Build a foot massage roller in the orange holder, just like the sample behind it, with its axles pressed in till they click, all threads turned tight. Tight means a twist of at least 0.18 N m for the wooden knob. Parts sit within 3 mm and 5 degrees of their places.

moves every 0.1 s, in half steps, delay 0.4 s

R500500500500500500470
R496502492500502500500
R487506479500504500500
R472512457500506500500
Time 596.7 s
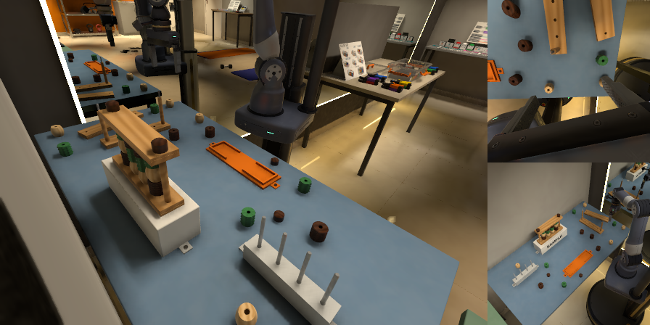C535 R432564491501600500414501551110e509472502

R459520436500510500500
R451526422500512502500
R446528416498514502500
R444526414498514500500
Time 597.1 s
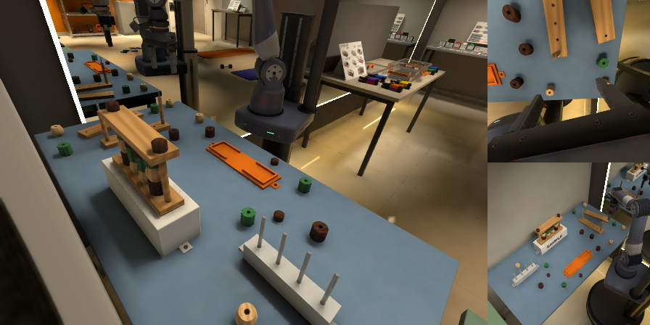C535 R430565487501600500415501553088e507473501

R446526414500514500500
R453524422500514502500
R463518439498510502500
R474512461498506502500
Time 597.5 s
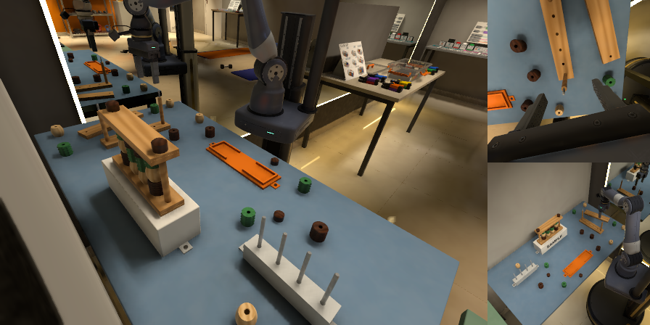C535 R419571470501600500421501561080e495478494

R485506479498504502500
R494502490
hold
R500500500500500500500
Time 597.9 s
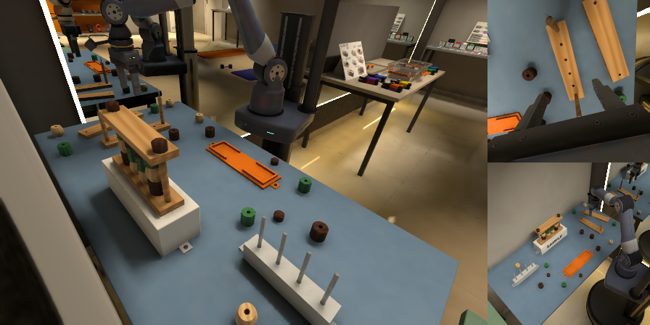C535 R409576455501600500426500568080e483486486

hold
R502498502500500500489
R502506502
R502522502
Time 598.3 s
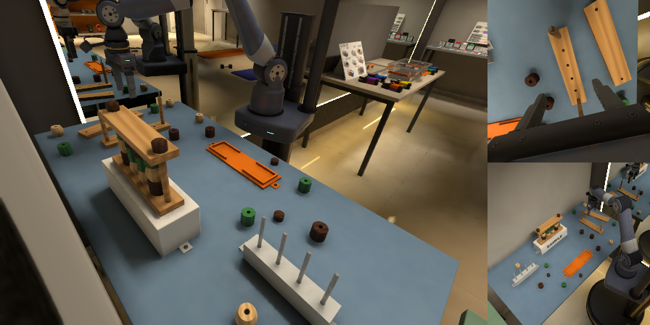C535 R408576453500600500427500569080e481488484

R500542502
R500556502
R500564502
R502568502
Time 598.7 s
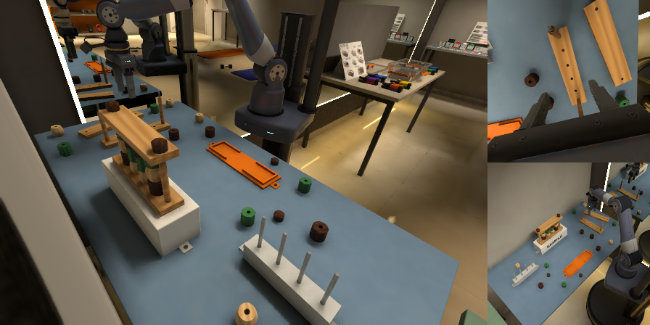C535 R408578453500600500427500569069e481488484

R502566500
R502564500
R502566500
R500566502
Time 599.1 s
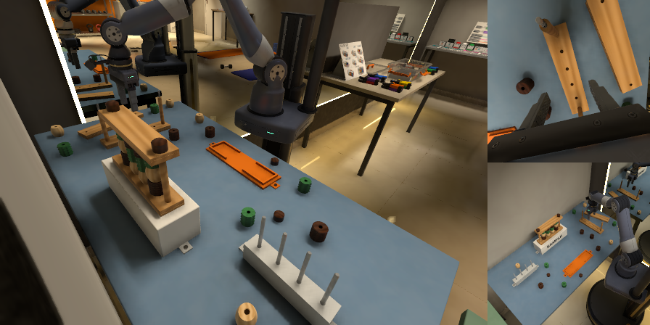C535 R407591453500600500427500569069e477491482

R502562502
R502552502
R502540500
R500522500
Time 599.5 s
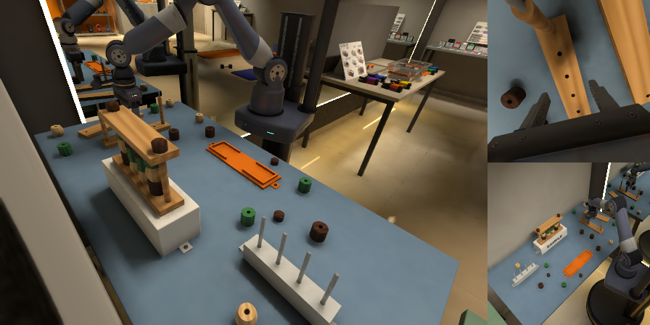C535 R408606453500600500427500569069e472497480

R500508500
hold
hold
hold
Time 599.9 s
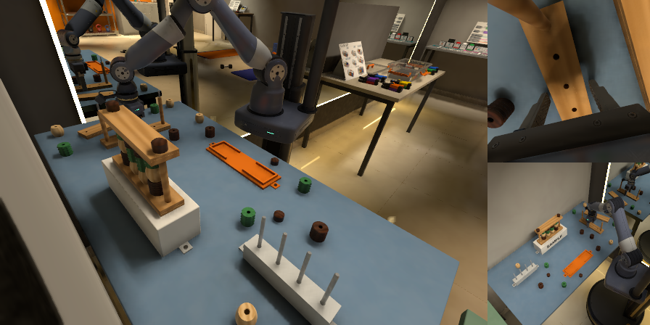C535 R408616453500600500427500569069e467502478

hold
R502498502
hold
R502498502
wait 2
R502498500500500500460
R502498500500500500460
R502498502500500500460
R502498502500500500460
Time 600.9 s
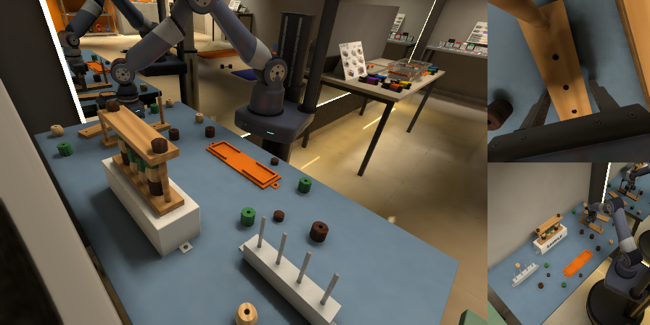C535 R408617453500600500427500569069e467503478

R502498502500500500490
R500498500500500500490
R502496500500500500490
R502480500500496500500
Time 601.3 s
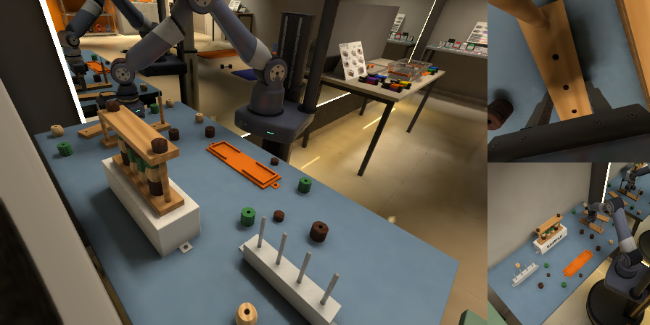C535 R408617453500600500427500569056e467503478

R508462500500488500500
R522448493500478500500
R541444486500470500500
R567454477500464500500
R587474472500464500500
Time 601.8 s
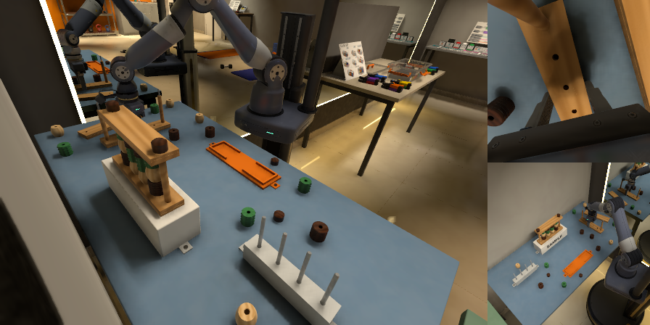C535 R408614453500600500426500567056e467502478

R599486466500464500500
R599490466500464500500
R603492464500464498500
R605492464500464498500
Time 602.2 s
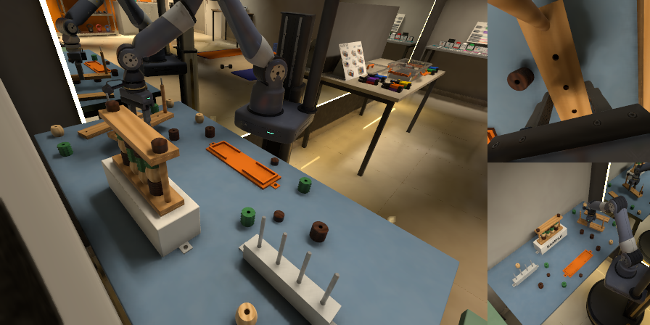C535 R419604449500600500412500547056e476493479

R601492466500466500500
R603492466500464500500
R603492466500464498500
R603492464500464498500
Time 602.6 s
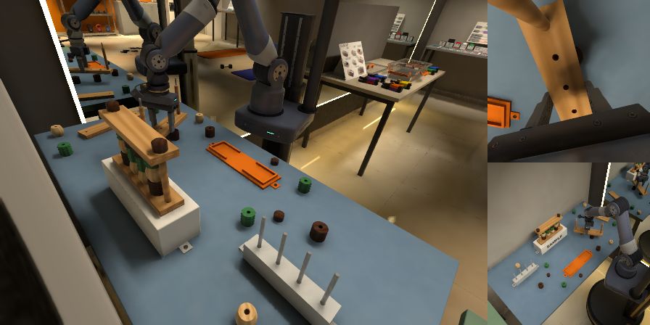C535 R441603441500600500402500522056e489485477

R601492464500464500500
R603492464500464500500
R601492466500466498500
R601492466500466498500
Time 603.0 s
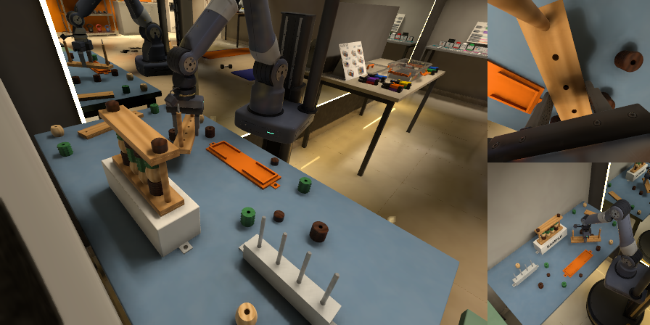C535 R463601433500600500400500494056e501480475

R601492464500464498500
R599496464500464498500
R585512470500464498500
R567528475498464500500
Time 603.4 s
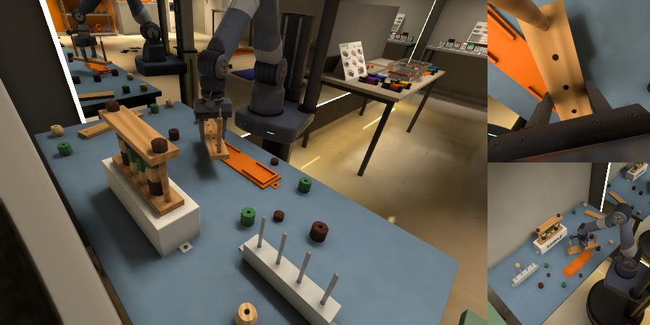C535 R486600425500600500405500467056e512477473

R543538484498470500500
R522542493500478498500
R508532498500486498500
R500516498500494500500
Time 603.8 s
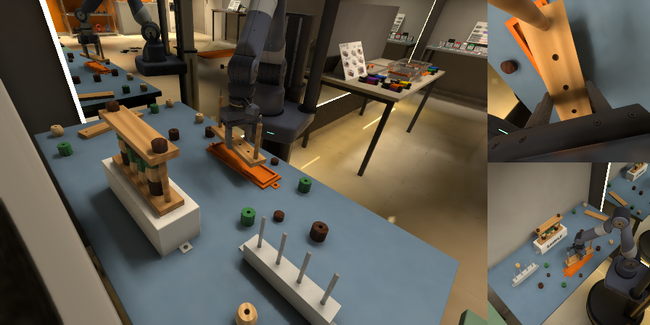C535 R505601418500600500418500443056e521477470

R498504500
hold
R500498502
hold
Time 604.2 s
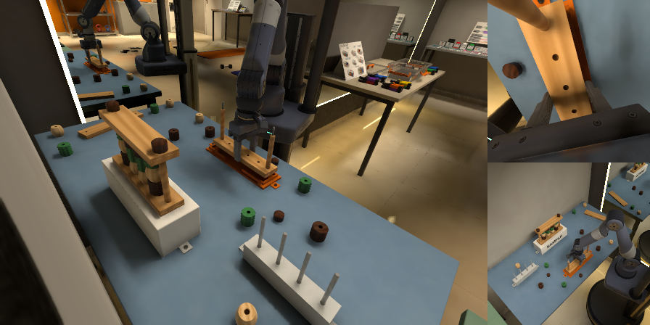C535 R510609417500600500428500431056e521480463

hold
hold
R498498502
R496498502
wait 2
R500500502
R498506504500498500500
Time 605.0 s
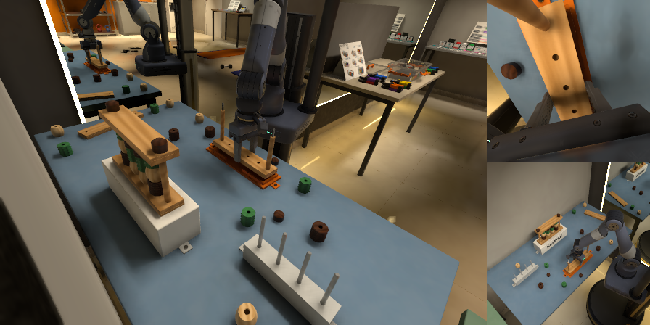C535 R510610417500600500428500431056e521481462

R494512506
R494512504
R498512502
R500512502
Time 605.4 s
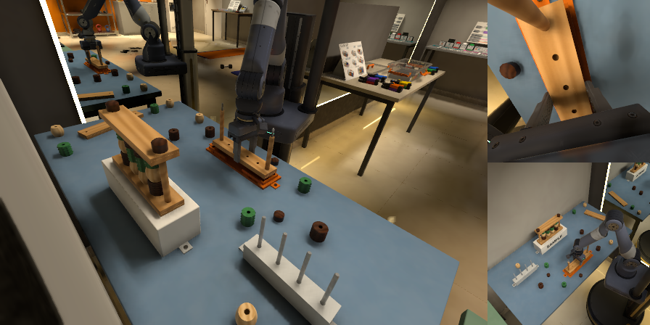C535 R510610417500600500428500431056e521481462

R500510502
R500506502
hold
hold
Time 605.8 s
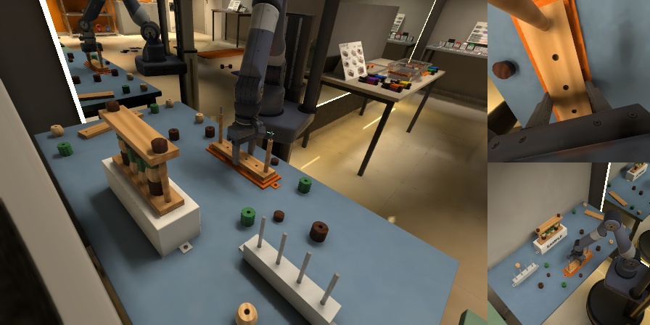C535 R509613417500600500428500430056e520482460

R500502502500500500514
hold
hold
hold
R498490502
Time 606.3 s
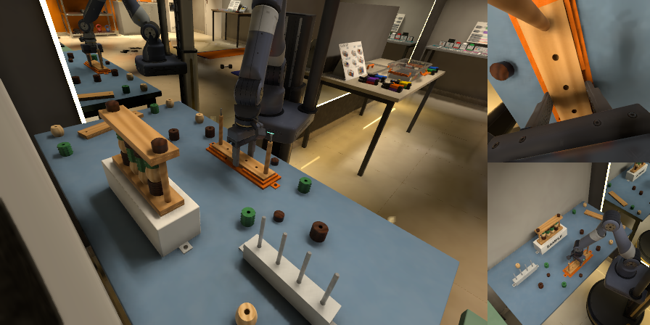C535 R509615417500600500428500430056e520483459

R498474502
R500454508
R505432516
R509422532
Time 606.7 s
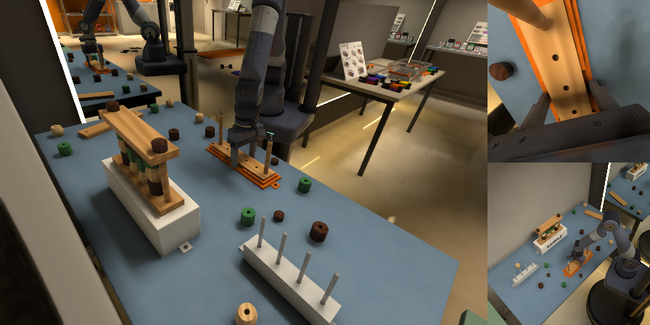C535 R509615417500600500428501430070e520483458

R514426549
R514442551
R512460540
R507476524
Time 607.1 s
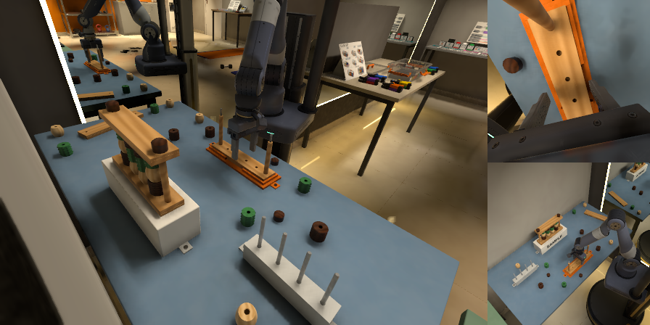C535 R509605419500600500428500430070e522478467

hold
hold
hold
hold
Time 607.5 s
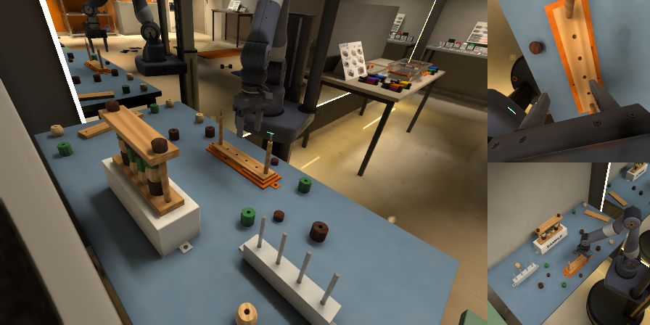C535 R512592428500600500428500430070e527472484

B500501500
B502507496
R500498502 B505517489
B508530482
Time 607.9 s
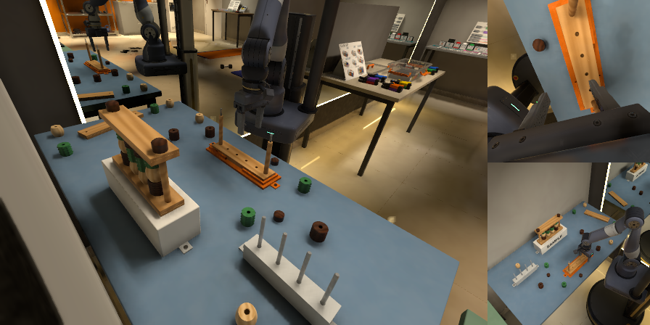C535 R513591429500600500428500430070e527471486

B511541476
B514549471
B517555467
B518559465
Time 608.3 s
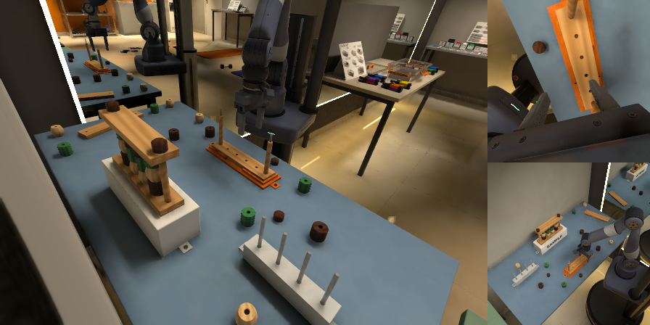C535 R513591427501600500427500431070e529471483

B518560464
B517557466
R498500502 B516554468
B513547472
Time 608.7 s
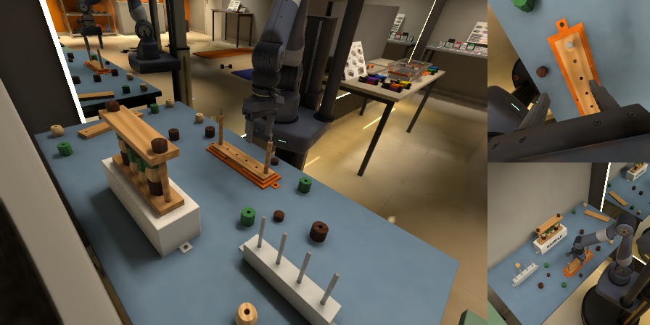C535 R520591414500600500422500438070e540471469

B510537478
B507525484
B504513492
hold
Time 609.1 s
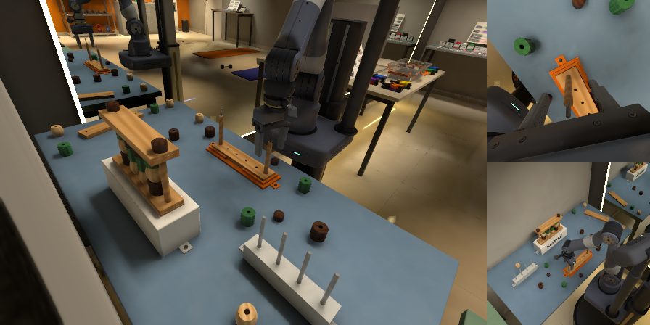C535 R527591396500600500416500446070e553471449

hold
hold
hold
hold
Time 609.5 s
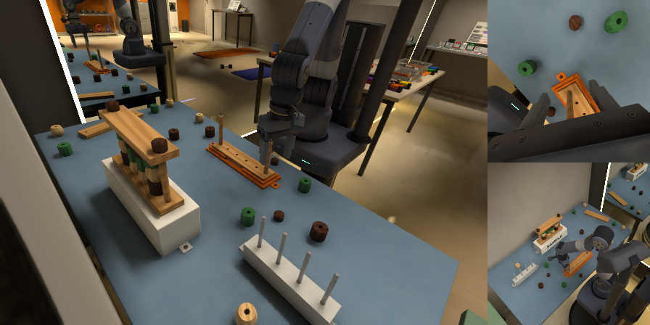C535 R529591388500600500413501451070e557471439

hold
R497496484500502500460
R492492462500506500460
R485488435500512500463
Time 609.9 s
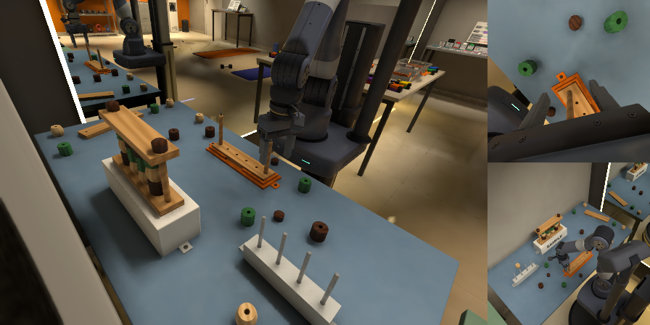C535 R529591388500600500413500451070e557471439

R482484413500516500500
R482482401500516500500
R480480397498516500500
R478480395498518500500
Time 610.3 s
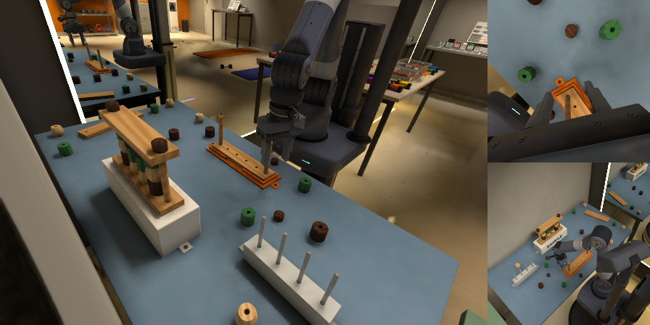C535 R528590382500600500411500454051e557472437

R480482397498518500500
R480482395498518500500
R480480399498516500500
R482482415500514500500
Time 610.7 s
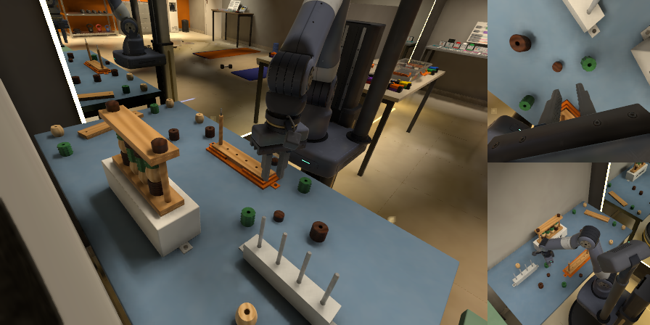C535 R524586360500600500406500465028e552476424

R487486432500512500500
R492492456498508500500
R495494480
R498496494
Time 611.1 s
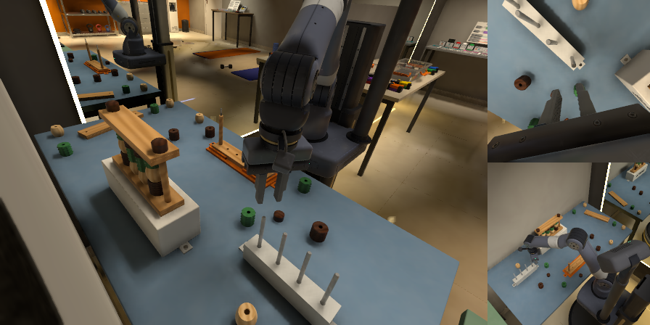C535 R519582337500600500403500478028e548485409

hold
hold
hold
hold
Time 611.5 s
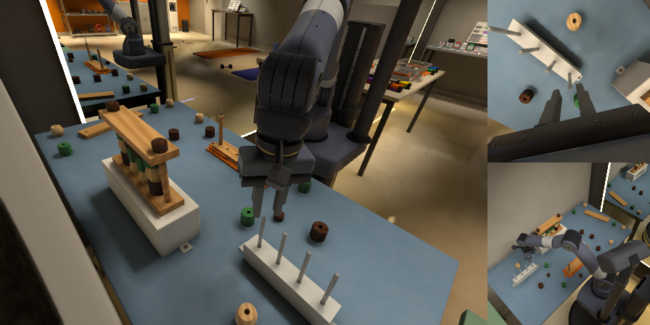C535 R518581328500600500402500482028e546490402

R498510504500502500497
R496522506
R496536506
R498542504
R500542502
R500534502
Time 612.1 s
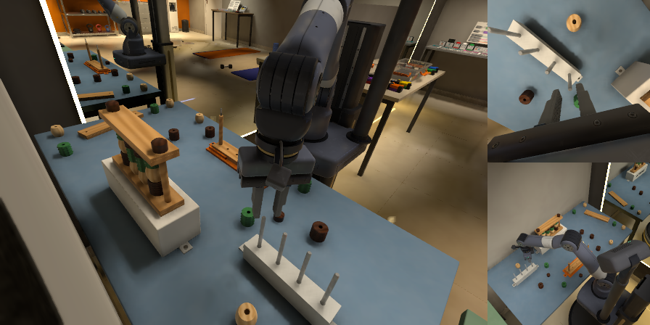C535 R518582328500600500401500483028e546491402

R500522504
R500510504
R500502504
R500500502
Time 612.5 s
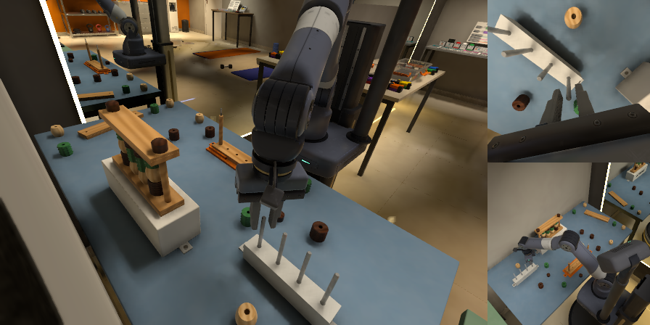C535 R517591329500600500401500483025e544493399

hold
hold
R500498502500500500475
hold
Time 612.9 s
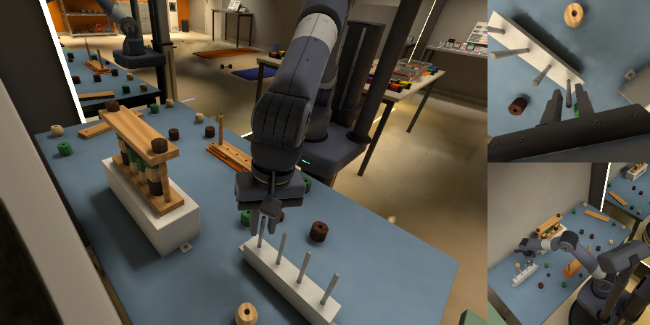C535 R517594329500600500401500483025e544494398

hold
hold
hold
R500496504
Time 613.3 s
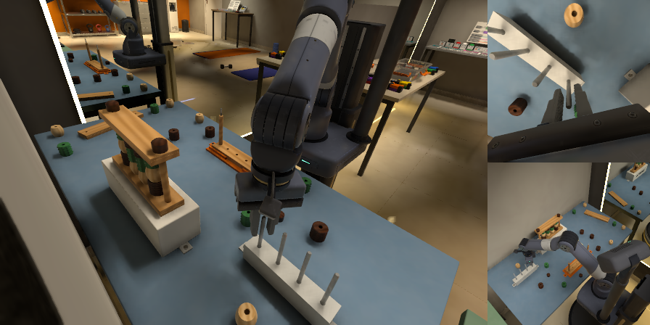C535 R517594329500600500401500483017e544494398

R500482504
R500462504
R500442504
R498432506
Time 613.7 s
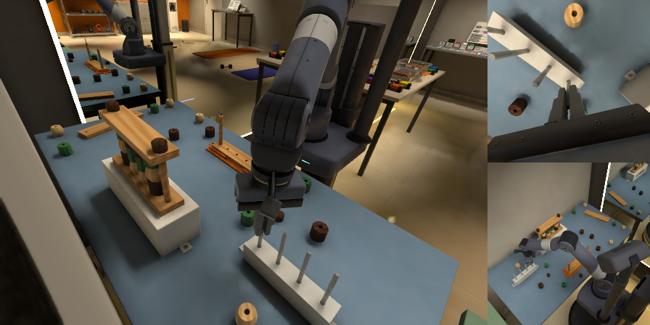C535 R517594329500600500401500483007e544494398

R495442524
R490464548
R483482577500502500500
R480496597
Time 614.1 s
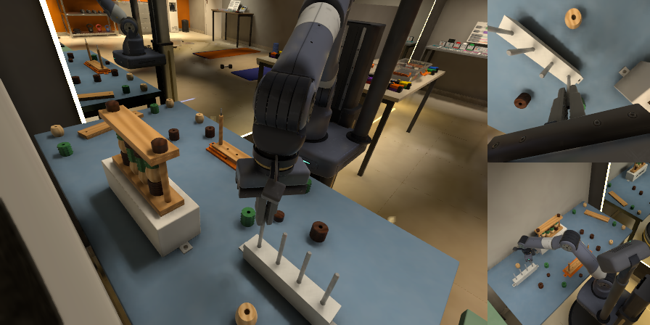C535 R517585329500600500401500483007e545492401

R478502605500502500500
R477502609500502500500
R476502607500502500500
R476502607
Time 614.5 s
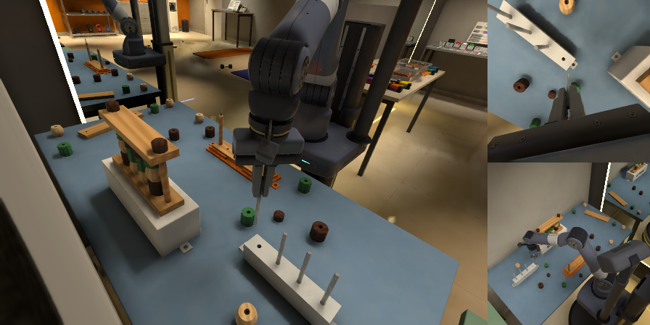C535 R514579341500600500401500484007e546485410

R476502605502502500500
R476502607
R476502607
R478502605500502502500
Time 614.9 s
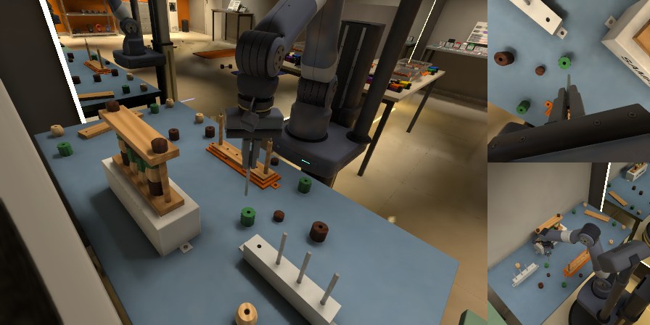C535 R510580365500600499401500485007e548477425

R478504605
R476504605502502500500
R476502605
R476502607502502500500
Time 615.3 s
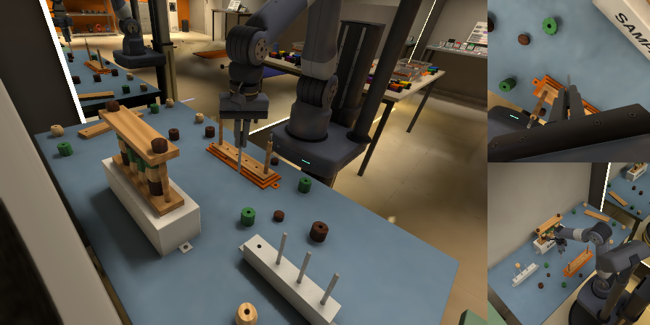C535 R505580388501600499401500486007e550473437

R476502607502502502500
R476504601502502502500
R483516575
R488526551502502500500
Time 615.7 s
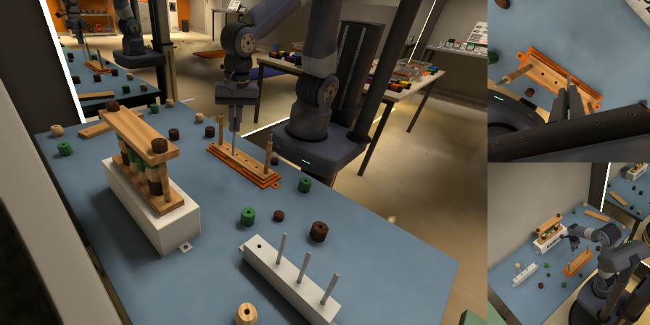C535 R500581410501600499401501488007e554470447

R493524524
R496516508
hold
hold
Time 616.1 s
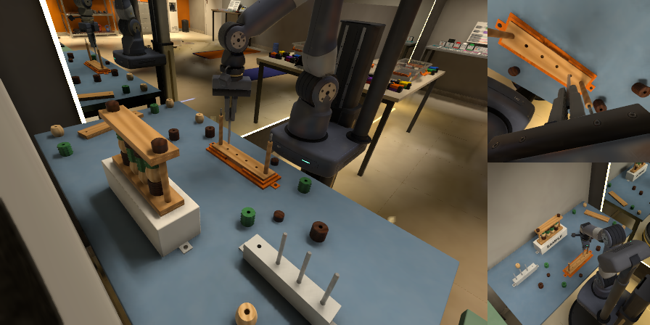C535 R496584429500600499401500489007e557470452

hold
hold
R500500500
hold
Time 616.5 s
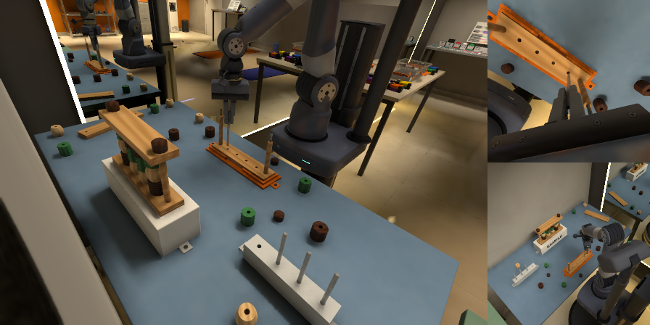C535 R495587431500600500401500490007e554470452

R500500498
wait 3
R500510500
R502520498
R502522498
R500522500
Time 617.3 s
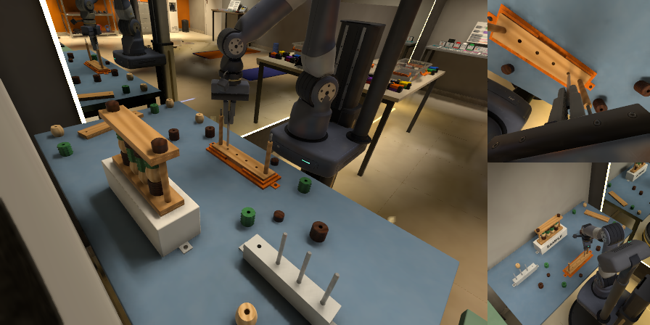C535 R495587431500600500401500490007e553470452

R500524500
R500520502
R500518502
hold
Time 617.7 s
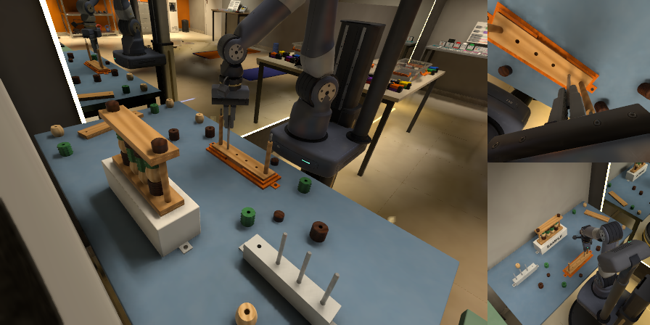C535 R496591430500600500401500490007e551471451

R500512502
R500506502
R500500502
R500496502
R500494502
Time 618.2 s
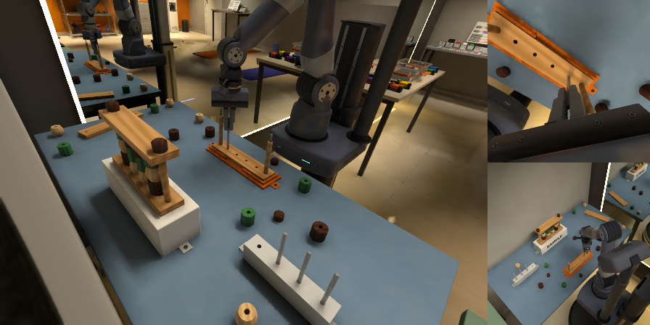C535 R496592430501600500401500490007e549471450

hold
hold
hold
R500502500
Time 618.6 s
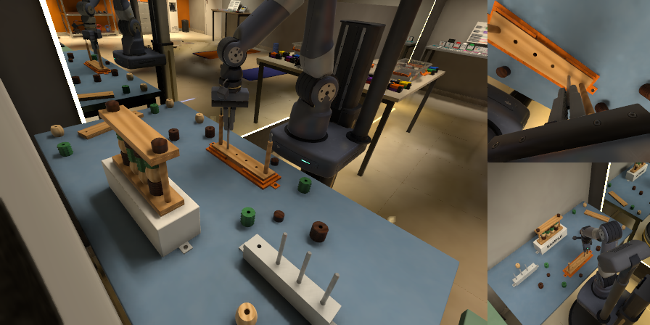C535 R496592431500600500401500490007e549471450

R500504500
hold
hold
R500502502500500502517
hold
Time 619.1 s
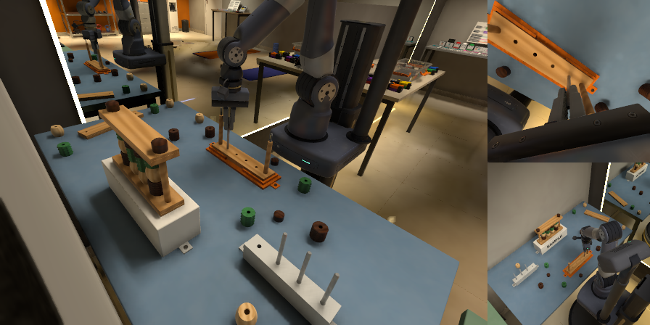C535 R496592430500600500401500490007e549471450

R500500500500500500500
hold
R500490500
R500474502
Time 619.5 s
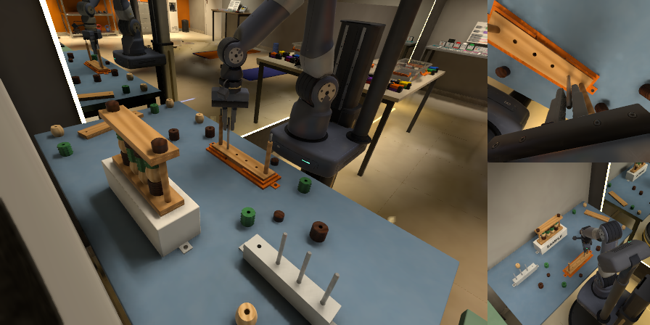C535 R496593431500600500401500490018e549471450

R502452502
R502430500
R503430486
R510450464
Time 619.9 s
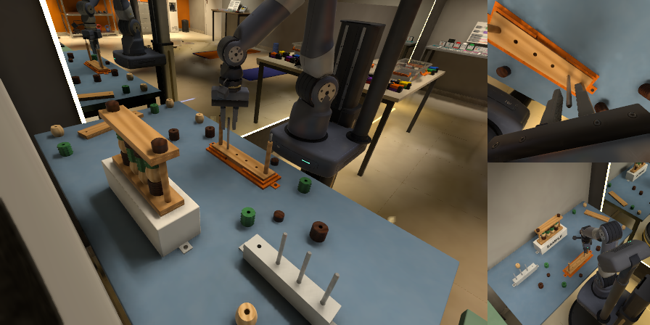C535 R496591430500600500401500490024e550471450

R517478437500498500500
R522492415
R526500403500498498500
R530502395
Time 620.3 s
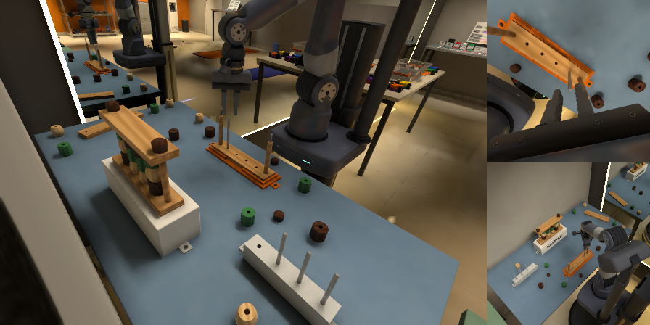C535 R496577428500600500401500490024e560469454

R530502397498498498500
R530502397
R528502397498498500500
R528502397
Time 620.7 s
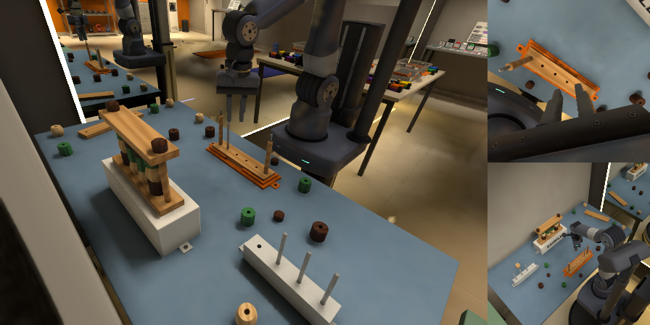C535 R501576409500600501401500488024e559470451

R530502399498498500500
R528502399498498498500
R528502399498498498500
R528504397
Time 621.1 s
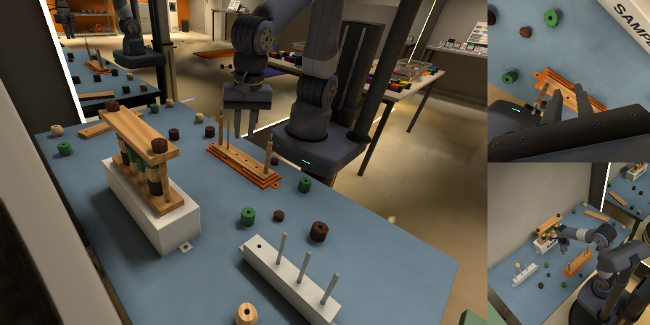C535 R508576386500600501401500487024e554471442

R530502399498498500500
R528500399
R528500397498498500500
R528502399
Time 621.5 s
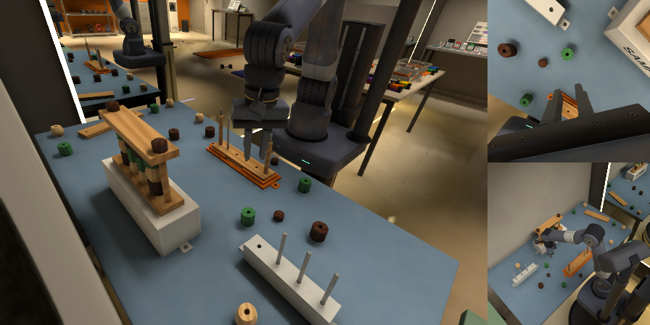C535 R514576364500600500401500486024e551475429

R528502401500498498500
R528502405
R523510425498498500500
R514526451
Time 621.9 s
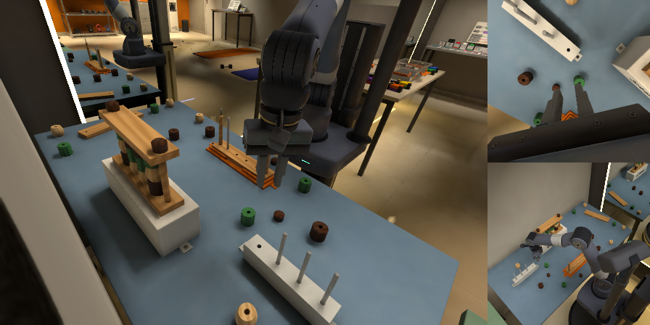C535 R520577341500600500401500484024e549481414

R505536476498498500500
R502538492
R500542502
R500550504
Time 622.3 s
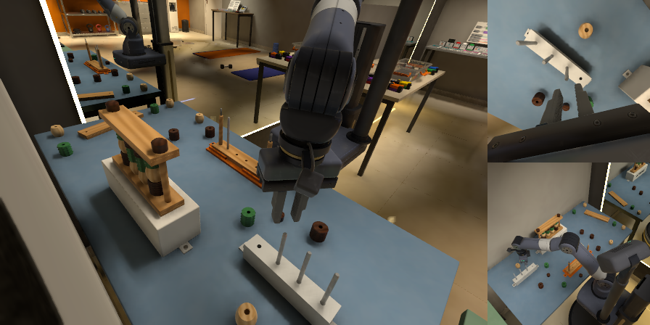C535 R526579322500600501401500483024e549491400

R500544502
R500528502
R500512504
hold
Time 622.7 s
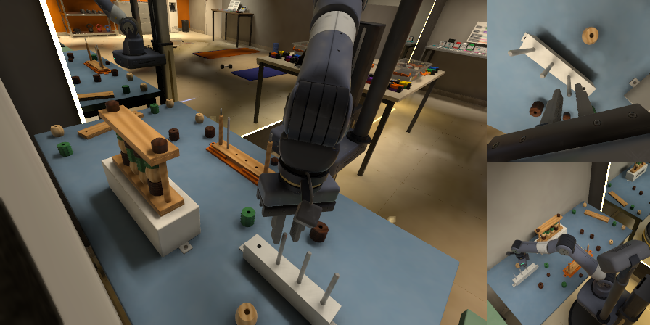C535 R526589320500600500402500482024e548496395

hold
hold
hold
R498498504
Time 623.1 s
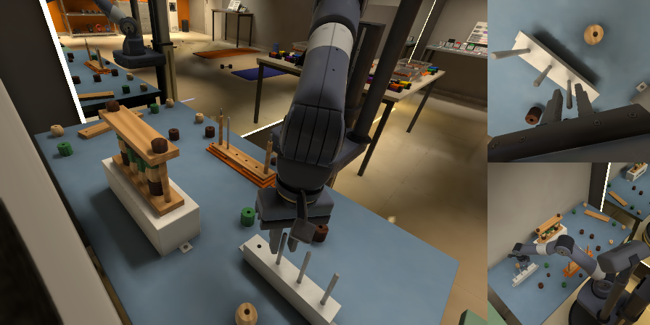C535 R526594320500600500402500482024e548498393

hold
R500496504
hold
R500498504
hold
R500500504500500500476
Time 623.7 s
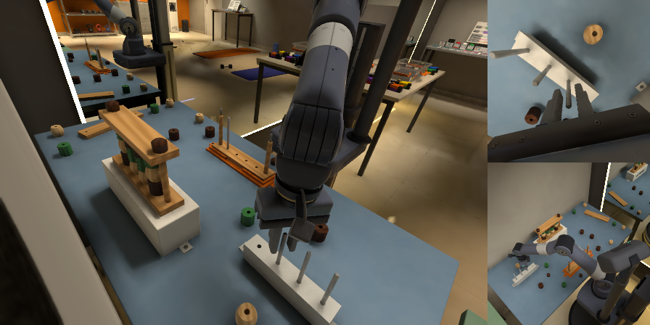C535 R526594320500600500402500482024e548498393

hold
hold
R500498502
hold
hold
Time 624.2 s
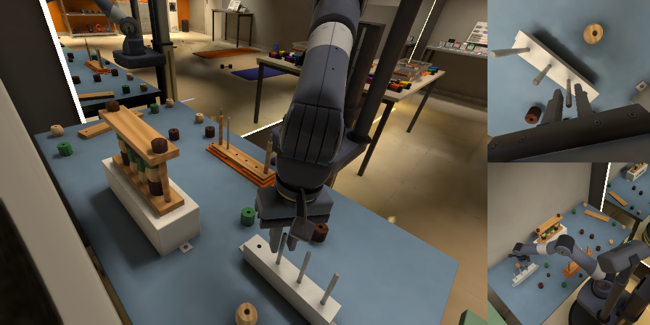C535 R526594320500600500402500482018e548498393

R498488502
R498472502
R500452504
R500434504
R497434516
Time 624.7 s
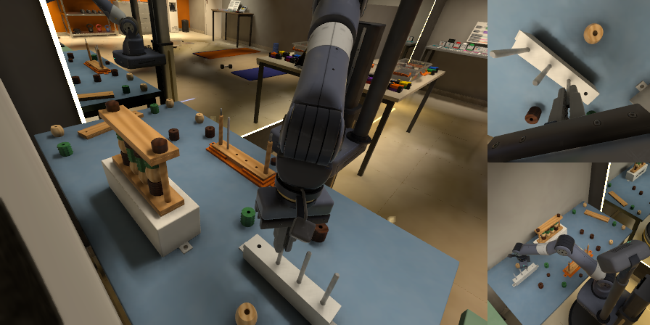C535 R526594320500600500402500482007e548498393

R492452536500502500500
R487474563
R482490589500502500500
R478498603
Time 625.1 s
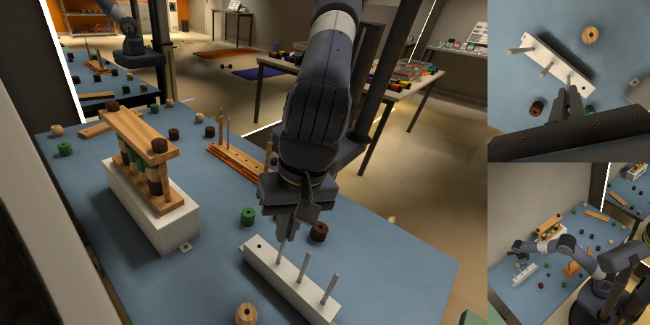C535 R526585320500600500402500482007e549495396

R476500607500502500500
R476502607
R476502607502502500500
R477502609
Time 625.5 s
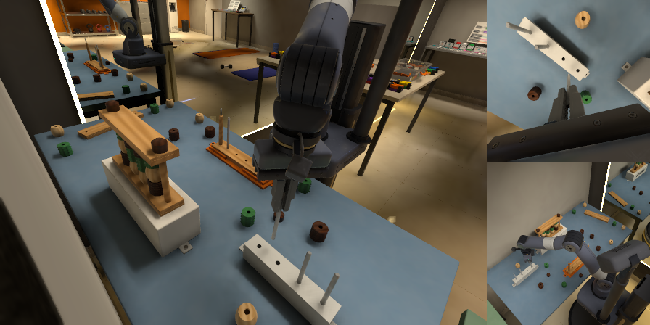C535 R523579333500600500401500483007e549486406

R476502607500502500500
R476502607500502500500
R476502607
R476502607502502502500
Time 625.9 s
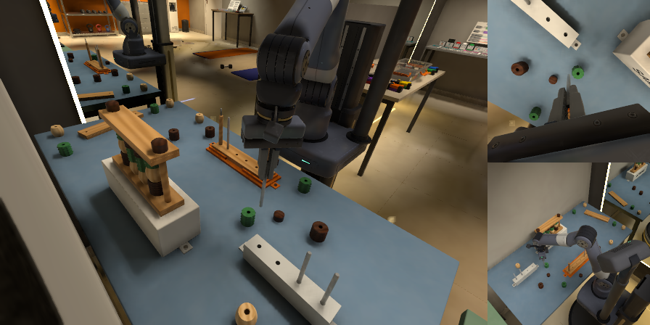C535 R518579356500600500401500485007e550478422

R474502607
R476502605502502500500
R476502605502502500500
R476502605
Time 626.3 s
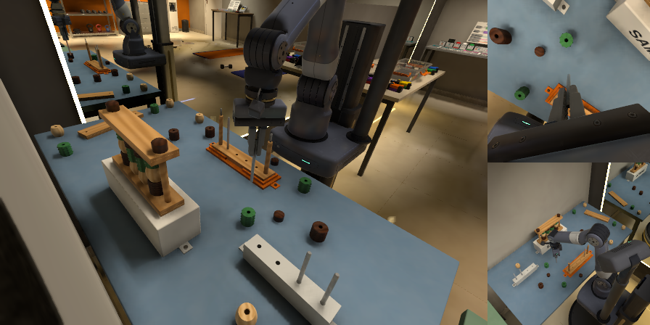C535 R513580379501600499401500486007e553473436

R476502603502502502500
R480508589
R485520563502502500500
R490526538
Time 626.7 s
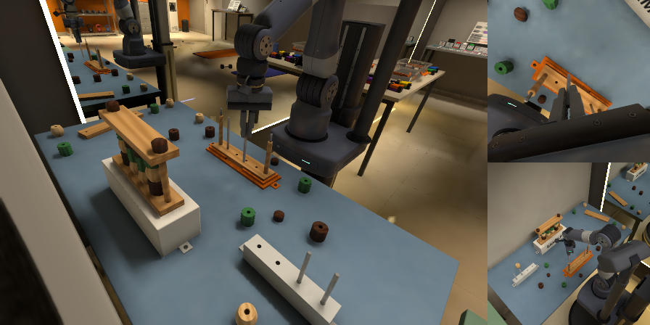C535 R508581402500600499401500488007e557470448

R495520516
R498512504
hold
hold
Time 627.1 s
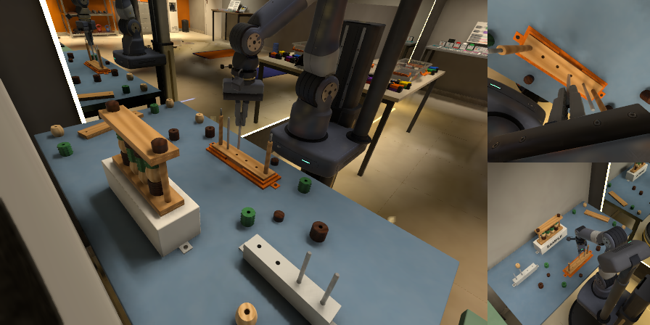C535 R504583421500600499401500489007e560469453

hold
hold
hold
R500500498
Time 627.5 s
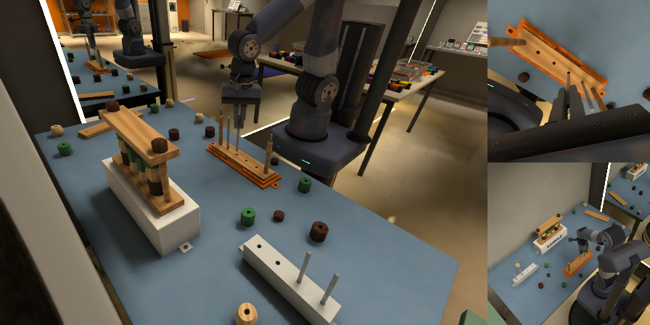C535 R504586423500600500401500489007e558470452

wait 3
R500500500
R500502500
R500510500
R500518500
R498522500
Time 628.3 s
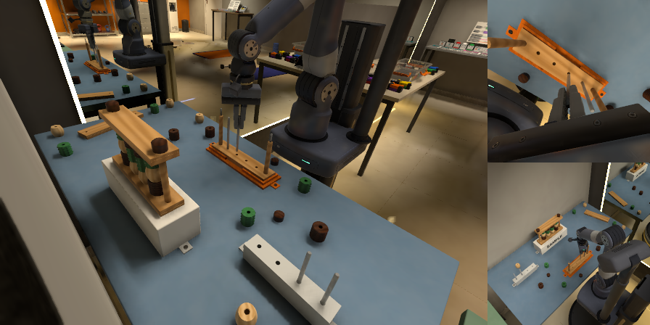C535 R504586422500600500401500489007e558470452

R500518502
R500512502
R500502500
R500494500
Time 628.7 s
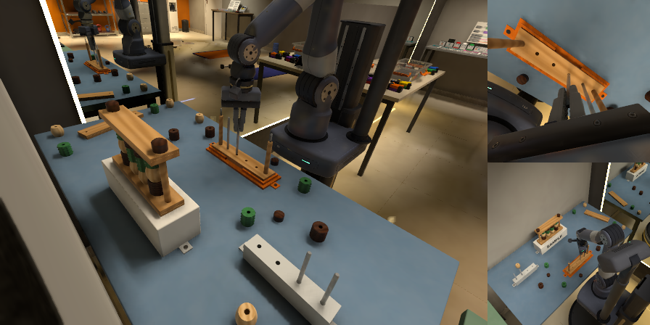C535 R504589422500600500401500489007e556470451

R500488500
R500486500
R500486502
R500492502
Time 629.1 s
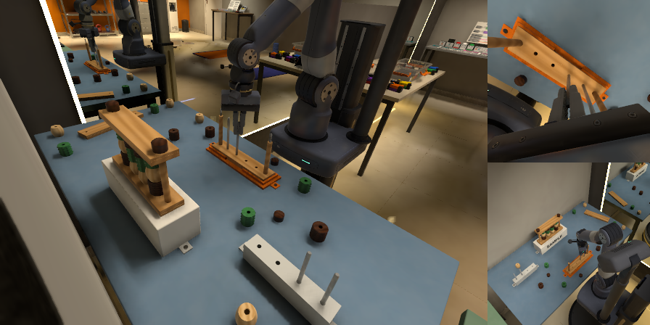C535 R503591422500600500401500489007e554470449

hold
R500498500
hold
hold
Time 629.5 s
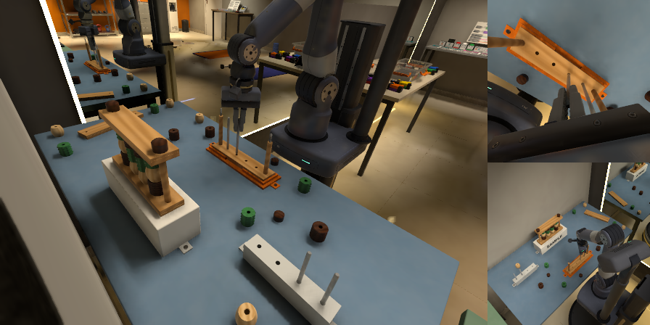C535 R504588422500600500401500489007e556470451

R500492500
R500482500
R500478500
R500478502
R500484502
R500490500
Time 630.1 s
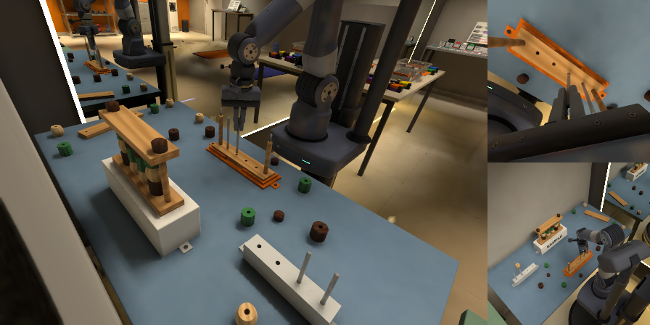C535 R504587422500600500401500489007e557470451

hold
hold
hold
R500510502
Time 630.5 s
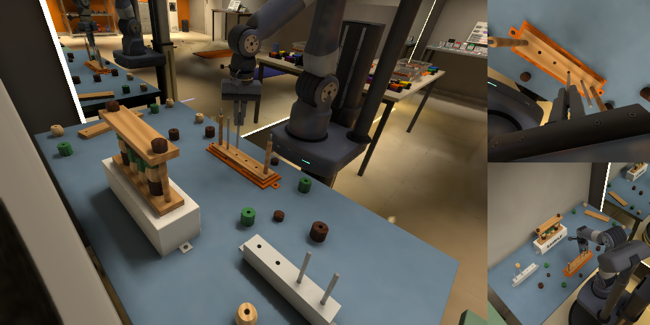C535 R504583422500600500401500489007e560469453

R500520502
R500524500
R500524500
R500524500
R498520500
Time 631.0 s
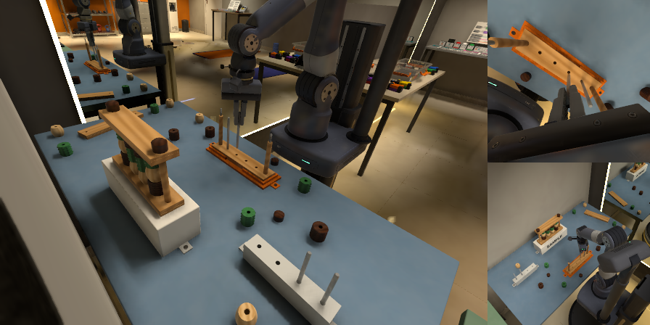C535 R504584422500600500401500489007e560469453

R498516500
R500514500
R500508500
hold
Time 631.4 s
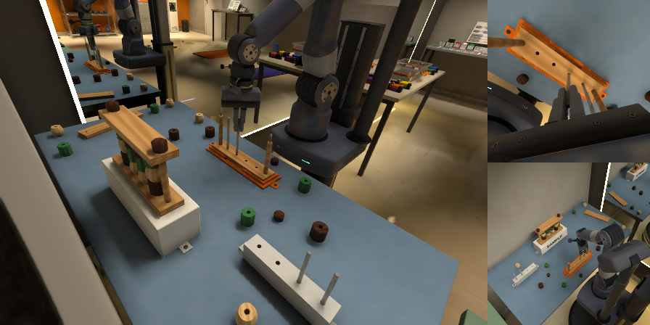C535 R504589422500600500401500489007e556470450

R500502500498502500500
hold
hold
R500502500500500500510
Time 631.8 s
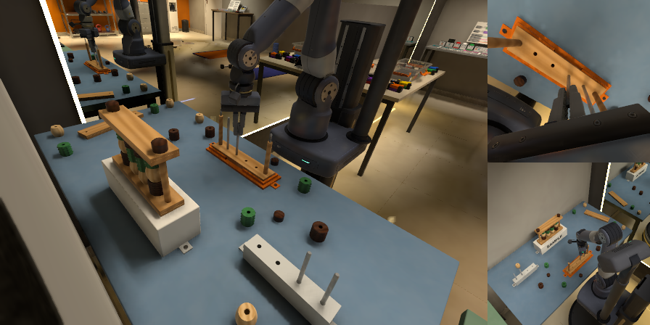C535 R503592422500600500401500489007e553470449

R500502500500500500509
hold
hold
R500502502
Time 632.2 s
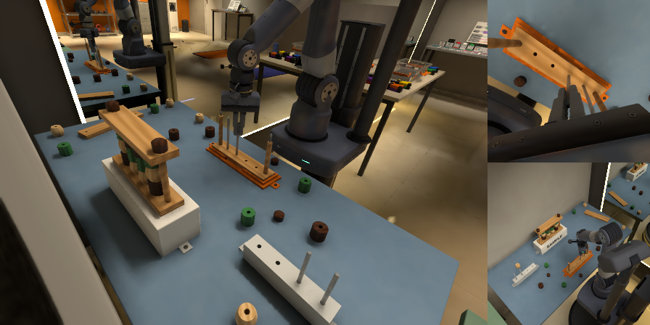C535 R503592422500600500401500490007e553470449

R500510502
R500520500
R498530500
R498534500
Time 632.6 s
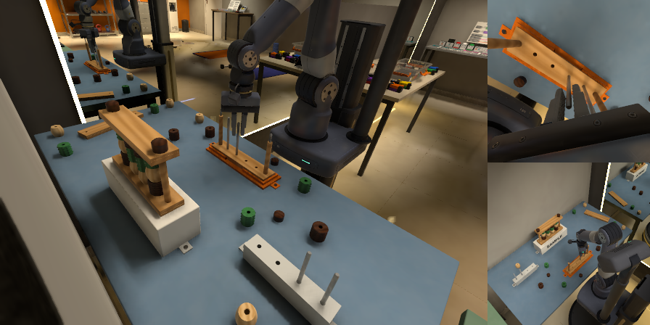C535 R503592422500600500401500490016e553470449

R500532502
R500524502
R500512502
hold
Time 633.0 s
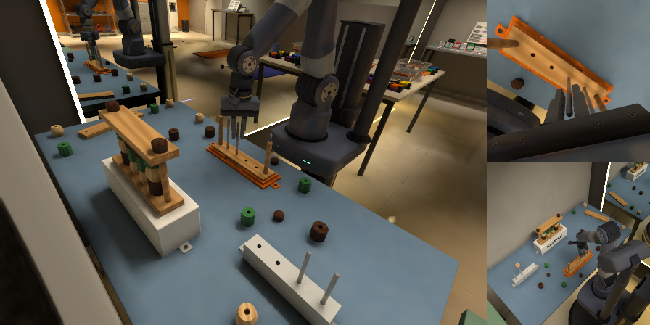C535 R503596422500600500401500490016e549471447

hold
hold
R500500500500500500484
hold
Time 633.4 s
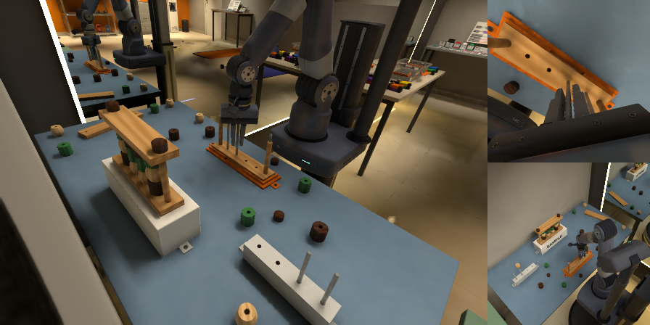C535 R503602422500600500401500490016e545473445

hold
hold
R498502500
R498508500
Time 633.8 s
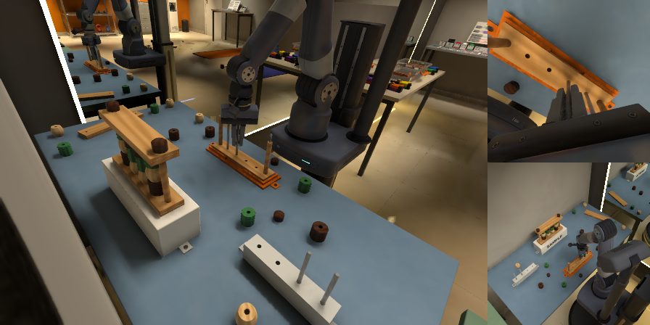C535 R503602422500600500401500490008e545473445

R498514500
R500522500
R498526500
R498532500
R498532500
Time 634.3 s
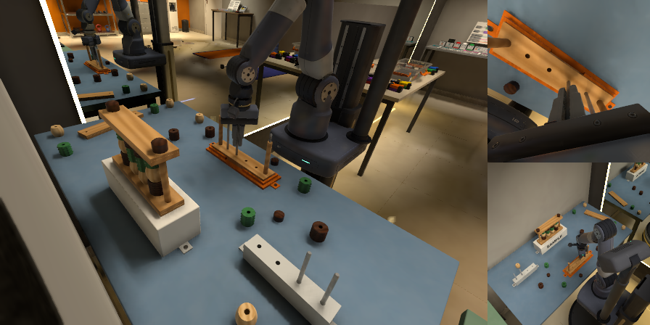C535 R503602422501600500401501490007e544473444

R498528500
R498522500
R498514500
R498504500
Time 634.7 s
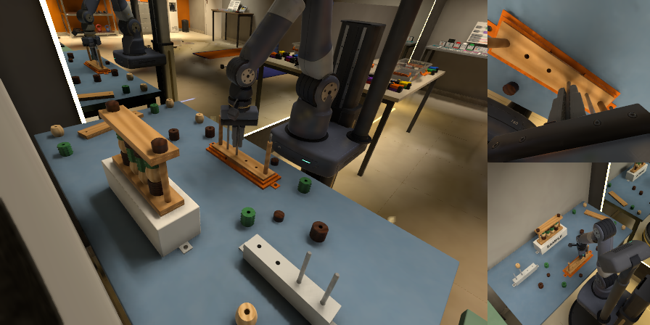C535 R503603422501600500401501490008e543473444

R498494500
R498490500
R500490500
hold
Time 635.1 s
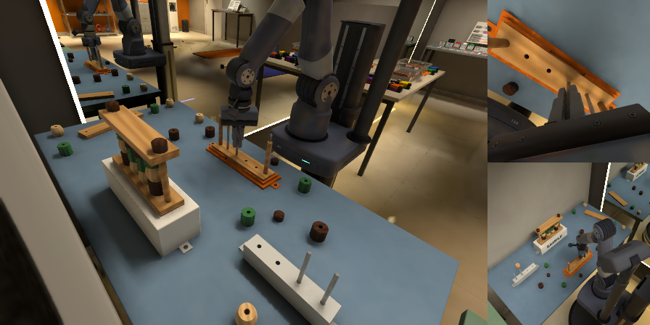C535 R503603422501600500401501490007e543473444

hold
hold
R498504500
R498508500
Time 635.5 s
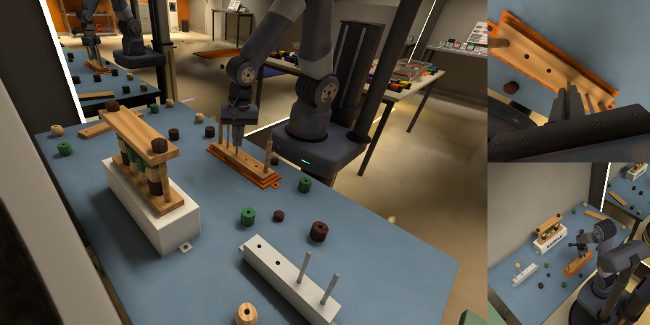C535 R503602422501600500401501490007e544473444

hold
hold
hold
R500500500500500502517
hold
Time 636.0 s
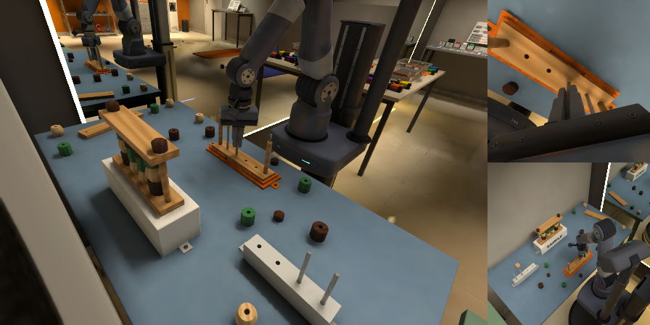C535 R503603422501600500401501490007e543473444

hold
hold
R500492500
R500474500
R500450502
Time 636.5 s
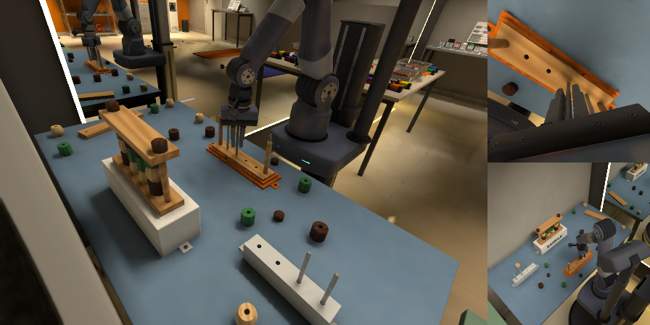C535 R503603422500600500401500490020e543473444

R500422502
R502406500
R502408498
R505424484500498500500
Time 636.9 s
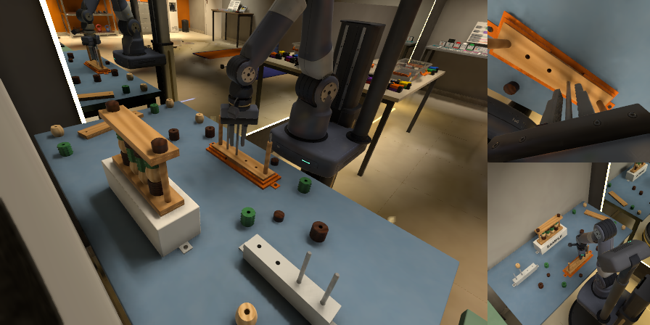C535 R503601422500600500401500490024e546472445

R512456461
R519482435
R524494411500498498500
R528500401
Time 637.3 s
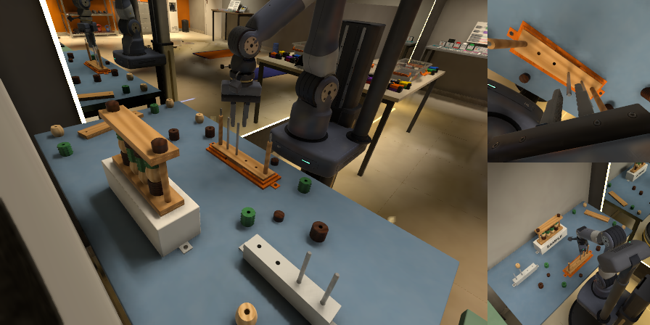C535 R503582422500600500401500490024e561469453

R528502397
R530502395498498498500
R530502399
R530502397
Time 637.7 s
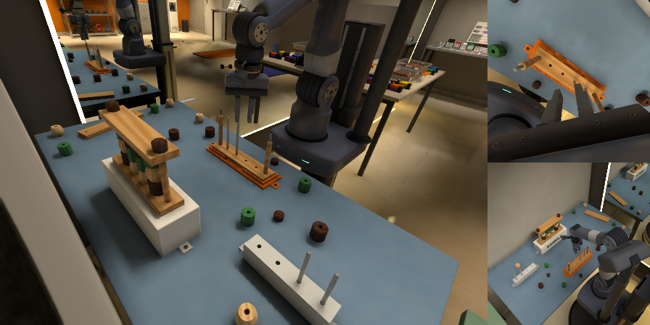C535 R507575409500600500401500488024e562469452

R530502395498498500500
R530504399
R528502399
R528502399498498498500
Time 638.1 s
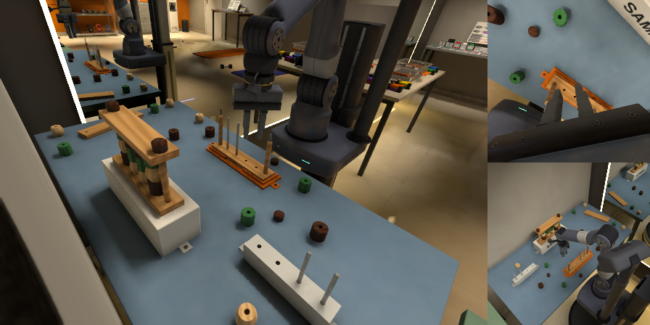C535 R513576386500600501401500487024e556471442

R530502399
R528502399
R528502401498498500500
R530502399
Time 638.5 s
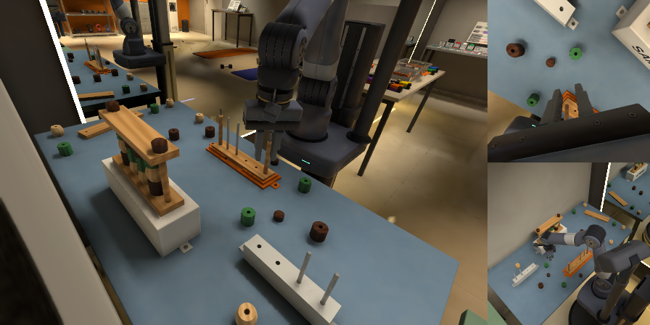C535 R520576363500600500401500486024e553475428

R530500399
R528500401498498500500
R526502407
R523510423
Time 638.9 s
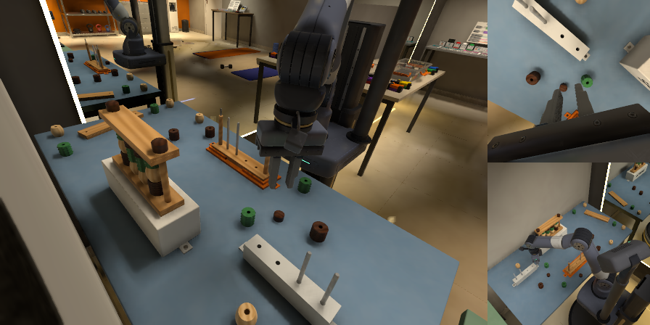C535 R526577340500600500401500485024e552482413

R514526453
R507536478500498500500
R502538494
R500542500
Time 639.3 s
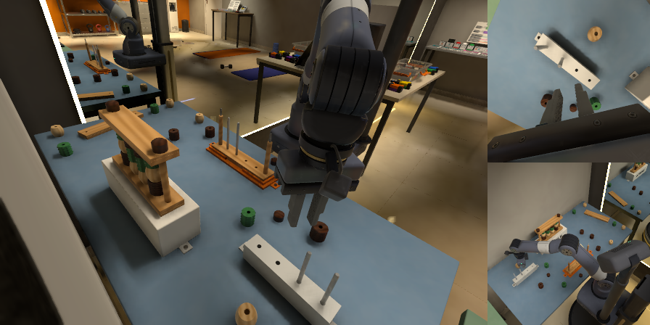C535 R532577318500600500401500484024e552493397

R498550502
R500544504
R500528504
R500512504
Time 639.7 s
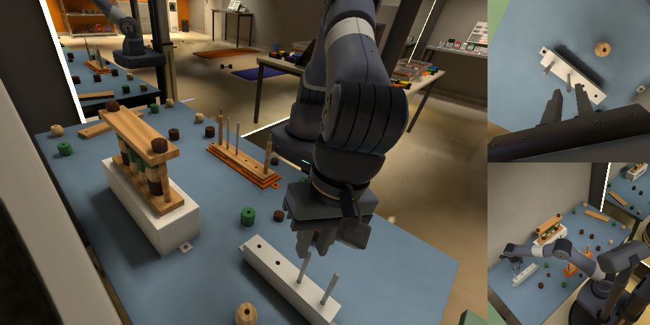C535 R535584311500600501401500483024e552500390

hold
hold
hold
hold
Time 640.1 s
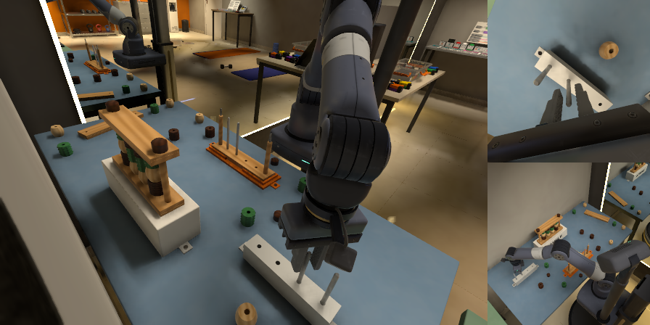C535 R534594311500600501401500483024e552503388

hold
hold
R500496504
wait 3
R500500502498500500476
hold
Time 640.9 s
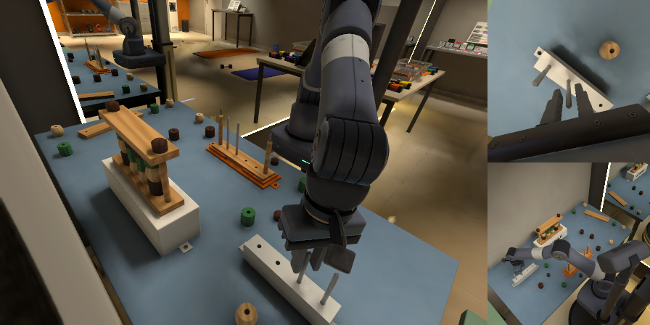C535 R534594311500600500401500483024e551503388

hold
hold
hold
R498496504
R498480504
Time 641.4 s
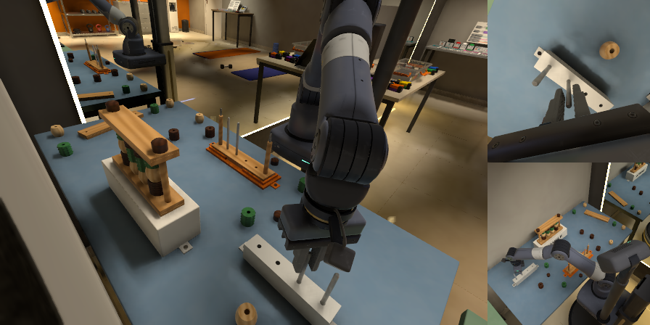C535 R534594311500600500401500483013e552502388

R500460504
R500440504
R498432508
R493442526
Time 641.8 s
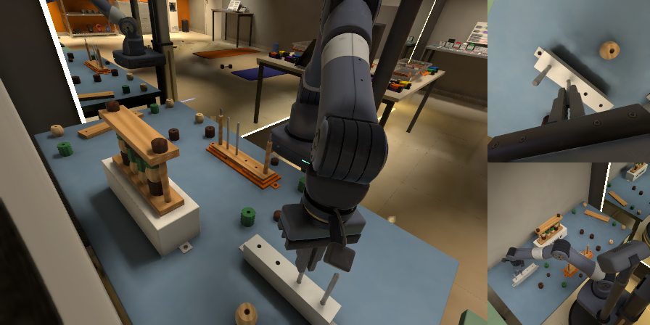C535 R534594311500600500401500483007e551502388

R488464551500502500500
R483482577
R480496597502502500500
R476500605
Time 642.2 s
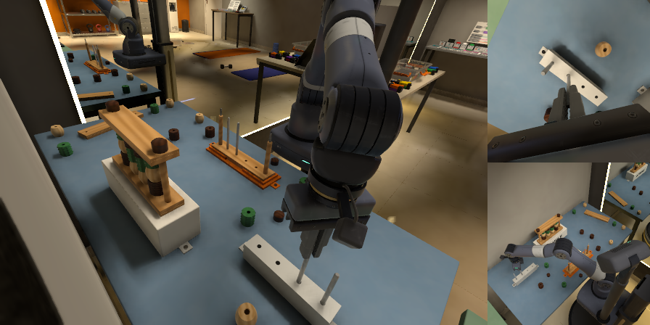C535 R534583312500600499401500483007e552498391

R476500605500502500500
R476502607
R477502611500502500500
R477502609502502500500
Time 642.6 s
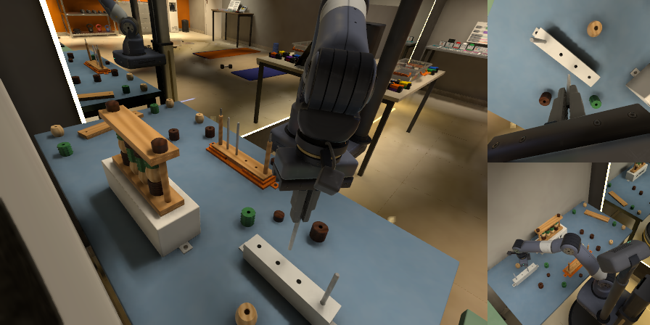C535 R531579327500600500401500484007e552488403

R474502607502502500500
R474502605
R476500605500502500500
R477502609
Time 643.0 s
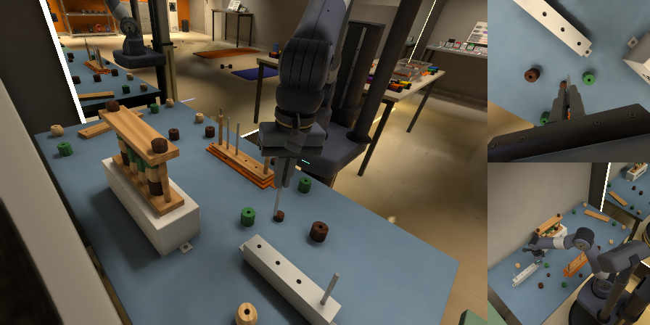C535 R526579350500600499401500486007e553478419

R475502609502502500500
R474502607
R474502603502502502500
R476502603
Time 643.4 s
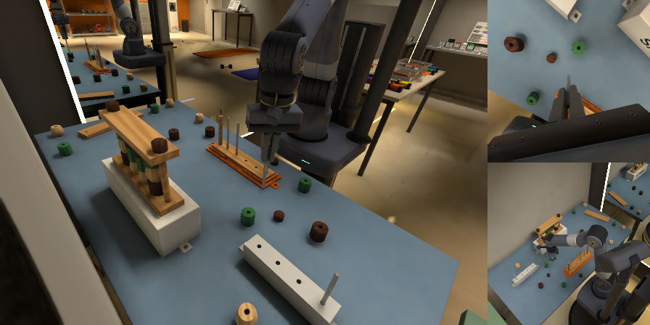C535 R521580373500600499401500487007e555473434

R476504599502502502500
R481514579
R488524551502502500500
R493522524
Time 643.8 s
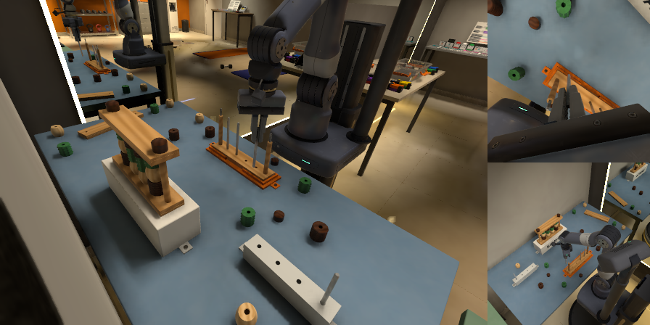C535 R515581396500600499401500488007e559470447

R496516508
R498508500
hold
hold
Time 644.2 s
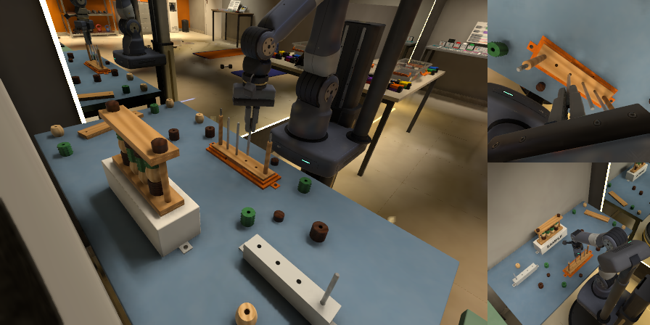C535 R512584413500600500401500490007e562469453

hold
hold
hold
R500500500
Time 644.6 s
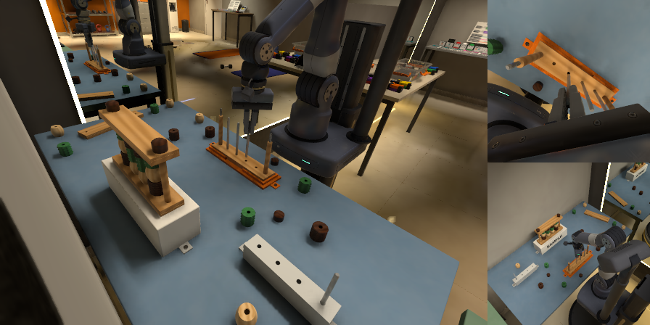C535 R511586414500600500401500490007e561469451

hold
R500500500
R500500500
hold
R500502500
R500508502
R500514502
R498518500
R500520500
R500520500
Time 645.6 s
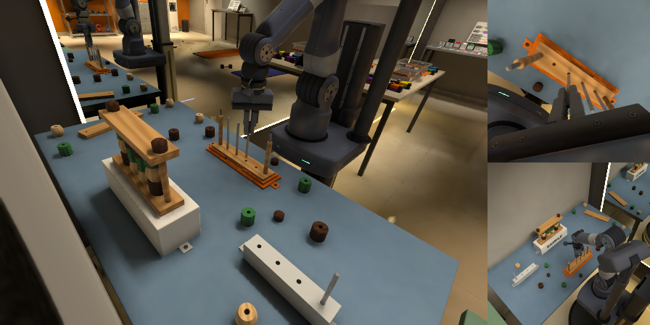C535 R511587414500600500401500490007e560469451

R500518502
R500516502
R500518500
R500520500
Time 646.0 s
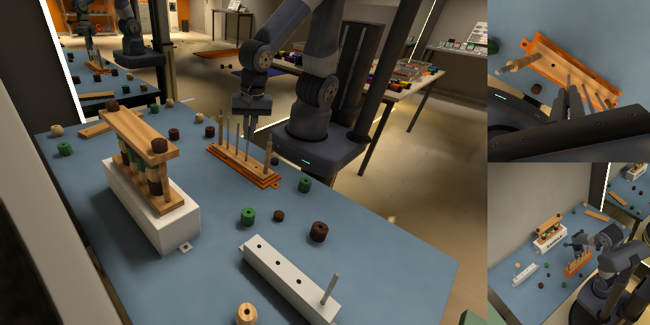C535 R511591414500600500401500490007e557470449

R500518502
R500512502
R500506502
R500500502
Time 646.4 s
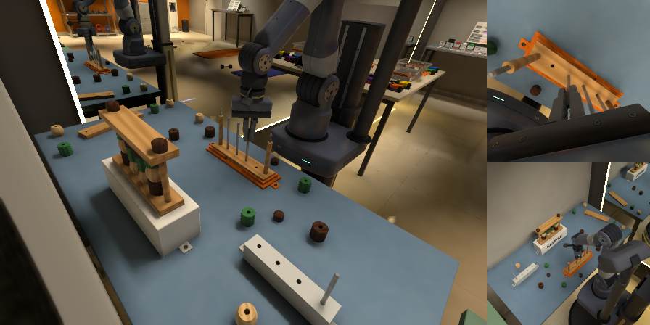C535 R511592414500600500401500490007e556470448

R500494502
hold
R498494500
hold
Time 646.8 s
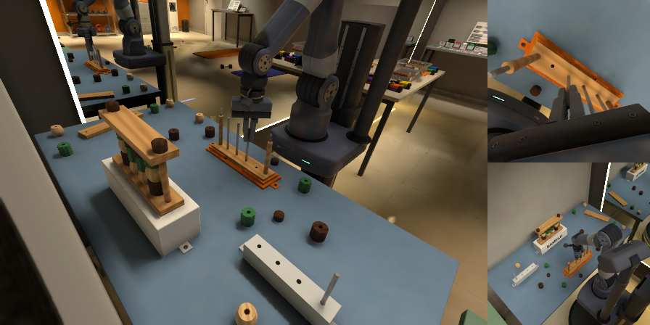C535 R511592414500600500401500490007e556470448

hold
R500500502
R500504502
hold
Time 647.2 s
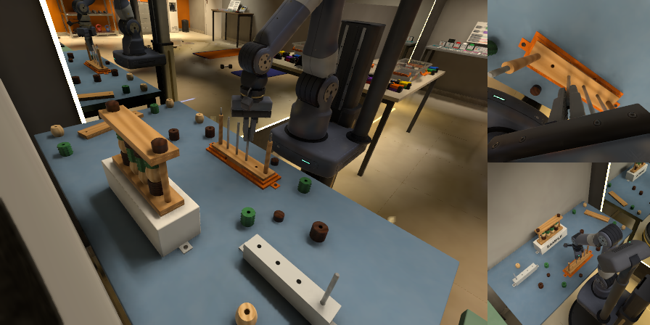C535 R511592414501600500400501490007e556470448

R500500500
hold
hold
R500500500500500502517
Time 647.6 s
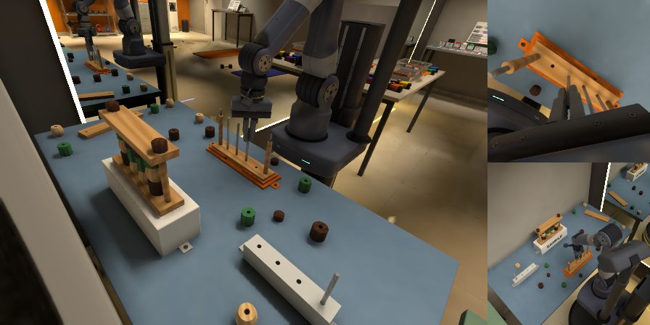C535 R511592414501600500401500490007e556470448

hold
R500500502500500500500
hold
R500490500
R500474500
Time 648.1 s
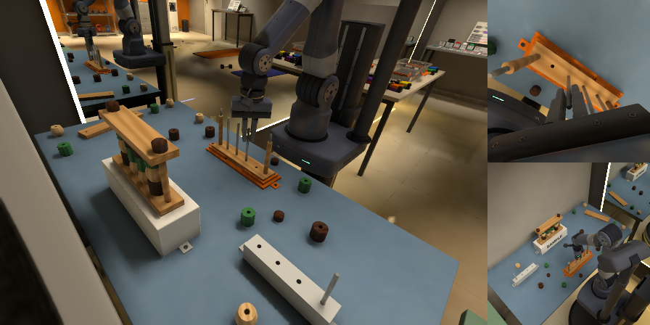C535 R511592414500600500401500490018e556470448

R500452500
R500428500
R503430486
R510454464
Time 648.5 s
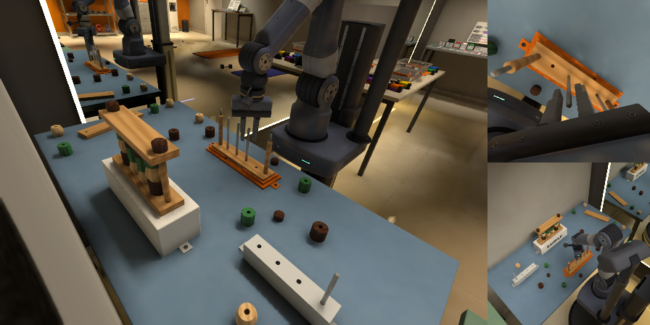C535 R511591414500600500400500490024e556470448

R517478437500498500500
R524492413
R530500399500498498500
R530502397
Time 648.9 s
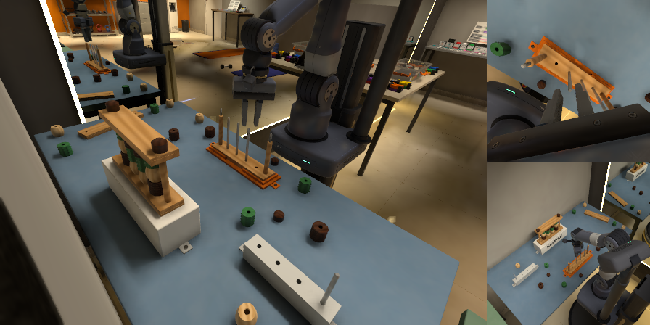C535 R512577412500600500400500490024e565469455

R530502395498498500500
R530502397498498500500
R532502395498498498500
R530502397498498498500
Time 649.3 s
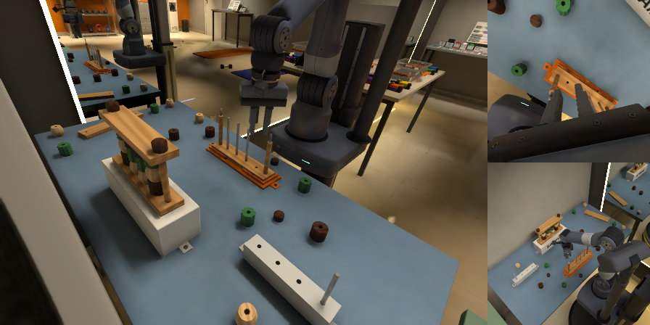C535 R517576392500600501401500489024e561470449

R530502397
R530502397498498500500
R530502399
R528500397498498500500
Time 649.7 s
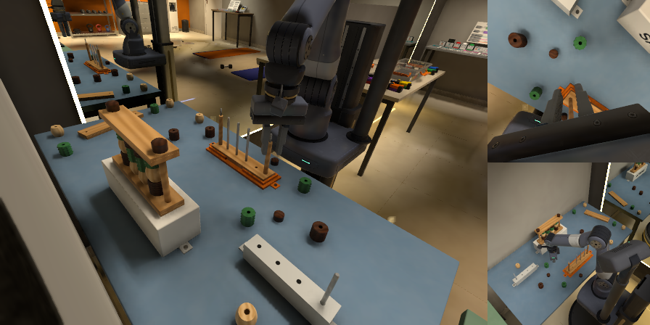C535 R524576369500600501401500487024e556472436

R528500397
R530502399498498498500
R530502399
R530500399498498500500
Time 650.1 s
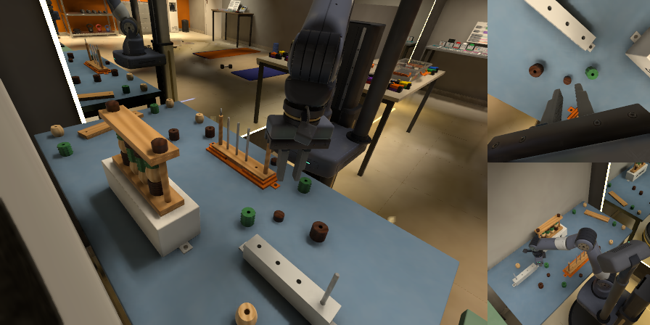C535 R531577347500600501401500486024e554478420

R528500401
R526500407500498500500
R523510423
R516526447
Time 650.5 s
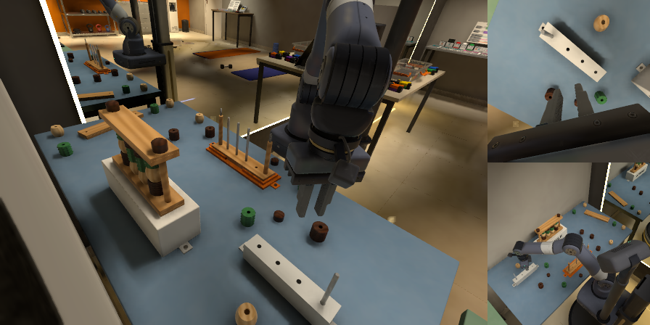C535 R537577323500600500401500485024e554487403

R507534474
R502538492498498500500
R500542500
R500550502
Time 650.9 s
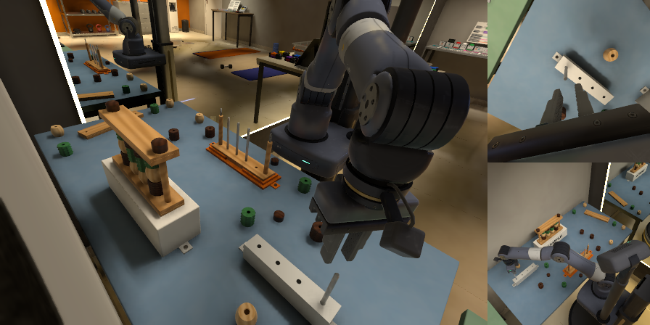C535 R542579304500600501401500483024e555502387

R500544502
R500528504
R500512504
hold
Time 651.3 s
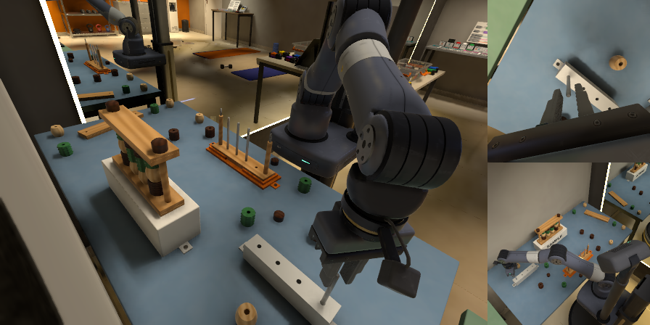C535 R543589302500600500402500483024e555508383

hold
hold
hold
hold
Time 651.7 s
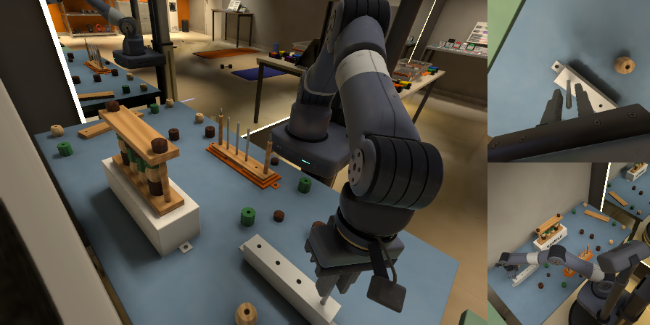C535 R543595302500600500402500483024e555509382

R500496504
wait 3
R498498504500500500476
R498500504
R500498502
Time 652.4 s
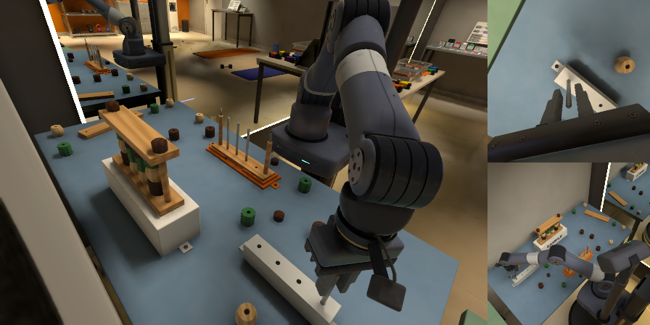C535 R543594302500600500402500483024e555509382

hold
hold
R500496502
R500480502
R500460504
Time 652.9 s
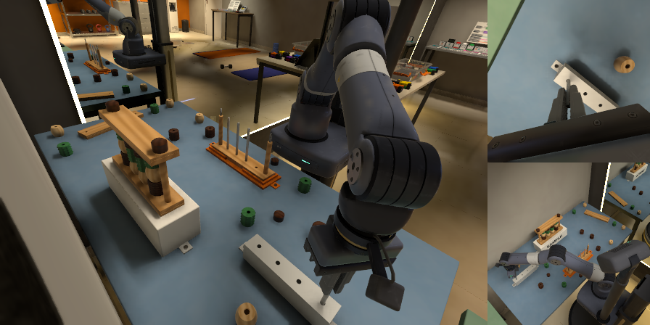C535 R543594302500600500402500483008e555509382

R498442504
R496432506
R489440524
R480456547500502500500
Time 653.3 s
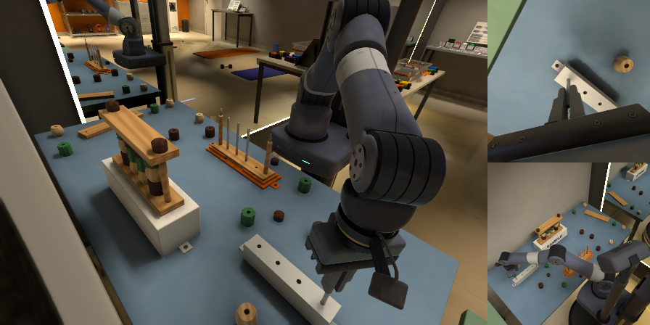C535 R543592302500600500402500483007e555509382

R469470571
R460482590500502500500
R456488596
R458488598500502500500
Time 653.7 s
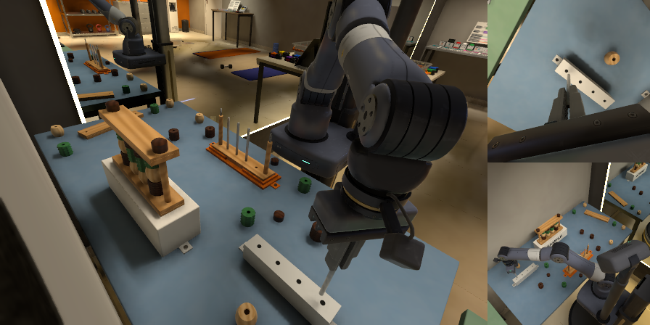C535 R541580305500600500401500483007e555504386

R460488598
R462486602
R466488602502502500500
R470488603
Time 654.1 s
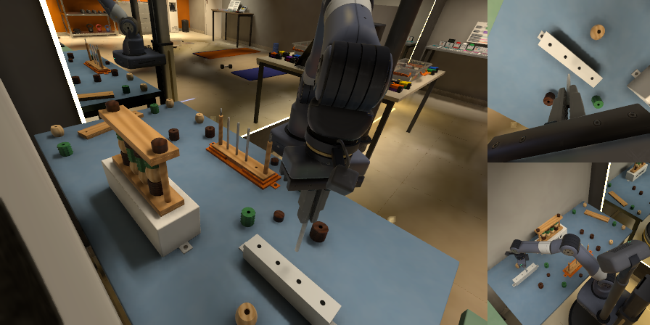C535 R533576324500600500401500484007e553490400

R474488603500502500500
R478488605
R482488605502502500500
R486488605
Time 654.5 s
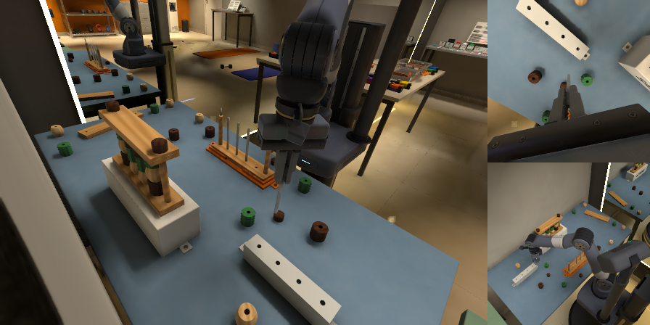C535 R525574346500600500401500485007e552480416

R491488608502502502500
R495490608
R496496606500502500500
R496506602
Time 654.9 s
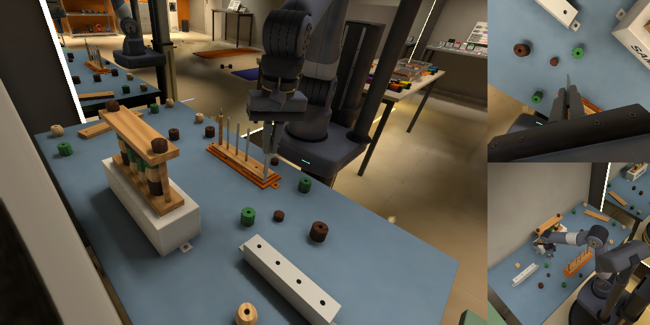C535 R521571369500600499401500487007e555473433

R498532590502502500500
R497558572
R498564544502502500500
R499558522
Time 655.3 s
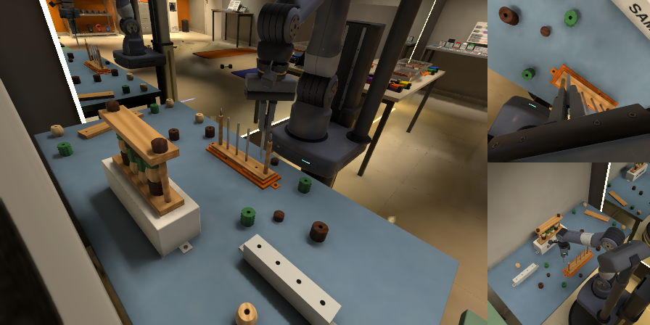C535 R520570392500600499401500488007e563469450

R498538506
R498520502
R500508500
hold
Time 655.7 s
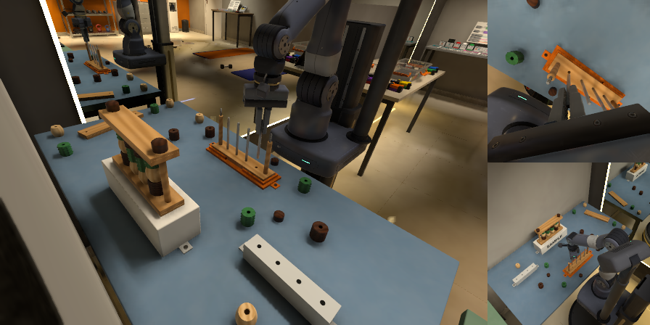C535 R519582406501600500401500490007e565469454

hold
hold
hold
hold
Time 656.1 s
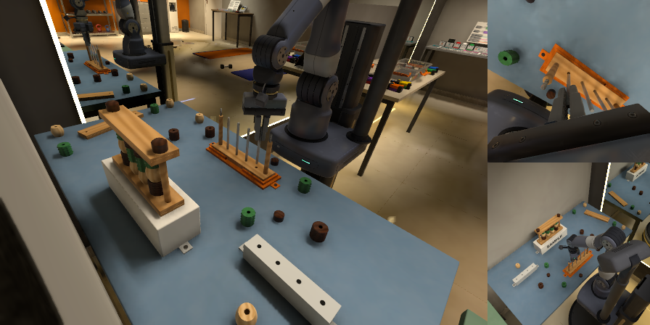C535 R519586406500600500401500490007e562469451

R500500500
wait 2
R498500500
hold
R500502500
R500508502
R500514504
R498516504
R500518502
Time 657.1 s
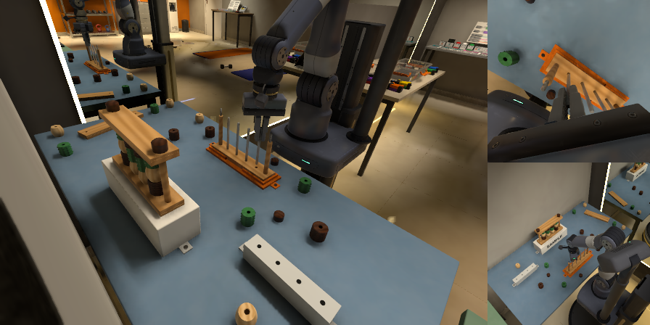C535 R519586406500600500401500490007e561469450

R500518502
R500518502
R500518500
R500518500
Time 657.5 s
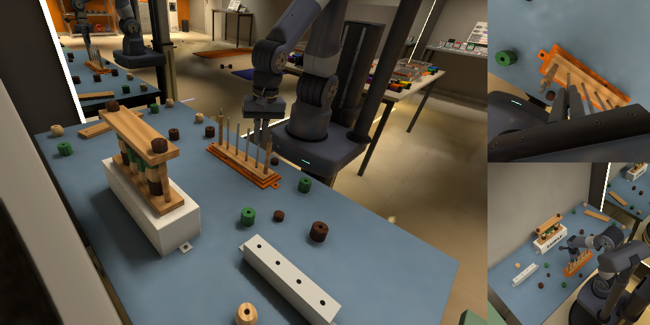C535 R519589406500600500401500490007e560470449

R500518502
hold
R500512502
R500506502
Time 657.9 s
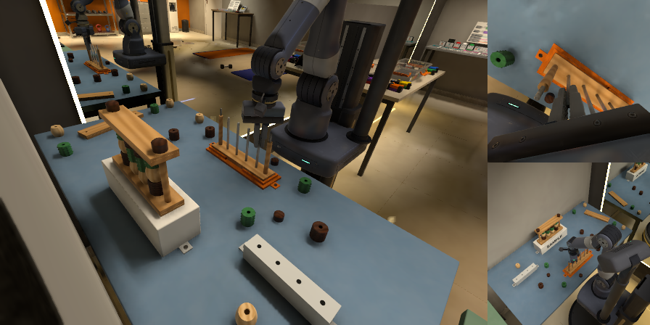C535 R519592406500600500401500490007e558470447

R500500502
R500494502
hold
hold
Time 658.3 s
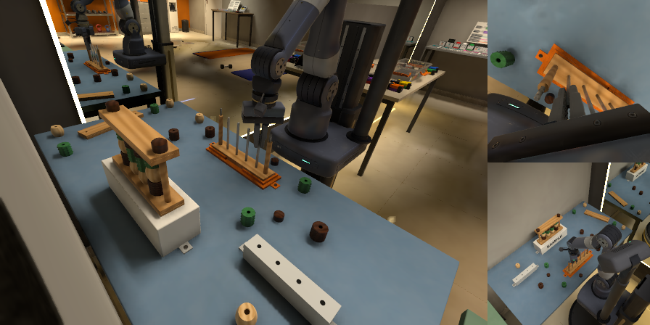C535 R519592406500600499401500490007e558470447

hold
R498498502
R498500502
hold
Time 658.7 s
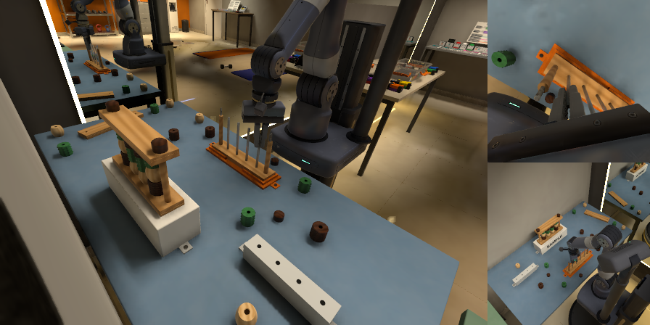C535 R519592406501600499401501490007e558470447

R500500500
hold
R500498500500500502500
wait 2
R498500502500500500540
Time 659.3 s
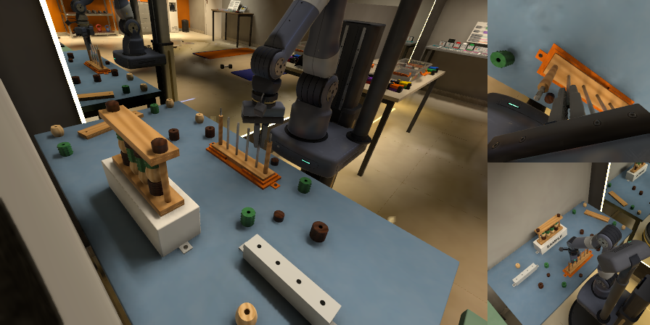C535 R519592406501600500401500490007e558470447

R498500502500500500540
R500500502502500502540
R500500502500500502540
R500498500500500500500
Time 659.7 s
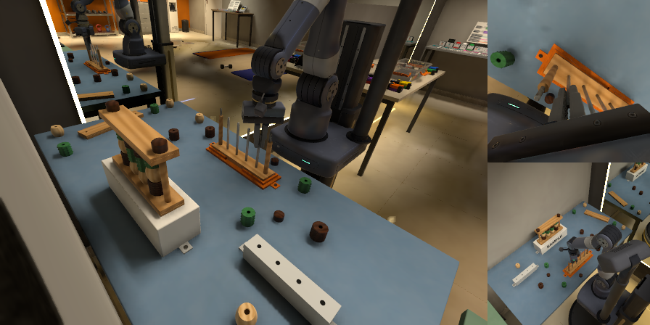C535 R519592406500600499401500490007e558470447

hold
R500500500
hold
R500498502
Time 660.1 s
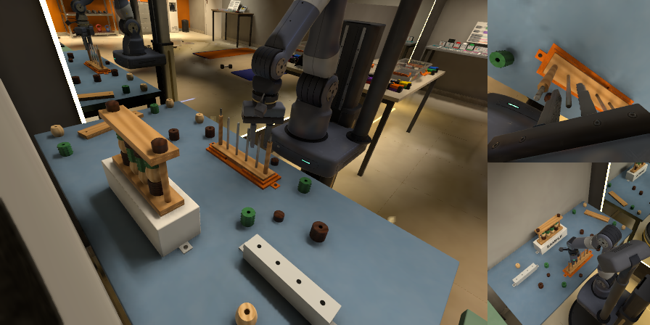C535 R519592406500600500401500490034e558470447

R500482502
R500464502
R500440502
R502428506
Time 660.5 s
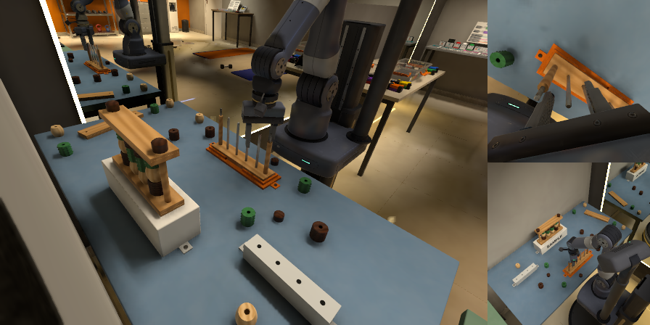C535 R519592406500600500401500490056e558470447

R507446520
R512474540500498500500
R513500566
R512520588500498500500
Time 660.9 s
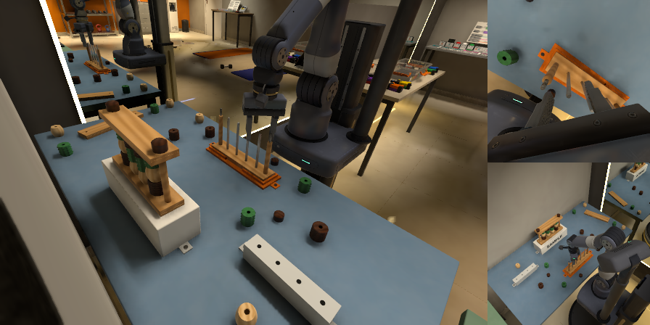C535 R519584406500600500401500490056e563469452

R494532594502498500500
R474536595502498500500
R452538586502496500500
R437538579
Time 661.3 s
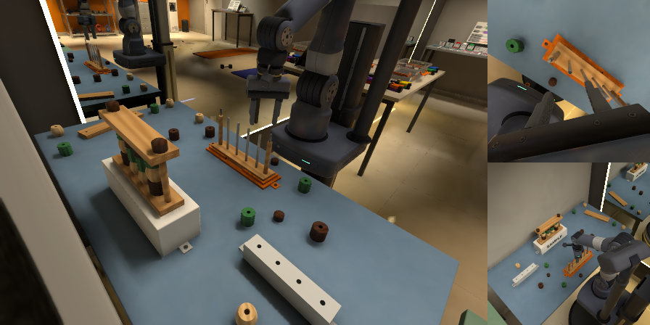C535 R521577415500600499401500489056e573469461

R425538567502498502500
R419538561502498502500
R414538556
R408538556502498502500
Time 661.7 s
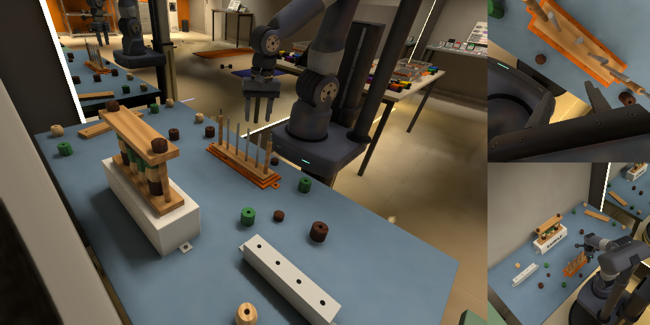C535 R517585435501600499401500487056e574469459

R410538554502496502500
R412538552
R426532543
R443524534502498502500
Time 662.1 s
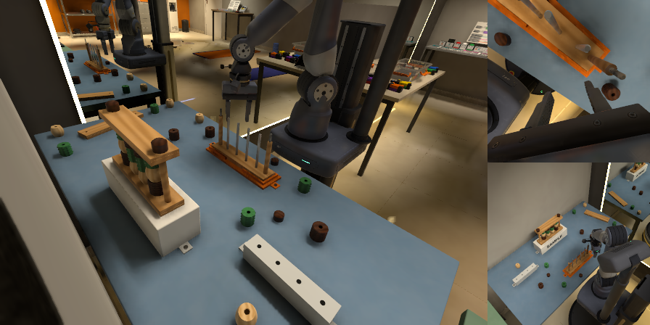C535 R500593448501600499401500485056e554470455

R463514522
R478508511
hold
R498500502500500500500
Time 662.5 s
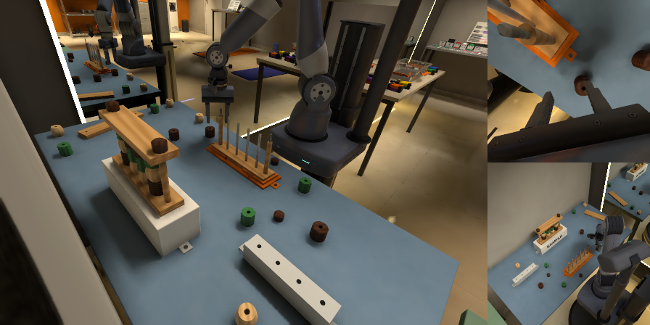C535 R482601459501600499401500484056e534475458

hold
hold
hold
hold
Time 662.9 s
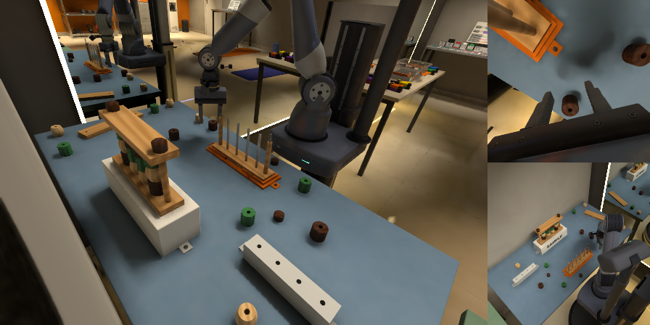C535 R477603462500600500401500483056e529478459

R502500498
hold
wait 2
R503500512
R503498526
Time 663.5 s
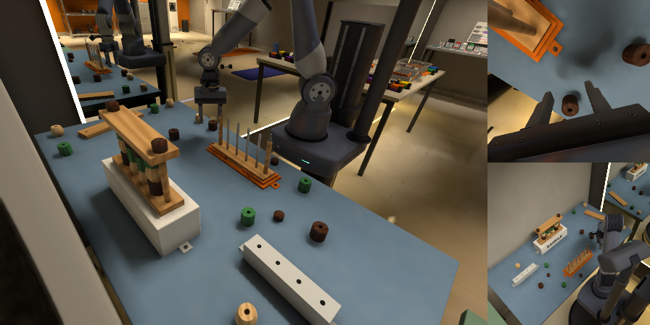C535 R477603462500600500401500483056e529478459

R502498540
R502498552
R504498550
R504498538
R501500522
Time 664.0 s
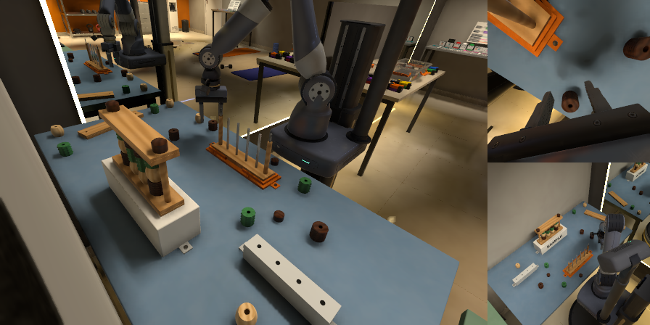C535 R477603466500600500401500483056e529478460

R501500512
hold
hold
hold
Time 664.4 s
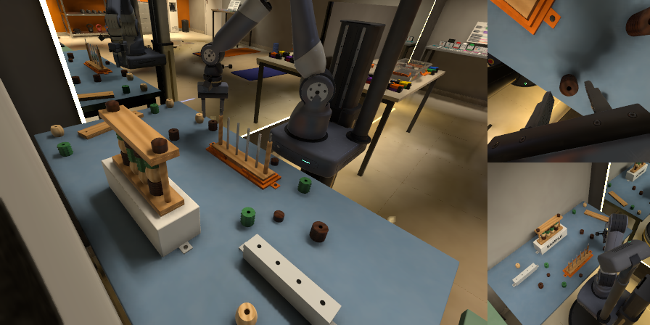C535 R478603475500600499401500483056e529478465

R500512500500500500494
R500524500
R500532498
R502534498
R502526500
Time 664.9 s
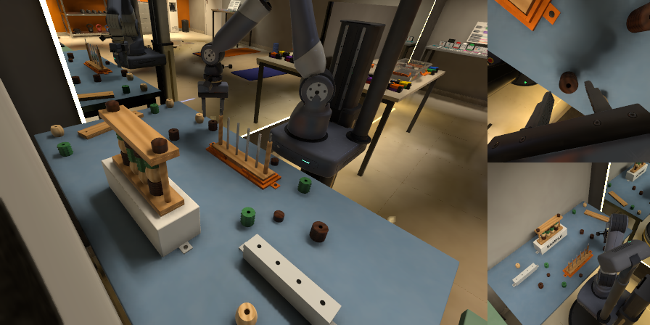C535 R478603476500600500401500483056e529478465

R500514500
R500504500
hold
hold
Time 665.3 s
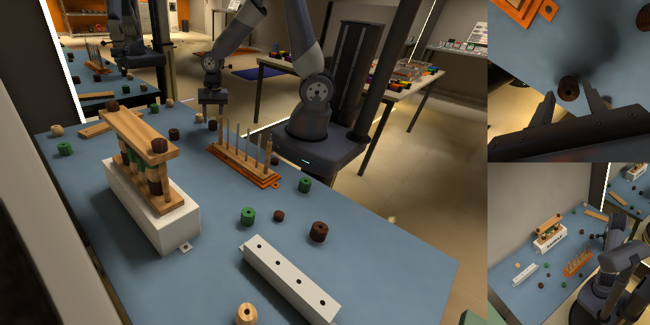C535 R478610476500600499401500483050e524480466

hold
R500500500502500500460
R500500500502500500460
R500500500500500500460
R502498500500500500461
hold
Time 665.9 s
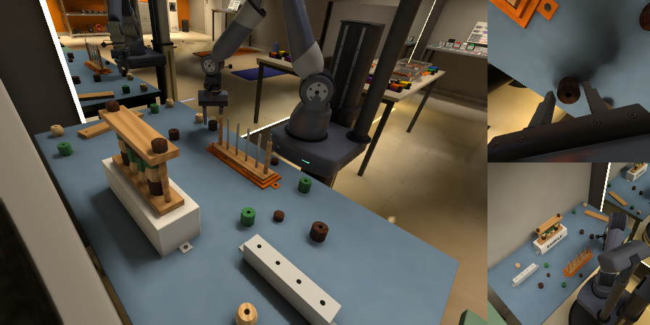C535 R478611476500600500401500483050e523481467

hold
R500492498
R502476496
R515460483
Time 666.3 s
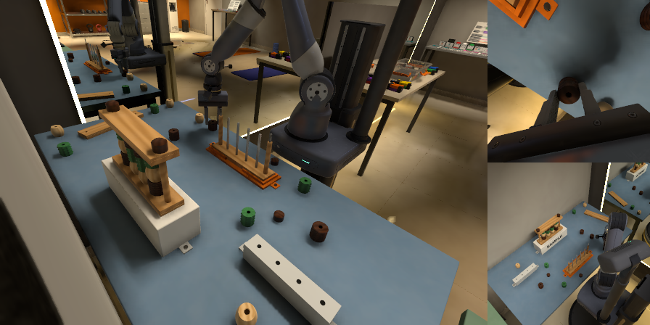C535 R478611476500600500401500483036e523481466

R534452463498502500500
R548452444
R559454431500502500500
R563456425500502500500
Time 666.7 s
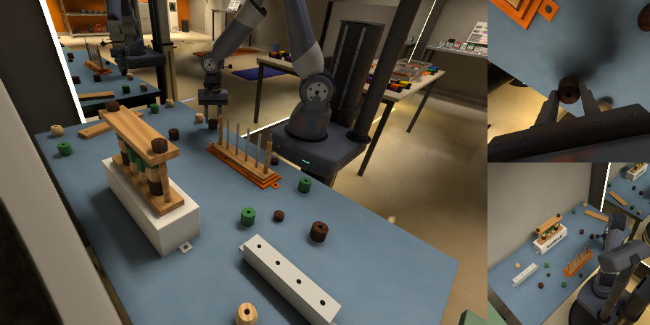C535 R478609476500600500401500483036e525480466

R565456425
R563456427498502498500
R563456427
R561456425498502498500
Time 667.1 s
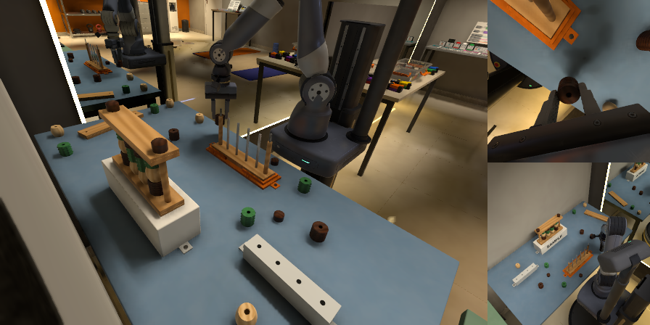C535 R487599464500600500401500484036e540473459

R559458425
R557456420498502500500
R553456418498504498500
R544456414
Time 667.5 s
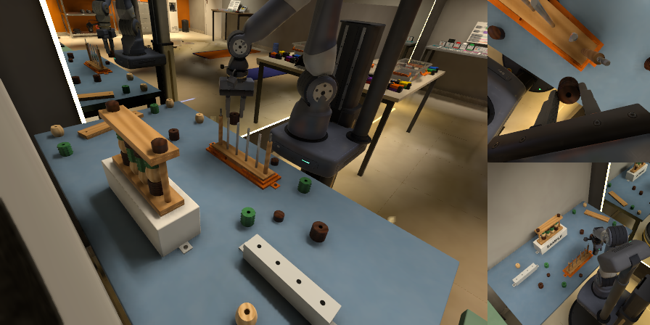C535 R501589448500600501401500486036e560469456

R536456408498502498500
R524458411
R512464415498502498500
R505480430
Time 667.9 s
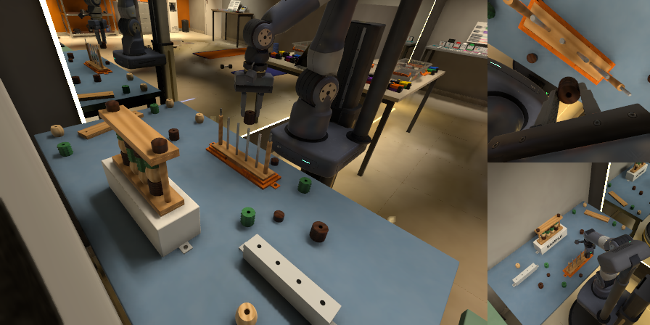C535 R514579431499600501401499488036e574469460

R500502454
R497514474
R496516490
R498510498
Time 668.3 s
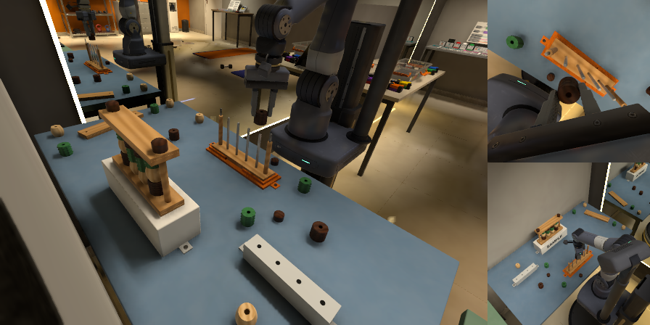C535 R519570412500600501401500489036e573469462

R500504500
hold
hold
R498500502500502500500
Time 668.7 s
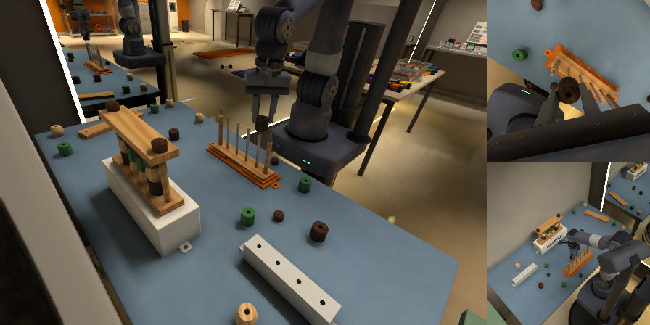C535 R519572406500600500401500489036e569469458

hold
R500506500
R500516502
R498528502
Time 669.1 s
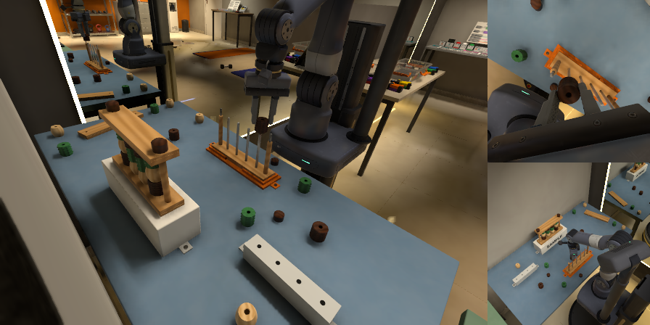C535 R519573406500600500401500489036e568469458

R498538502
R500550500
R500568500
R500580500
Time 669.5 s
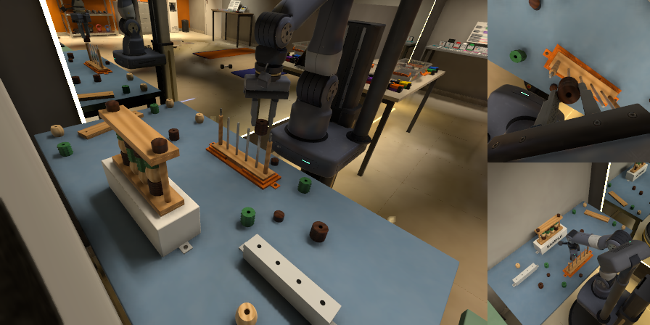C535 R519575406500600500400500490036e568469457

R500580500
R500568502
R500548502
R500528502
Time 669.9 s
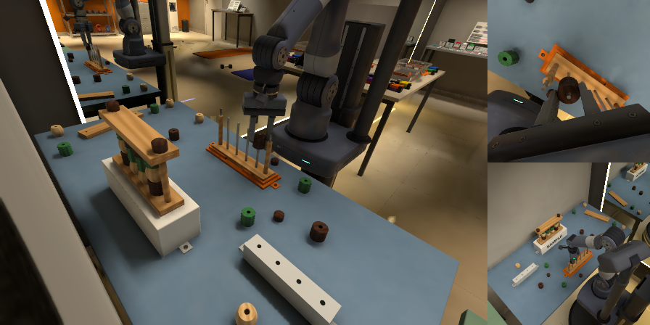C535 R519588406500600501400500490036e561469450

R500510500
hold
hold
hold
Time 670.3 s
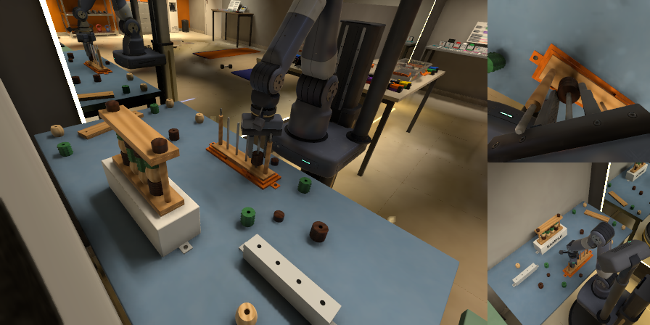C535 R519602406500600500400500490036e551472440

hold
hold
R498498502
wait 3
R500500502500500500520
hold
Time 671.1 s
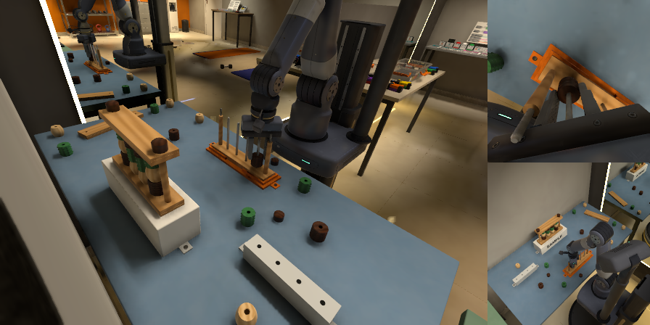C535 R519602406500600500400500490036e550472439

hold
hold
hold
hold
R500490500
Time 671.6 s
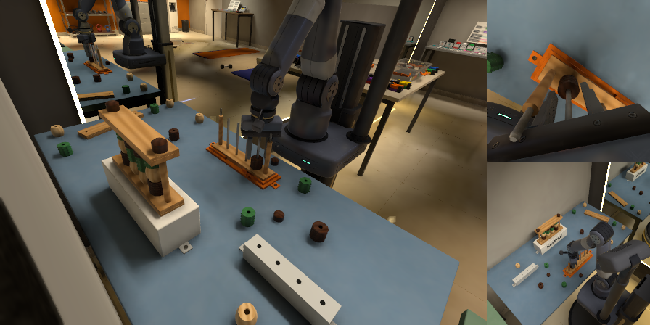C535 R519602406500600500400500490047e550472439

R500474500
R500450500
R500424502
R500406502
R498400502
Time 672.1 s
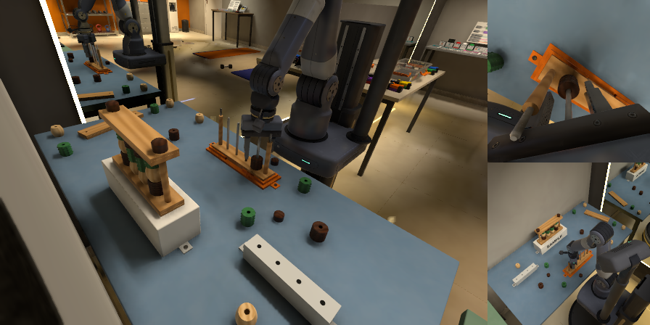C535 R519602406500600500400500490056e551472440

R484414507500498500500
R465438514
R441474519502498500500
R421508525
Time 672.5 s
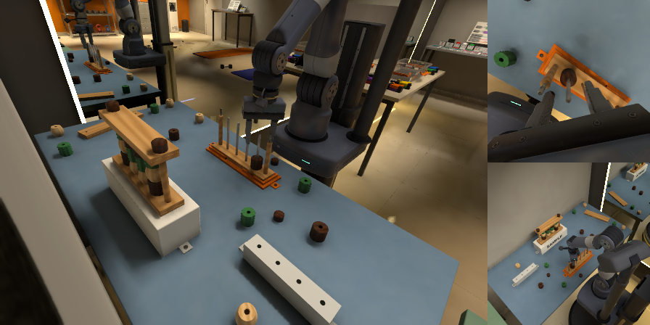C535 R519586406500600500400500490056e562469451

R407528530500498500500
R405536534500498500500
R408538538
R408538542500498502500
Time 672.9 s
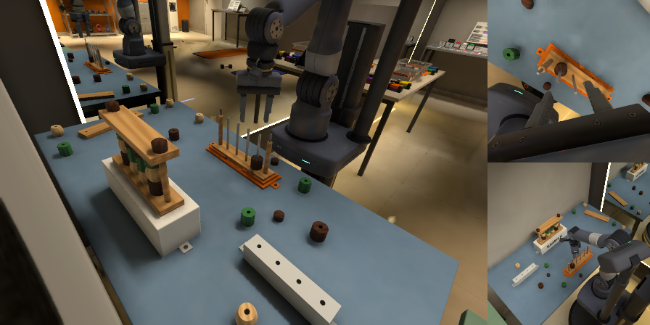C535 R512573408500600500401500489056e566469455

R414536544
R414538548502498502500
R416538554502498502500
R420538557500498502500
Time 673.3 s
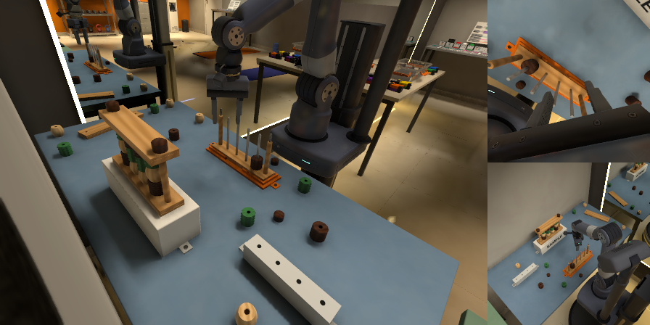C535 R492580415501600500401501488056e551471448

R423538563500498502500
R425536565
R429536569502498502500
R431536571
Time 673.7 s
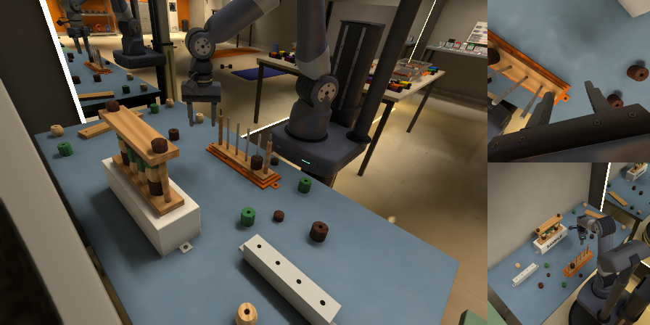C535 R473588426501600500401501486056e535476446

R439532565500498502500
R452526552
R465518535
R479510521
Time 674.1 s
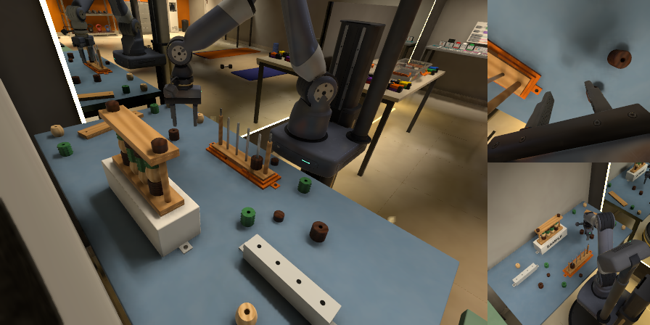C535 R457596440500600500401500485056e520483450

R492504508
hold
hold
hold
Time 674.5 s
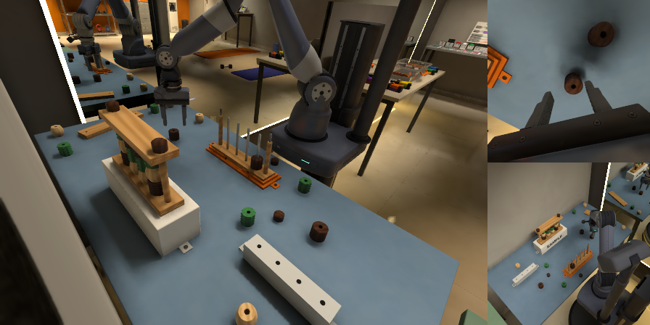C535 R445602452500600500401500484056e510489455

hold
R502498500500498500500
hold
hold
R500512498500500500494
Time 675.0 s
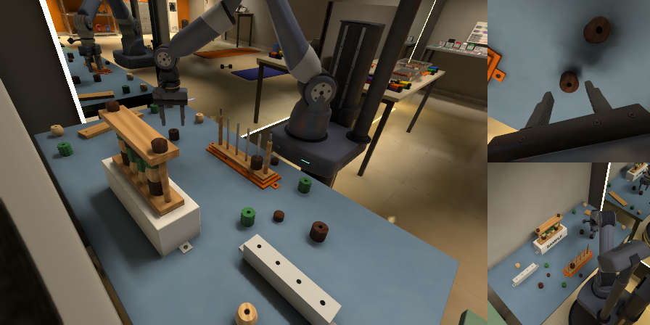C535 R444603453500600500401500484056e509490455

R498524496
R498530498
R500532500
R502524500
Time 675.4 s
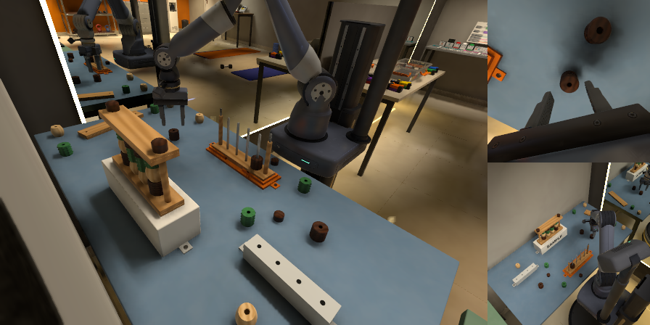C535 R444603452500600500401500483056e509490455

R502512500
R502504500
hold
hold
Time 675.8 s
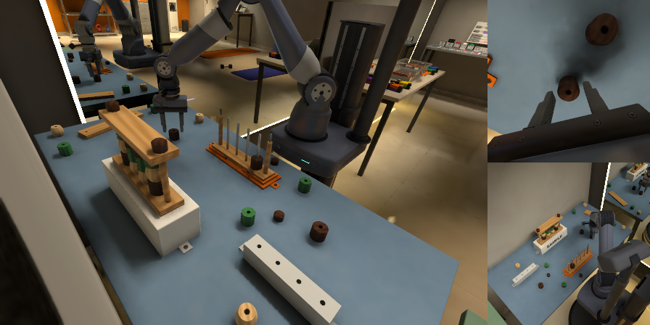C535 R444610452500600500401500483050e506493455

hold
R500498500500500500460
R500498502500500500460
R502500502500500500460
R502500500500500500460
hold
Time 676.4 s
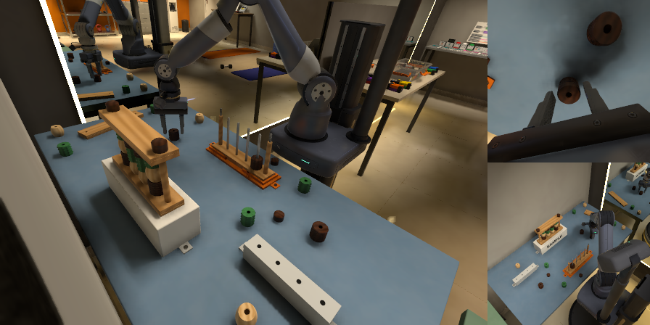C535 R444611452500600500401500483050e505494455

hold
R502490500
R504474498500502500500
R519456487
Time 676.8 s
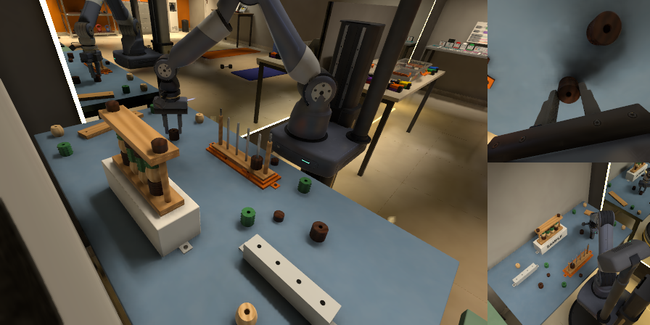C535 R444611452500600500401500483036e505494455

R541442470500502500500
R558438458500502500500
R570438449
R576440447500502498500
R576440449500504498500
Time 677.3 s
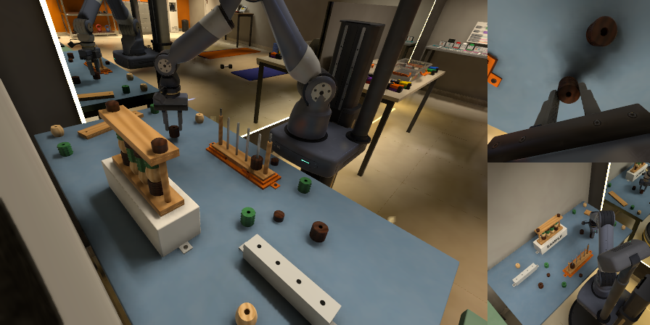C535 R445606451500600500401500484036e509490454

R574440451
R578440455498502500500
R582440462
R587438472500504498500
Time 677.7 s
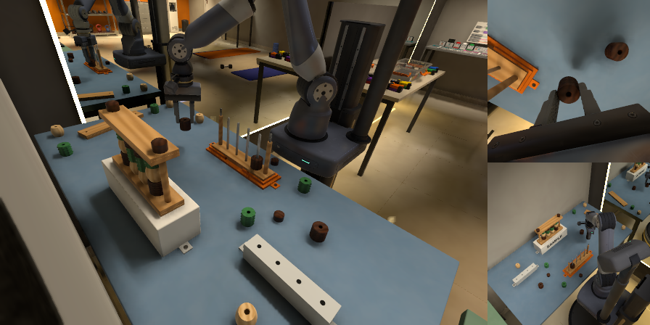C535 R460593440500600500401500485036e525480450

R584444486500504498500
R576454501
R558472510500502498500
R538496510
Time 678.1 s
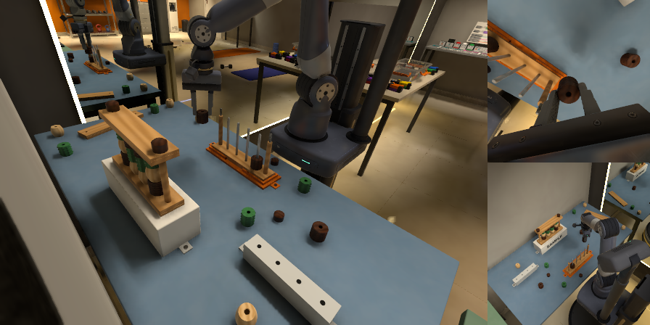C535 R477579431499600500401499487036e544472450

R518514507
R506516504
R500512502
hold
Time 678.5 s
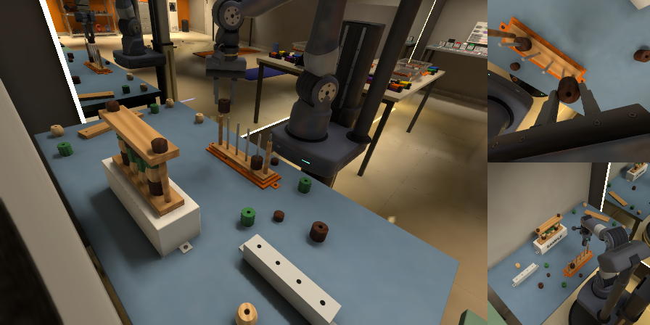C535 R493570430499600500401499489036e562469455

hold
hold
hold
hold
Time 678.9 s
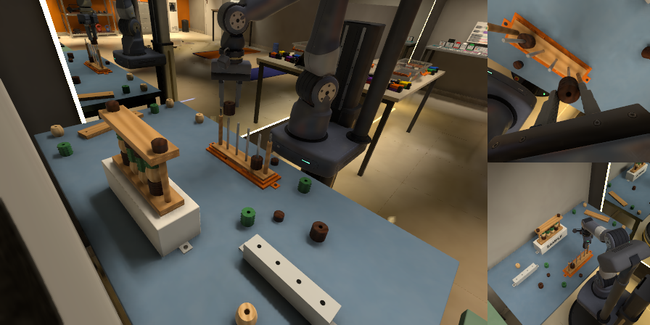C535 R495573430500600500401500490036e563469455

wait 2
R500512502
R500524500
R500534500
R500544500
R500560500
R500574500
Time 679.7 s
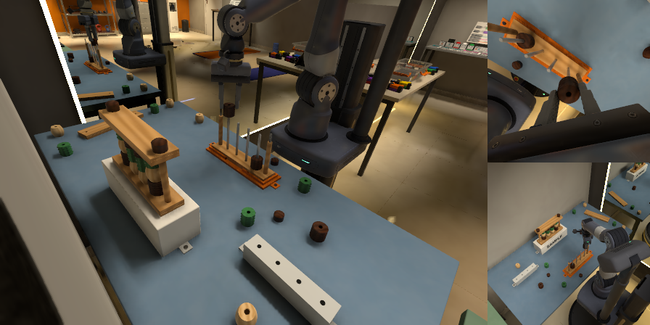C535 R495575431500600501401500490036e562469455

R500582502
R500576502
R500558500
R500538500
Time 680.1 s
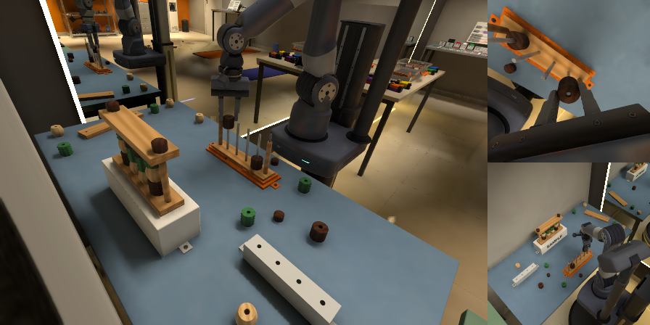C535 R495586430500600501401500490036e555470452

R500518500
hold
R502498502
R502500502498500500500
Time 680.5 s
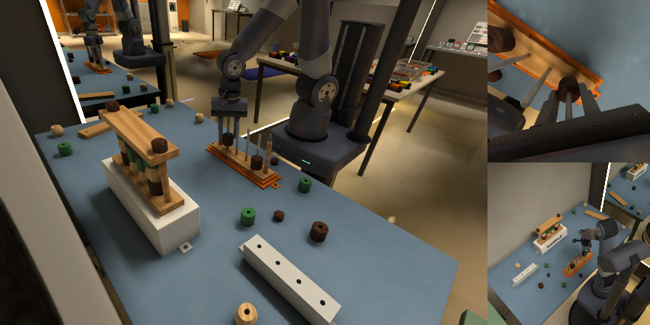C535 R495601431500600501401500490036e542473448

hold
hold
R500498500500500500520
hold
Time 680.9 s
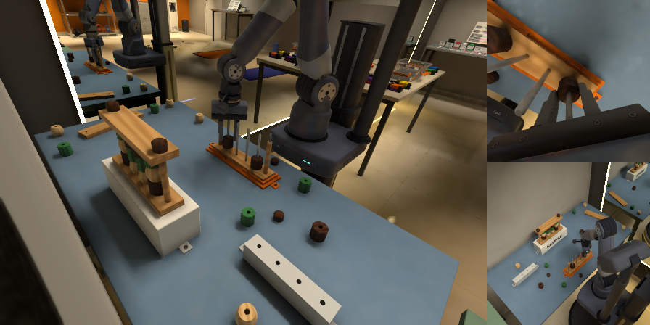C535 R495602431500600500401500490036e540474447

hold
hold
R500498500
R500482500
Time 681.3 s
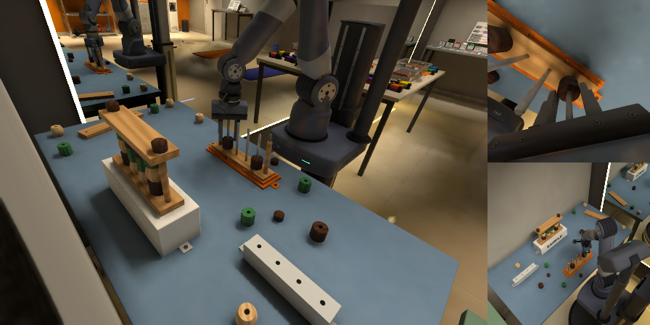C535 R495602431500600500401500490043e540474447

R500462502
R500432502
R500410502
R500398504
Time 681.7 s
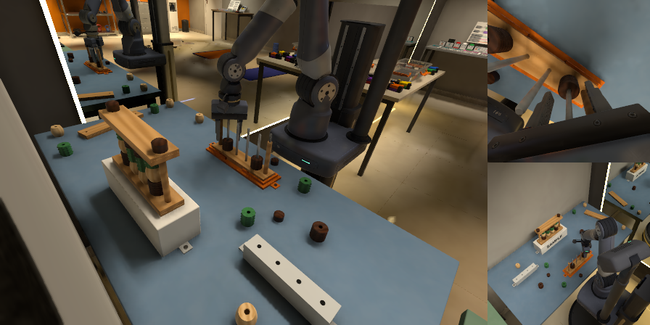C535 R495602430500600500401500490056e540474447

R496404508
R487434527502498500500
R474468547
R463506566500498498500
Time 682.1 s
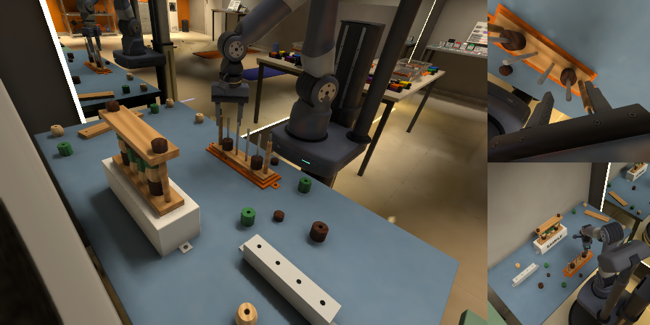C535 R495586431500600500401500490056e552470451

R455532580
R452546588500496500500
R454548588
R454548586502498502500
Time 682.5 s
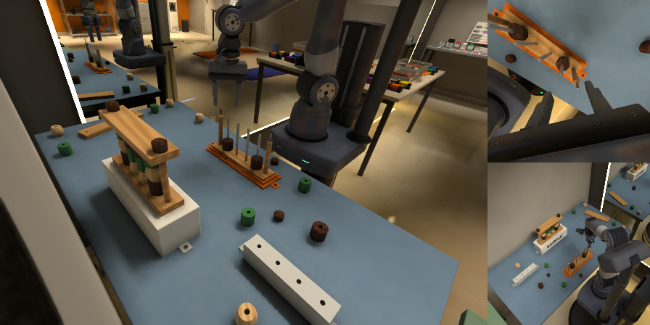C535 R491574438500600500401500489056e561469455

R452548588
R452548588502498500500
R452550588502496500500
R454548586
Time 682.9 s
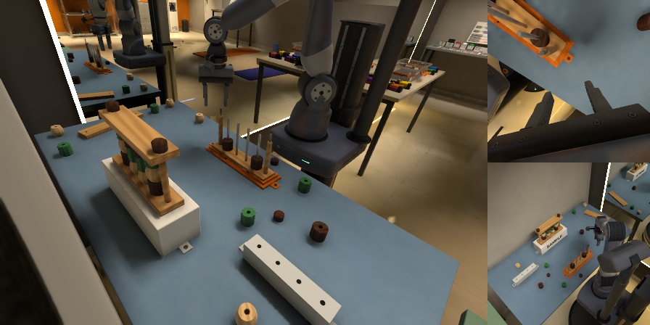C535 R481584457500600499401500487056e549471456

R456548586502498502500
R461542574502498502500
R470530555502498500500
R481518535
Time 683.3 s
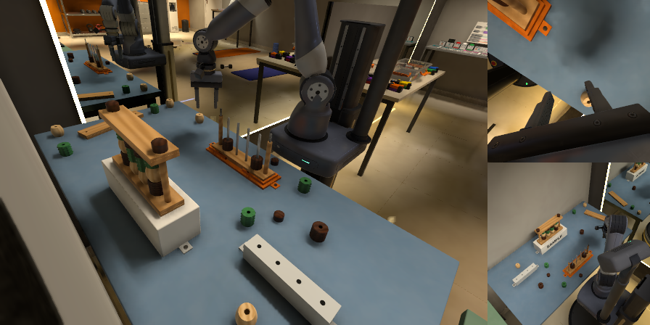C535 R471594475501600499401500485056e533476463

R491510518
R496502506
hold
hold
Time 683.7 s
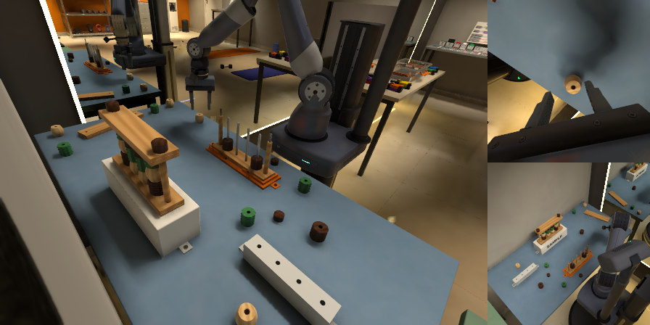C535 R463602490501600499401501483056e521483472

hold
hold
hold
R502500498
hold
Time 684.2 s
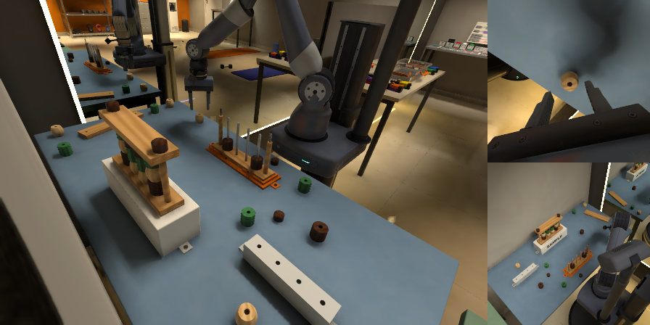C535 R462603491500600500401500483056e519484473

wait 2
R498510498500500502494
R496522494
R496532496
R500532498
R500524500
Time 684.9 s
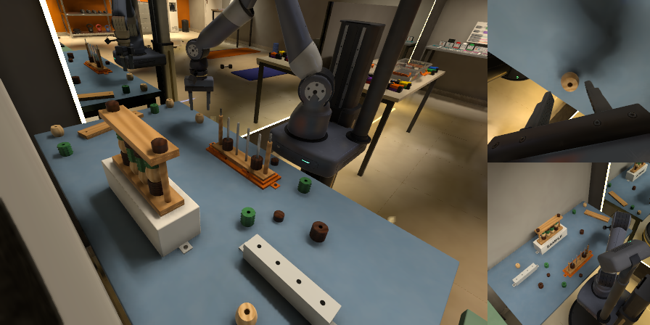C535 R462603491500600500401500483055e519484473

R502514500
hold
hold
hold
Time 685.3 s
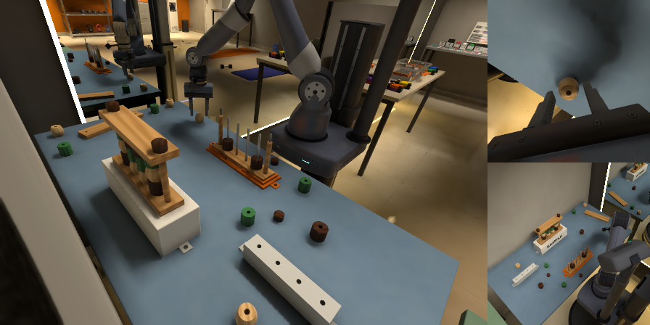C535 R462610490500600500401500483050e516487474

R500500500500498500460
R500500500500498500460
R500498500500500500460
R502498500500500500463
hold
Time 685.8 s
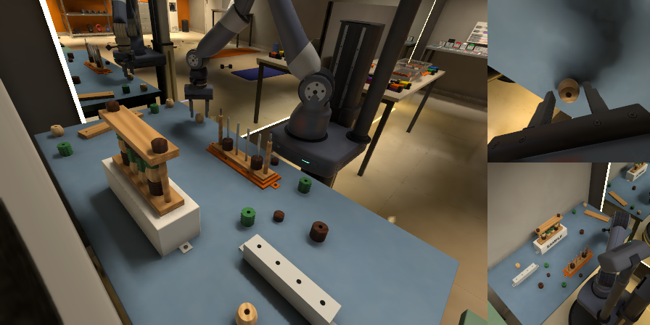C535 R462611491500600500401500483050e515488474

hold
R502490498
R504476496
R513462483500502500500
R533456465
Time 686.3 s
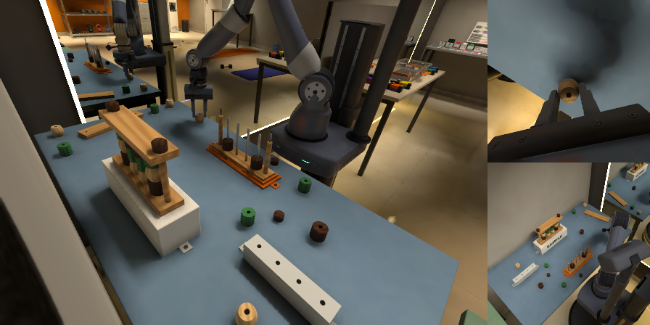C535 R462611491500600500402500483035e514488474

R550456446
R559456433500502500500
R563458427
R565460427498502498500
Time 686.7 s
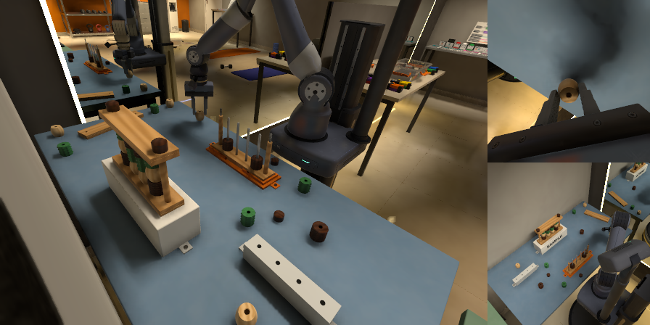C535 R463607489500600500401500483035e518485472

R565462429498502498500
R565462427
R565460425
R563460427498502498500
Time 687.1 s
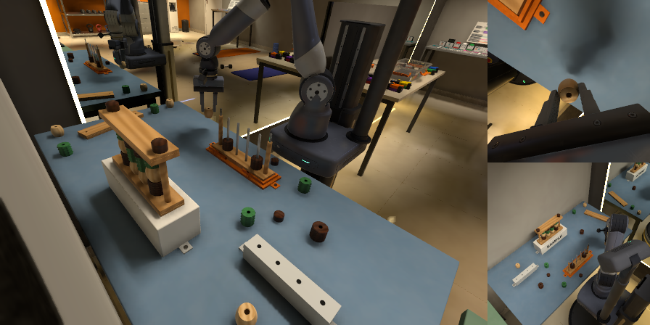C535 R475597476499600501401499484035e532476464

R563460425
R561460423498502500500
R555460420500502500500
R551460418498502498500
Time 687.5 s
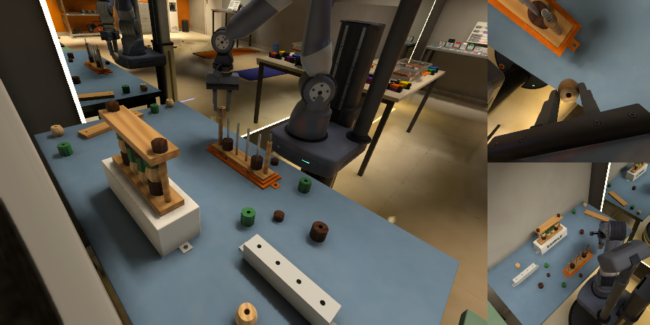C535 R489589460499600500401500485035e550471457

R544460414498502498500
R536460410498502498500
R526462411498502498500
R516468415498502498500
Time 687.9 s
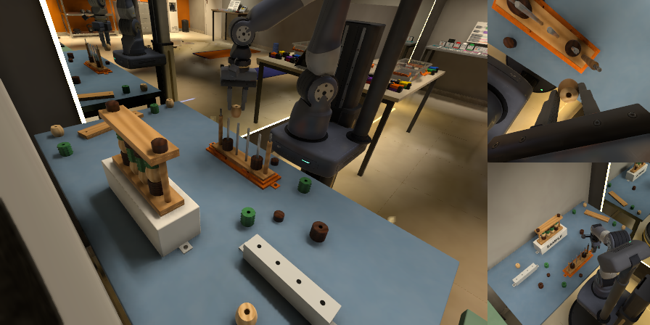C535 R502580443499600501401499487035e568469457

R509482432
R502504454
R499516476
R498516490498502500500
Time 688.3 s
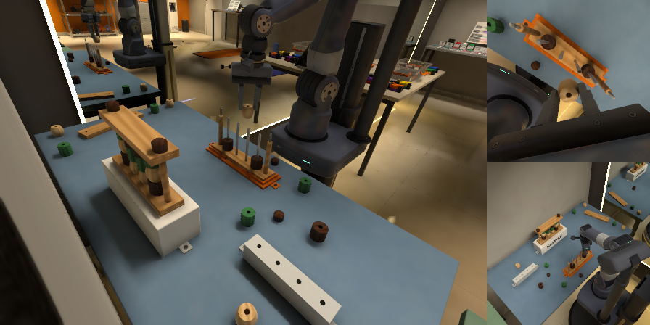C535 R510572425500600501401500489035e574469460

R500510498
R500504500
hold
hold
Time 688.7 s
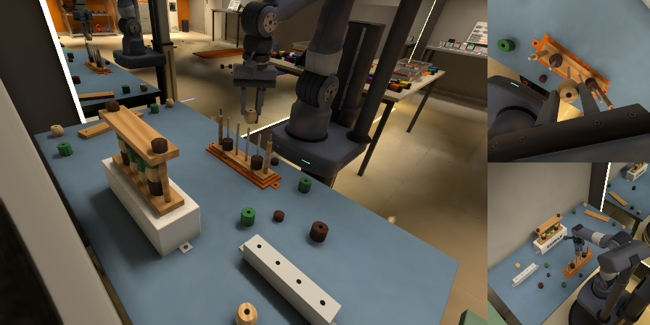C535 R511571414500600500401500489035e569469458

hold
hold
R496500502
hold
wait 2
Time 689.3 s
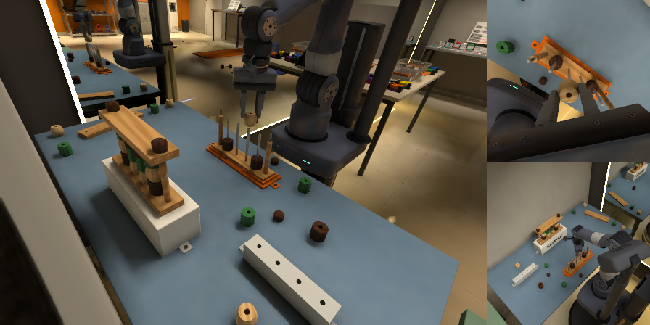C535 R512573413500600500401500490035e569469457

R500510502
R500524502
R500534502
R500544502
R500560502
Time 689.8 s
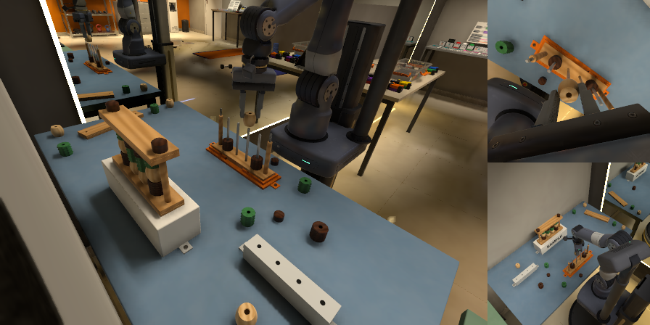C535 R511573414500600500401500490035e568469457

R500574502
R500578500
R500578502
R500560502
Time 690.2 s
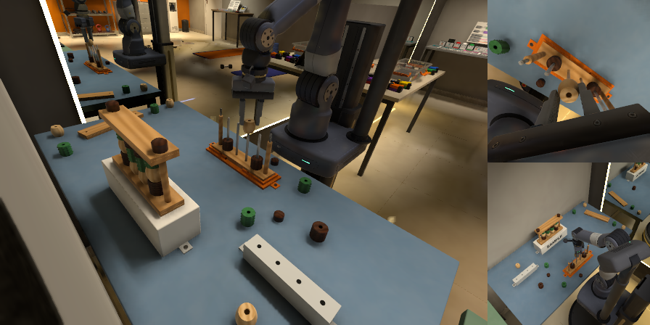C535 R511580414500600500401500490035e564469454

R500540502
R500518502
R500506502
hold
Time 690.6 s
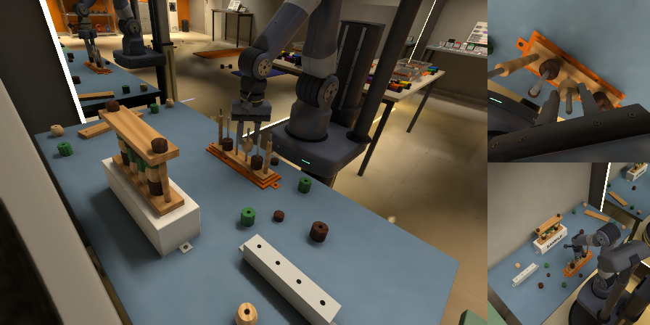C535 R511597414500600500401500490035e552471445

hold
R500500502502500500521
hold
hold
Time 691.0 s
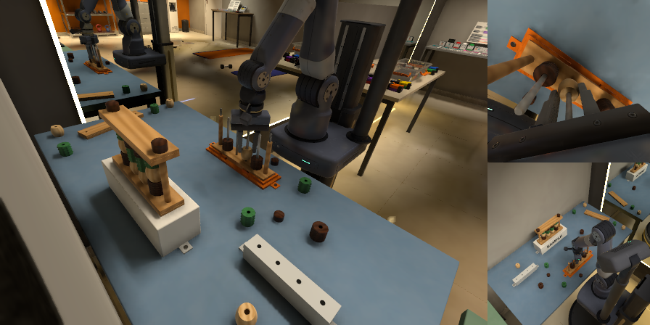C535 R511602414500600500401500490035e548472442

R500498500
hold
hold
R500490500
R500474502
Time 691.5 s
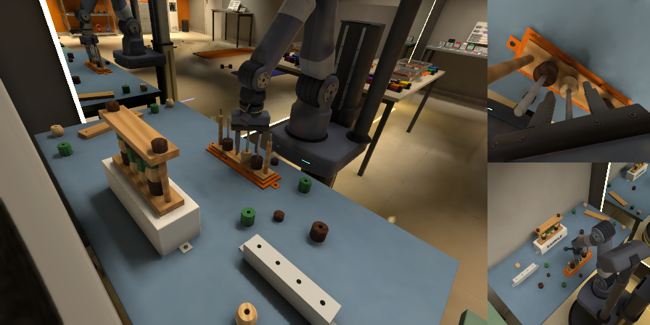C535 R511602414500600500401500490054e548472442

R500450502
R500422502
R502408500
R502410496
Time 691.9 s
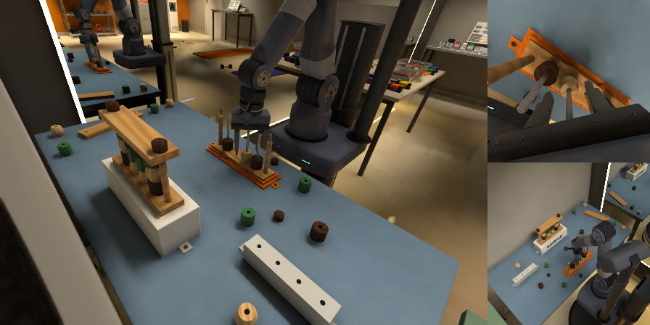C535 R511601414500600501401500490056e548472442

R499432482
R498466458500498498500
R499494430
R500512410500498500500
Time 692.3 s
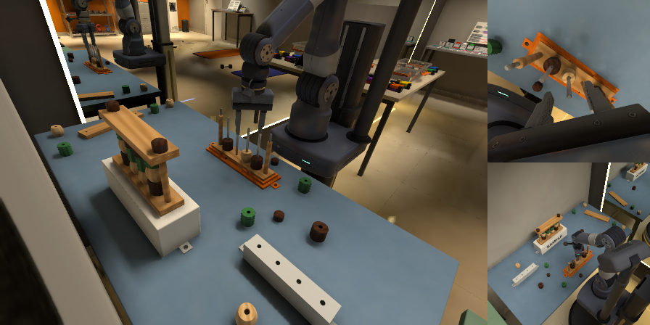C535 R511584414500600500401500490056e560469451

R500518396
R500520396498498500500
R500520396
R500522394498498498500
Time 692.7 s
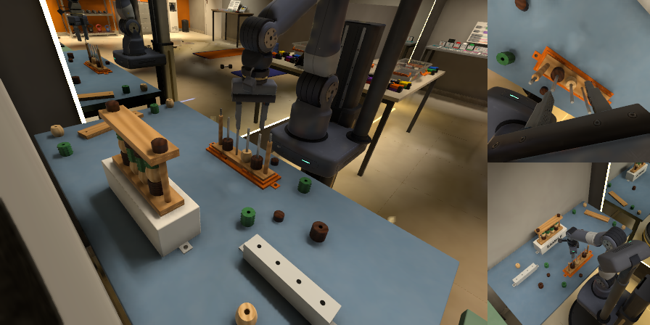C535 R511578403500600501401500489056e562469452

R500520396
R500520396498498500500
R502520394
R500520394498498500500
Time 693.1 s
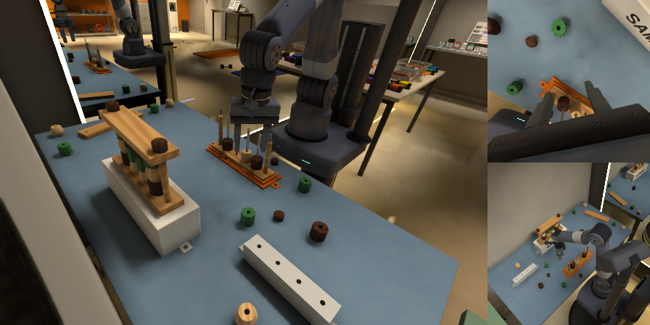C535 R511582379500600501401500488056e552472437

R500520394
R500520396498498500500
R500520396
R500520396498498500500
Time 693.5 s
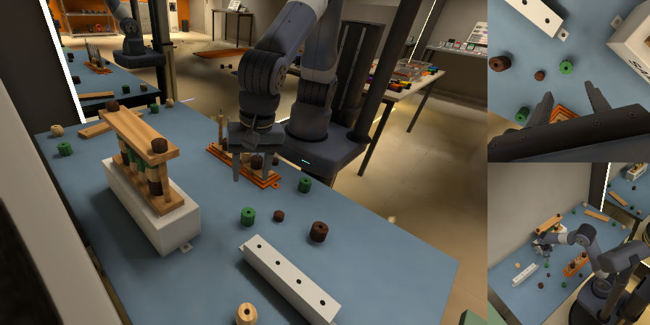C535 R511587356500600501401500486056e546479420

R500518396
R500518398498498500500
R500518400
R500518400498498500500
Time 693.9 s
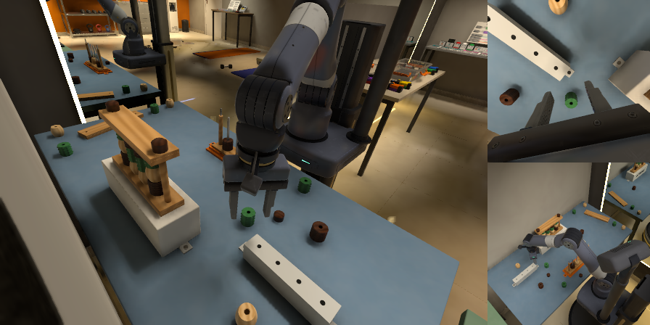C535 R511591333500600501401500485056e542491403

R500522416
R499530440
R499530466498498500500
R499520488
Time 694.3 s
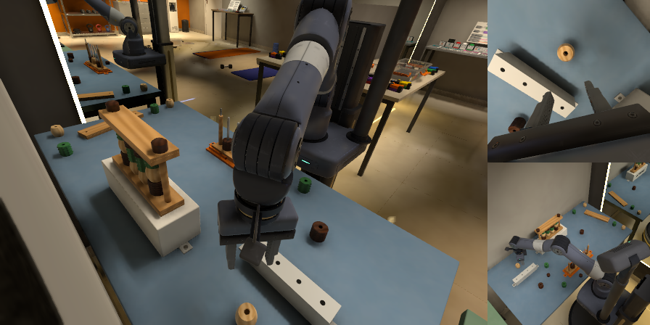C535 R511596310500600501401500484056e540508387

R500510498
hold
hold
hold
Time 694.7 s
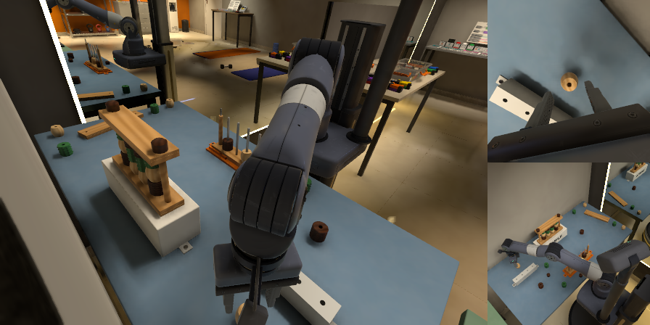C535 R511602298500600500402500482056e539526377

hold
hold
R500496504
R500496506
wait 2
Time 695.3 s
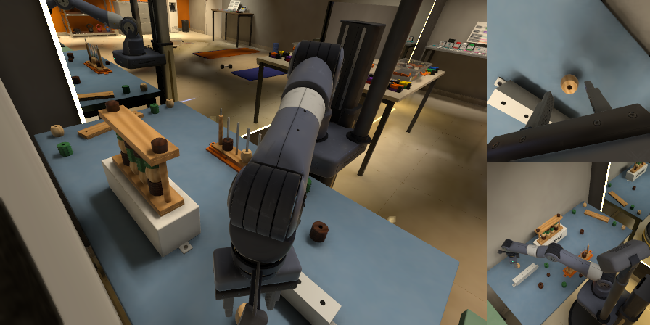C535 R511603298500600500402500482056e538527377

R500498502
R500500502500500500494
R498510504
R498522504
R498530504
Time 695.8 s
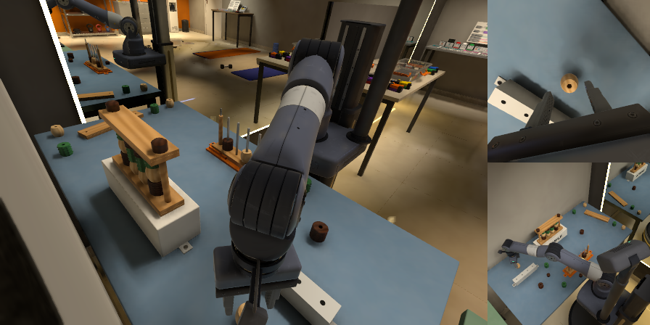C535 R511603298500600500402500482056e539527377

R500532504
R500524504
R500512502
R500504502
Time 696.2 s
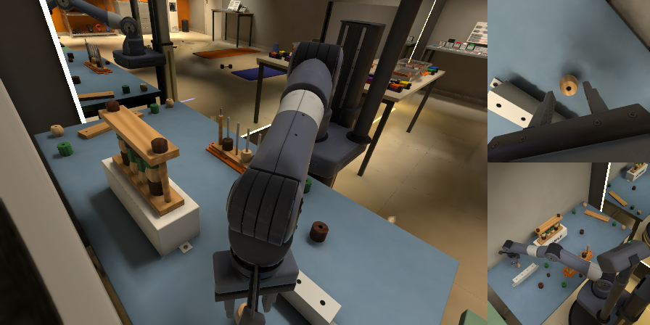C535 R511607298500600500402500482050e538528376

hold
hold
R500496502500500500460
R500498502500500500460
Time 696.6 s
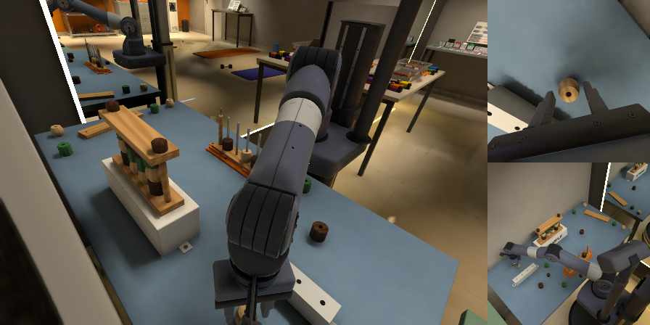C535 R511611298500600500402500482050e538530376

R500498502500500500460
R500498502500500500462
hold
hold
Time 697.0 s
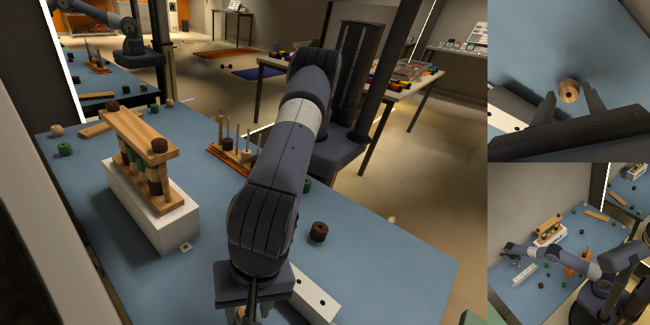C535 R511611298500600500402500482043e538530376

R500494504
R500480504
R498462508
R497442528500502500500
R496430552
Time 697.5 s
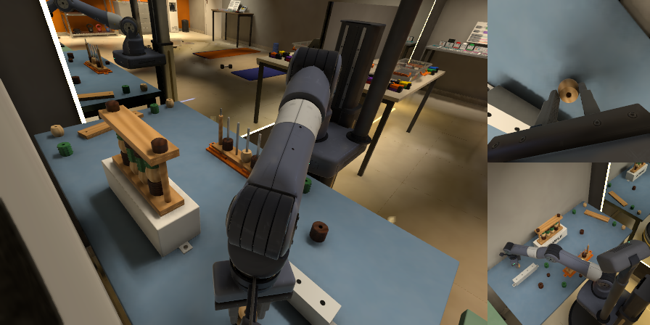C535 R511611298500600500402500482035e538530376

R495440576500502500500
R496458594
R494466604
R492470606500502500500
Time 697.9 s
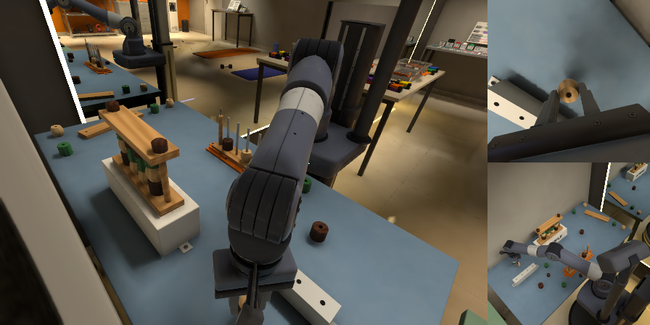C535 R511604301500600500401500483035e538524378

R493472608
R494472606502502500500
R494472604
R492472604
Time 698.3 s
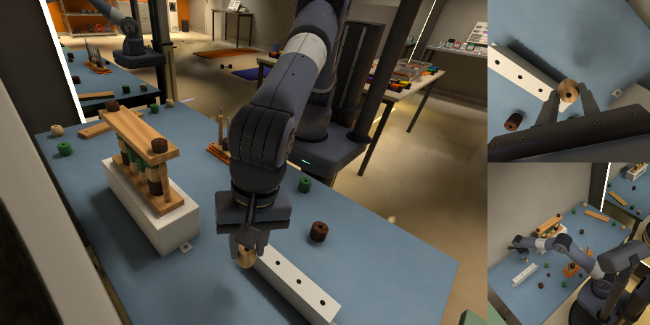C535 R510594320500600500401500484035e540502392

R492472606500502500500
R492472606
R492472606502502500500
R492474604
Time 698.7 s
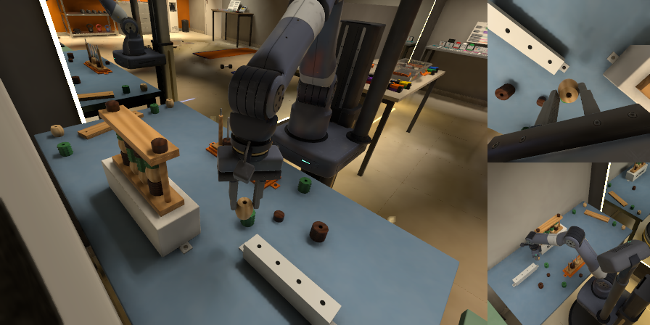C535 R508588342500600500401500485035e542487408

R492472606
R494472604502502500500
R494472604
R492472604
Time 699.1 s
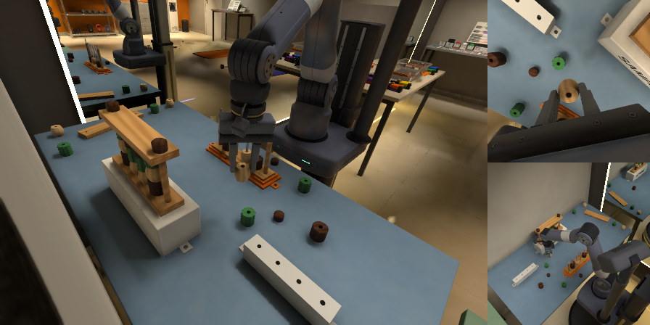C535 R507582365500600499401500486035e546477425

R492474602502502500500
R492474602
R492472602
R492476596502502500500
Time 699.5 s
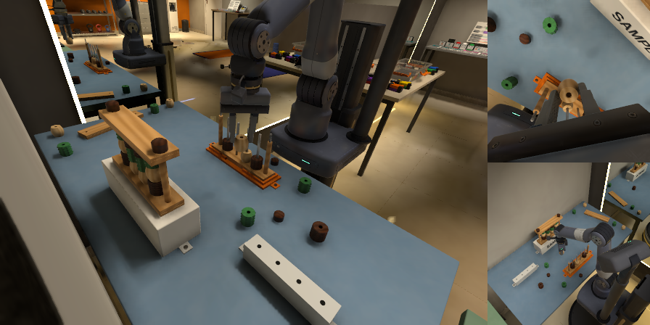C535 R505576389500600500401500487035e553471441

R493494572
R494510548
R495516524
R498514508
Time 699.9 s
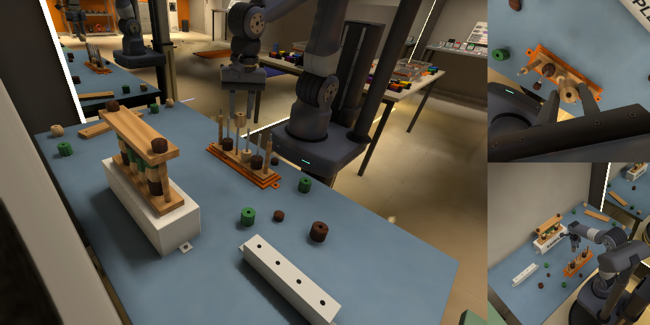C535 R504570411500600499401500488035e564469454

hold
R498502500
hold
hold
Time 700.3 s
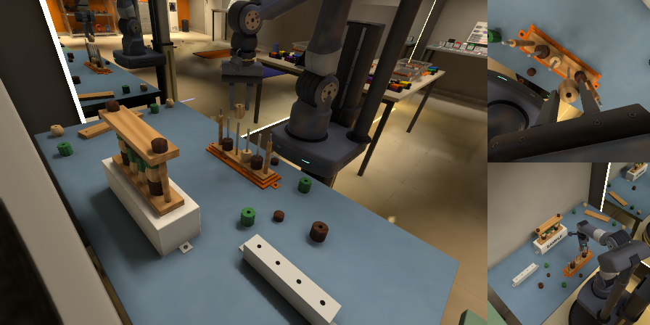C535 R503571423500600500401500489035e567469456

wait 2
R500500500
R500500498
hold
R500500500
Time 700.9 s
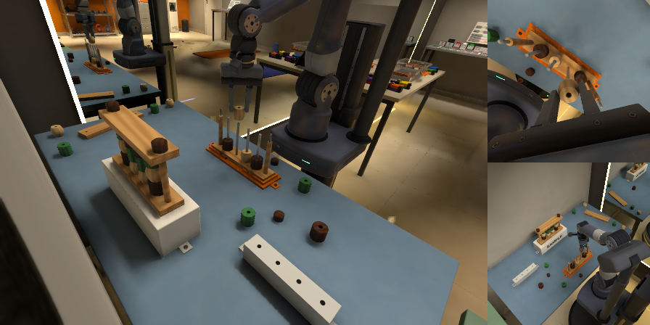C535 R503572423500600500401500489035e566469456

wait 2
R500512500
R502524500
R502536500
R500544500
R500560500
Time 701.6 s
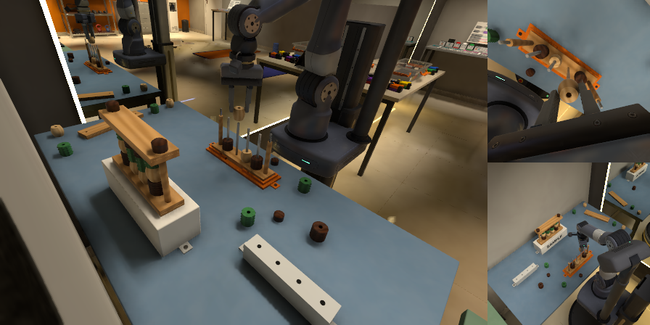C535 R503573422500600500401500489035e566469456

R500576502
R500580500498500502500
R500576500
R500560502
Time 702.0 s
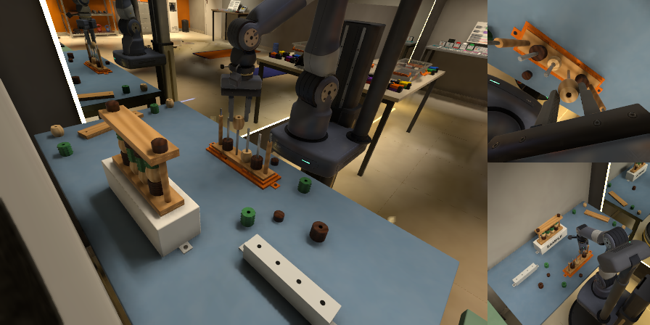C535 R503582422500600501401500489035e562469454

R500538502
R500516500
R500504500
hold
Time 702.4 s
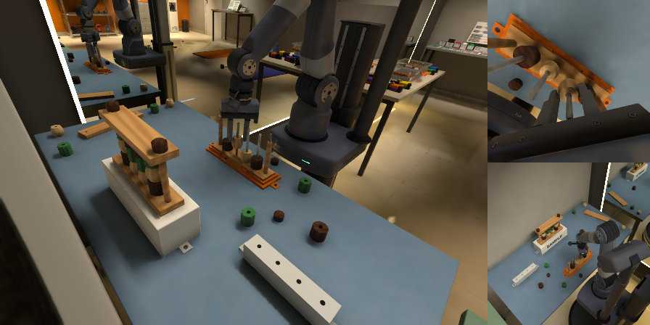C535 R503599422500600500401500489035e549471447

hold
R500500502500500500521
hold
hold
hold
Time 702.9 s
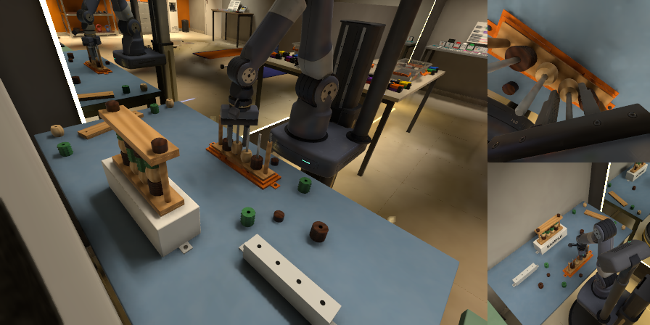C535 R503602422500600500401500489035e544473444

hold
hold
R500490500
R500472500
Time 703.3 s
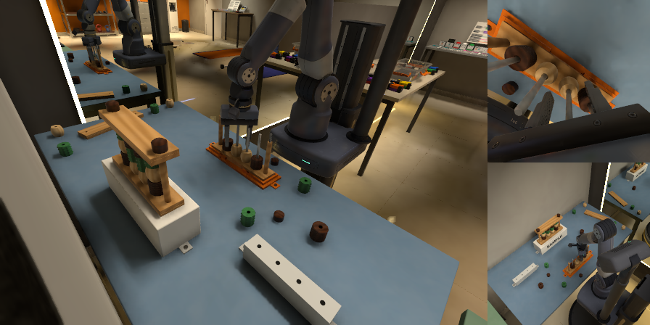C535 R503603422500600500401500489056e544473444

R500446500
R500420500
R502406502
R506410504
R518434509
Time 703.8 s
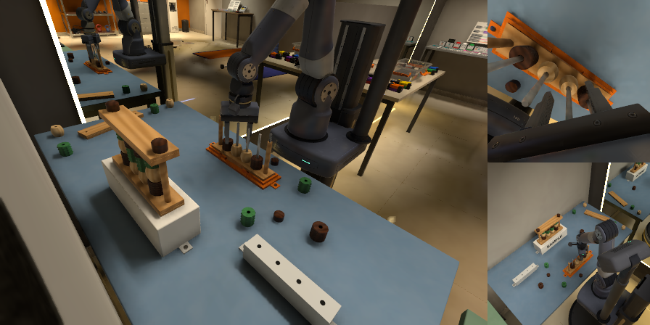C535 R503598422500600500401500489056e547472446

R537470518
R561504521500498498500
R583524519
R594534502500498500500
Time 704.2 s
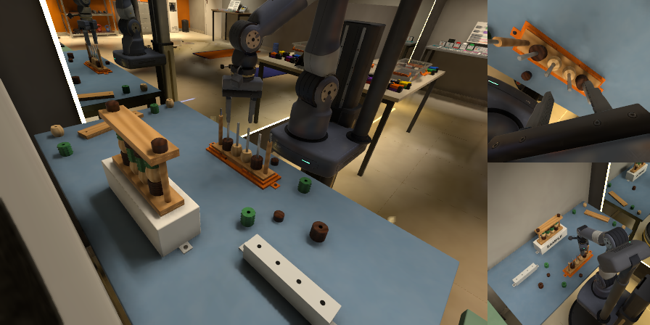C535 R504579423499600500401499489056e562469454

R595538478500496500500
R586542454500496498500
R575544437
R569544423500498498500
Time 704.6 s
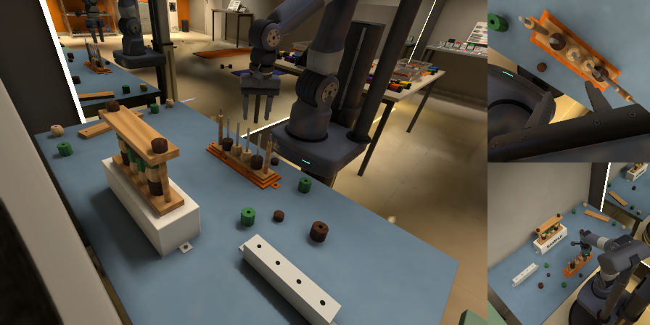C535 R519581426500600500401500488056e574469461

R561542417498496498500
R556542412
R554540410498498498500
R551536420
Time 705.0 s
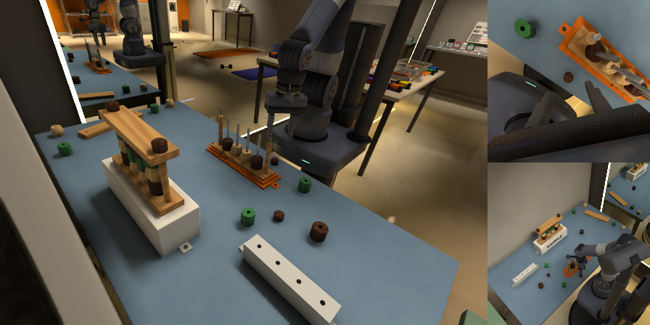C535 R537590416499600501401499486056e573469463

R541530434498498498500
R530522451
R517512469
R507506486
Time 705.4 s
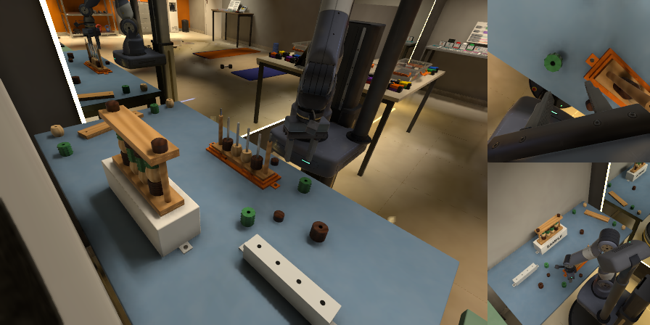C535 R550599397499600501401499484056e564470445

hold
hold
hold
R496514504500500500494
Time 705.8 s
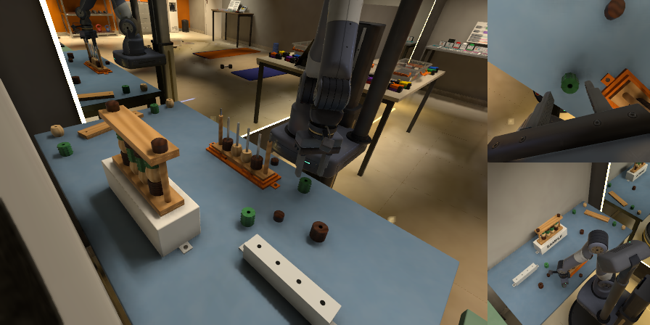C535 R555603388499600500401499483056e563472433

R492530506
R494542506
R498544504
R498534502
R498518500
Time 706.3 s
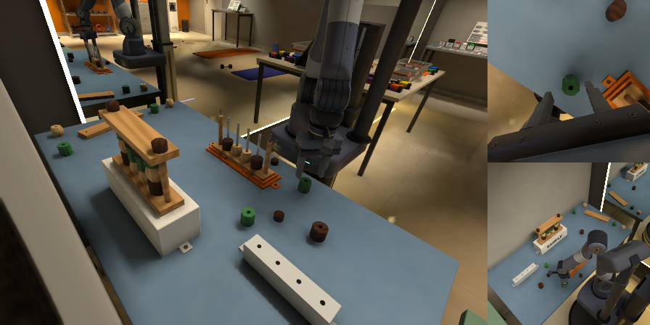C535 R555604388500600500401500483052e563473431

R500506500
hold
hold
hold
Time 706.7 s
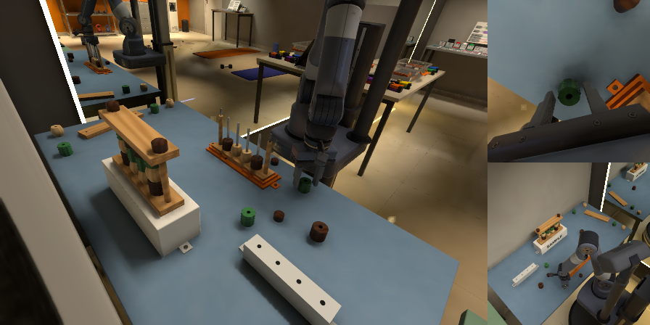C535 R554613389500600500401500483050e561476421

R498500502500500498460
R498500502500500498460
R500500502500500500460
R500498502500500500460
hold
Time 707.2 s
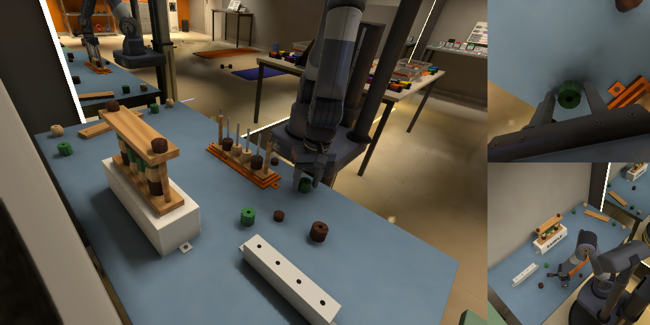C535 R555614389500600500401500483050e560477420

hold
R500490500
R500474502
R494450506
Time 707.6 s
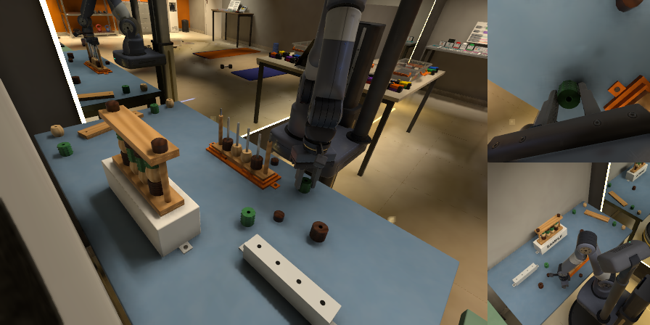C535 R555614389500600500401500483036e560477420

R487424515500502500500
R475412527
R462414542500504502500
R448426554
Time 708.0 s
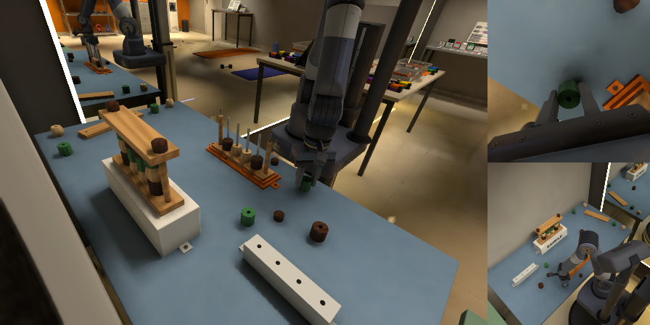C535 R555611389500600500401500483036e561476423

R437440563502502500500
R429448567502502500500
R427454565502504502500
R420456557
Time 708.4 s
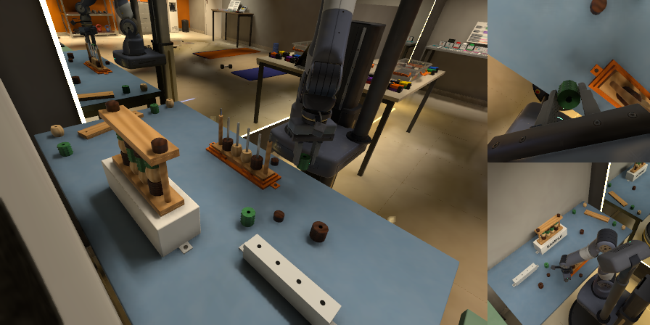C535 R549594394500600499401500485036e564470446

R412456548502502502500
R411458534502502502500
R417464516502504502500
R436484503
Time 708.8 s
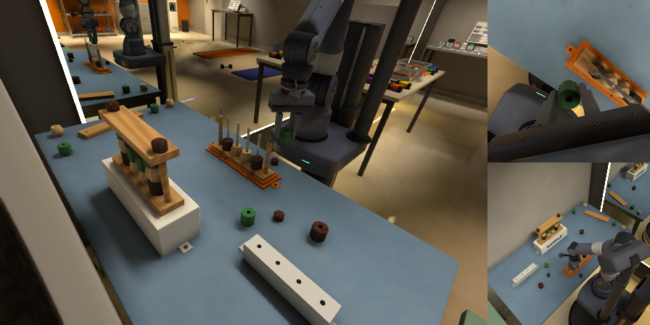C535 R535582408501600499401501487036e571469462

R458506496
R478518495
R492518498
R498512500
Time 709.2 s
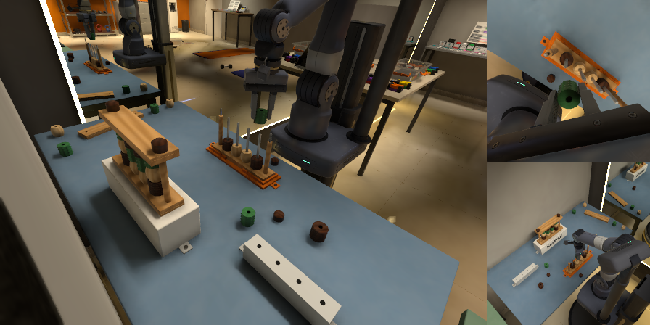C535 R517573415500600499401500489036e572469461

hold
hold
hold
R500510502
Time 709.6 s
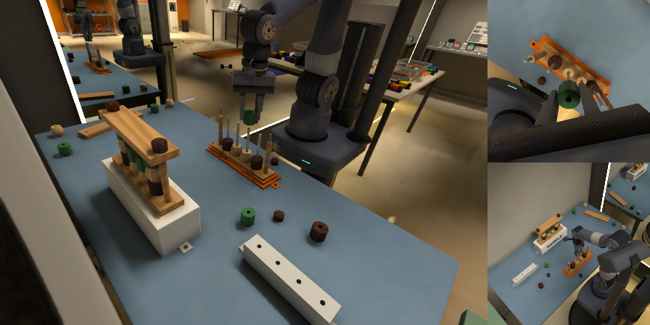C535 R511575414500600500401500489036e567469456

R500520502
R500526502
R500532502
R500546502
R500560502
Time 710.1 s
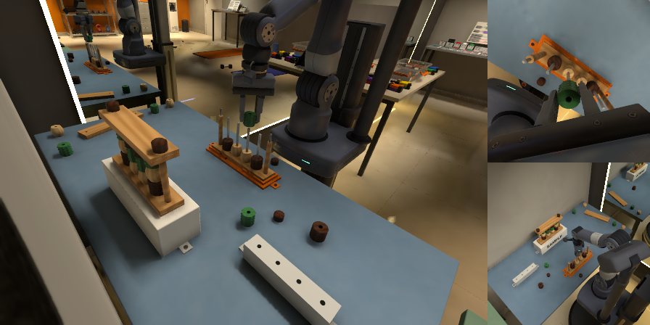C535 R511577414500600500401500489036e566469456

R500566502
R500562502
R500546502500502500500
R500530502
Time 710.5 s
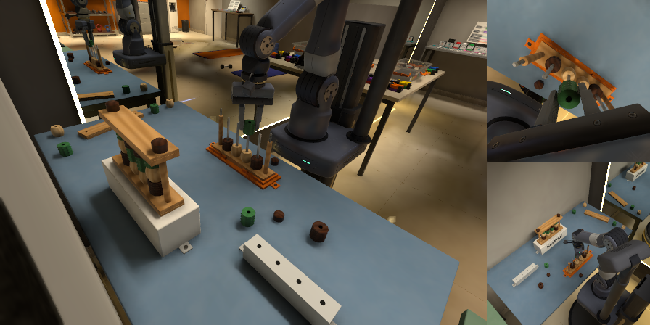C535 R511584414500600500401500489036e562469453

R500516502
hold
hold
R500500502500500500521
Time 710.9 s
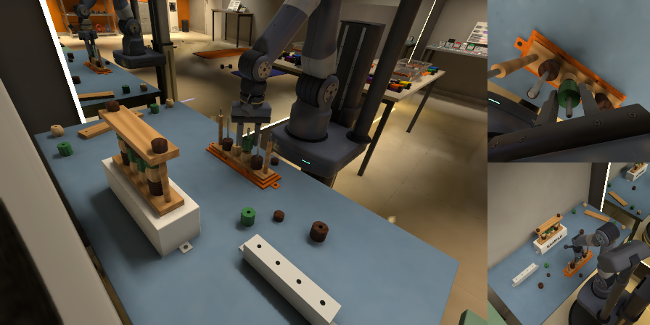C535 R511597414500600500401500490036e552471445

hold
hold
hold
R500496500
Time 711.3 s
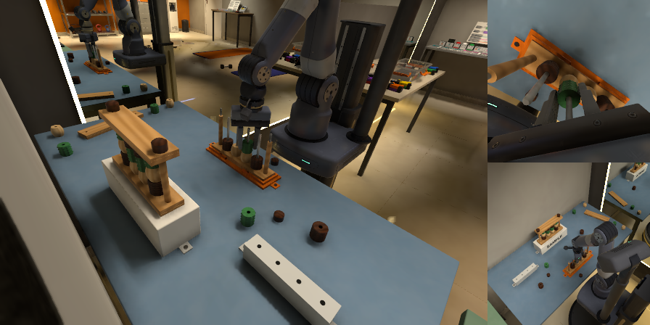C535 R511599414500600500400500490036e550471444

R500484500
R500466500
R500440502
R500418502
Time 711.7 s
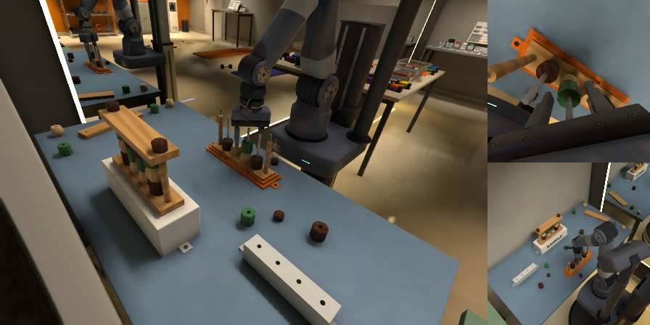C535 R511599414500600500400500490057e550471444

R498416500
R496430496502498500500
R487462485
R479492469500498498500
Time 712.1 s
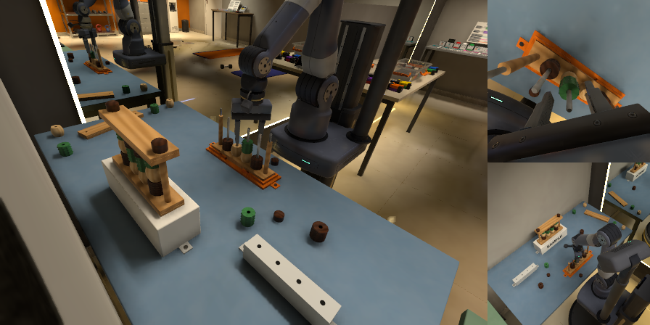C535 R511592414500600500400500490057e557470449

R472516447500498498500
R471530427500498500500
R482540415
R494542408498496500500
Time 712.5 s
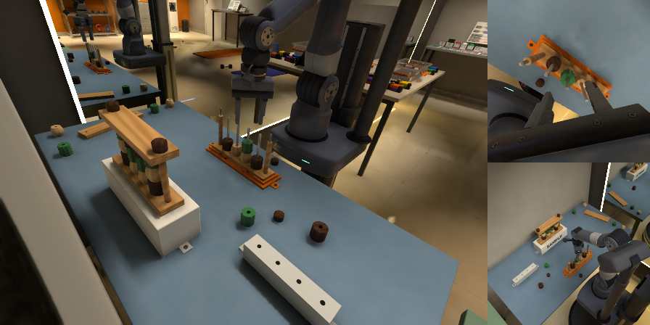C535 R510577413500600500401500489057e565469454

R504542408
R512542407498498500500
R518542407498498500500
R520540411498496500500
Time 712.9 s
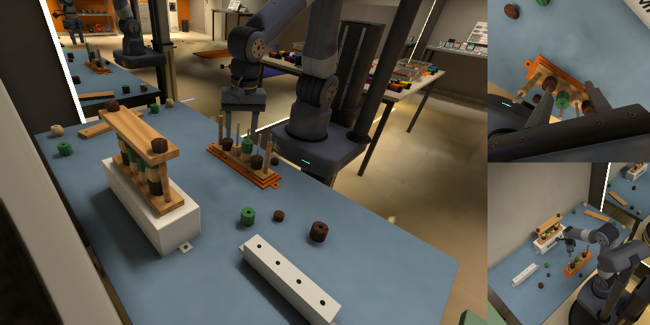C535 R505583398500600501401500488057e553471443

R522540411
R522538415498498500500
R521532429
R516524447498498500500
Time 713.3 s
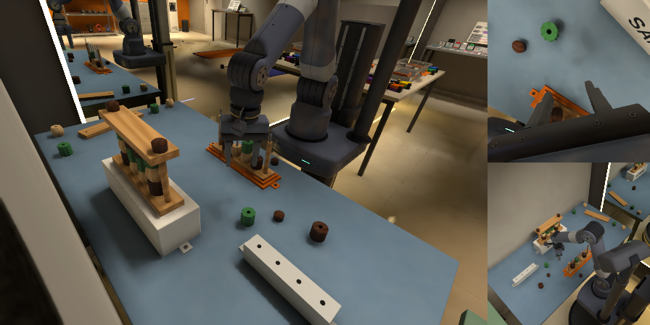C535 R507592378500600501401500486057e545477427

R509514468
R505508484
R502502494
hold
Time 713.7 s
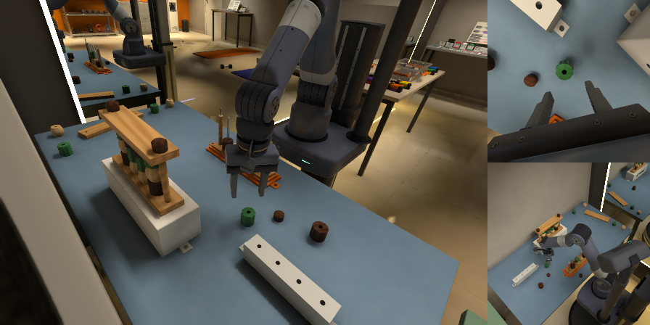C535 R511601360500600501401500484057e542484413

hold
hold
hold
R500498504
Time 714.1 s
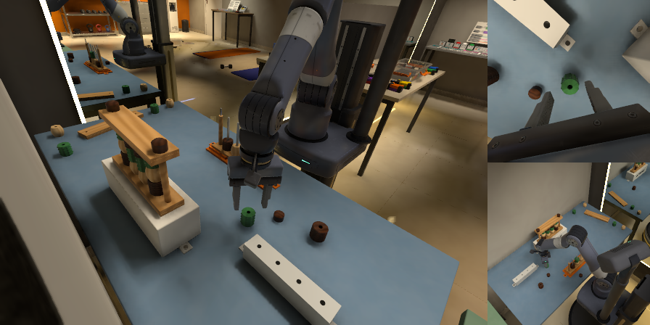C535 R513603354500600500401500483057e542487409

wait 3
R498512504500500500494
R496530506
R496542504
R498544502
R500534502
R500520502
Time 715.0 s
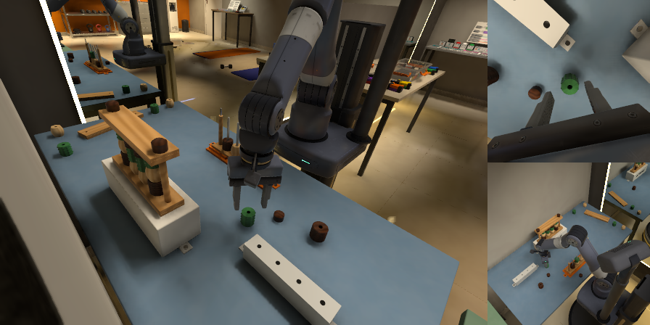C535 R513604355500600500401500483051e541487409

hold
hold
hold
R500500502500500500460
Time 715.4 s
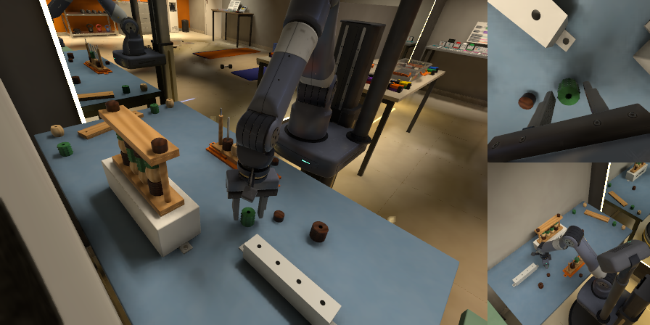C535 R512613355500600500401500483051e539491405

R500500502500500500460
R500498502500500500460
R500498502500500500463
hold
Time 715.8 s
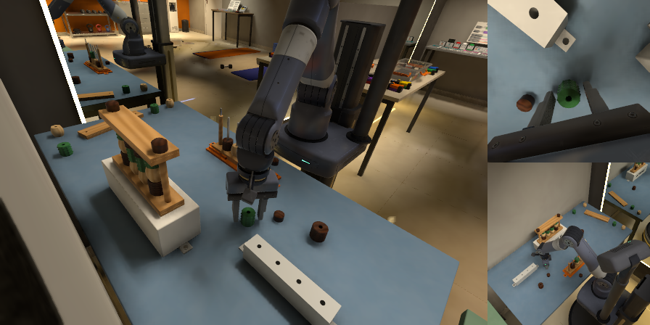C535 R512614355500600500401500483050e539491404

hold
R500490502
R498474504
R491460520
R480450545500502500500
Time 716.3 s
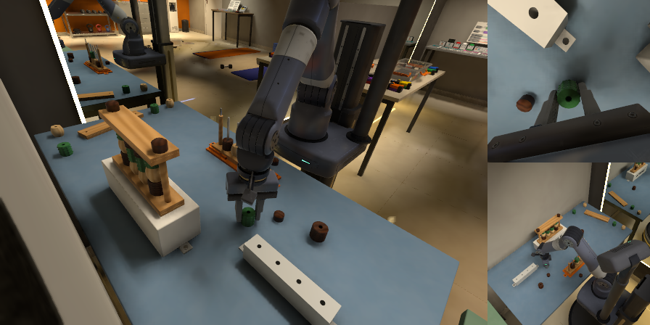C535 R512614355500600500401500483036e538491404

R471448565
R465448578500502500500
R467450583500502500500
R472450587502502500500
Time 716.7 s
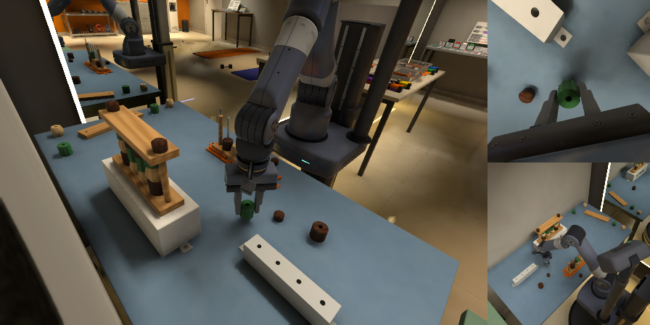C535 R511608358500600500401500483036e539489407

R476450591502502500500
R482450589502502500500
R488448593502504500500
R492450592
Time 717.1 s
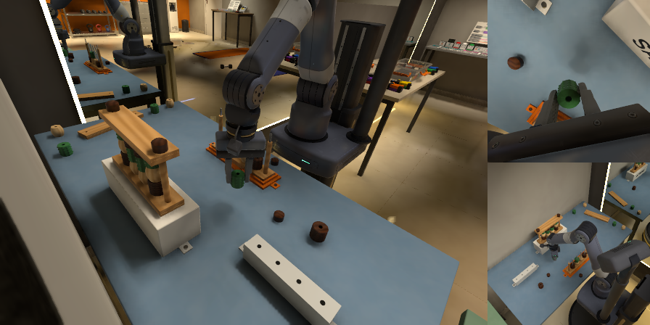C535 R504597375500600500401500485036e541480421

R498450592500502502500
R504450594
R510452590502502500500
R513456582
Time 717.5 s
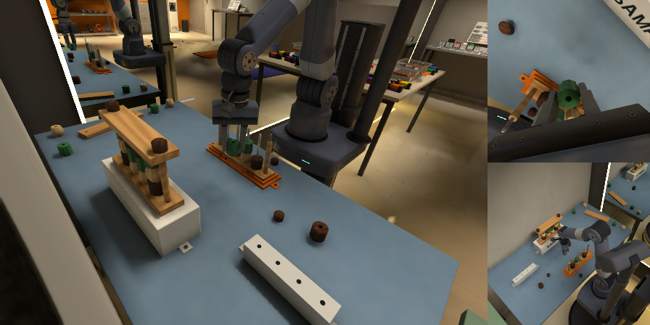C535 R500586394501600500401501487036e546474437

R513470570502502500500
R508494550
R503510528502502500500
R500514510
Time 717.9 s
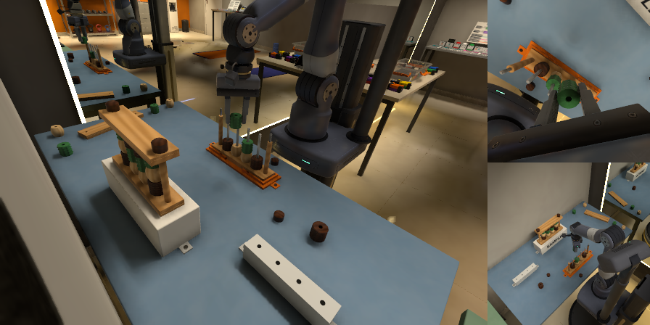C535 R501575414500600499401500488036e559470451

R500510502
R500504500
hold
hold
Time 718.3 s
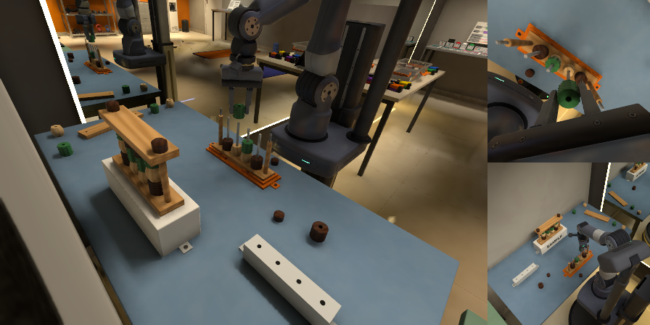C535 R503574423500600500401500490036e566469456

hold
hold
R500500498
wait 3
R498510500
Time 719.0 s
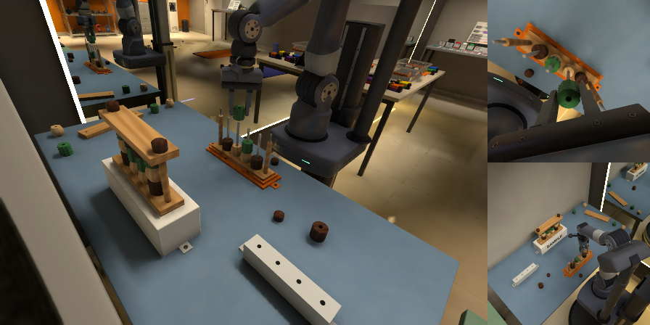C535 R503575423500600500401500490036e565469455

R500522500
R500528500
R500530502
R500546502
R500558500
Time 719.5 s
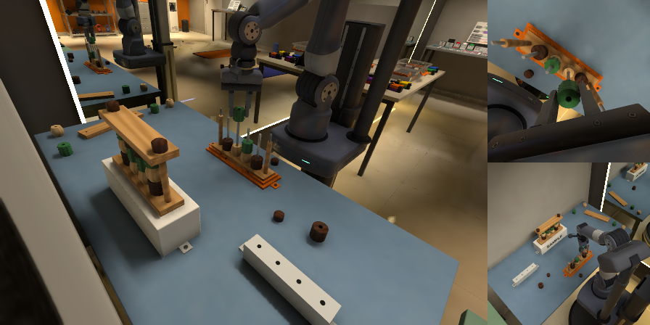C535 R503577422500600500401500490036e564469455

R500566500
R500562500
R500546502
R500530502
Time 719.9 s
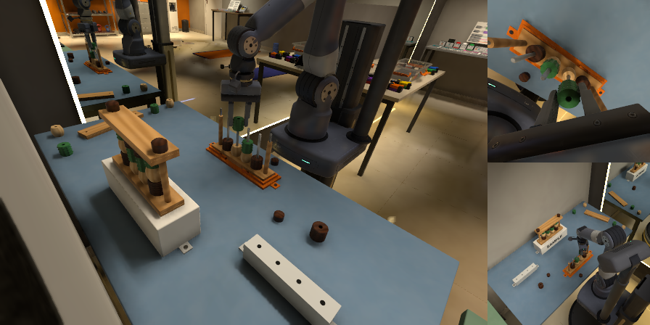C535 R503586423500600500401500490036e559469452

R500514502
hold
R500500500
hold
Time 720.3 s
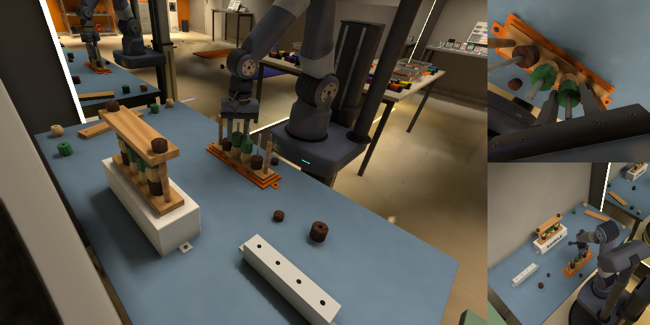C535 R503598423500600500401500490036e549472447

R500500500500500500520
hold
hold
hold
hold
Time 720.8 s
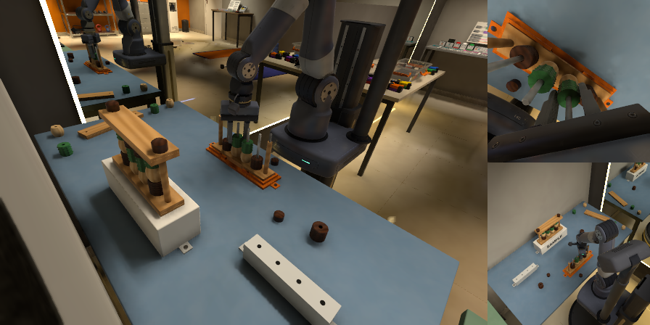C535 R503599423500600500401500490036e547472446

hold
R500496502
R500482502
R500462500
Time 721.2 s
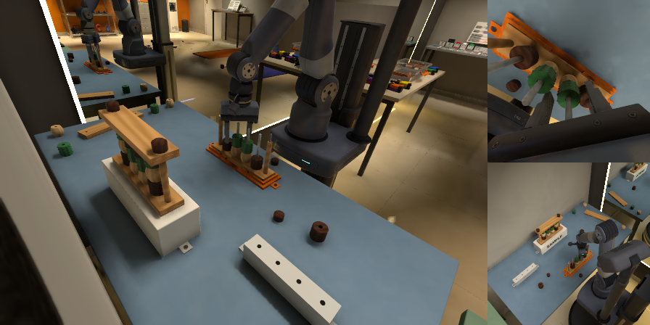C535 R503599422500600500401500490056e547472446

R500432500
R500410500
R500414494
R495434482
R488470456500498498500
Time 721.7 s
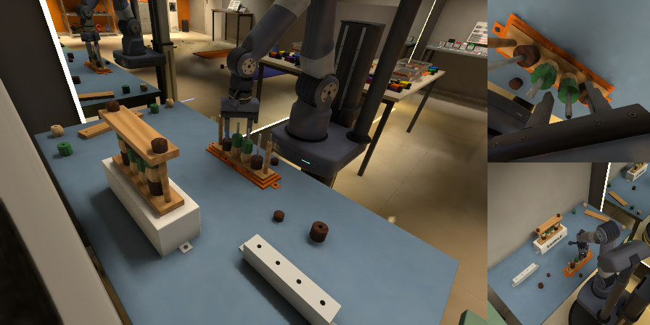C535 R503595423500600500401500490056e551471448

R485500431
R490518408500498500500
R502524400
R520528399498498500500
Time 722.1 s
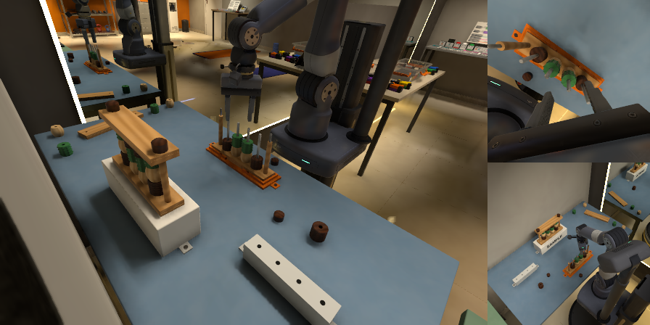C535 R503578421500600500401500490056e563469454

R534530402498496500500
R550530408
R562530415498498500500
R573530423
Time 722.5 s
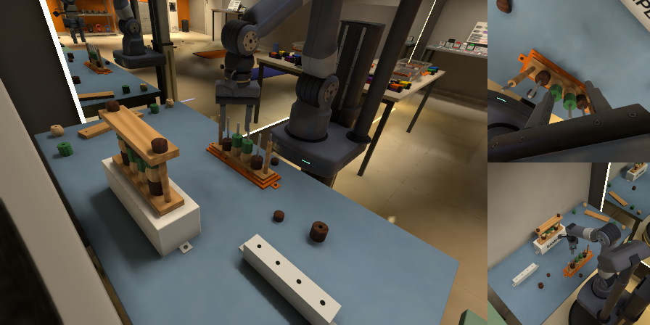C535 R501580402500600501401500488056e553471445

R577530431498498498500
R581530433
R583530432498498498500
R583528434
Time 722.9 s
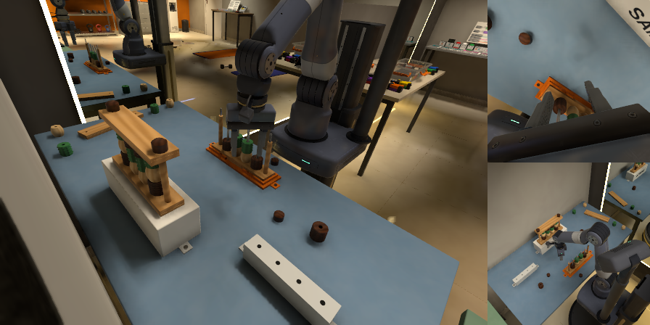C535 R511587382500600501401500486056e550474434

R583530434498498500500
R583530434498498500500
R579528437498498498500
R568524447
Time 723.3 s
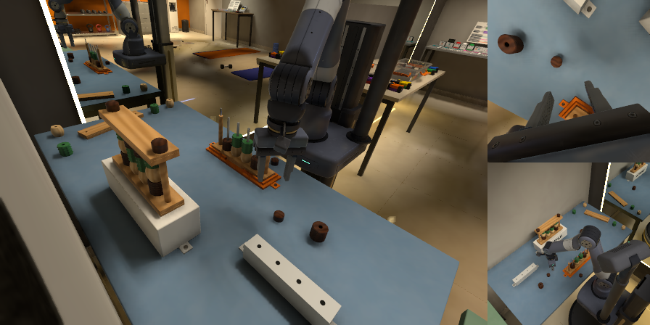C535 R529594367500600501401500485056e553477423

R552518460500498498500
R535510475
R517504487
R506502496
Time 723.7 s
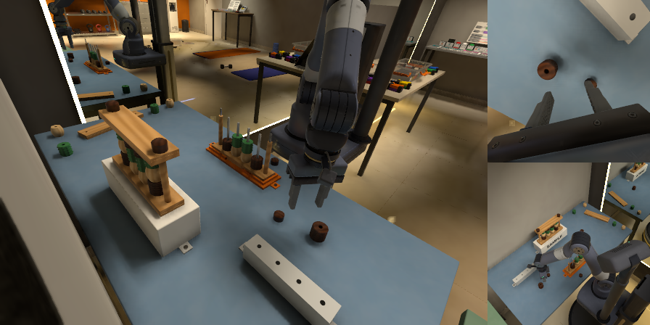C535 R547600352500600500401500484056e558482411

R502500500498500500500
hold
hold
hold
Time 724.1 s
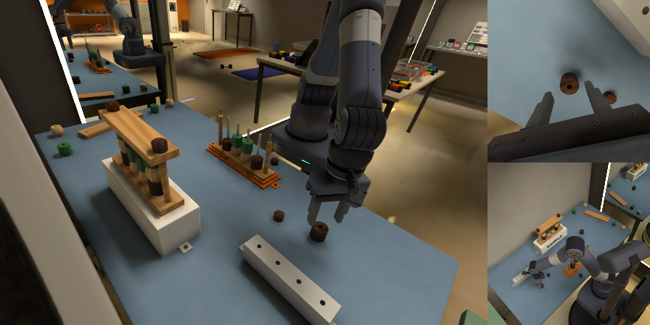C535 R555603346500600501402500483056e561485406

hold
R498498504
hold
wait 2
R496514506500500500494
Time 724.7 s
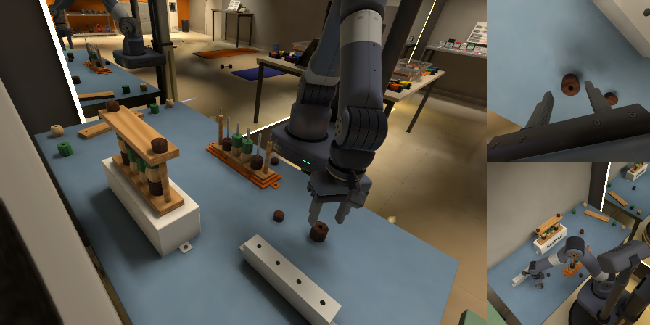C535 R555603345500600500402500483056e561485406

R494530508
R494542506
R498546502
R500536502
R500518502
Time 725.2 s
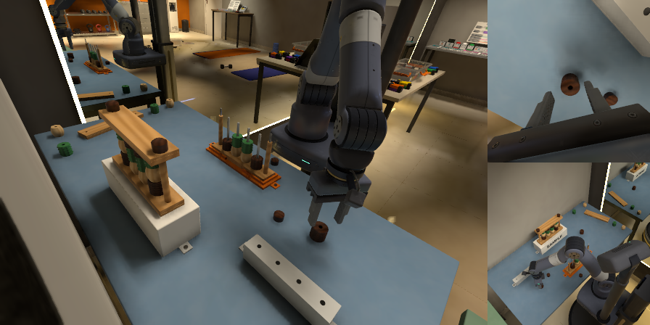C535 R555604346500600500402500483050e561485405

hold
R498500502
hold
hold
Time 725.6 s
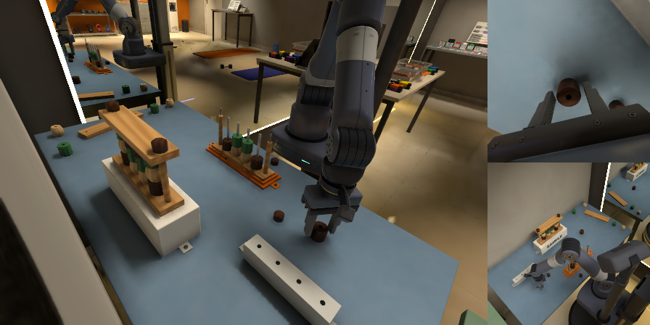C535 R554614346500600500402500483050e560489400

R500482502500500500506
R500462502
R498440502500498500500
R494428502500494500500
R474442497500490500500
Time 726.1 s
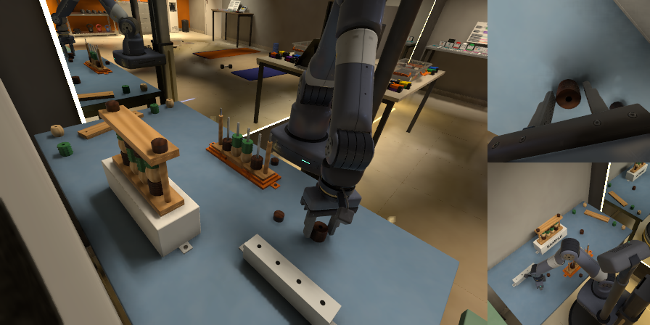C535 R554614346500600500402500483050e560490399

R452464490500484500500
R425484485500480500500
R405494482500478500500
R397498480500478500500
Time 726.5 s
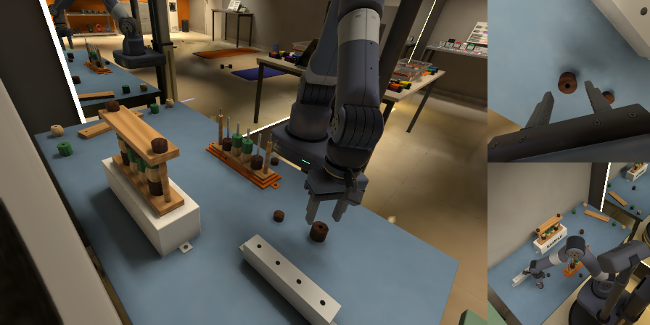C535 R553601346500600500402500479056e561484406

R399500480500476502500
R401500480500478502500
R407502482500480502500
R429512487500482502500
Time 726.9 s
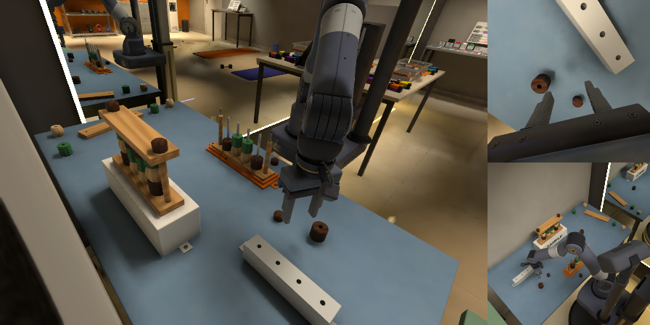C535 R536598342501600500406501465056e554485406

R456522492498484500500
R480522497498490500500
R494514502500494502500
R500504502
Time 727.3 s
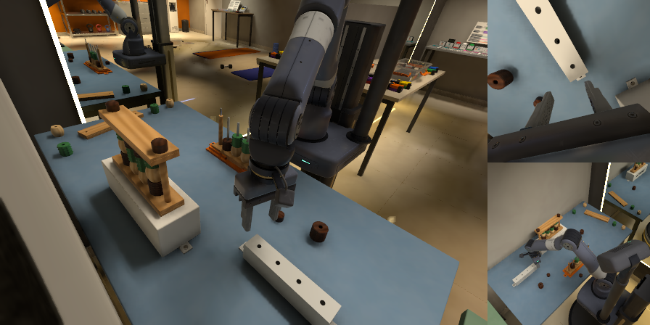C535 R515599338500600501413501450056e544491402

hold
hold
hold
hold
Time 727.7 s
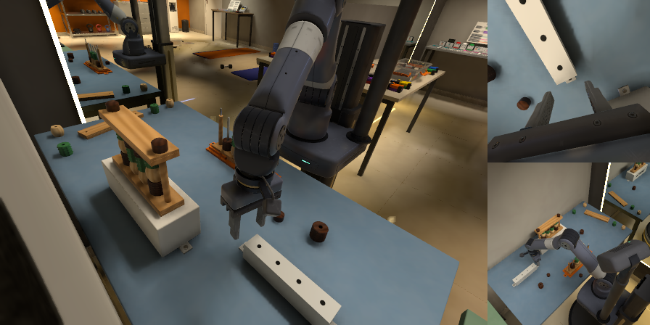C535 R511603337500600501417500444056e540495399

R504486504498504500500
R510476506498508500500
R530478509500514500500
R553488512500518498500
R573498515500520498500
R587506520500522500500
R593508520500522500500
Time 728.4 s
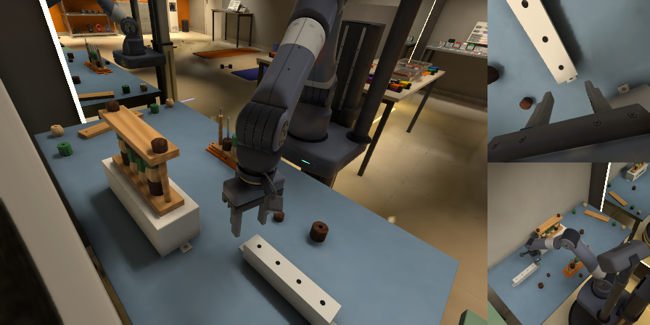C535 R512601337500600500416500446056e541493401

R593508522500522498500
R591510522500522498500
R587510520500522500500
R571508515500518500500
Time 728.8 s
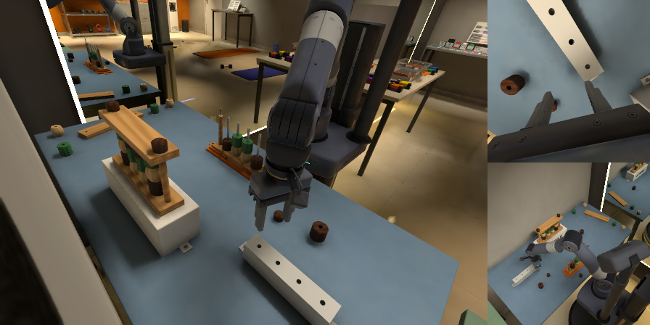C535 R527600340500600500409500460056e549489403

R553504512500512498500
R530502509500508498500
R514500505
R506500504
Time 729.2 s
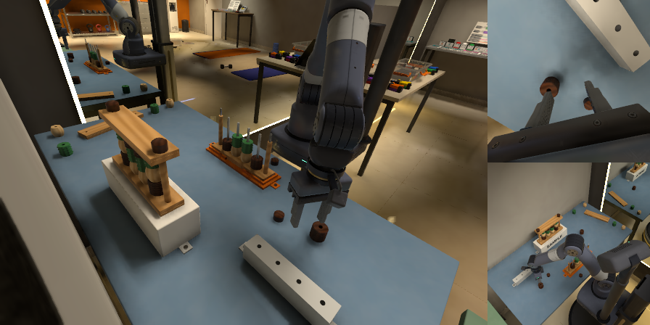C535 R547602344500600500403500476056e558486405

hold
hold
hold
R496512504500500500494
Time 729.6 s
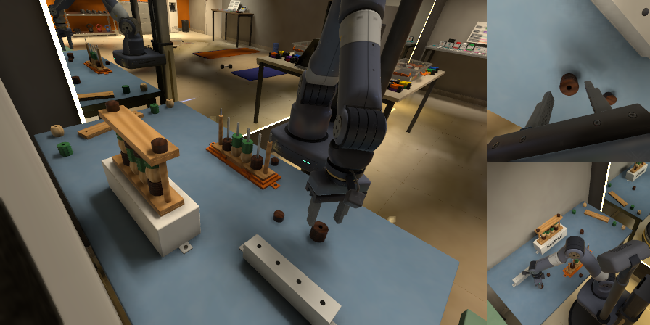C535 R555603345500600500402500482056e561485406

R494528508
R494542506
R498544502
R498534502
R500518502
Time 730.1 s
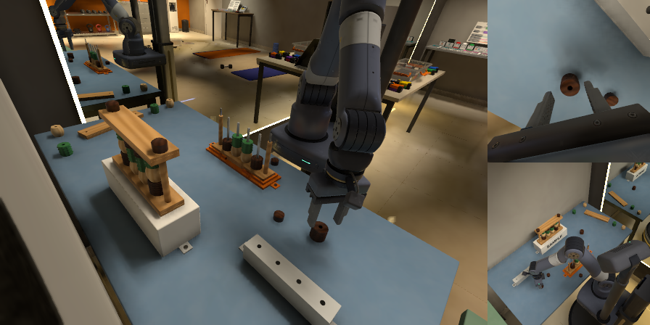C535 R555605346500600500402500482050e561485405

R500506502
hold
hold
R498498502498502500460
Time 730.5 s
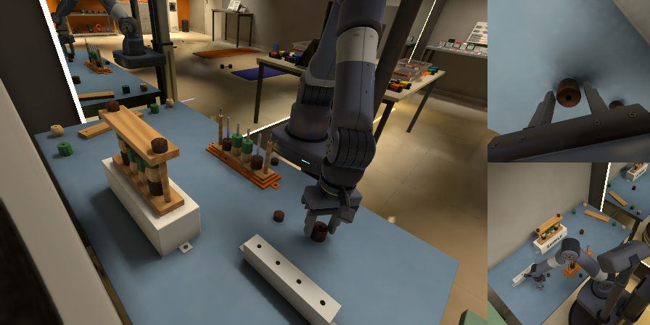C535 R554614346500600500402500482050e560489400

R498498502498502500460
R500498502500500500460
R500500502500500500460
hold
hold
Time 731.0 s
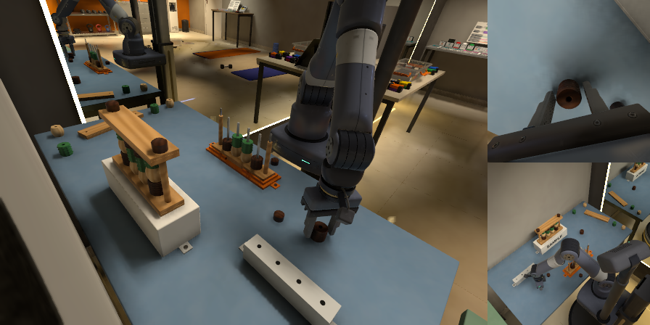C535 R554614346500600500401500483050e560489399

R498496502
R498482504
R496464506
R485442519
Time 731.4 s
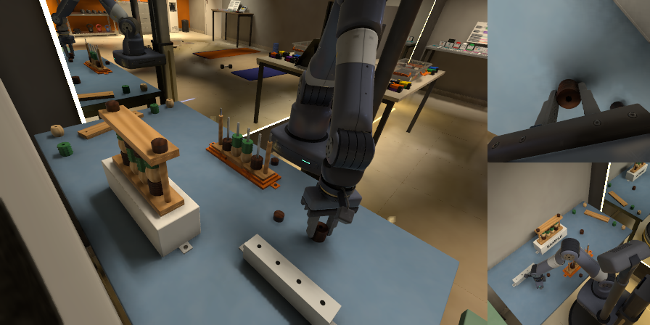C535 R554614346500600500401500483036e560489399

R469426535500502500500
R452432554
R439446569502502500500
R433458573502502500500
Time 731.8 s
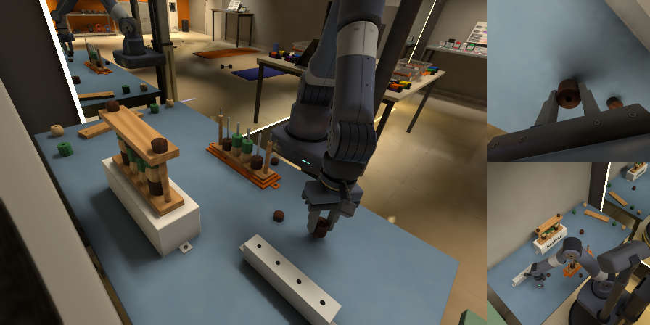C535 R554609347500600500401500483036e560487402

R431460575
R431460577500502502500
R431462577
R433460579500502500500
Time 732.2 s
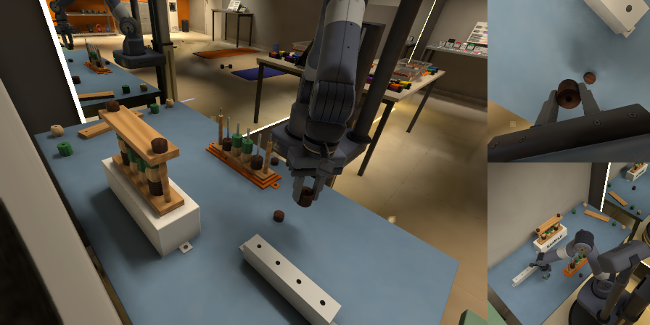C535 R543596359500600500401500485036e558479417

R435460579502502500500
R439462583502502502500
R446462584502502502500
R454462590
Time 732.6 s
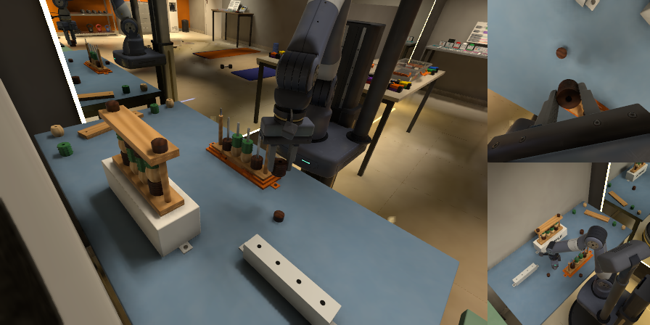C535 R528587375500600499401500486036e556473432

R460462594502502502500
R474466587
R485472581502502500500
R495492560502502500500
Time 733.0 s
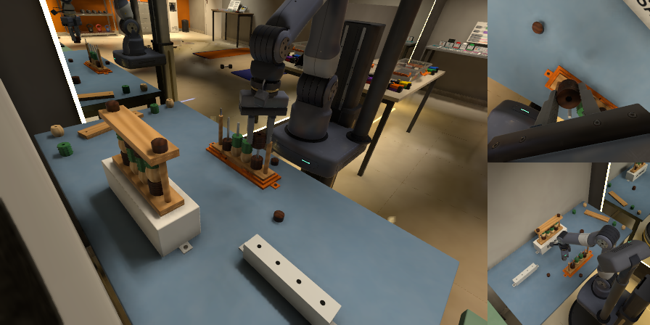C535 R516579393501600499401500487036e558470445

R498512536
R499520514
R498516504
R500508502500502500500
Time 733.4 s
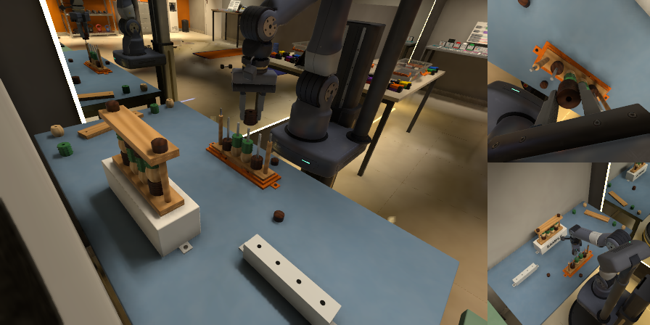C535 R511572411500600499401500489036e566469456

hold
hold
hold
hold
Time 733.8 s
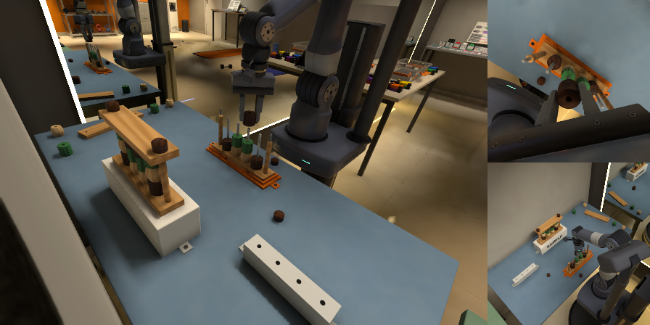C535 R511576414500600500401500489036e567469456

hold
R500500498
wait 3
R500508502
R500518502
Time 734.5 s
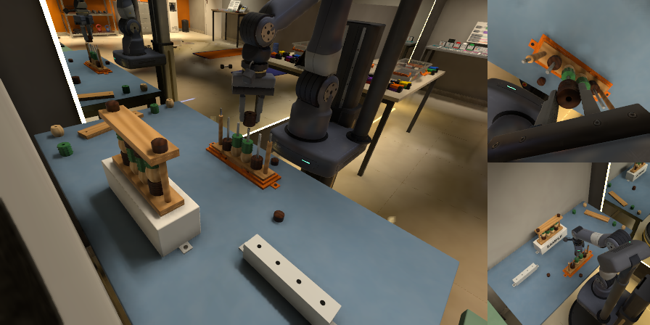C535 R511576414500600500400500490036e567469456

R500526502
R500530502
R500538502
R500546502
R500540500
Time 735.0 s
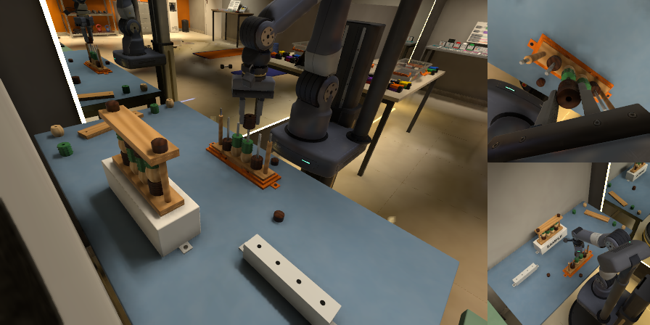C535 R511579414500600500401500490036e566469455

R500528502
R500512502
R500504502
hold
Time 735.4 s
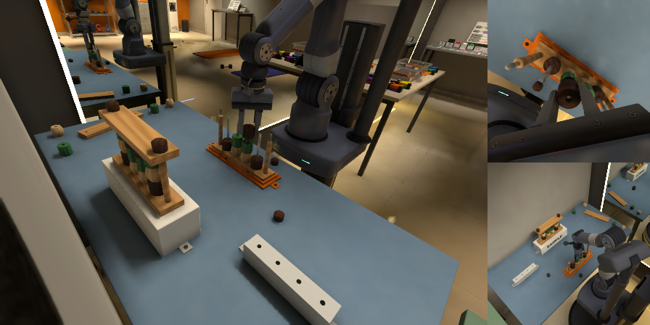C535 R511587414500600500400500490036e560469451

hold
R500500502500498500519
hold
hold
hold
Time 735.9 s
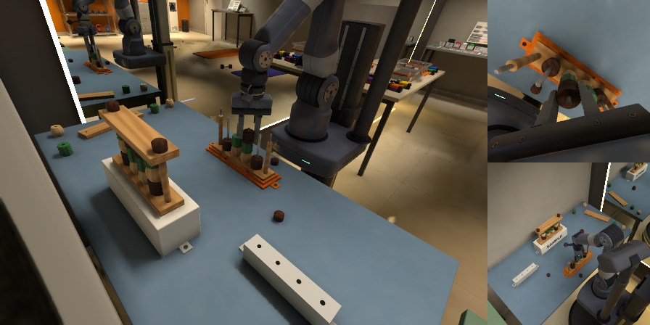C535 R511590414500600500401500490036e558470449

R500496500
R500480500
R500460500
R500436500
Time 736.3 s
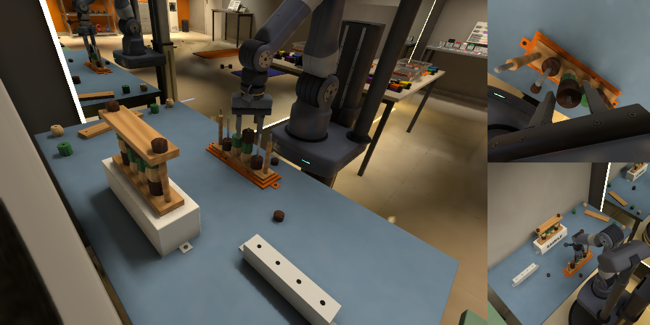C535 R511590414500600500401500489054e558470449

R500418500
R500428502
R500448502
R500476500
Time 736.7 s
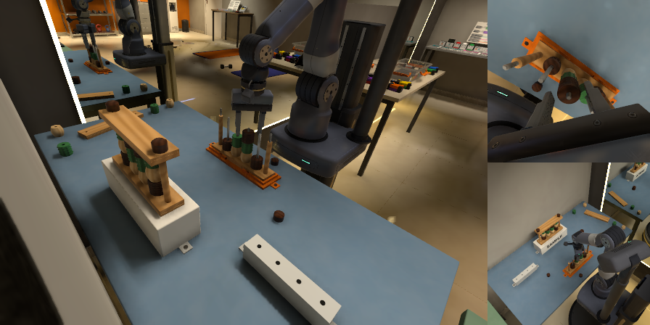C535 R511586414500600500401500489055e561469452

hold
hold
hold
hold
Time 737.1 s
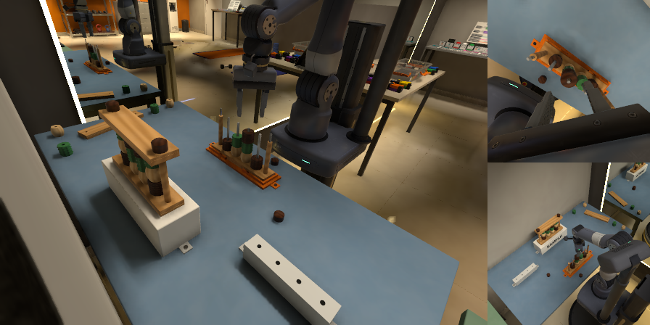C535 R511571415500600500401500489055e570469458

B500498500
B500490500
R498500502 B500479500
B500469500
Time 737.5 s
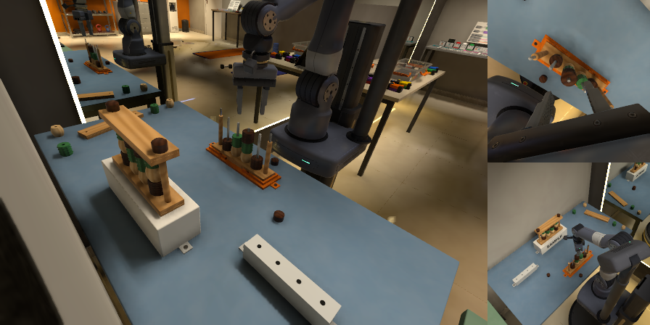C535 R511570414500600500401500489055e570469459

B500459500
B500451500
B500444500
B499439500
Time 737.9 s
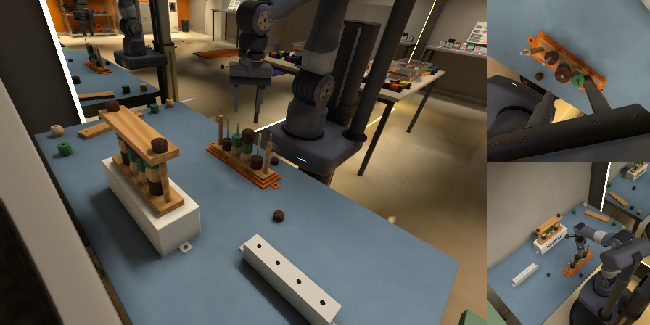C535 R507570419500600500401500489055e567469462

B499435500
B500435500
B500434500
B500436500
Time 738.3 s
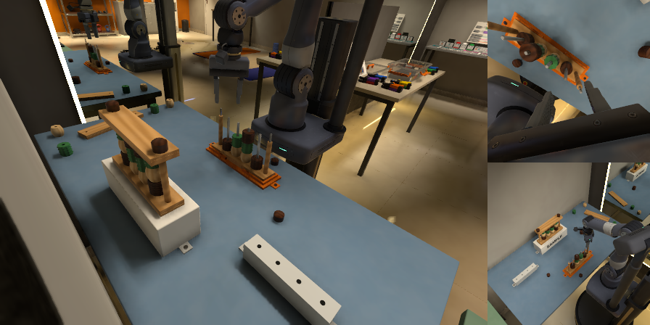C535 R492570435500600500401500489055e552469476

B500441500
B499446500
B499454500
B500462500
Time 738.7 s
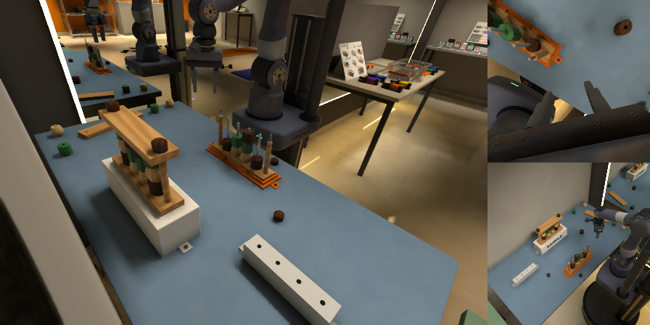C535 R471570456500600500401500489055e532469497

B500472500
B500483500
hold
hold
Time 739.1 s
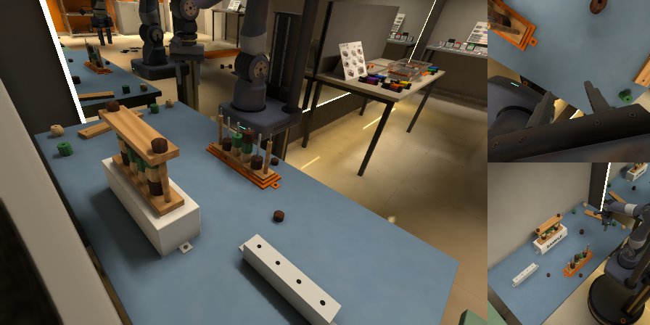C535 R456570472500600500401500489055e516469515

hold
hold
hold
R493508512
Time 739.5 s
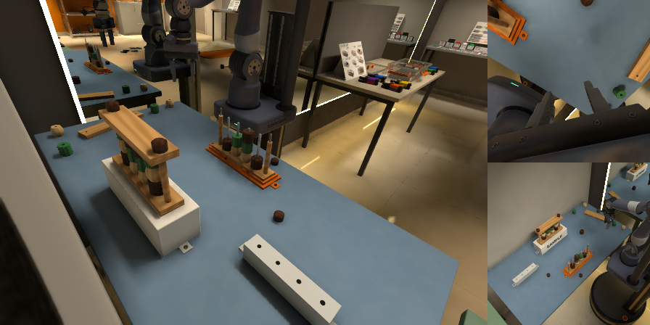C535 R451570476500600500401500489055e510469521

R483518529
R470530549500498500500
R461538564500496500500
R457546574
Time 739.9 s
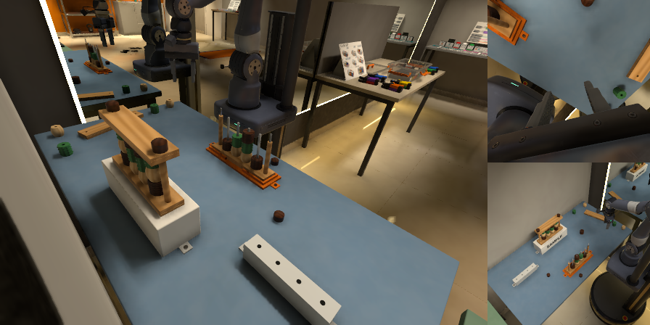C535 R451570476500600500401500489055e510469520

R453550580502496502500
R451550580502496502500
R451550582
R451550582502496502500
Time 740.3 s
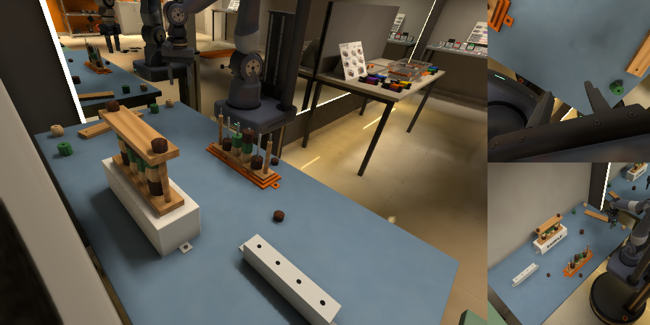C535 R445578488501600499401501487055e507469518

R453550580
R453548578502496502500
R453548578
R461540566502498500500
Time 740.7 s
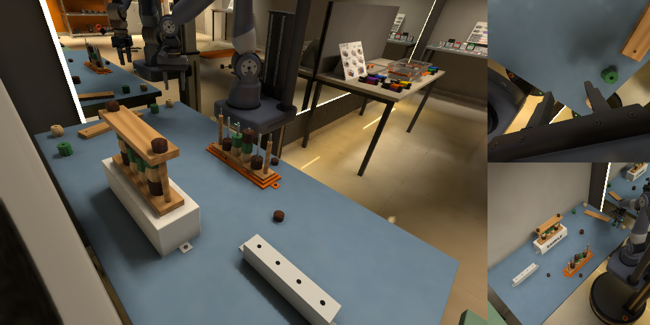C535 R434589505501600499401501485055e495470516

R470530551502498500500
R481518531
R491510516
R496504506
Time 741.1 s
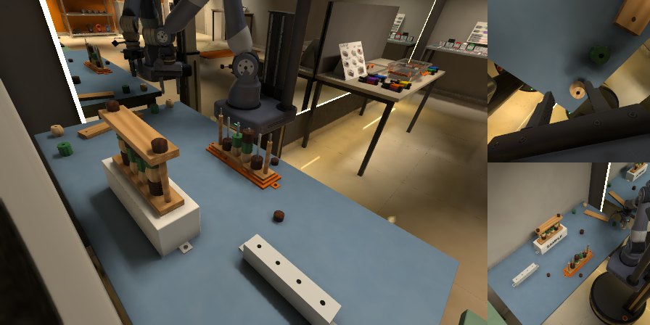C535 R425599522501600499401500483055e479474519

hold
hold
hold
hold
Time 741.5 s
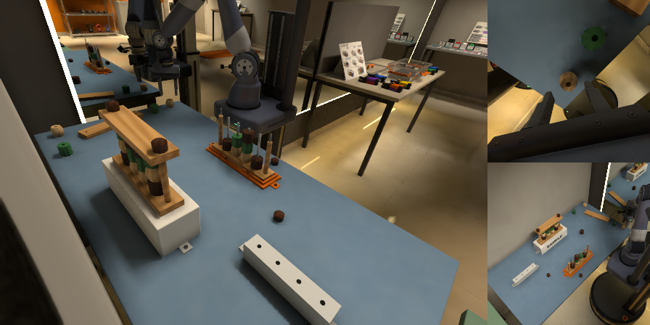C535 R421603528501600500402501482055e472477523

R502514496500498500496
R502530494
R502542496
R502546498
R500534500
R500518500
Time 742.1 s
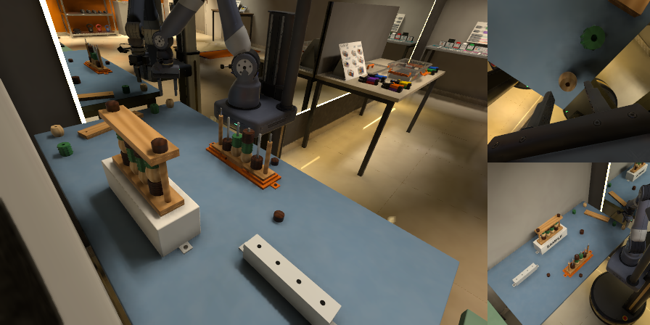C535 R421604527500600500402500481050e470477523

R500506500
hold
hold
hold
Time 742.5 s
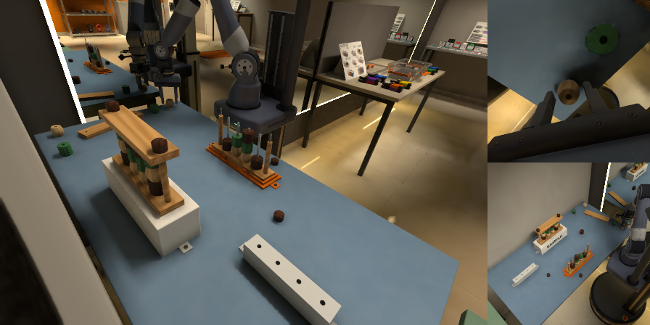C535 R421613527501600500402501481051e463481523

R500500500500500502460
R500500500500500502460
R500500500500500500460
R500498502500500500462
hold
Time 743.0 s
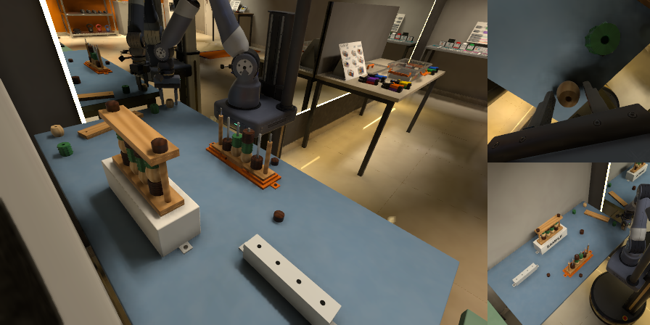C535 R421614527500600500402500481051e462481523

R502500500
R502498498
R504482496
R510466492
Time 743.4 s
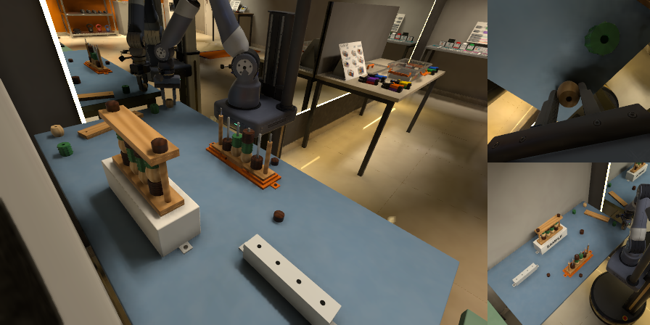C535 R421614527500600500402500481036e462481523

R529462473500502500500
R550464450
R565468433
R573472425
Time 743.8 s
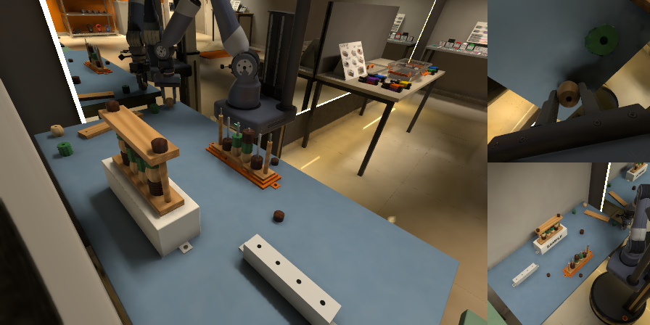C535 R422612526500600500402500481036e464480523

R575474423498502498500
R577474423
R577474423
R577474421
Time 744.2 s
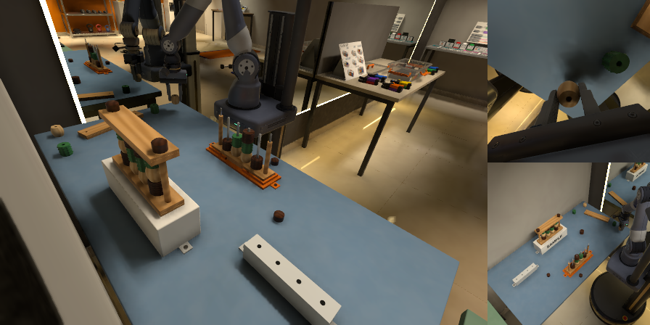C535 R433604515499600501402499482036e477474518

R577474421498502498500
R575474423
R577474423
R577474421498502498500
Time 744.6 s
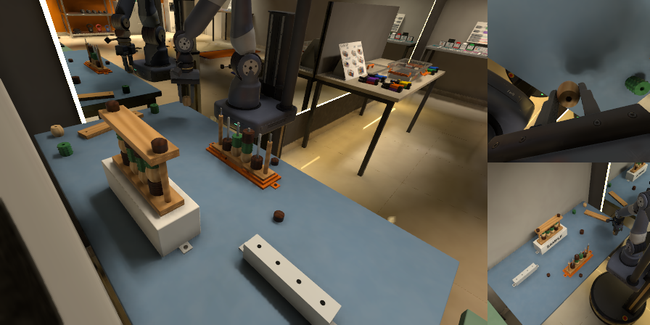C535 R450598498499600501401500483036e493470514

R577474421
R575474423
R577472421
R575474421498502498500
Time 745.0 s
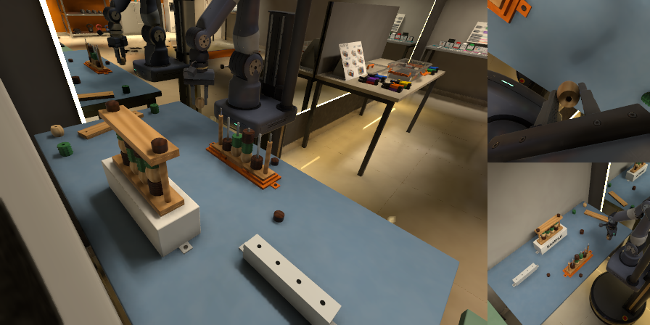C535 R466593481499600501401499484036e505469517

R575474421
R575474419498502496500
R571472417
R566472415
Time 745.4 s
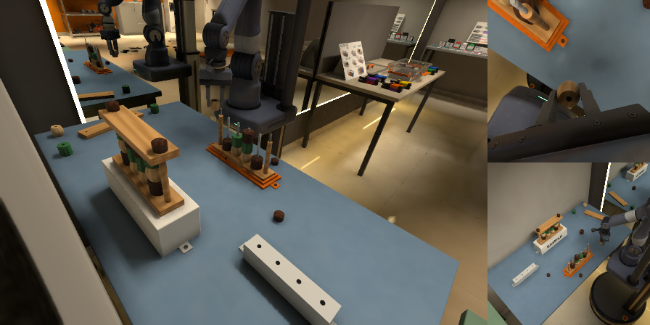C535 R483587464499600501401499485036e508469519

R562474413
R560474407
R554474406498502498500
R550474402
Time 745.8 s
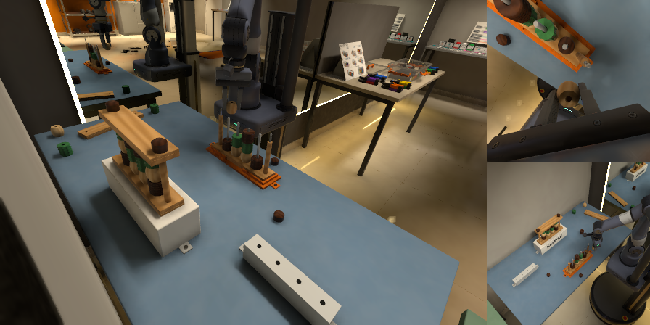C535 R498581447499600500401499486036e507469513

R544474404500502498500
R536478412
R527494431
R518512451
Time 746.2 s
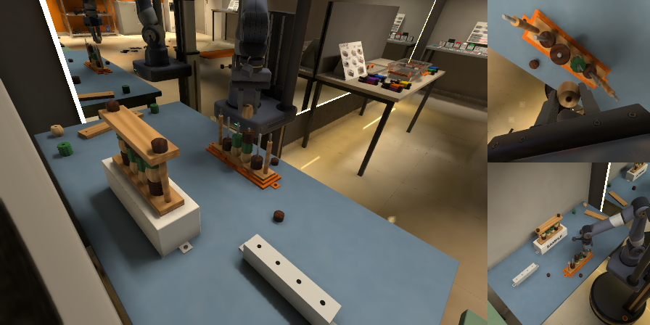C535 R511576426500600500401500487036e508471500

R507516476498502500500
R500514494
hold
hold
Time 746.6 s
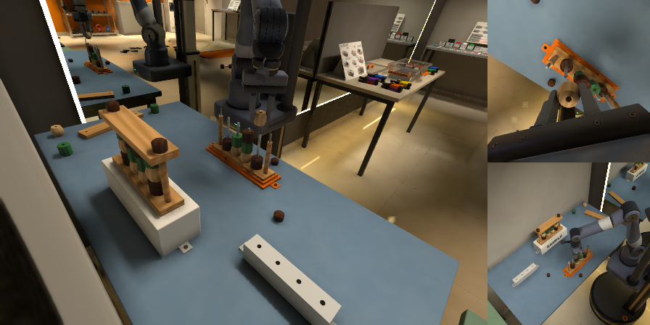C535 R519573409500600501401500488036e511475485

hold
hold
hold
hold
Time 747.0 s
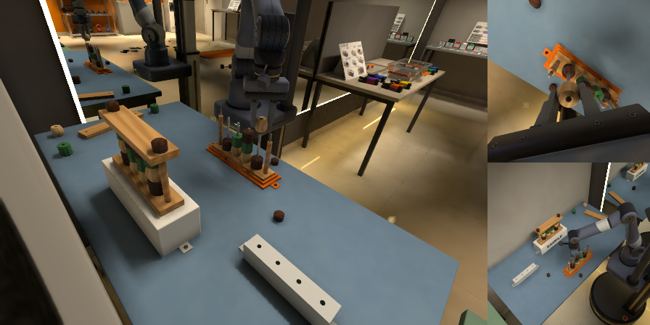C535 R519576407500600500401500489036e511477481

hold
R500508502
R500518500
R500526500
R500532502
R498546504
R498558502
R498566502
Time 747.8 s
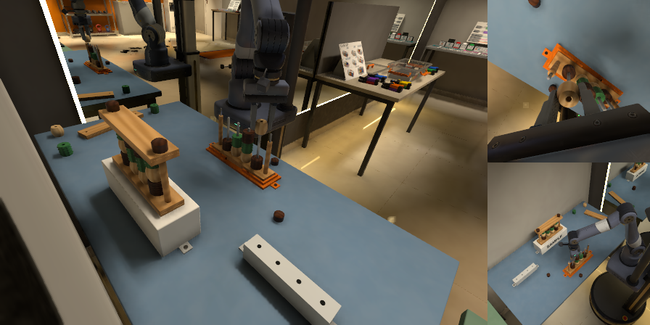C535 R519578407500600500401500489036e511477480

R500562504
R500548504
R498532504
R498514502
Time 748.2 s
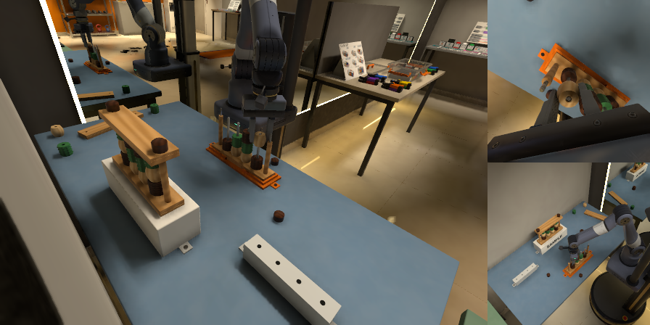C535 R519590407500600500401500489036e512480476

hold
hold
R498498502500500500521
hold
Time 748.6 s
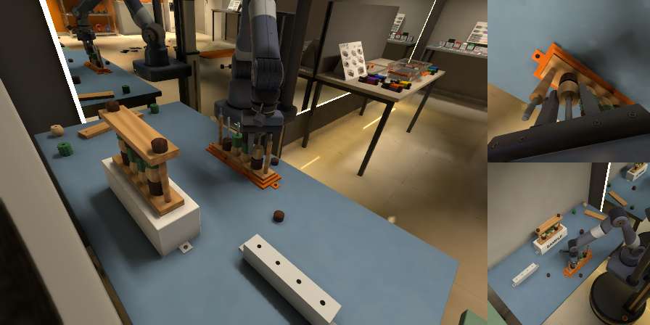C535 R519599407500600500401500489036e512483470

hold
R500498502
hold
hold
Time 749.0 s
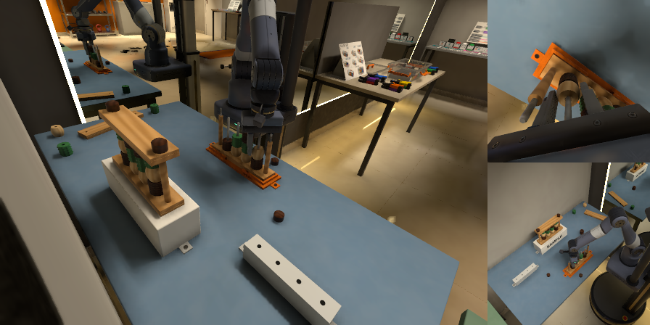C535 R519599407500600500401500489045e512483469

R500490502
R500474502
R500448502
R498422502
R494412502
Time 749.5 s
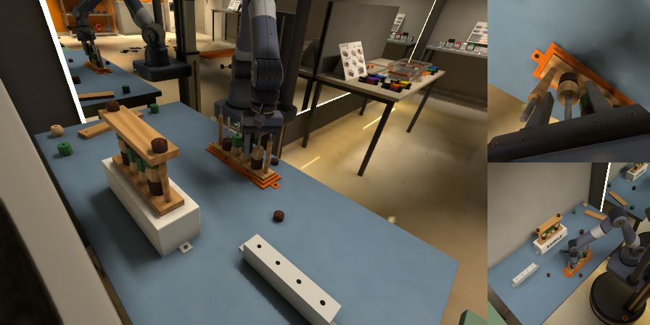C535 R519599407500600500401500489057e512483470

R490420504498506500500
R472446509498510500500
R442480512498514500500
R419502517498516500500
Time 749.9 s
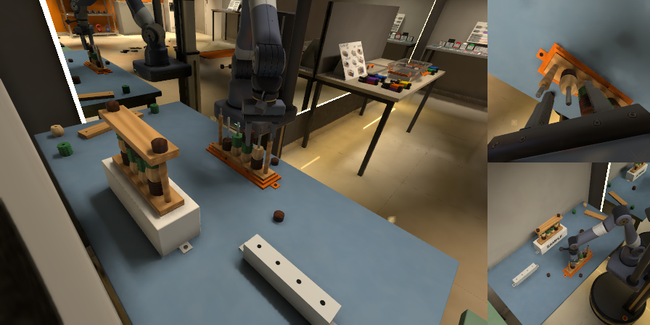C535 R519589407500600500401500489057e512480475

R405512522496518500500
R397514524496520500500
R395516524496520500500
R397516524496518502500
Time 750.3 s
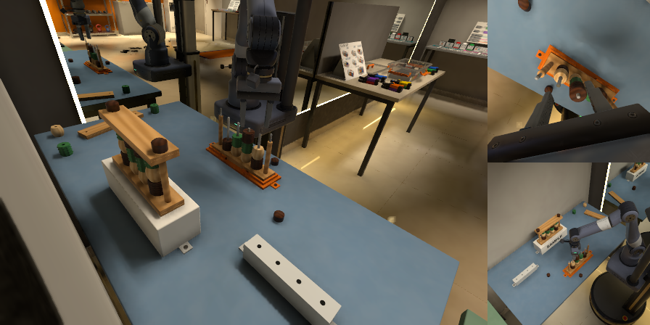C535 R512577408500600498400500496057e509476483

R397514524496518502500
R395514524496520502500
R393516525496520502500
R397516524496518502500
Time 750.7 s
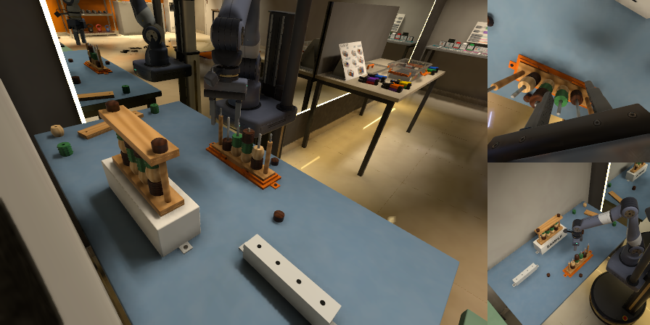C535 R491580413500600496401501510057e502475486

R395514524496520502500
R395514522496520502500
R393516525496520504500
R397514524496518504500
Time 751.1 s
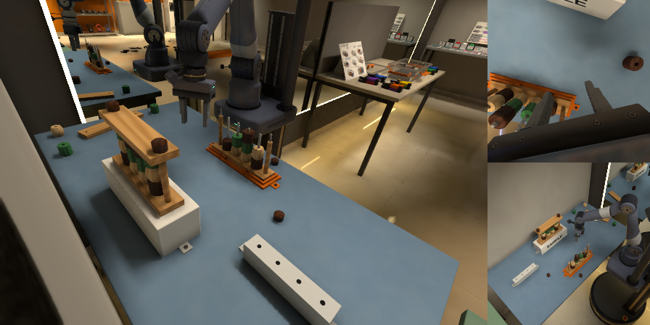C535 R468584418499600493403501525057e495476486

R395514524496518502500
R397514524498520502500
R397514524498520504500
R395514524496520504500
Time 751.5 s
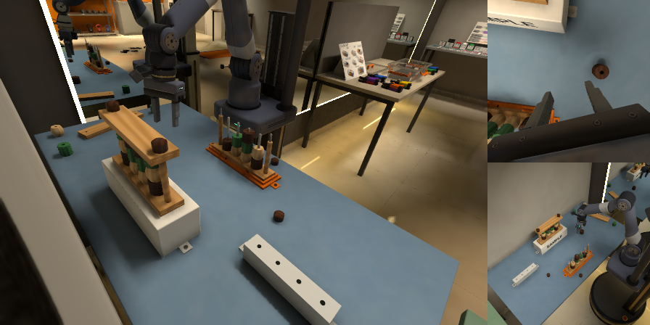C535 R445587423496599490408501539057e485478485

R395516524496520504500
R397516524496520504500
R397514524496520504500
R397512524496518504500
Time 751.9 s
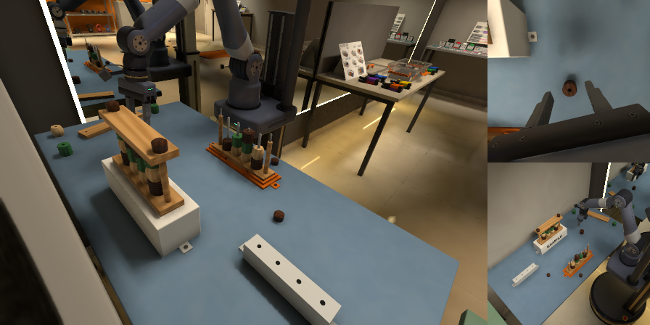C535 R422591428494599489414500552057e474483484

R399514524498518504500
R397514524498520504500
R395514526496520504500
R395514526496520504500
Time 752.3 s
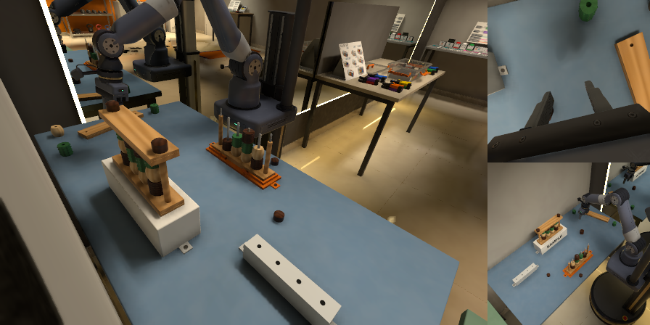C535 R399594433490599487423500564057e461490484

R399514524498518504500
R399514524498518504500
R401514524496520504500
R407512524498518504500
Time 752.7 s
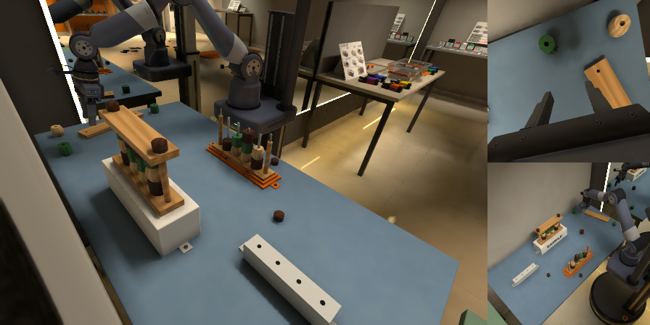C535 R375598438486598487434500575057e448500484

R427510519498514504500
R446506512498510504500
R470502507498506502500
R488500503
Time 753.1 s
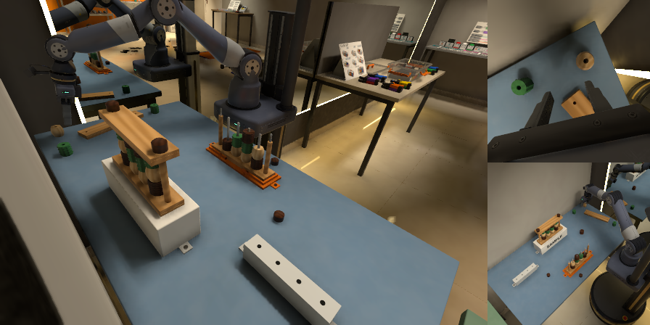C535 R353601444482598488445500584057e436515485

hold
R500498500500500502500
hold
hold
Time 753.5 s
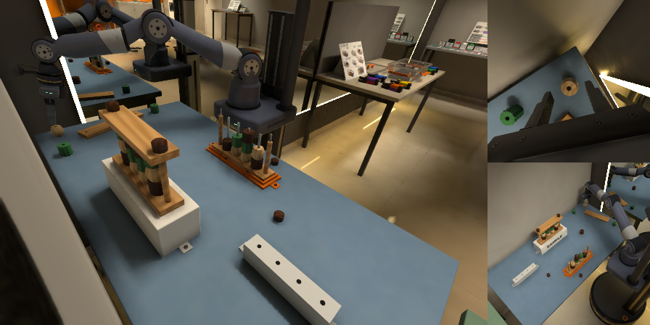C535 R340603447480597488452500588057e429528486

hold
hold
R504498500
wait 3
R502512498500500500493
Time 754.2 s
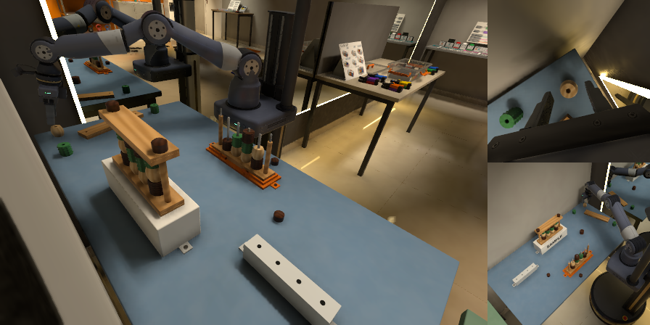C535 R340603447479597488452500588057e429528486

R502530496
R502544498
R502548500
R502534502
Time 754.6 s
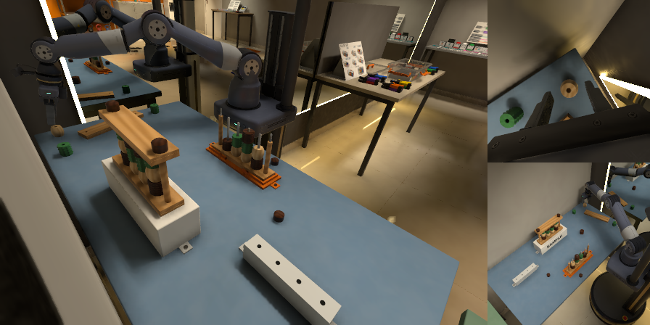C535 R340603446479597488452500588056e429528486

R502520502
hold
hold
hold
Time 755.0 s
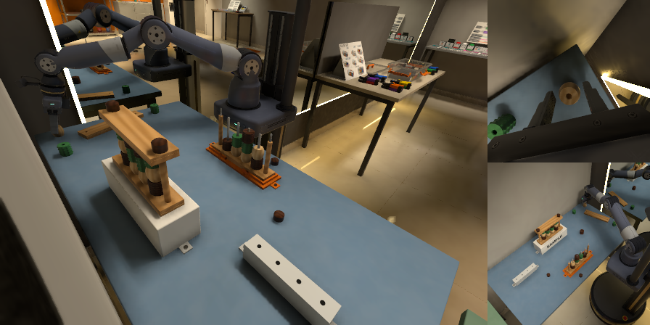C535 R340613446479597489452500588050e428532485

R502498500500500500460
R502498500500500500460
R502498502500500500460
R502498502500500500460
hold
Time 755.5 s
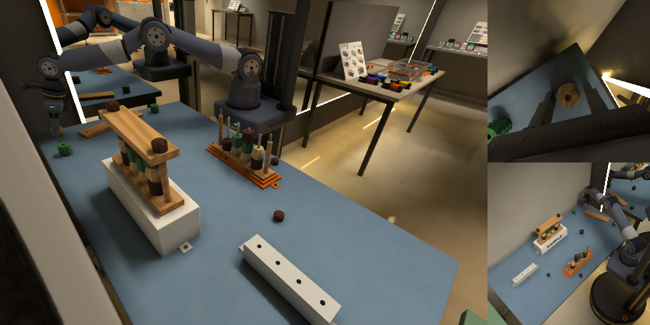C535 R340615446479597488452500588050e427533485

hold
R504488500500502500500
R506472500500504500500
R526462497500506500500
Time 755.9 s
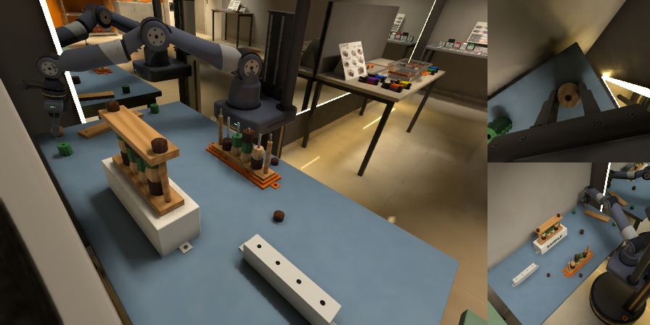C535 R340615446479597488452500588036e427533485

R558462492500508500500
R584464486500510500500
R599468482500510500500
R603472482500510500500
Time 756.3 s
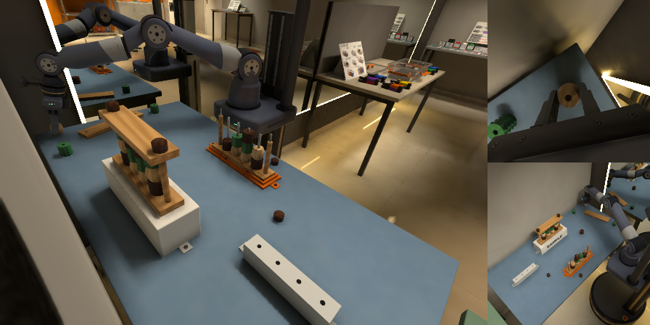C535 R341611446479597489454500589036e428531485

R607472481500512498500
R607472481500512498500
R607474481500512498500
R607474481500512498500
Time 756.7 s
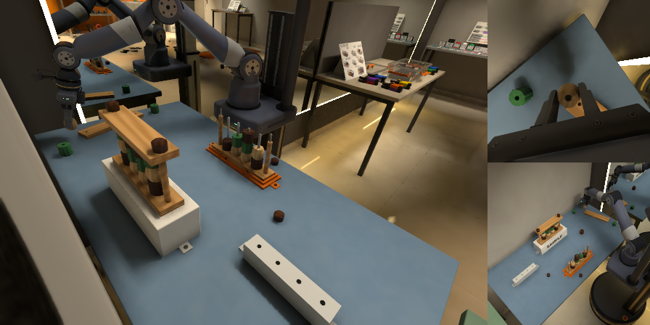C535 R360604442477597490461500592036e438512484

R607472481500510498500
R607472481500510500500
R607472481500512500500
R607472481500512498500
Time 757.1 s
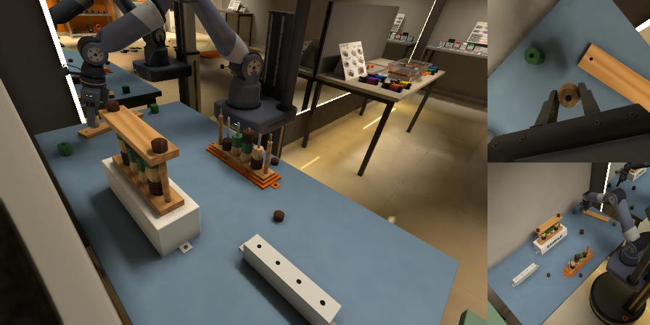C535 R383598438477597493470500595036e453496483

R605474482500512498500
R607474481500512498500
R605474482500512498500
R603472482500512498500
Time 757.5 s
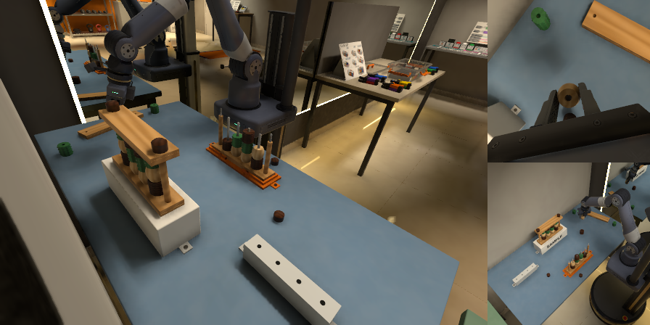C535 R406592433476597495478500598036e468486483

R605472484500510498500
R606472488500510498500
R608474491500512498500
R606474496500512498500
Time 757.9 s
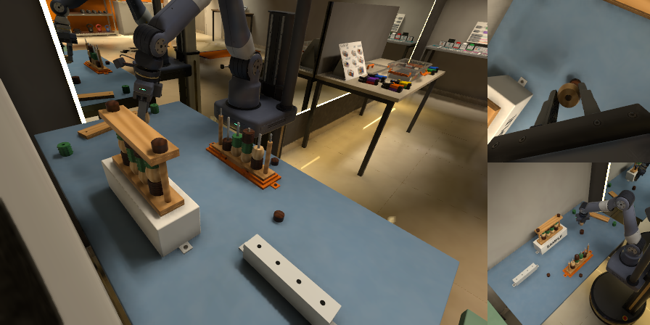C535 R430587429476597497487500599036e482479485

R606474500500512498500
R608472503500512498500
R604474510500512498500
R605474516500512498500
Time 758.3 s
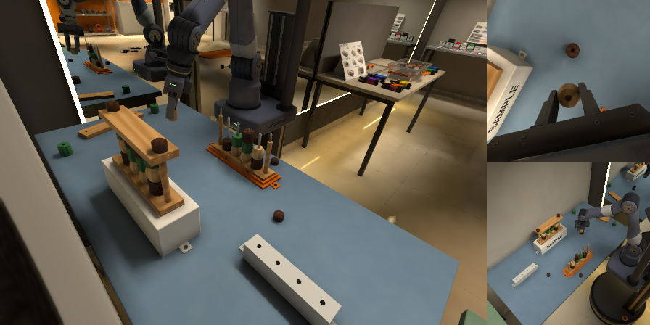C535 R453581426475597499496500600036e494475489

R603474518500510498500
R589486518500510498500
R563504515500510498500
R536514510
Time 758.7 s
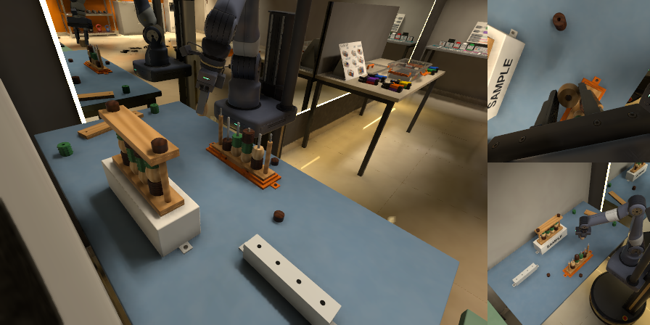C535 R476575427475597501505500600036e503472496

R514516505500504498500
R504512502
hold
hold
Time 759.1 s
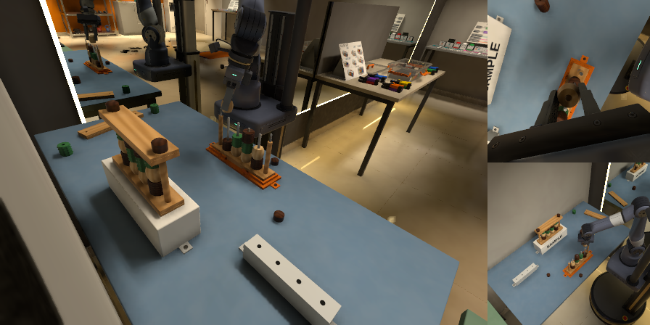C535 R493573431476597503512500599036e507471501

R498500502
hold
R498504502
R498512502
R498522502
R498528502
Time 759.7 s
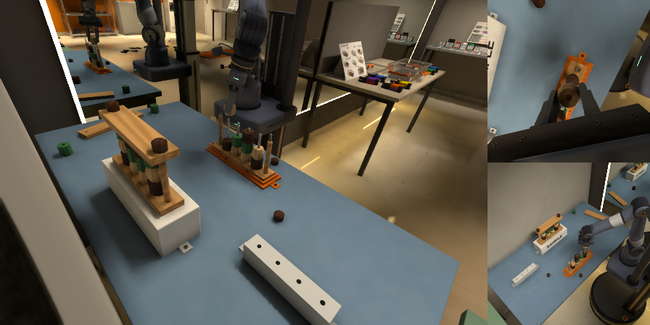C535 R495576431476597503514500599036e508471499

R498538502
R498562502
R498570500
R502572502500500500500
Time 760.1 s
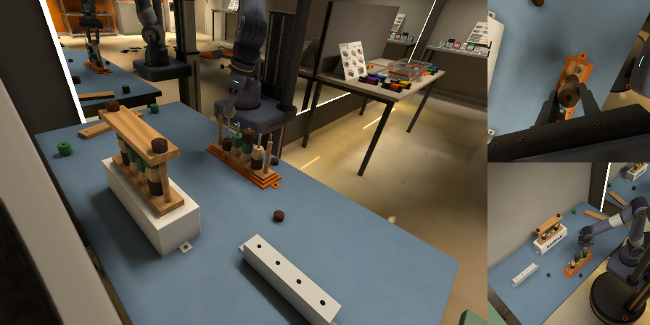C535 R494578431476597503514500599036e508471498

R502566500
R500544500
R500522502
R500510502
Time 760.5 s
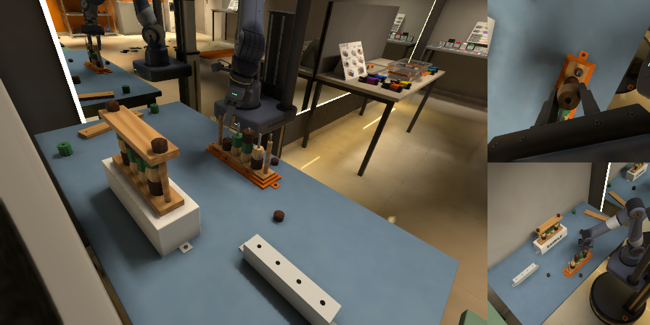C535 R494588431477597503514500599035e508473491

hold
hold
hold
R500500502500500500521
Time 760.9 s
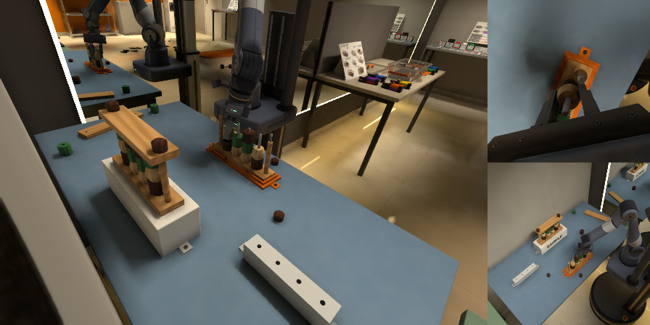C535 R494599431477597503514500599035e508476483

hold
hold
hold
hold
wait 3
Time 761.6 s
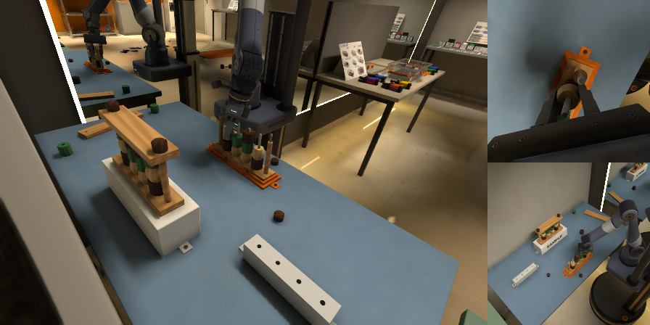C535 R494599431477597503514500599035e508476483

R500490500
R500474500
R498448502
R498420502
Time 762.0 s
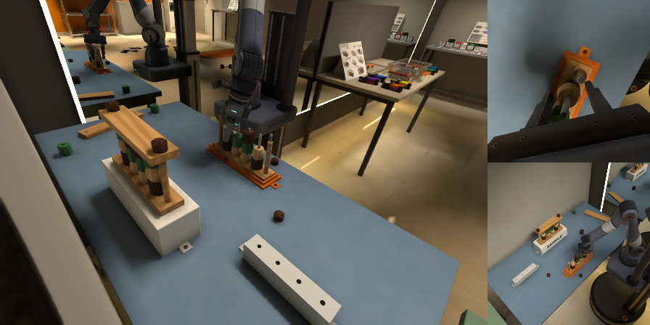C535 R494599431476597503514500599056e508476483

R498408504
R496414506
R487442513500500496500
R473478521500500494500
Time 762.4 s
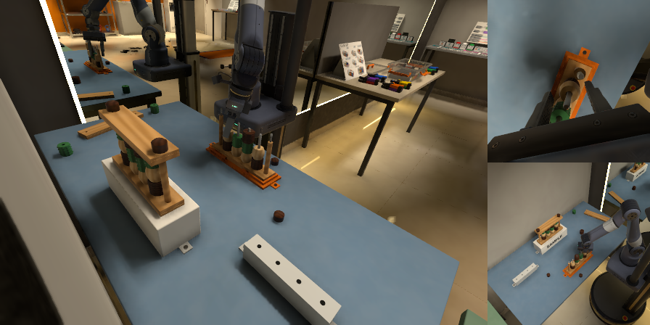C535 R494593431476597503513500599056e508474488

R451510530500500494500
R427528531500500494500
R413538526500500492500
R407542514500500490500
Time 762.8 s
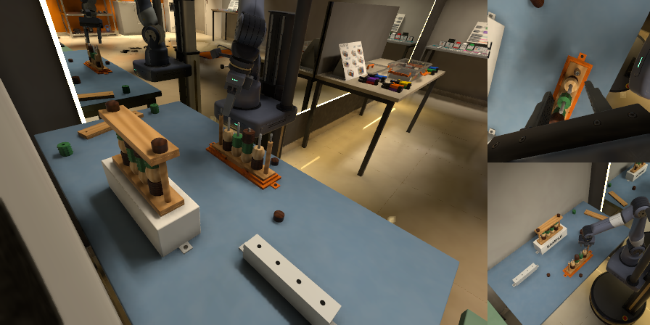C535 R493576432478597503513500599056e507471501

R402544504500500492500
R400544494498500492500
R403542488498500492500
R403540484500500492500
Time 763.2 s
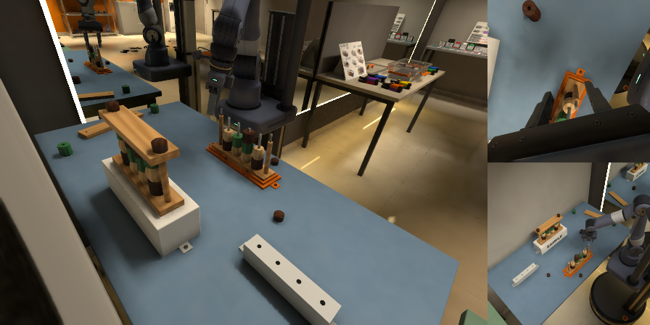C535 R479581438484599502513500599056e504471502

R403542480500500492500
R403542480498500492500
R413538484498500494500
R427532487498500496500
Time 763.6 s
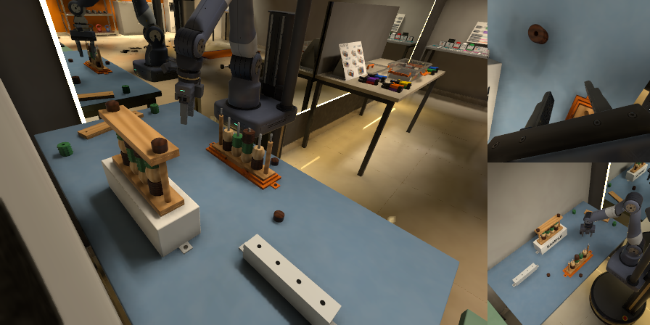C535 R458591438491600501514500599056e493474491

R450522490498500496500
R472512495
R488504499500500500500
R496500500
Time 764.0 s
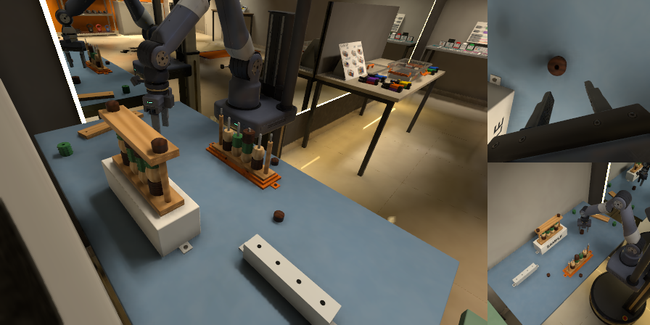C535 R437600433498600501514499599056e477483481

hold
hold
R500514500500500500494
R500530500
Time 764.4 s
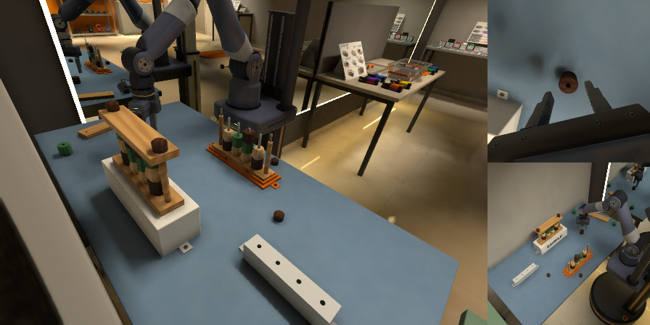C535 R430603432500600500514500599056e471487478

R500542502
R500546502
R500536502
R502518502
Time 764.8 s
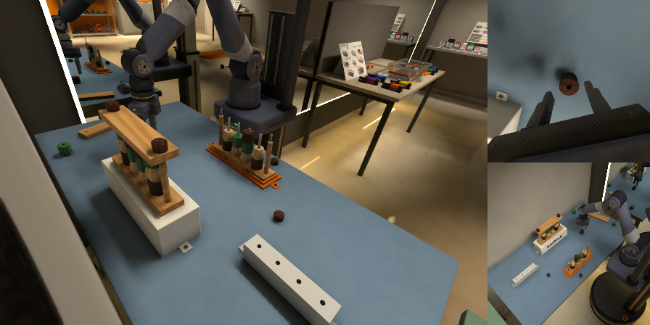C535 R430606432500600500514500599050e471488478

R502506502
hold
hold
hold
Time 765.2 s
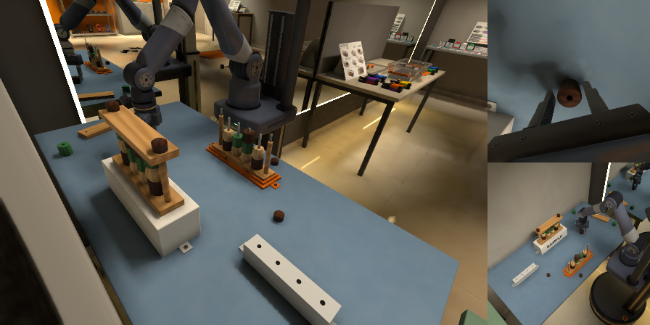C535 R429614432500600501514499599050e467492474

hold
hold
R500500504
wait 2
R500498502
hold
R500498502500500500460
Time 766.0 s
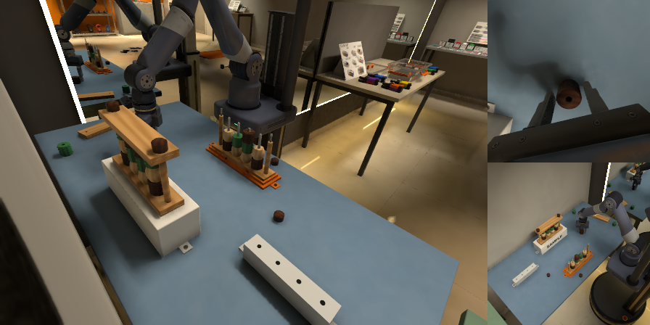C535 R430614432500600500514500599050e467492474

R500498502500500500460
R500498502498500500460
R500498502498500500463
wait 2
R502490500
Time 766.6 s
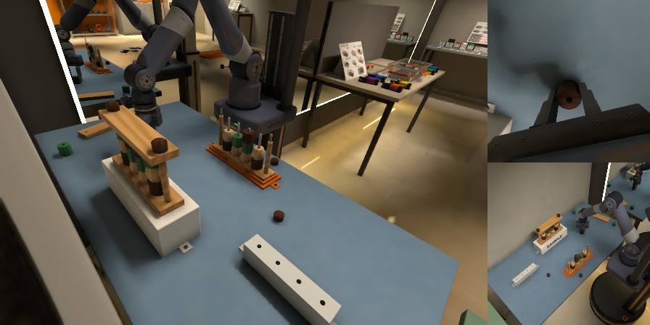C535 R429614432500600500514500599037e467492474

R502474500
R514452501
R534430499
R558426496
R580438493
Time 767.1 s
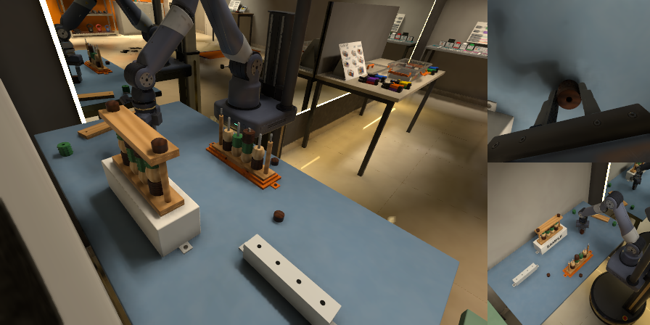C535 R430613432500600500514500599036e467492474

R592452490
R600454490
R600456490
R600456490
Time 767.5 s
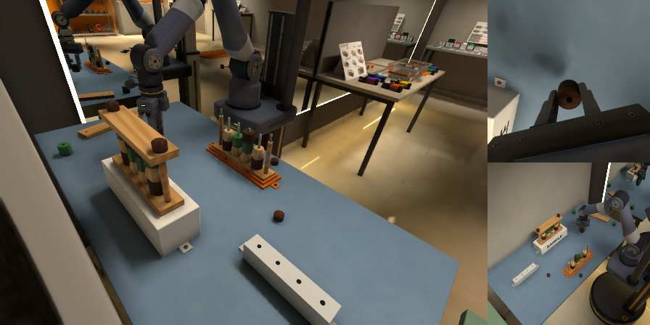C535 R439599431500600500514500599036e476484480

R600458490
R600458490
R600458490
R596458490
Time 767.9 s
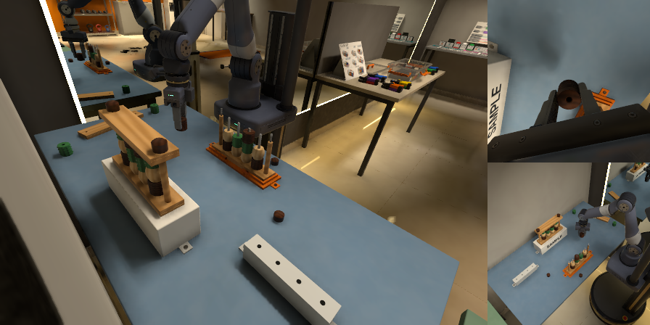C535 R460589428499600500514500599036e489477486

R596458490
R592460490
R578474493
R556494494
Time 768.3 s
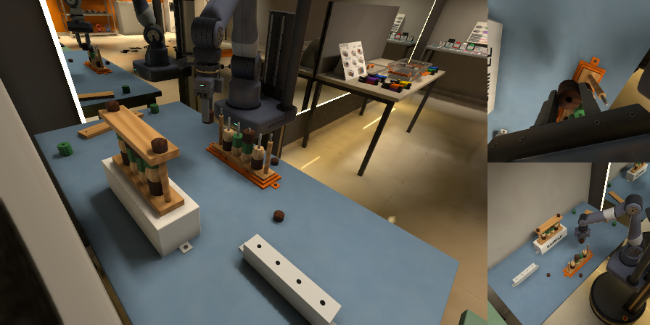C535 R482580426499600500514500599036e500473492

R532510497
R512514499
R502510500
hold
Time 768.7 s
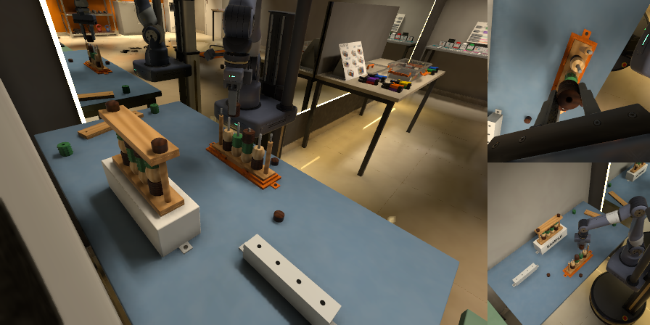C535 R500573424499600500514500599036e506472497

hold
R498500502
hold
R500504502
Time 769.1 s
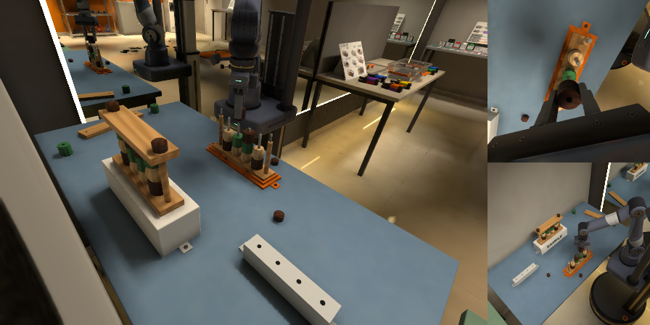C535 R503576423500600500514500599036e507472495

R500512502
R500520500
R500526500
R500534502
R498544502
R498544502
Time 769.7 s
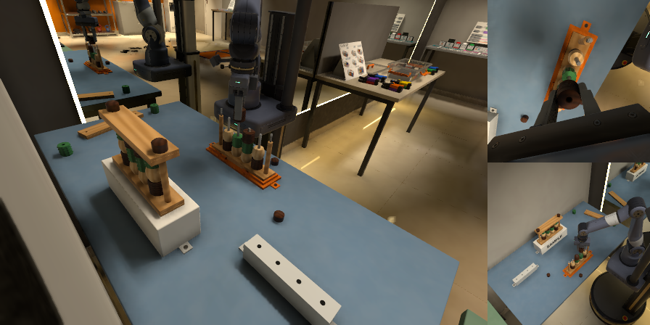C535 R503577423500600500514500599036e507472494

R500536502
R500518502
R500506502
hold
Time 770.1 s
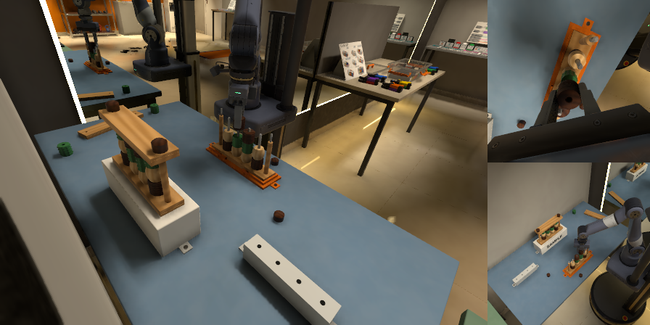C535 R503585423499600500514500599036e506474489

hold
R500500502500500498520
hold
hold
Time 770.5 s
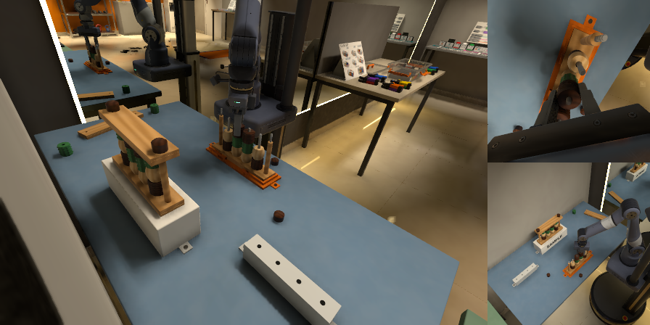C535 R503590423499600500514500599036e506475486

R498498502
hold
hold
R500490502
R500474502
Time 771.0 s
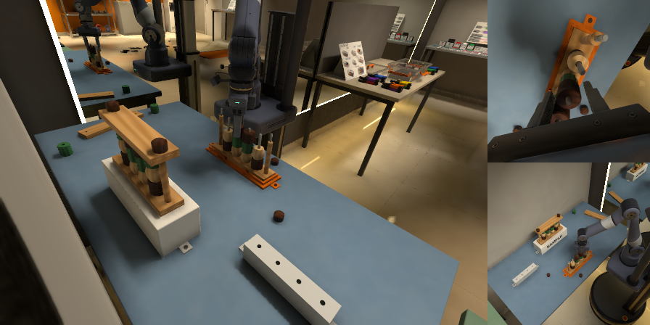C535 R503590423500600500514500599056e506475486

R498450504
R494426504
R485424515
R467444531
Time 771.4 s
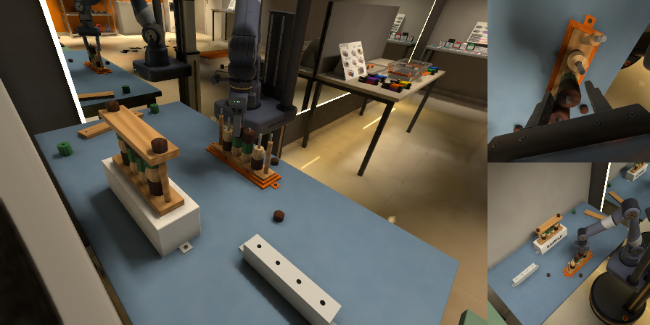C535 R503589423500600500514500599056e506475487

R448472546
R434502559
R425520569500500502500
R423526571
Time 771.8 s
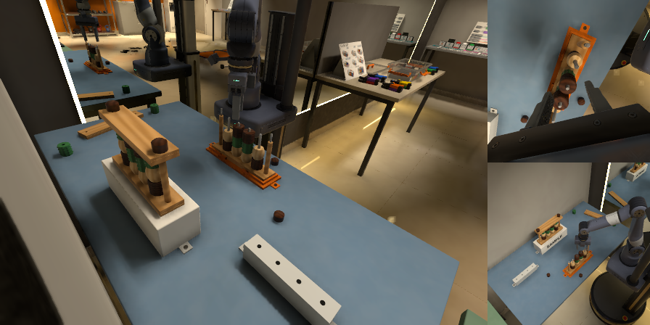C535 R501574425500600500514500599056e506472496

R425526569
R423528571
R423528571
R423526569
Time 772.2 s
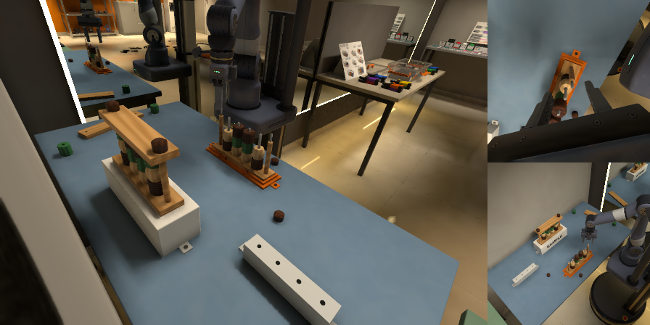C535 R487575438500600500514500599056e505470506

R423526571
R423526571
R423526569
R423528569502500502500
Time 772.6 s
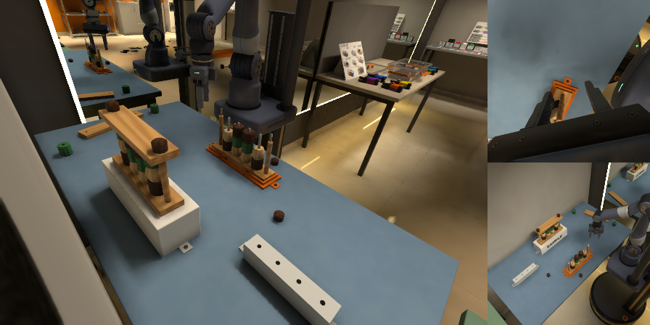C535 R470581453501600499514501599056e503469511

R423528571
R421526569
R421526571
R421528571
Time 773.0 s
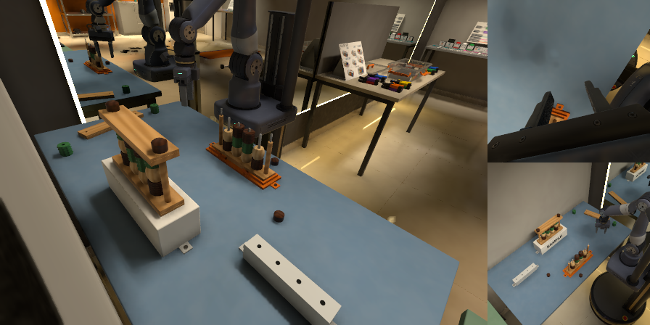C535 R454587469501600499514501599056e500470511

R423528569
R423528569
R425526569502500502500
R423526569
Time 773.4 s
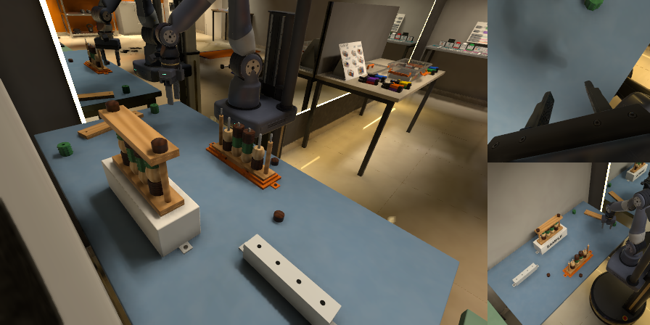C535 R437593484501600499514501599056e489471509

R429524563
R442520552
R459514536
R477508521
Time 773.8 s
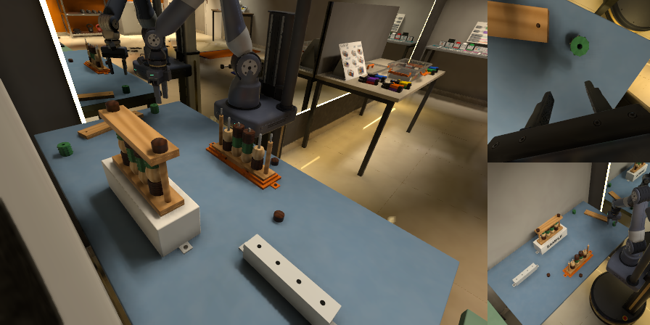C535 R421599499501600499514501599056e476475511

R490502508
R496500502
hold
R500500500
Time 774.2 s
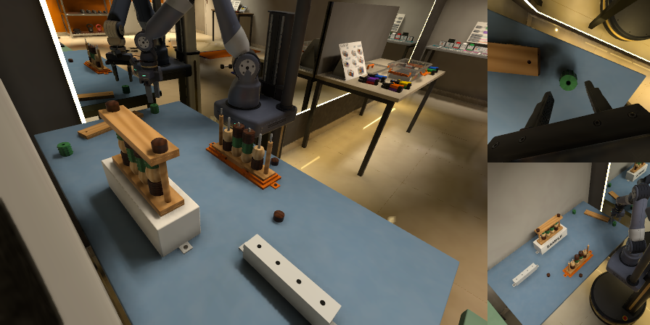C535 R410603509501600499514501599056e465480514

hold
hold
hold
R502500498
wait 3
R500514500500500500494
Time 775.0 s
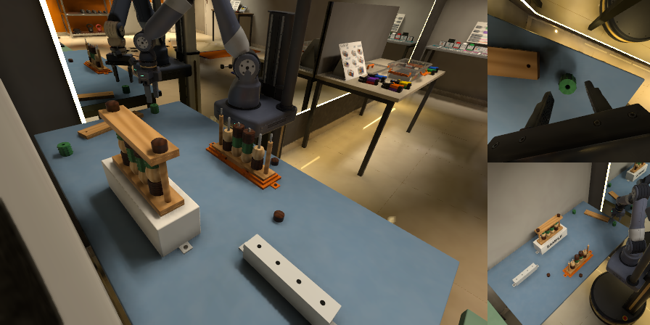C535 R409603509500600500514500599056e464480515

R500532498
R502542498
R502546498
R500534500
R500518500
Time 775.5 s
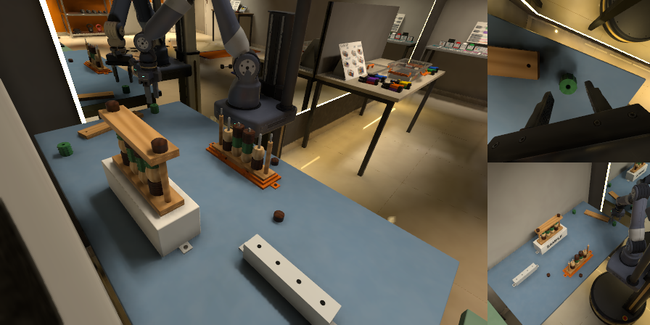C535 R409604509500600500514500599056e463481515

R502508500
R502502500
hold
hold
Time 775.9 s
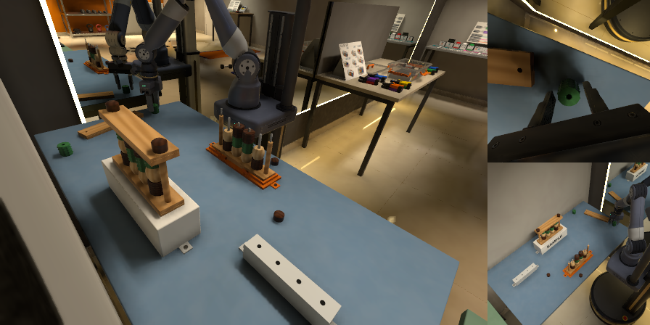C535 R409613509500600500514500599050e457485514

R502498502500500502460
R502498502500500502460
R500500500500500500460
R500500500500500500463
R500500500
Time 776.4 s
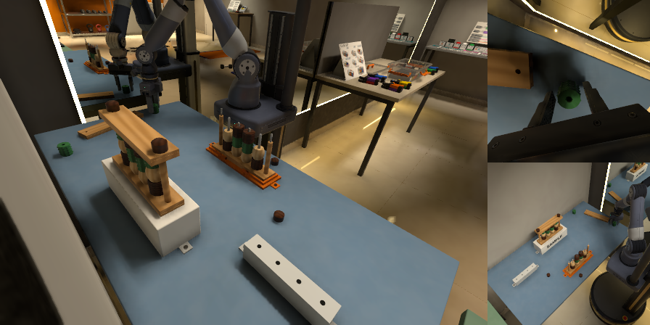C535 R409614509500600500514500599050e456485514

hold
R502490498
R504474496
R517464479
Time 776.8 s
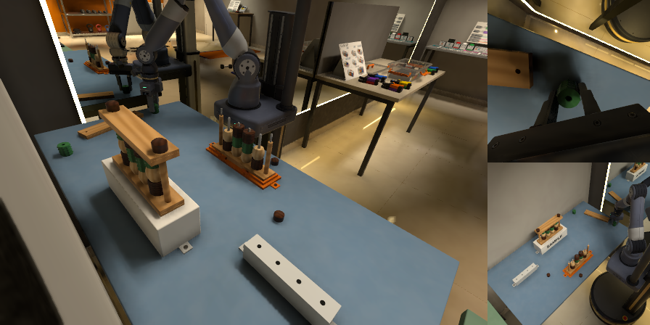C535 R409614509500600500514500599036e456485514

R536462454
R549466434
R561470421
R564474415
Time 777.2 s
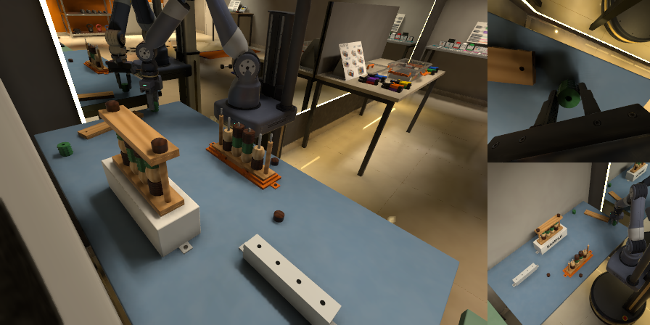C535 R410611508499600500514500599036e458484514

R564474415
R564474415
R566474411
R566474411
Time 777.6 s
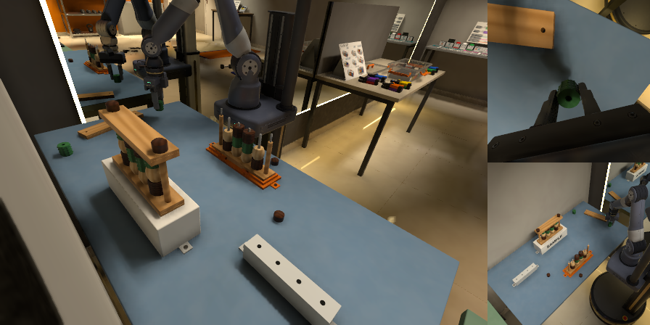C535 R421603492499600500514500599036e469478508

R564474415498500498500
R566472413
R564472413
R566474413
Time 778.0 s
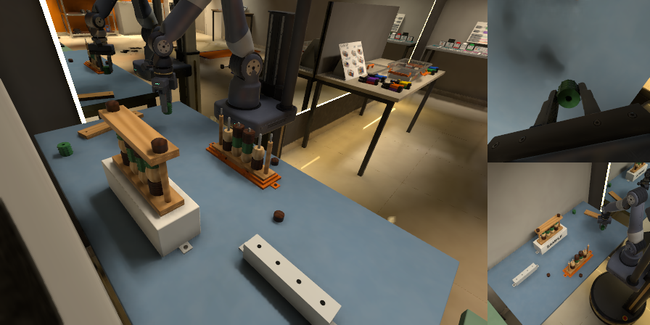C535 R435598474499600501514499599036e480475503

R564474415
R564472415
R564472413
R566474413498500498500
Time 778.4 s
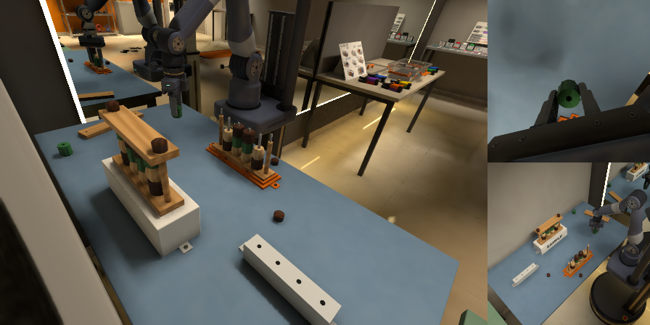C535 R449592455499600501514499599036e489473499

R567474417
R571472423
R579472427
R587474434
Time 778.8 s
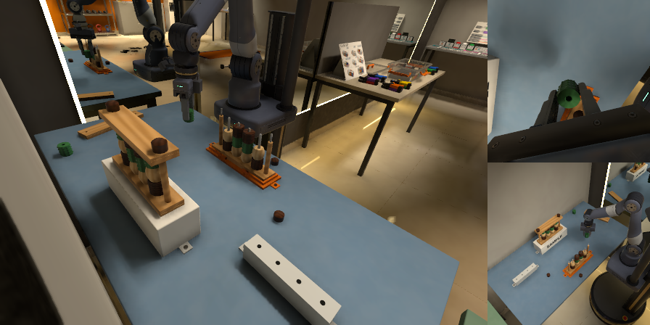C535 R464586436499600501514500599036e494473494

R592472444
R594474456
R601474464
R601476472
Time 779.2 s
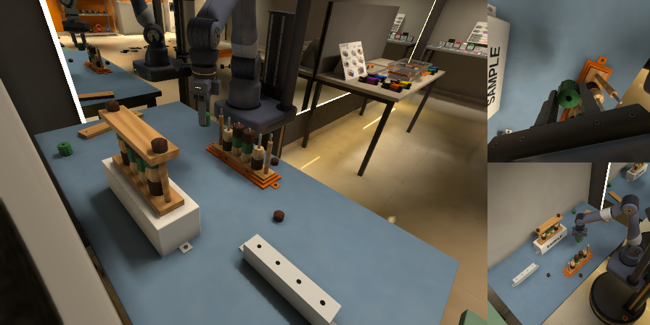C535 R480580419499600500514500599036e498475488

R599478482
R588488488500500496500
R564504493
R538516498
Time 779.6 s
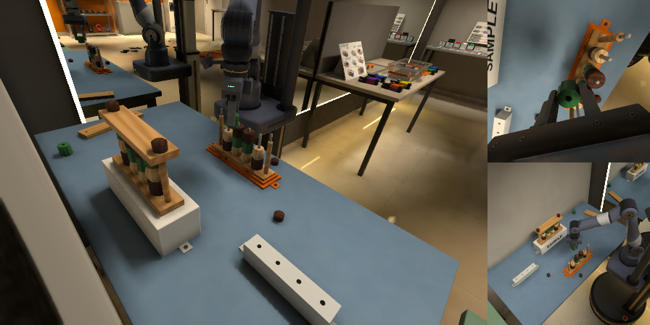C535 R502575409499600500514500599036e505476484

R516516501
R502510502
hold
hold
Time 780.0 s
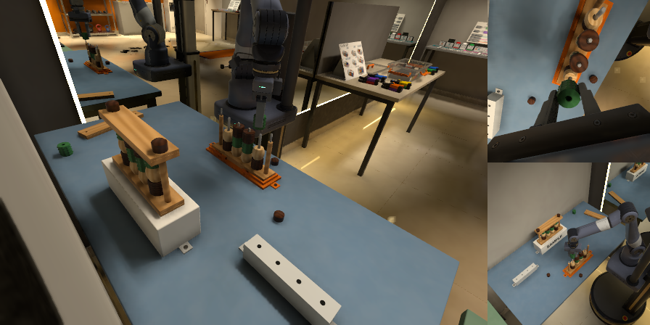C535 R519574406500600500514500599036e511477482

R498500502
hold
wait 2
R498498504
hold
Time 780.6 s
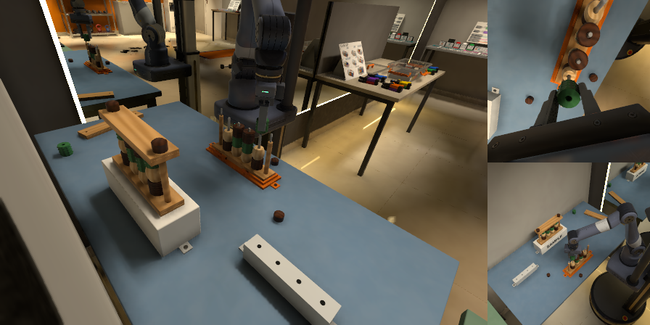C535 R520576406500600500514500599036e511477481

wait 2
R498508502
R500516500
R500524500
R500528502
R500538502498498500500
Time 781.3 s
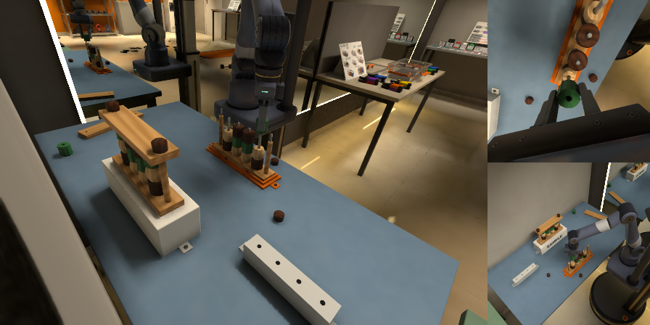C535 R520576406500600500514500599036e511477481

R500546502
R500540502
R500524502
R500512502
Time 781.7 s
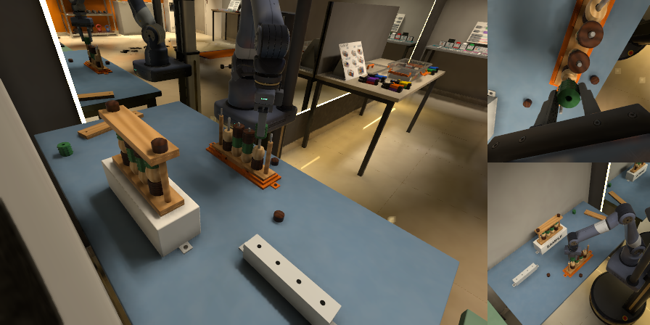C535 R520581406500600501514499599036e512478478

hold
hold
hold
R500498502500500500520
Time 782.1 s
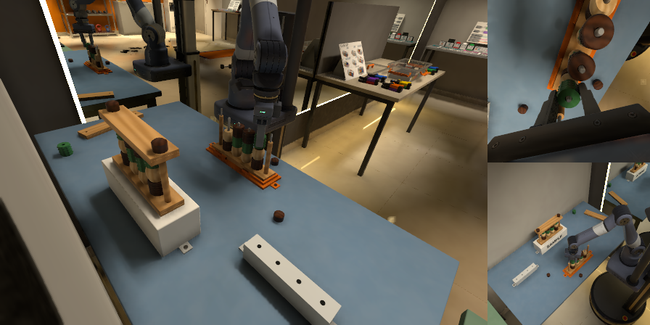C535 R520589406500600500513500599036e512480475

hold
hold
hold
hold
hold
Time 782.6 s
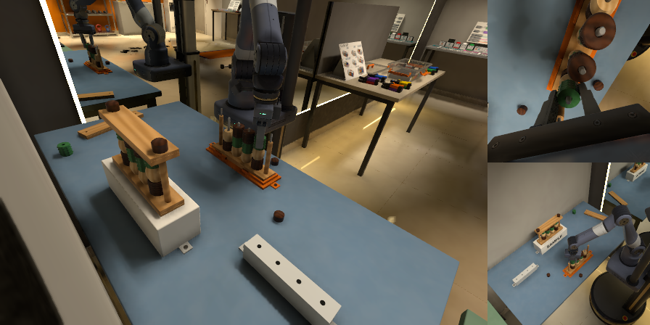C535 R520590406500600500513500599038e512481474

R498490502
R498474502
R496454502
R494436502
R478442505
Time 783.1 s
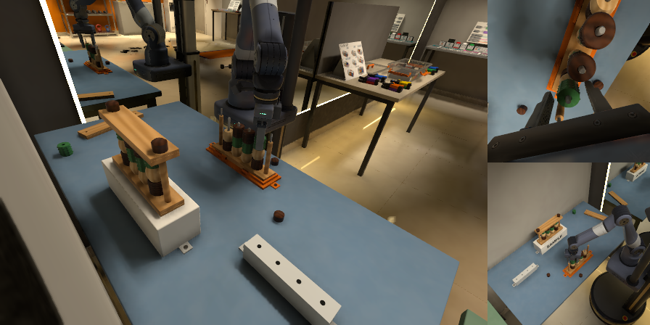C535 R520590406500600500513500599056e512481474

R454470506500500502500
R428496507
R406510508500500504500
R394516508
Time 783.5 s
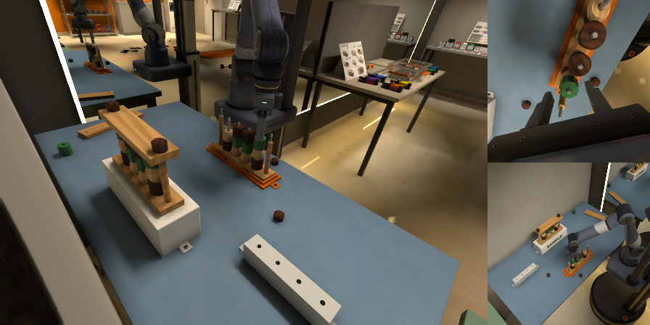C535 R519581406500600500513500599056e512478479

R394518508500500504500
R392518511
R394518510500500504500
R396518510
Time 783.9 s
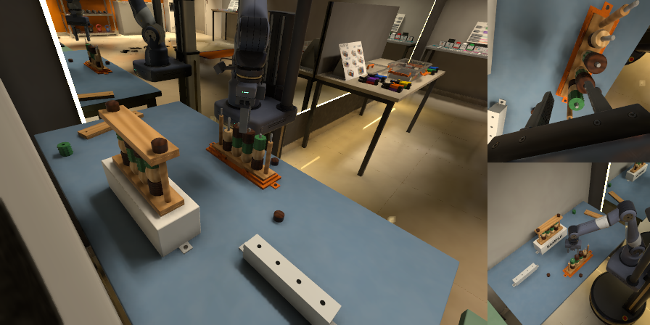C535 R505578408498600500513500599056e507477481

R394518510500500504500
R392518511500500504500
R394516510500500504500
R396516508500500504500
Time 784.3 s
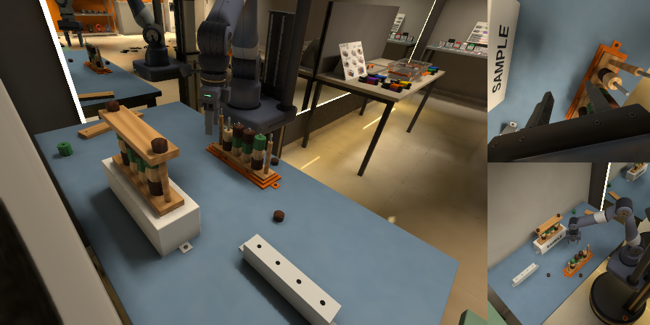C535 R482582409497600500513500599056e499478479

R394518510500500504500
R396518510500500504500
R392516511500500504500
R396516508500500504500
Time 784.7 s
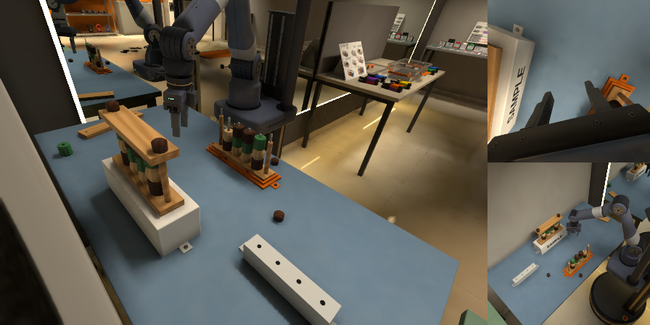C535 R458586411495600500513500599056e489481476

R396516510500500504500
R394518510500500504500
R396516510500500504500
R396516510500500504500
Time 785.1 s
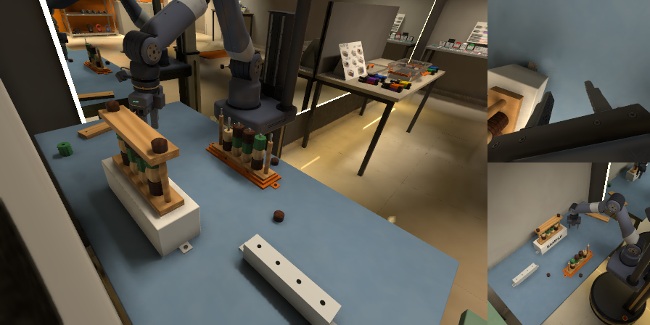C535 R435591413493600501513500599056e478487473

R396516510500500504500
R396518508500500504500
R398516508500500504500
R396516510500500504500
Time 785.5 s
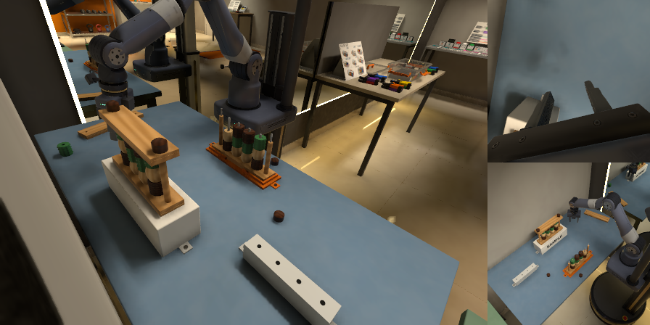C535 R412595415491600501513500599056e466495470

R396516510500500504500
R408514510500502504500
R426512507
R448508504
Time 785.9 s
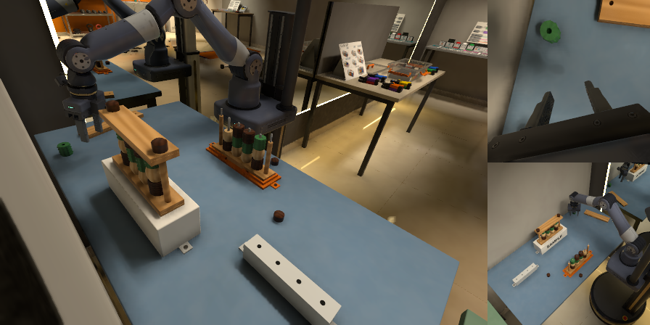C535 R389599416489599502513500599056e453507469

R468504503
R486502503498498502500
hold
R502498502500500502500
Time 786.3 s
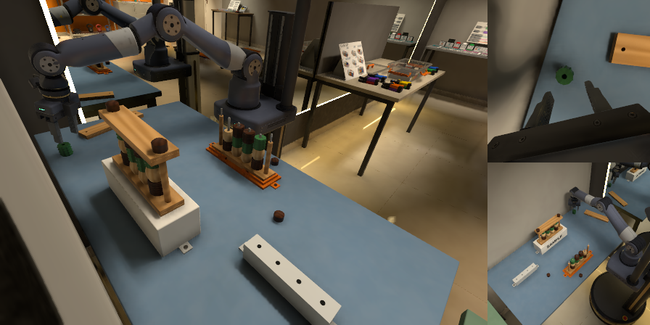C535 R369602418487599502514499599056e441524468

hold
hold
hold
hold
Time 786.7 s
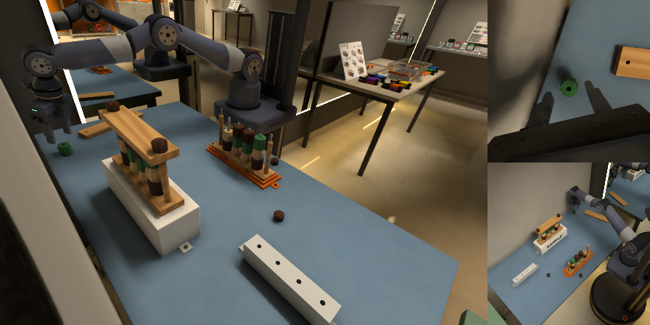C535 R364603418487599501513500599056e439529468

R502498500
hold
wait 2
R502512500500500500494
R502530500
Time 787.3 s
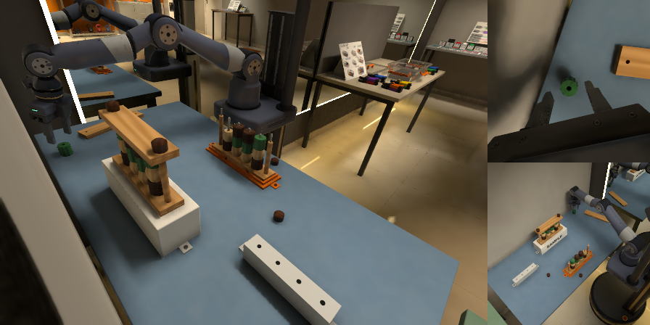C535 R364603418486599502513500599056e439529468

R500544500
R500546502
R500534502
R502518502
hold
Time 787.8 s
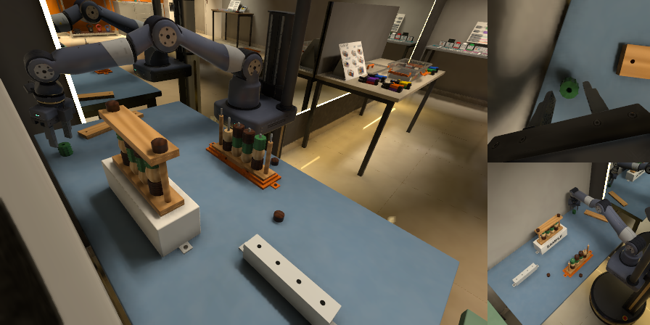C535 R364608418486599502513500599050e439530467

R502500502
hold
hold
R500498500500500500460
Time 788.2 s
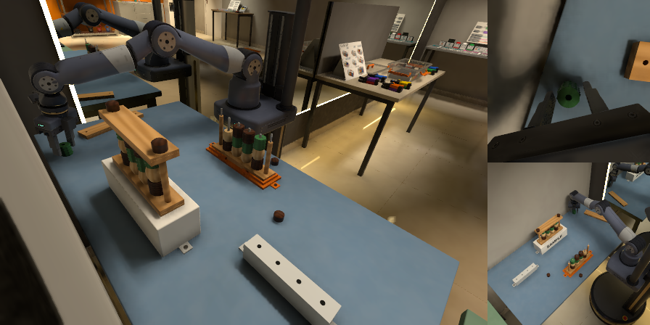C535 R364614418486599502513500599050e438534466

R500498500500500500460
R502500502500500500460
R502498502500500500463
R502496502
R504482502
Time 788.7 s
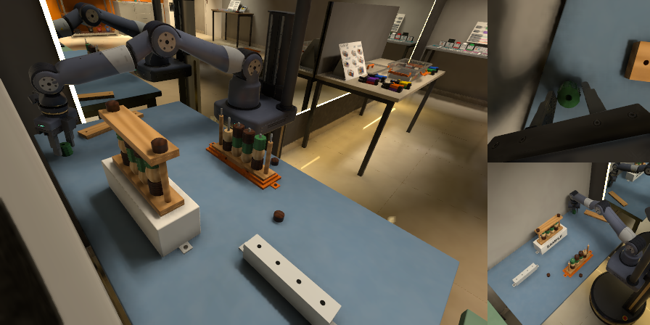C535 R364614418486599502513500599041e438534466

R510468502
R536460498
R564460497
R586462496
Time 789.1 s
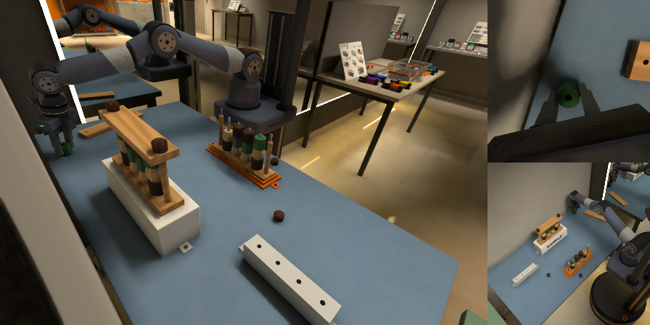C535 R364614418486599502513500599036e438534466

R598468496
R600470494
R600470494
R602470496
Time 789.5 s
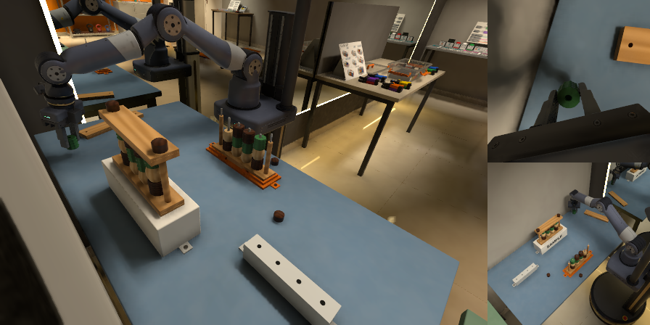C535 R374606417486599502513500599036e443522467

R600470496
R602470498
R600470500
R598470504
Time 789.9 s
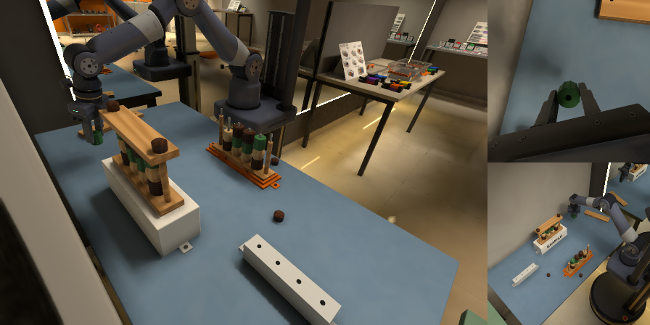C535 R396600416485599502513500599036e456504468

R600468506
R601470510
R601470514
R599470518
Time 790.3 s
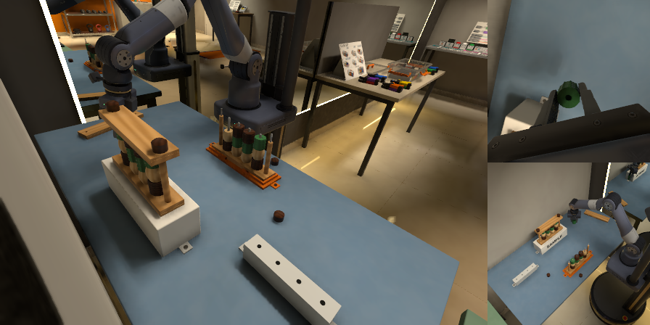C535 R418593415485599502513500599036e469493471

R599470520500500498500
R599470522
R599470526
R597470528
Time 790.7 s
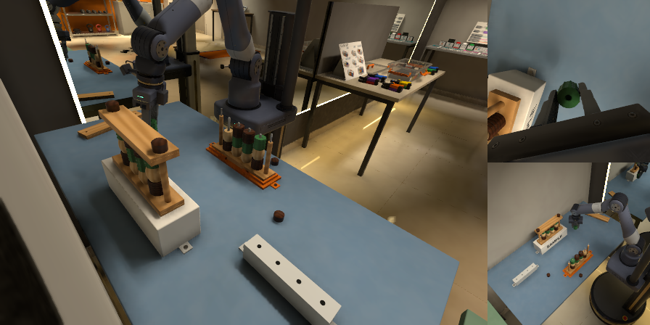C535 R440587417485599502513500599036e482483477

R595470528500500498500
R595470528
R595470528
R593470528
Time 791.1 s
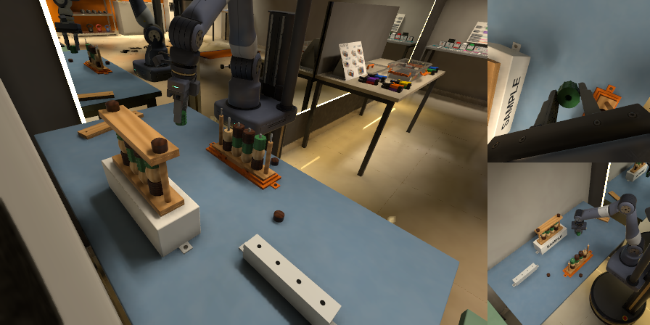C535 R462580422485599502513500599036e494476486

R585476524
R565494517
R541512512
R520516505
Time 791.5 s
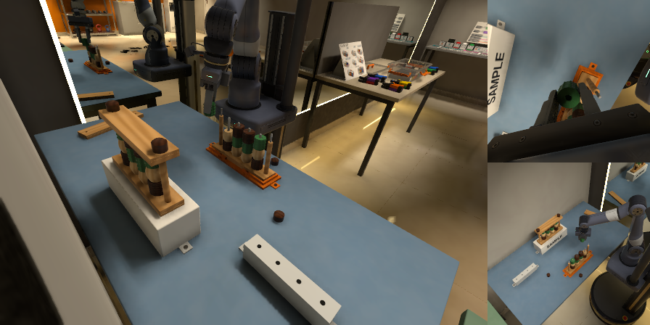C535 R482574428485599502513500599036e503472496

R506512502
R500506502
R498502502
hold
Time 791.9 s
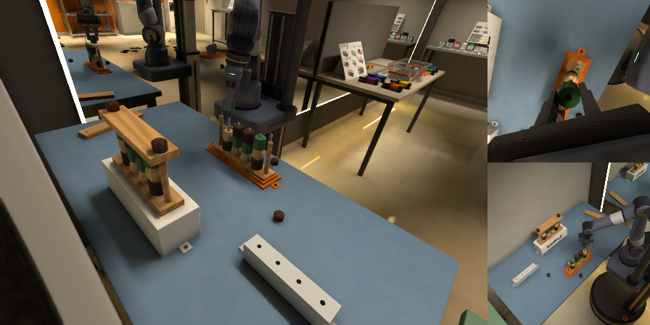C535 R495574431485599502513500599036e507471502

hold
hold
hold
hold
R498500502
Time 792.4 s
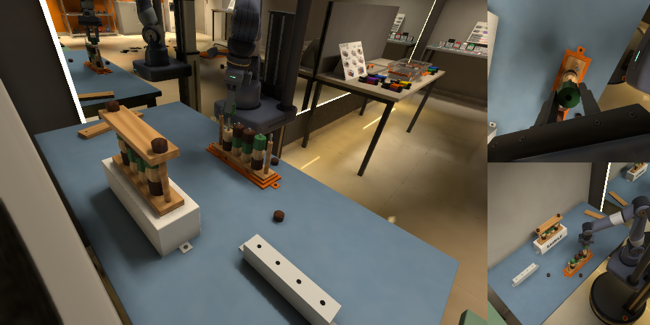C535 R495575431486599502513500599036e507471501

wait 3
R498508500
R498518502
R500524502
R500528502
R500540502
R500548502498500498500
R500542502
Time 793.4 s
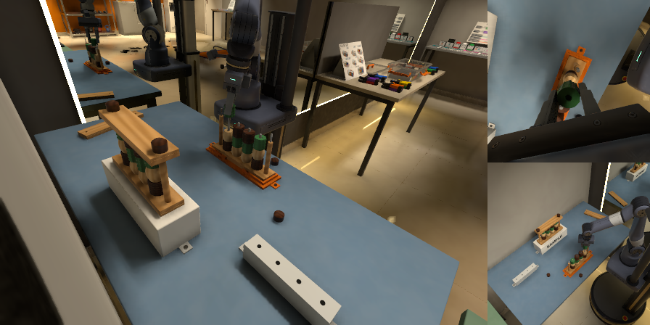C535 R495577431486599502513500599036e507471500

R500526502
R500512502
R500504502500500500500
hold
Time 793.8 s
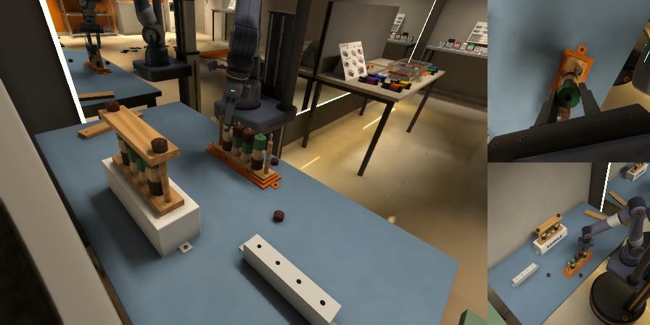C535 R495586431486599502513500599036e506472494

hold
R500498502500500500540
R500498502500500500540
R500498502500500500540
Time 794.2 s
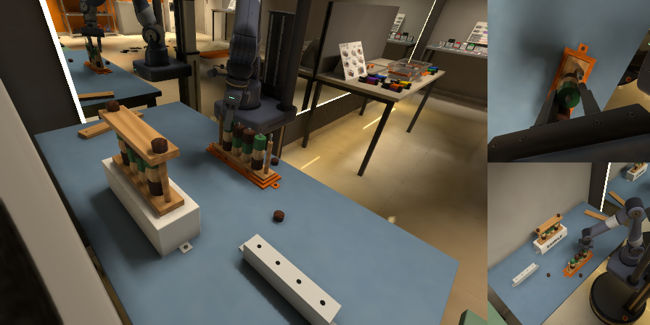C535 R495590431486599501513500599036e506473492

R498498502500500500534
hold
hold
R500500502
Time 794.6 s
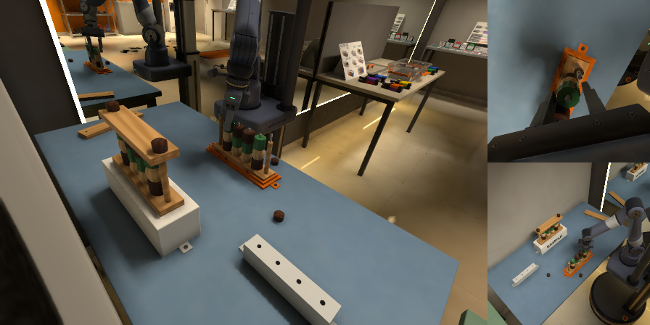C535 R495590431486599502513500599050e506473492

hold
R500496502
R498482500
R498462500
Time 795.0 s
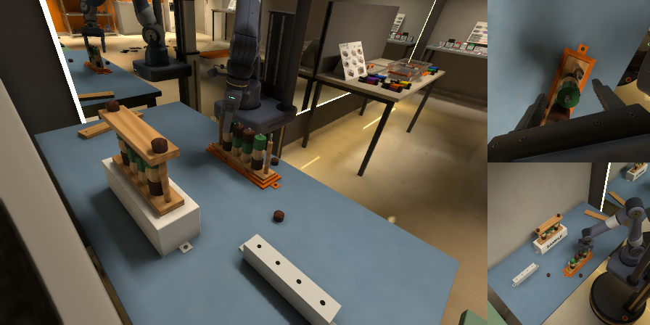C535 R495590431486599502513500599080e506473492

R496442502500496498500
R490432504500492498500
R471452513500486498500
R447482520500482498500
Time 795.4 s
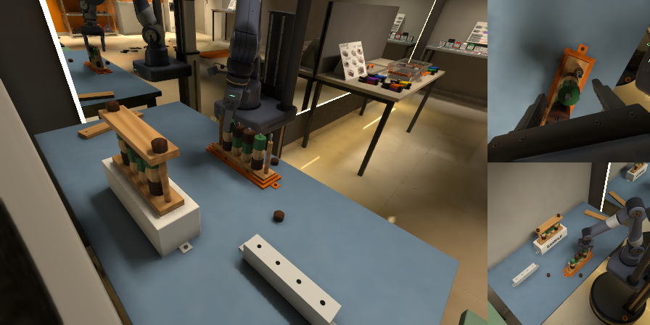C535 R495587431486599502513500599080e506473493

R421502527500476498500
R405512532500474498500
R396518538500472498500
R397518536502472498500
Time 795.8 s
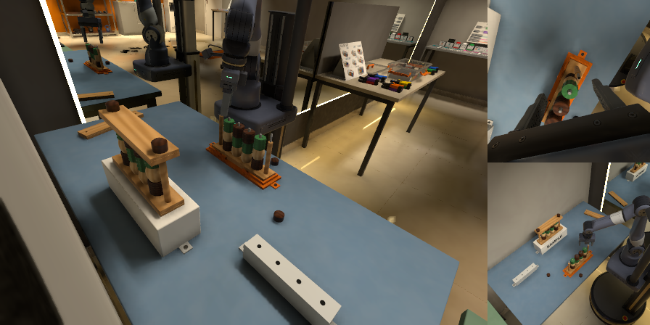C535 R491576433487599500505500600080e506471502

R397518536502472500500
R395518536502472500500
R396518538502472498500
R396518538502472498500
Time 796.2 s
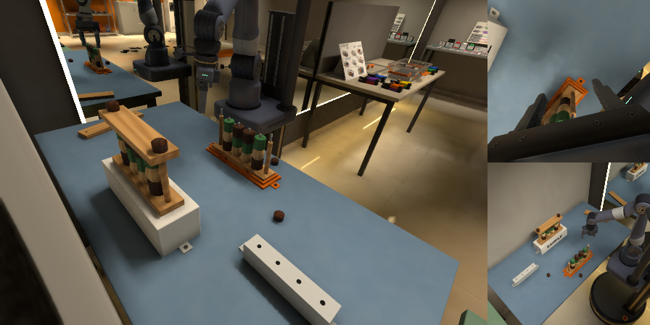C535 R470579440490600498485501599080e503470505

R396520538502472500500
R397518536502472500500
R397518536502472498500
R395518536502472498500
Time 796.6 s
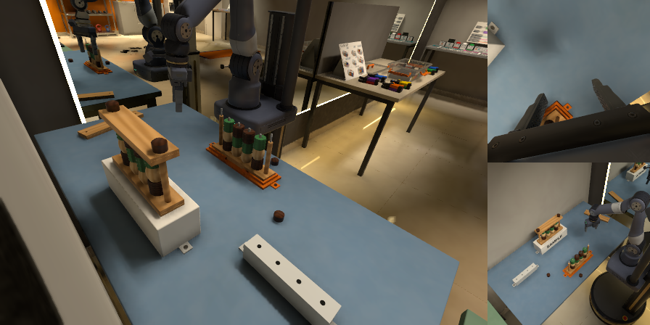C535 R448583448494600497464500593080e495471502

R397518536502472500500
R398518538504472500500
R396518538504472500500
R397518536504472500500
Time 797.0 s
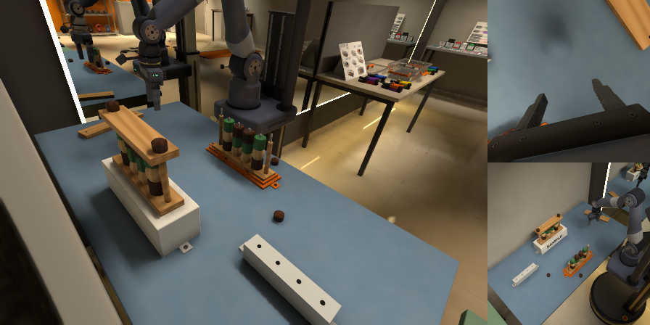C535 R426587456496600496445501584080e482475499

R400518538504472500500
R403518536502474498500
R417514532502478500500
R433512525502482500500
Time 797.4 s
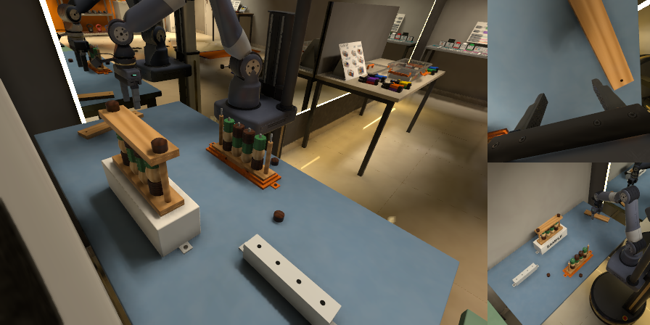C535 R403591464499600498428501570080e467481497

R461506516502488500500
R480502509502494502500
R492500504500498502500
hold
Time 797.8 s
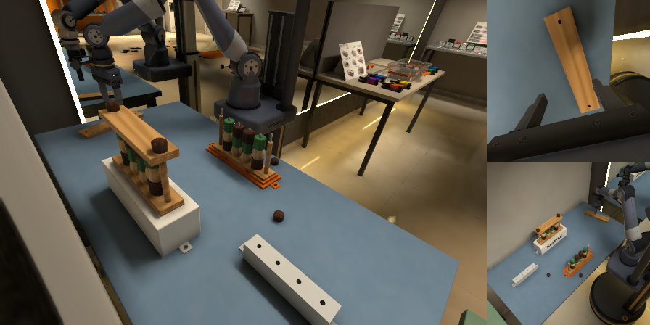C535 R383594471500600499417501555080e452491497

R502498500
hold
hold
hold
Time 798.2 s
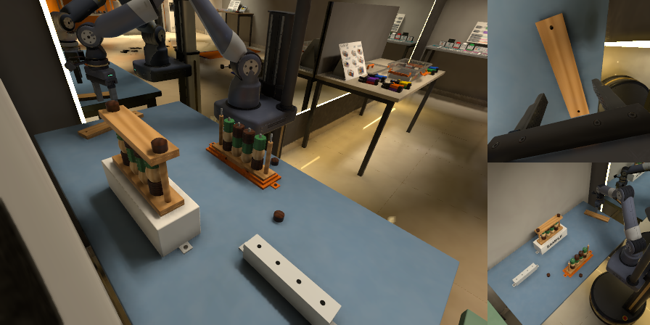C535 R378595473501600500414501551080e448495498

hold
R504498500
hold
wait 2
R502516500500500500489
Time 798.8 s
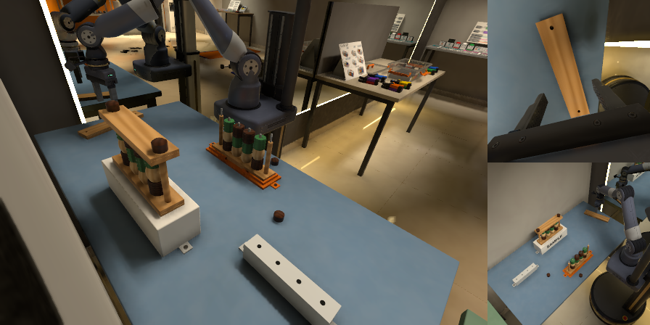C535 R379595472500600500414500552080e448495498

R502538498
R502558498
R502568500
R502570502
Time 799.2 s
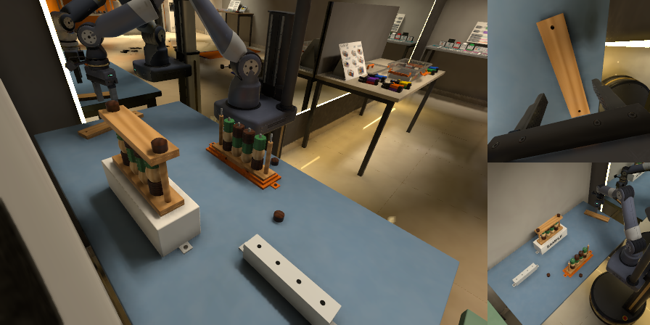C535 R379595472500600500414500552080e448494498

R500562502
R500540502
R502520502
R502508500
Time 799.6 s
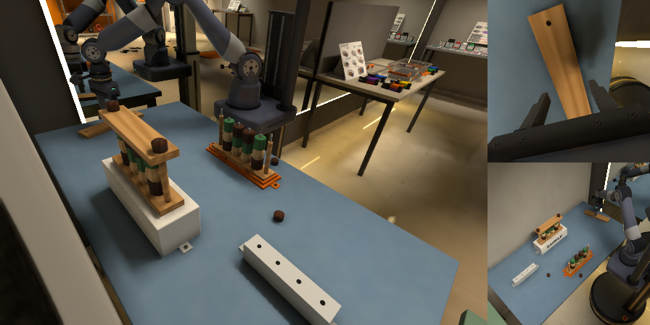C535 R379609472501600500414501552069e444499496

hold
hold
hold
R502498502500500500460
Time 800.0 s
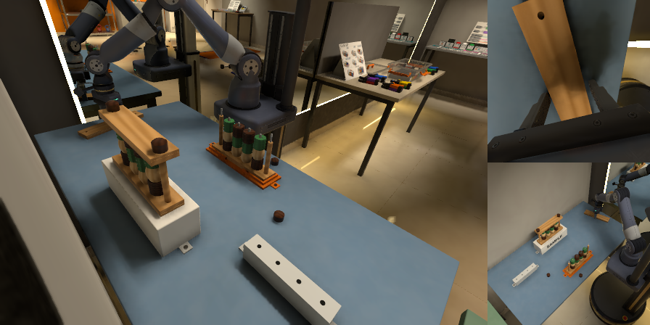C535 R379617472500600500414501552069e440504495

R502498502500500500460
R500498502500500500460
R500498502500500500460
R502498502500500502490
R502498500500500502490
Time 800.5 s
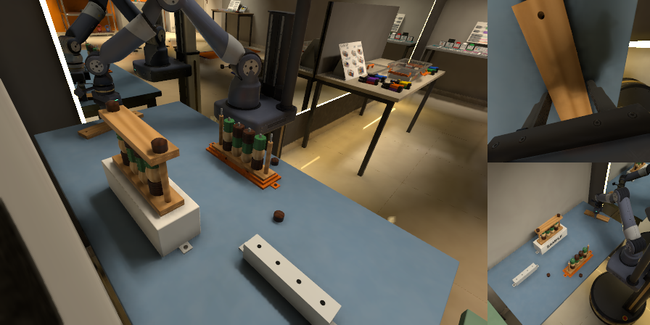C535 R379617472501600500414501552059e440504494

R502490500500498500490
R504474500500494500500
R522460493500490500500
R547454482500484500500
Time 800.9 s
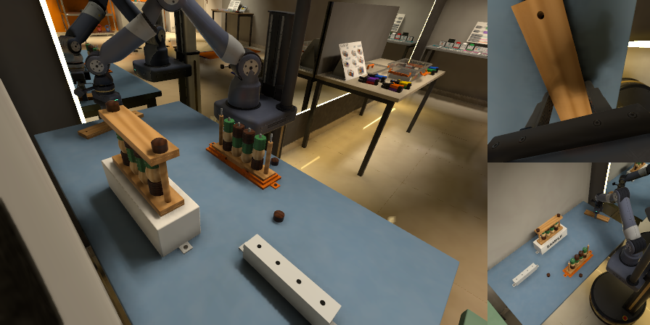C535 R379617472500600500414500552056e440504495

R571458471500478500500
R587460464500476500500
R593462464500476500500
R595464464500476500500
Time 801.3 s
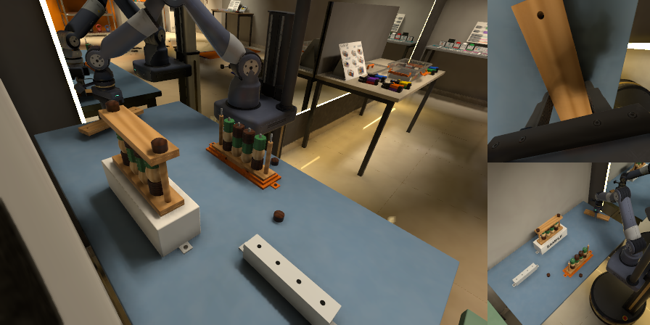C535 R382611471500600500411500547056e443501495

R593464464500476498500
R590464462500476498500
R592464462500476498500
R595464464500476500500
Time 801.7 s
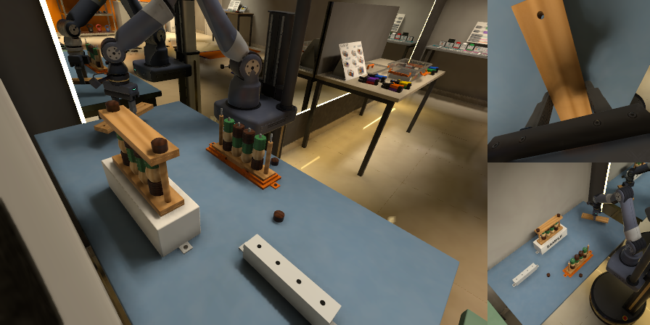C535 R401603463499600500405499530056e456490493

R591464464500476500500
R591464464500476498500
R590464462500476498500
R591464464498478498500
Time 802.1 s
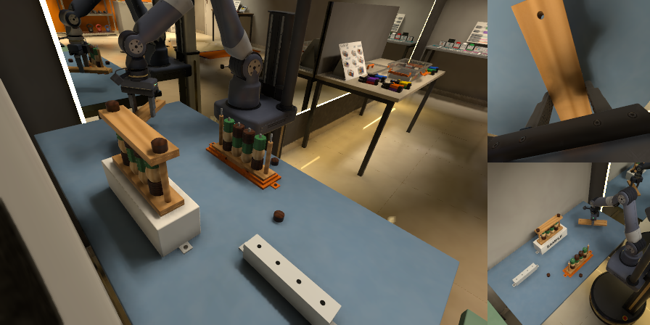C535 R421595454500600500401500511056e470481492

R593464464498476498500
R592464462500476500500
R590464462500476500500
R590464462500476498500
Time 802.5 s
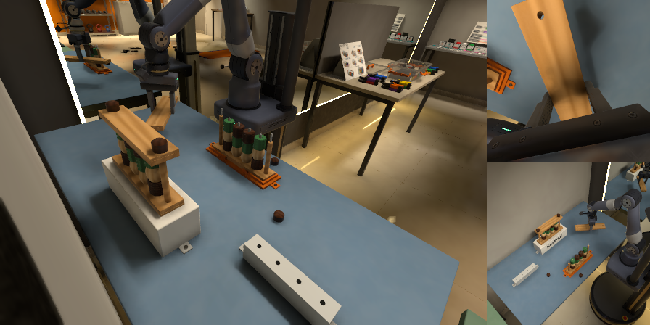C535 R441588446500600500400500493056e484476494

R592464462500476498500
R592464462500476498500
R592462462500476498500
R590464462498476498500
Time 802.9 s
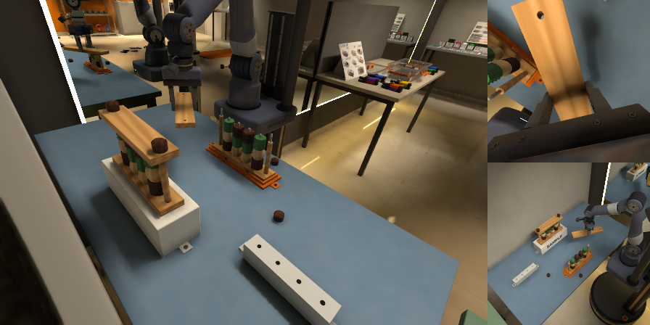C535 R461580438499600500403499475056e495472497

R592464462498476498500
R590464462500476498500
R586472462500476500500
R577490467500476500500
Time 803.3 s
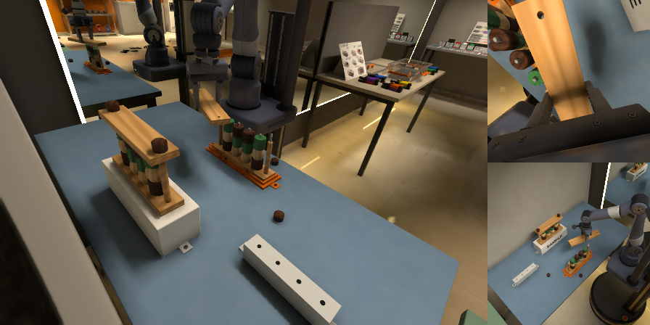C535 R481573430499600500409500458056e501471500

R559510475500476498500
R535532486500480498500
R516538493498486498500
R506526498498492500500
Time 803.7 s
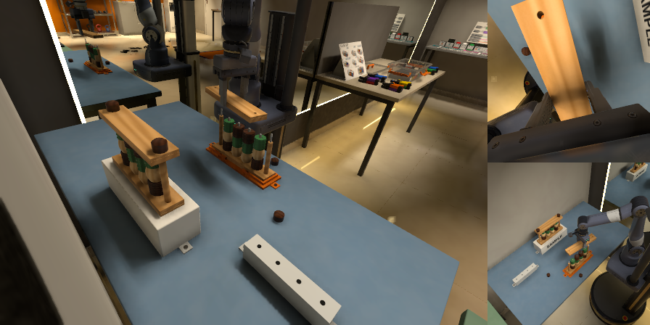C535 R501567422499600500419499442056e506471499

R500512500500496500500
hold
R498498502
hold
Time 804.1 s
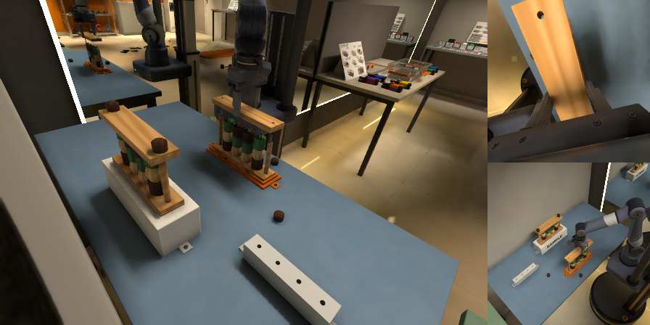C535 R508573419500600500427500431056e508473493

hold
hold
hold
R496498502
hold
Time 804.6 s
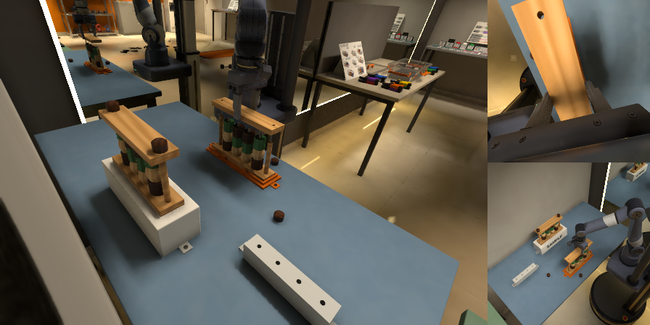C535 R508574418500600500428500431056e508473492

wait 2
R498508504
R498516504
R498518504
R498514502
hold
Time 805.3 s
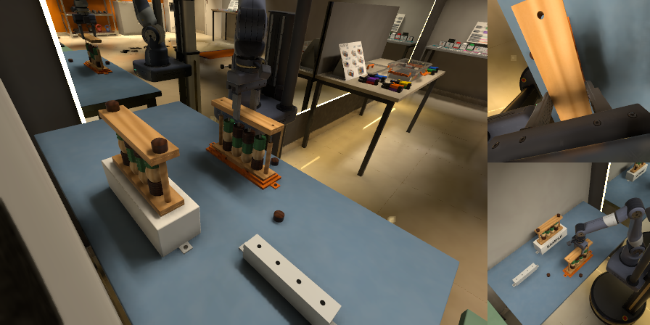C535 R507574418500600500428500431056e507473492

hold
R500498502
hold
R498500502
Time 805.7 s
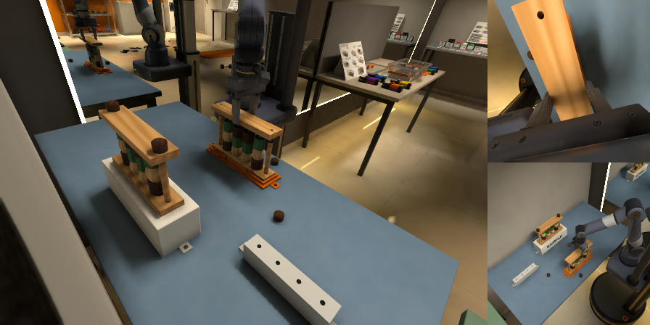C535 R507578419500600500428500430056e507473490

R498508502
R498516502
R500516502
R500514502
R498514502
R498512502
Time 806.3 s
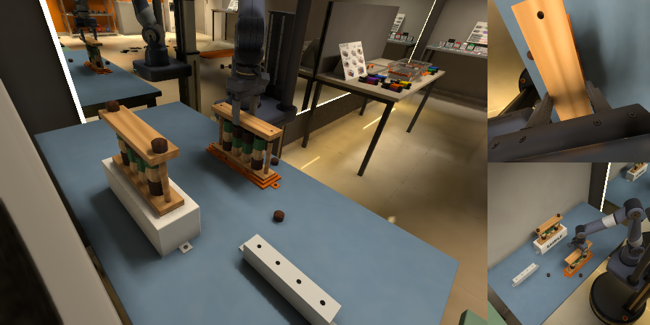C535 R507579419500600500428500431056e507474490

R498506502
hold
hold
R500502502500500500514
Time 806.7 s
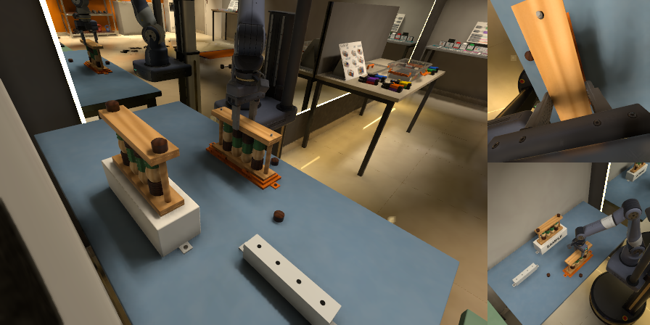C535 R507583419500600500428500431056e507474488

hold
hold
R498500502
R498490502
R498474502
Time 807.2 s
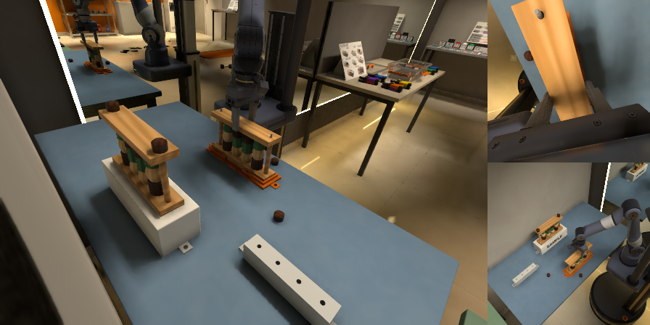C535 R507584419500600500428500430057e507475487

R500452504500510500500
R504432508500526500500
R515436515498534500500
R527466527500534500500
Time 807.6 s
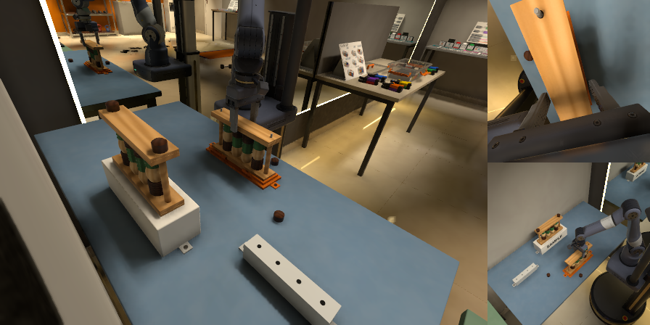C535 R507583419500600500428500431070e507475487

R548498536500538498500
R570520539500544498500
R579530527500546500500
R578534499502546498500
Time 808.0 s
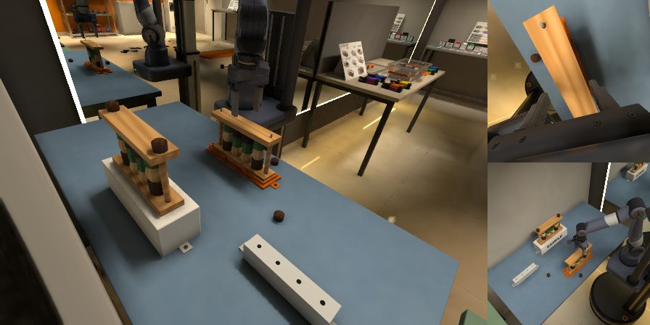C535 R509571420500600500418500443070e508472495

R569548479500548498500
R551568474500550498500
R535586481500552498500
R519596487500550498500
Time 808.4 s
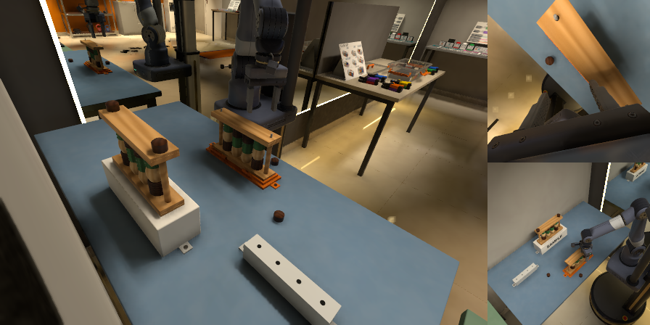C535 R522574427499600500404499471070e511471499

R510592494500542498500
R502576498498534498500
R500550500498524500500
R500530500500514500500
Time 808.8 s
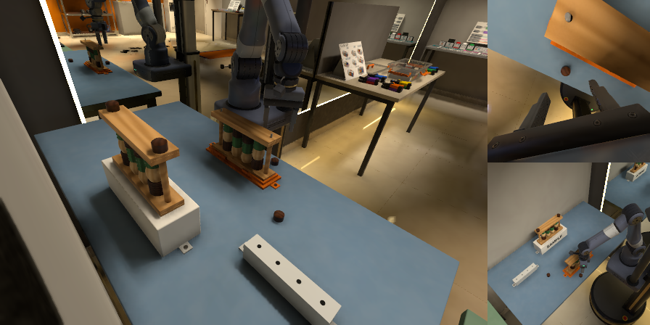C535 R535588422499600500400499509070e517476485

R498514500
hold
hold
R500498502
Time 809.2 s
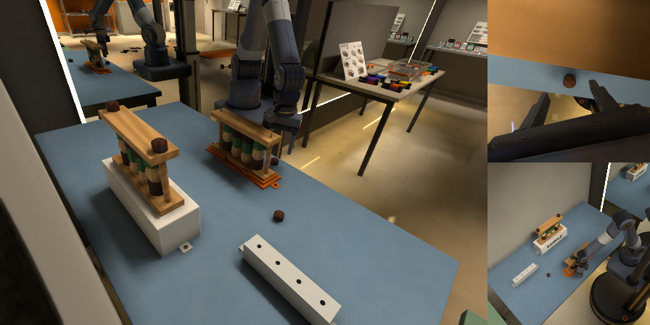C535 R536605421499600500406499535070e521482474

hold
R498506502498502500471
R494520502498504500500
R494532502
R496542500
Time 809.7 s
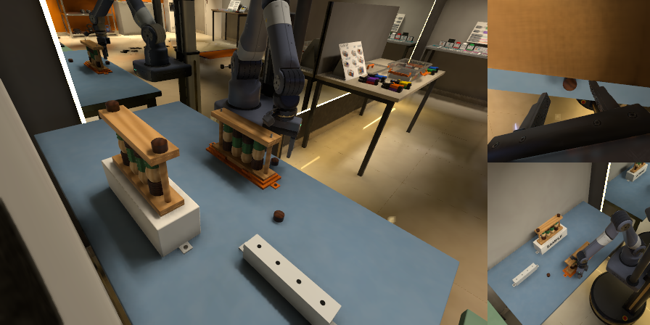C535 R536607421500600500407500537070e521482473

R498536500
R498524502
R498510502
hold
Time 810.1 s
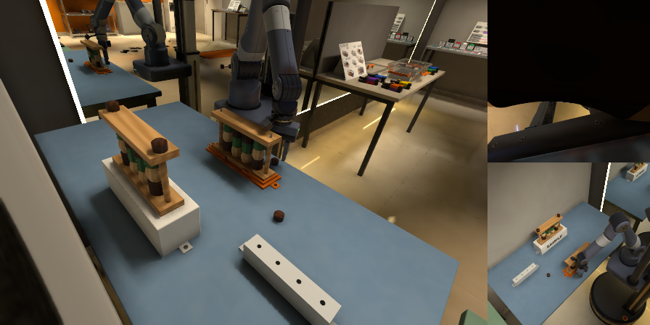C535 R536612421500600500408500539042e521484470

hold
hold
R500498502500500498460
hold
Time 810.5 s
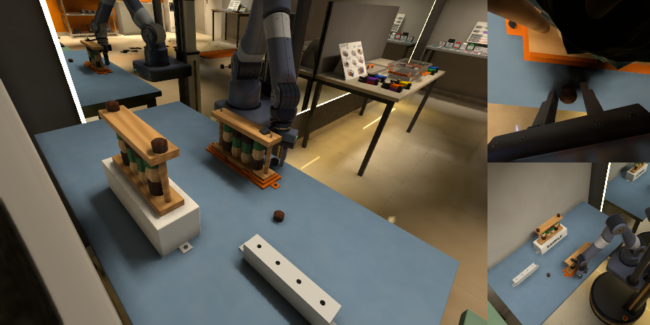C535 R535617421500600500408500539041e522487466

hold
hold
hold
hold
R498490500500494500500
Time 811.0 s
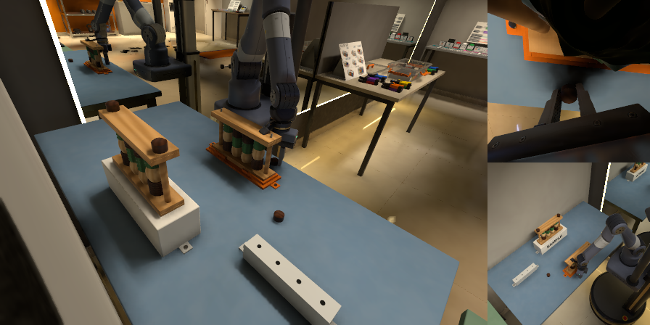C535 R535617421500600500408500539027e522487466

R498472500500484502500
R500446502500464502500
R500418502500440500500
R500400502500424500500
R500392500500416500500
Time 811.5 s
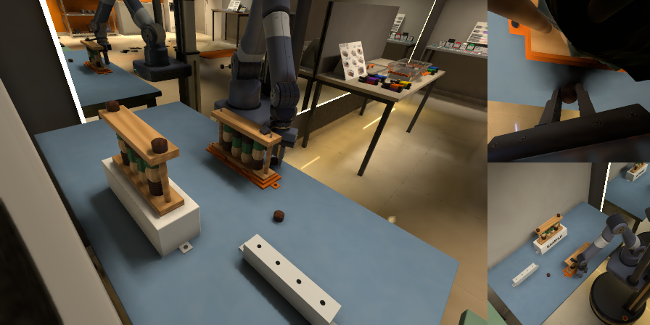C535 R535616421500600500407500536027e522487466

R502392500502414502500
R502388498500412502500
R504390496500412502500
R506392496500410502500
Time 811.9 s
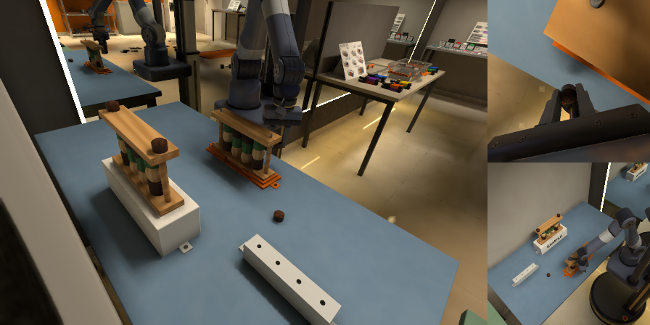C535 R536597421500600499401500489027e519479478

R508396492502410500500
R512396490502410500500
R515414483500418502500
R521438479500430502500
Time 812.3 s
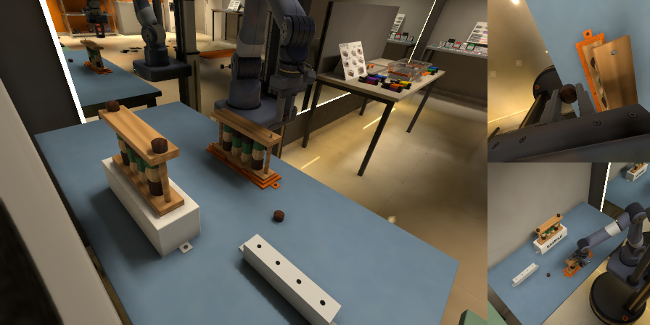C535 R536573420500600500429500430027e516474491

R513458469500438500500
R492470458500438500500
R468474451500434500500
R450474450500430500500
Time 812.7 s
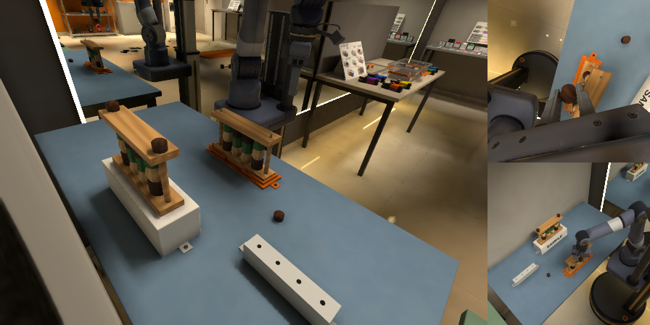C535 R540553417500600500485500401027e515472496

R444490456498424500500
R450520464498416500500
R465550475498412502500
R475574483498410502500
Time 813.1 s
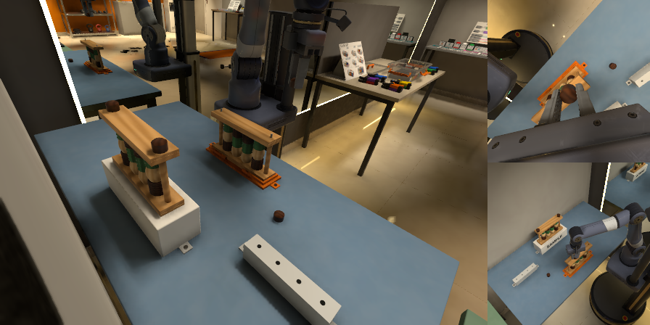C535 R537546407500600501533501406027e516474489

R486580493498418502500
R492574496500432500500
R496554500500454500500
R498530502498472500500
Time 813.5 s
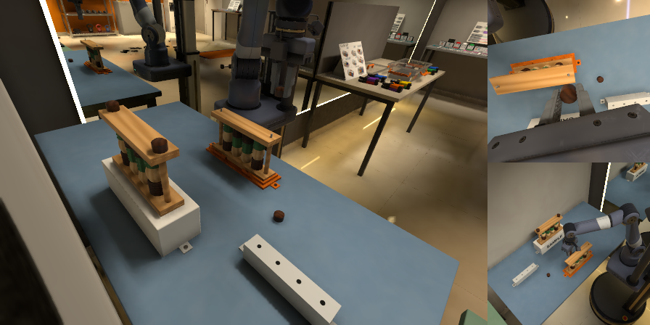C535 R527553400500600500583500444027e514477483

R500512504498486500500
R500504502
hold
hold
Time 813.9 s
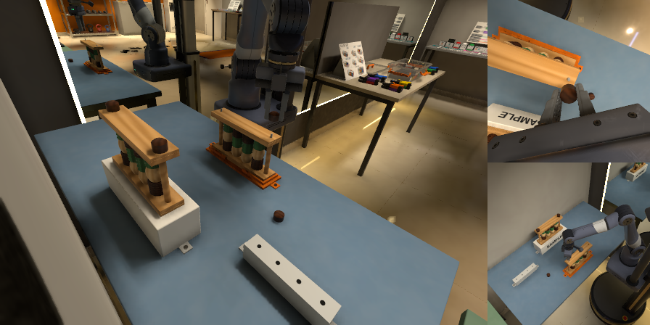C535 R526567399500600500599500486027e514479478

hold
R500514502
R498532502
R498540504
R498536504
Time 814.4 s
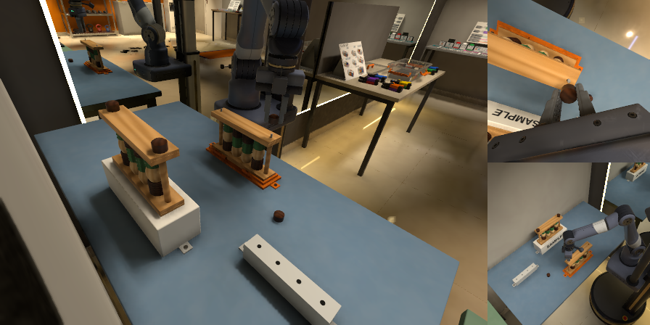C535 R526568399500600500599500489027e514479478

R500528502
R500520500
hold
R498502502
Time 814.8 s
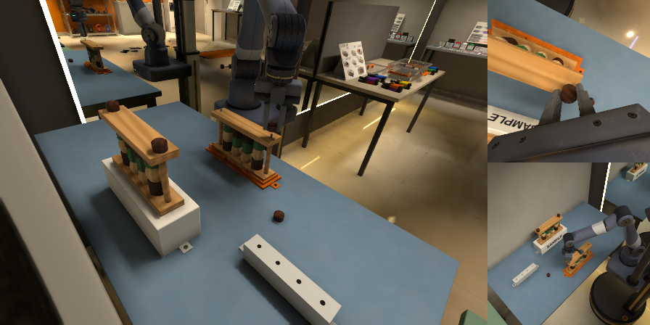C535 R526575399500600500599500489027e514480476

hold
hold
R496502502500550498500
R496502502500598498500
R496502502500616498500
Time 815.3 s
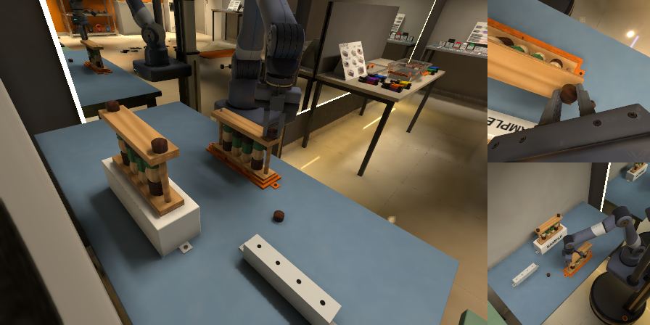C535 R526579399500600500599500489027e514481474

R498502504500618498500
R498502504500618498500
R496502504500620498500
R496502504500620498500
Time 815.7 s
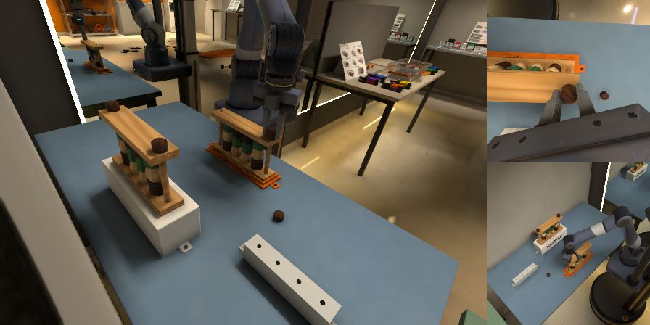C535 R526579399500600500584500446027e514481474

R496502504500618498500
R498502504500618498500
R498502504500620498500
R498502504502618498500
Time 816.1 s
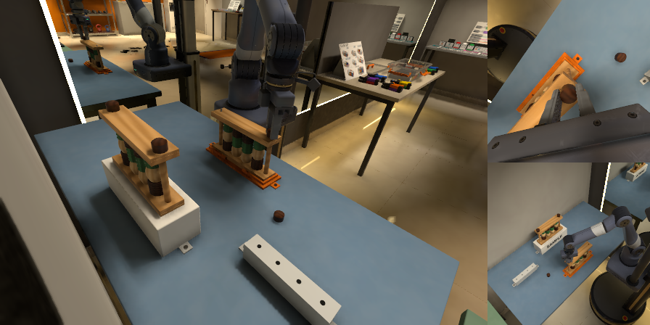C535 R526579399500600500511500401027e514481474

R498502504502618498500
R498502504502620498500
R498502504500620498500
R498502504500618498500
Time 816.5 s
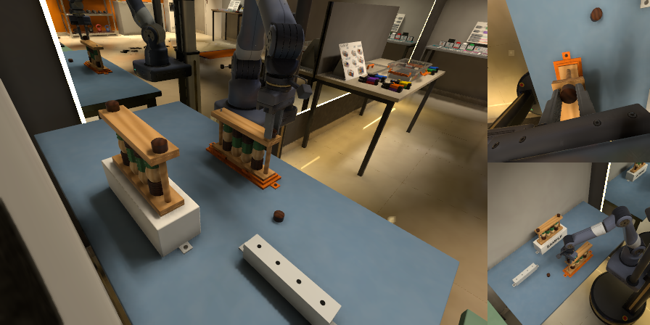C535 R526579399500600499430500428027e514481474

R500502504500618498500
R500502504500618498500
R500502502500618496500
R500502502500616496500
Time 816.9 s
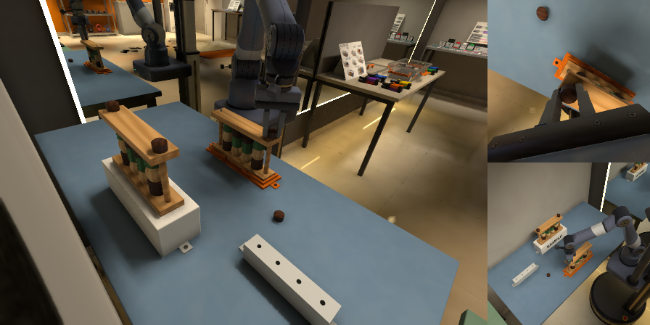C535 R526579399500600499400500510027e514481474

R500502502500618496500
R500502502500616498500
R500502502500618498500
R500502502498616498500
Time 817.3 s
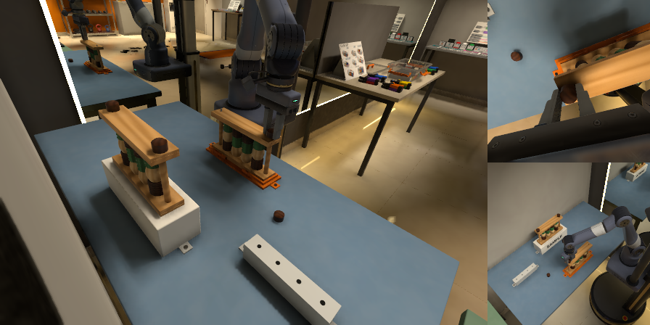C535 R526579399499600500445500583027e514481474

R498502502498618498500
R498502500500616498500
R498502500500610498500
R498502502500570500500
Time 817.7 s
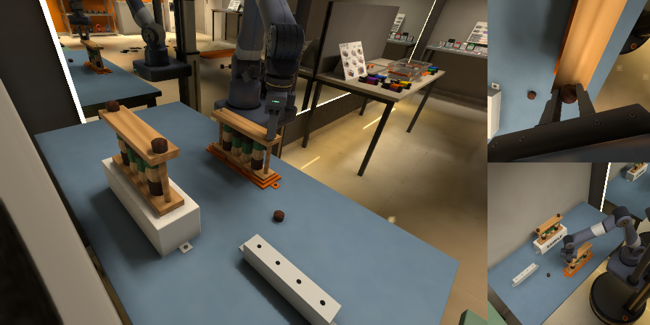C535 R526579399500600500529500596027e514481474

R498502502500526500500
hold
hold
R498502502500492500510
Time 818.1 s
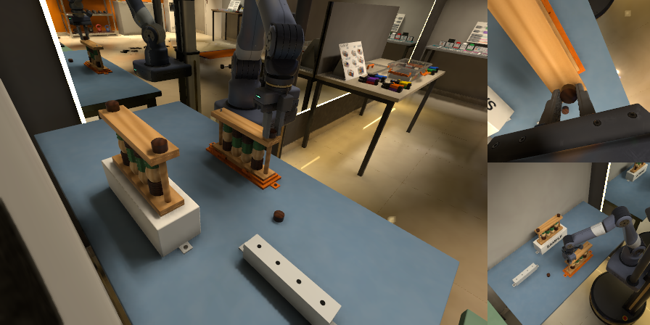C535 R526579399500600500589500545027e514481474

R498502502500478500508
R500500502500442500500
R500498502500406500500
R500496502500390500500
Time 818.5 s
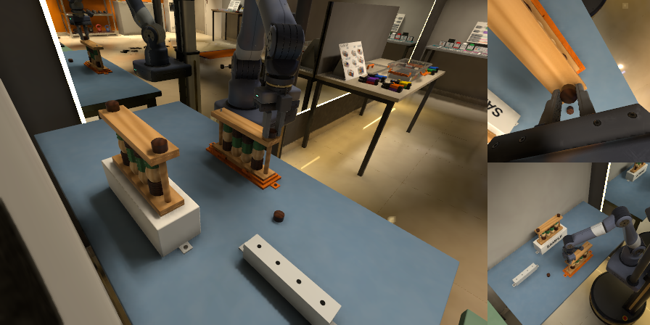C535 R526579399500600500591500541027e514481474

R498498502498386500500
R498498502498386500500
R498498502500384502500
R500498502500384502500
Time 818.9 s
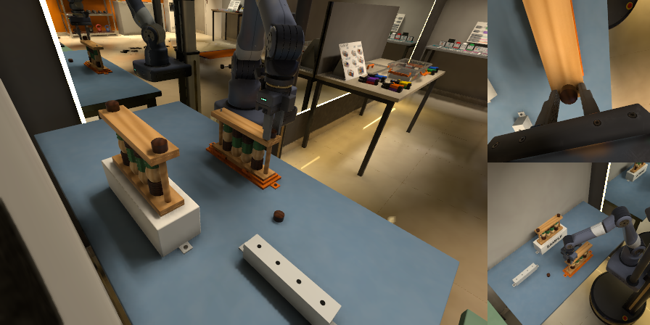C535 R526580399500600500557500582035e514481474

R500498502500386500500
R500498502500386500500
R498498502500386502500
R498498502500386502500
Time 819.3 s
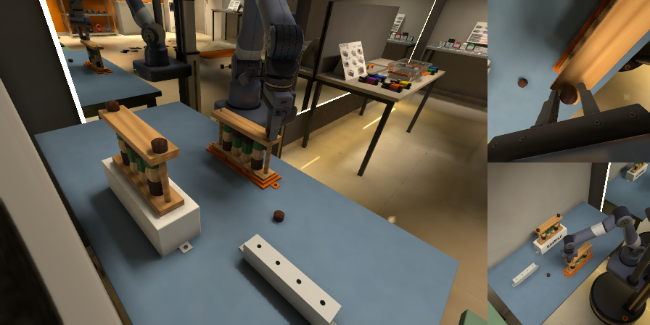C535 R526579399500600500474500597035e514481474

R500498502500384500500
R500498502500386500500
R498498502500384502500
R498498502500384502500
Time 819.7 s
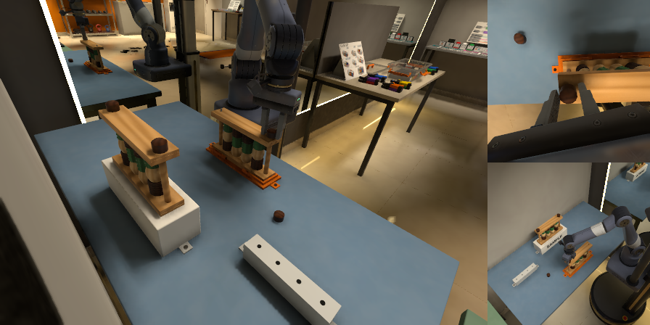C535 R526579400500600500409500542035e514481474

R500500502500384500500
R500500502500386500500
R498498502500386502500
R498498502498386502500
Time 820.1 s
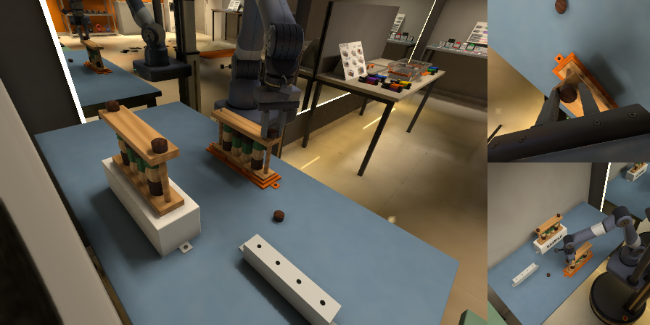C535 R526579400500600500410500457035e514481474

R500498502500384500500
R500498502500386500500
R498498500500384500500
R498498502500384502500
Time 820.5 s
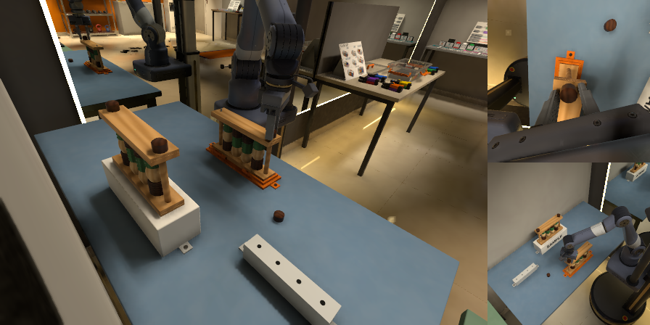C535 R526579399500600500475500403035e514481474

R498498502498384502500
R500498502498386500500
R500498502500394500500
R500498502500434500500
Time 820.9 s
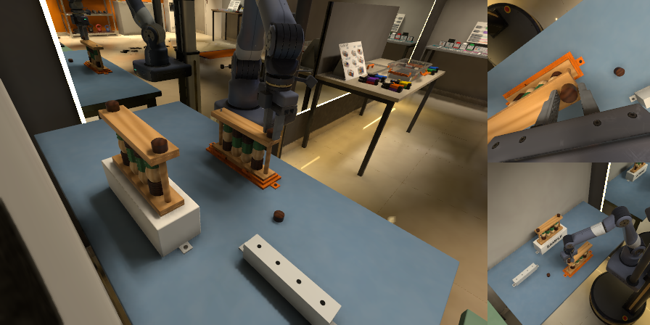C535 R526579399500600501558500419035e514481474

R498500502500478500500
hold
hold
R500498502500550500466
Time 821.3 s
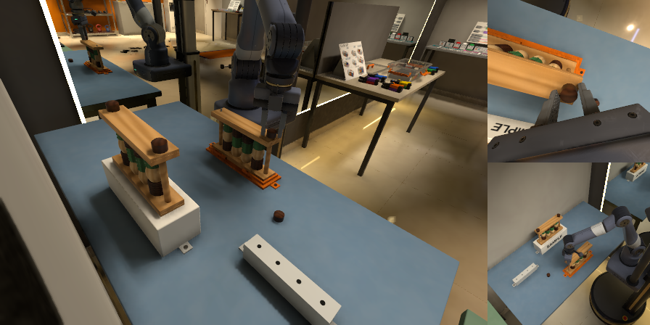C535 R526579399500600500599500485035e514481474

R500498502500598500500
R500498502500614498500
R498498502500618498500
R498498502500616500500
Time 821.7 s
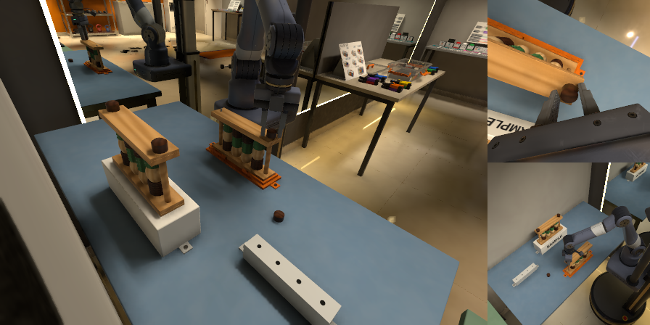C535 R526579399500600500599500484034e514481474

R498498502500616500500
R500500502500616498500
R500500502500618498500
R500500502500618498500
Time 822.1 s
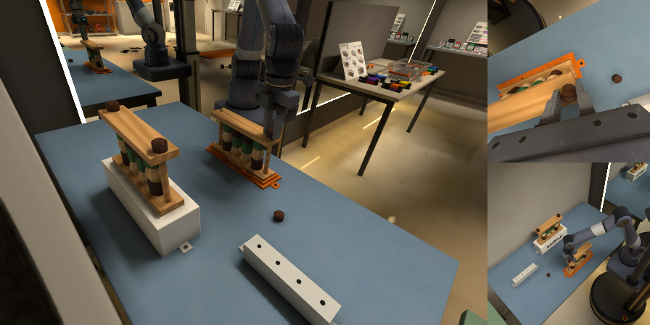C535 R526579399500600500552500415027e514481474

R498500502500618498500
R498500504500616498500
R500500504500616500500
R500500504500616498500
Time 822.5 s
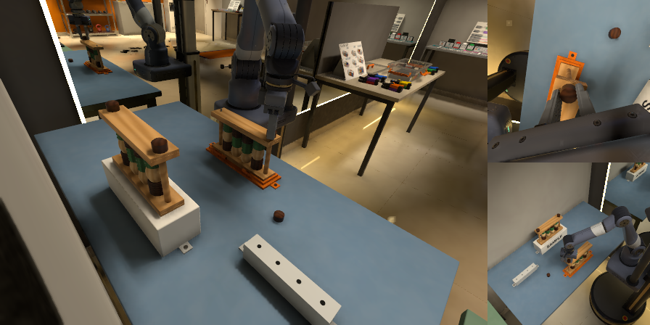C535 R526579399500600500466500406027e514481474

R500500502500614498500
R498500502500616498500
R498500502500616498500
R500500502500616498500
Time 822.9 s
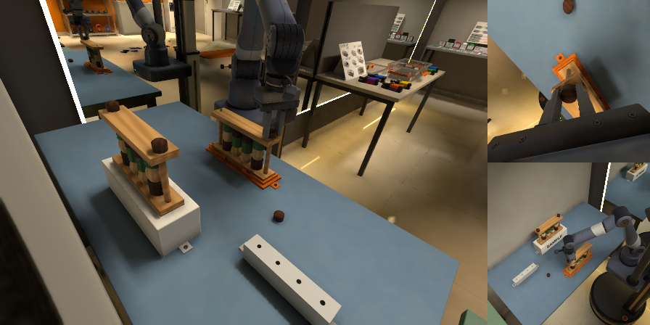C535 R526579399500600500406500467027e514481474

R500500502500618498500
R500500502500618498500
R500500502498616498500
R500500502498614498500
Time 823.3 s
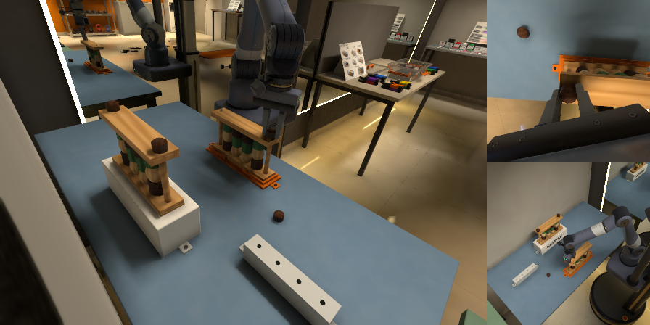C535 R526579399499600500414499551027e514481474

R500500502498618498500
R500500502498618498500
R500500502498618498500
R498500502498618498500
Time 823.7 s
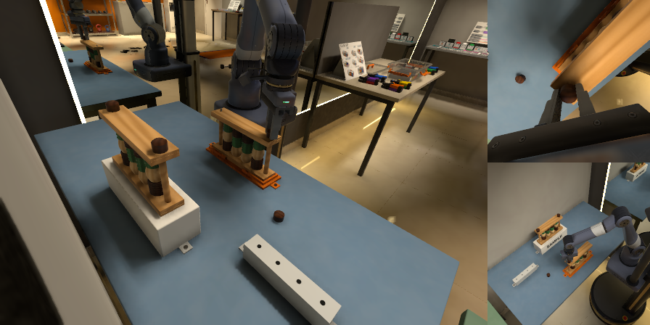C535 R526579399499600501486499599027e514481474

R498500502498608498500
R500500502500568500500
hold
R500500502500504500500
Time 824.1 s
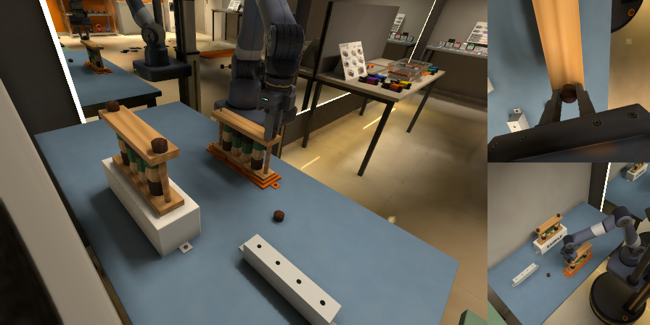C535 R526579400500600500568500573027e514481474

hold
R498500500500498500510
R498500500500492500508
R500498502500478500500
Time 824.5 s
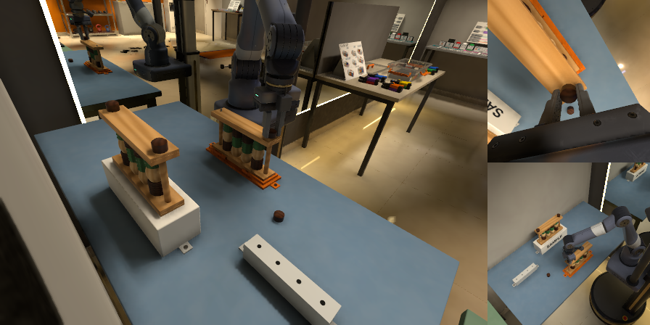C535 R526579400500600500592500540027e514481474

R500498502500442500500
R498498502498404500500
R498498502498386500500
R500498502500386502500
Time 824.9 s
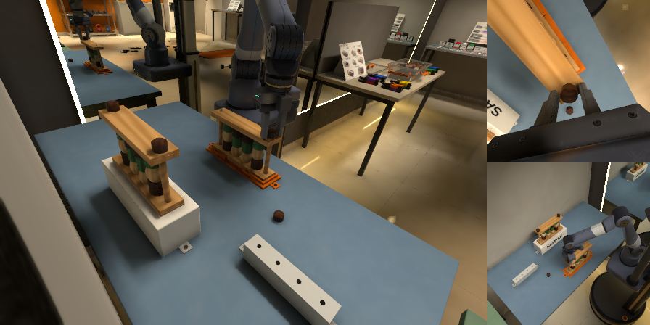C535 R526579399500600500590500544037e514481474

R500498502500384502500
R500500502500388500500
R498498502500386500500
R498498502500384502500
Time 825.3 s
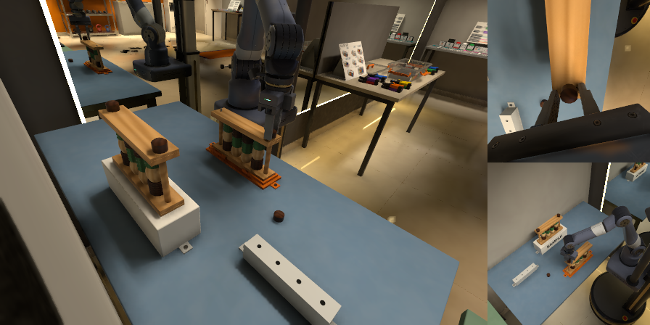C535 R526579399500600500539500592035e514481474

R498498502500382502500
R500500502500384500500
R500500502500386500500
R498498502500388502500
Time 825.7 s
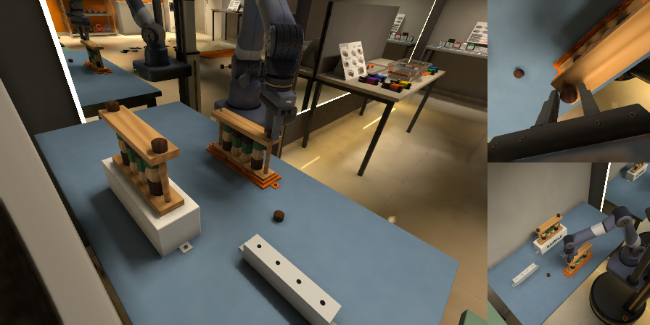C535 R526579399500600500455500589035e514481474

R498498502500386502500
R500498502500386500500
R500500502500384500500
R498500502500386500500
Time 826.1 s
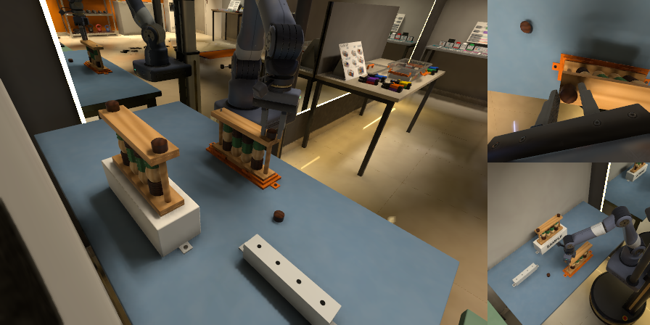C535 R526579399500600500402500522035e514481474

R498498502500386502500
R500498502498382502500
R500498502500382500500
R498498502500386500500
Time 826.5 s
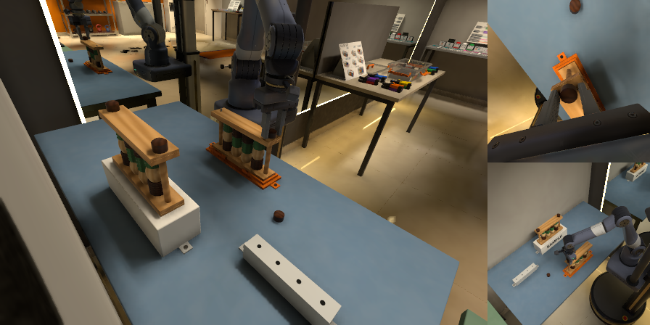C535 R526579399500600500420500440035e514481474

R498500502500386502500
R500500502498384502500
R500498502500384500500
R498498502500386500500
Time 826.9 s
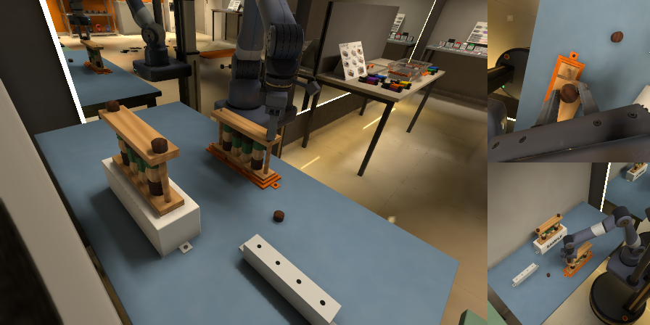C535 R526579399500600501495501400035e514481474

R498498502500384500500
R500498502500394502500
R500498502498434500500
R500500502498476500500
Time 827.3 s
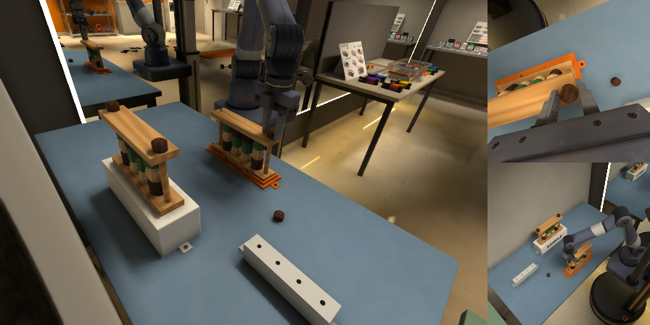C535 R526579399500600501574500433035e514481474

R498500502500496500500
hold
hold
R498498502500550500466
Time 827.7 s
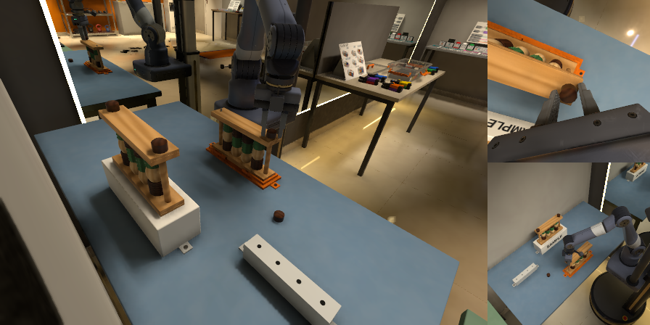C535 R526579399500600500599500488035e514481474

R498498502500600500500
R498498502500616498500
R500500502500616498500
R500500502500618500500
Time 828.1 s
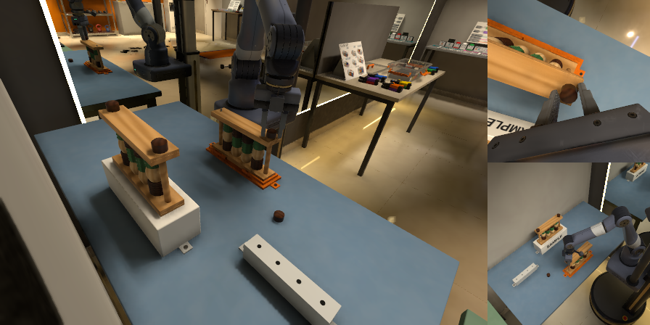C535 R526579399500600500599500484035e514481474

R500500502500618500500
R498500502500616498500
R498500502500616498500
R498500502500620498500
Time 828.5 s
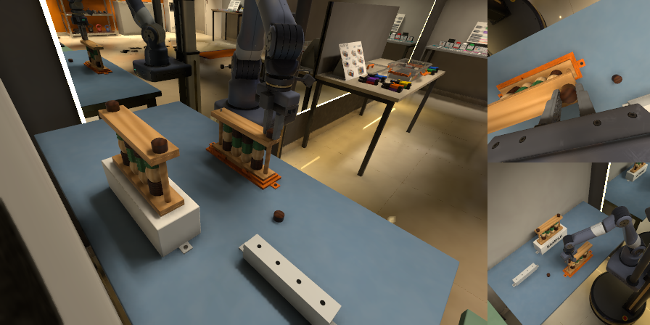C535 R526579399500600500552500414027e514481474

R500500502500616500500
R500500502500616500500
R500500502500614498500
R498500502500614498500
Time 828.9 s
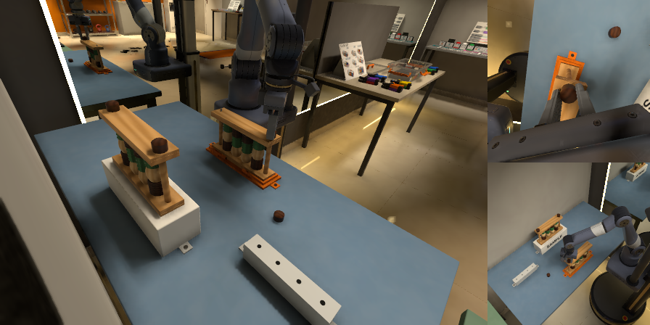C535 R526579399500600500466500406027e514481474

R500500502500618498500
R500500502500616498500
R500500502500618498500
R500500502498616498500
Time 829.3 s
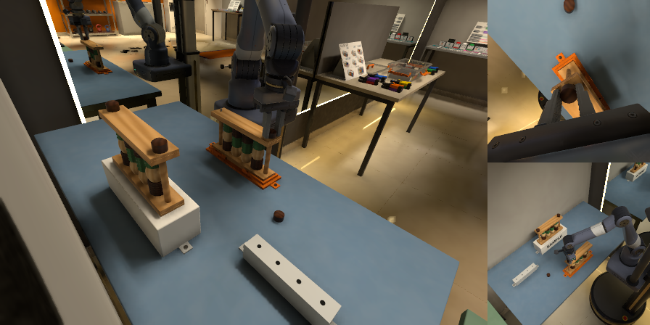C535 R526579399500600500406500467027e514481474

R500500502498618498500
R500500502498618498500
R500500502498614496500
R500500502498616496500
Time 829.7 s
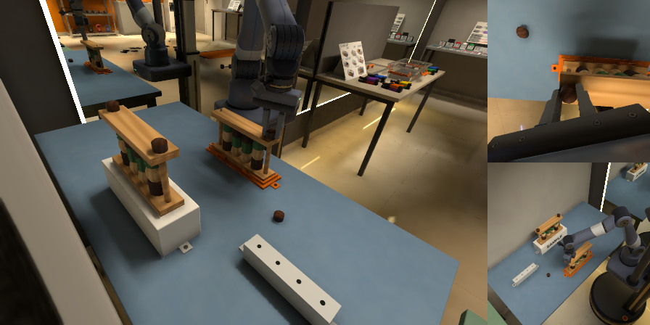C535 R526579399499600501414499552027e514481474

R500500502498618498500
R500500502500618498500
R500500502500616498500
R500500502500616500500
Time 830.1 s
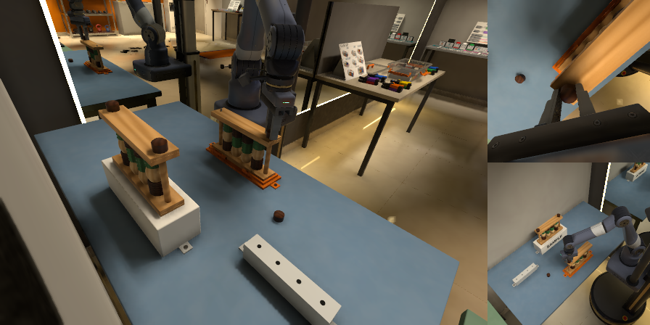C535 R526579399500600500486500599027e514481474

R500500502500608500500
R500500502500568500500
hold
hold
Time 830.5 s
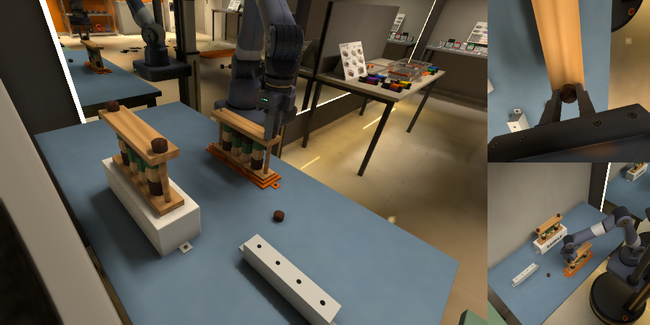C535 R526579399500600500568500573027e514481474

hold
R498500502500492500510
R498500502500478500508
R500500502498442500500
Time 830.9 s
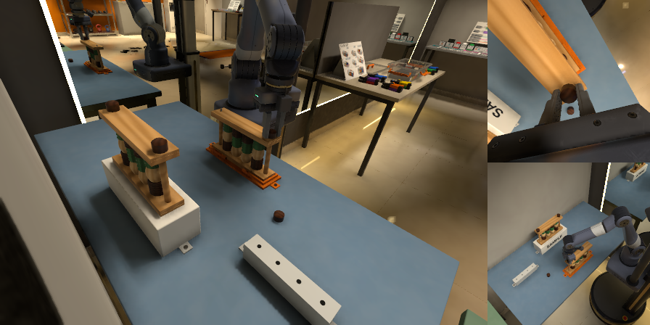C535 R526579399500600500592500540027e514481474

R500498502498404500500
R498496502500386500500
R498498502500386502500
R498500502500386502500
R500498502500386500500
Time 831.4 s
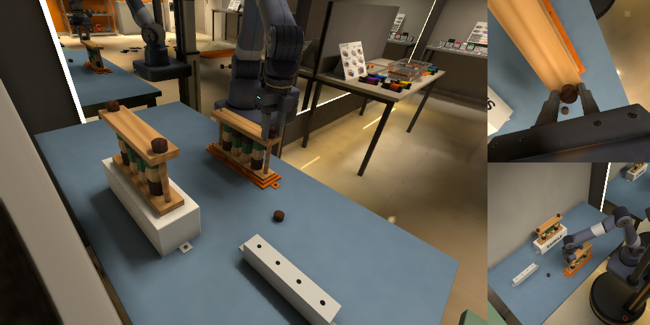C535 R526580399500600500581500559035e514481474

R498498500500386500500
R498498502500384500500
R500498502500384502500
R500498502500384502500
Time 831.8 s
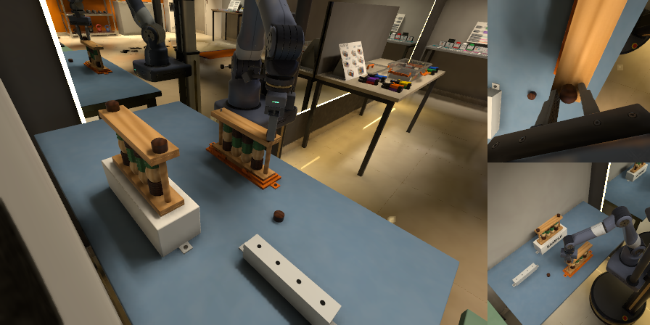C535 R526580400500600500507500600035e514481474

R500500502500384500500
R498500502500382500500
R498498502500386502500
R500498502500386502500
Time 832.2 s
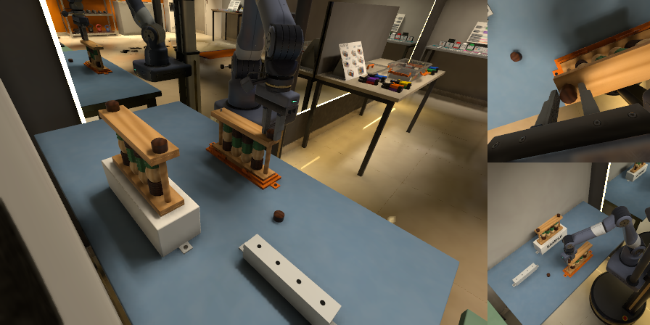C535 R526579399500600500428500570035e514481474

R500500502500386500500
R498500502500384500500
R498498502500384500500
R500498502500384502500
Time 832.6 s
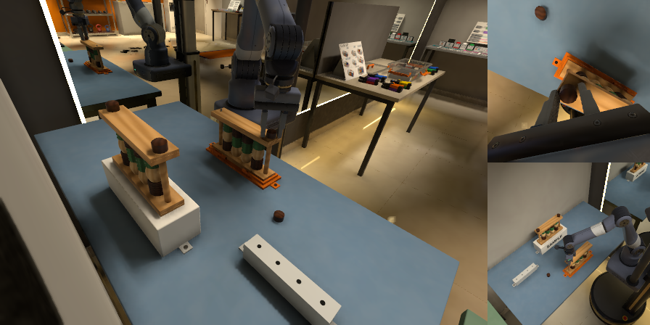C535 R526579399500600500401500489035e514481474

R500498502498384502500
R500500502498384500500
R498498502500386500500
R498498502500384502500
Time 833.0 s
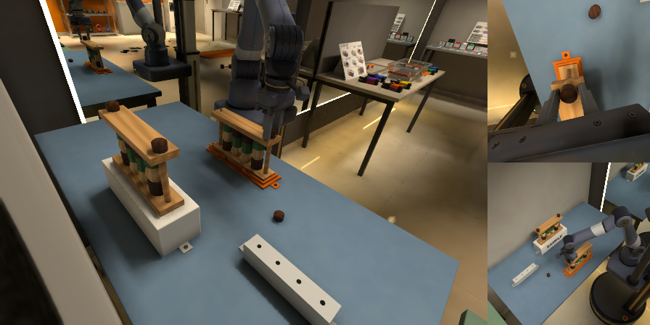C535 R526579399500600501444501417035e514481474

R498498502500384502500
R500500502500384500500
R500500502500384500500
R498498502498392500500
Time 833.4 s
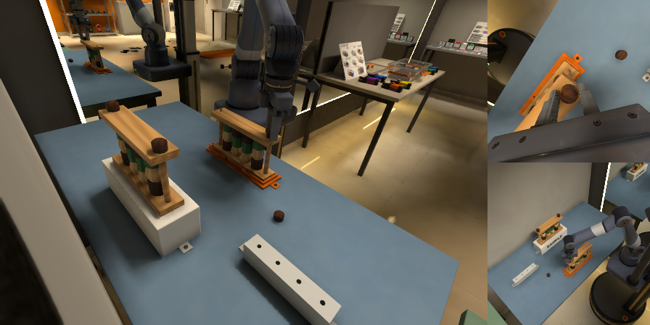C535 R526579399500600500528500404035e514481474

R498498502498432500500
R498498502500478500500
hold
hold
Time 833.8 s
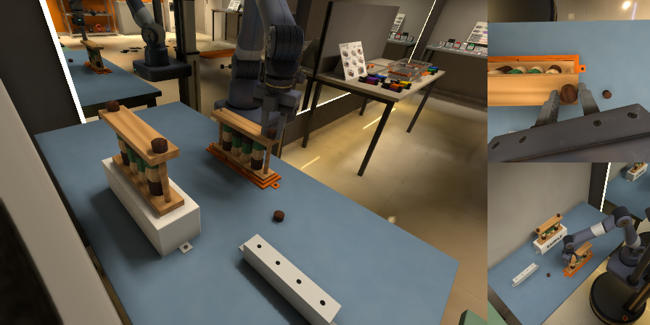C535 R526580399500600500591500459035e514481474

R500500502500550500466
R500500502500600500500
R500498502500614500500
R498498502500618500500
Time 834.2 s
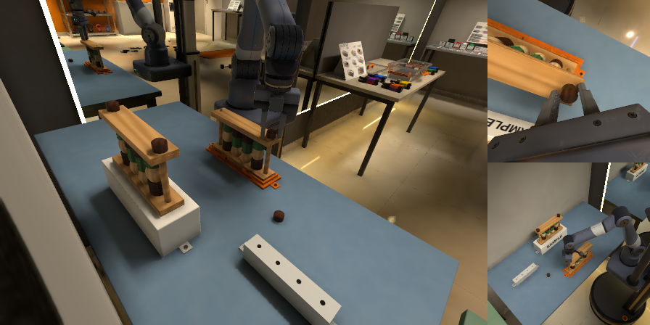C535 R526579399500600500599500489035e514481474

R498498502500616498500
R498498502500618498500
R498498502500616498500
R500498502500616500500
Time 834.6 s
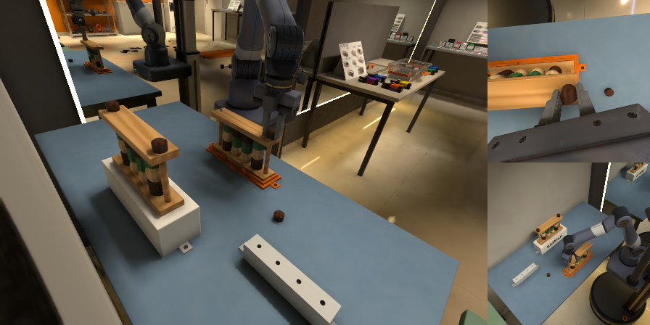C535 R526580399500600500576500436027e514481474

R500498502500618500500
R500498502500618498500
R500498502500616498500
R500498502500618498500
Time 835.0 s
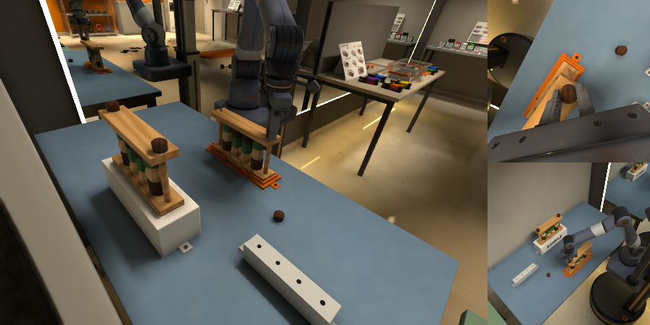C535 R526580399500600500499500400027e514481474

R500498502500616498500
R500498502500618498500
R500498502500616498500
R500498502498616498500
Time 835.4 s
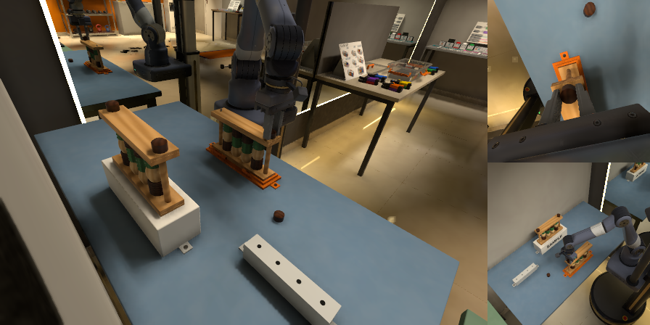C535 R526580399500600500421500438027e514481473

R500498502498616498500
R500498502498616498500
R500498502498618496500
R500498502498618496500
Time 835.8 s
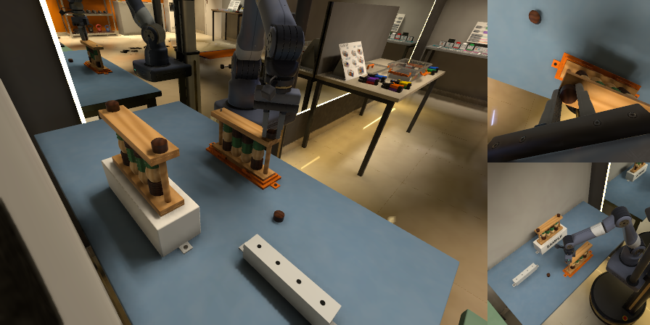C535 R526580399499600501402499522027e514481473

R500498502498618498500
R500498502498618498500
R500498502498618498500
R500500502498620498500
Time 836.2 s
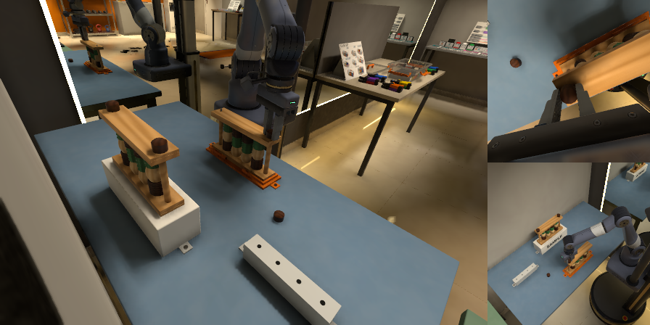C535 R526580399499600500454499589027e514481473

R500498502500618500500
R500498502500608500500
R500498502500568500500
R500498500498524500500
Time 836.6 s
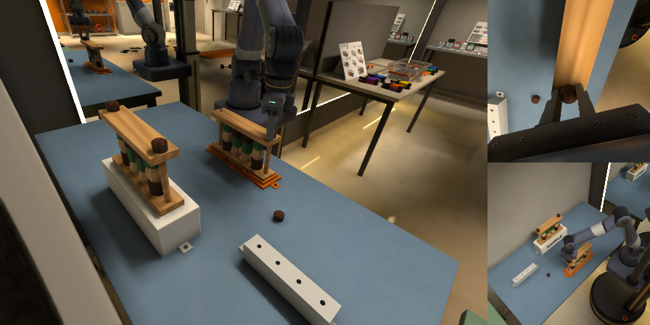C535 R526580400500600500540500592027e514481474

hold
hold
R500498502500492500510
R500498502500478500508
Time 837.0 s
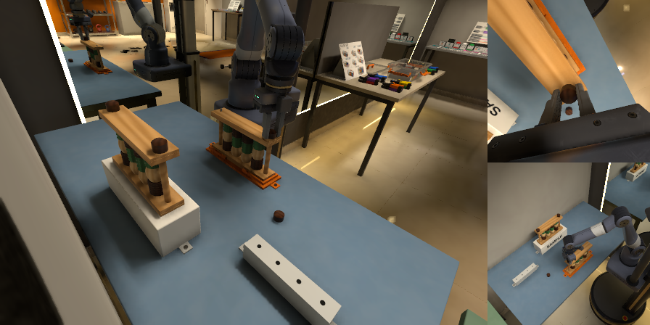C535 R526580400500600500591500541027e514481474

R498500502500444500500
R498500502498410500500
R498500502498396500500
R498498502500392502500
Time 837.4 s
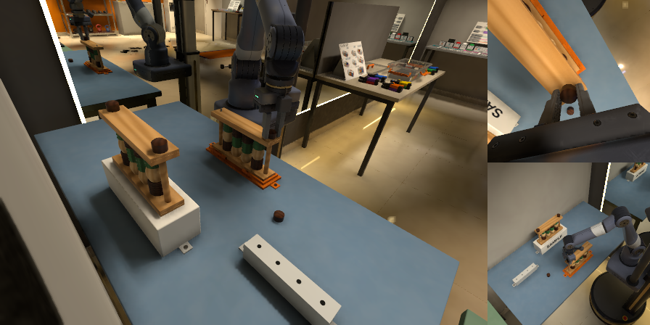C535 R526580399500600500591500542032e514481474

R498498502500392502500
R500498502500392500500
R500498502500392500500
R500498502500392502500
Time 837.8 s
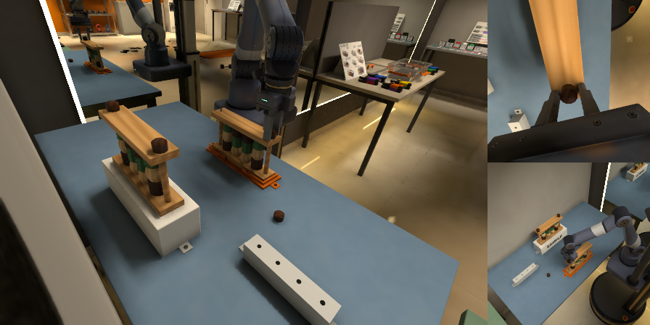C535 R526580399500600500553500585035e514481474

R498498502500394502500
R498498502500392500500
R498500502500392500500
R500500502500390500500
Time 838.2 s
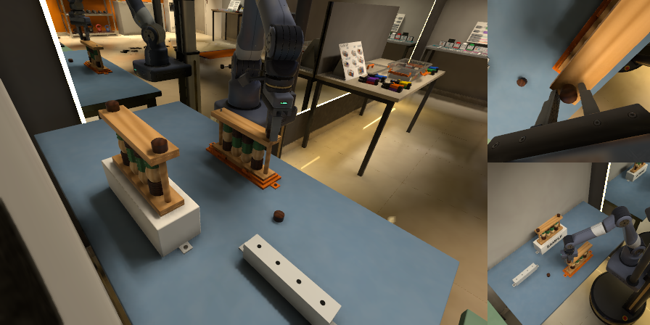C535 R526580399500600500473500596035e514481474

R500498502500390502500
R498498502500392502500
R500498502500394500500
R500500502500392500500
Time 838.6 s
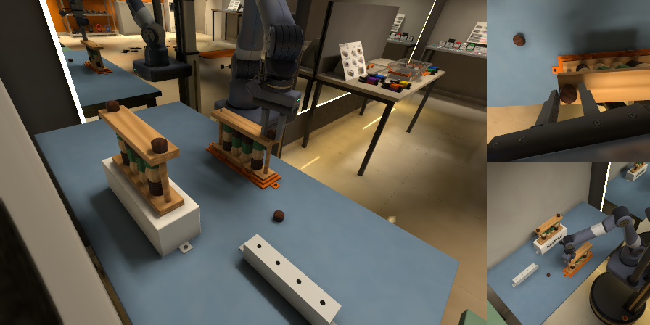C535 R526580399500600500411500546035e514481474

R498500502500390502500
R498500502500390502500
R500498502500392500500
R500498502500400500500
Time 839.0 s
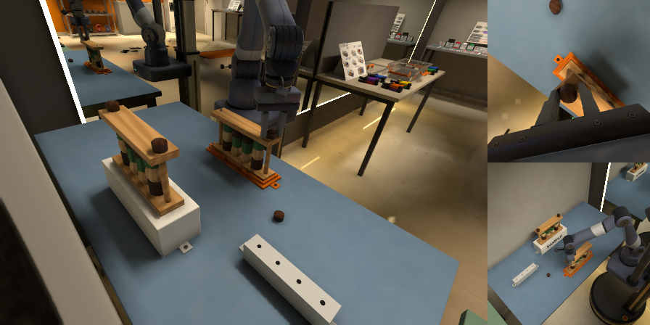C535 R526580400500600500406500466035e514481474

R498498502498436500500
hold
hold
hold
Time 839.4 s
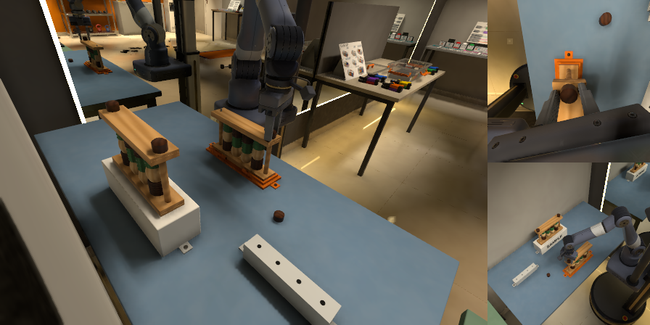C535 R526580400500600501461501408035e514481473

R500498500500544500466
R500498502500590500500
R500500502500604498500
R498500502500606498500
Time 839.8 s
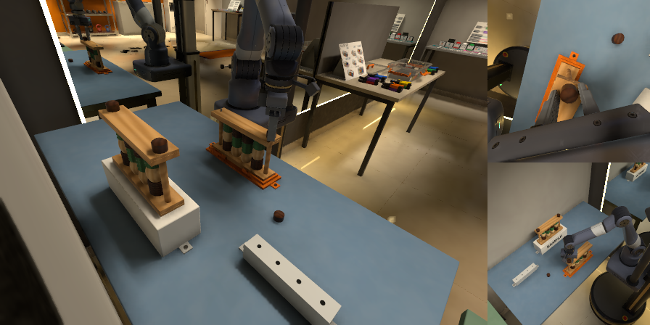C535 R526580400500600500488500401035e514481474

R498500502500604498500
R498500502500608498500
R500500502500608498500
R500500502502606498500
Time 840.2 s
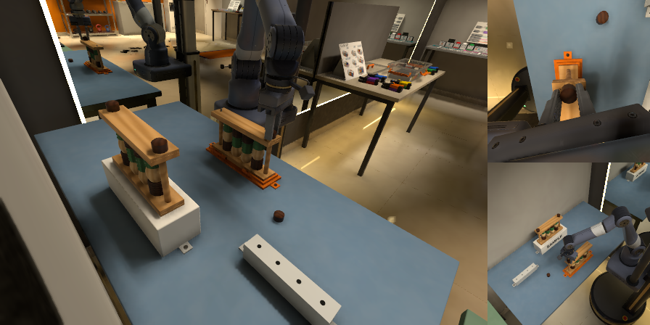C535 R526580399500600500439500421027e514481474

R500500502500604498500
R500500502500604498500
R500500502500606496500
R500500502498608496500
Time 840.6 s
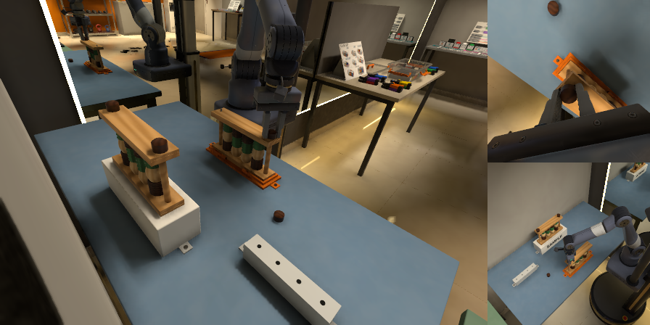C535 R526580399499600500401499489027e514481474

R500500502498606498500
R500500502498606498500
R500500502498604498500
R500500502498596498500
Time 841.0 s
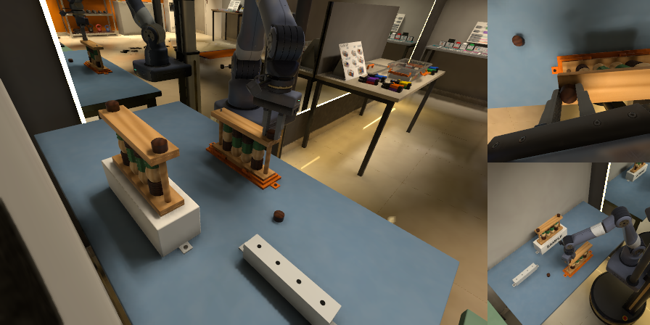C535 R526580399500600501423499564027e514481473

R498500502498564498500
hold
R498500502500504500500
hold
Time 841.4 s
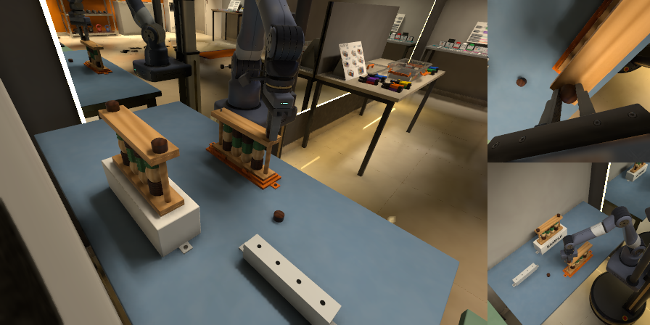C535 R526580399500600500491500600027e514481473

hold
R500500502500540500500
R500500502500578500500
R498500502500594500500
R498500502500588500500
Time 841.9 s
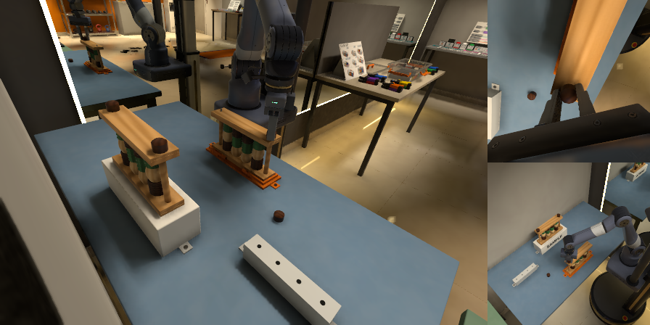C535 R526580399500600500519500598027e514481474

R498500502500556500500
hold
R500500502498504500500
hold
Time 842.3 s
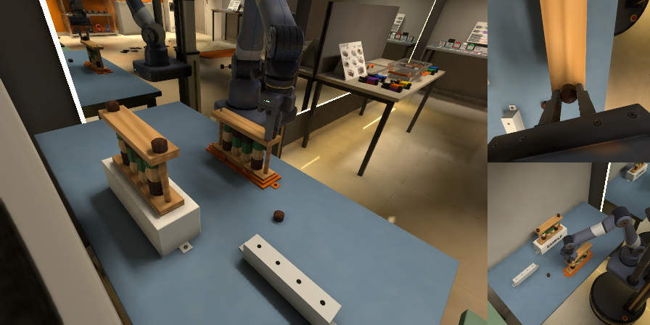C535 R526580399500600500560500580028e514481473

hold
R500500500500500500520
hold
hold
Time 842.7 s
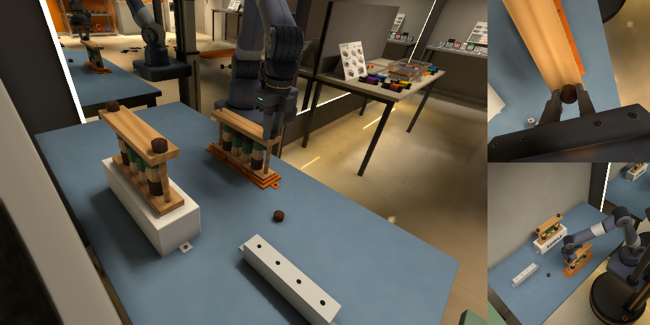C535 R526580400500600500578500563027e514481474

hold
R498496504
R498482504
R498468502
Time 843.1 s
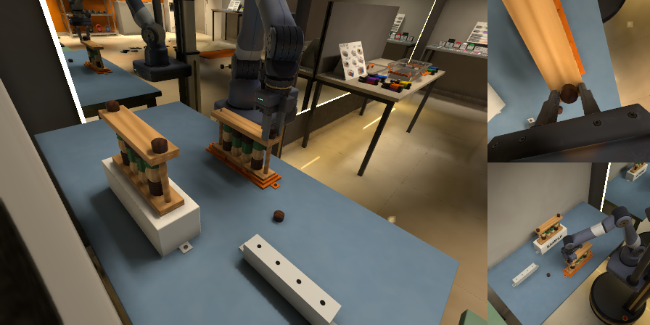C535 R526580399500600500578500563040e514481473

R500464500500494500500
R500468500500484500500
R500468498500462500500
R500464494500440500500
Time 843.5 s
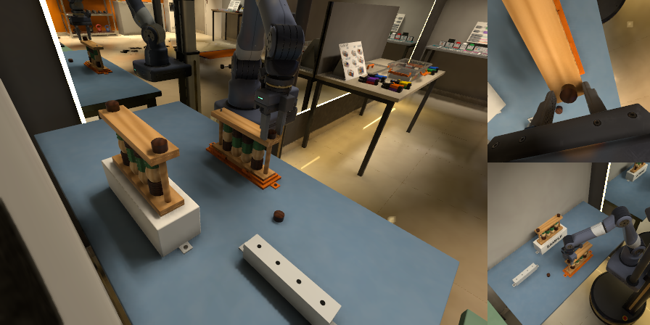C535 R526579400500600500578500563047e514481474

R501468486500424500500
R503480480500416500500
R505496470500412500500
R506510460500412500500
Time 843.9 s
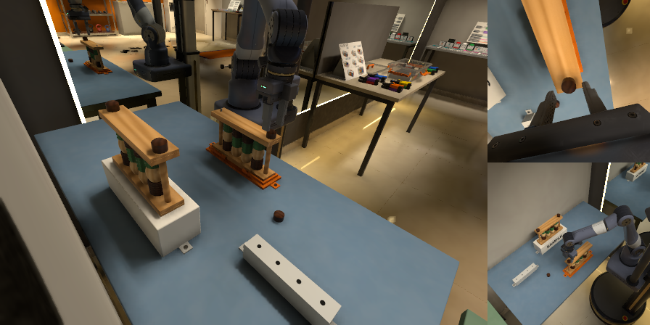C535 R526572399500600500568500574047e514480476

R508522452498410500500
R508530450498410500500
R508534448500412502500
R508536446500412502500
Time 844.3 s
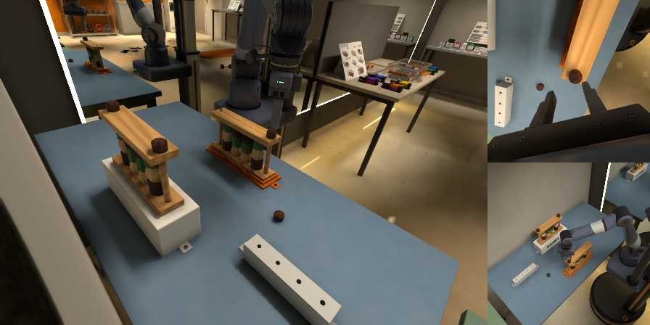C535 R527567394500600500512500599047e514481473

R510534450498412500500
R508534450498412500500
R508536452500412500500
R508540456500410500500
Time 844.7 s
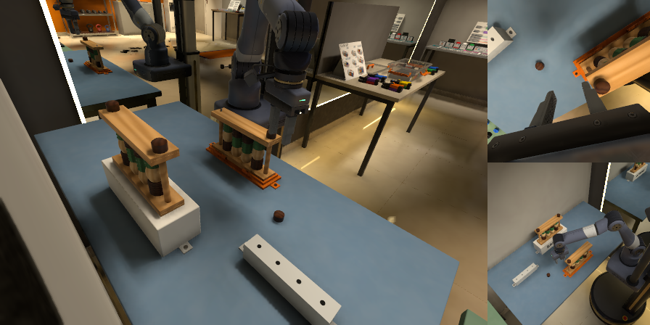C535 R529573382500600500447500585047e516489462

R506542462498410500500
R505544468498412500500
R505548472498410500500
R503550476498412502500
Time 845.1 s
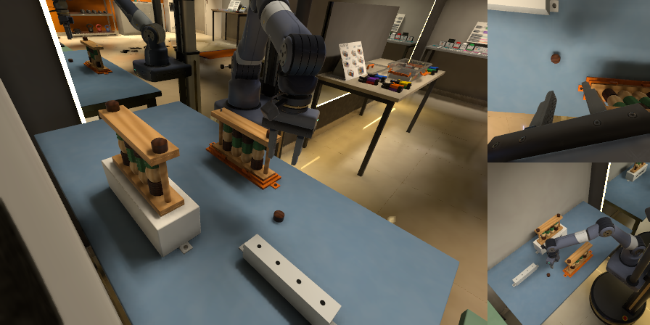C535 R531582371500600501406500534047e518499451

R503554482500410502500
R503554488500414500500
R502548494498426500500
R500538498498444500500
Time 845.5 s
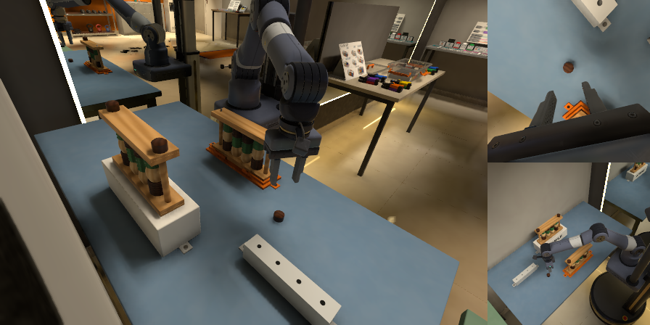C535 R532592363501600500406501467047e519509444

R500524502500464500500
R498512502500482500500
R498502502500492500500
hold
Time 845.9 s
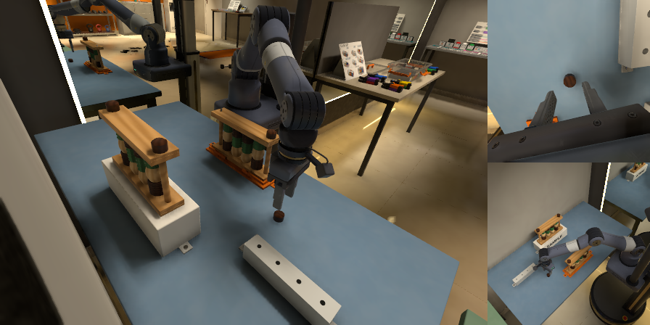C535 R533604360500600500443500418047e520517439

R500498502
hold
R500500502498500500493
R498512502
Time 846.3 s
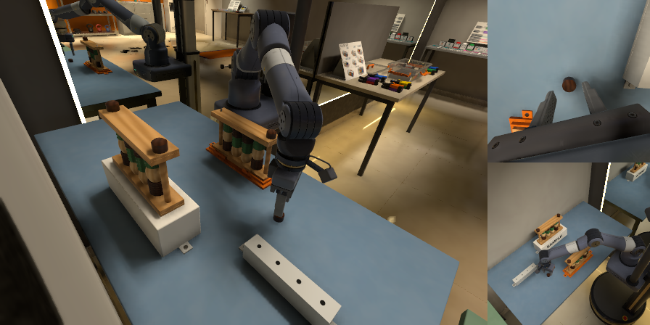C535 R533607359500600501459501409047e520519438

R496526502
R496538502
R500540502
R500532502
R500518502
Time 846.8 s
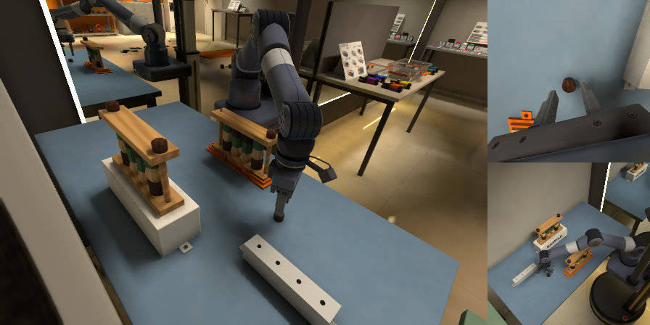C535 R533608359500600500459500409040e520519438

hold
hold
hold
R500498502500500500460
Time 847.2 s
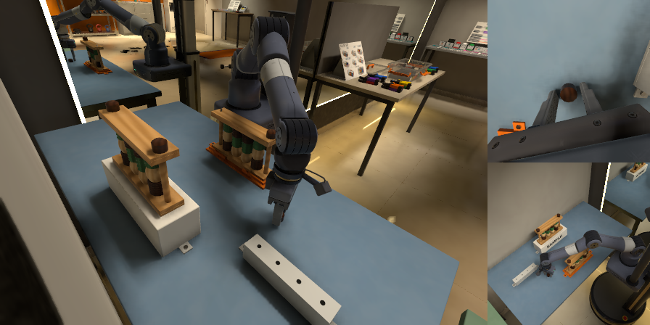C535 R532617359500600500459500409040e520523436

hold
hold
hold
hold
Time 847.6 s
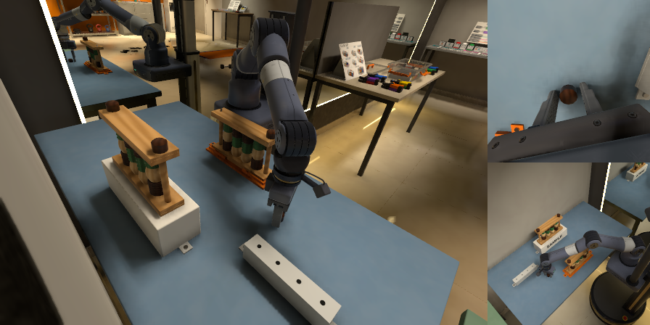C535 R532618359500600500459500409040e520523436

hold
R498492504
R498482504500496500500
R488468508500488500500
R475458519500478500500
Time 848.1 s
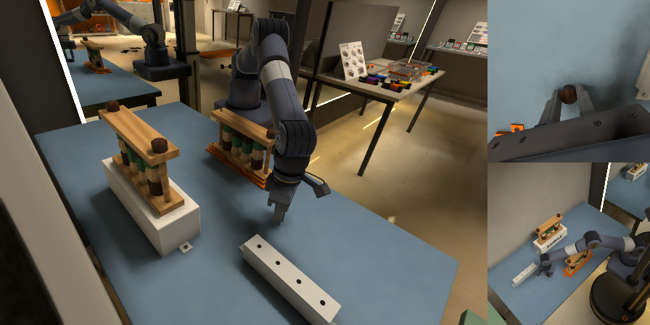C535 R532618359500600500459500409027e520524436

R455454532500470500500
R438454545500466500500
R428460551500466502500
R426460553500464502500
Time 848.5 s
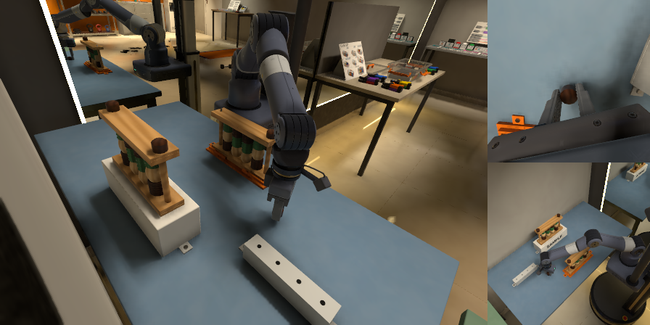C535 R531613360500600500465500406027e519521437

R428460555500464500500
R432460557500464500500
R438460559502464502500
R441460563500462502500
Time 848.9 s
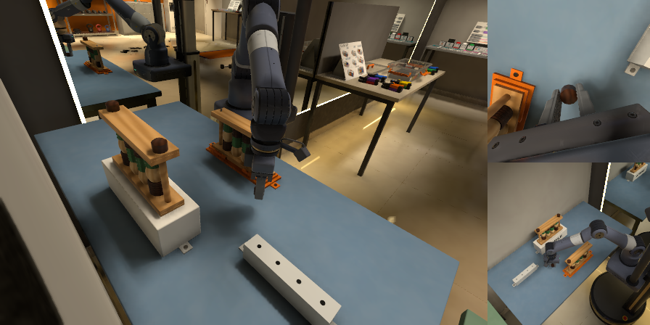C535 R517604370500600500490500400027e513507444

R449460564500464500500
R457460570502464500500
R463460572502464502500
R467460575500464502500
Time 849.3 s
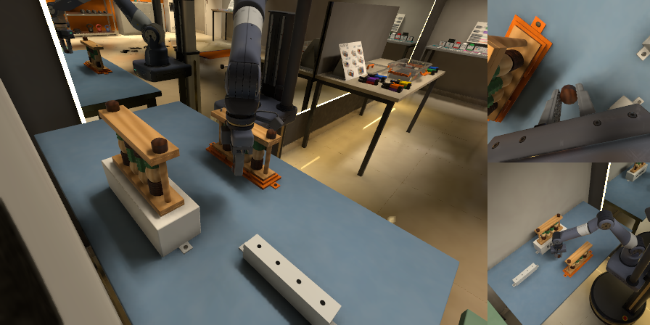C535 R503595382500600500518500402027e506495454

R475462579500464500500
R480460585500464500500
R486460587500464502500
R492460588502464502500
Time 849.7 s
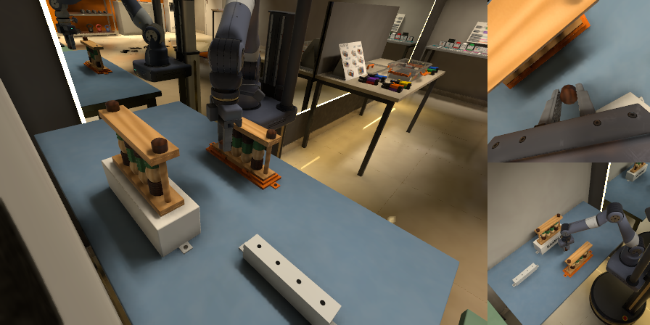C535 R493587397500600500545500411027e502485467

R496460590502464500500
R496460590502464500500
R495466580502468500500
R497472566502474500500
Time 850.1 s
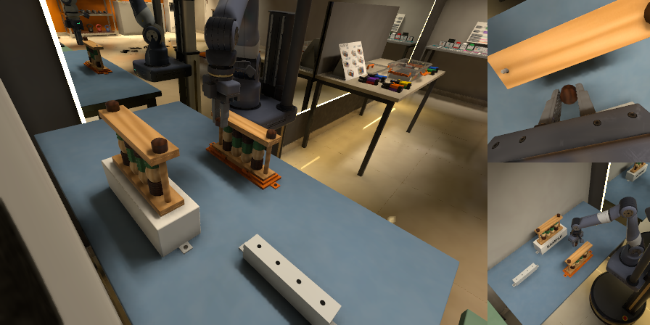C535 R490579415500600499568500426027e502476485

R498480546500482500500
R497488528500488500500
R499494514
hold
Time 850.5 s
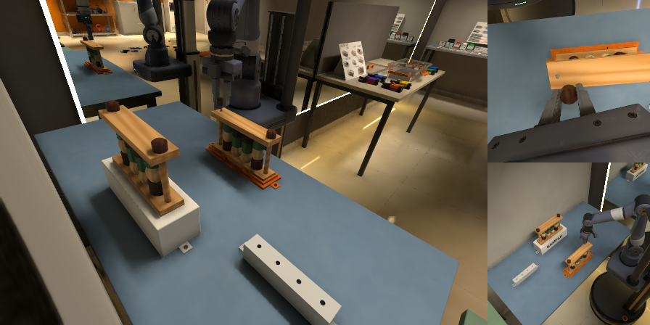C535 R489571433500600500584500446027e504470504

hold
hold
hold
R498516500
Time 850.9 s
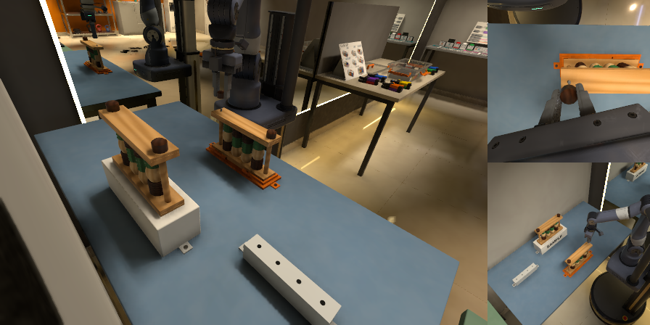C535 R489568439500600500588500452027e506469511

R498532500
R498540500
R498540502
R498532502
R500520502
R500514502
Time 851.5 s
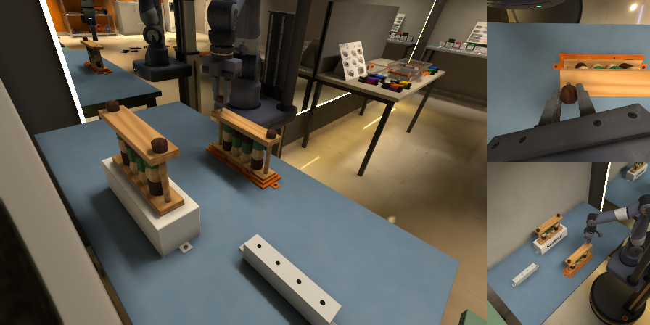C535 R489573438500600500588500452027e505470509

hold
hold
hold
hold
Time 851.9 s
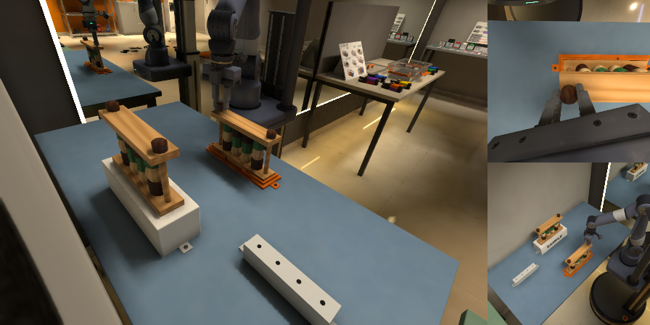C535 R488578439500600500588500452027e505470506

hold
R498486500
R498470500
R498452502
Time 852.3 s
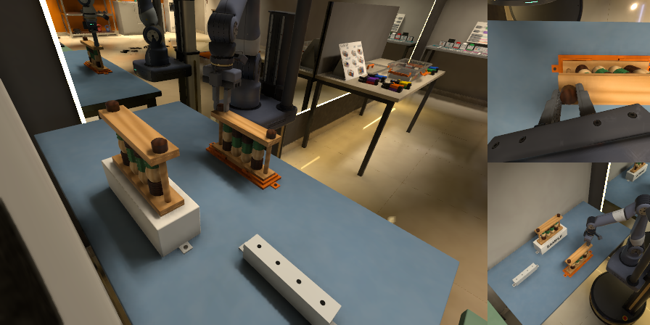C535 R489579439500600500588500452027e504470505

R498446504
R500458502
R498478502
hold
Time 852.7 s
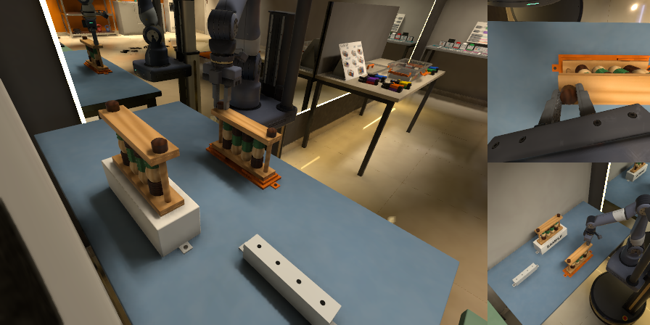C535 R489576438500600501588500452027e505470506

hold
hold
hold
R496488502500504500500
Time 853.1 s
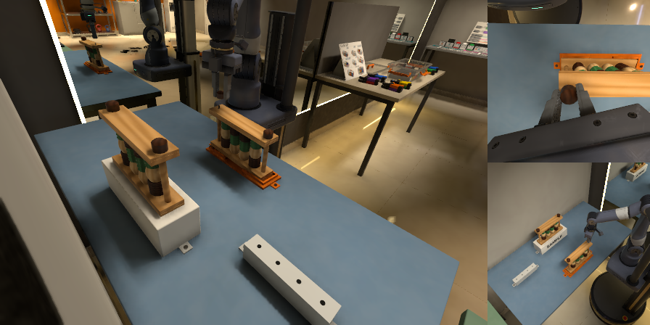C535 R488568439500600500588500452027e506469511

R492480506500510500500
R479496517500514500500
R465522527500516500500
R449546536500520500500
R440562543500524502500
R436570545500524502500
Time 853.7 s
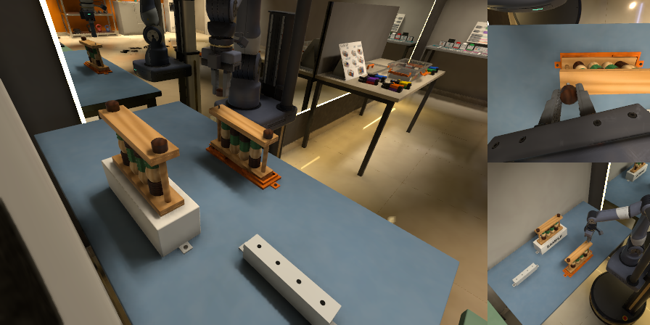C535 R488566439500600500586500449027e506469512

R436574545500526502500
R442578540500526502500
R449586536500526502500
R461592528500528500500
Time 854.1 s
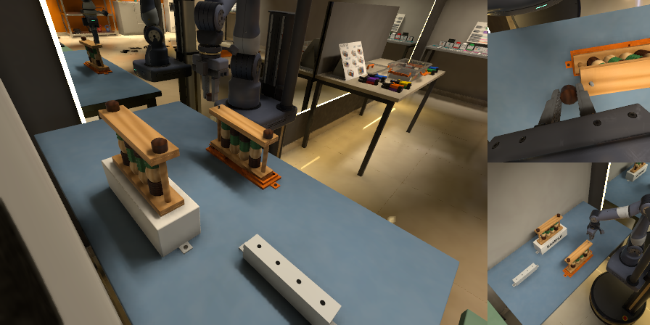C535 R478575446500600500577500437027e505469511

R471596519500526500500
R482582511500522502500
R494562506500516502500
R498548504
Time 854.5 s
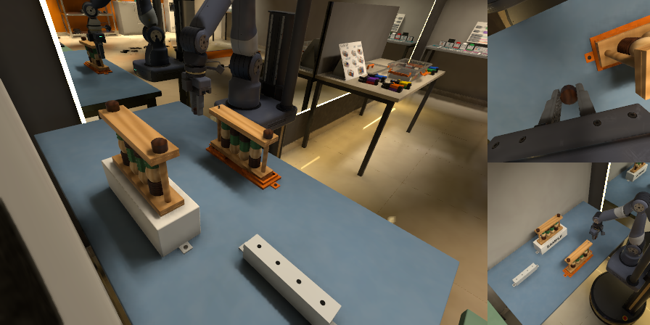C535 R465593455500600500564500423027e497471502

R498536502
R500526500
R500518500500502500500
R500510502
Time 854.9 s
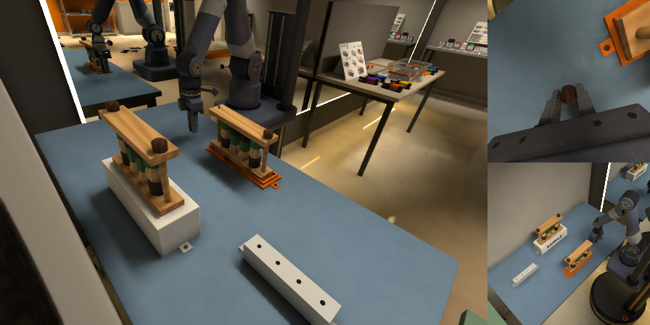C535 R461611458500600501550500413027e485477489

hold
hold
R500502502500500500540
R500502502500500500540
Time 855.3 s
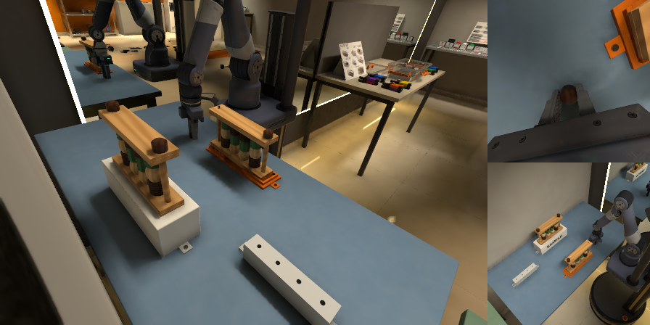C535 R461617458500600501549501413027e481480484

R500502502500500500540
R500502502500498500540
R500502502498498500534
hold
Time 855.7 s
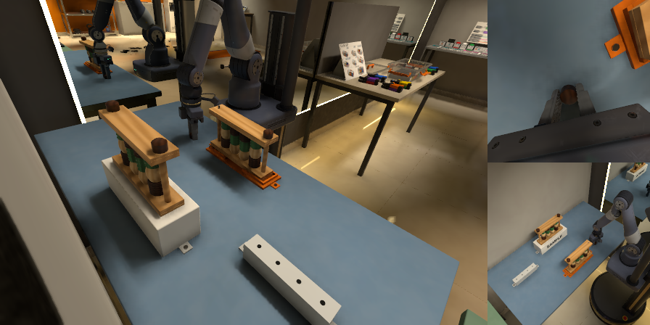C535 R461617458500600500548500412032e481480484

R500502502500500500500
hold
R498502502
hold
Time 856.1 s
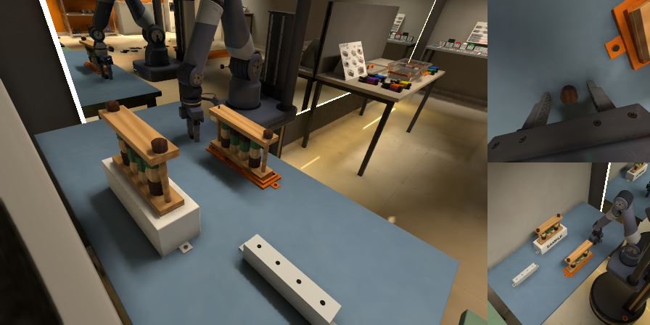C535 R461617458500600500549500413068e481480484

R498492500
R498478500
R500454500500508500500
R502426500500518502500
R506408498500530502500
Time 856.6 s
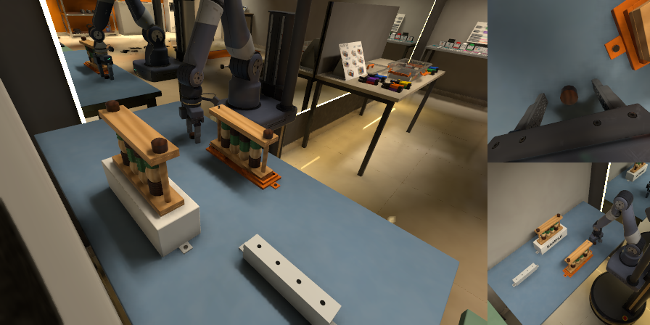C535 R461617458500600500549500413080e481480484

R514404491500540500500
R523402481502548500500
R533410473502552502500
R544422462502554502500
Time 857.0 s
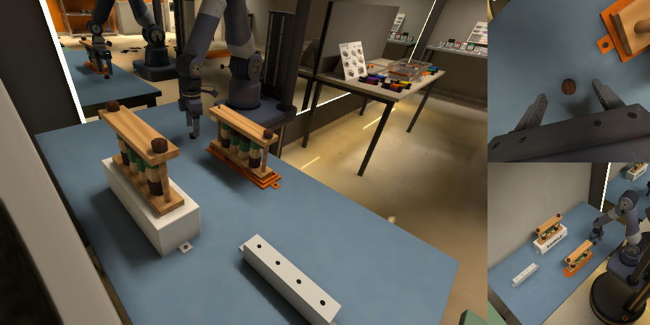C535 R461607458499600500543501410080e487476492

R556434454502556500500
R564448445502554498500
R569462439502552498500
R575478433502550498500
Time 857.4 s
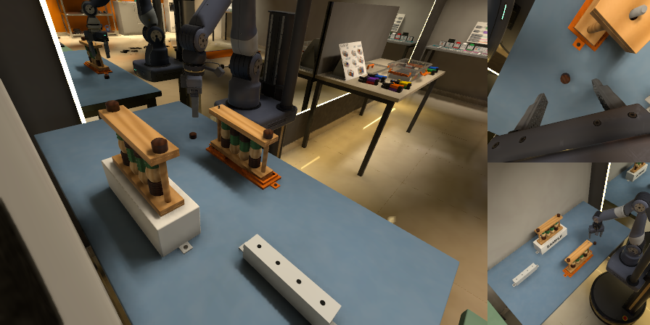C535 R466587454498600501509502400080e500470506

R577490433502544498500
R579496433502542498500
R579498433502542498500
R568500441502536498500
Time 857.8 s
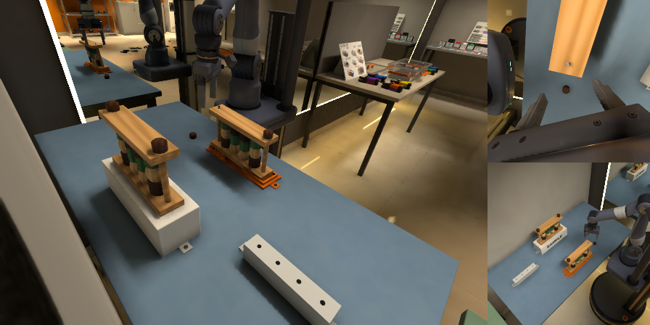C535 R479575442498600504469503405080e504470507

R554502452500528498500
R539502466500518498500
R523500483500510498500
R510500494500506498500
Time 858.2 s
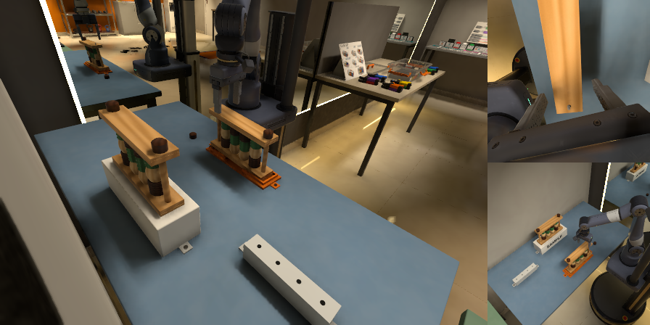C535 R496573427500600506440505420080e505472496

hold
hold
R498498502
hold
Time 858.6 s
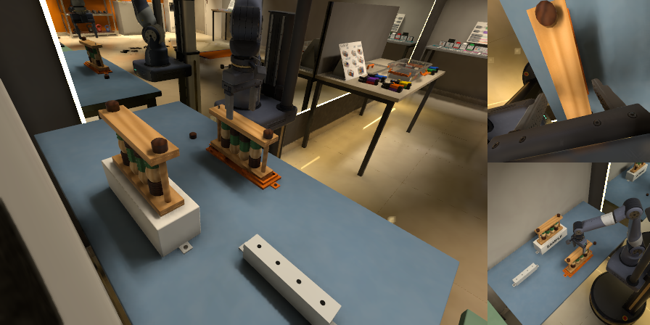C535 R505573419501600507428506431080e507474489

R498506500498500500489
R498518500
R500528502500500500500
R500536502
R498532500
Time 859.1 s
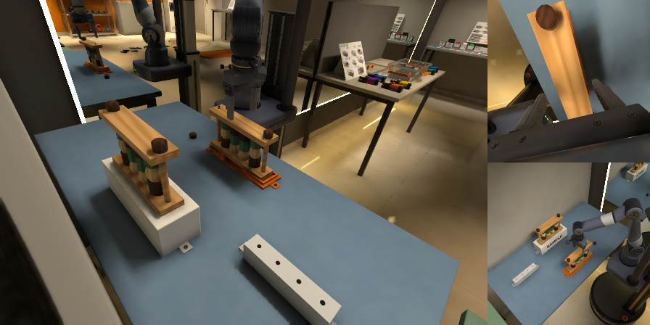C535 R505573419502600507427506432080e507474489

R498520500
R498510502
hold
hold
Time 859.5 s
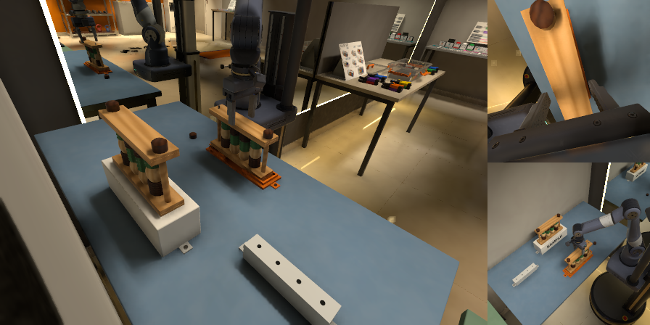C535 R505579419502600507427506432069e507475486

R500498502
hold
R500498502502500500460
R498498502502500500460
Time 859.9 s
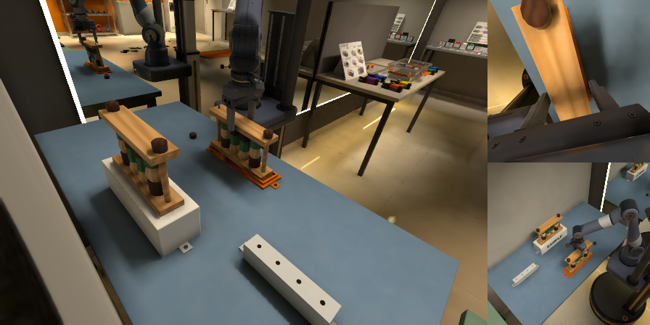C535 R505582418502600507427506432069e506476485

R498500502500500500460
R498500502498500500460
R500500502500500500490
R498500502500500500490
R500496502498500500490
R500488502
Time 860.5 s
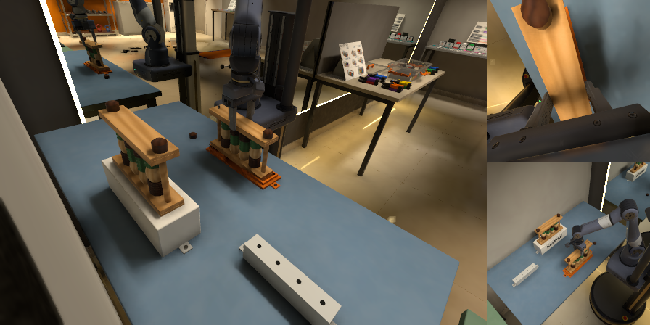C535 R505582418502600507427506432056e506476484

R500484502
R502484502496498500500
R504488502494498500500
R508490502492498502500
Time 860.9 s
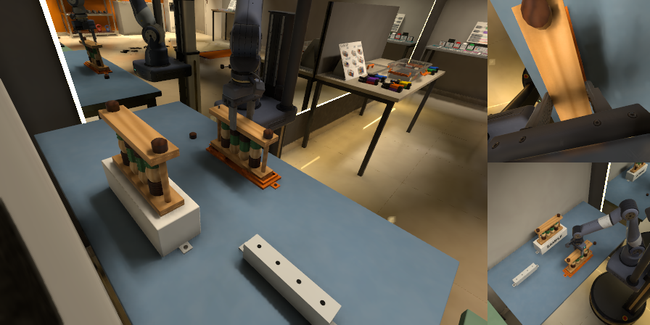C535 R505582418501600507427506432056e506476484

R508486502494500502500
R506488504496500500500
R504492504
R502494502498500500500
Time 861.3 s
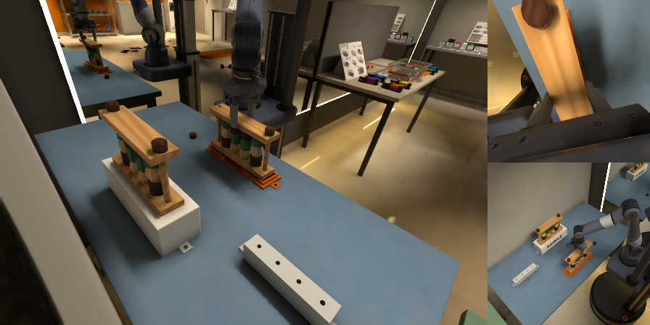C535 R506580418501600504428503431056e507475487

hold
R498494502
hold
R498494504
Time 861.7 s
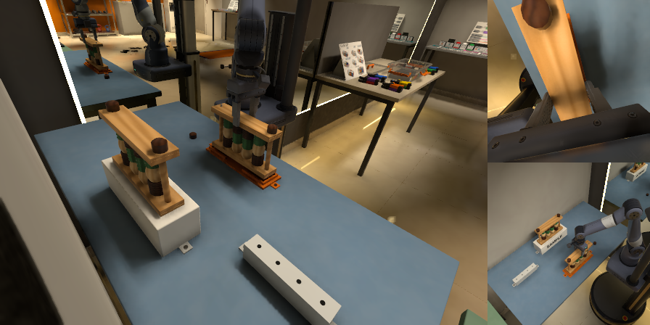C535 R508580419500600501428501431056e507474489

R496498504
R496500504500498500500
R498502504
R500502504
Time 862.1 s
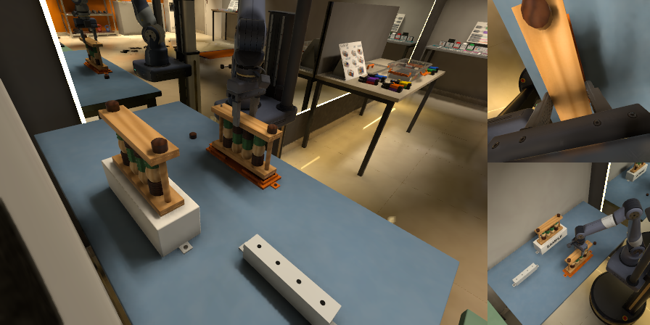C535 R507580419500600501428500431056e508474489

R498504504
hold
R498500504
R498500504
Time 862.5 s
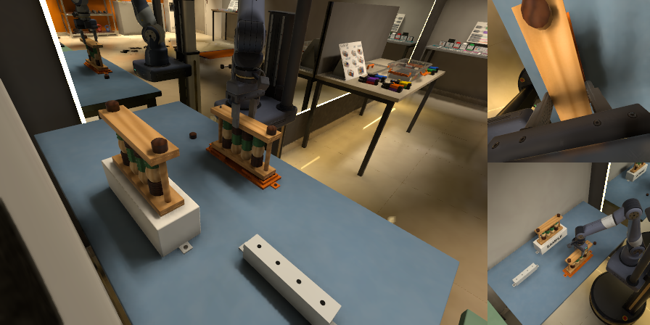C535 R507581419500600501429500430056e507474489

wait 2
R498498502500500500500
R500496502502500502500
R502492500
R502488500502500502500
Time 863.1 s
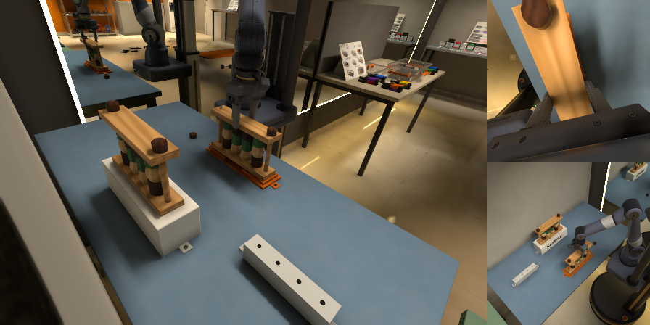C535 R507581419499600500428500430056e507474488

hold
hold
R500494502
hold
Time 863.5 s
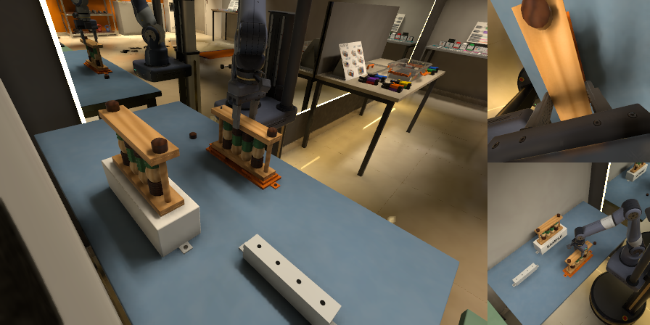C535 R507581419498600502428500430056e508474488

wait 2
R502494500500502500500
hold
R500496502
R500500502
R500500502
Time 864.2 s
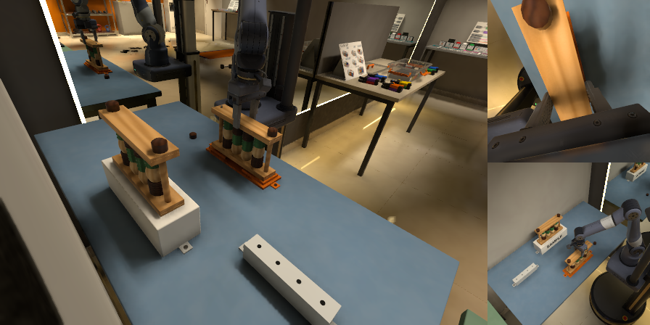C535 R508581418498600502428500430056e508474487

R500498502
hold
hold
R498498504498500498500
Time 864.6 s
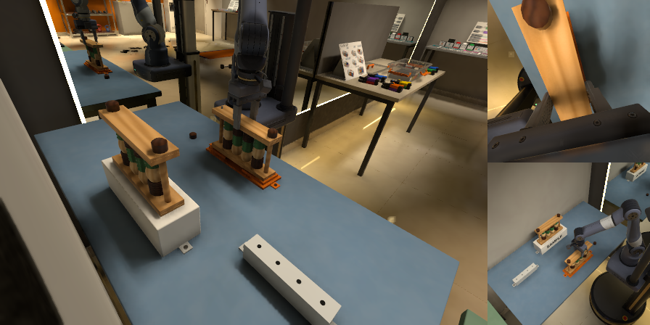C535 R508582418498600503428500431056e508475487

R498500504
R498500504498500498500
R496498504498500498500
R498498504498500498500
hold
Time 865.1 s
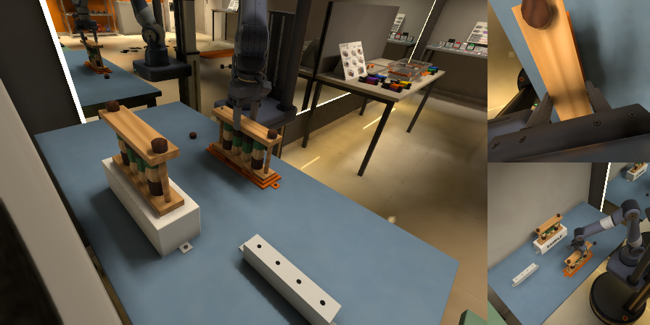C535 R508583418498600502428500431056e508475487

hold
R498500502500500500514
hold
hold
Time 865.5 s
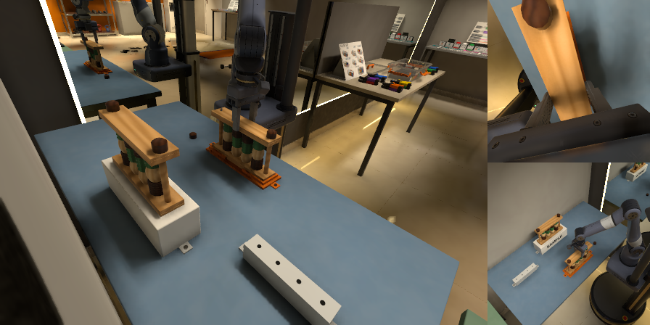C535 R507583419499600501428500431056e508475487

hold
R500496504
R500482504
R498468504
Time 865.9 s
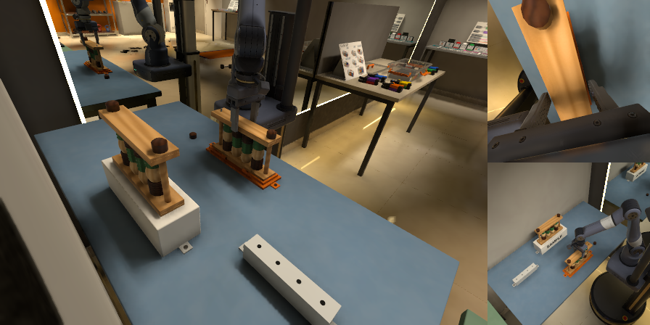C535 R507583419499600501428500431070e508475487

R488460510500492500500
R475460521500484500500
R454476538500480500500
R434496555500478500500
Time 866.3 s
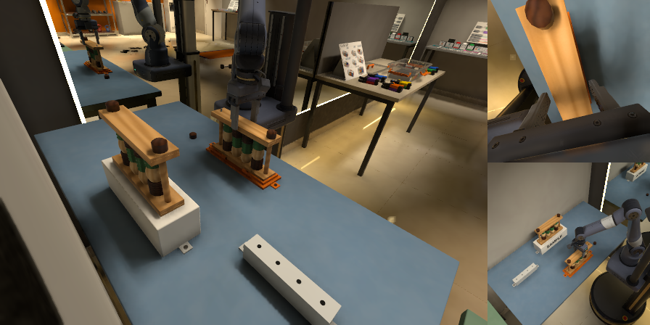C535 R508581419499600501428500431070e508474488

R425506563500476500500
R421508567500474500500
R419510569500474502500
R419512567500474502500
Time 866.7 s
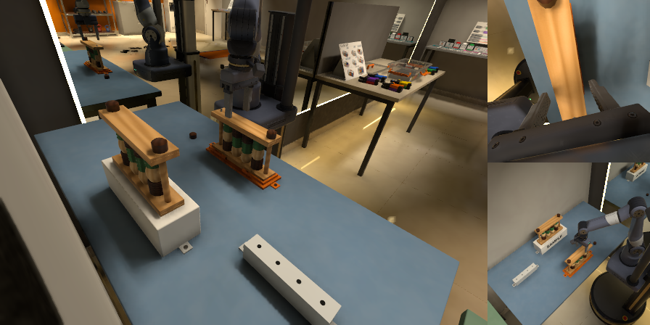C535 R500575425499600501437500422070e506472495

R421518567500474502500
R425530563500472502500
R430548557502468502500
R438564551502466500500
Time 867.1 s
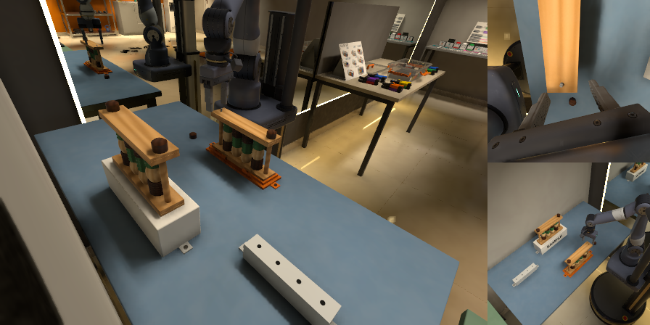C535 R483577439500600500453500412070e504470505

R452580540500468500500
R467588527500470502500
R481580515500474502500
R490564508500482502500
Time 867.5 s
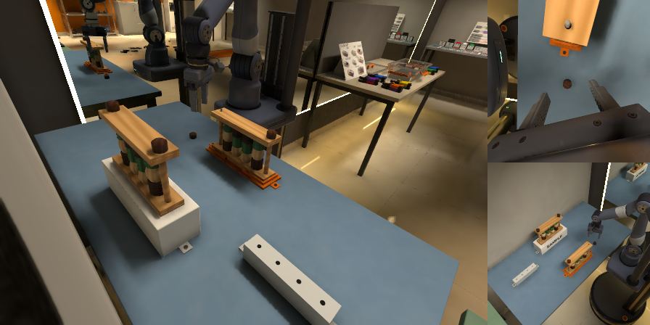C535 R467585452500600500474500403070e501470507

R496540504500490502500
R500518502
R500506502500498500500
R500502502
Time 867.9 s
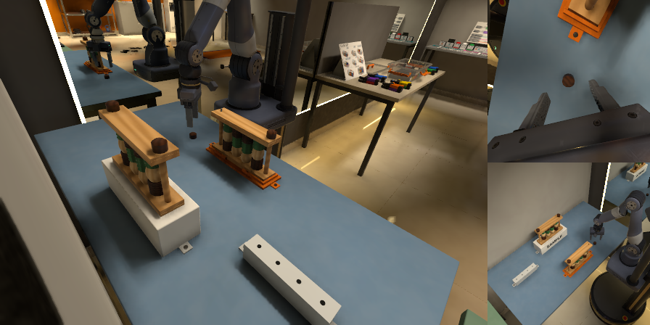C535 R461603457500600500495500400070e491473497

hold
hold
hold
hold
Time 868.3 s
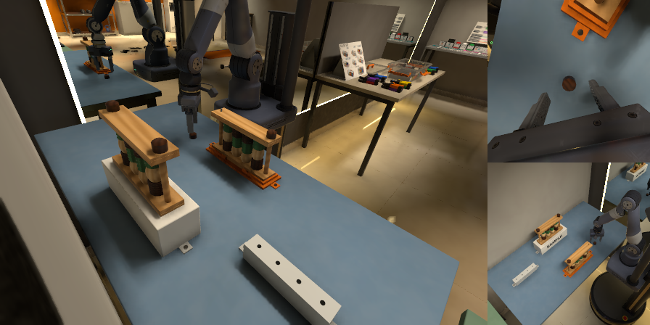C535 R461607458500600500499500400070e487475492

R500514500500500500471
R500528500
R498540500
R500542502
R500532502
R500516500
hold
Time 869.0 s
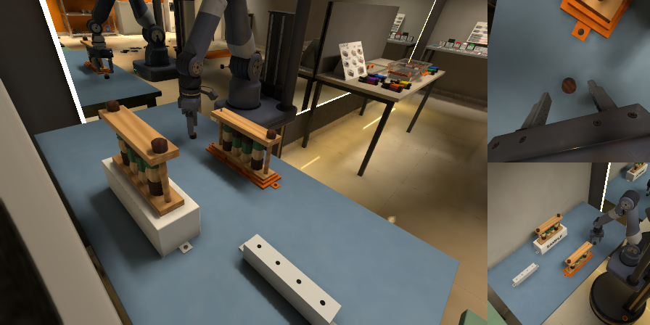C535 R461610458500600500499500400061e485477490

hold
R500500502
hold
R500500502500500500460
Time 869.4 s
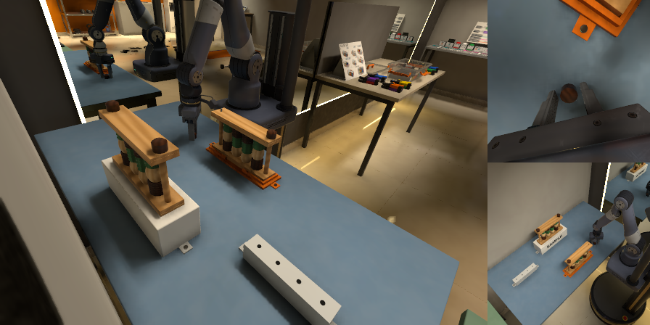C535 R461617458500600500498500400041e481480484

hold
hold
hold
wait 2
R500496500
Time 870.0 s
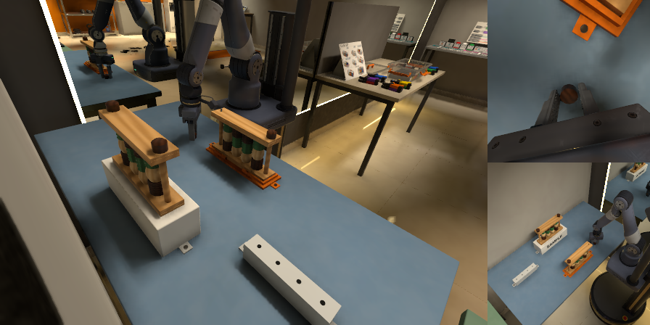C535 R461617458500600500499500400030e481480484

R500484500500494500500
R500468500500488500500
R504444500500474500500
R510422496500462500500
R518412489500454500500
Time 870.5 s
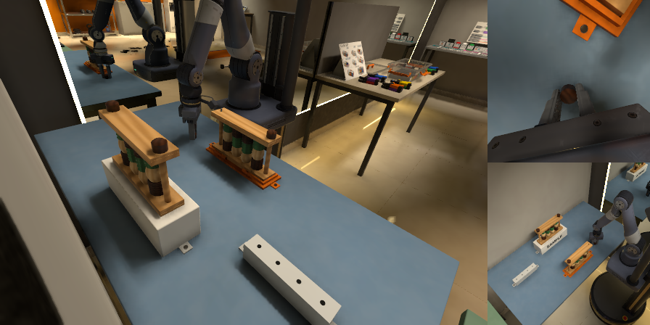C535 R461617458500600500499500400027e481480484

R527412485500450500500
R537412478500448500500
R543418472500448500500
R551426464502448498500
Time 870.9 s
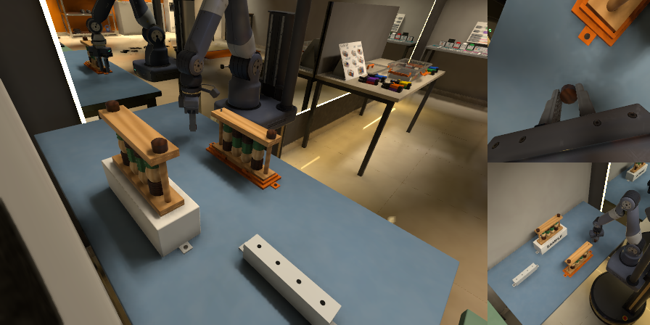C535 R462605457500600500517500402027e489475493

R556434462502450498500
R562442457500452498500
R562448457498456498500
R555460464500464500500
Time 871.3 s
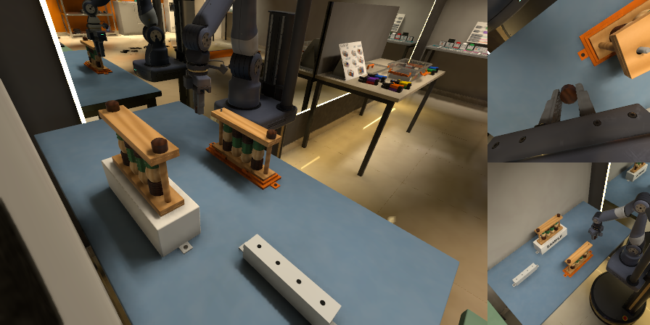C535 R469586452499600500554500416027e501470506

R541472472500474500500
R523484483500484498500
R512490492500492498500
hold
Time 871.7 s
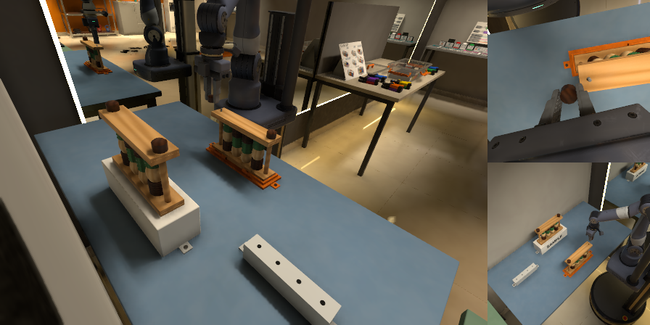C535 R482573443500600500580500440027e505469511

hold
hold
hold
R500514502
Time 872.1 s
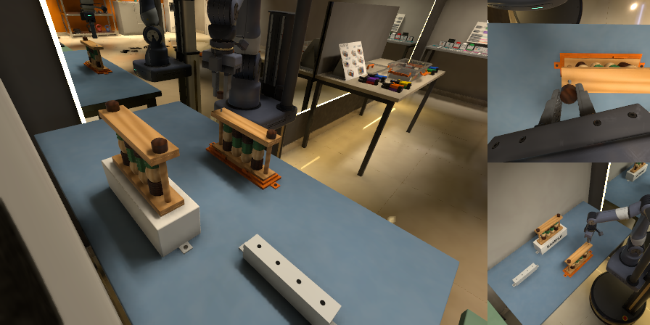C535 R489568438500600500588500452027e506469511

R500528502
R500538500
R500540500
R500530502
R500516502
hold
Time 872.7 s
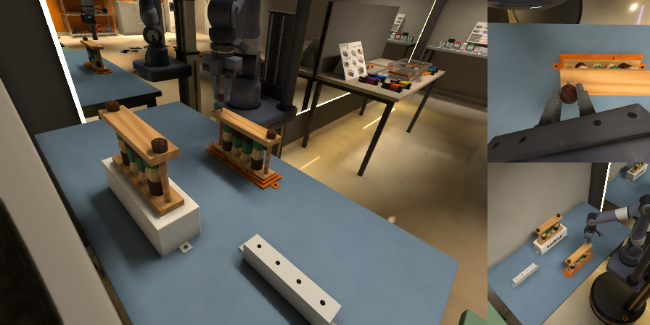C535 R489571438500600500588500452027e505469509

hold
hold
R498504502
R498508502500498500500
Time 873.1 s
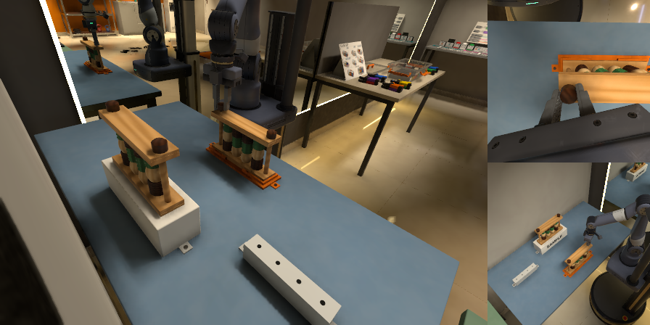C535 R489578438500600500588500452027e505470506

hold
hold
R500504500500550500500
R500504500500598500500
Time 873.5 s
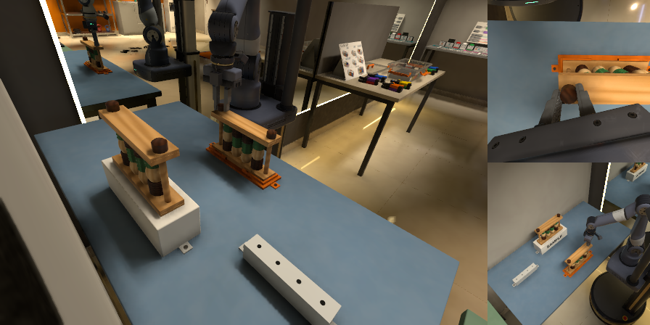C535 R489579438500600500588500452027e504470505

R500504502500616498500
R500504502498618498500
R500504502500618500500
R500504502500620498500
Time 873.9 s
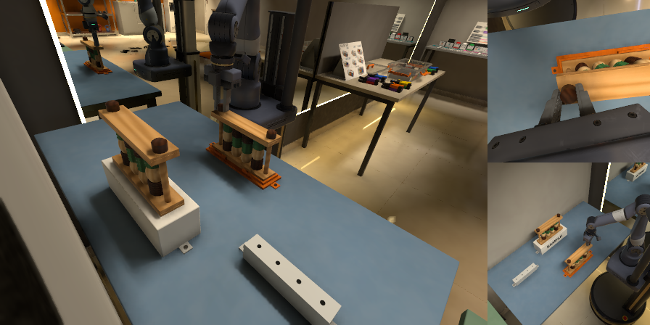C535 R489579438500600500574500432027e504470505

R500504502500616498500
R500504502500618498500
R500504502500618498500
R500504502500618498500
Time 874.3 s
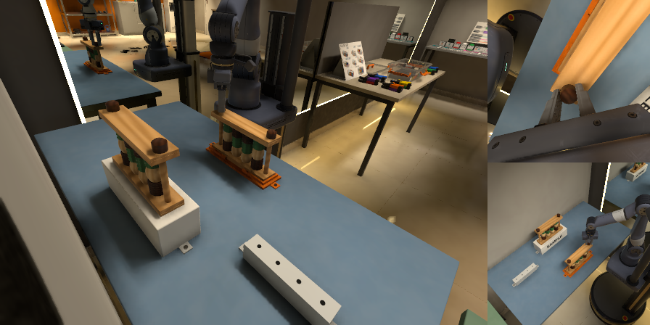C535 R489579438500600500495500400027e505470505

R500504502500618498500
R500504502500616498500
R500504502500618498500
R500504504500620498500
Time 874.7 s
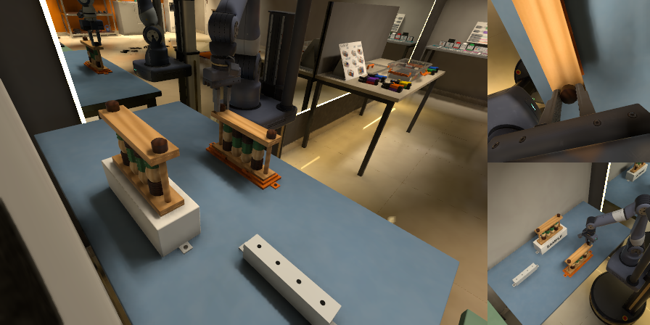C535 R489579438500600500419500442027e504470505

R500504502500620498500
R500504502500618498500
R502504502498618498500
R502504502498620498500
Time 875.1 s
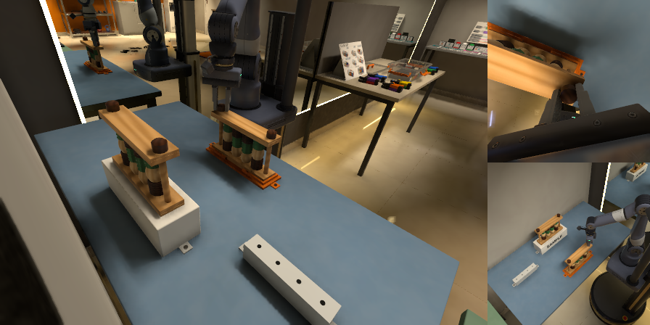C535 R489579438500600500403500525027e504470505

R502504502498618498500
R502504502498620498500
R502504502498616498500
R500504500498616498500
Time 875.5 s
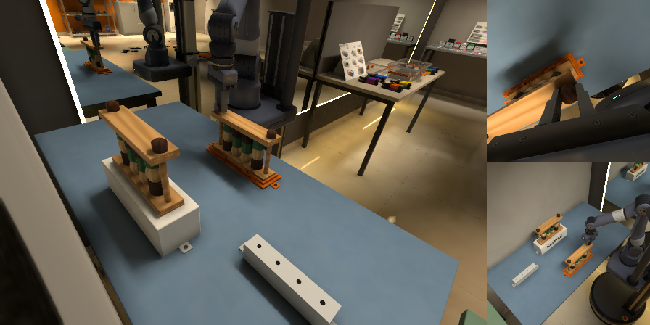C535 R489579438499600500458499591027e504470505

R500504500498620498500
R500504500498618498500
R500504500498616498500
R500504500500608500500
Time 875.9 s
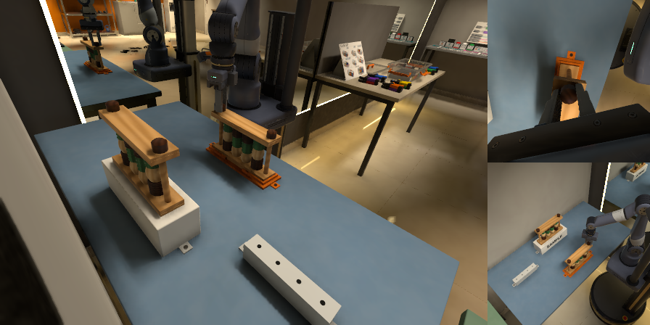C535 R489579438500600500544500590027e504470505

R500504500500568500500
R500504500498526500500
hold
hold
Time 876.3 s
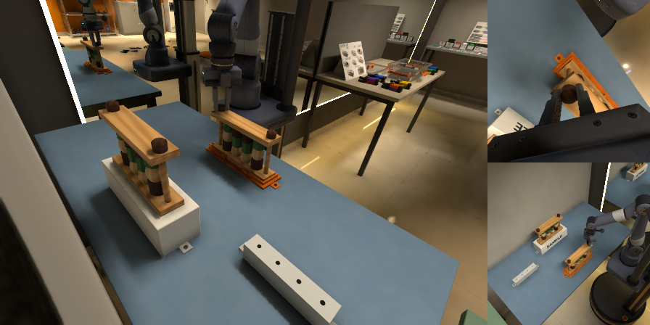C535 R489579438500600500597500523027e504470505

R500504500500492500510
R500504500500478500508
R500502500500440500500
R500498502500404500500
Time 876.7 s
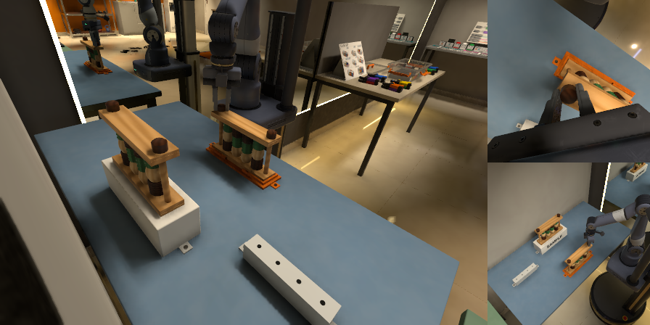C535 R489579438500600500600500503027e504470505

R500498502500390500500
R498498502500388500500
R498498500500384502500
R500500500500384502500
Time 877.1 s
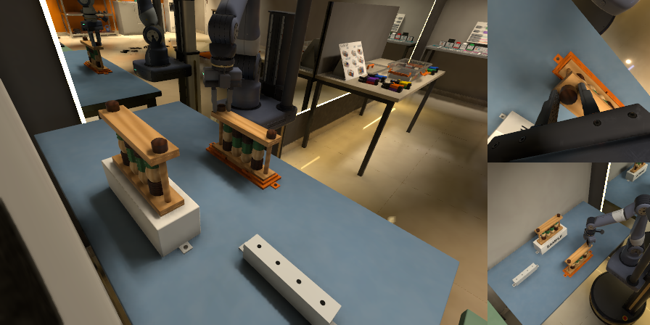C535 R489580438500600500594500535035e504470504

R500500502500384500500
R498498502500386500500
R498498502500386500500
R500500502500386502500
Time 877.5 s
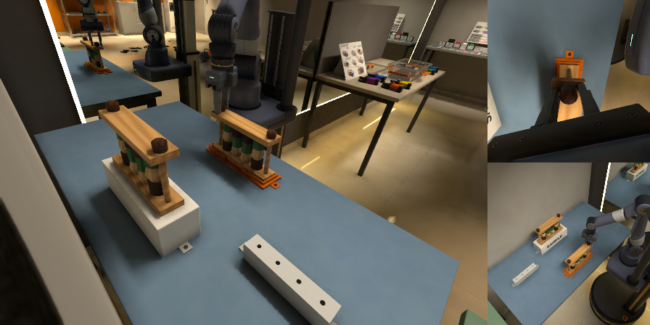C535 R489579438500600500534500594035e504470504

R500500502500384502500
R500498500500384500500
R498498500500386500500
R498500502500386502500
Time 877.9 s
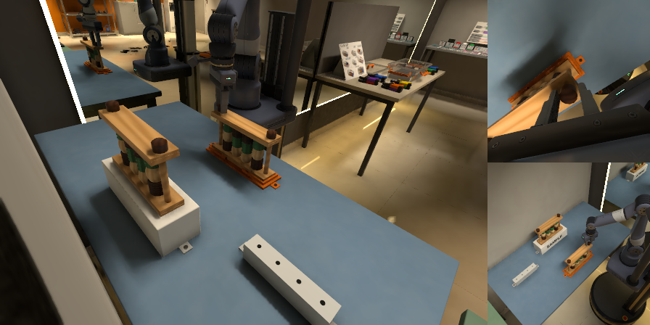C535 R489579438500600500450500587035e504470505

R500500502500386502500
R500498502500382502500
R500498502500386502500
R500498502500386502500
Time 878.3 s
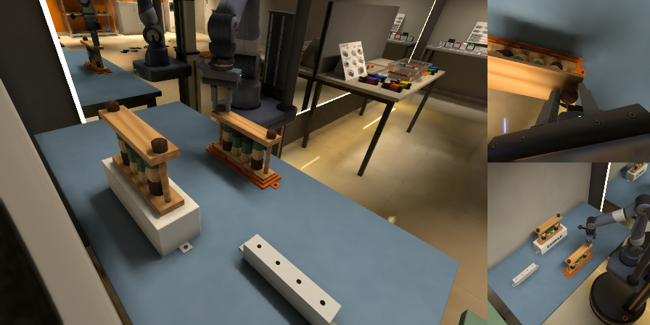C535 R489579438500600500402500518035e504470505

R498500500502386500500
R498500500502384500500
R498500502500386502500
R500498502498384502500
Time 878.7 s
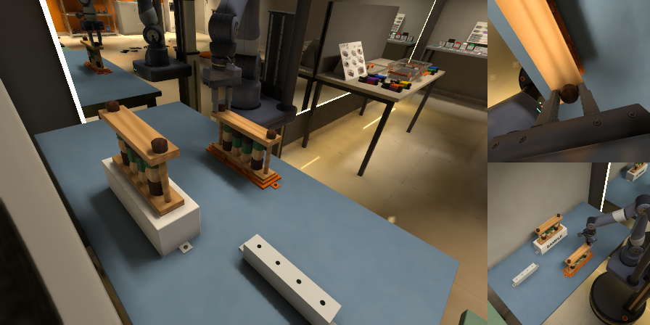C535 R489579438500600500424500435035e504470505

R500498502500386500500
R500498502500384500500
R498498500500386502500
R498500500500392502500
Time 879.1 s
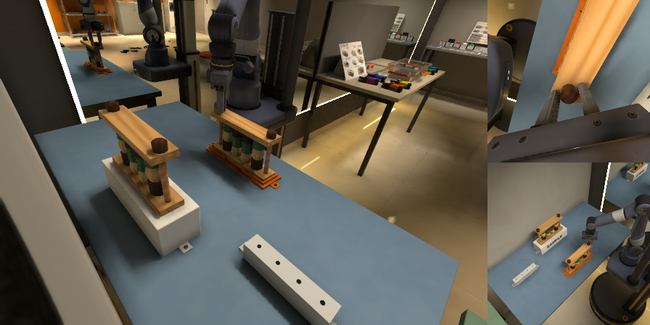C535 R489579438500600500501500400035e504470505

R500500502500432500500
hold
hold
R500500500500500500500
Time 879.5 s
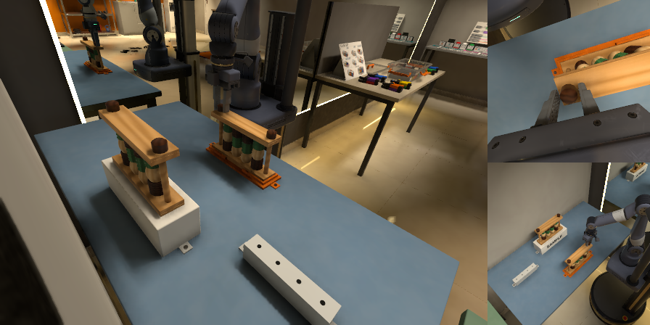C535 R489579438500600500577500436035e504470505

R498500500500508500466
R498500502500550500500
R500498502500594500500
R500498502500612498500
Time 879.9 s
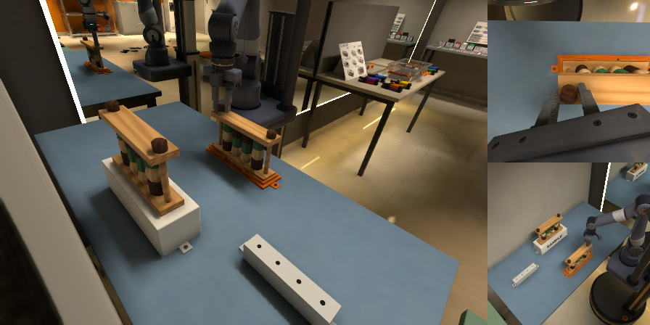C535 R489579438500600500588500452035e504470505

R500498502498616498500
R500498502500616500500
R500498502500618498500
R500500500498616498500
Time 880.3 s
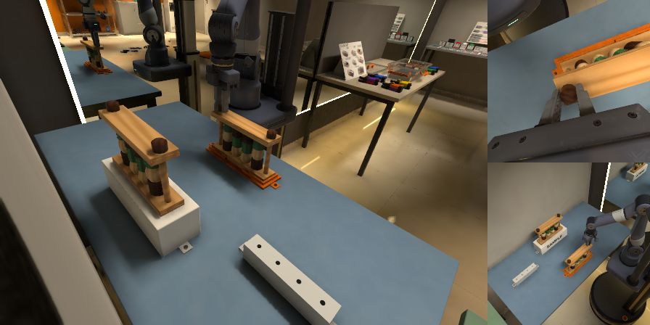C535 R489579438500600500556500417027e504470505

R500498502498618498500
R500498502498616498500
R500500500500616500500
R500500500500618500500
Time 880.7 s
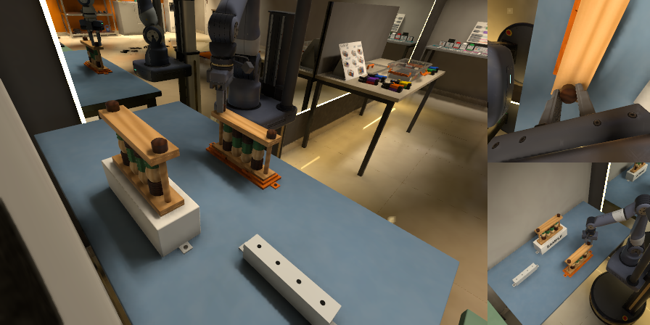C535 R489579438500600500472500404027e504470505

R500500502498616498500
R500500502498618498500
R500500502500618498500
R500500502500614498500
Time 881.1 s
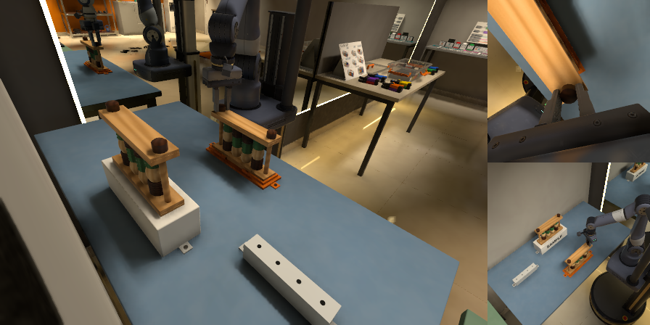C535 R489579438500600501408500461027e504470505

R500500502500616498500
R500500502500618498500
R500500502498618498500
R500500502498616498500
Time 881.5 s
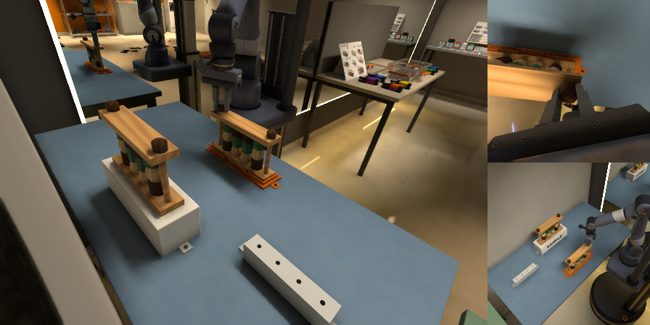C535 R489579438500600500411500546027e504470505

R500500502498618498500
R500500500498618498500
R500500500498616498500
R500500500498618500500
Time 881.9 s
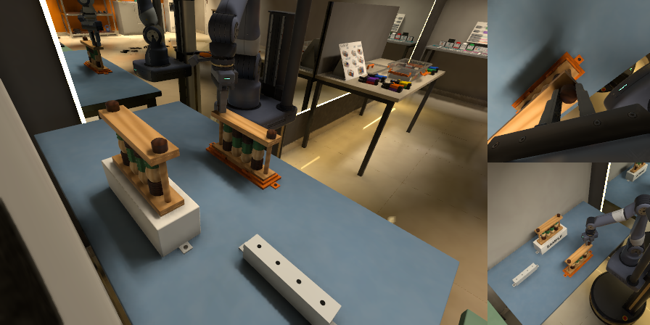C535 R489579438499600501480499598027e504470504

R500500502498618500500
R500500502498614500500
R500500500498608500500
R500500500498570500500
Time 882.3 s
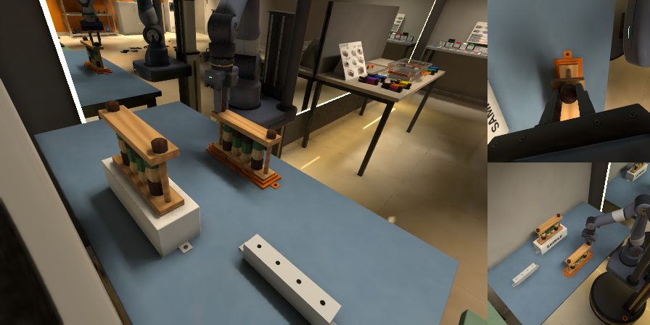C535 R489579438500600501564499577027e504470504

hold
hold
R500500502500500500500
hold
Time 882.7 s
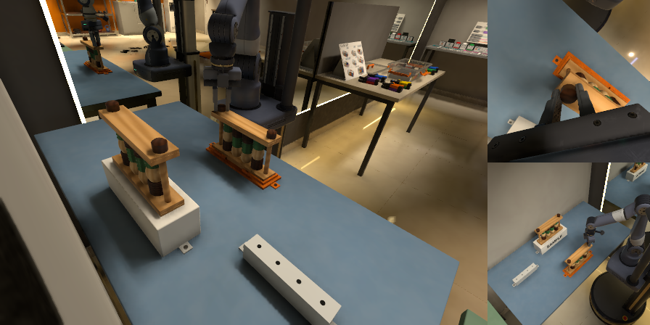C535 R489579438500600500600500507027e504470504

R500500502500498500510
R500500502500492500508
R498498500500478500500
R498498500500442500500
R500500502500406502500
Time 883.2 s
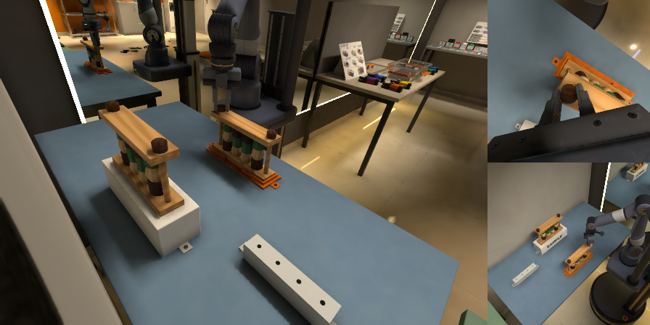C535 R489579438500600500600500503027e504470505

R500500502500390502500
R500498502500384500500
R498498500500384500500
R498500500500384500500
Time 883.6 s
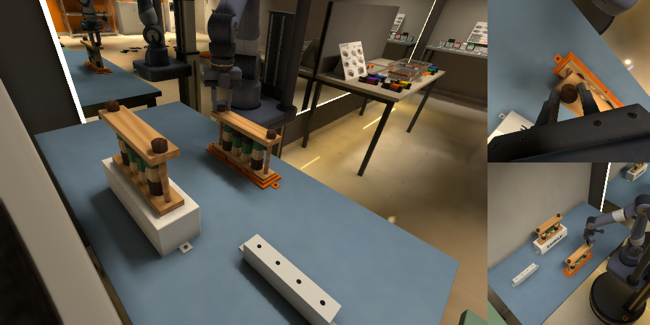C535 R489579438500600500594500534035e504470504

R498500502500384500500
R500500502500384502500
R500500502500386502500
R500498502500384500500
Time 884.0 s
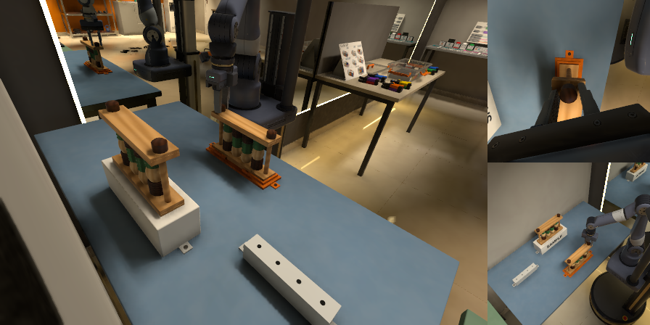C535 R489579438500600500535500594035e504470505

R498498502500384500500
R498500500500384502500
R500500500500388502500
R500500502500388500500
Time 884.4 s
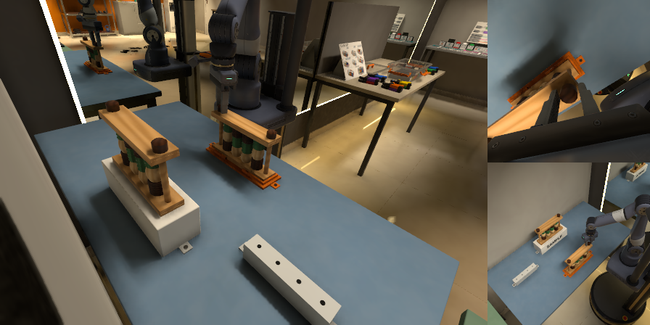C535 R489579438500600500450500586035e504470505

R498498502500386500500
R498498502500384502500
R500500502500386502500
R500500502500386502500
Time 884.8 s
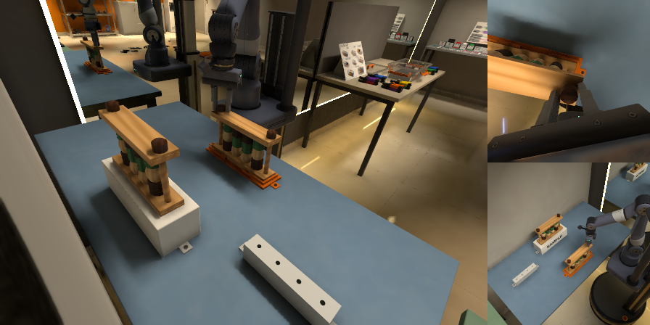C535 R489579438500600500401500517035e504470505

R500500500500382502500
R500500500500384502500
R498500502500386502500
R498498502500384500500
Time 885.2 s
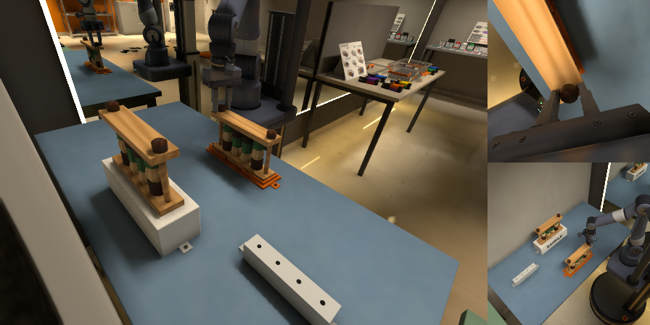C535 R489579438500600500424500435035e504470505

R500498502502384500500
R500500502500384502500
R498500500500386502500
R498498502500394500500
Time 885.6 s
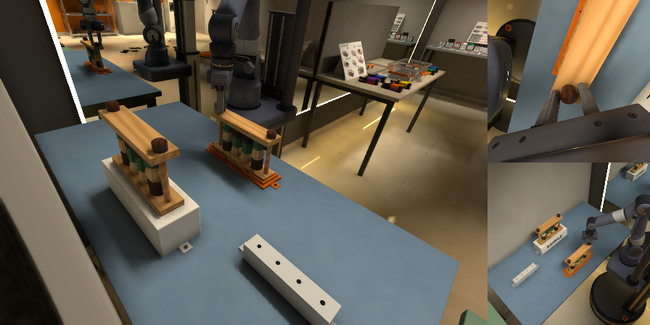C535 R489579438500600500501500400035e504470505

R500498502500434500500
R500500502500476500500
R500500500500496500500
hold
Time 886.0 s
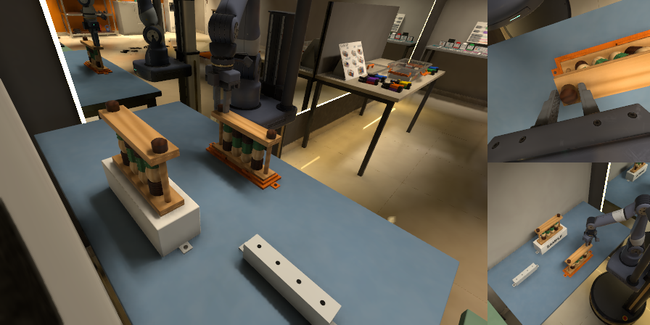C535 R489579438500600500577500437035e504470505

R498498502500510500466
R498500502500550500500
R500500502498594500500
R500500500498612498500
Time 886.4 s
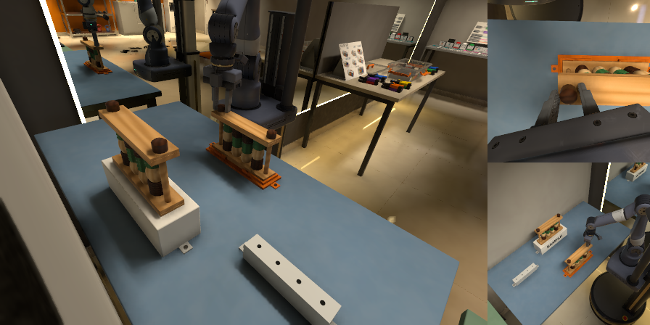C535 R489579438500600500588500453035e504470504

R500500500500616498500
R500500502500618498500
R500500502498618498500
R500500502498616498500
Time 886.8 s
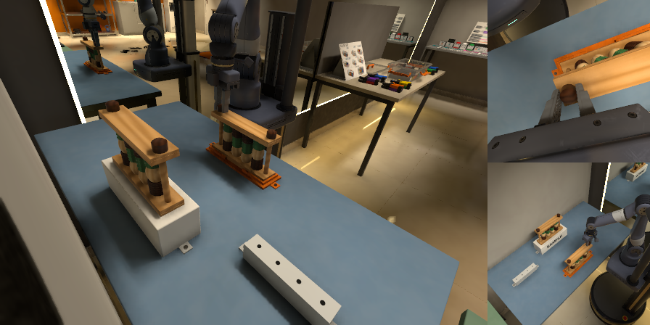C535 R489579438500600500557500418027e504470505

R498500502500616498500
R498500502500616498500
R500500502498616500500
R500500502500616500500
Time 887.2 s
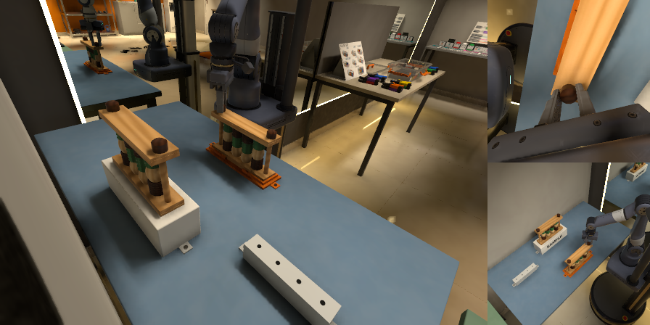C535 R489579438500600500472500404027e504470505

R500500502500616498500
R500500502500616498500
R500500502498618498500
R500500502498618498500
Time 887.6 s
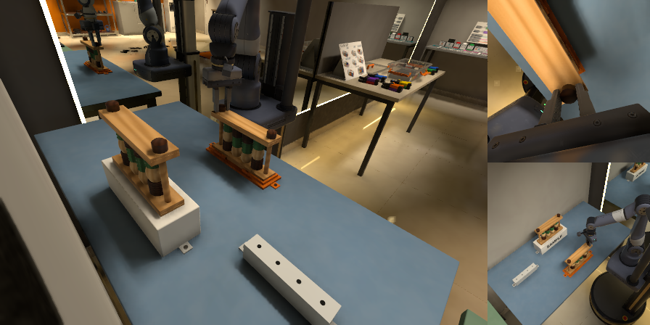C535 R489579438500600500408500462027e504470505

R500500502500618498500
R500500502500616498500
R500500502498618498500
R500500502498618498500
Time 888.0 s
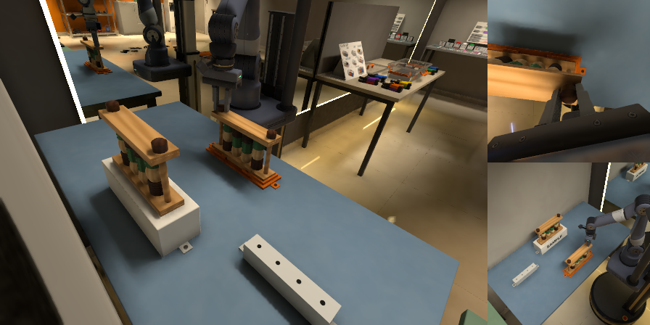C535 R489579438500600500412500547027e504470504

R500500502498616498500
R500500500498616498500
R500500500498618498500
R500500500498618498500
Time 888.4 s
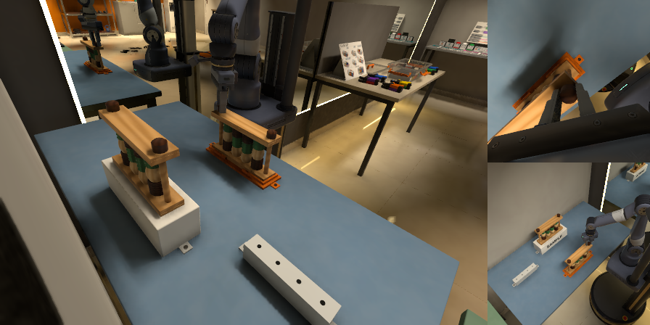C535 R489579438499600500481499598027e504470504

R500500502498616498500
R500500502498616500500
R500500500500608500500
R500500500500570500500
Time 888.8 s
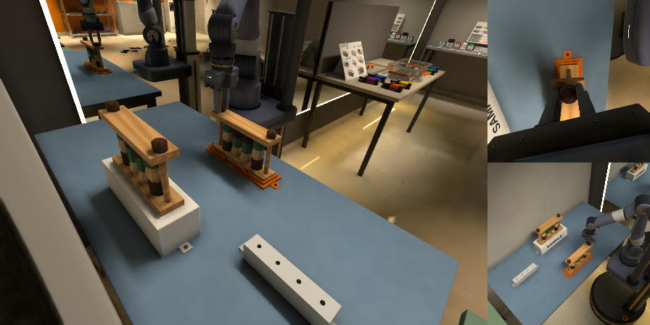C535 R489579438500600501564499577027e504470504

hold
hold
hold
R500500502500492500510
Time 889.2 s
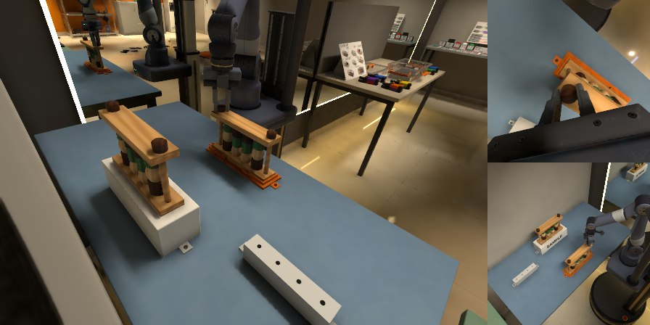C535 R489580438500600500600500506027e504470504

R500500502500478500507
R500500500500442500500
R498500500500404500500
R498500502500388500500
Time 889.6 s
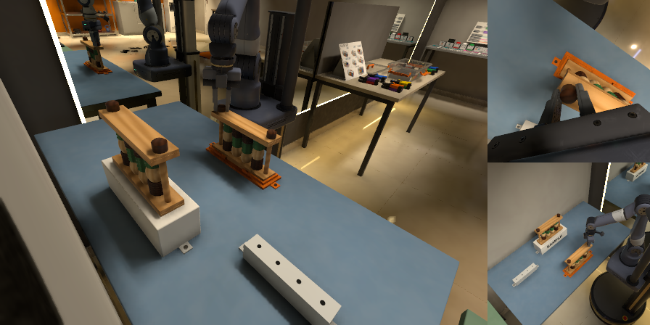C535 R489580438500600500600500503027e504470504

R500498502500384502500
R500498502500386502500
R500500502500384500500
R498500502500386500500
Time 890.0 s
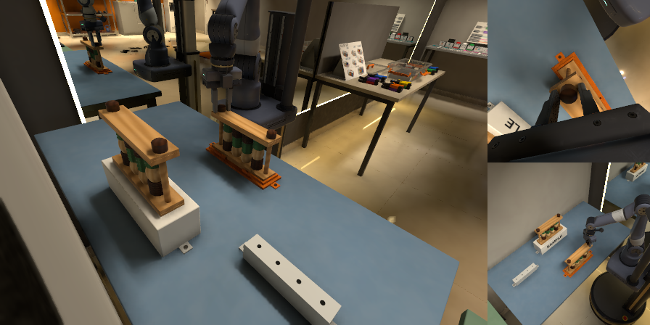C535 R489580438500600500584499554034e504470504

R498500502500384500500
R498498500500384500500
R500498500500386500500
R500500502500386502500
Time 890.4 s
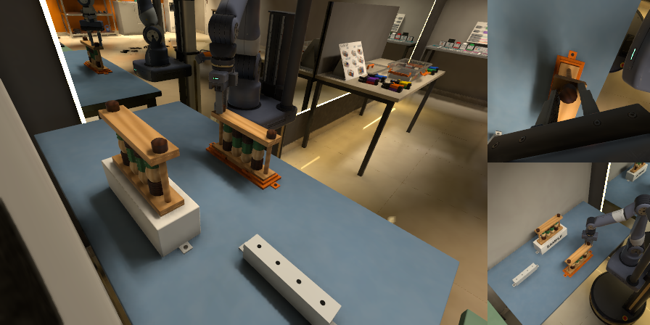C535 R489580438500600500514500599034e504470504

R500500502500386502500
R500500502500382502500
R498498502500382500500
R498498502500386500500
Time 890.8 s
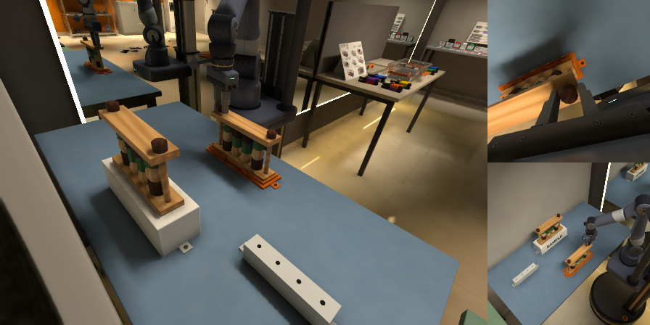C535 R489580438500600500433500574034e504470504

R498500500500386502500
R500500500500386502500
R500500502500386502500
R500500502500384502500
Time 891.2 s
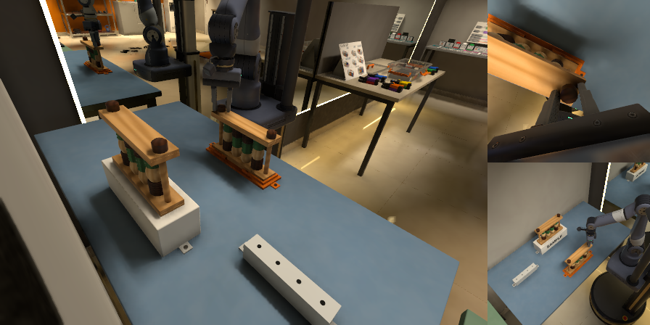C535 R489580438500600500400500495034e504470505

R500498502500384502500
R498498502502386500500
R498500502502386500500
R500500500500384502500
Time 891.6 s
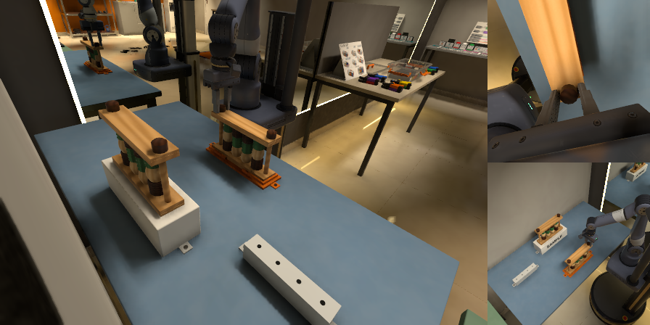C535 R489580438500600500440499420034e504470505

R500498500498384502500
R500498502500386500500
R498500502500394500500
R498500500500434500500
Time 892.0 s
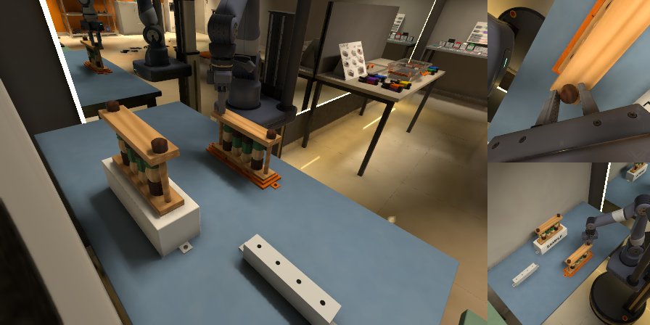C535 R489580438500600500523500403034e504470504

hold
hold
hold
R500500502500550500466
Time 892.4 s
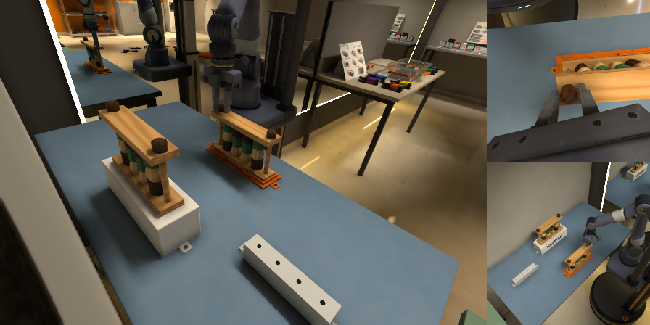C535 R489580438500600500586500449034e504470504

R500500502500598500500
R500500502500616500500
R500500502498618498500
R500500502498614498500
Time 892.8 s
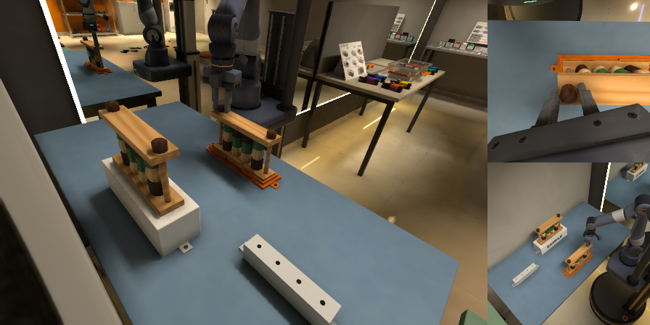C535 R489580438500600500585500448034e504470504

R500500502500616498500
R500500502500616498500
R500500502500618498500
R500500502500618498500
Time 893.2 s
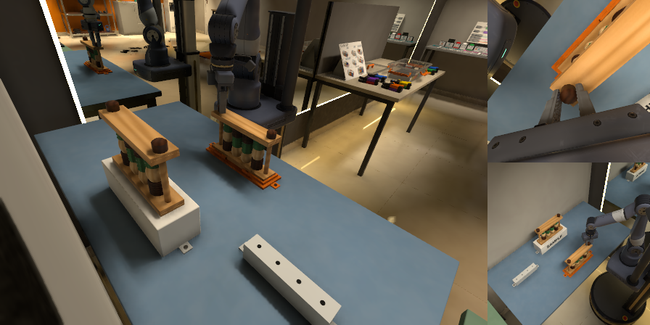C535 R489580438500600500515500401027e504470504

R500500502500614498500
R500500502500616498500
R500500502500616498500
R500500502500616498500
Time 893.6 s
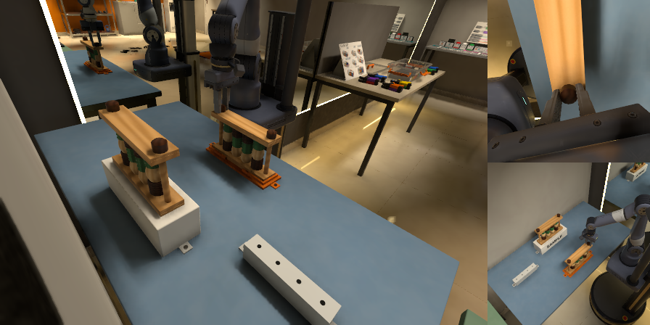C535 R489580438500600500433500426027e504470504

R500500502500616498500
R500500502498616498500
R500500502498618498500
R500500502498618498500
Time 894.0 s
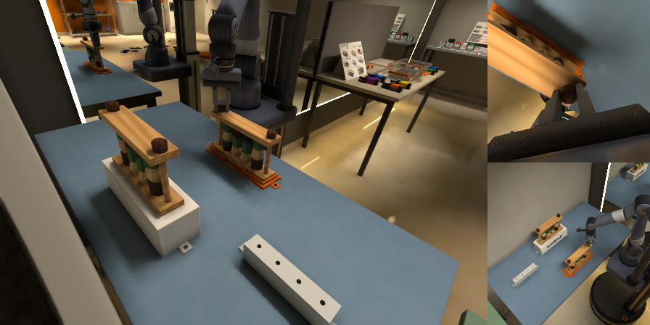C535 R489580438500600500400500505027e504470504

R500500502500618498500
R500500502498618498500
R500500502498618498500
R500500502498618498500
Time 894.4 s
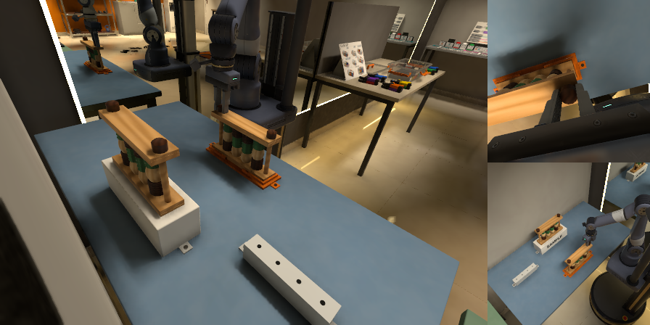C535 R489580438499600500440499580027e504470504

R500500502498618498500
R500500502498618498500
R500500500498616498500
R500500500500618500500
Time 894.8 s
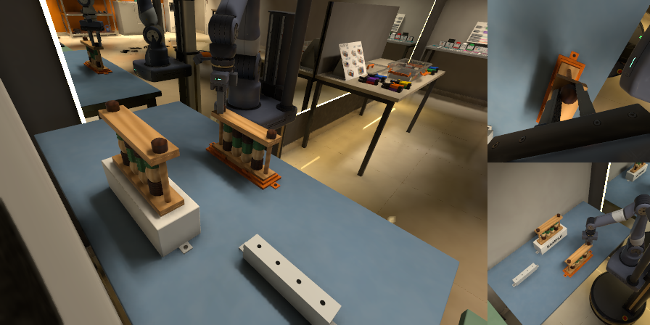C535 R489580438500600501524499597027e504470504

R500500500500608500500
R500500502498566500500
R500500500498522500500
hold
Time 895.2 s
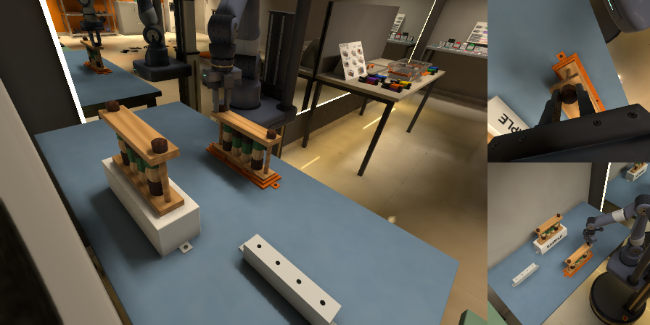C535 R489580438500600500591500542027e504470504

hold
R500500500500492500510
R500500500500478500508
R500500502500444500500
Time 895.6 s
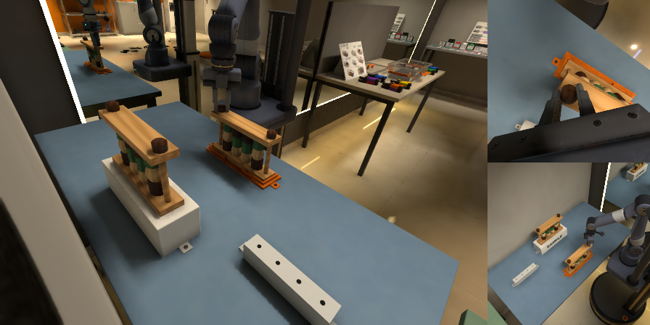C535 R489580438500600500600500503027e504470504

R500500502500410500500
R498500502500394500500
R498500502500392502500
R498500502498390502500
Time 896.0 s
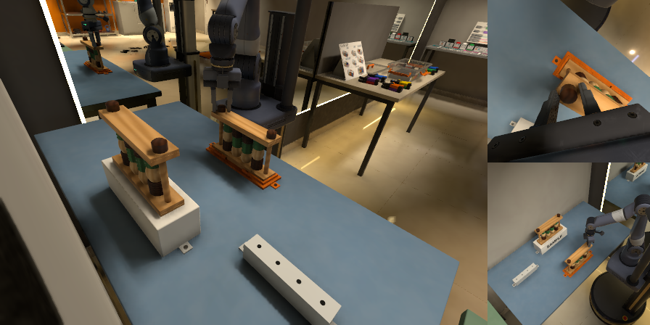C535 R489580438500600500599500516035e504470504

R498500502500390500500
R498500502500394500500
R498500500500392500500
R498500502500392502500
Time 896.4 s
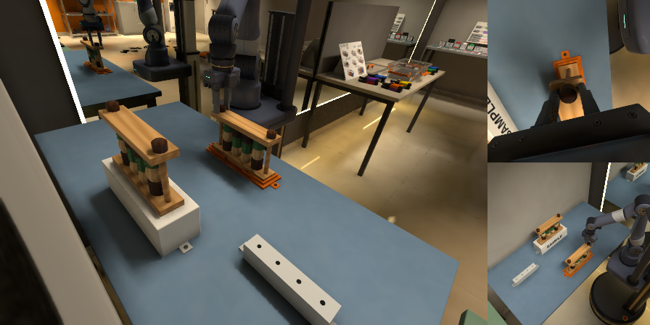C535 R489580438500600500558500581035e504470504

R498500502500390502500
R500498502500390500500
R500498500500392500500
R498500500500392502500
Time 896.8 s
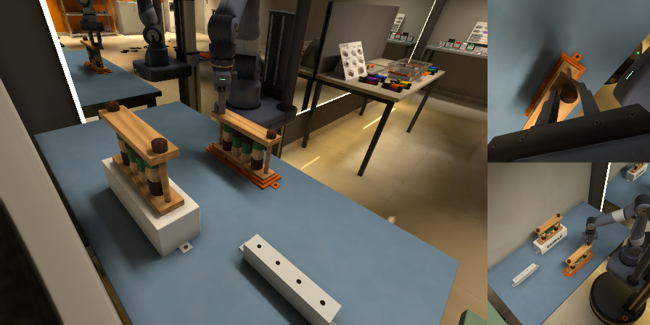C535 R489580438500600500481500598035e504470504

R498500502500392502500
R500498502500392500500
R500498502500392500500
R500500502500392502500
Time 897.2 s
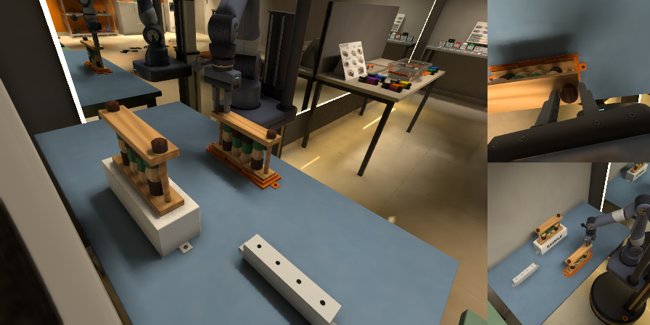C535 R489580438500600500415500552035e504470504

R498500502500394502500
R498498500500392500500
R500498500500398500500
R500500502500438502500
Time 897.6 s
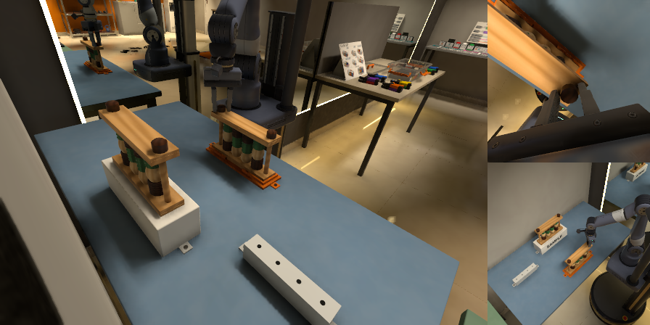C535 R489580438500600500404500472035e504470504

R500500502500478502500
hold
hold
R498500502500544498465
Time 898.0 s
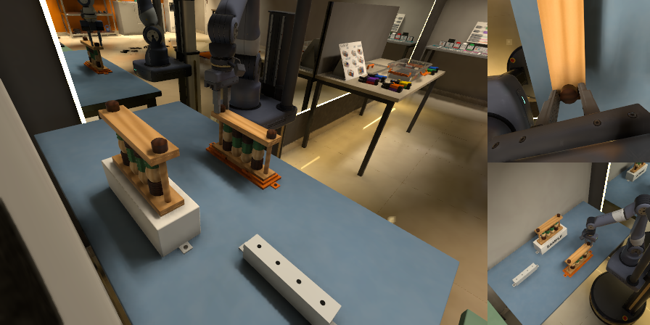C535 R489580438500600500449500414035e504470504

R498500502500590498500
R498500500500604500500
R500500502500606500500
R500500502500604498500
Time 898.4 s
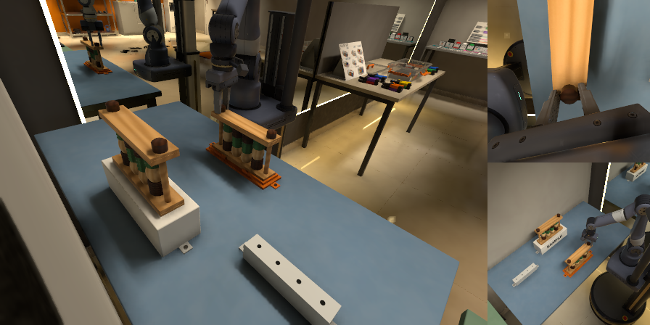C535 R489580438500600500448500415034e504470504

R500500502500604498500
R500500502500608500500
R500500502498606498500
R500500502498604498500
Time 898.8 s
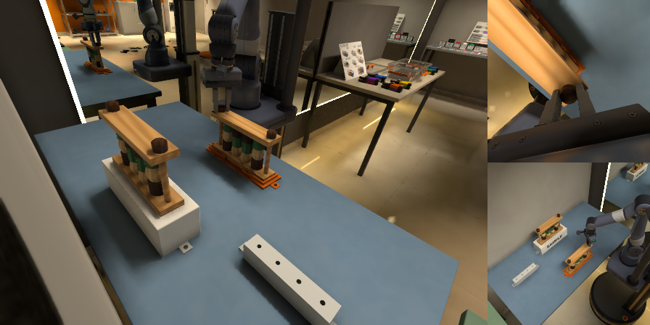C535 R489580438500600500403500476027e504470504

R500500502500606498500
R500500502500608498500
R500500502500608498500
R502500502498604498500
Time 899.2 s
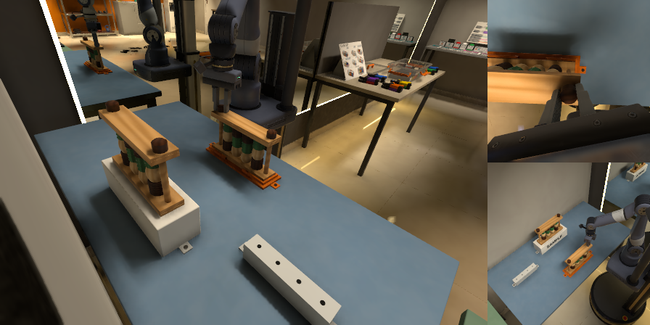C535 R489580438500600500415500553027e504470504

R502500502498606498500
R500500500498604498500
R500500500498598498500
R500500500500564500500
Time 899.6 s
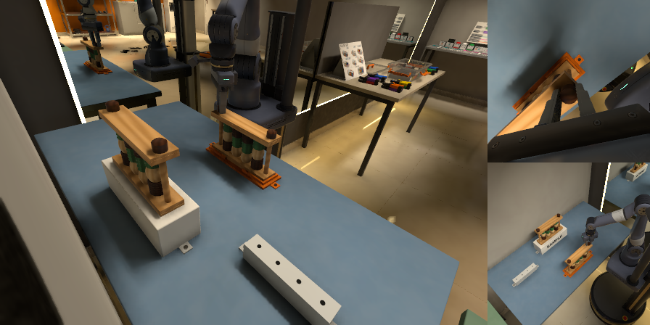C535 R489580438500600501481499598027e504470504

hold
hold
hold
R500500502498540498500
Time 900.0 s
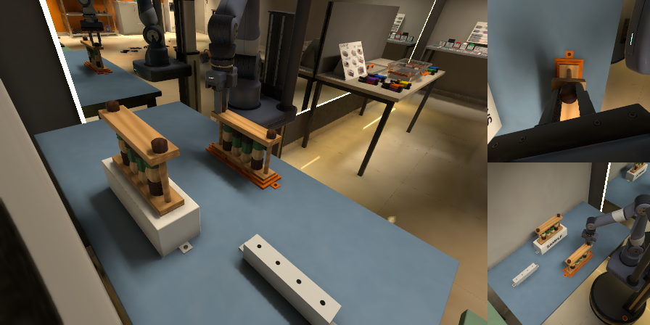C535 R489580438500600500551500586027e504470504

R500500502498580498500
R500500502500594500500
R500500500500590500500
R500500500498556500500
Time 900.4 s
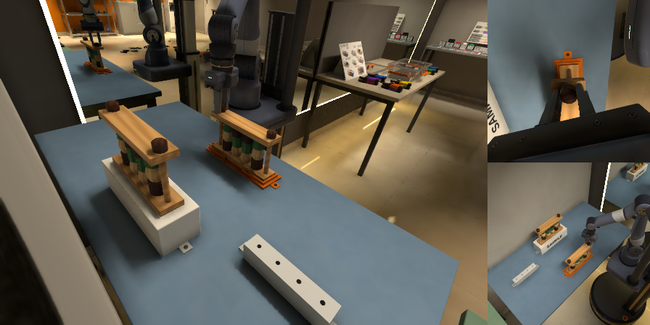C535 R489580438500600500557500582027e504470504

R500500502
hold
R500500500500502500500
hold
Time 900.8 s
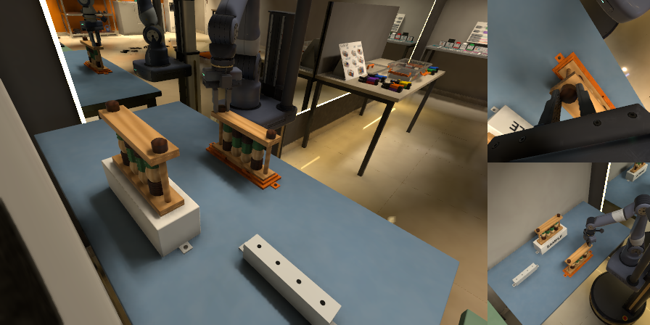C535 R489580438500600500594500533028e504470504

R500500500500502500540
R500500502498502500540
R500500502500500500537
R500500502500500500500
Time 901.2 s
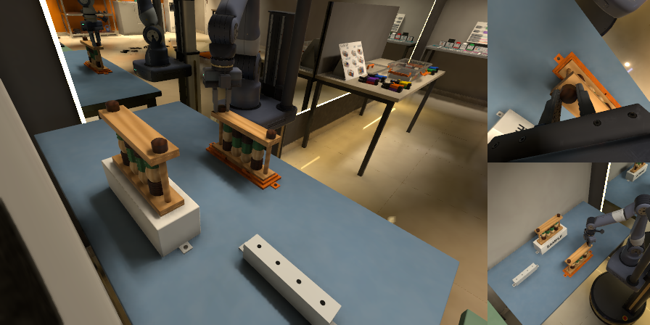C535 R489580438500600500596500530027e504470504

hold
hold
hold
hold
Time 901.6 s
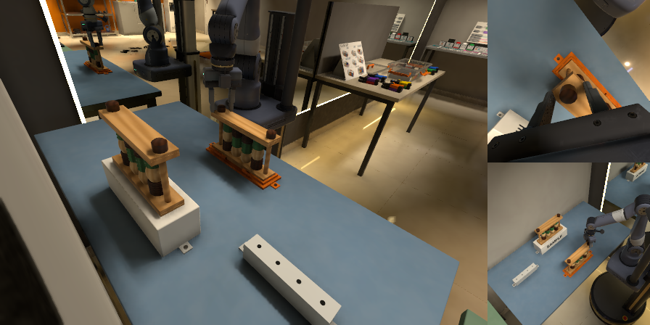C535 R489580438500600500596500529055e504470504

R500496500
R500482502
R500462504
R503442516
R507430532
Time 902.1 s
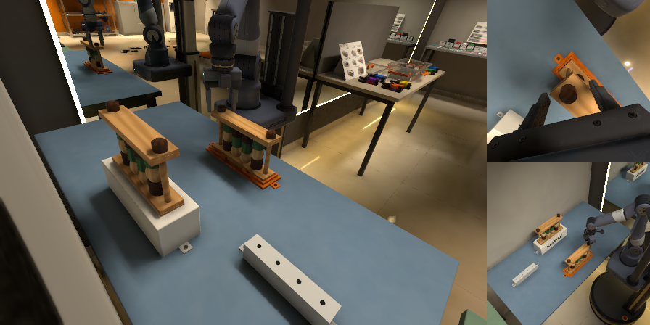C535 R489580438500600500596500529070e504470504

R516434555
R523446573
R519462565
R512474544
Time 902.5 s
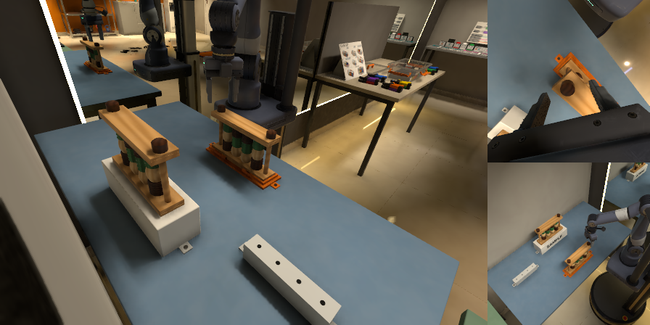C535 R490570440500600500596500529070e506469510

R505488522
hold
hold
R500500500
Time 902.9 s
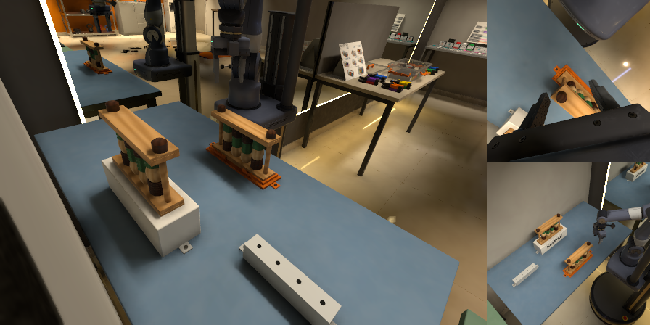C535 R494560453500600499596501529070e510470529

hold
hold
hold
hold
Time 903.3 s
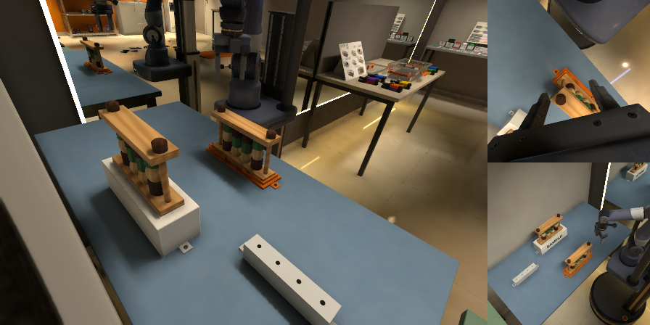C535 R494559455500600500596500529070e511470533

hold
hold
hold
hold
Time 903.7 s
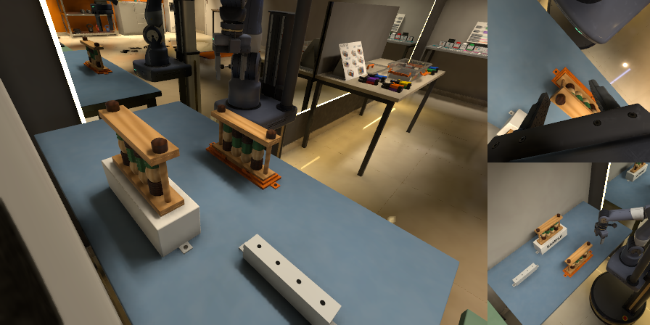C535 R494559455500600500596500529070e511470533

hold
hold
hold
hold
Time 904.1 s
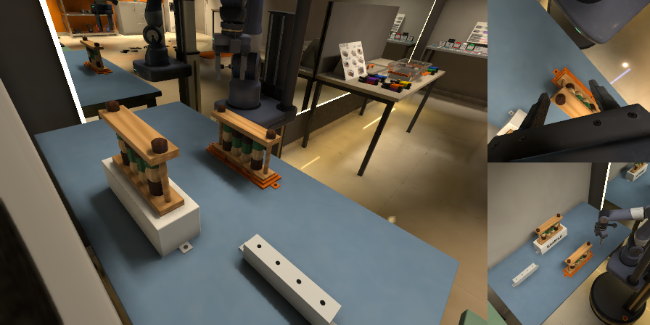C535 R494559455500600500596500529070e511470533

done
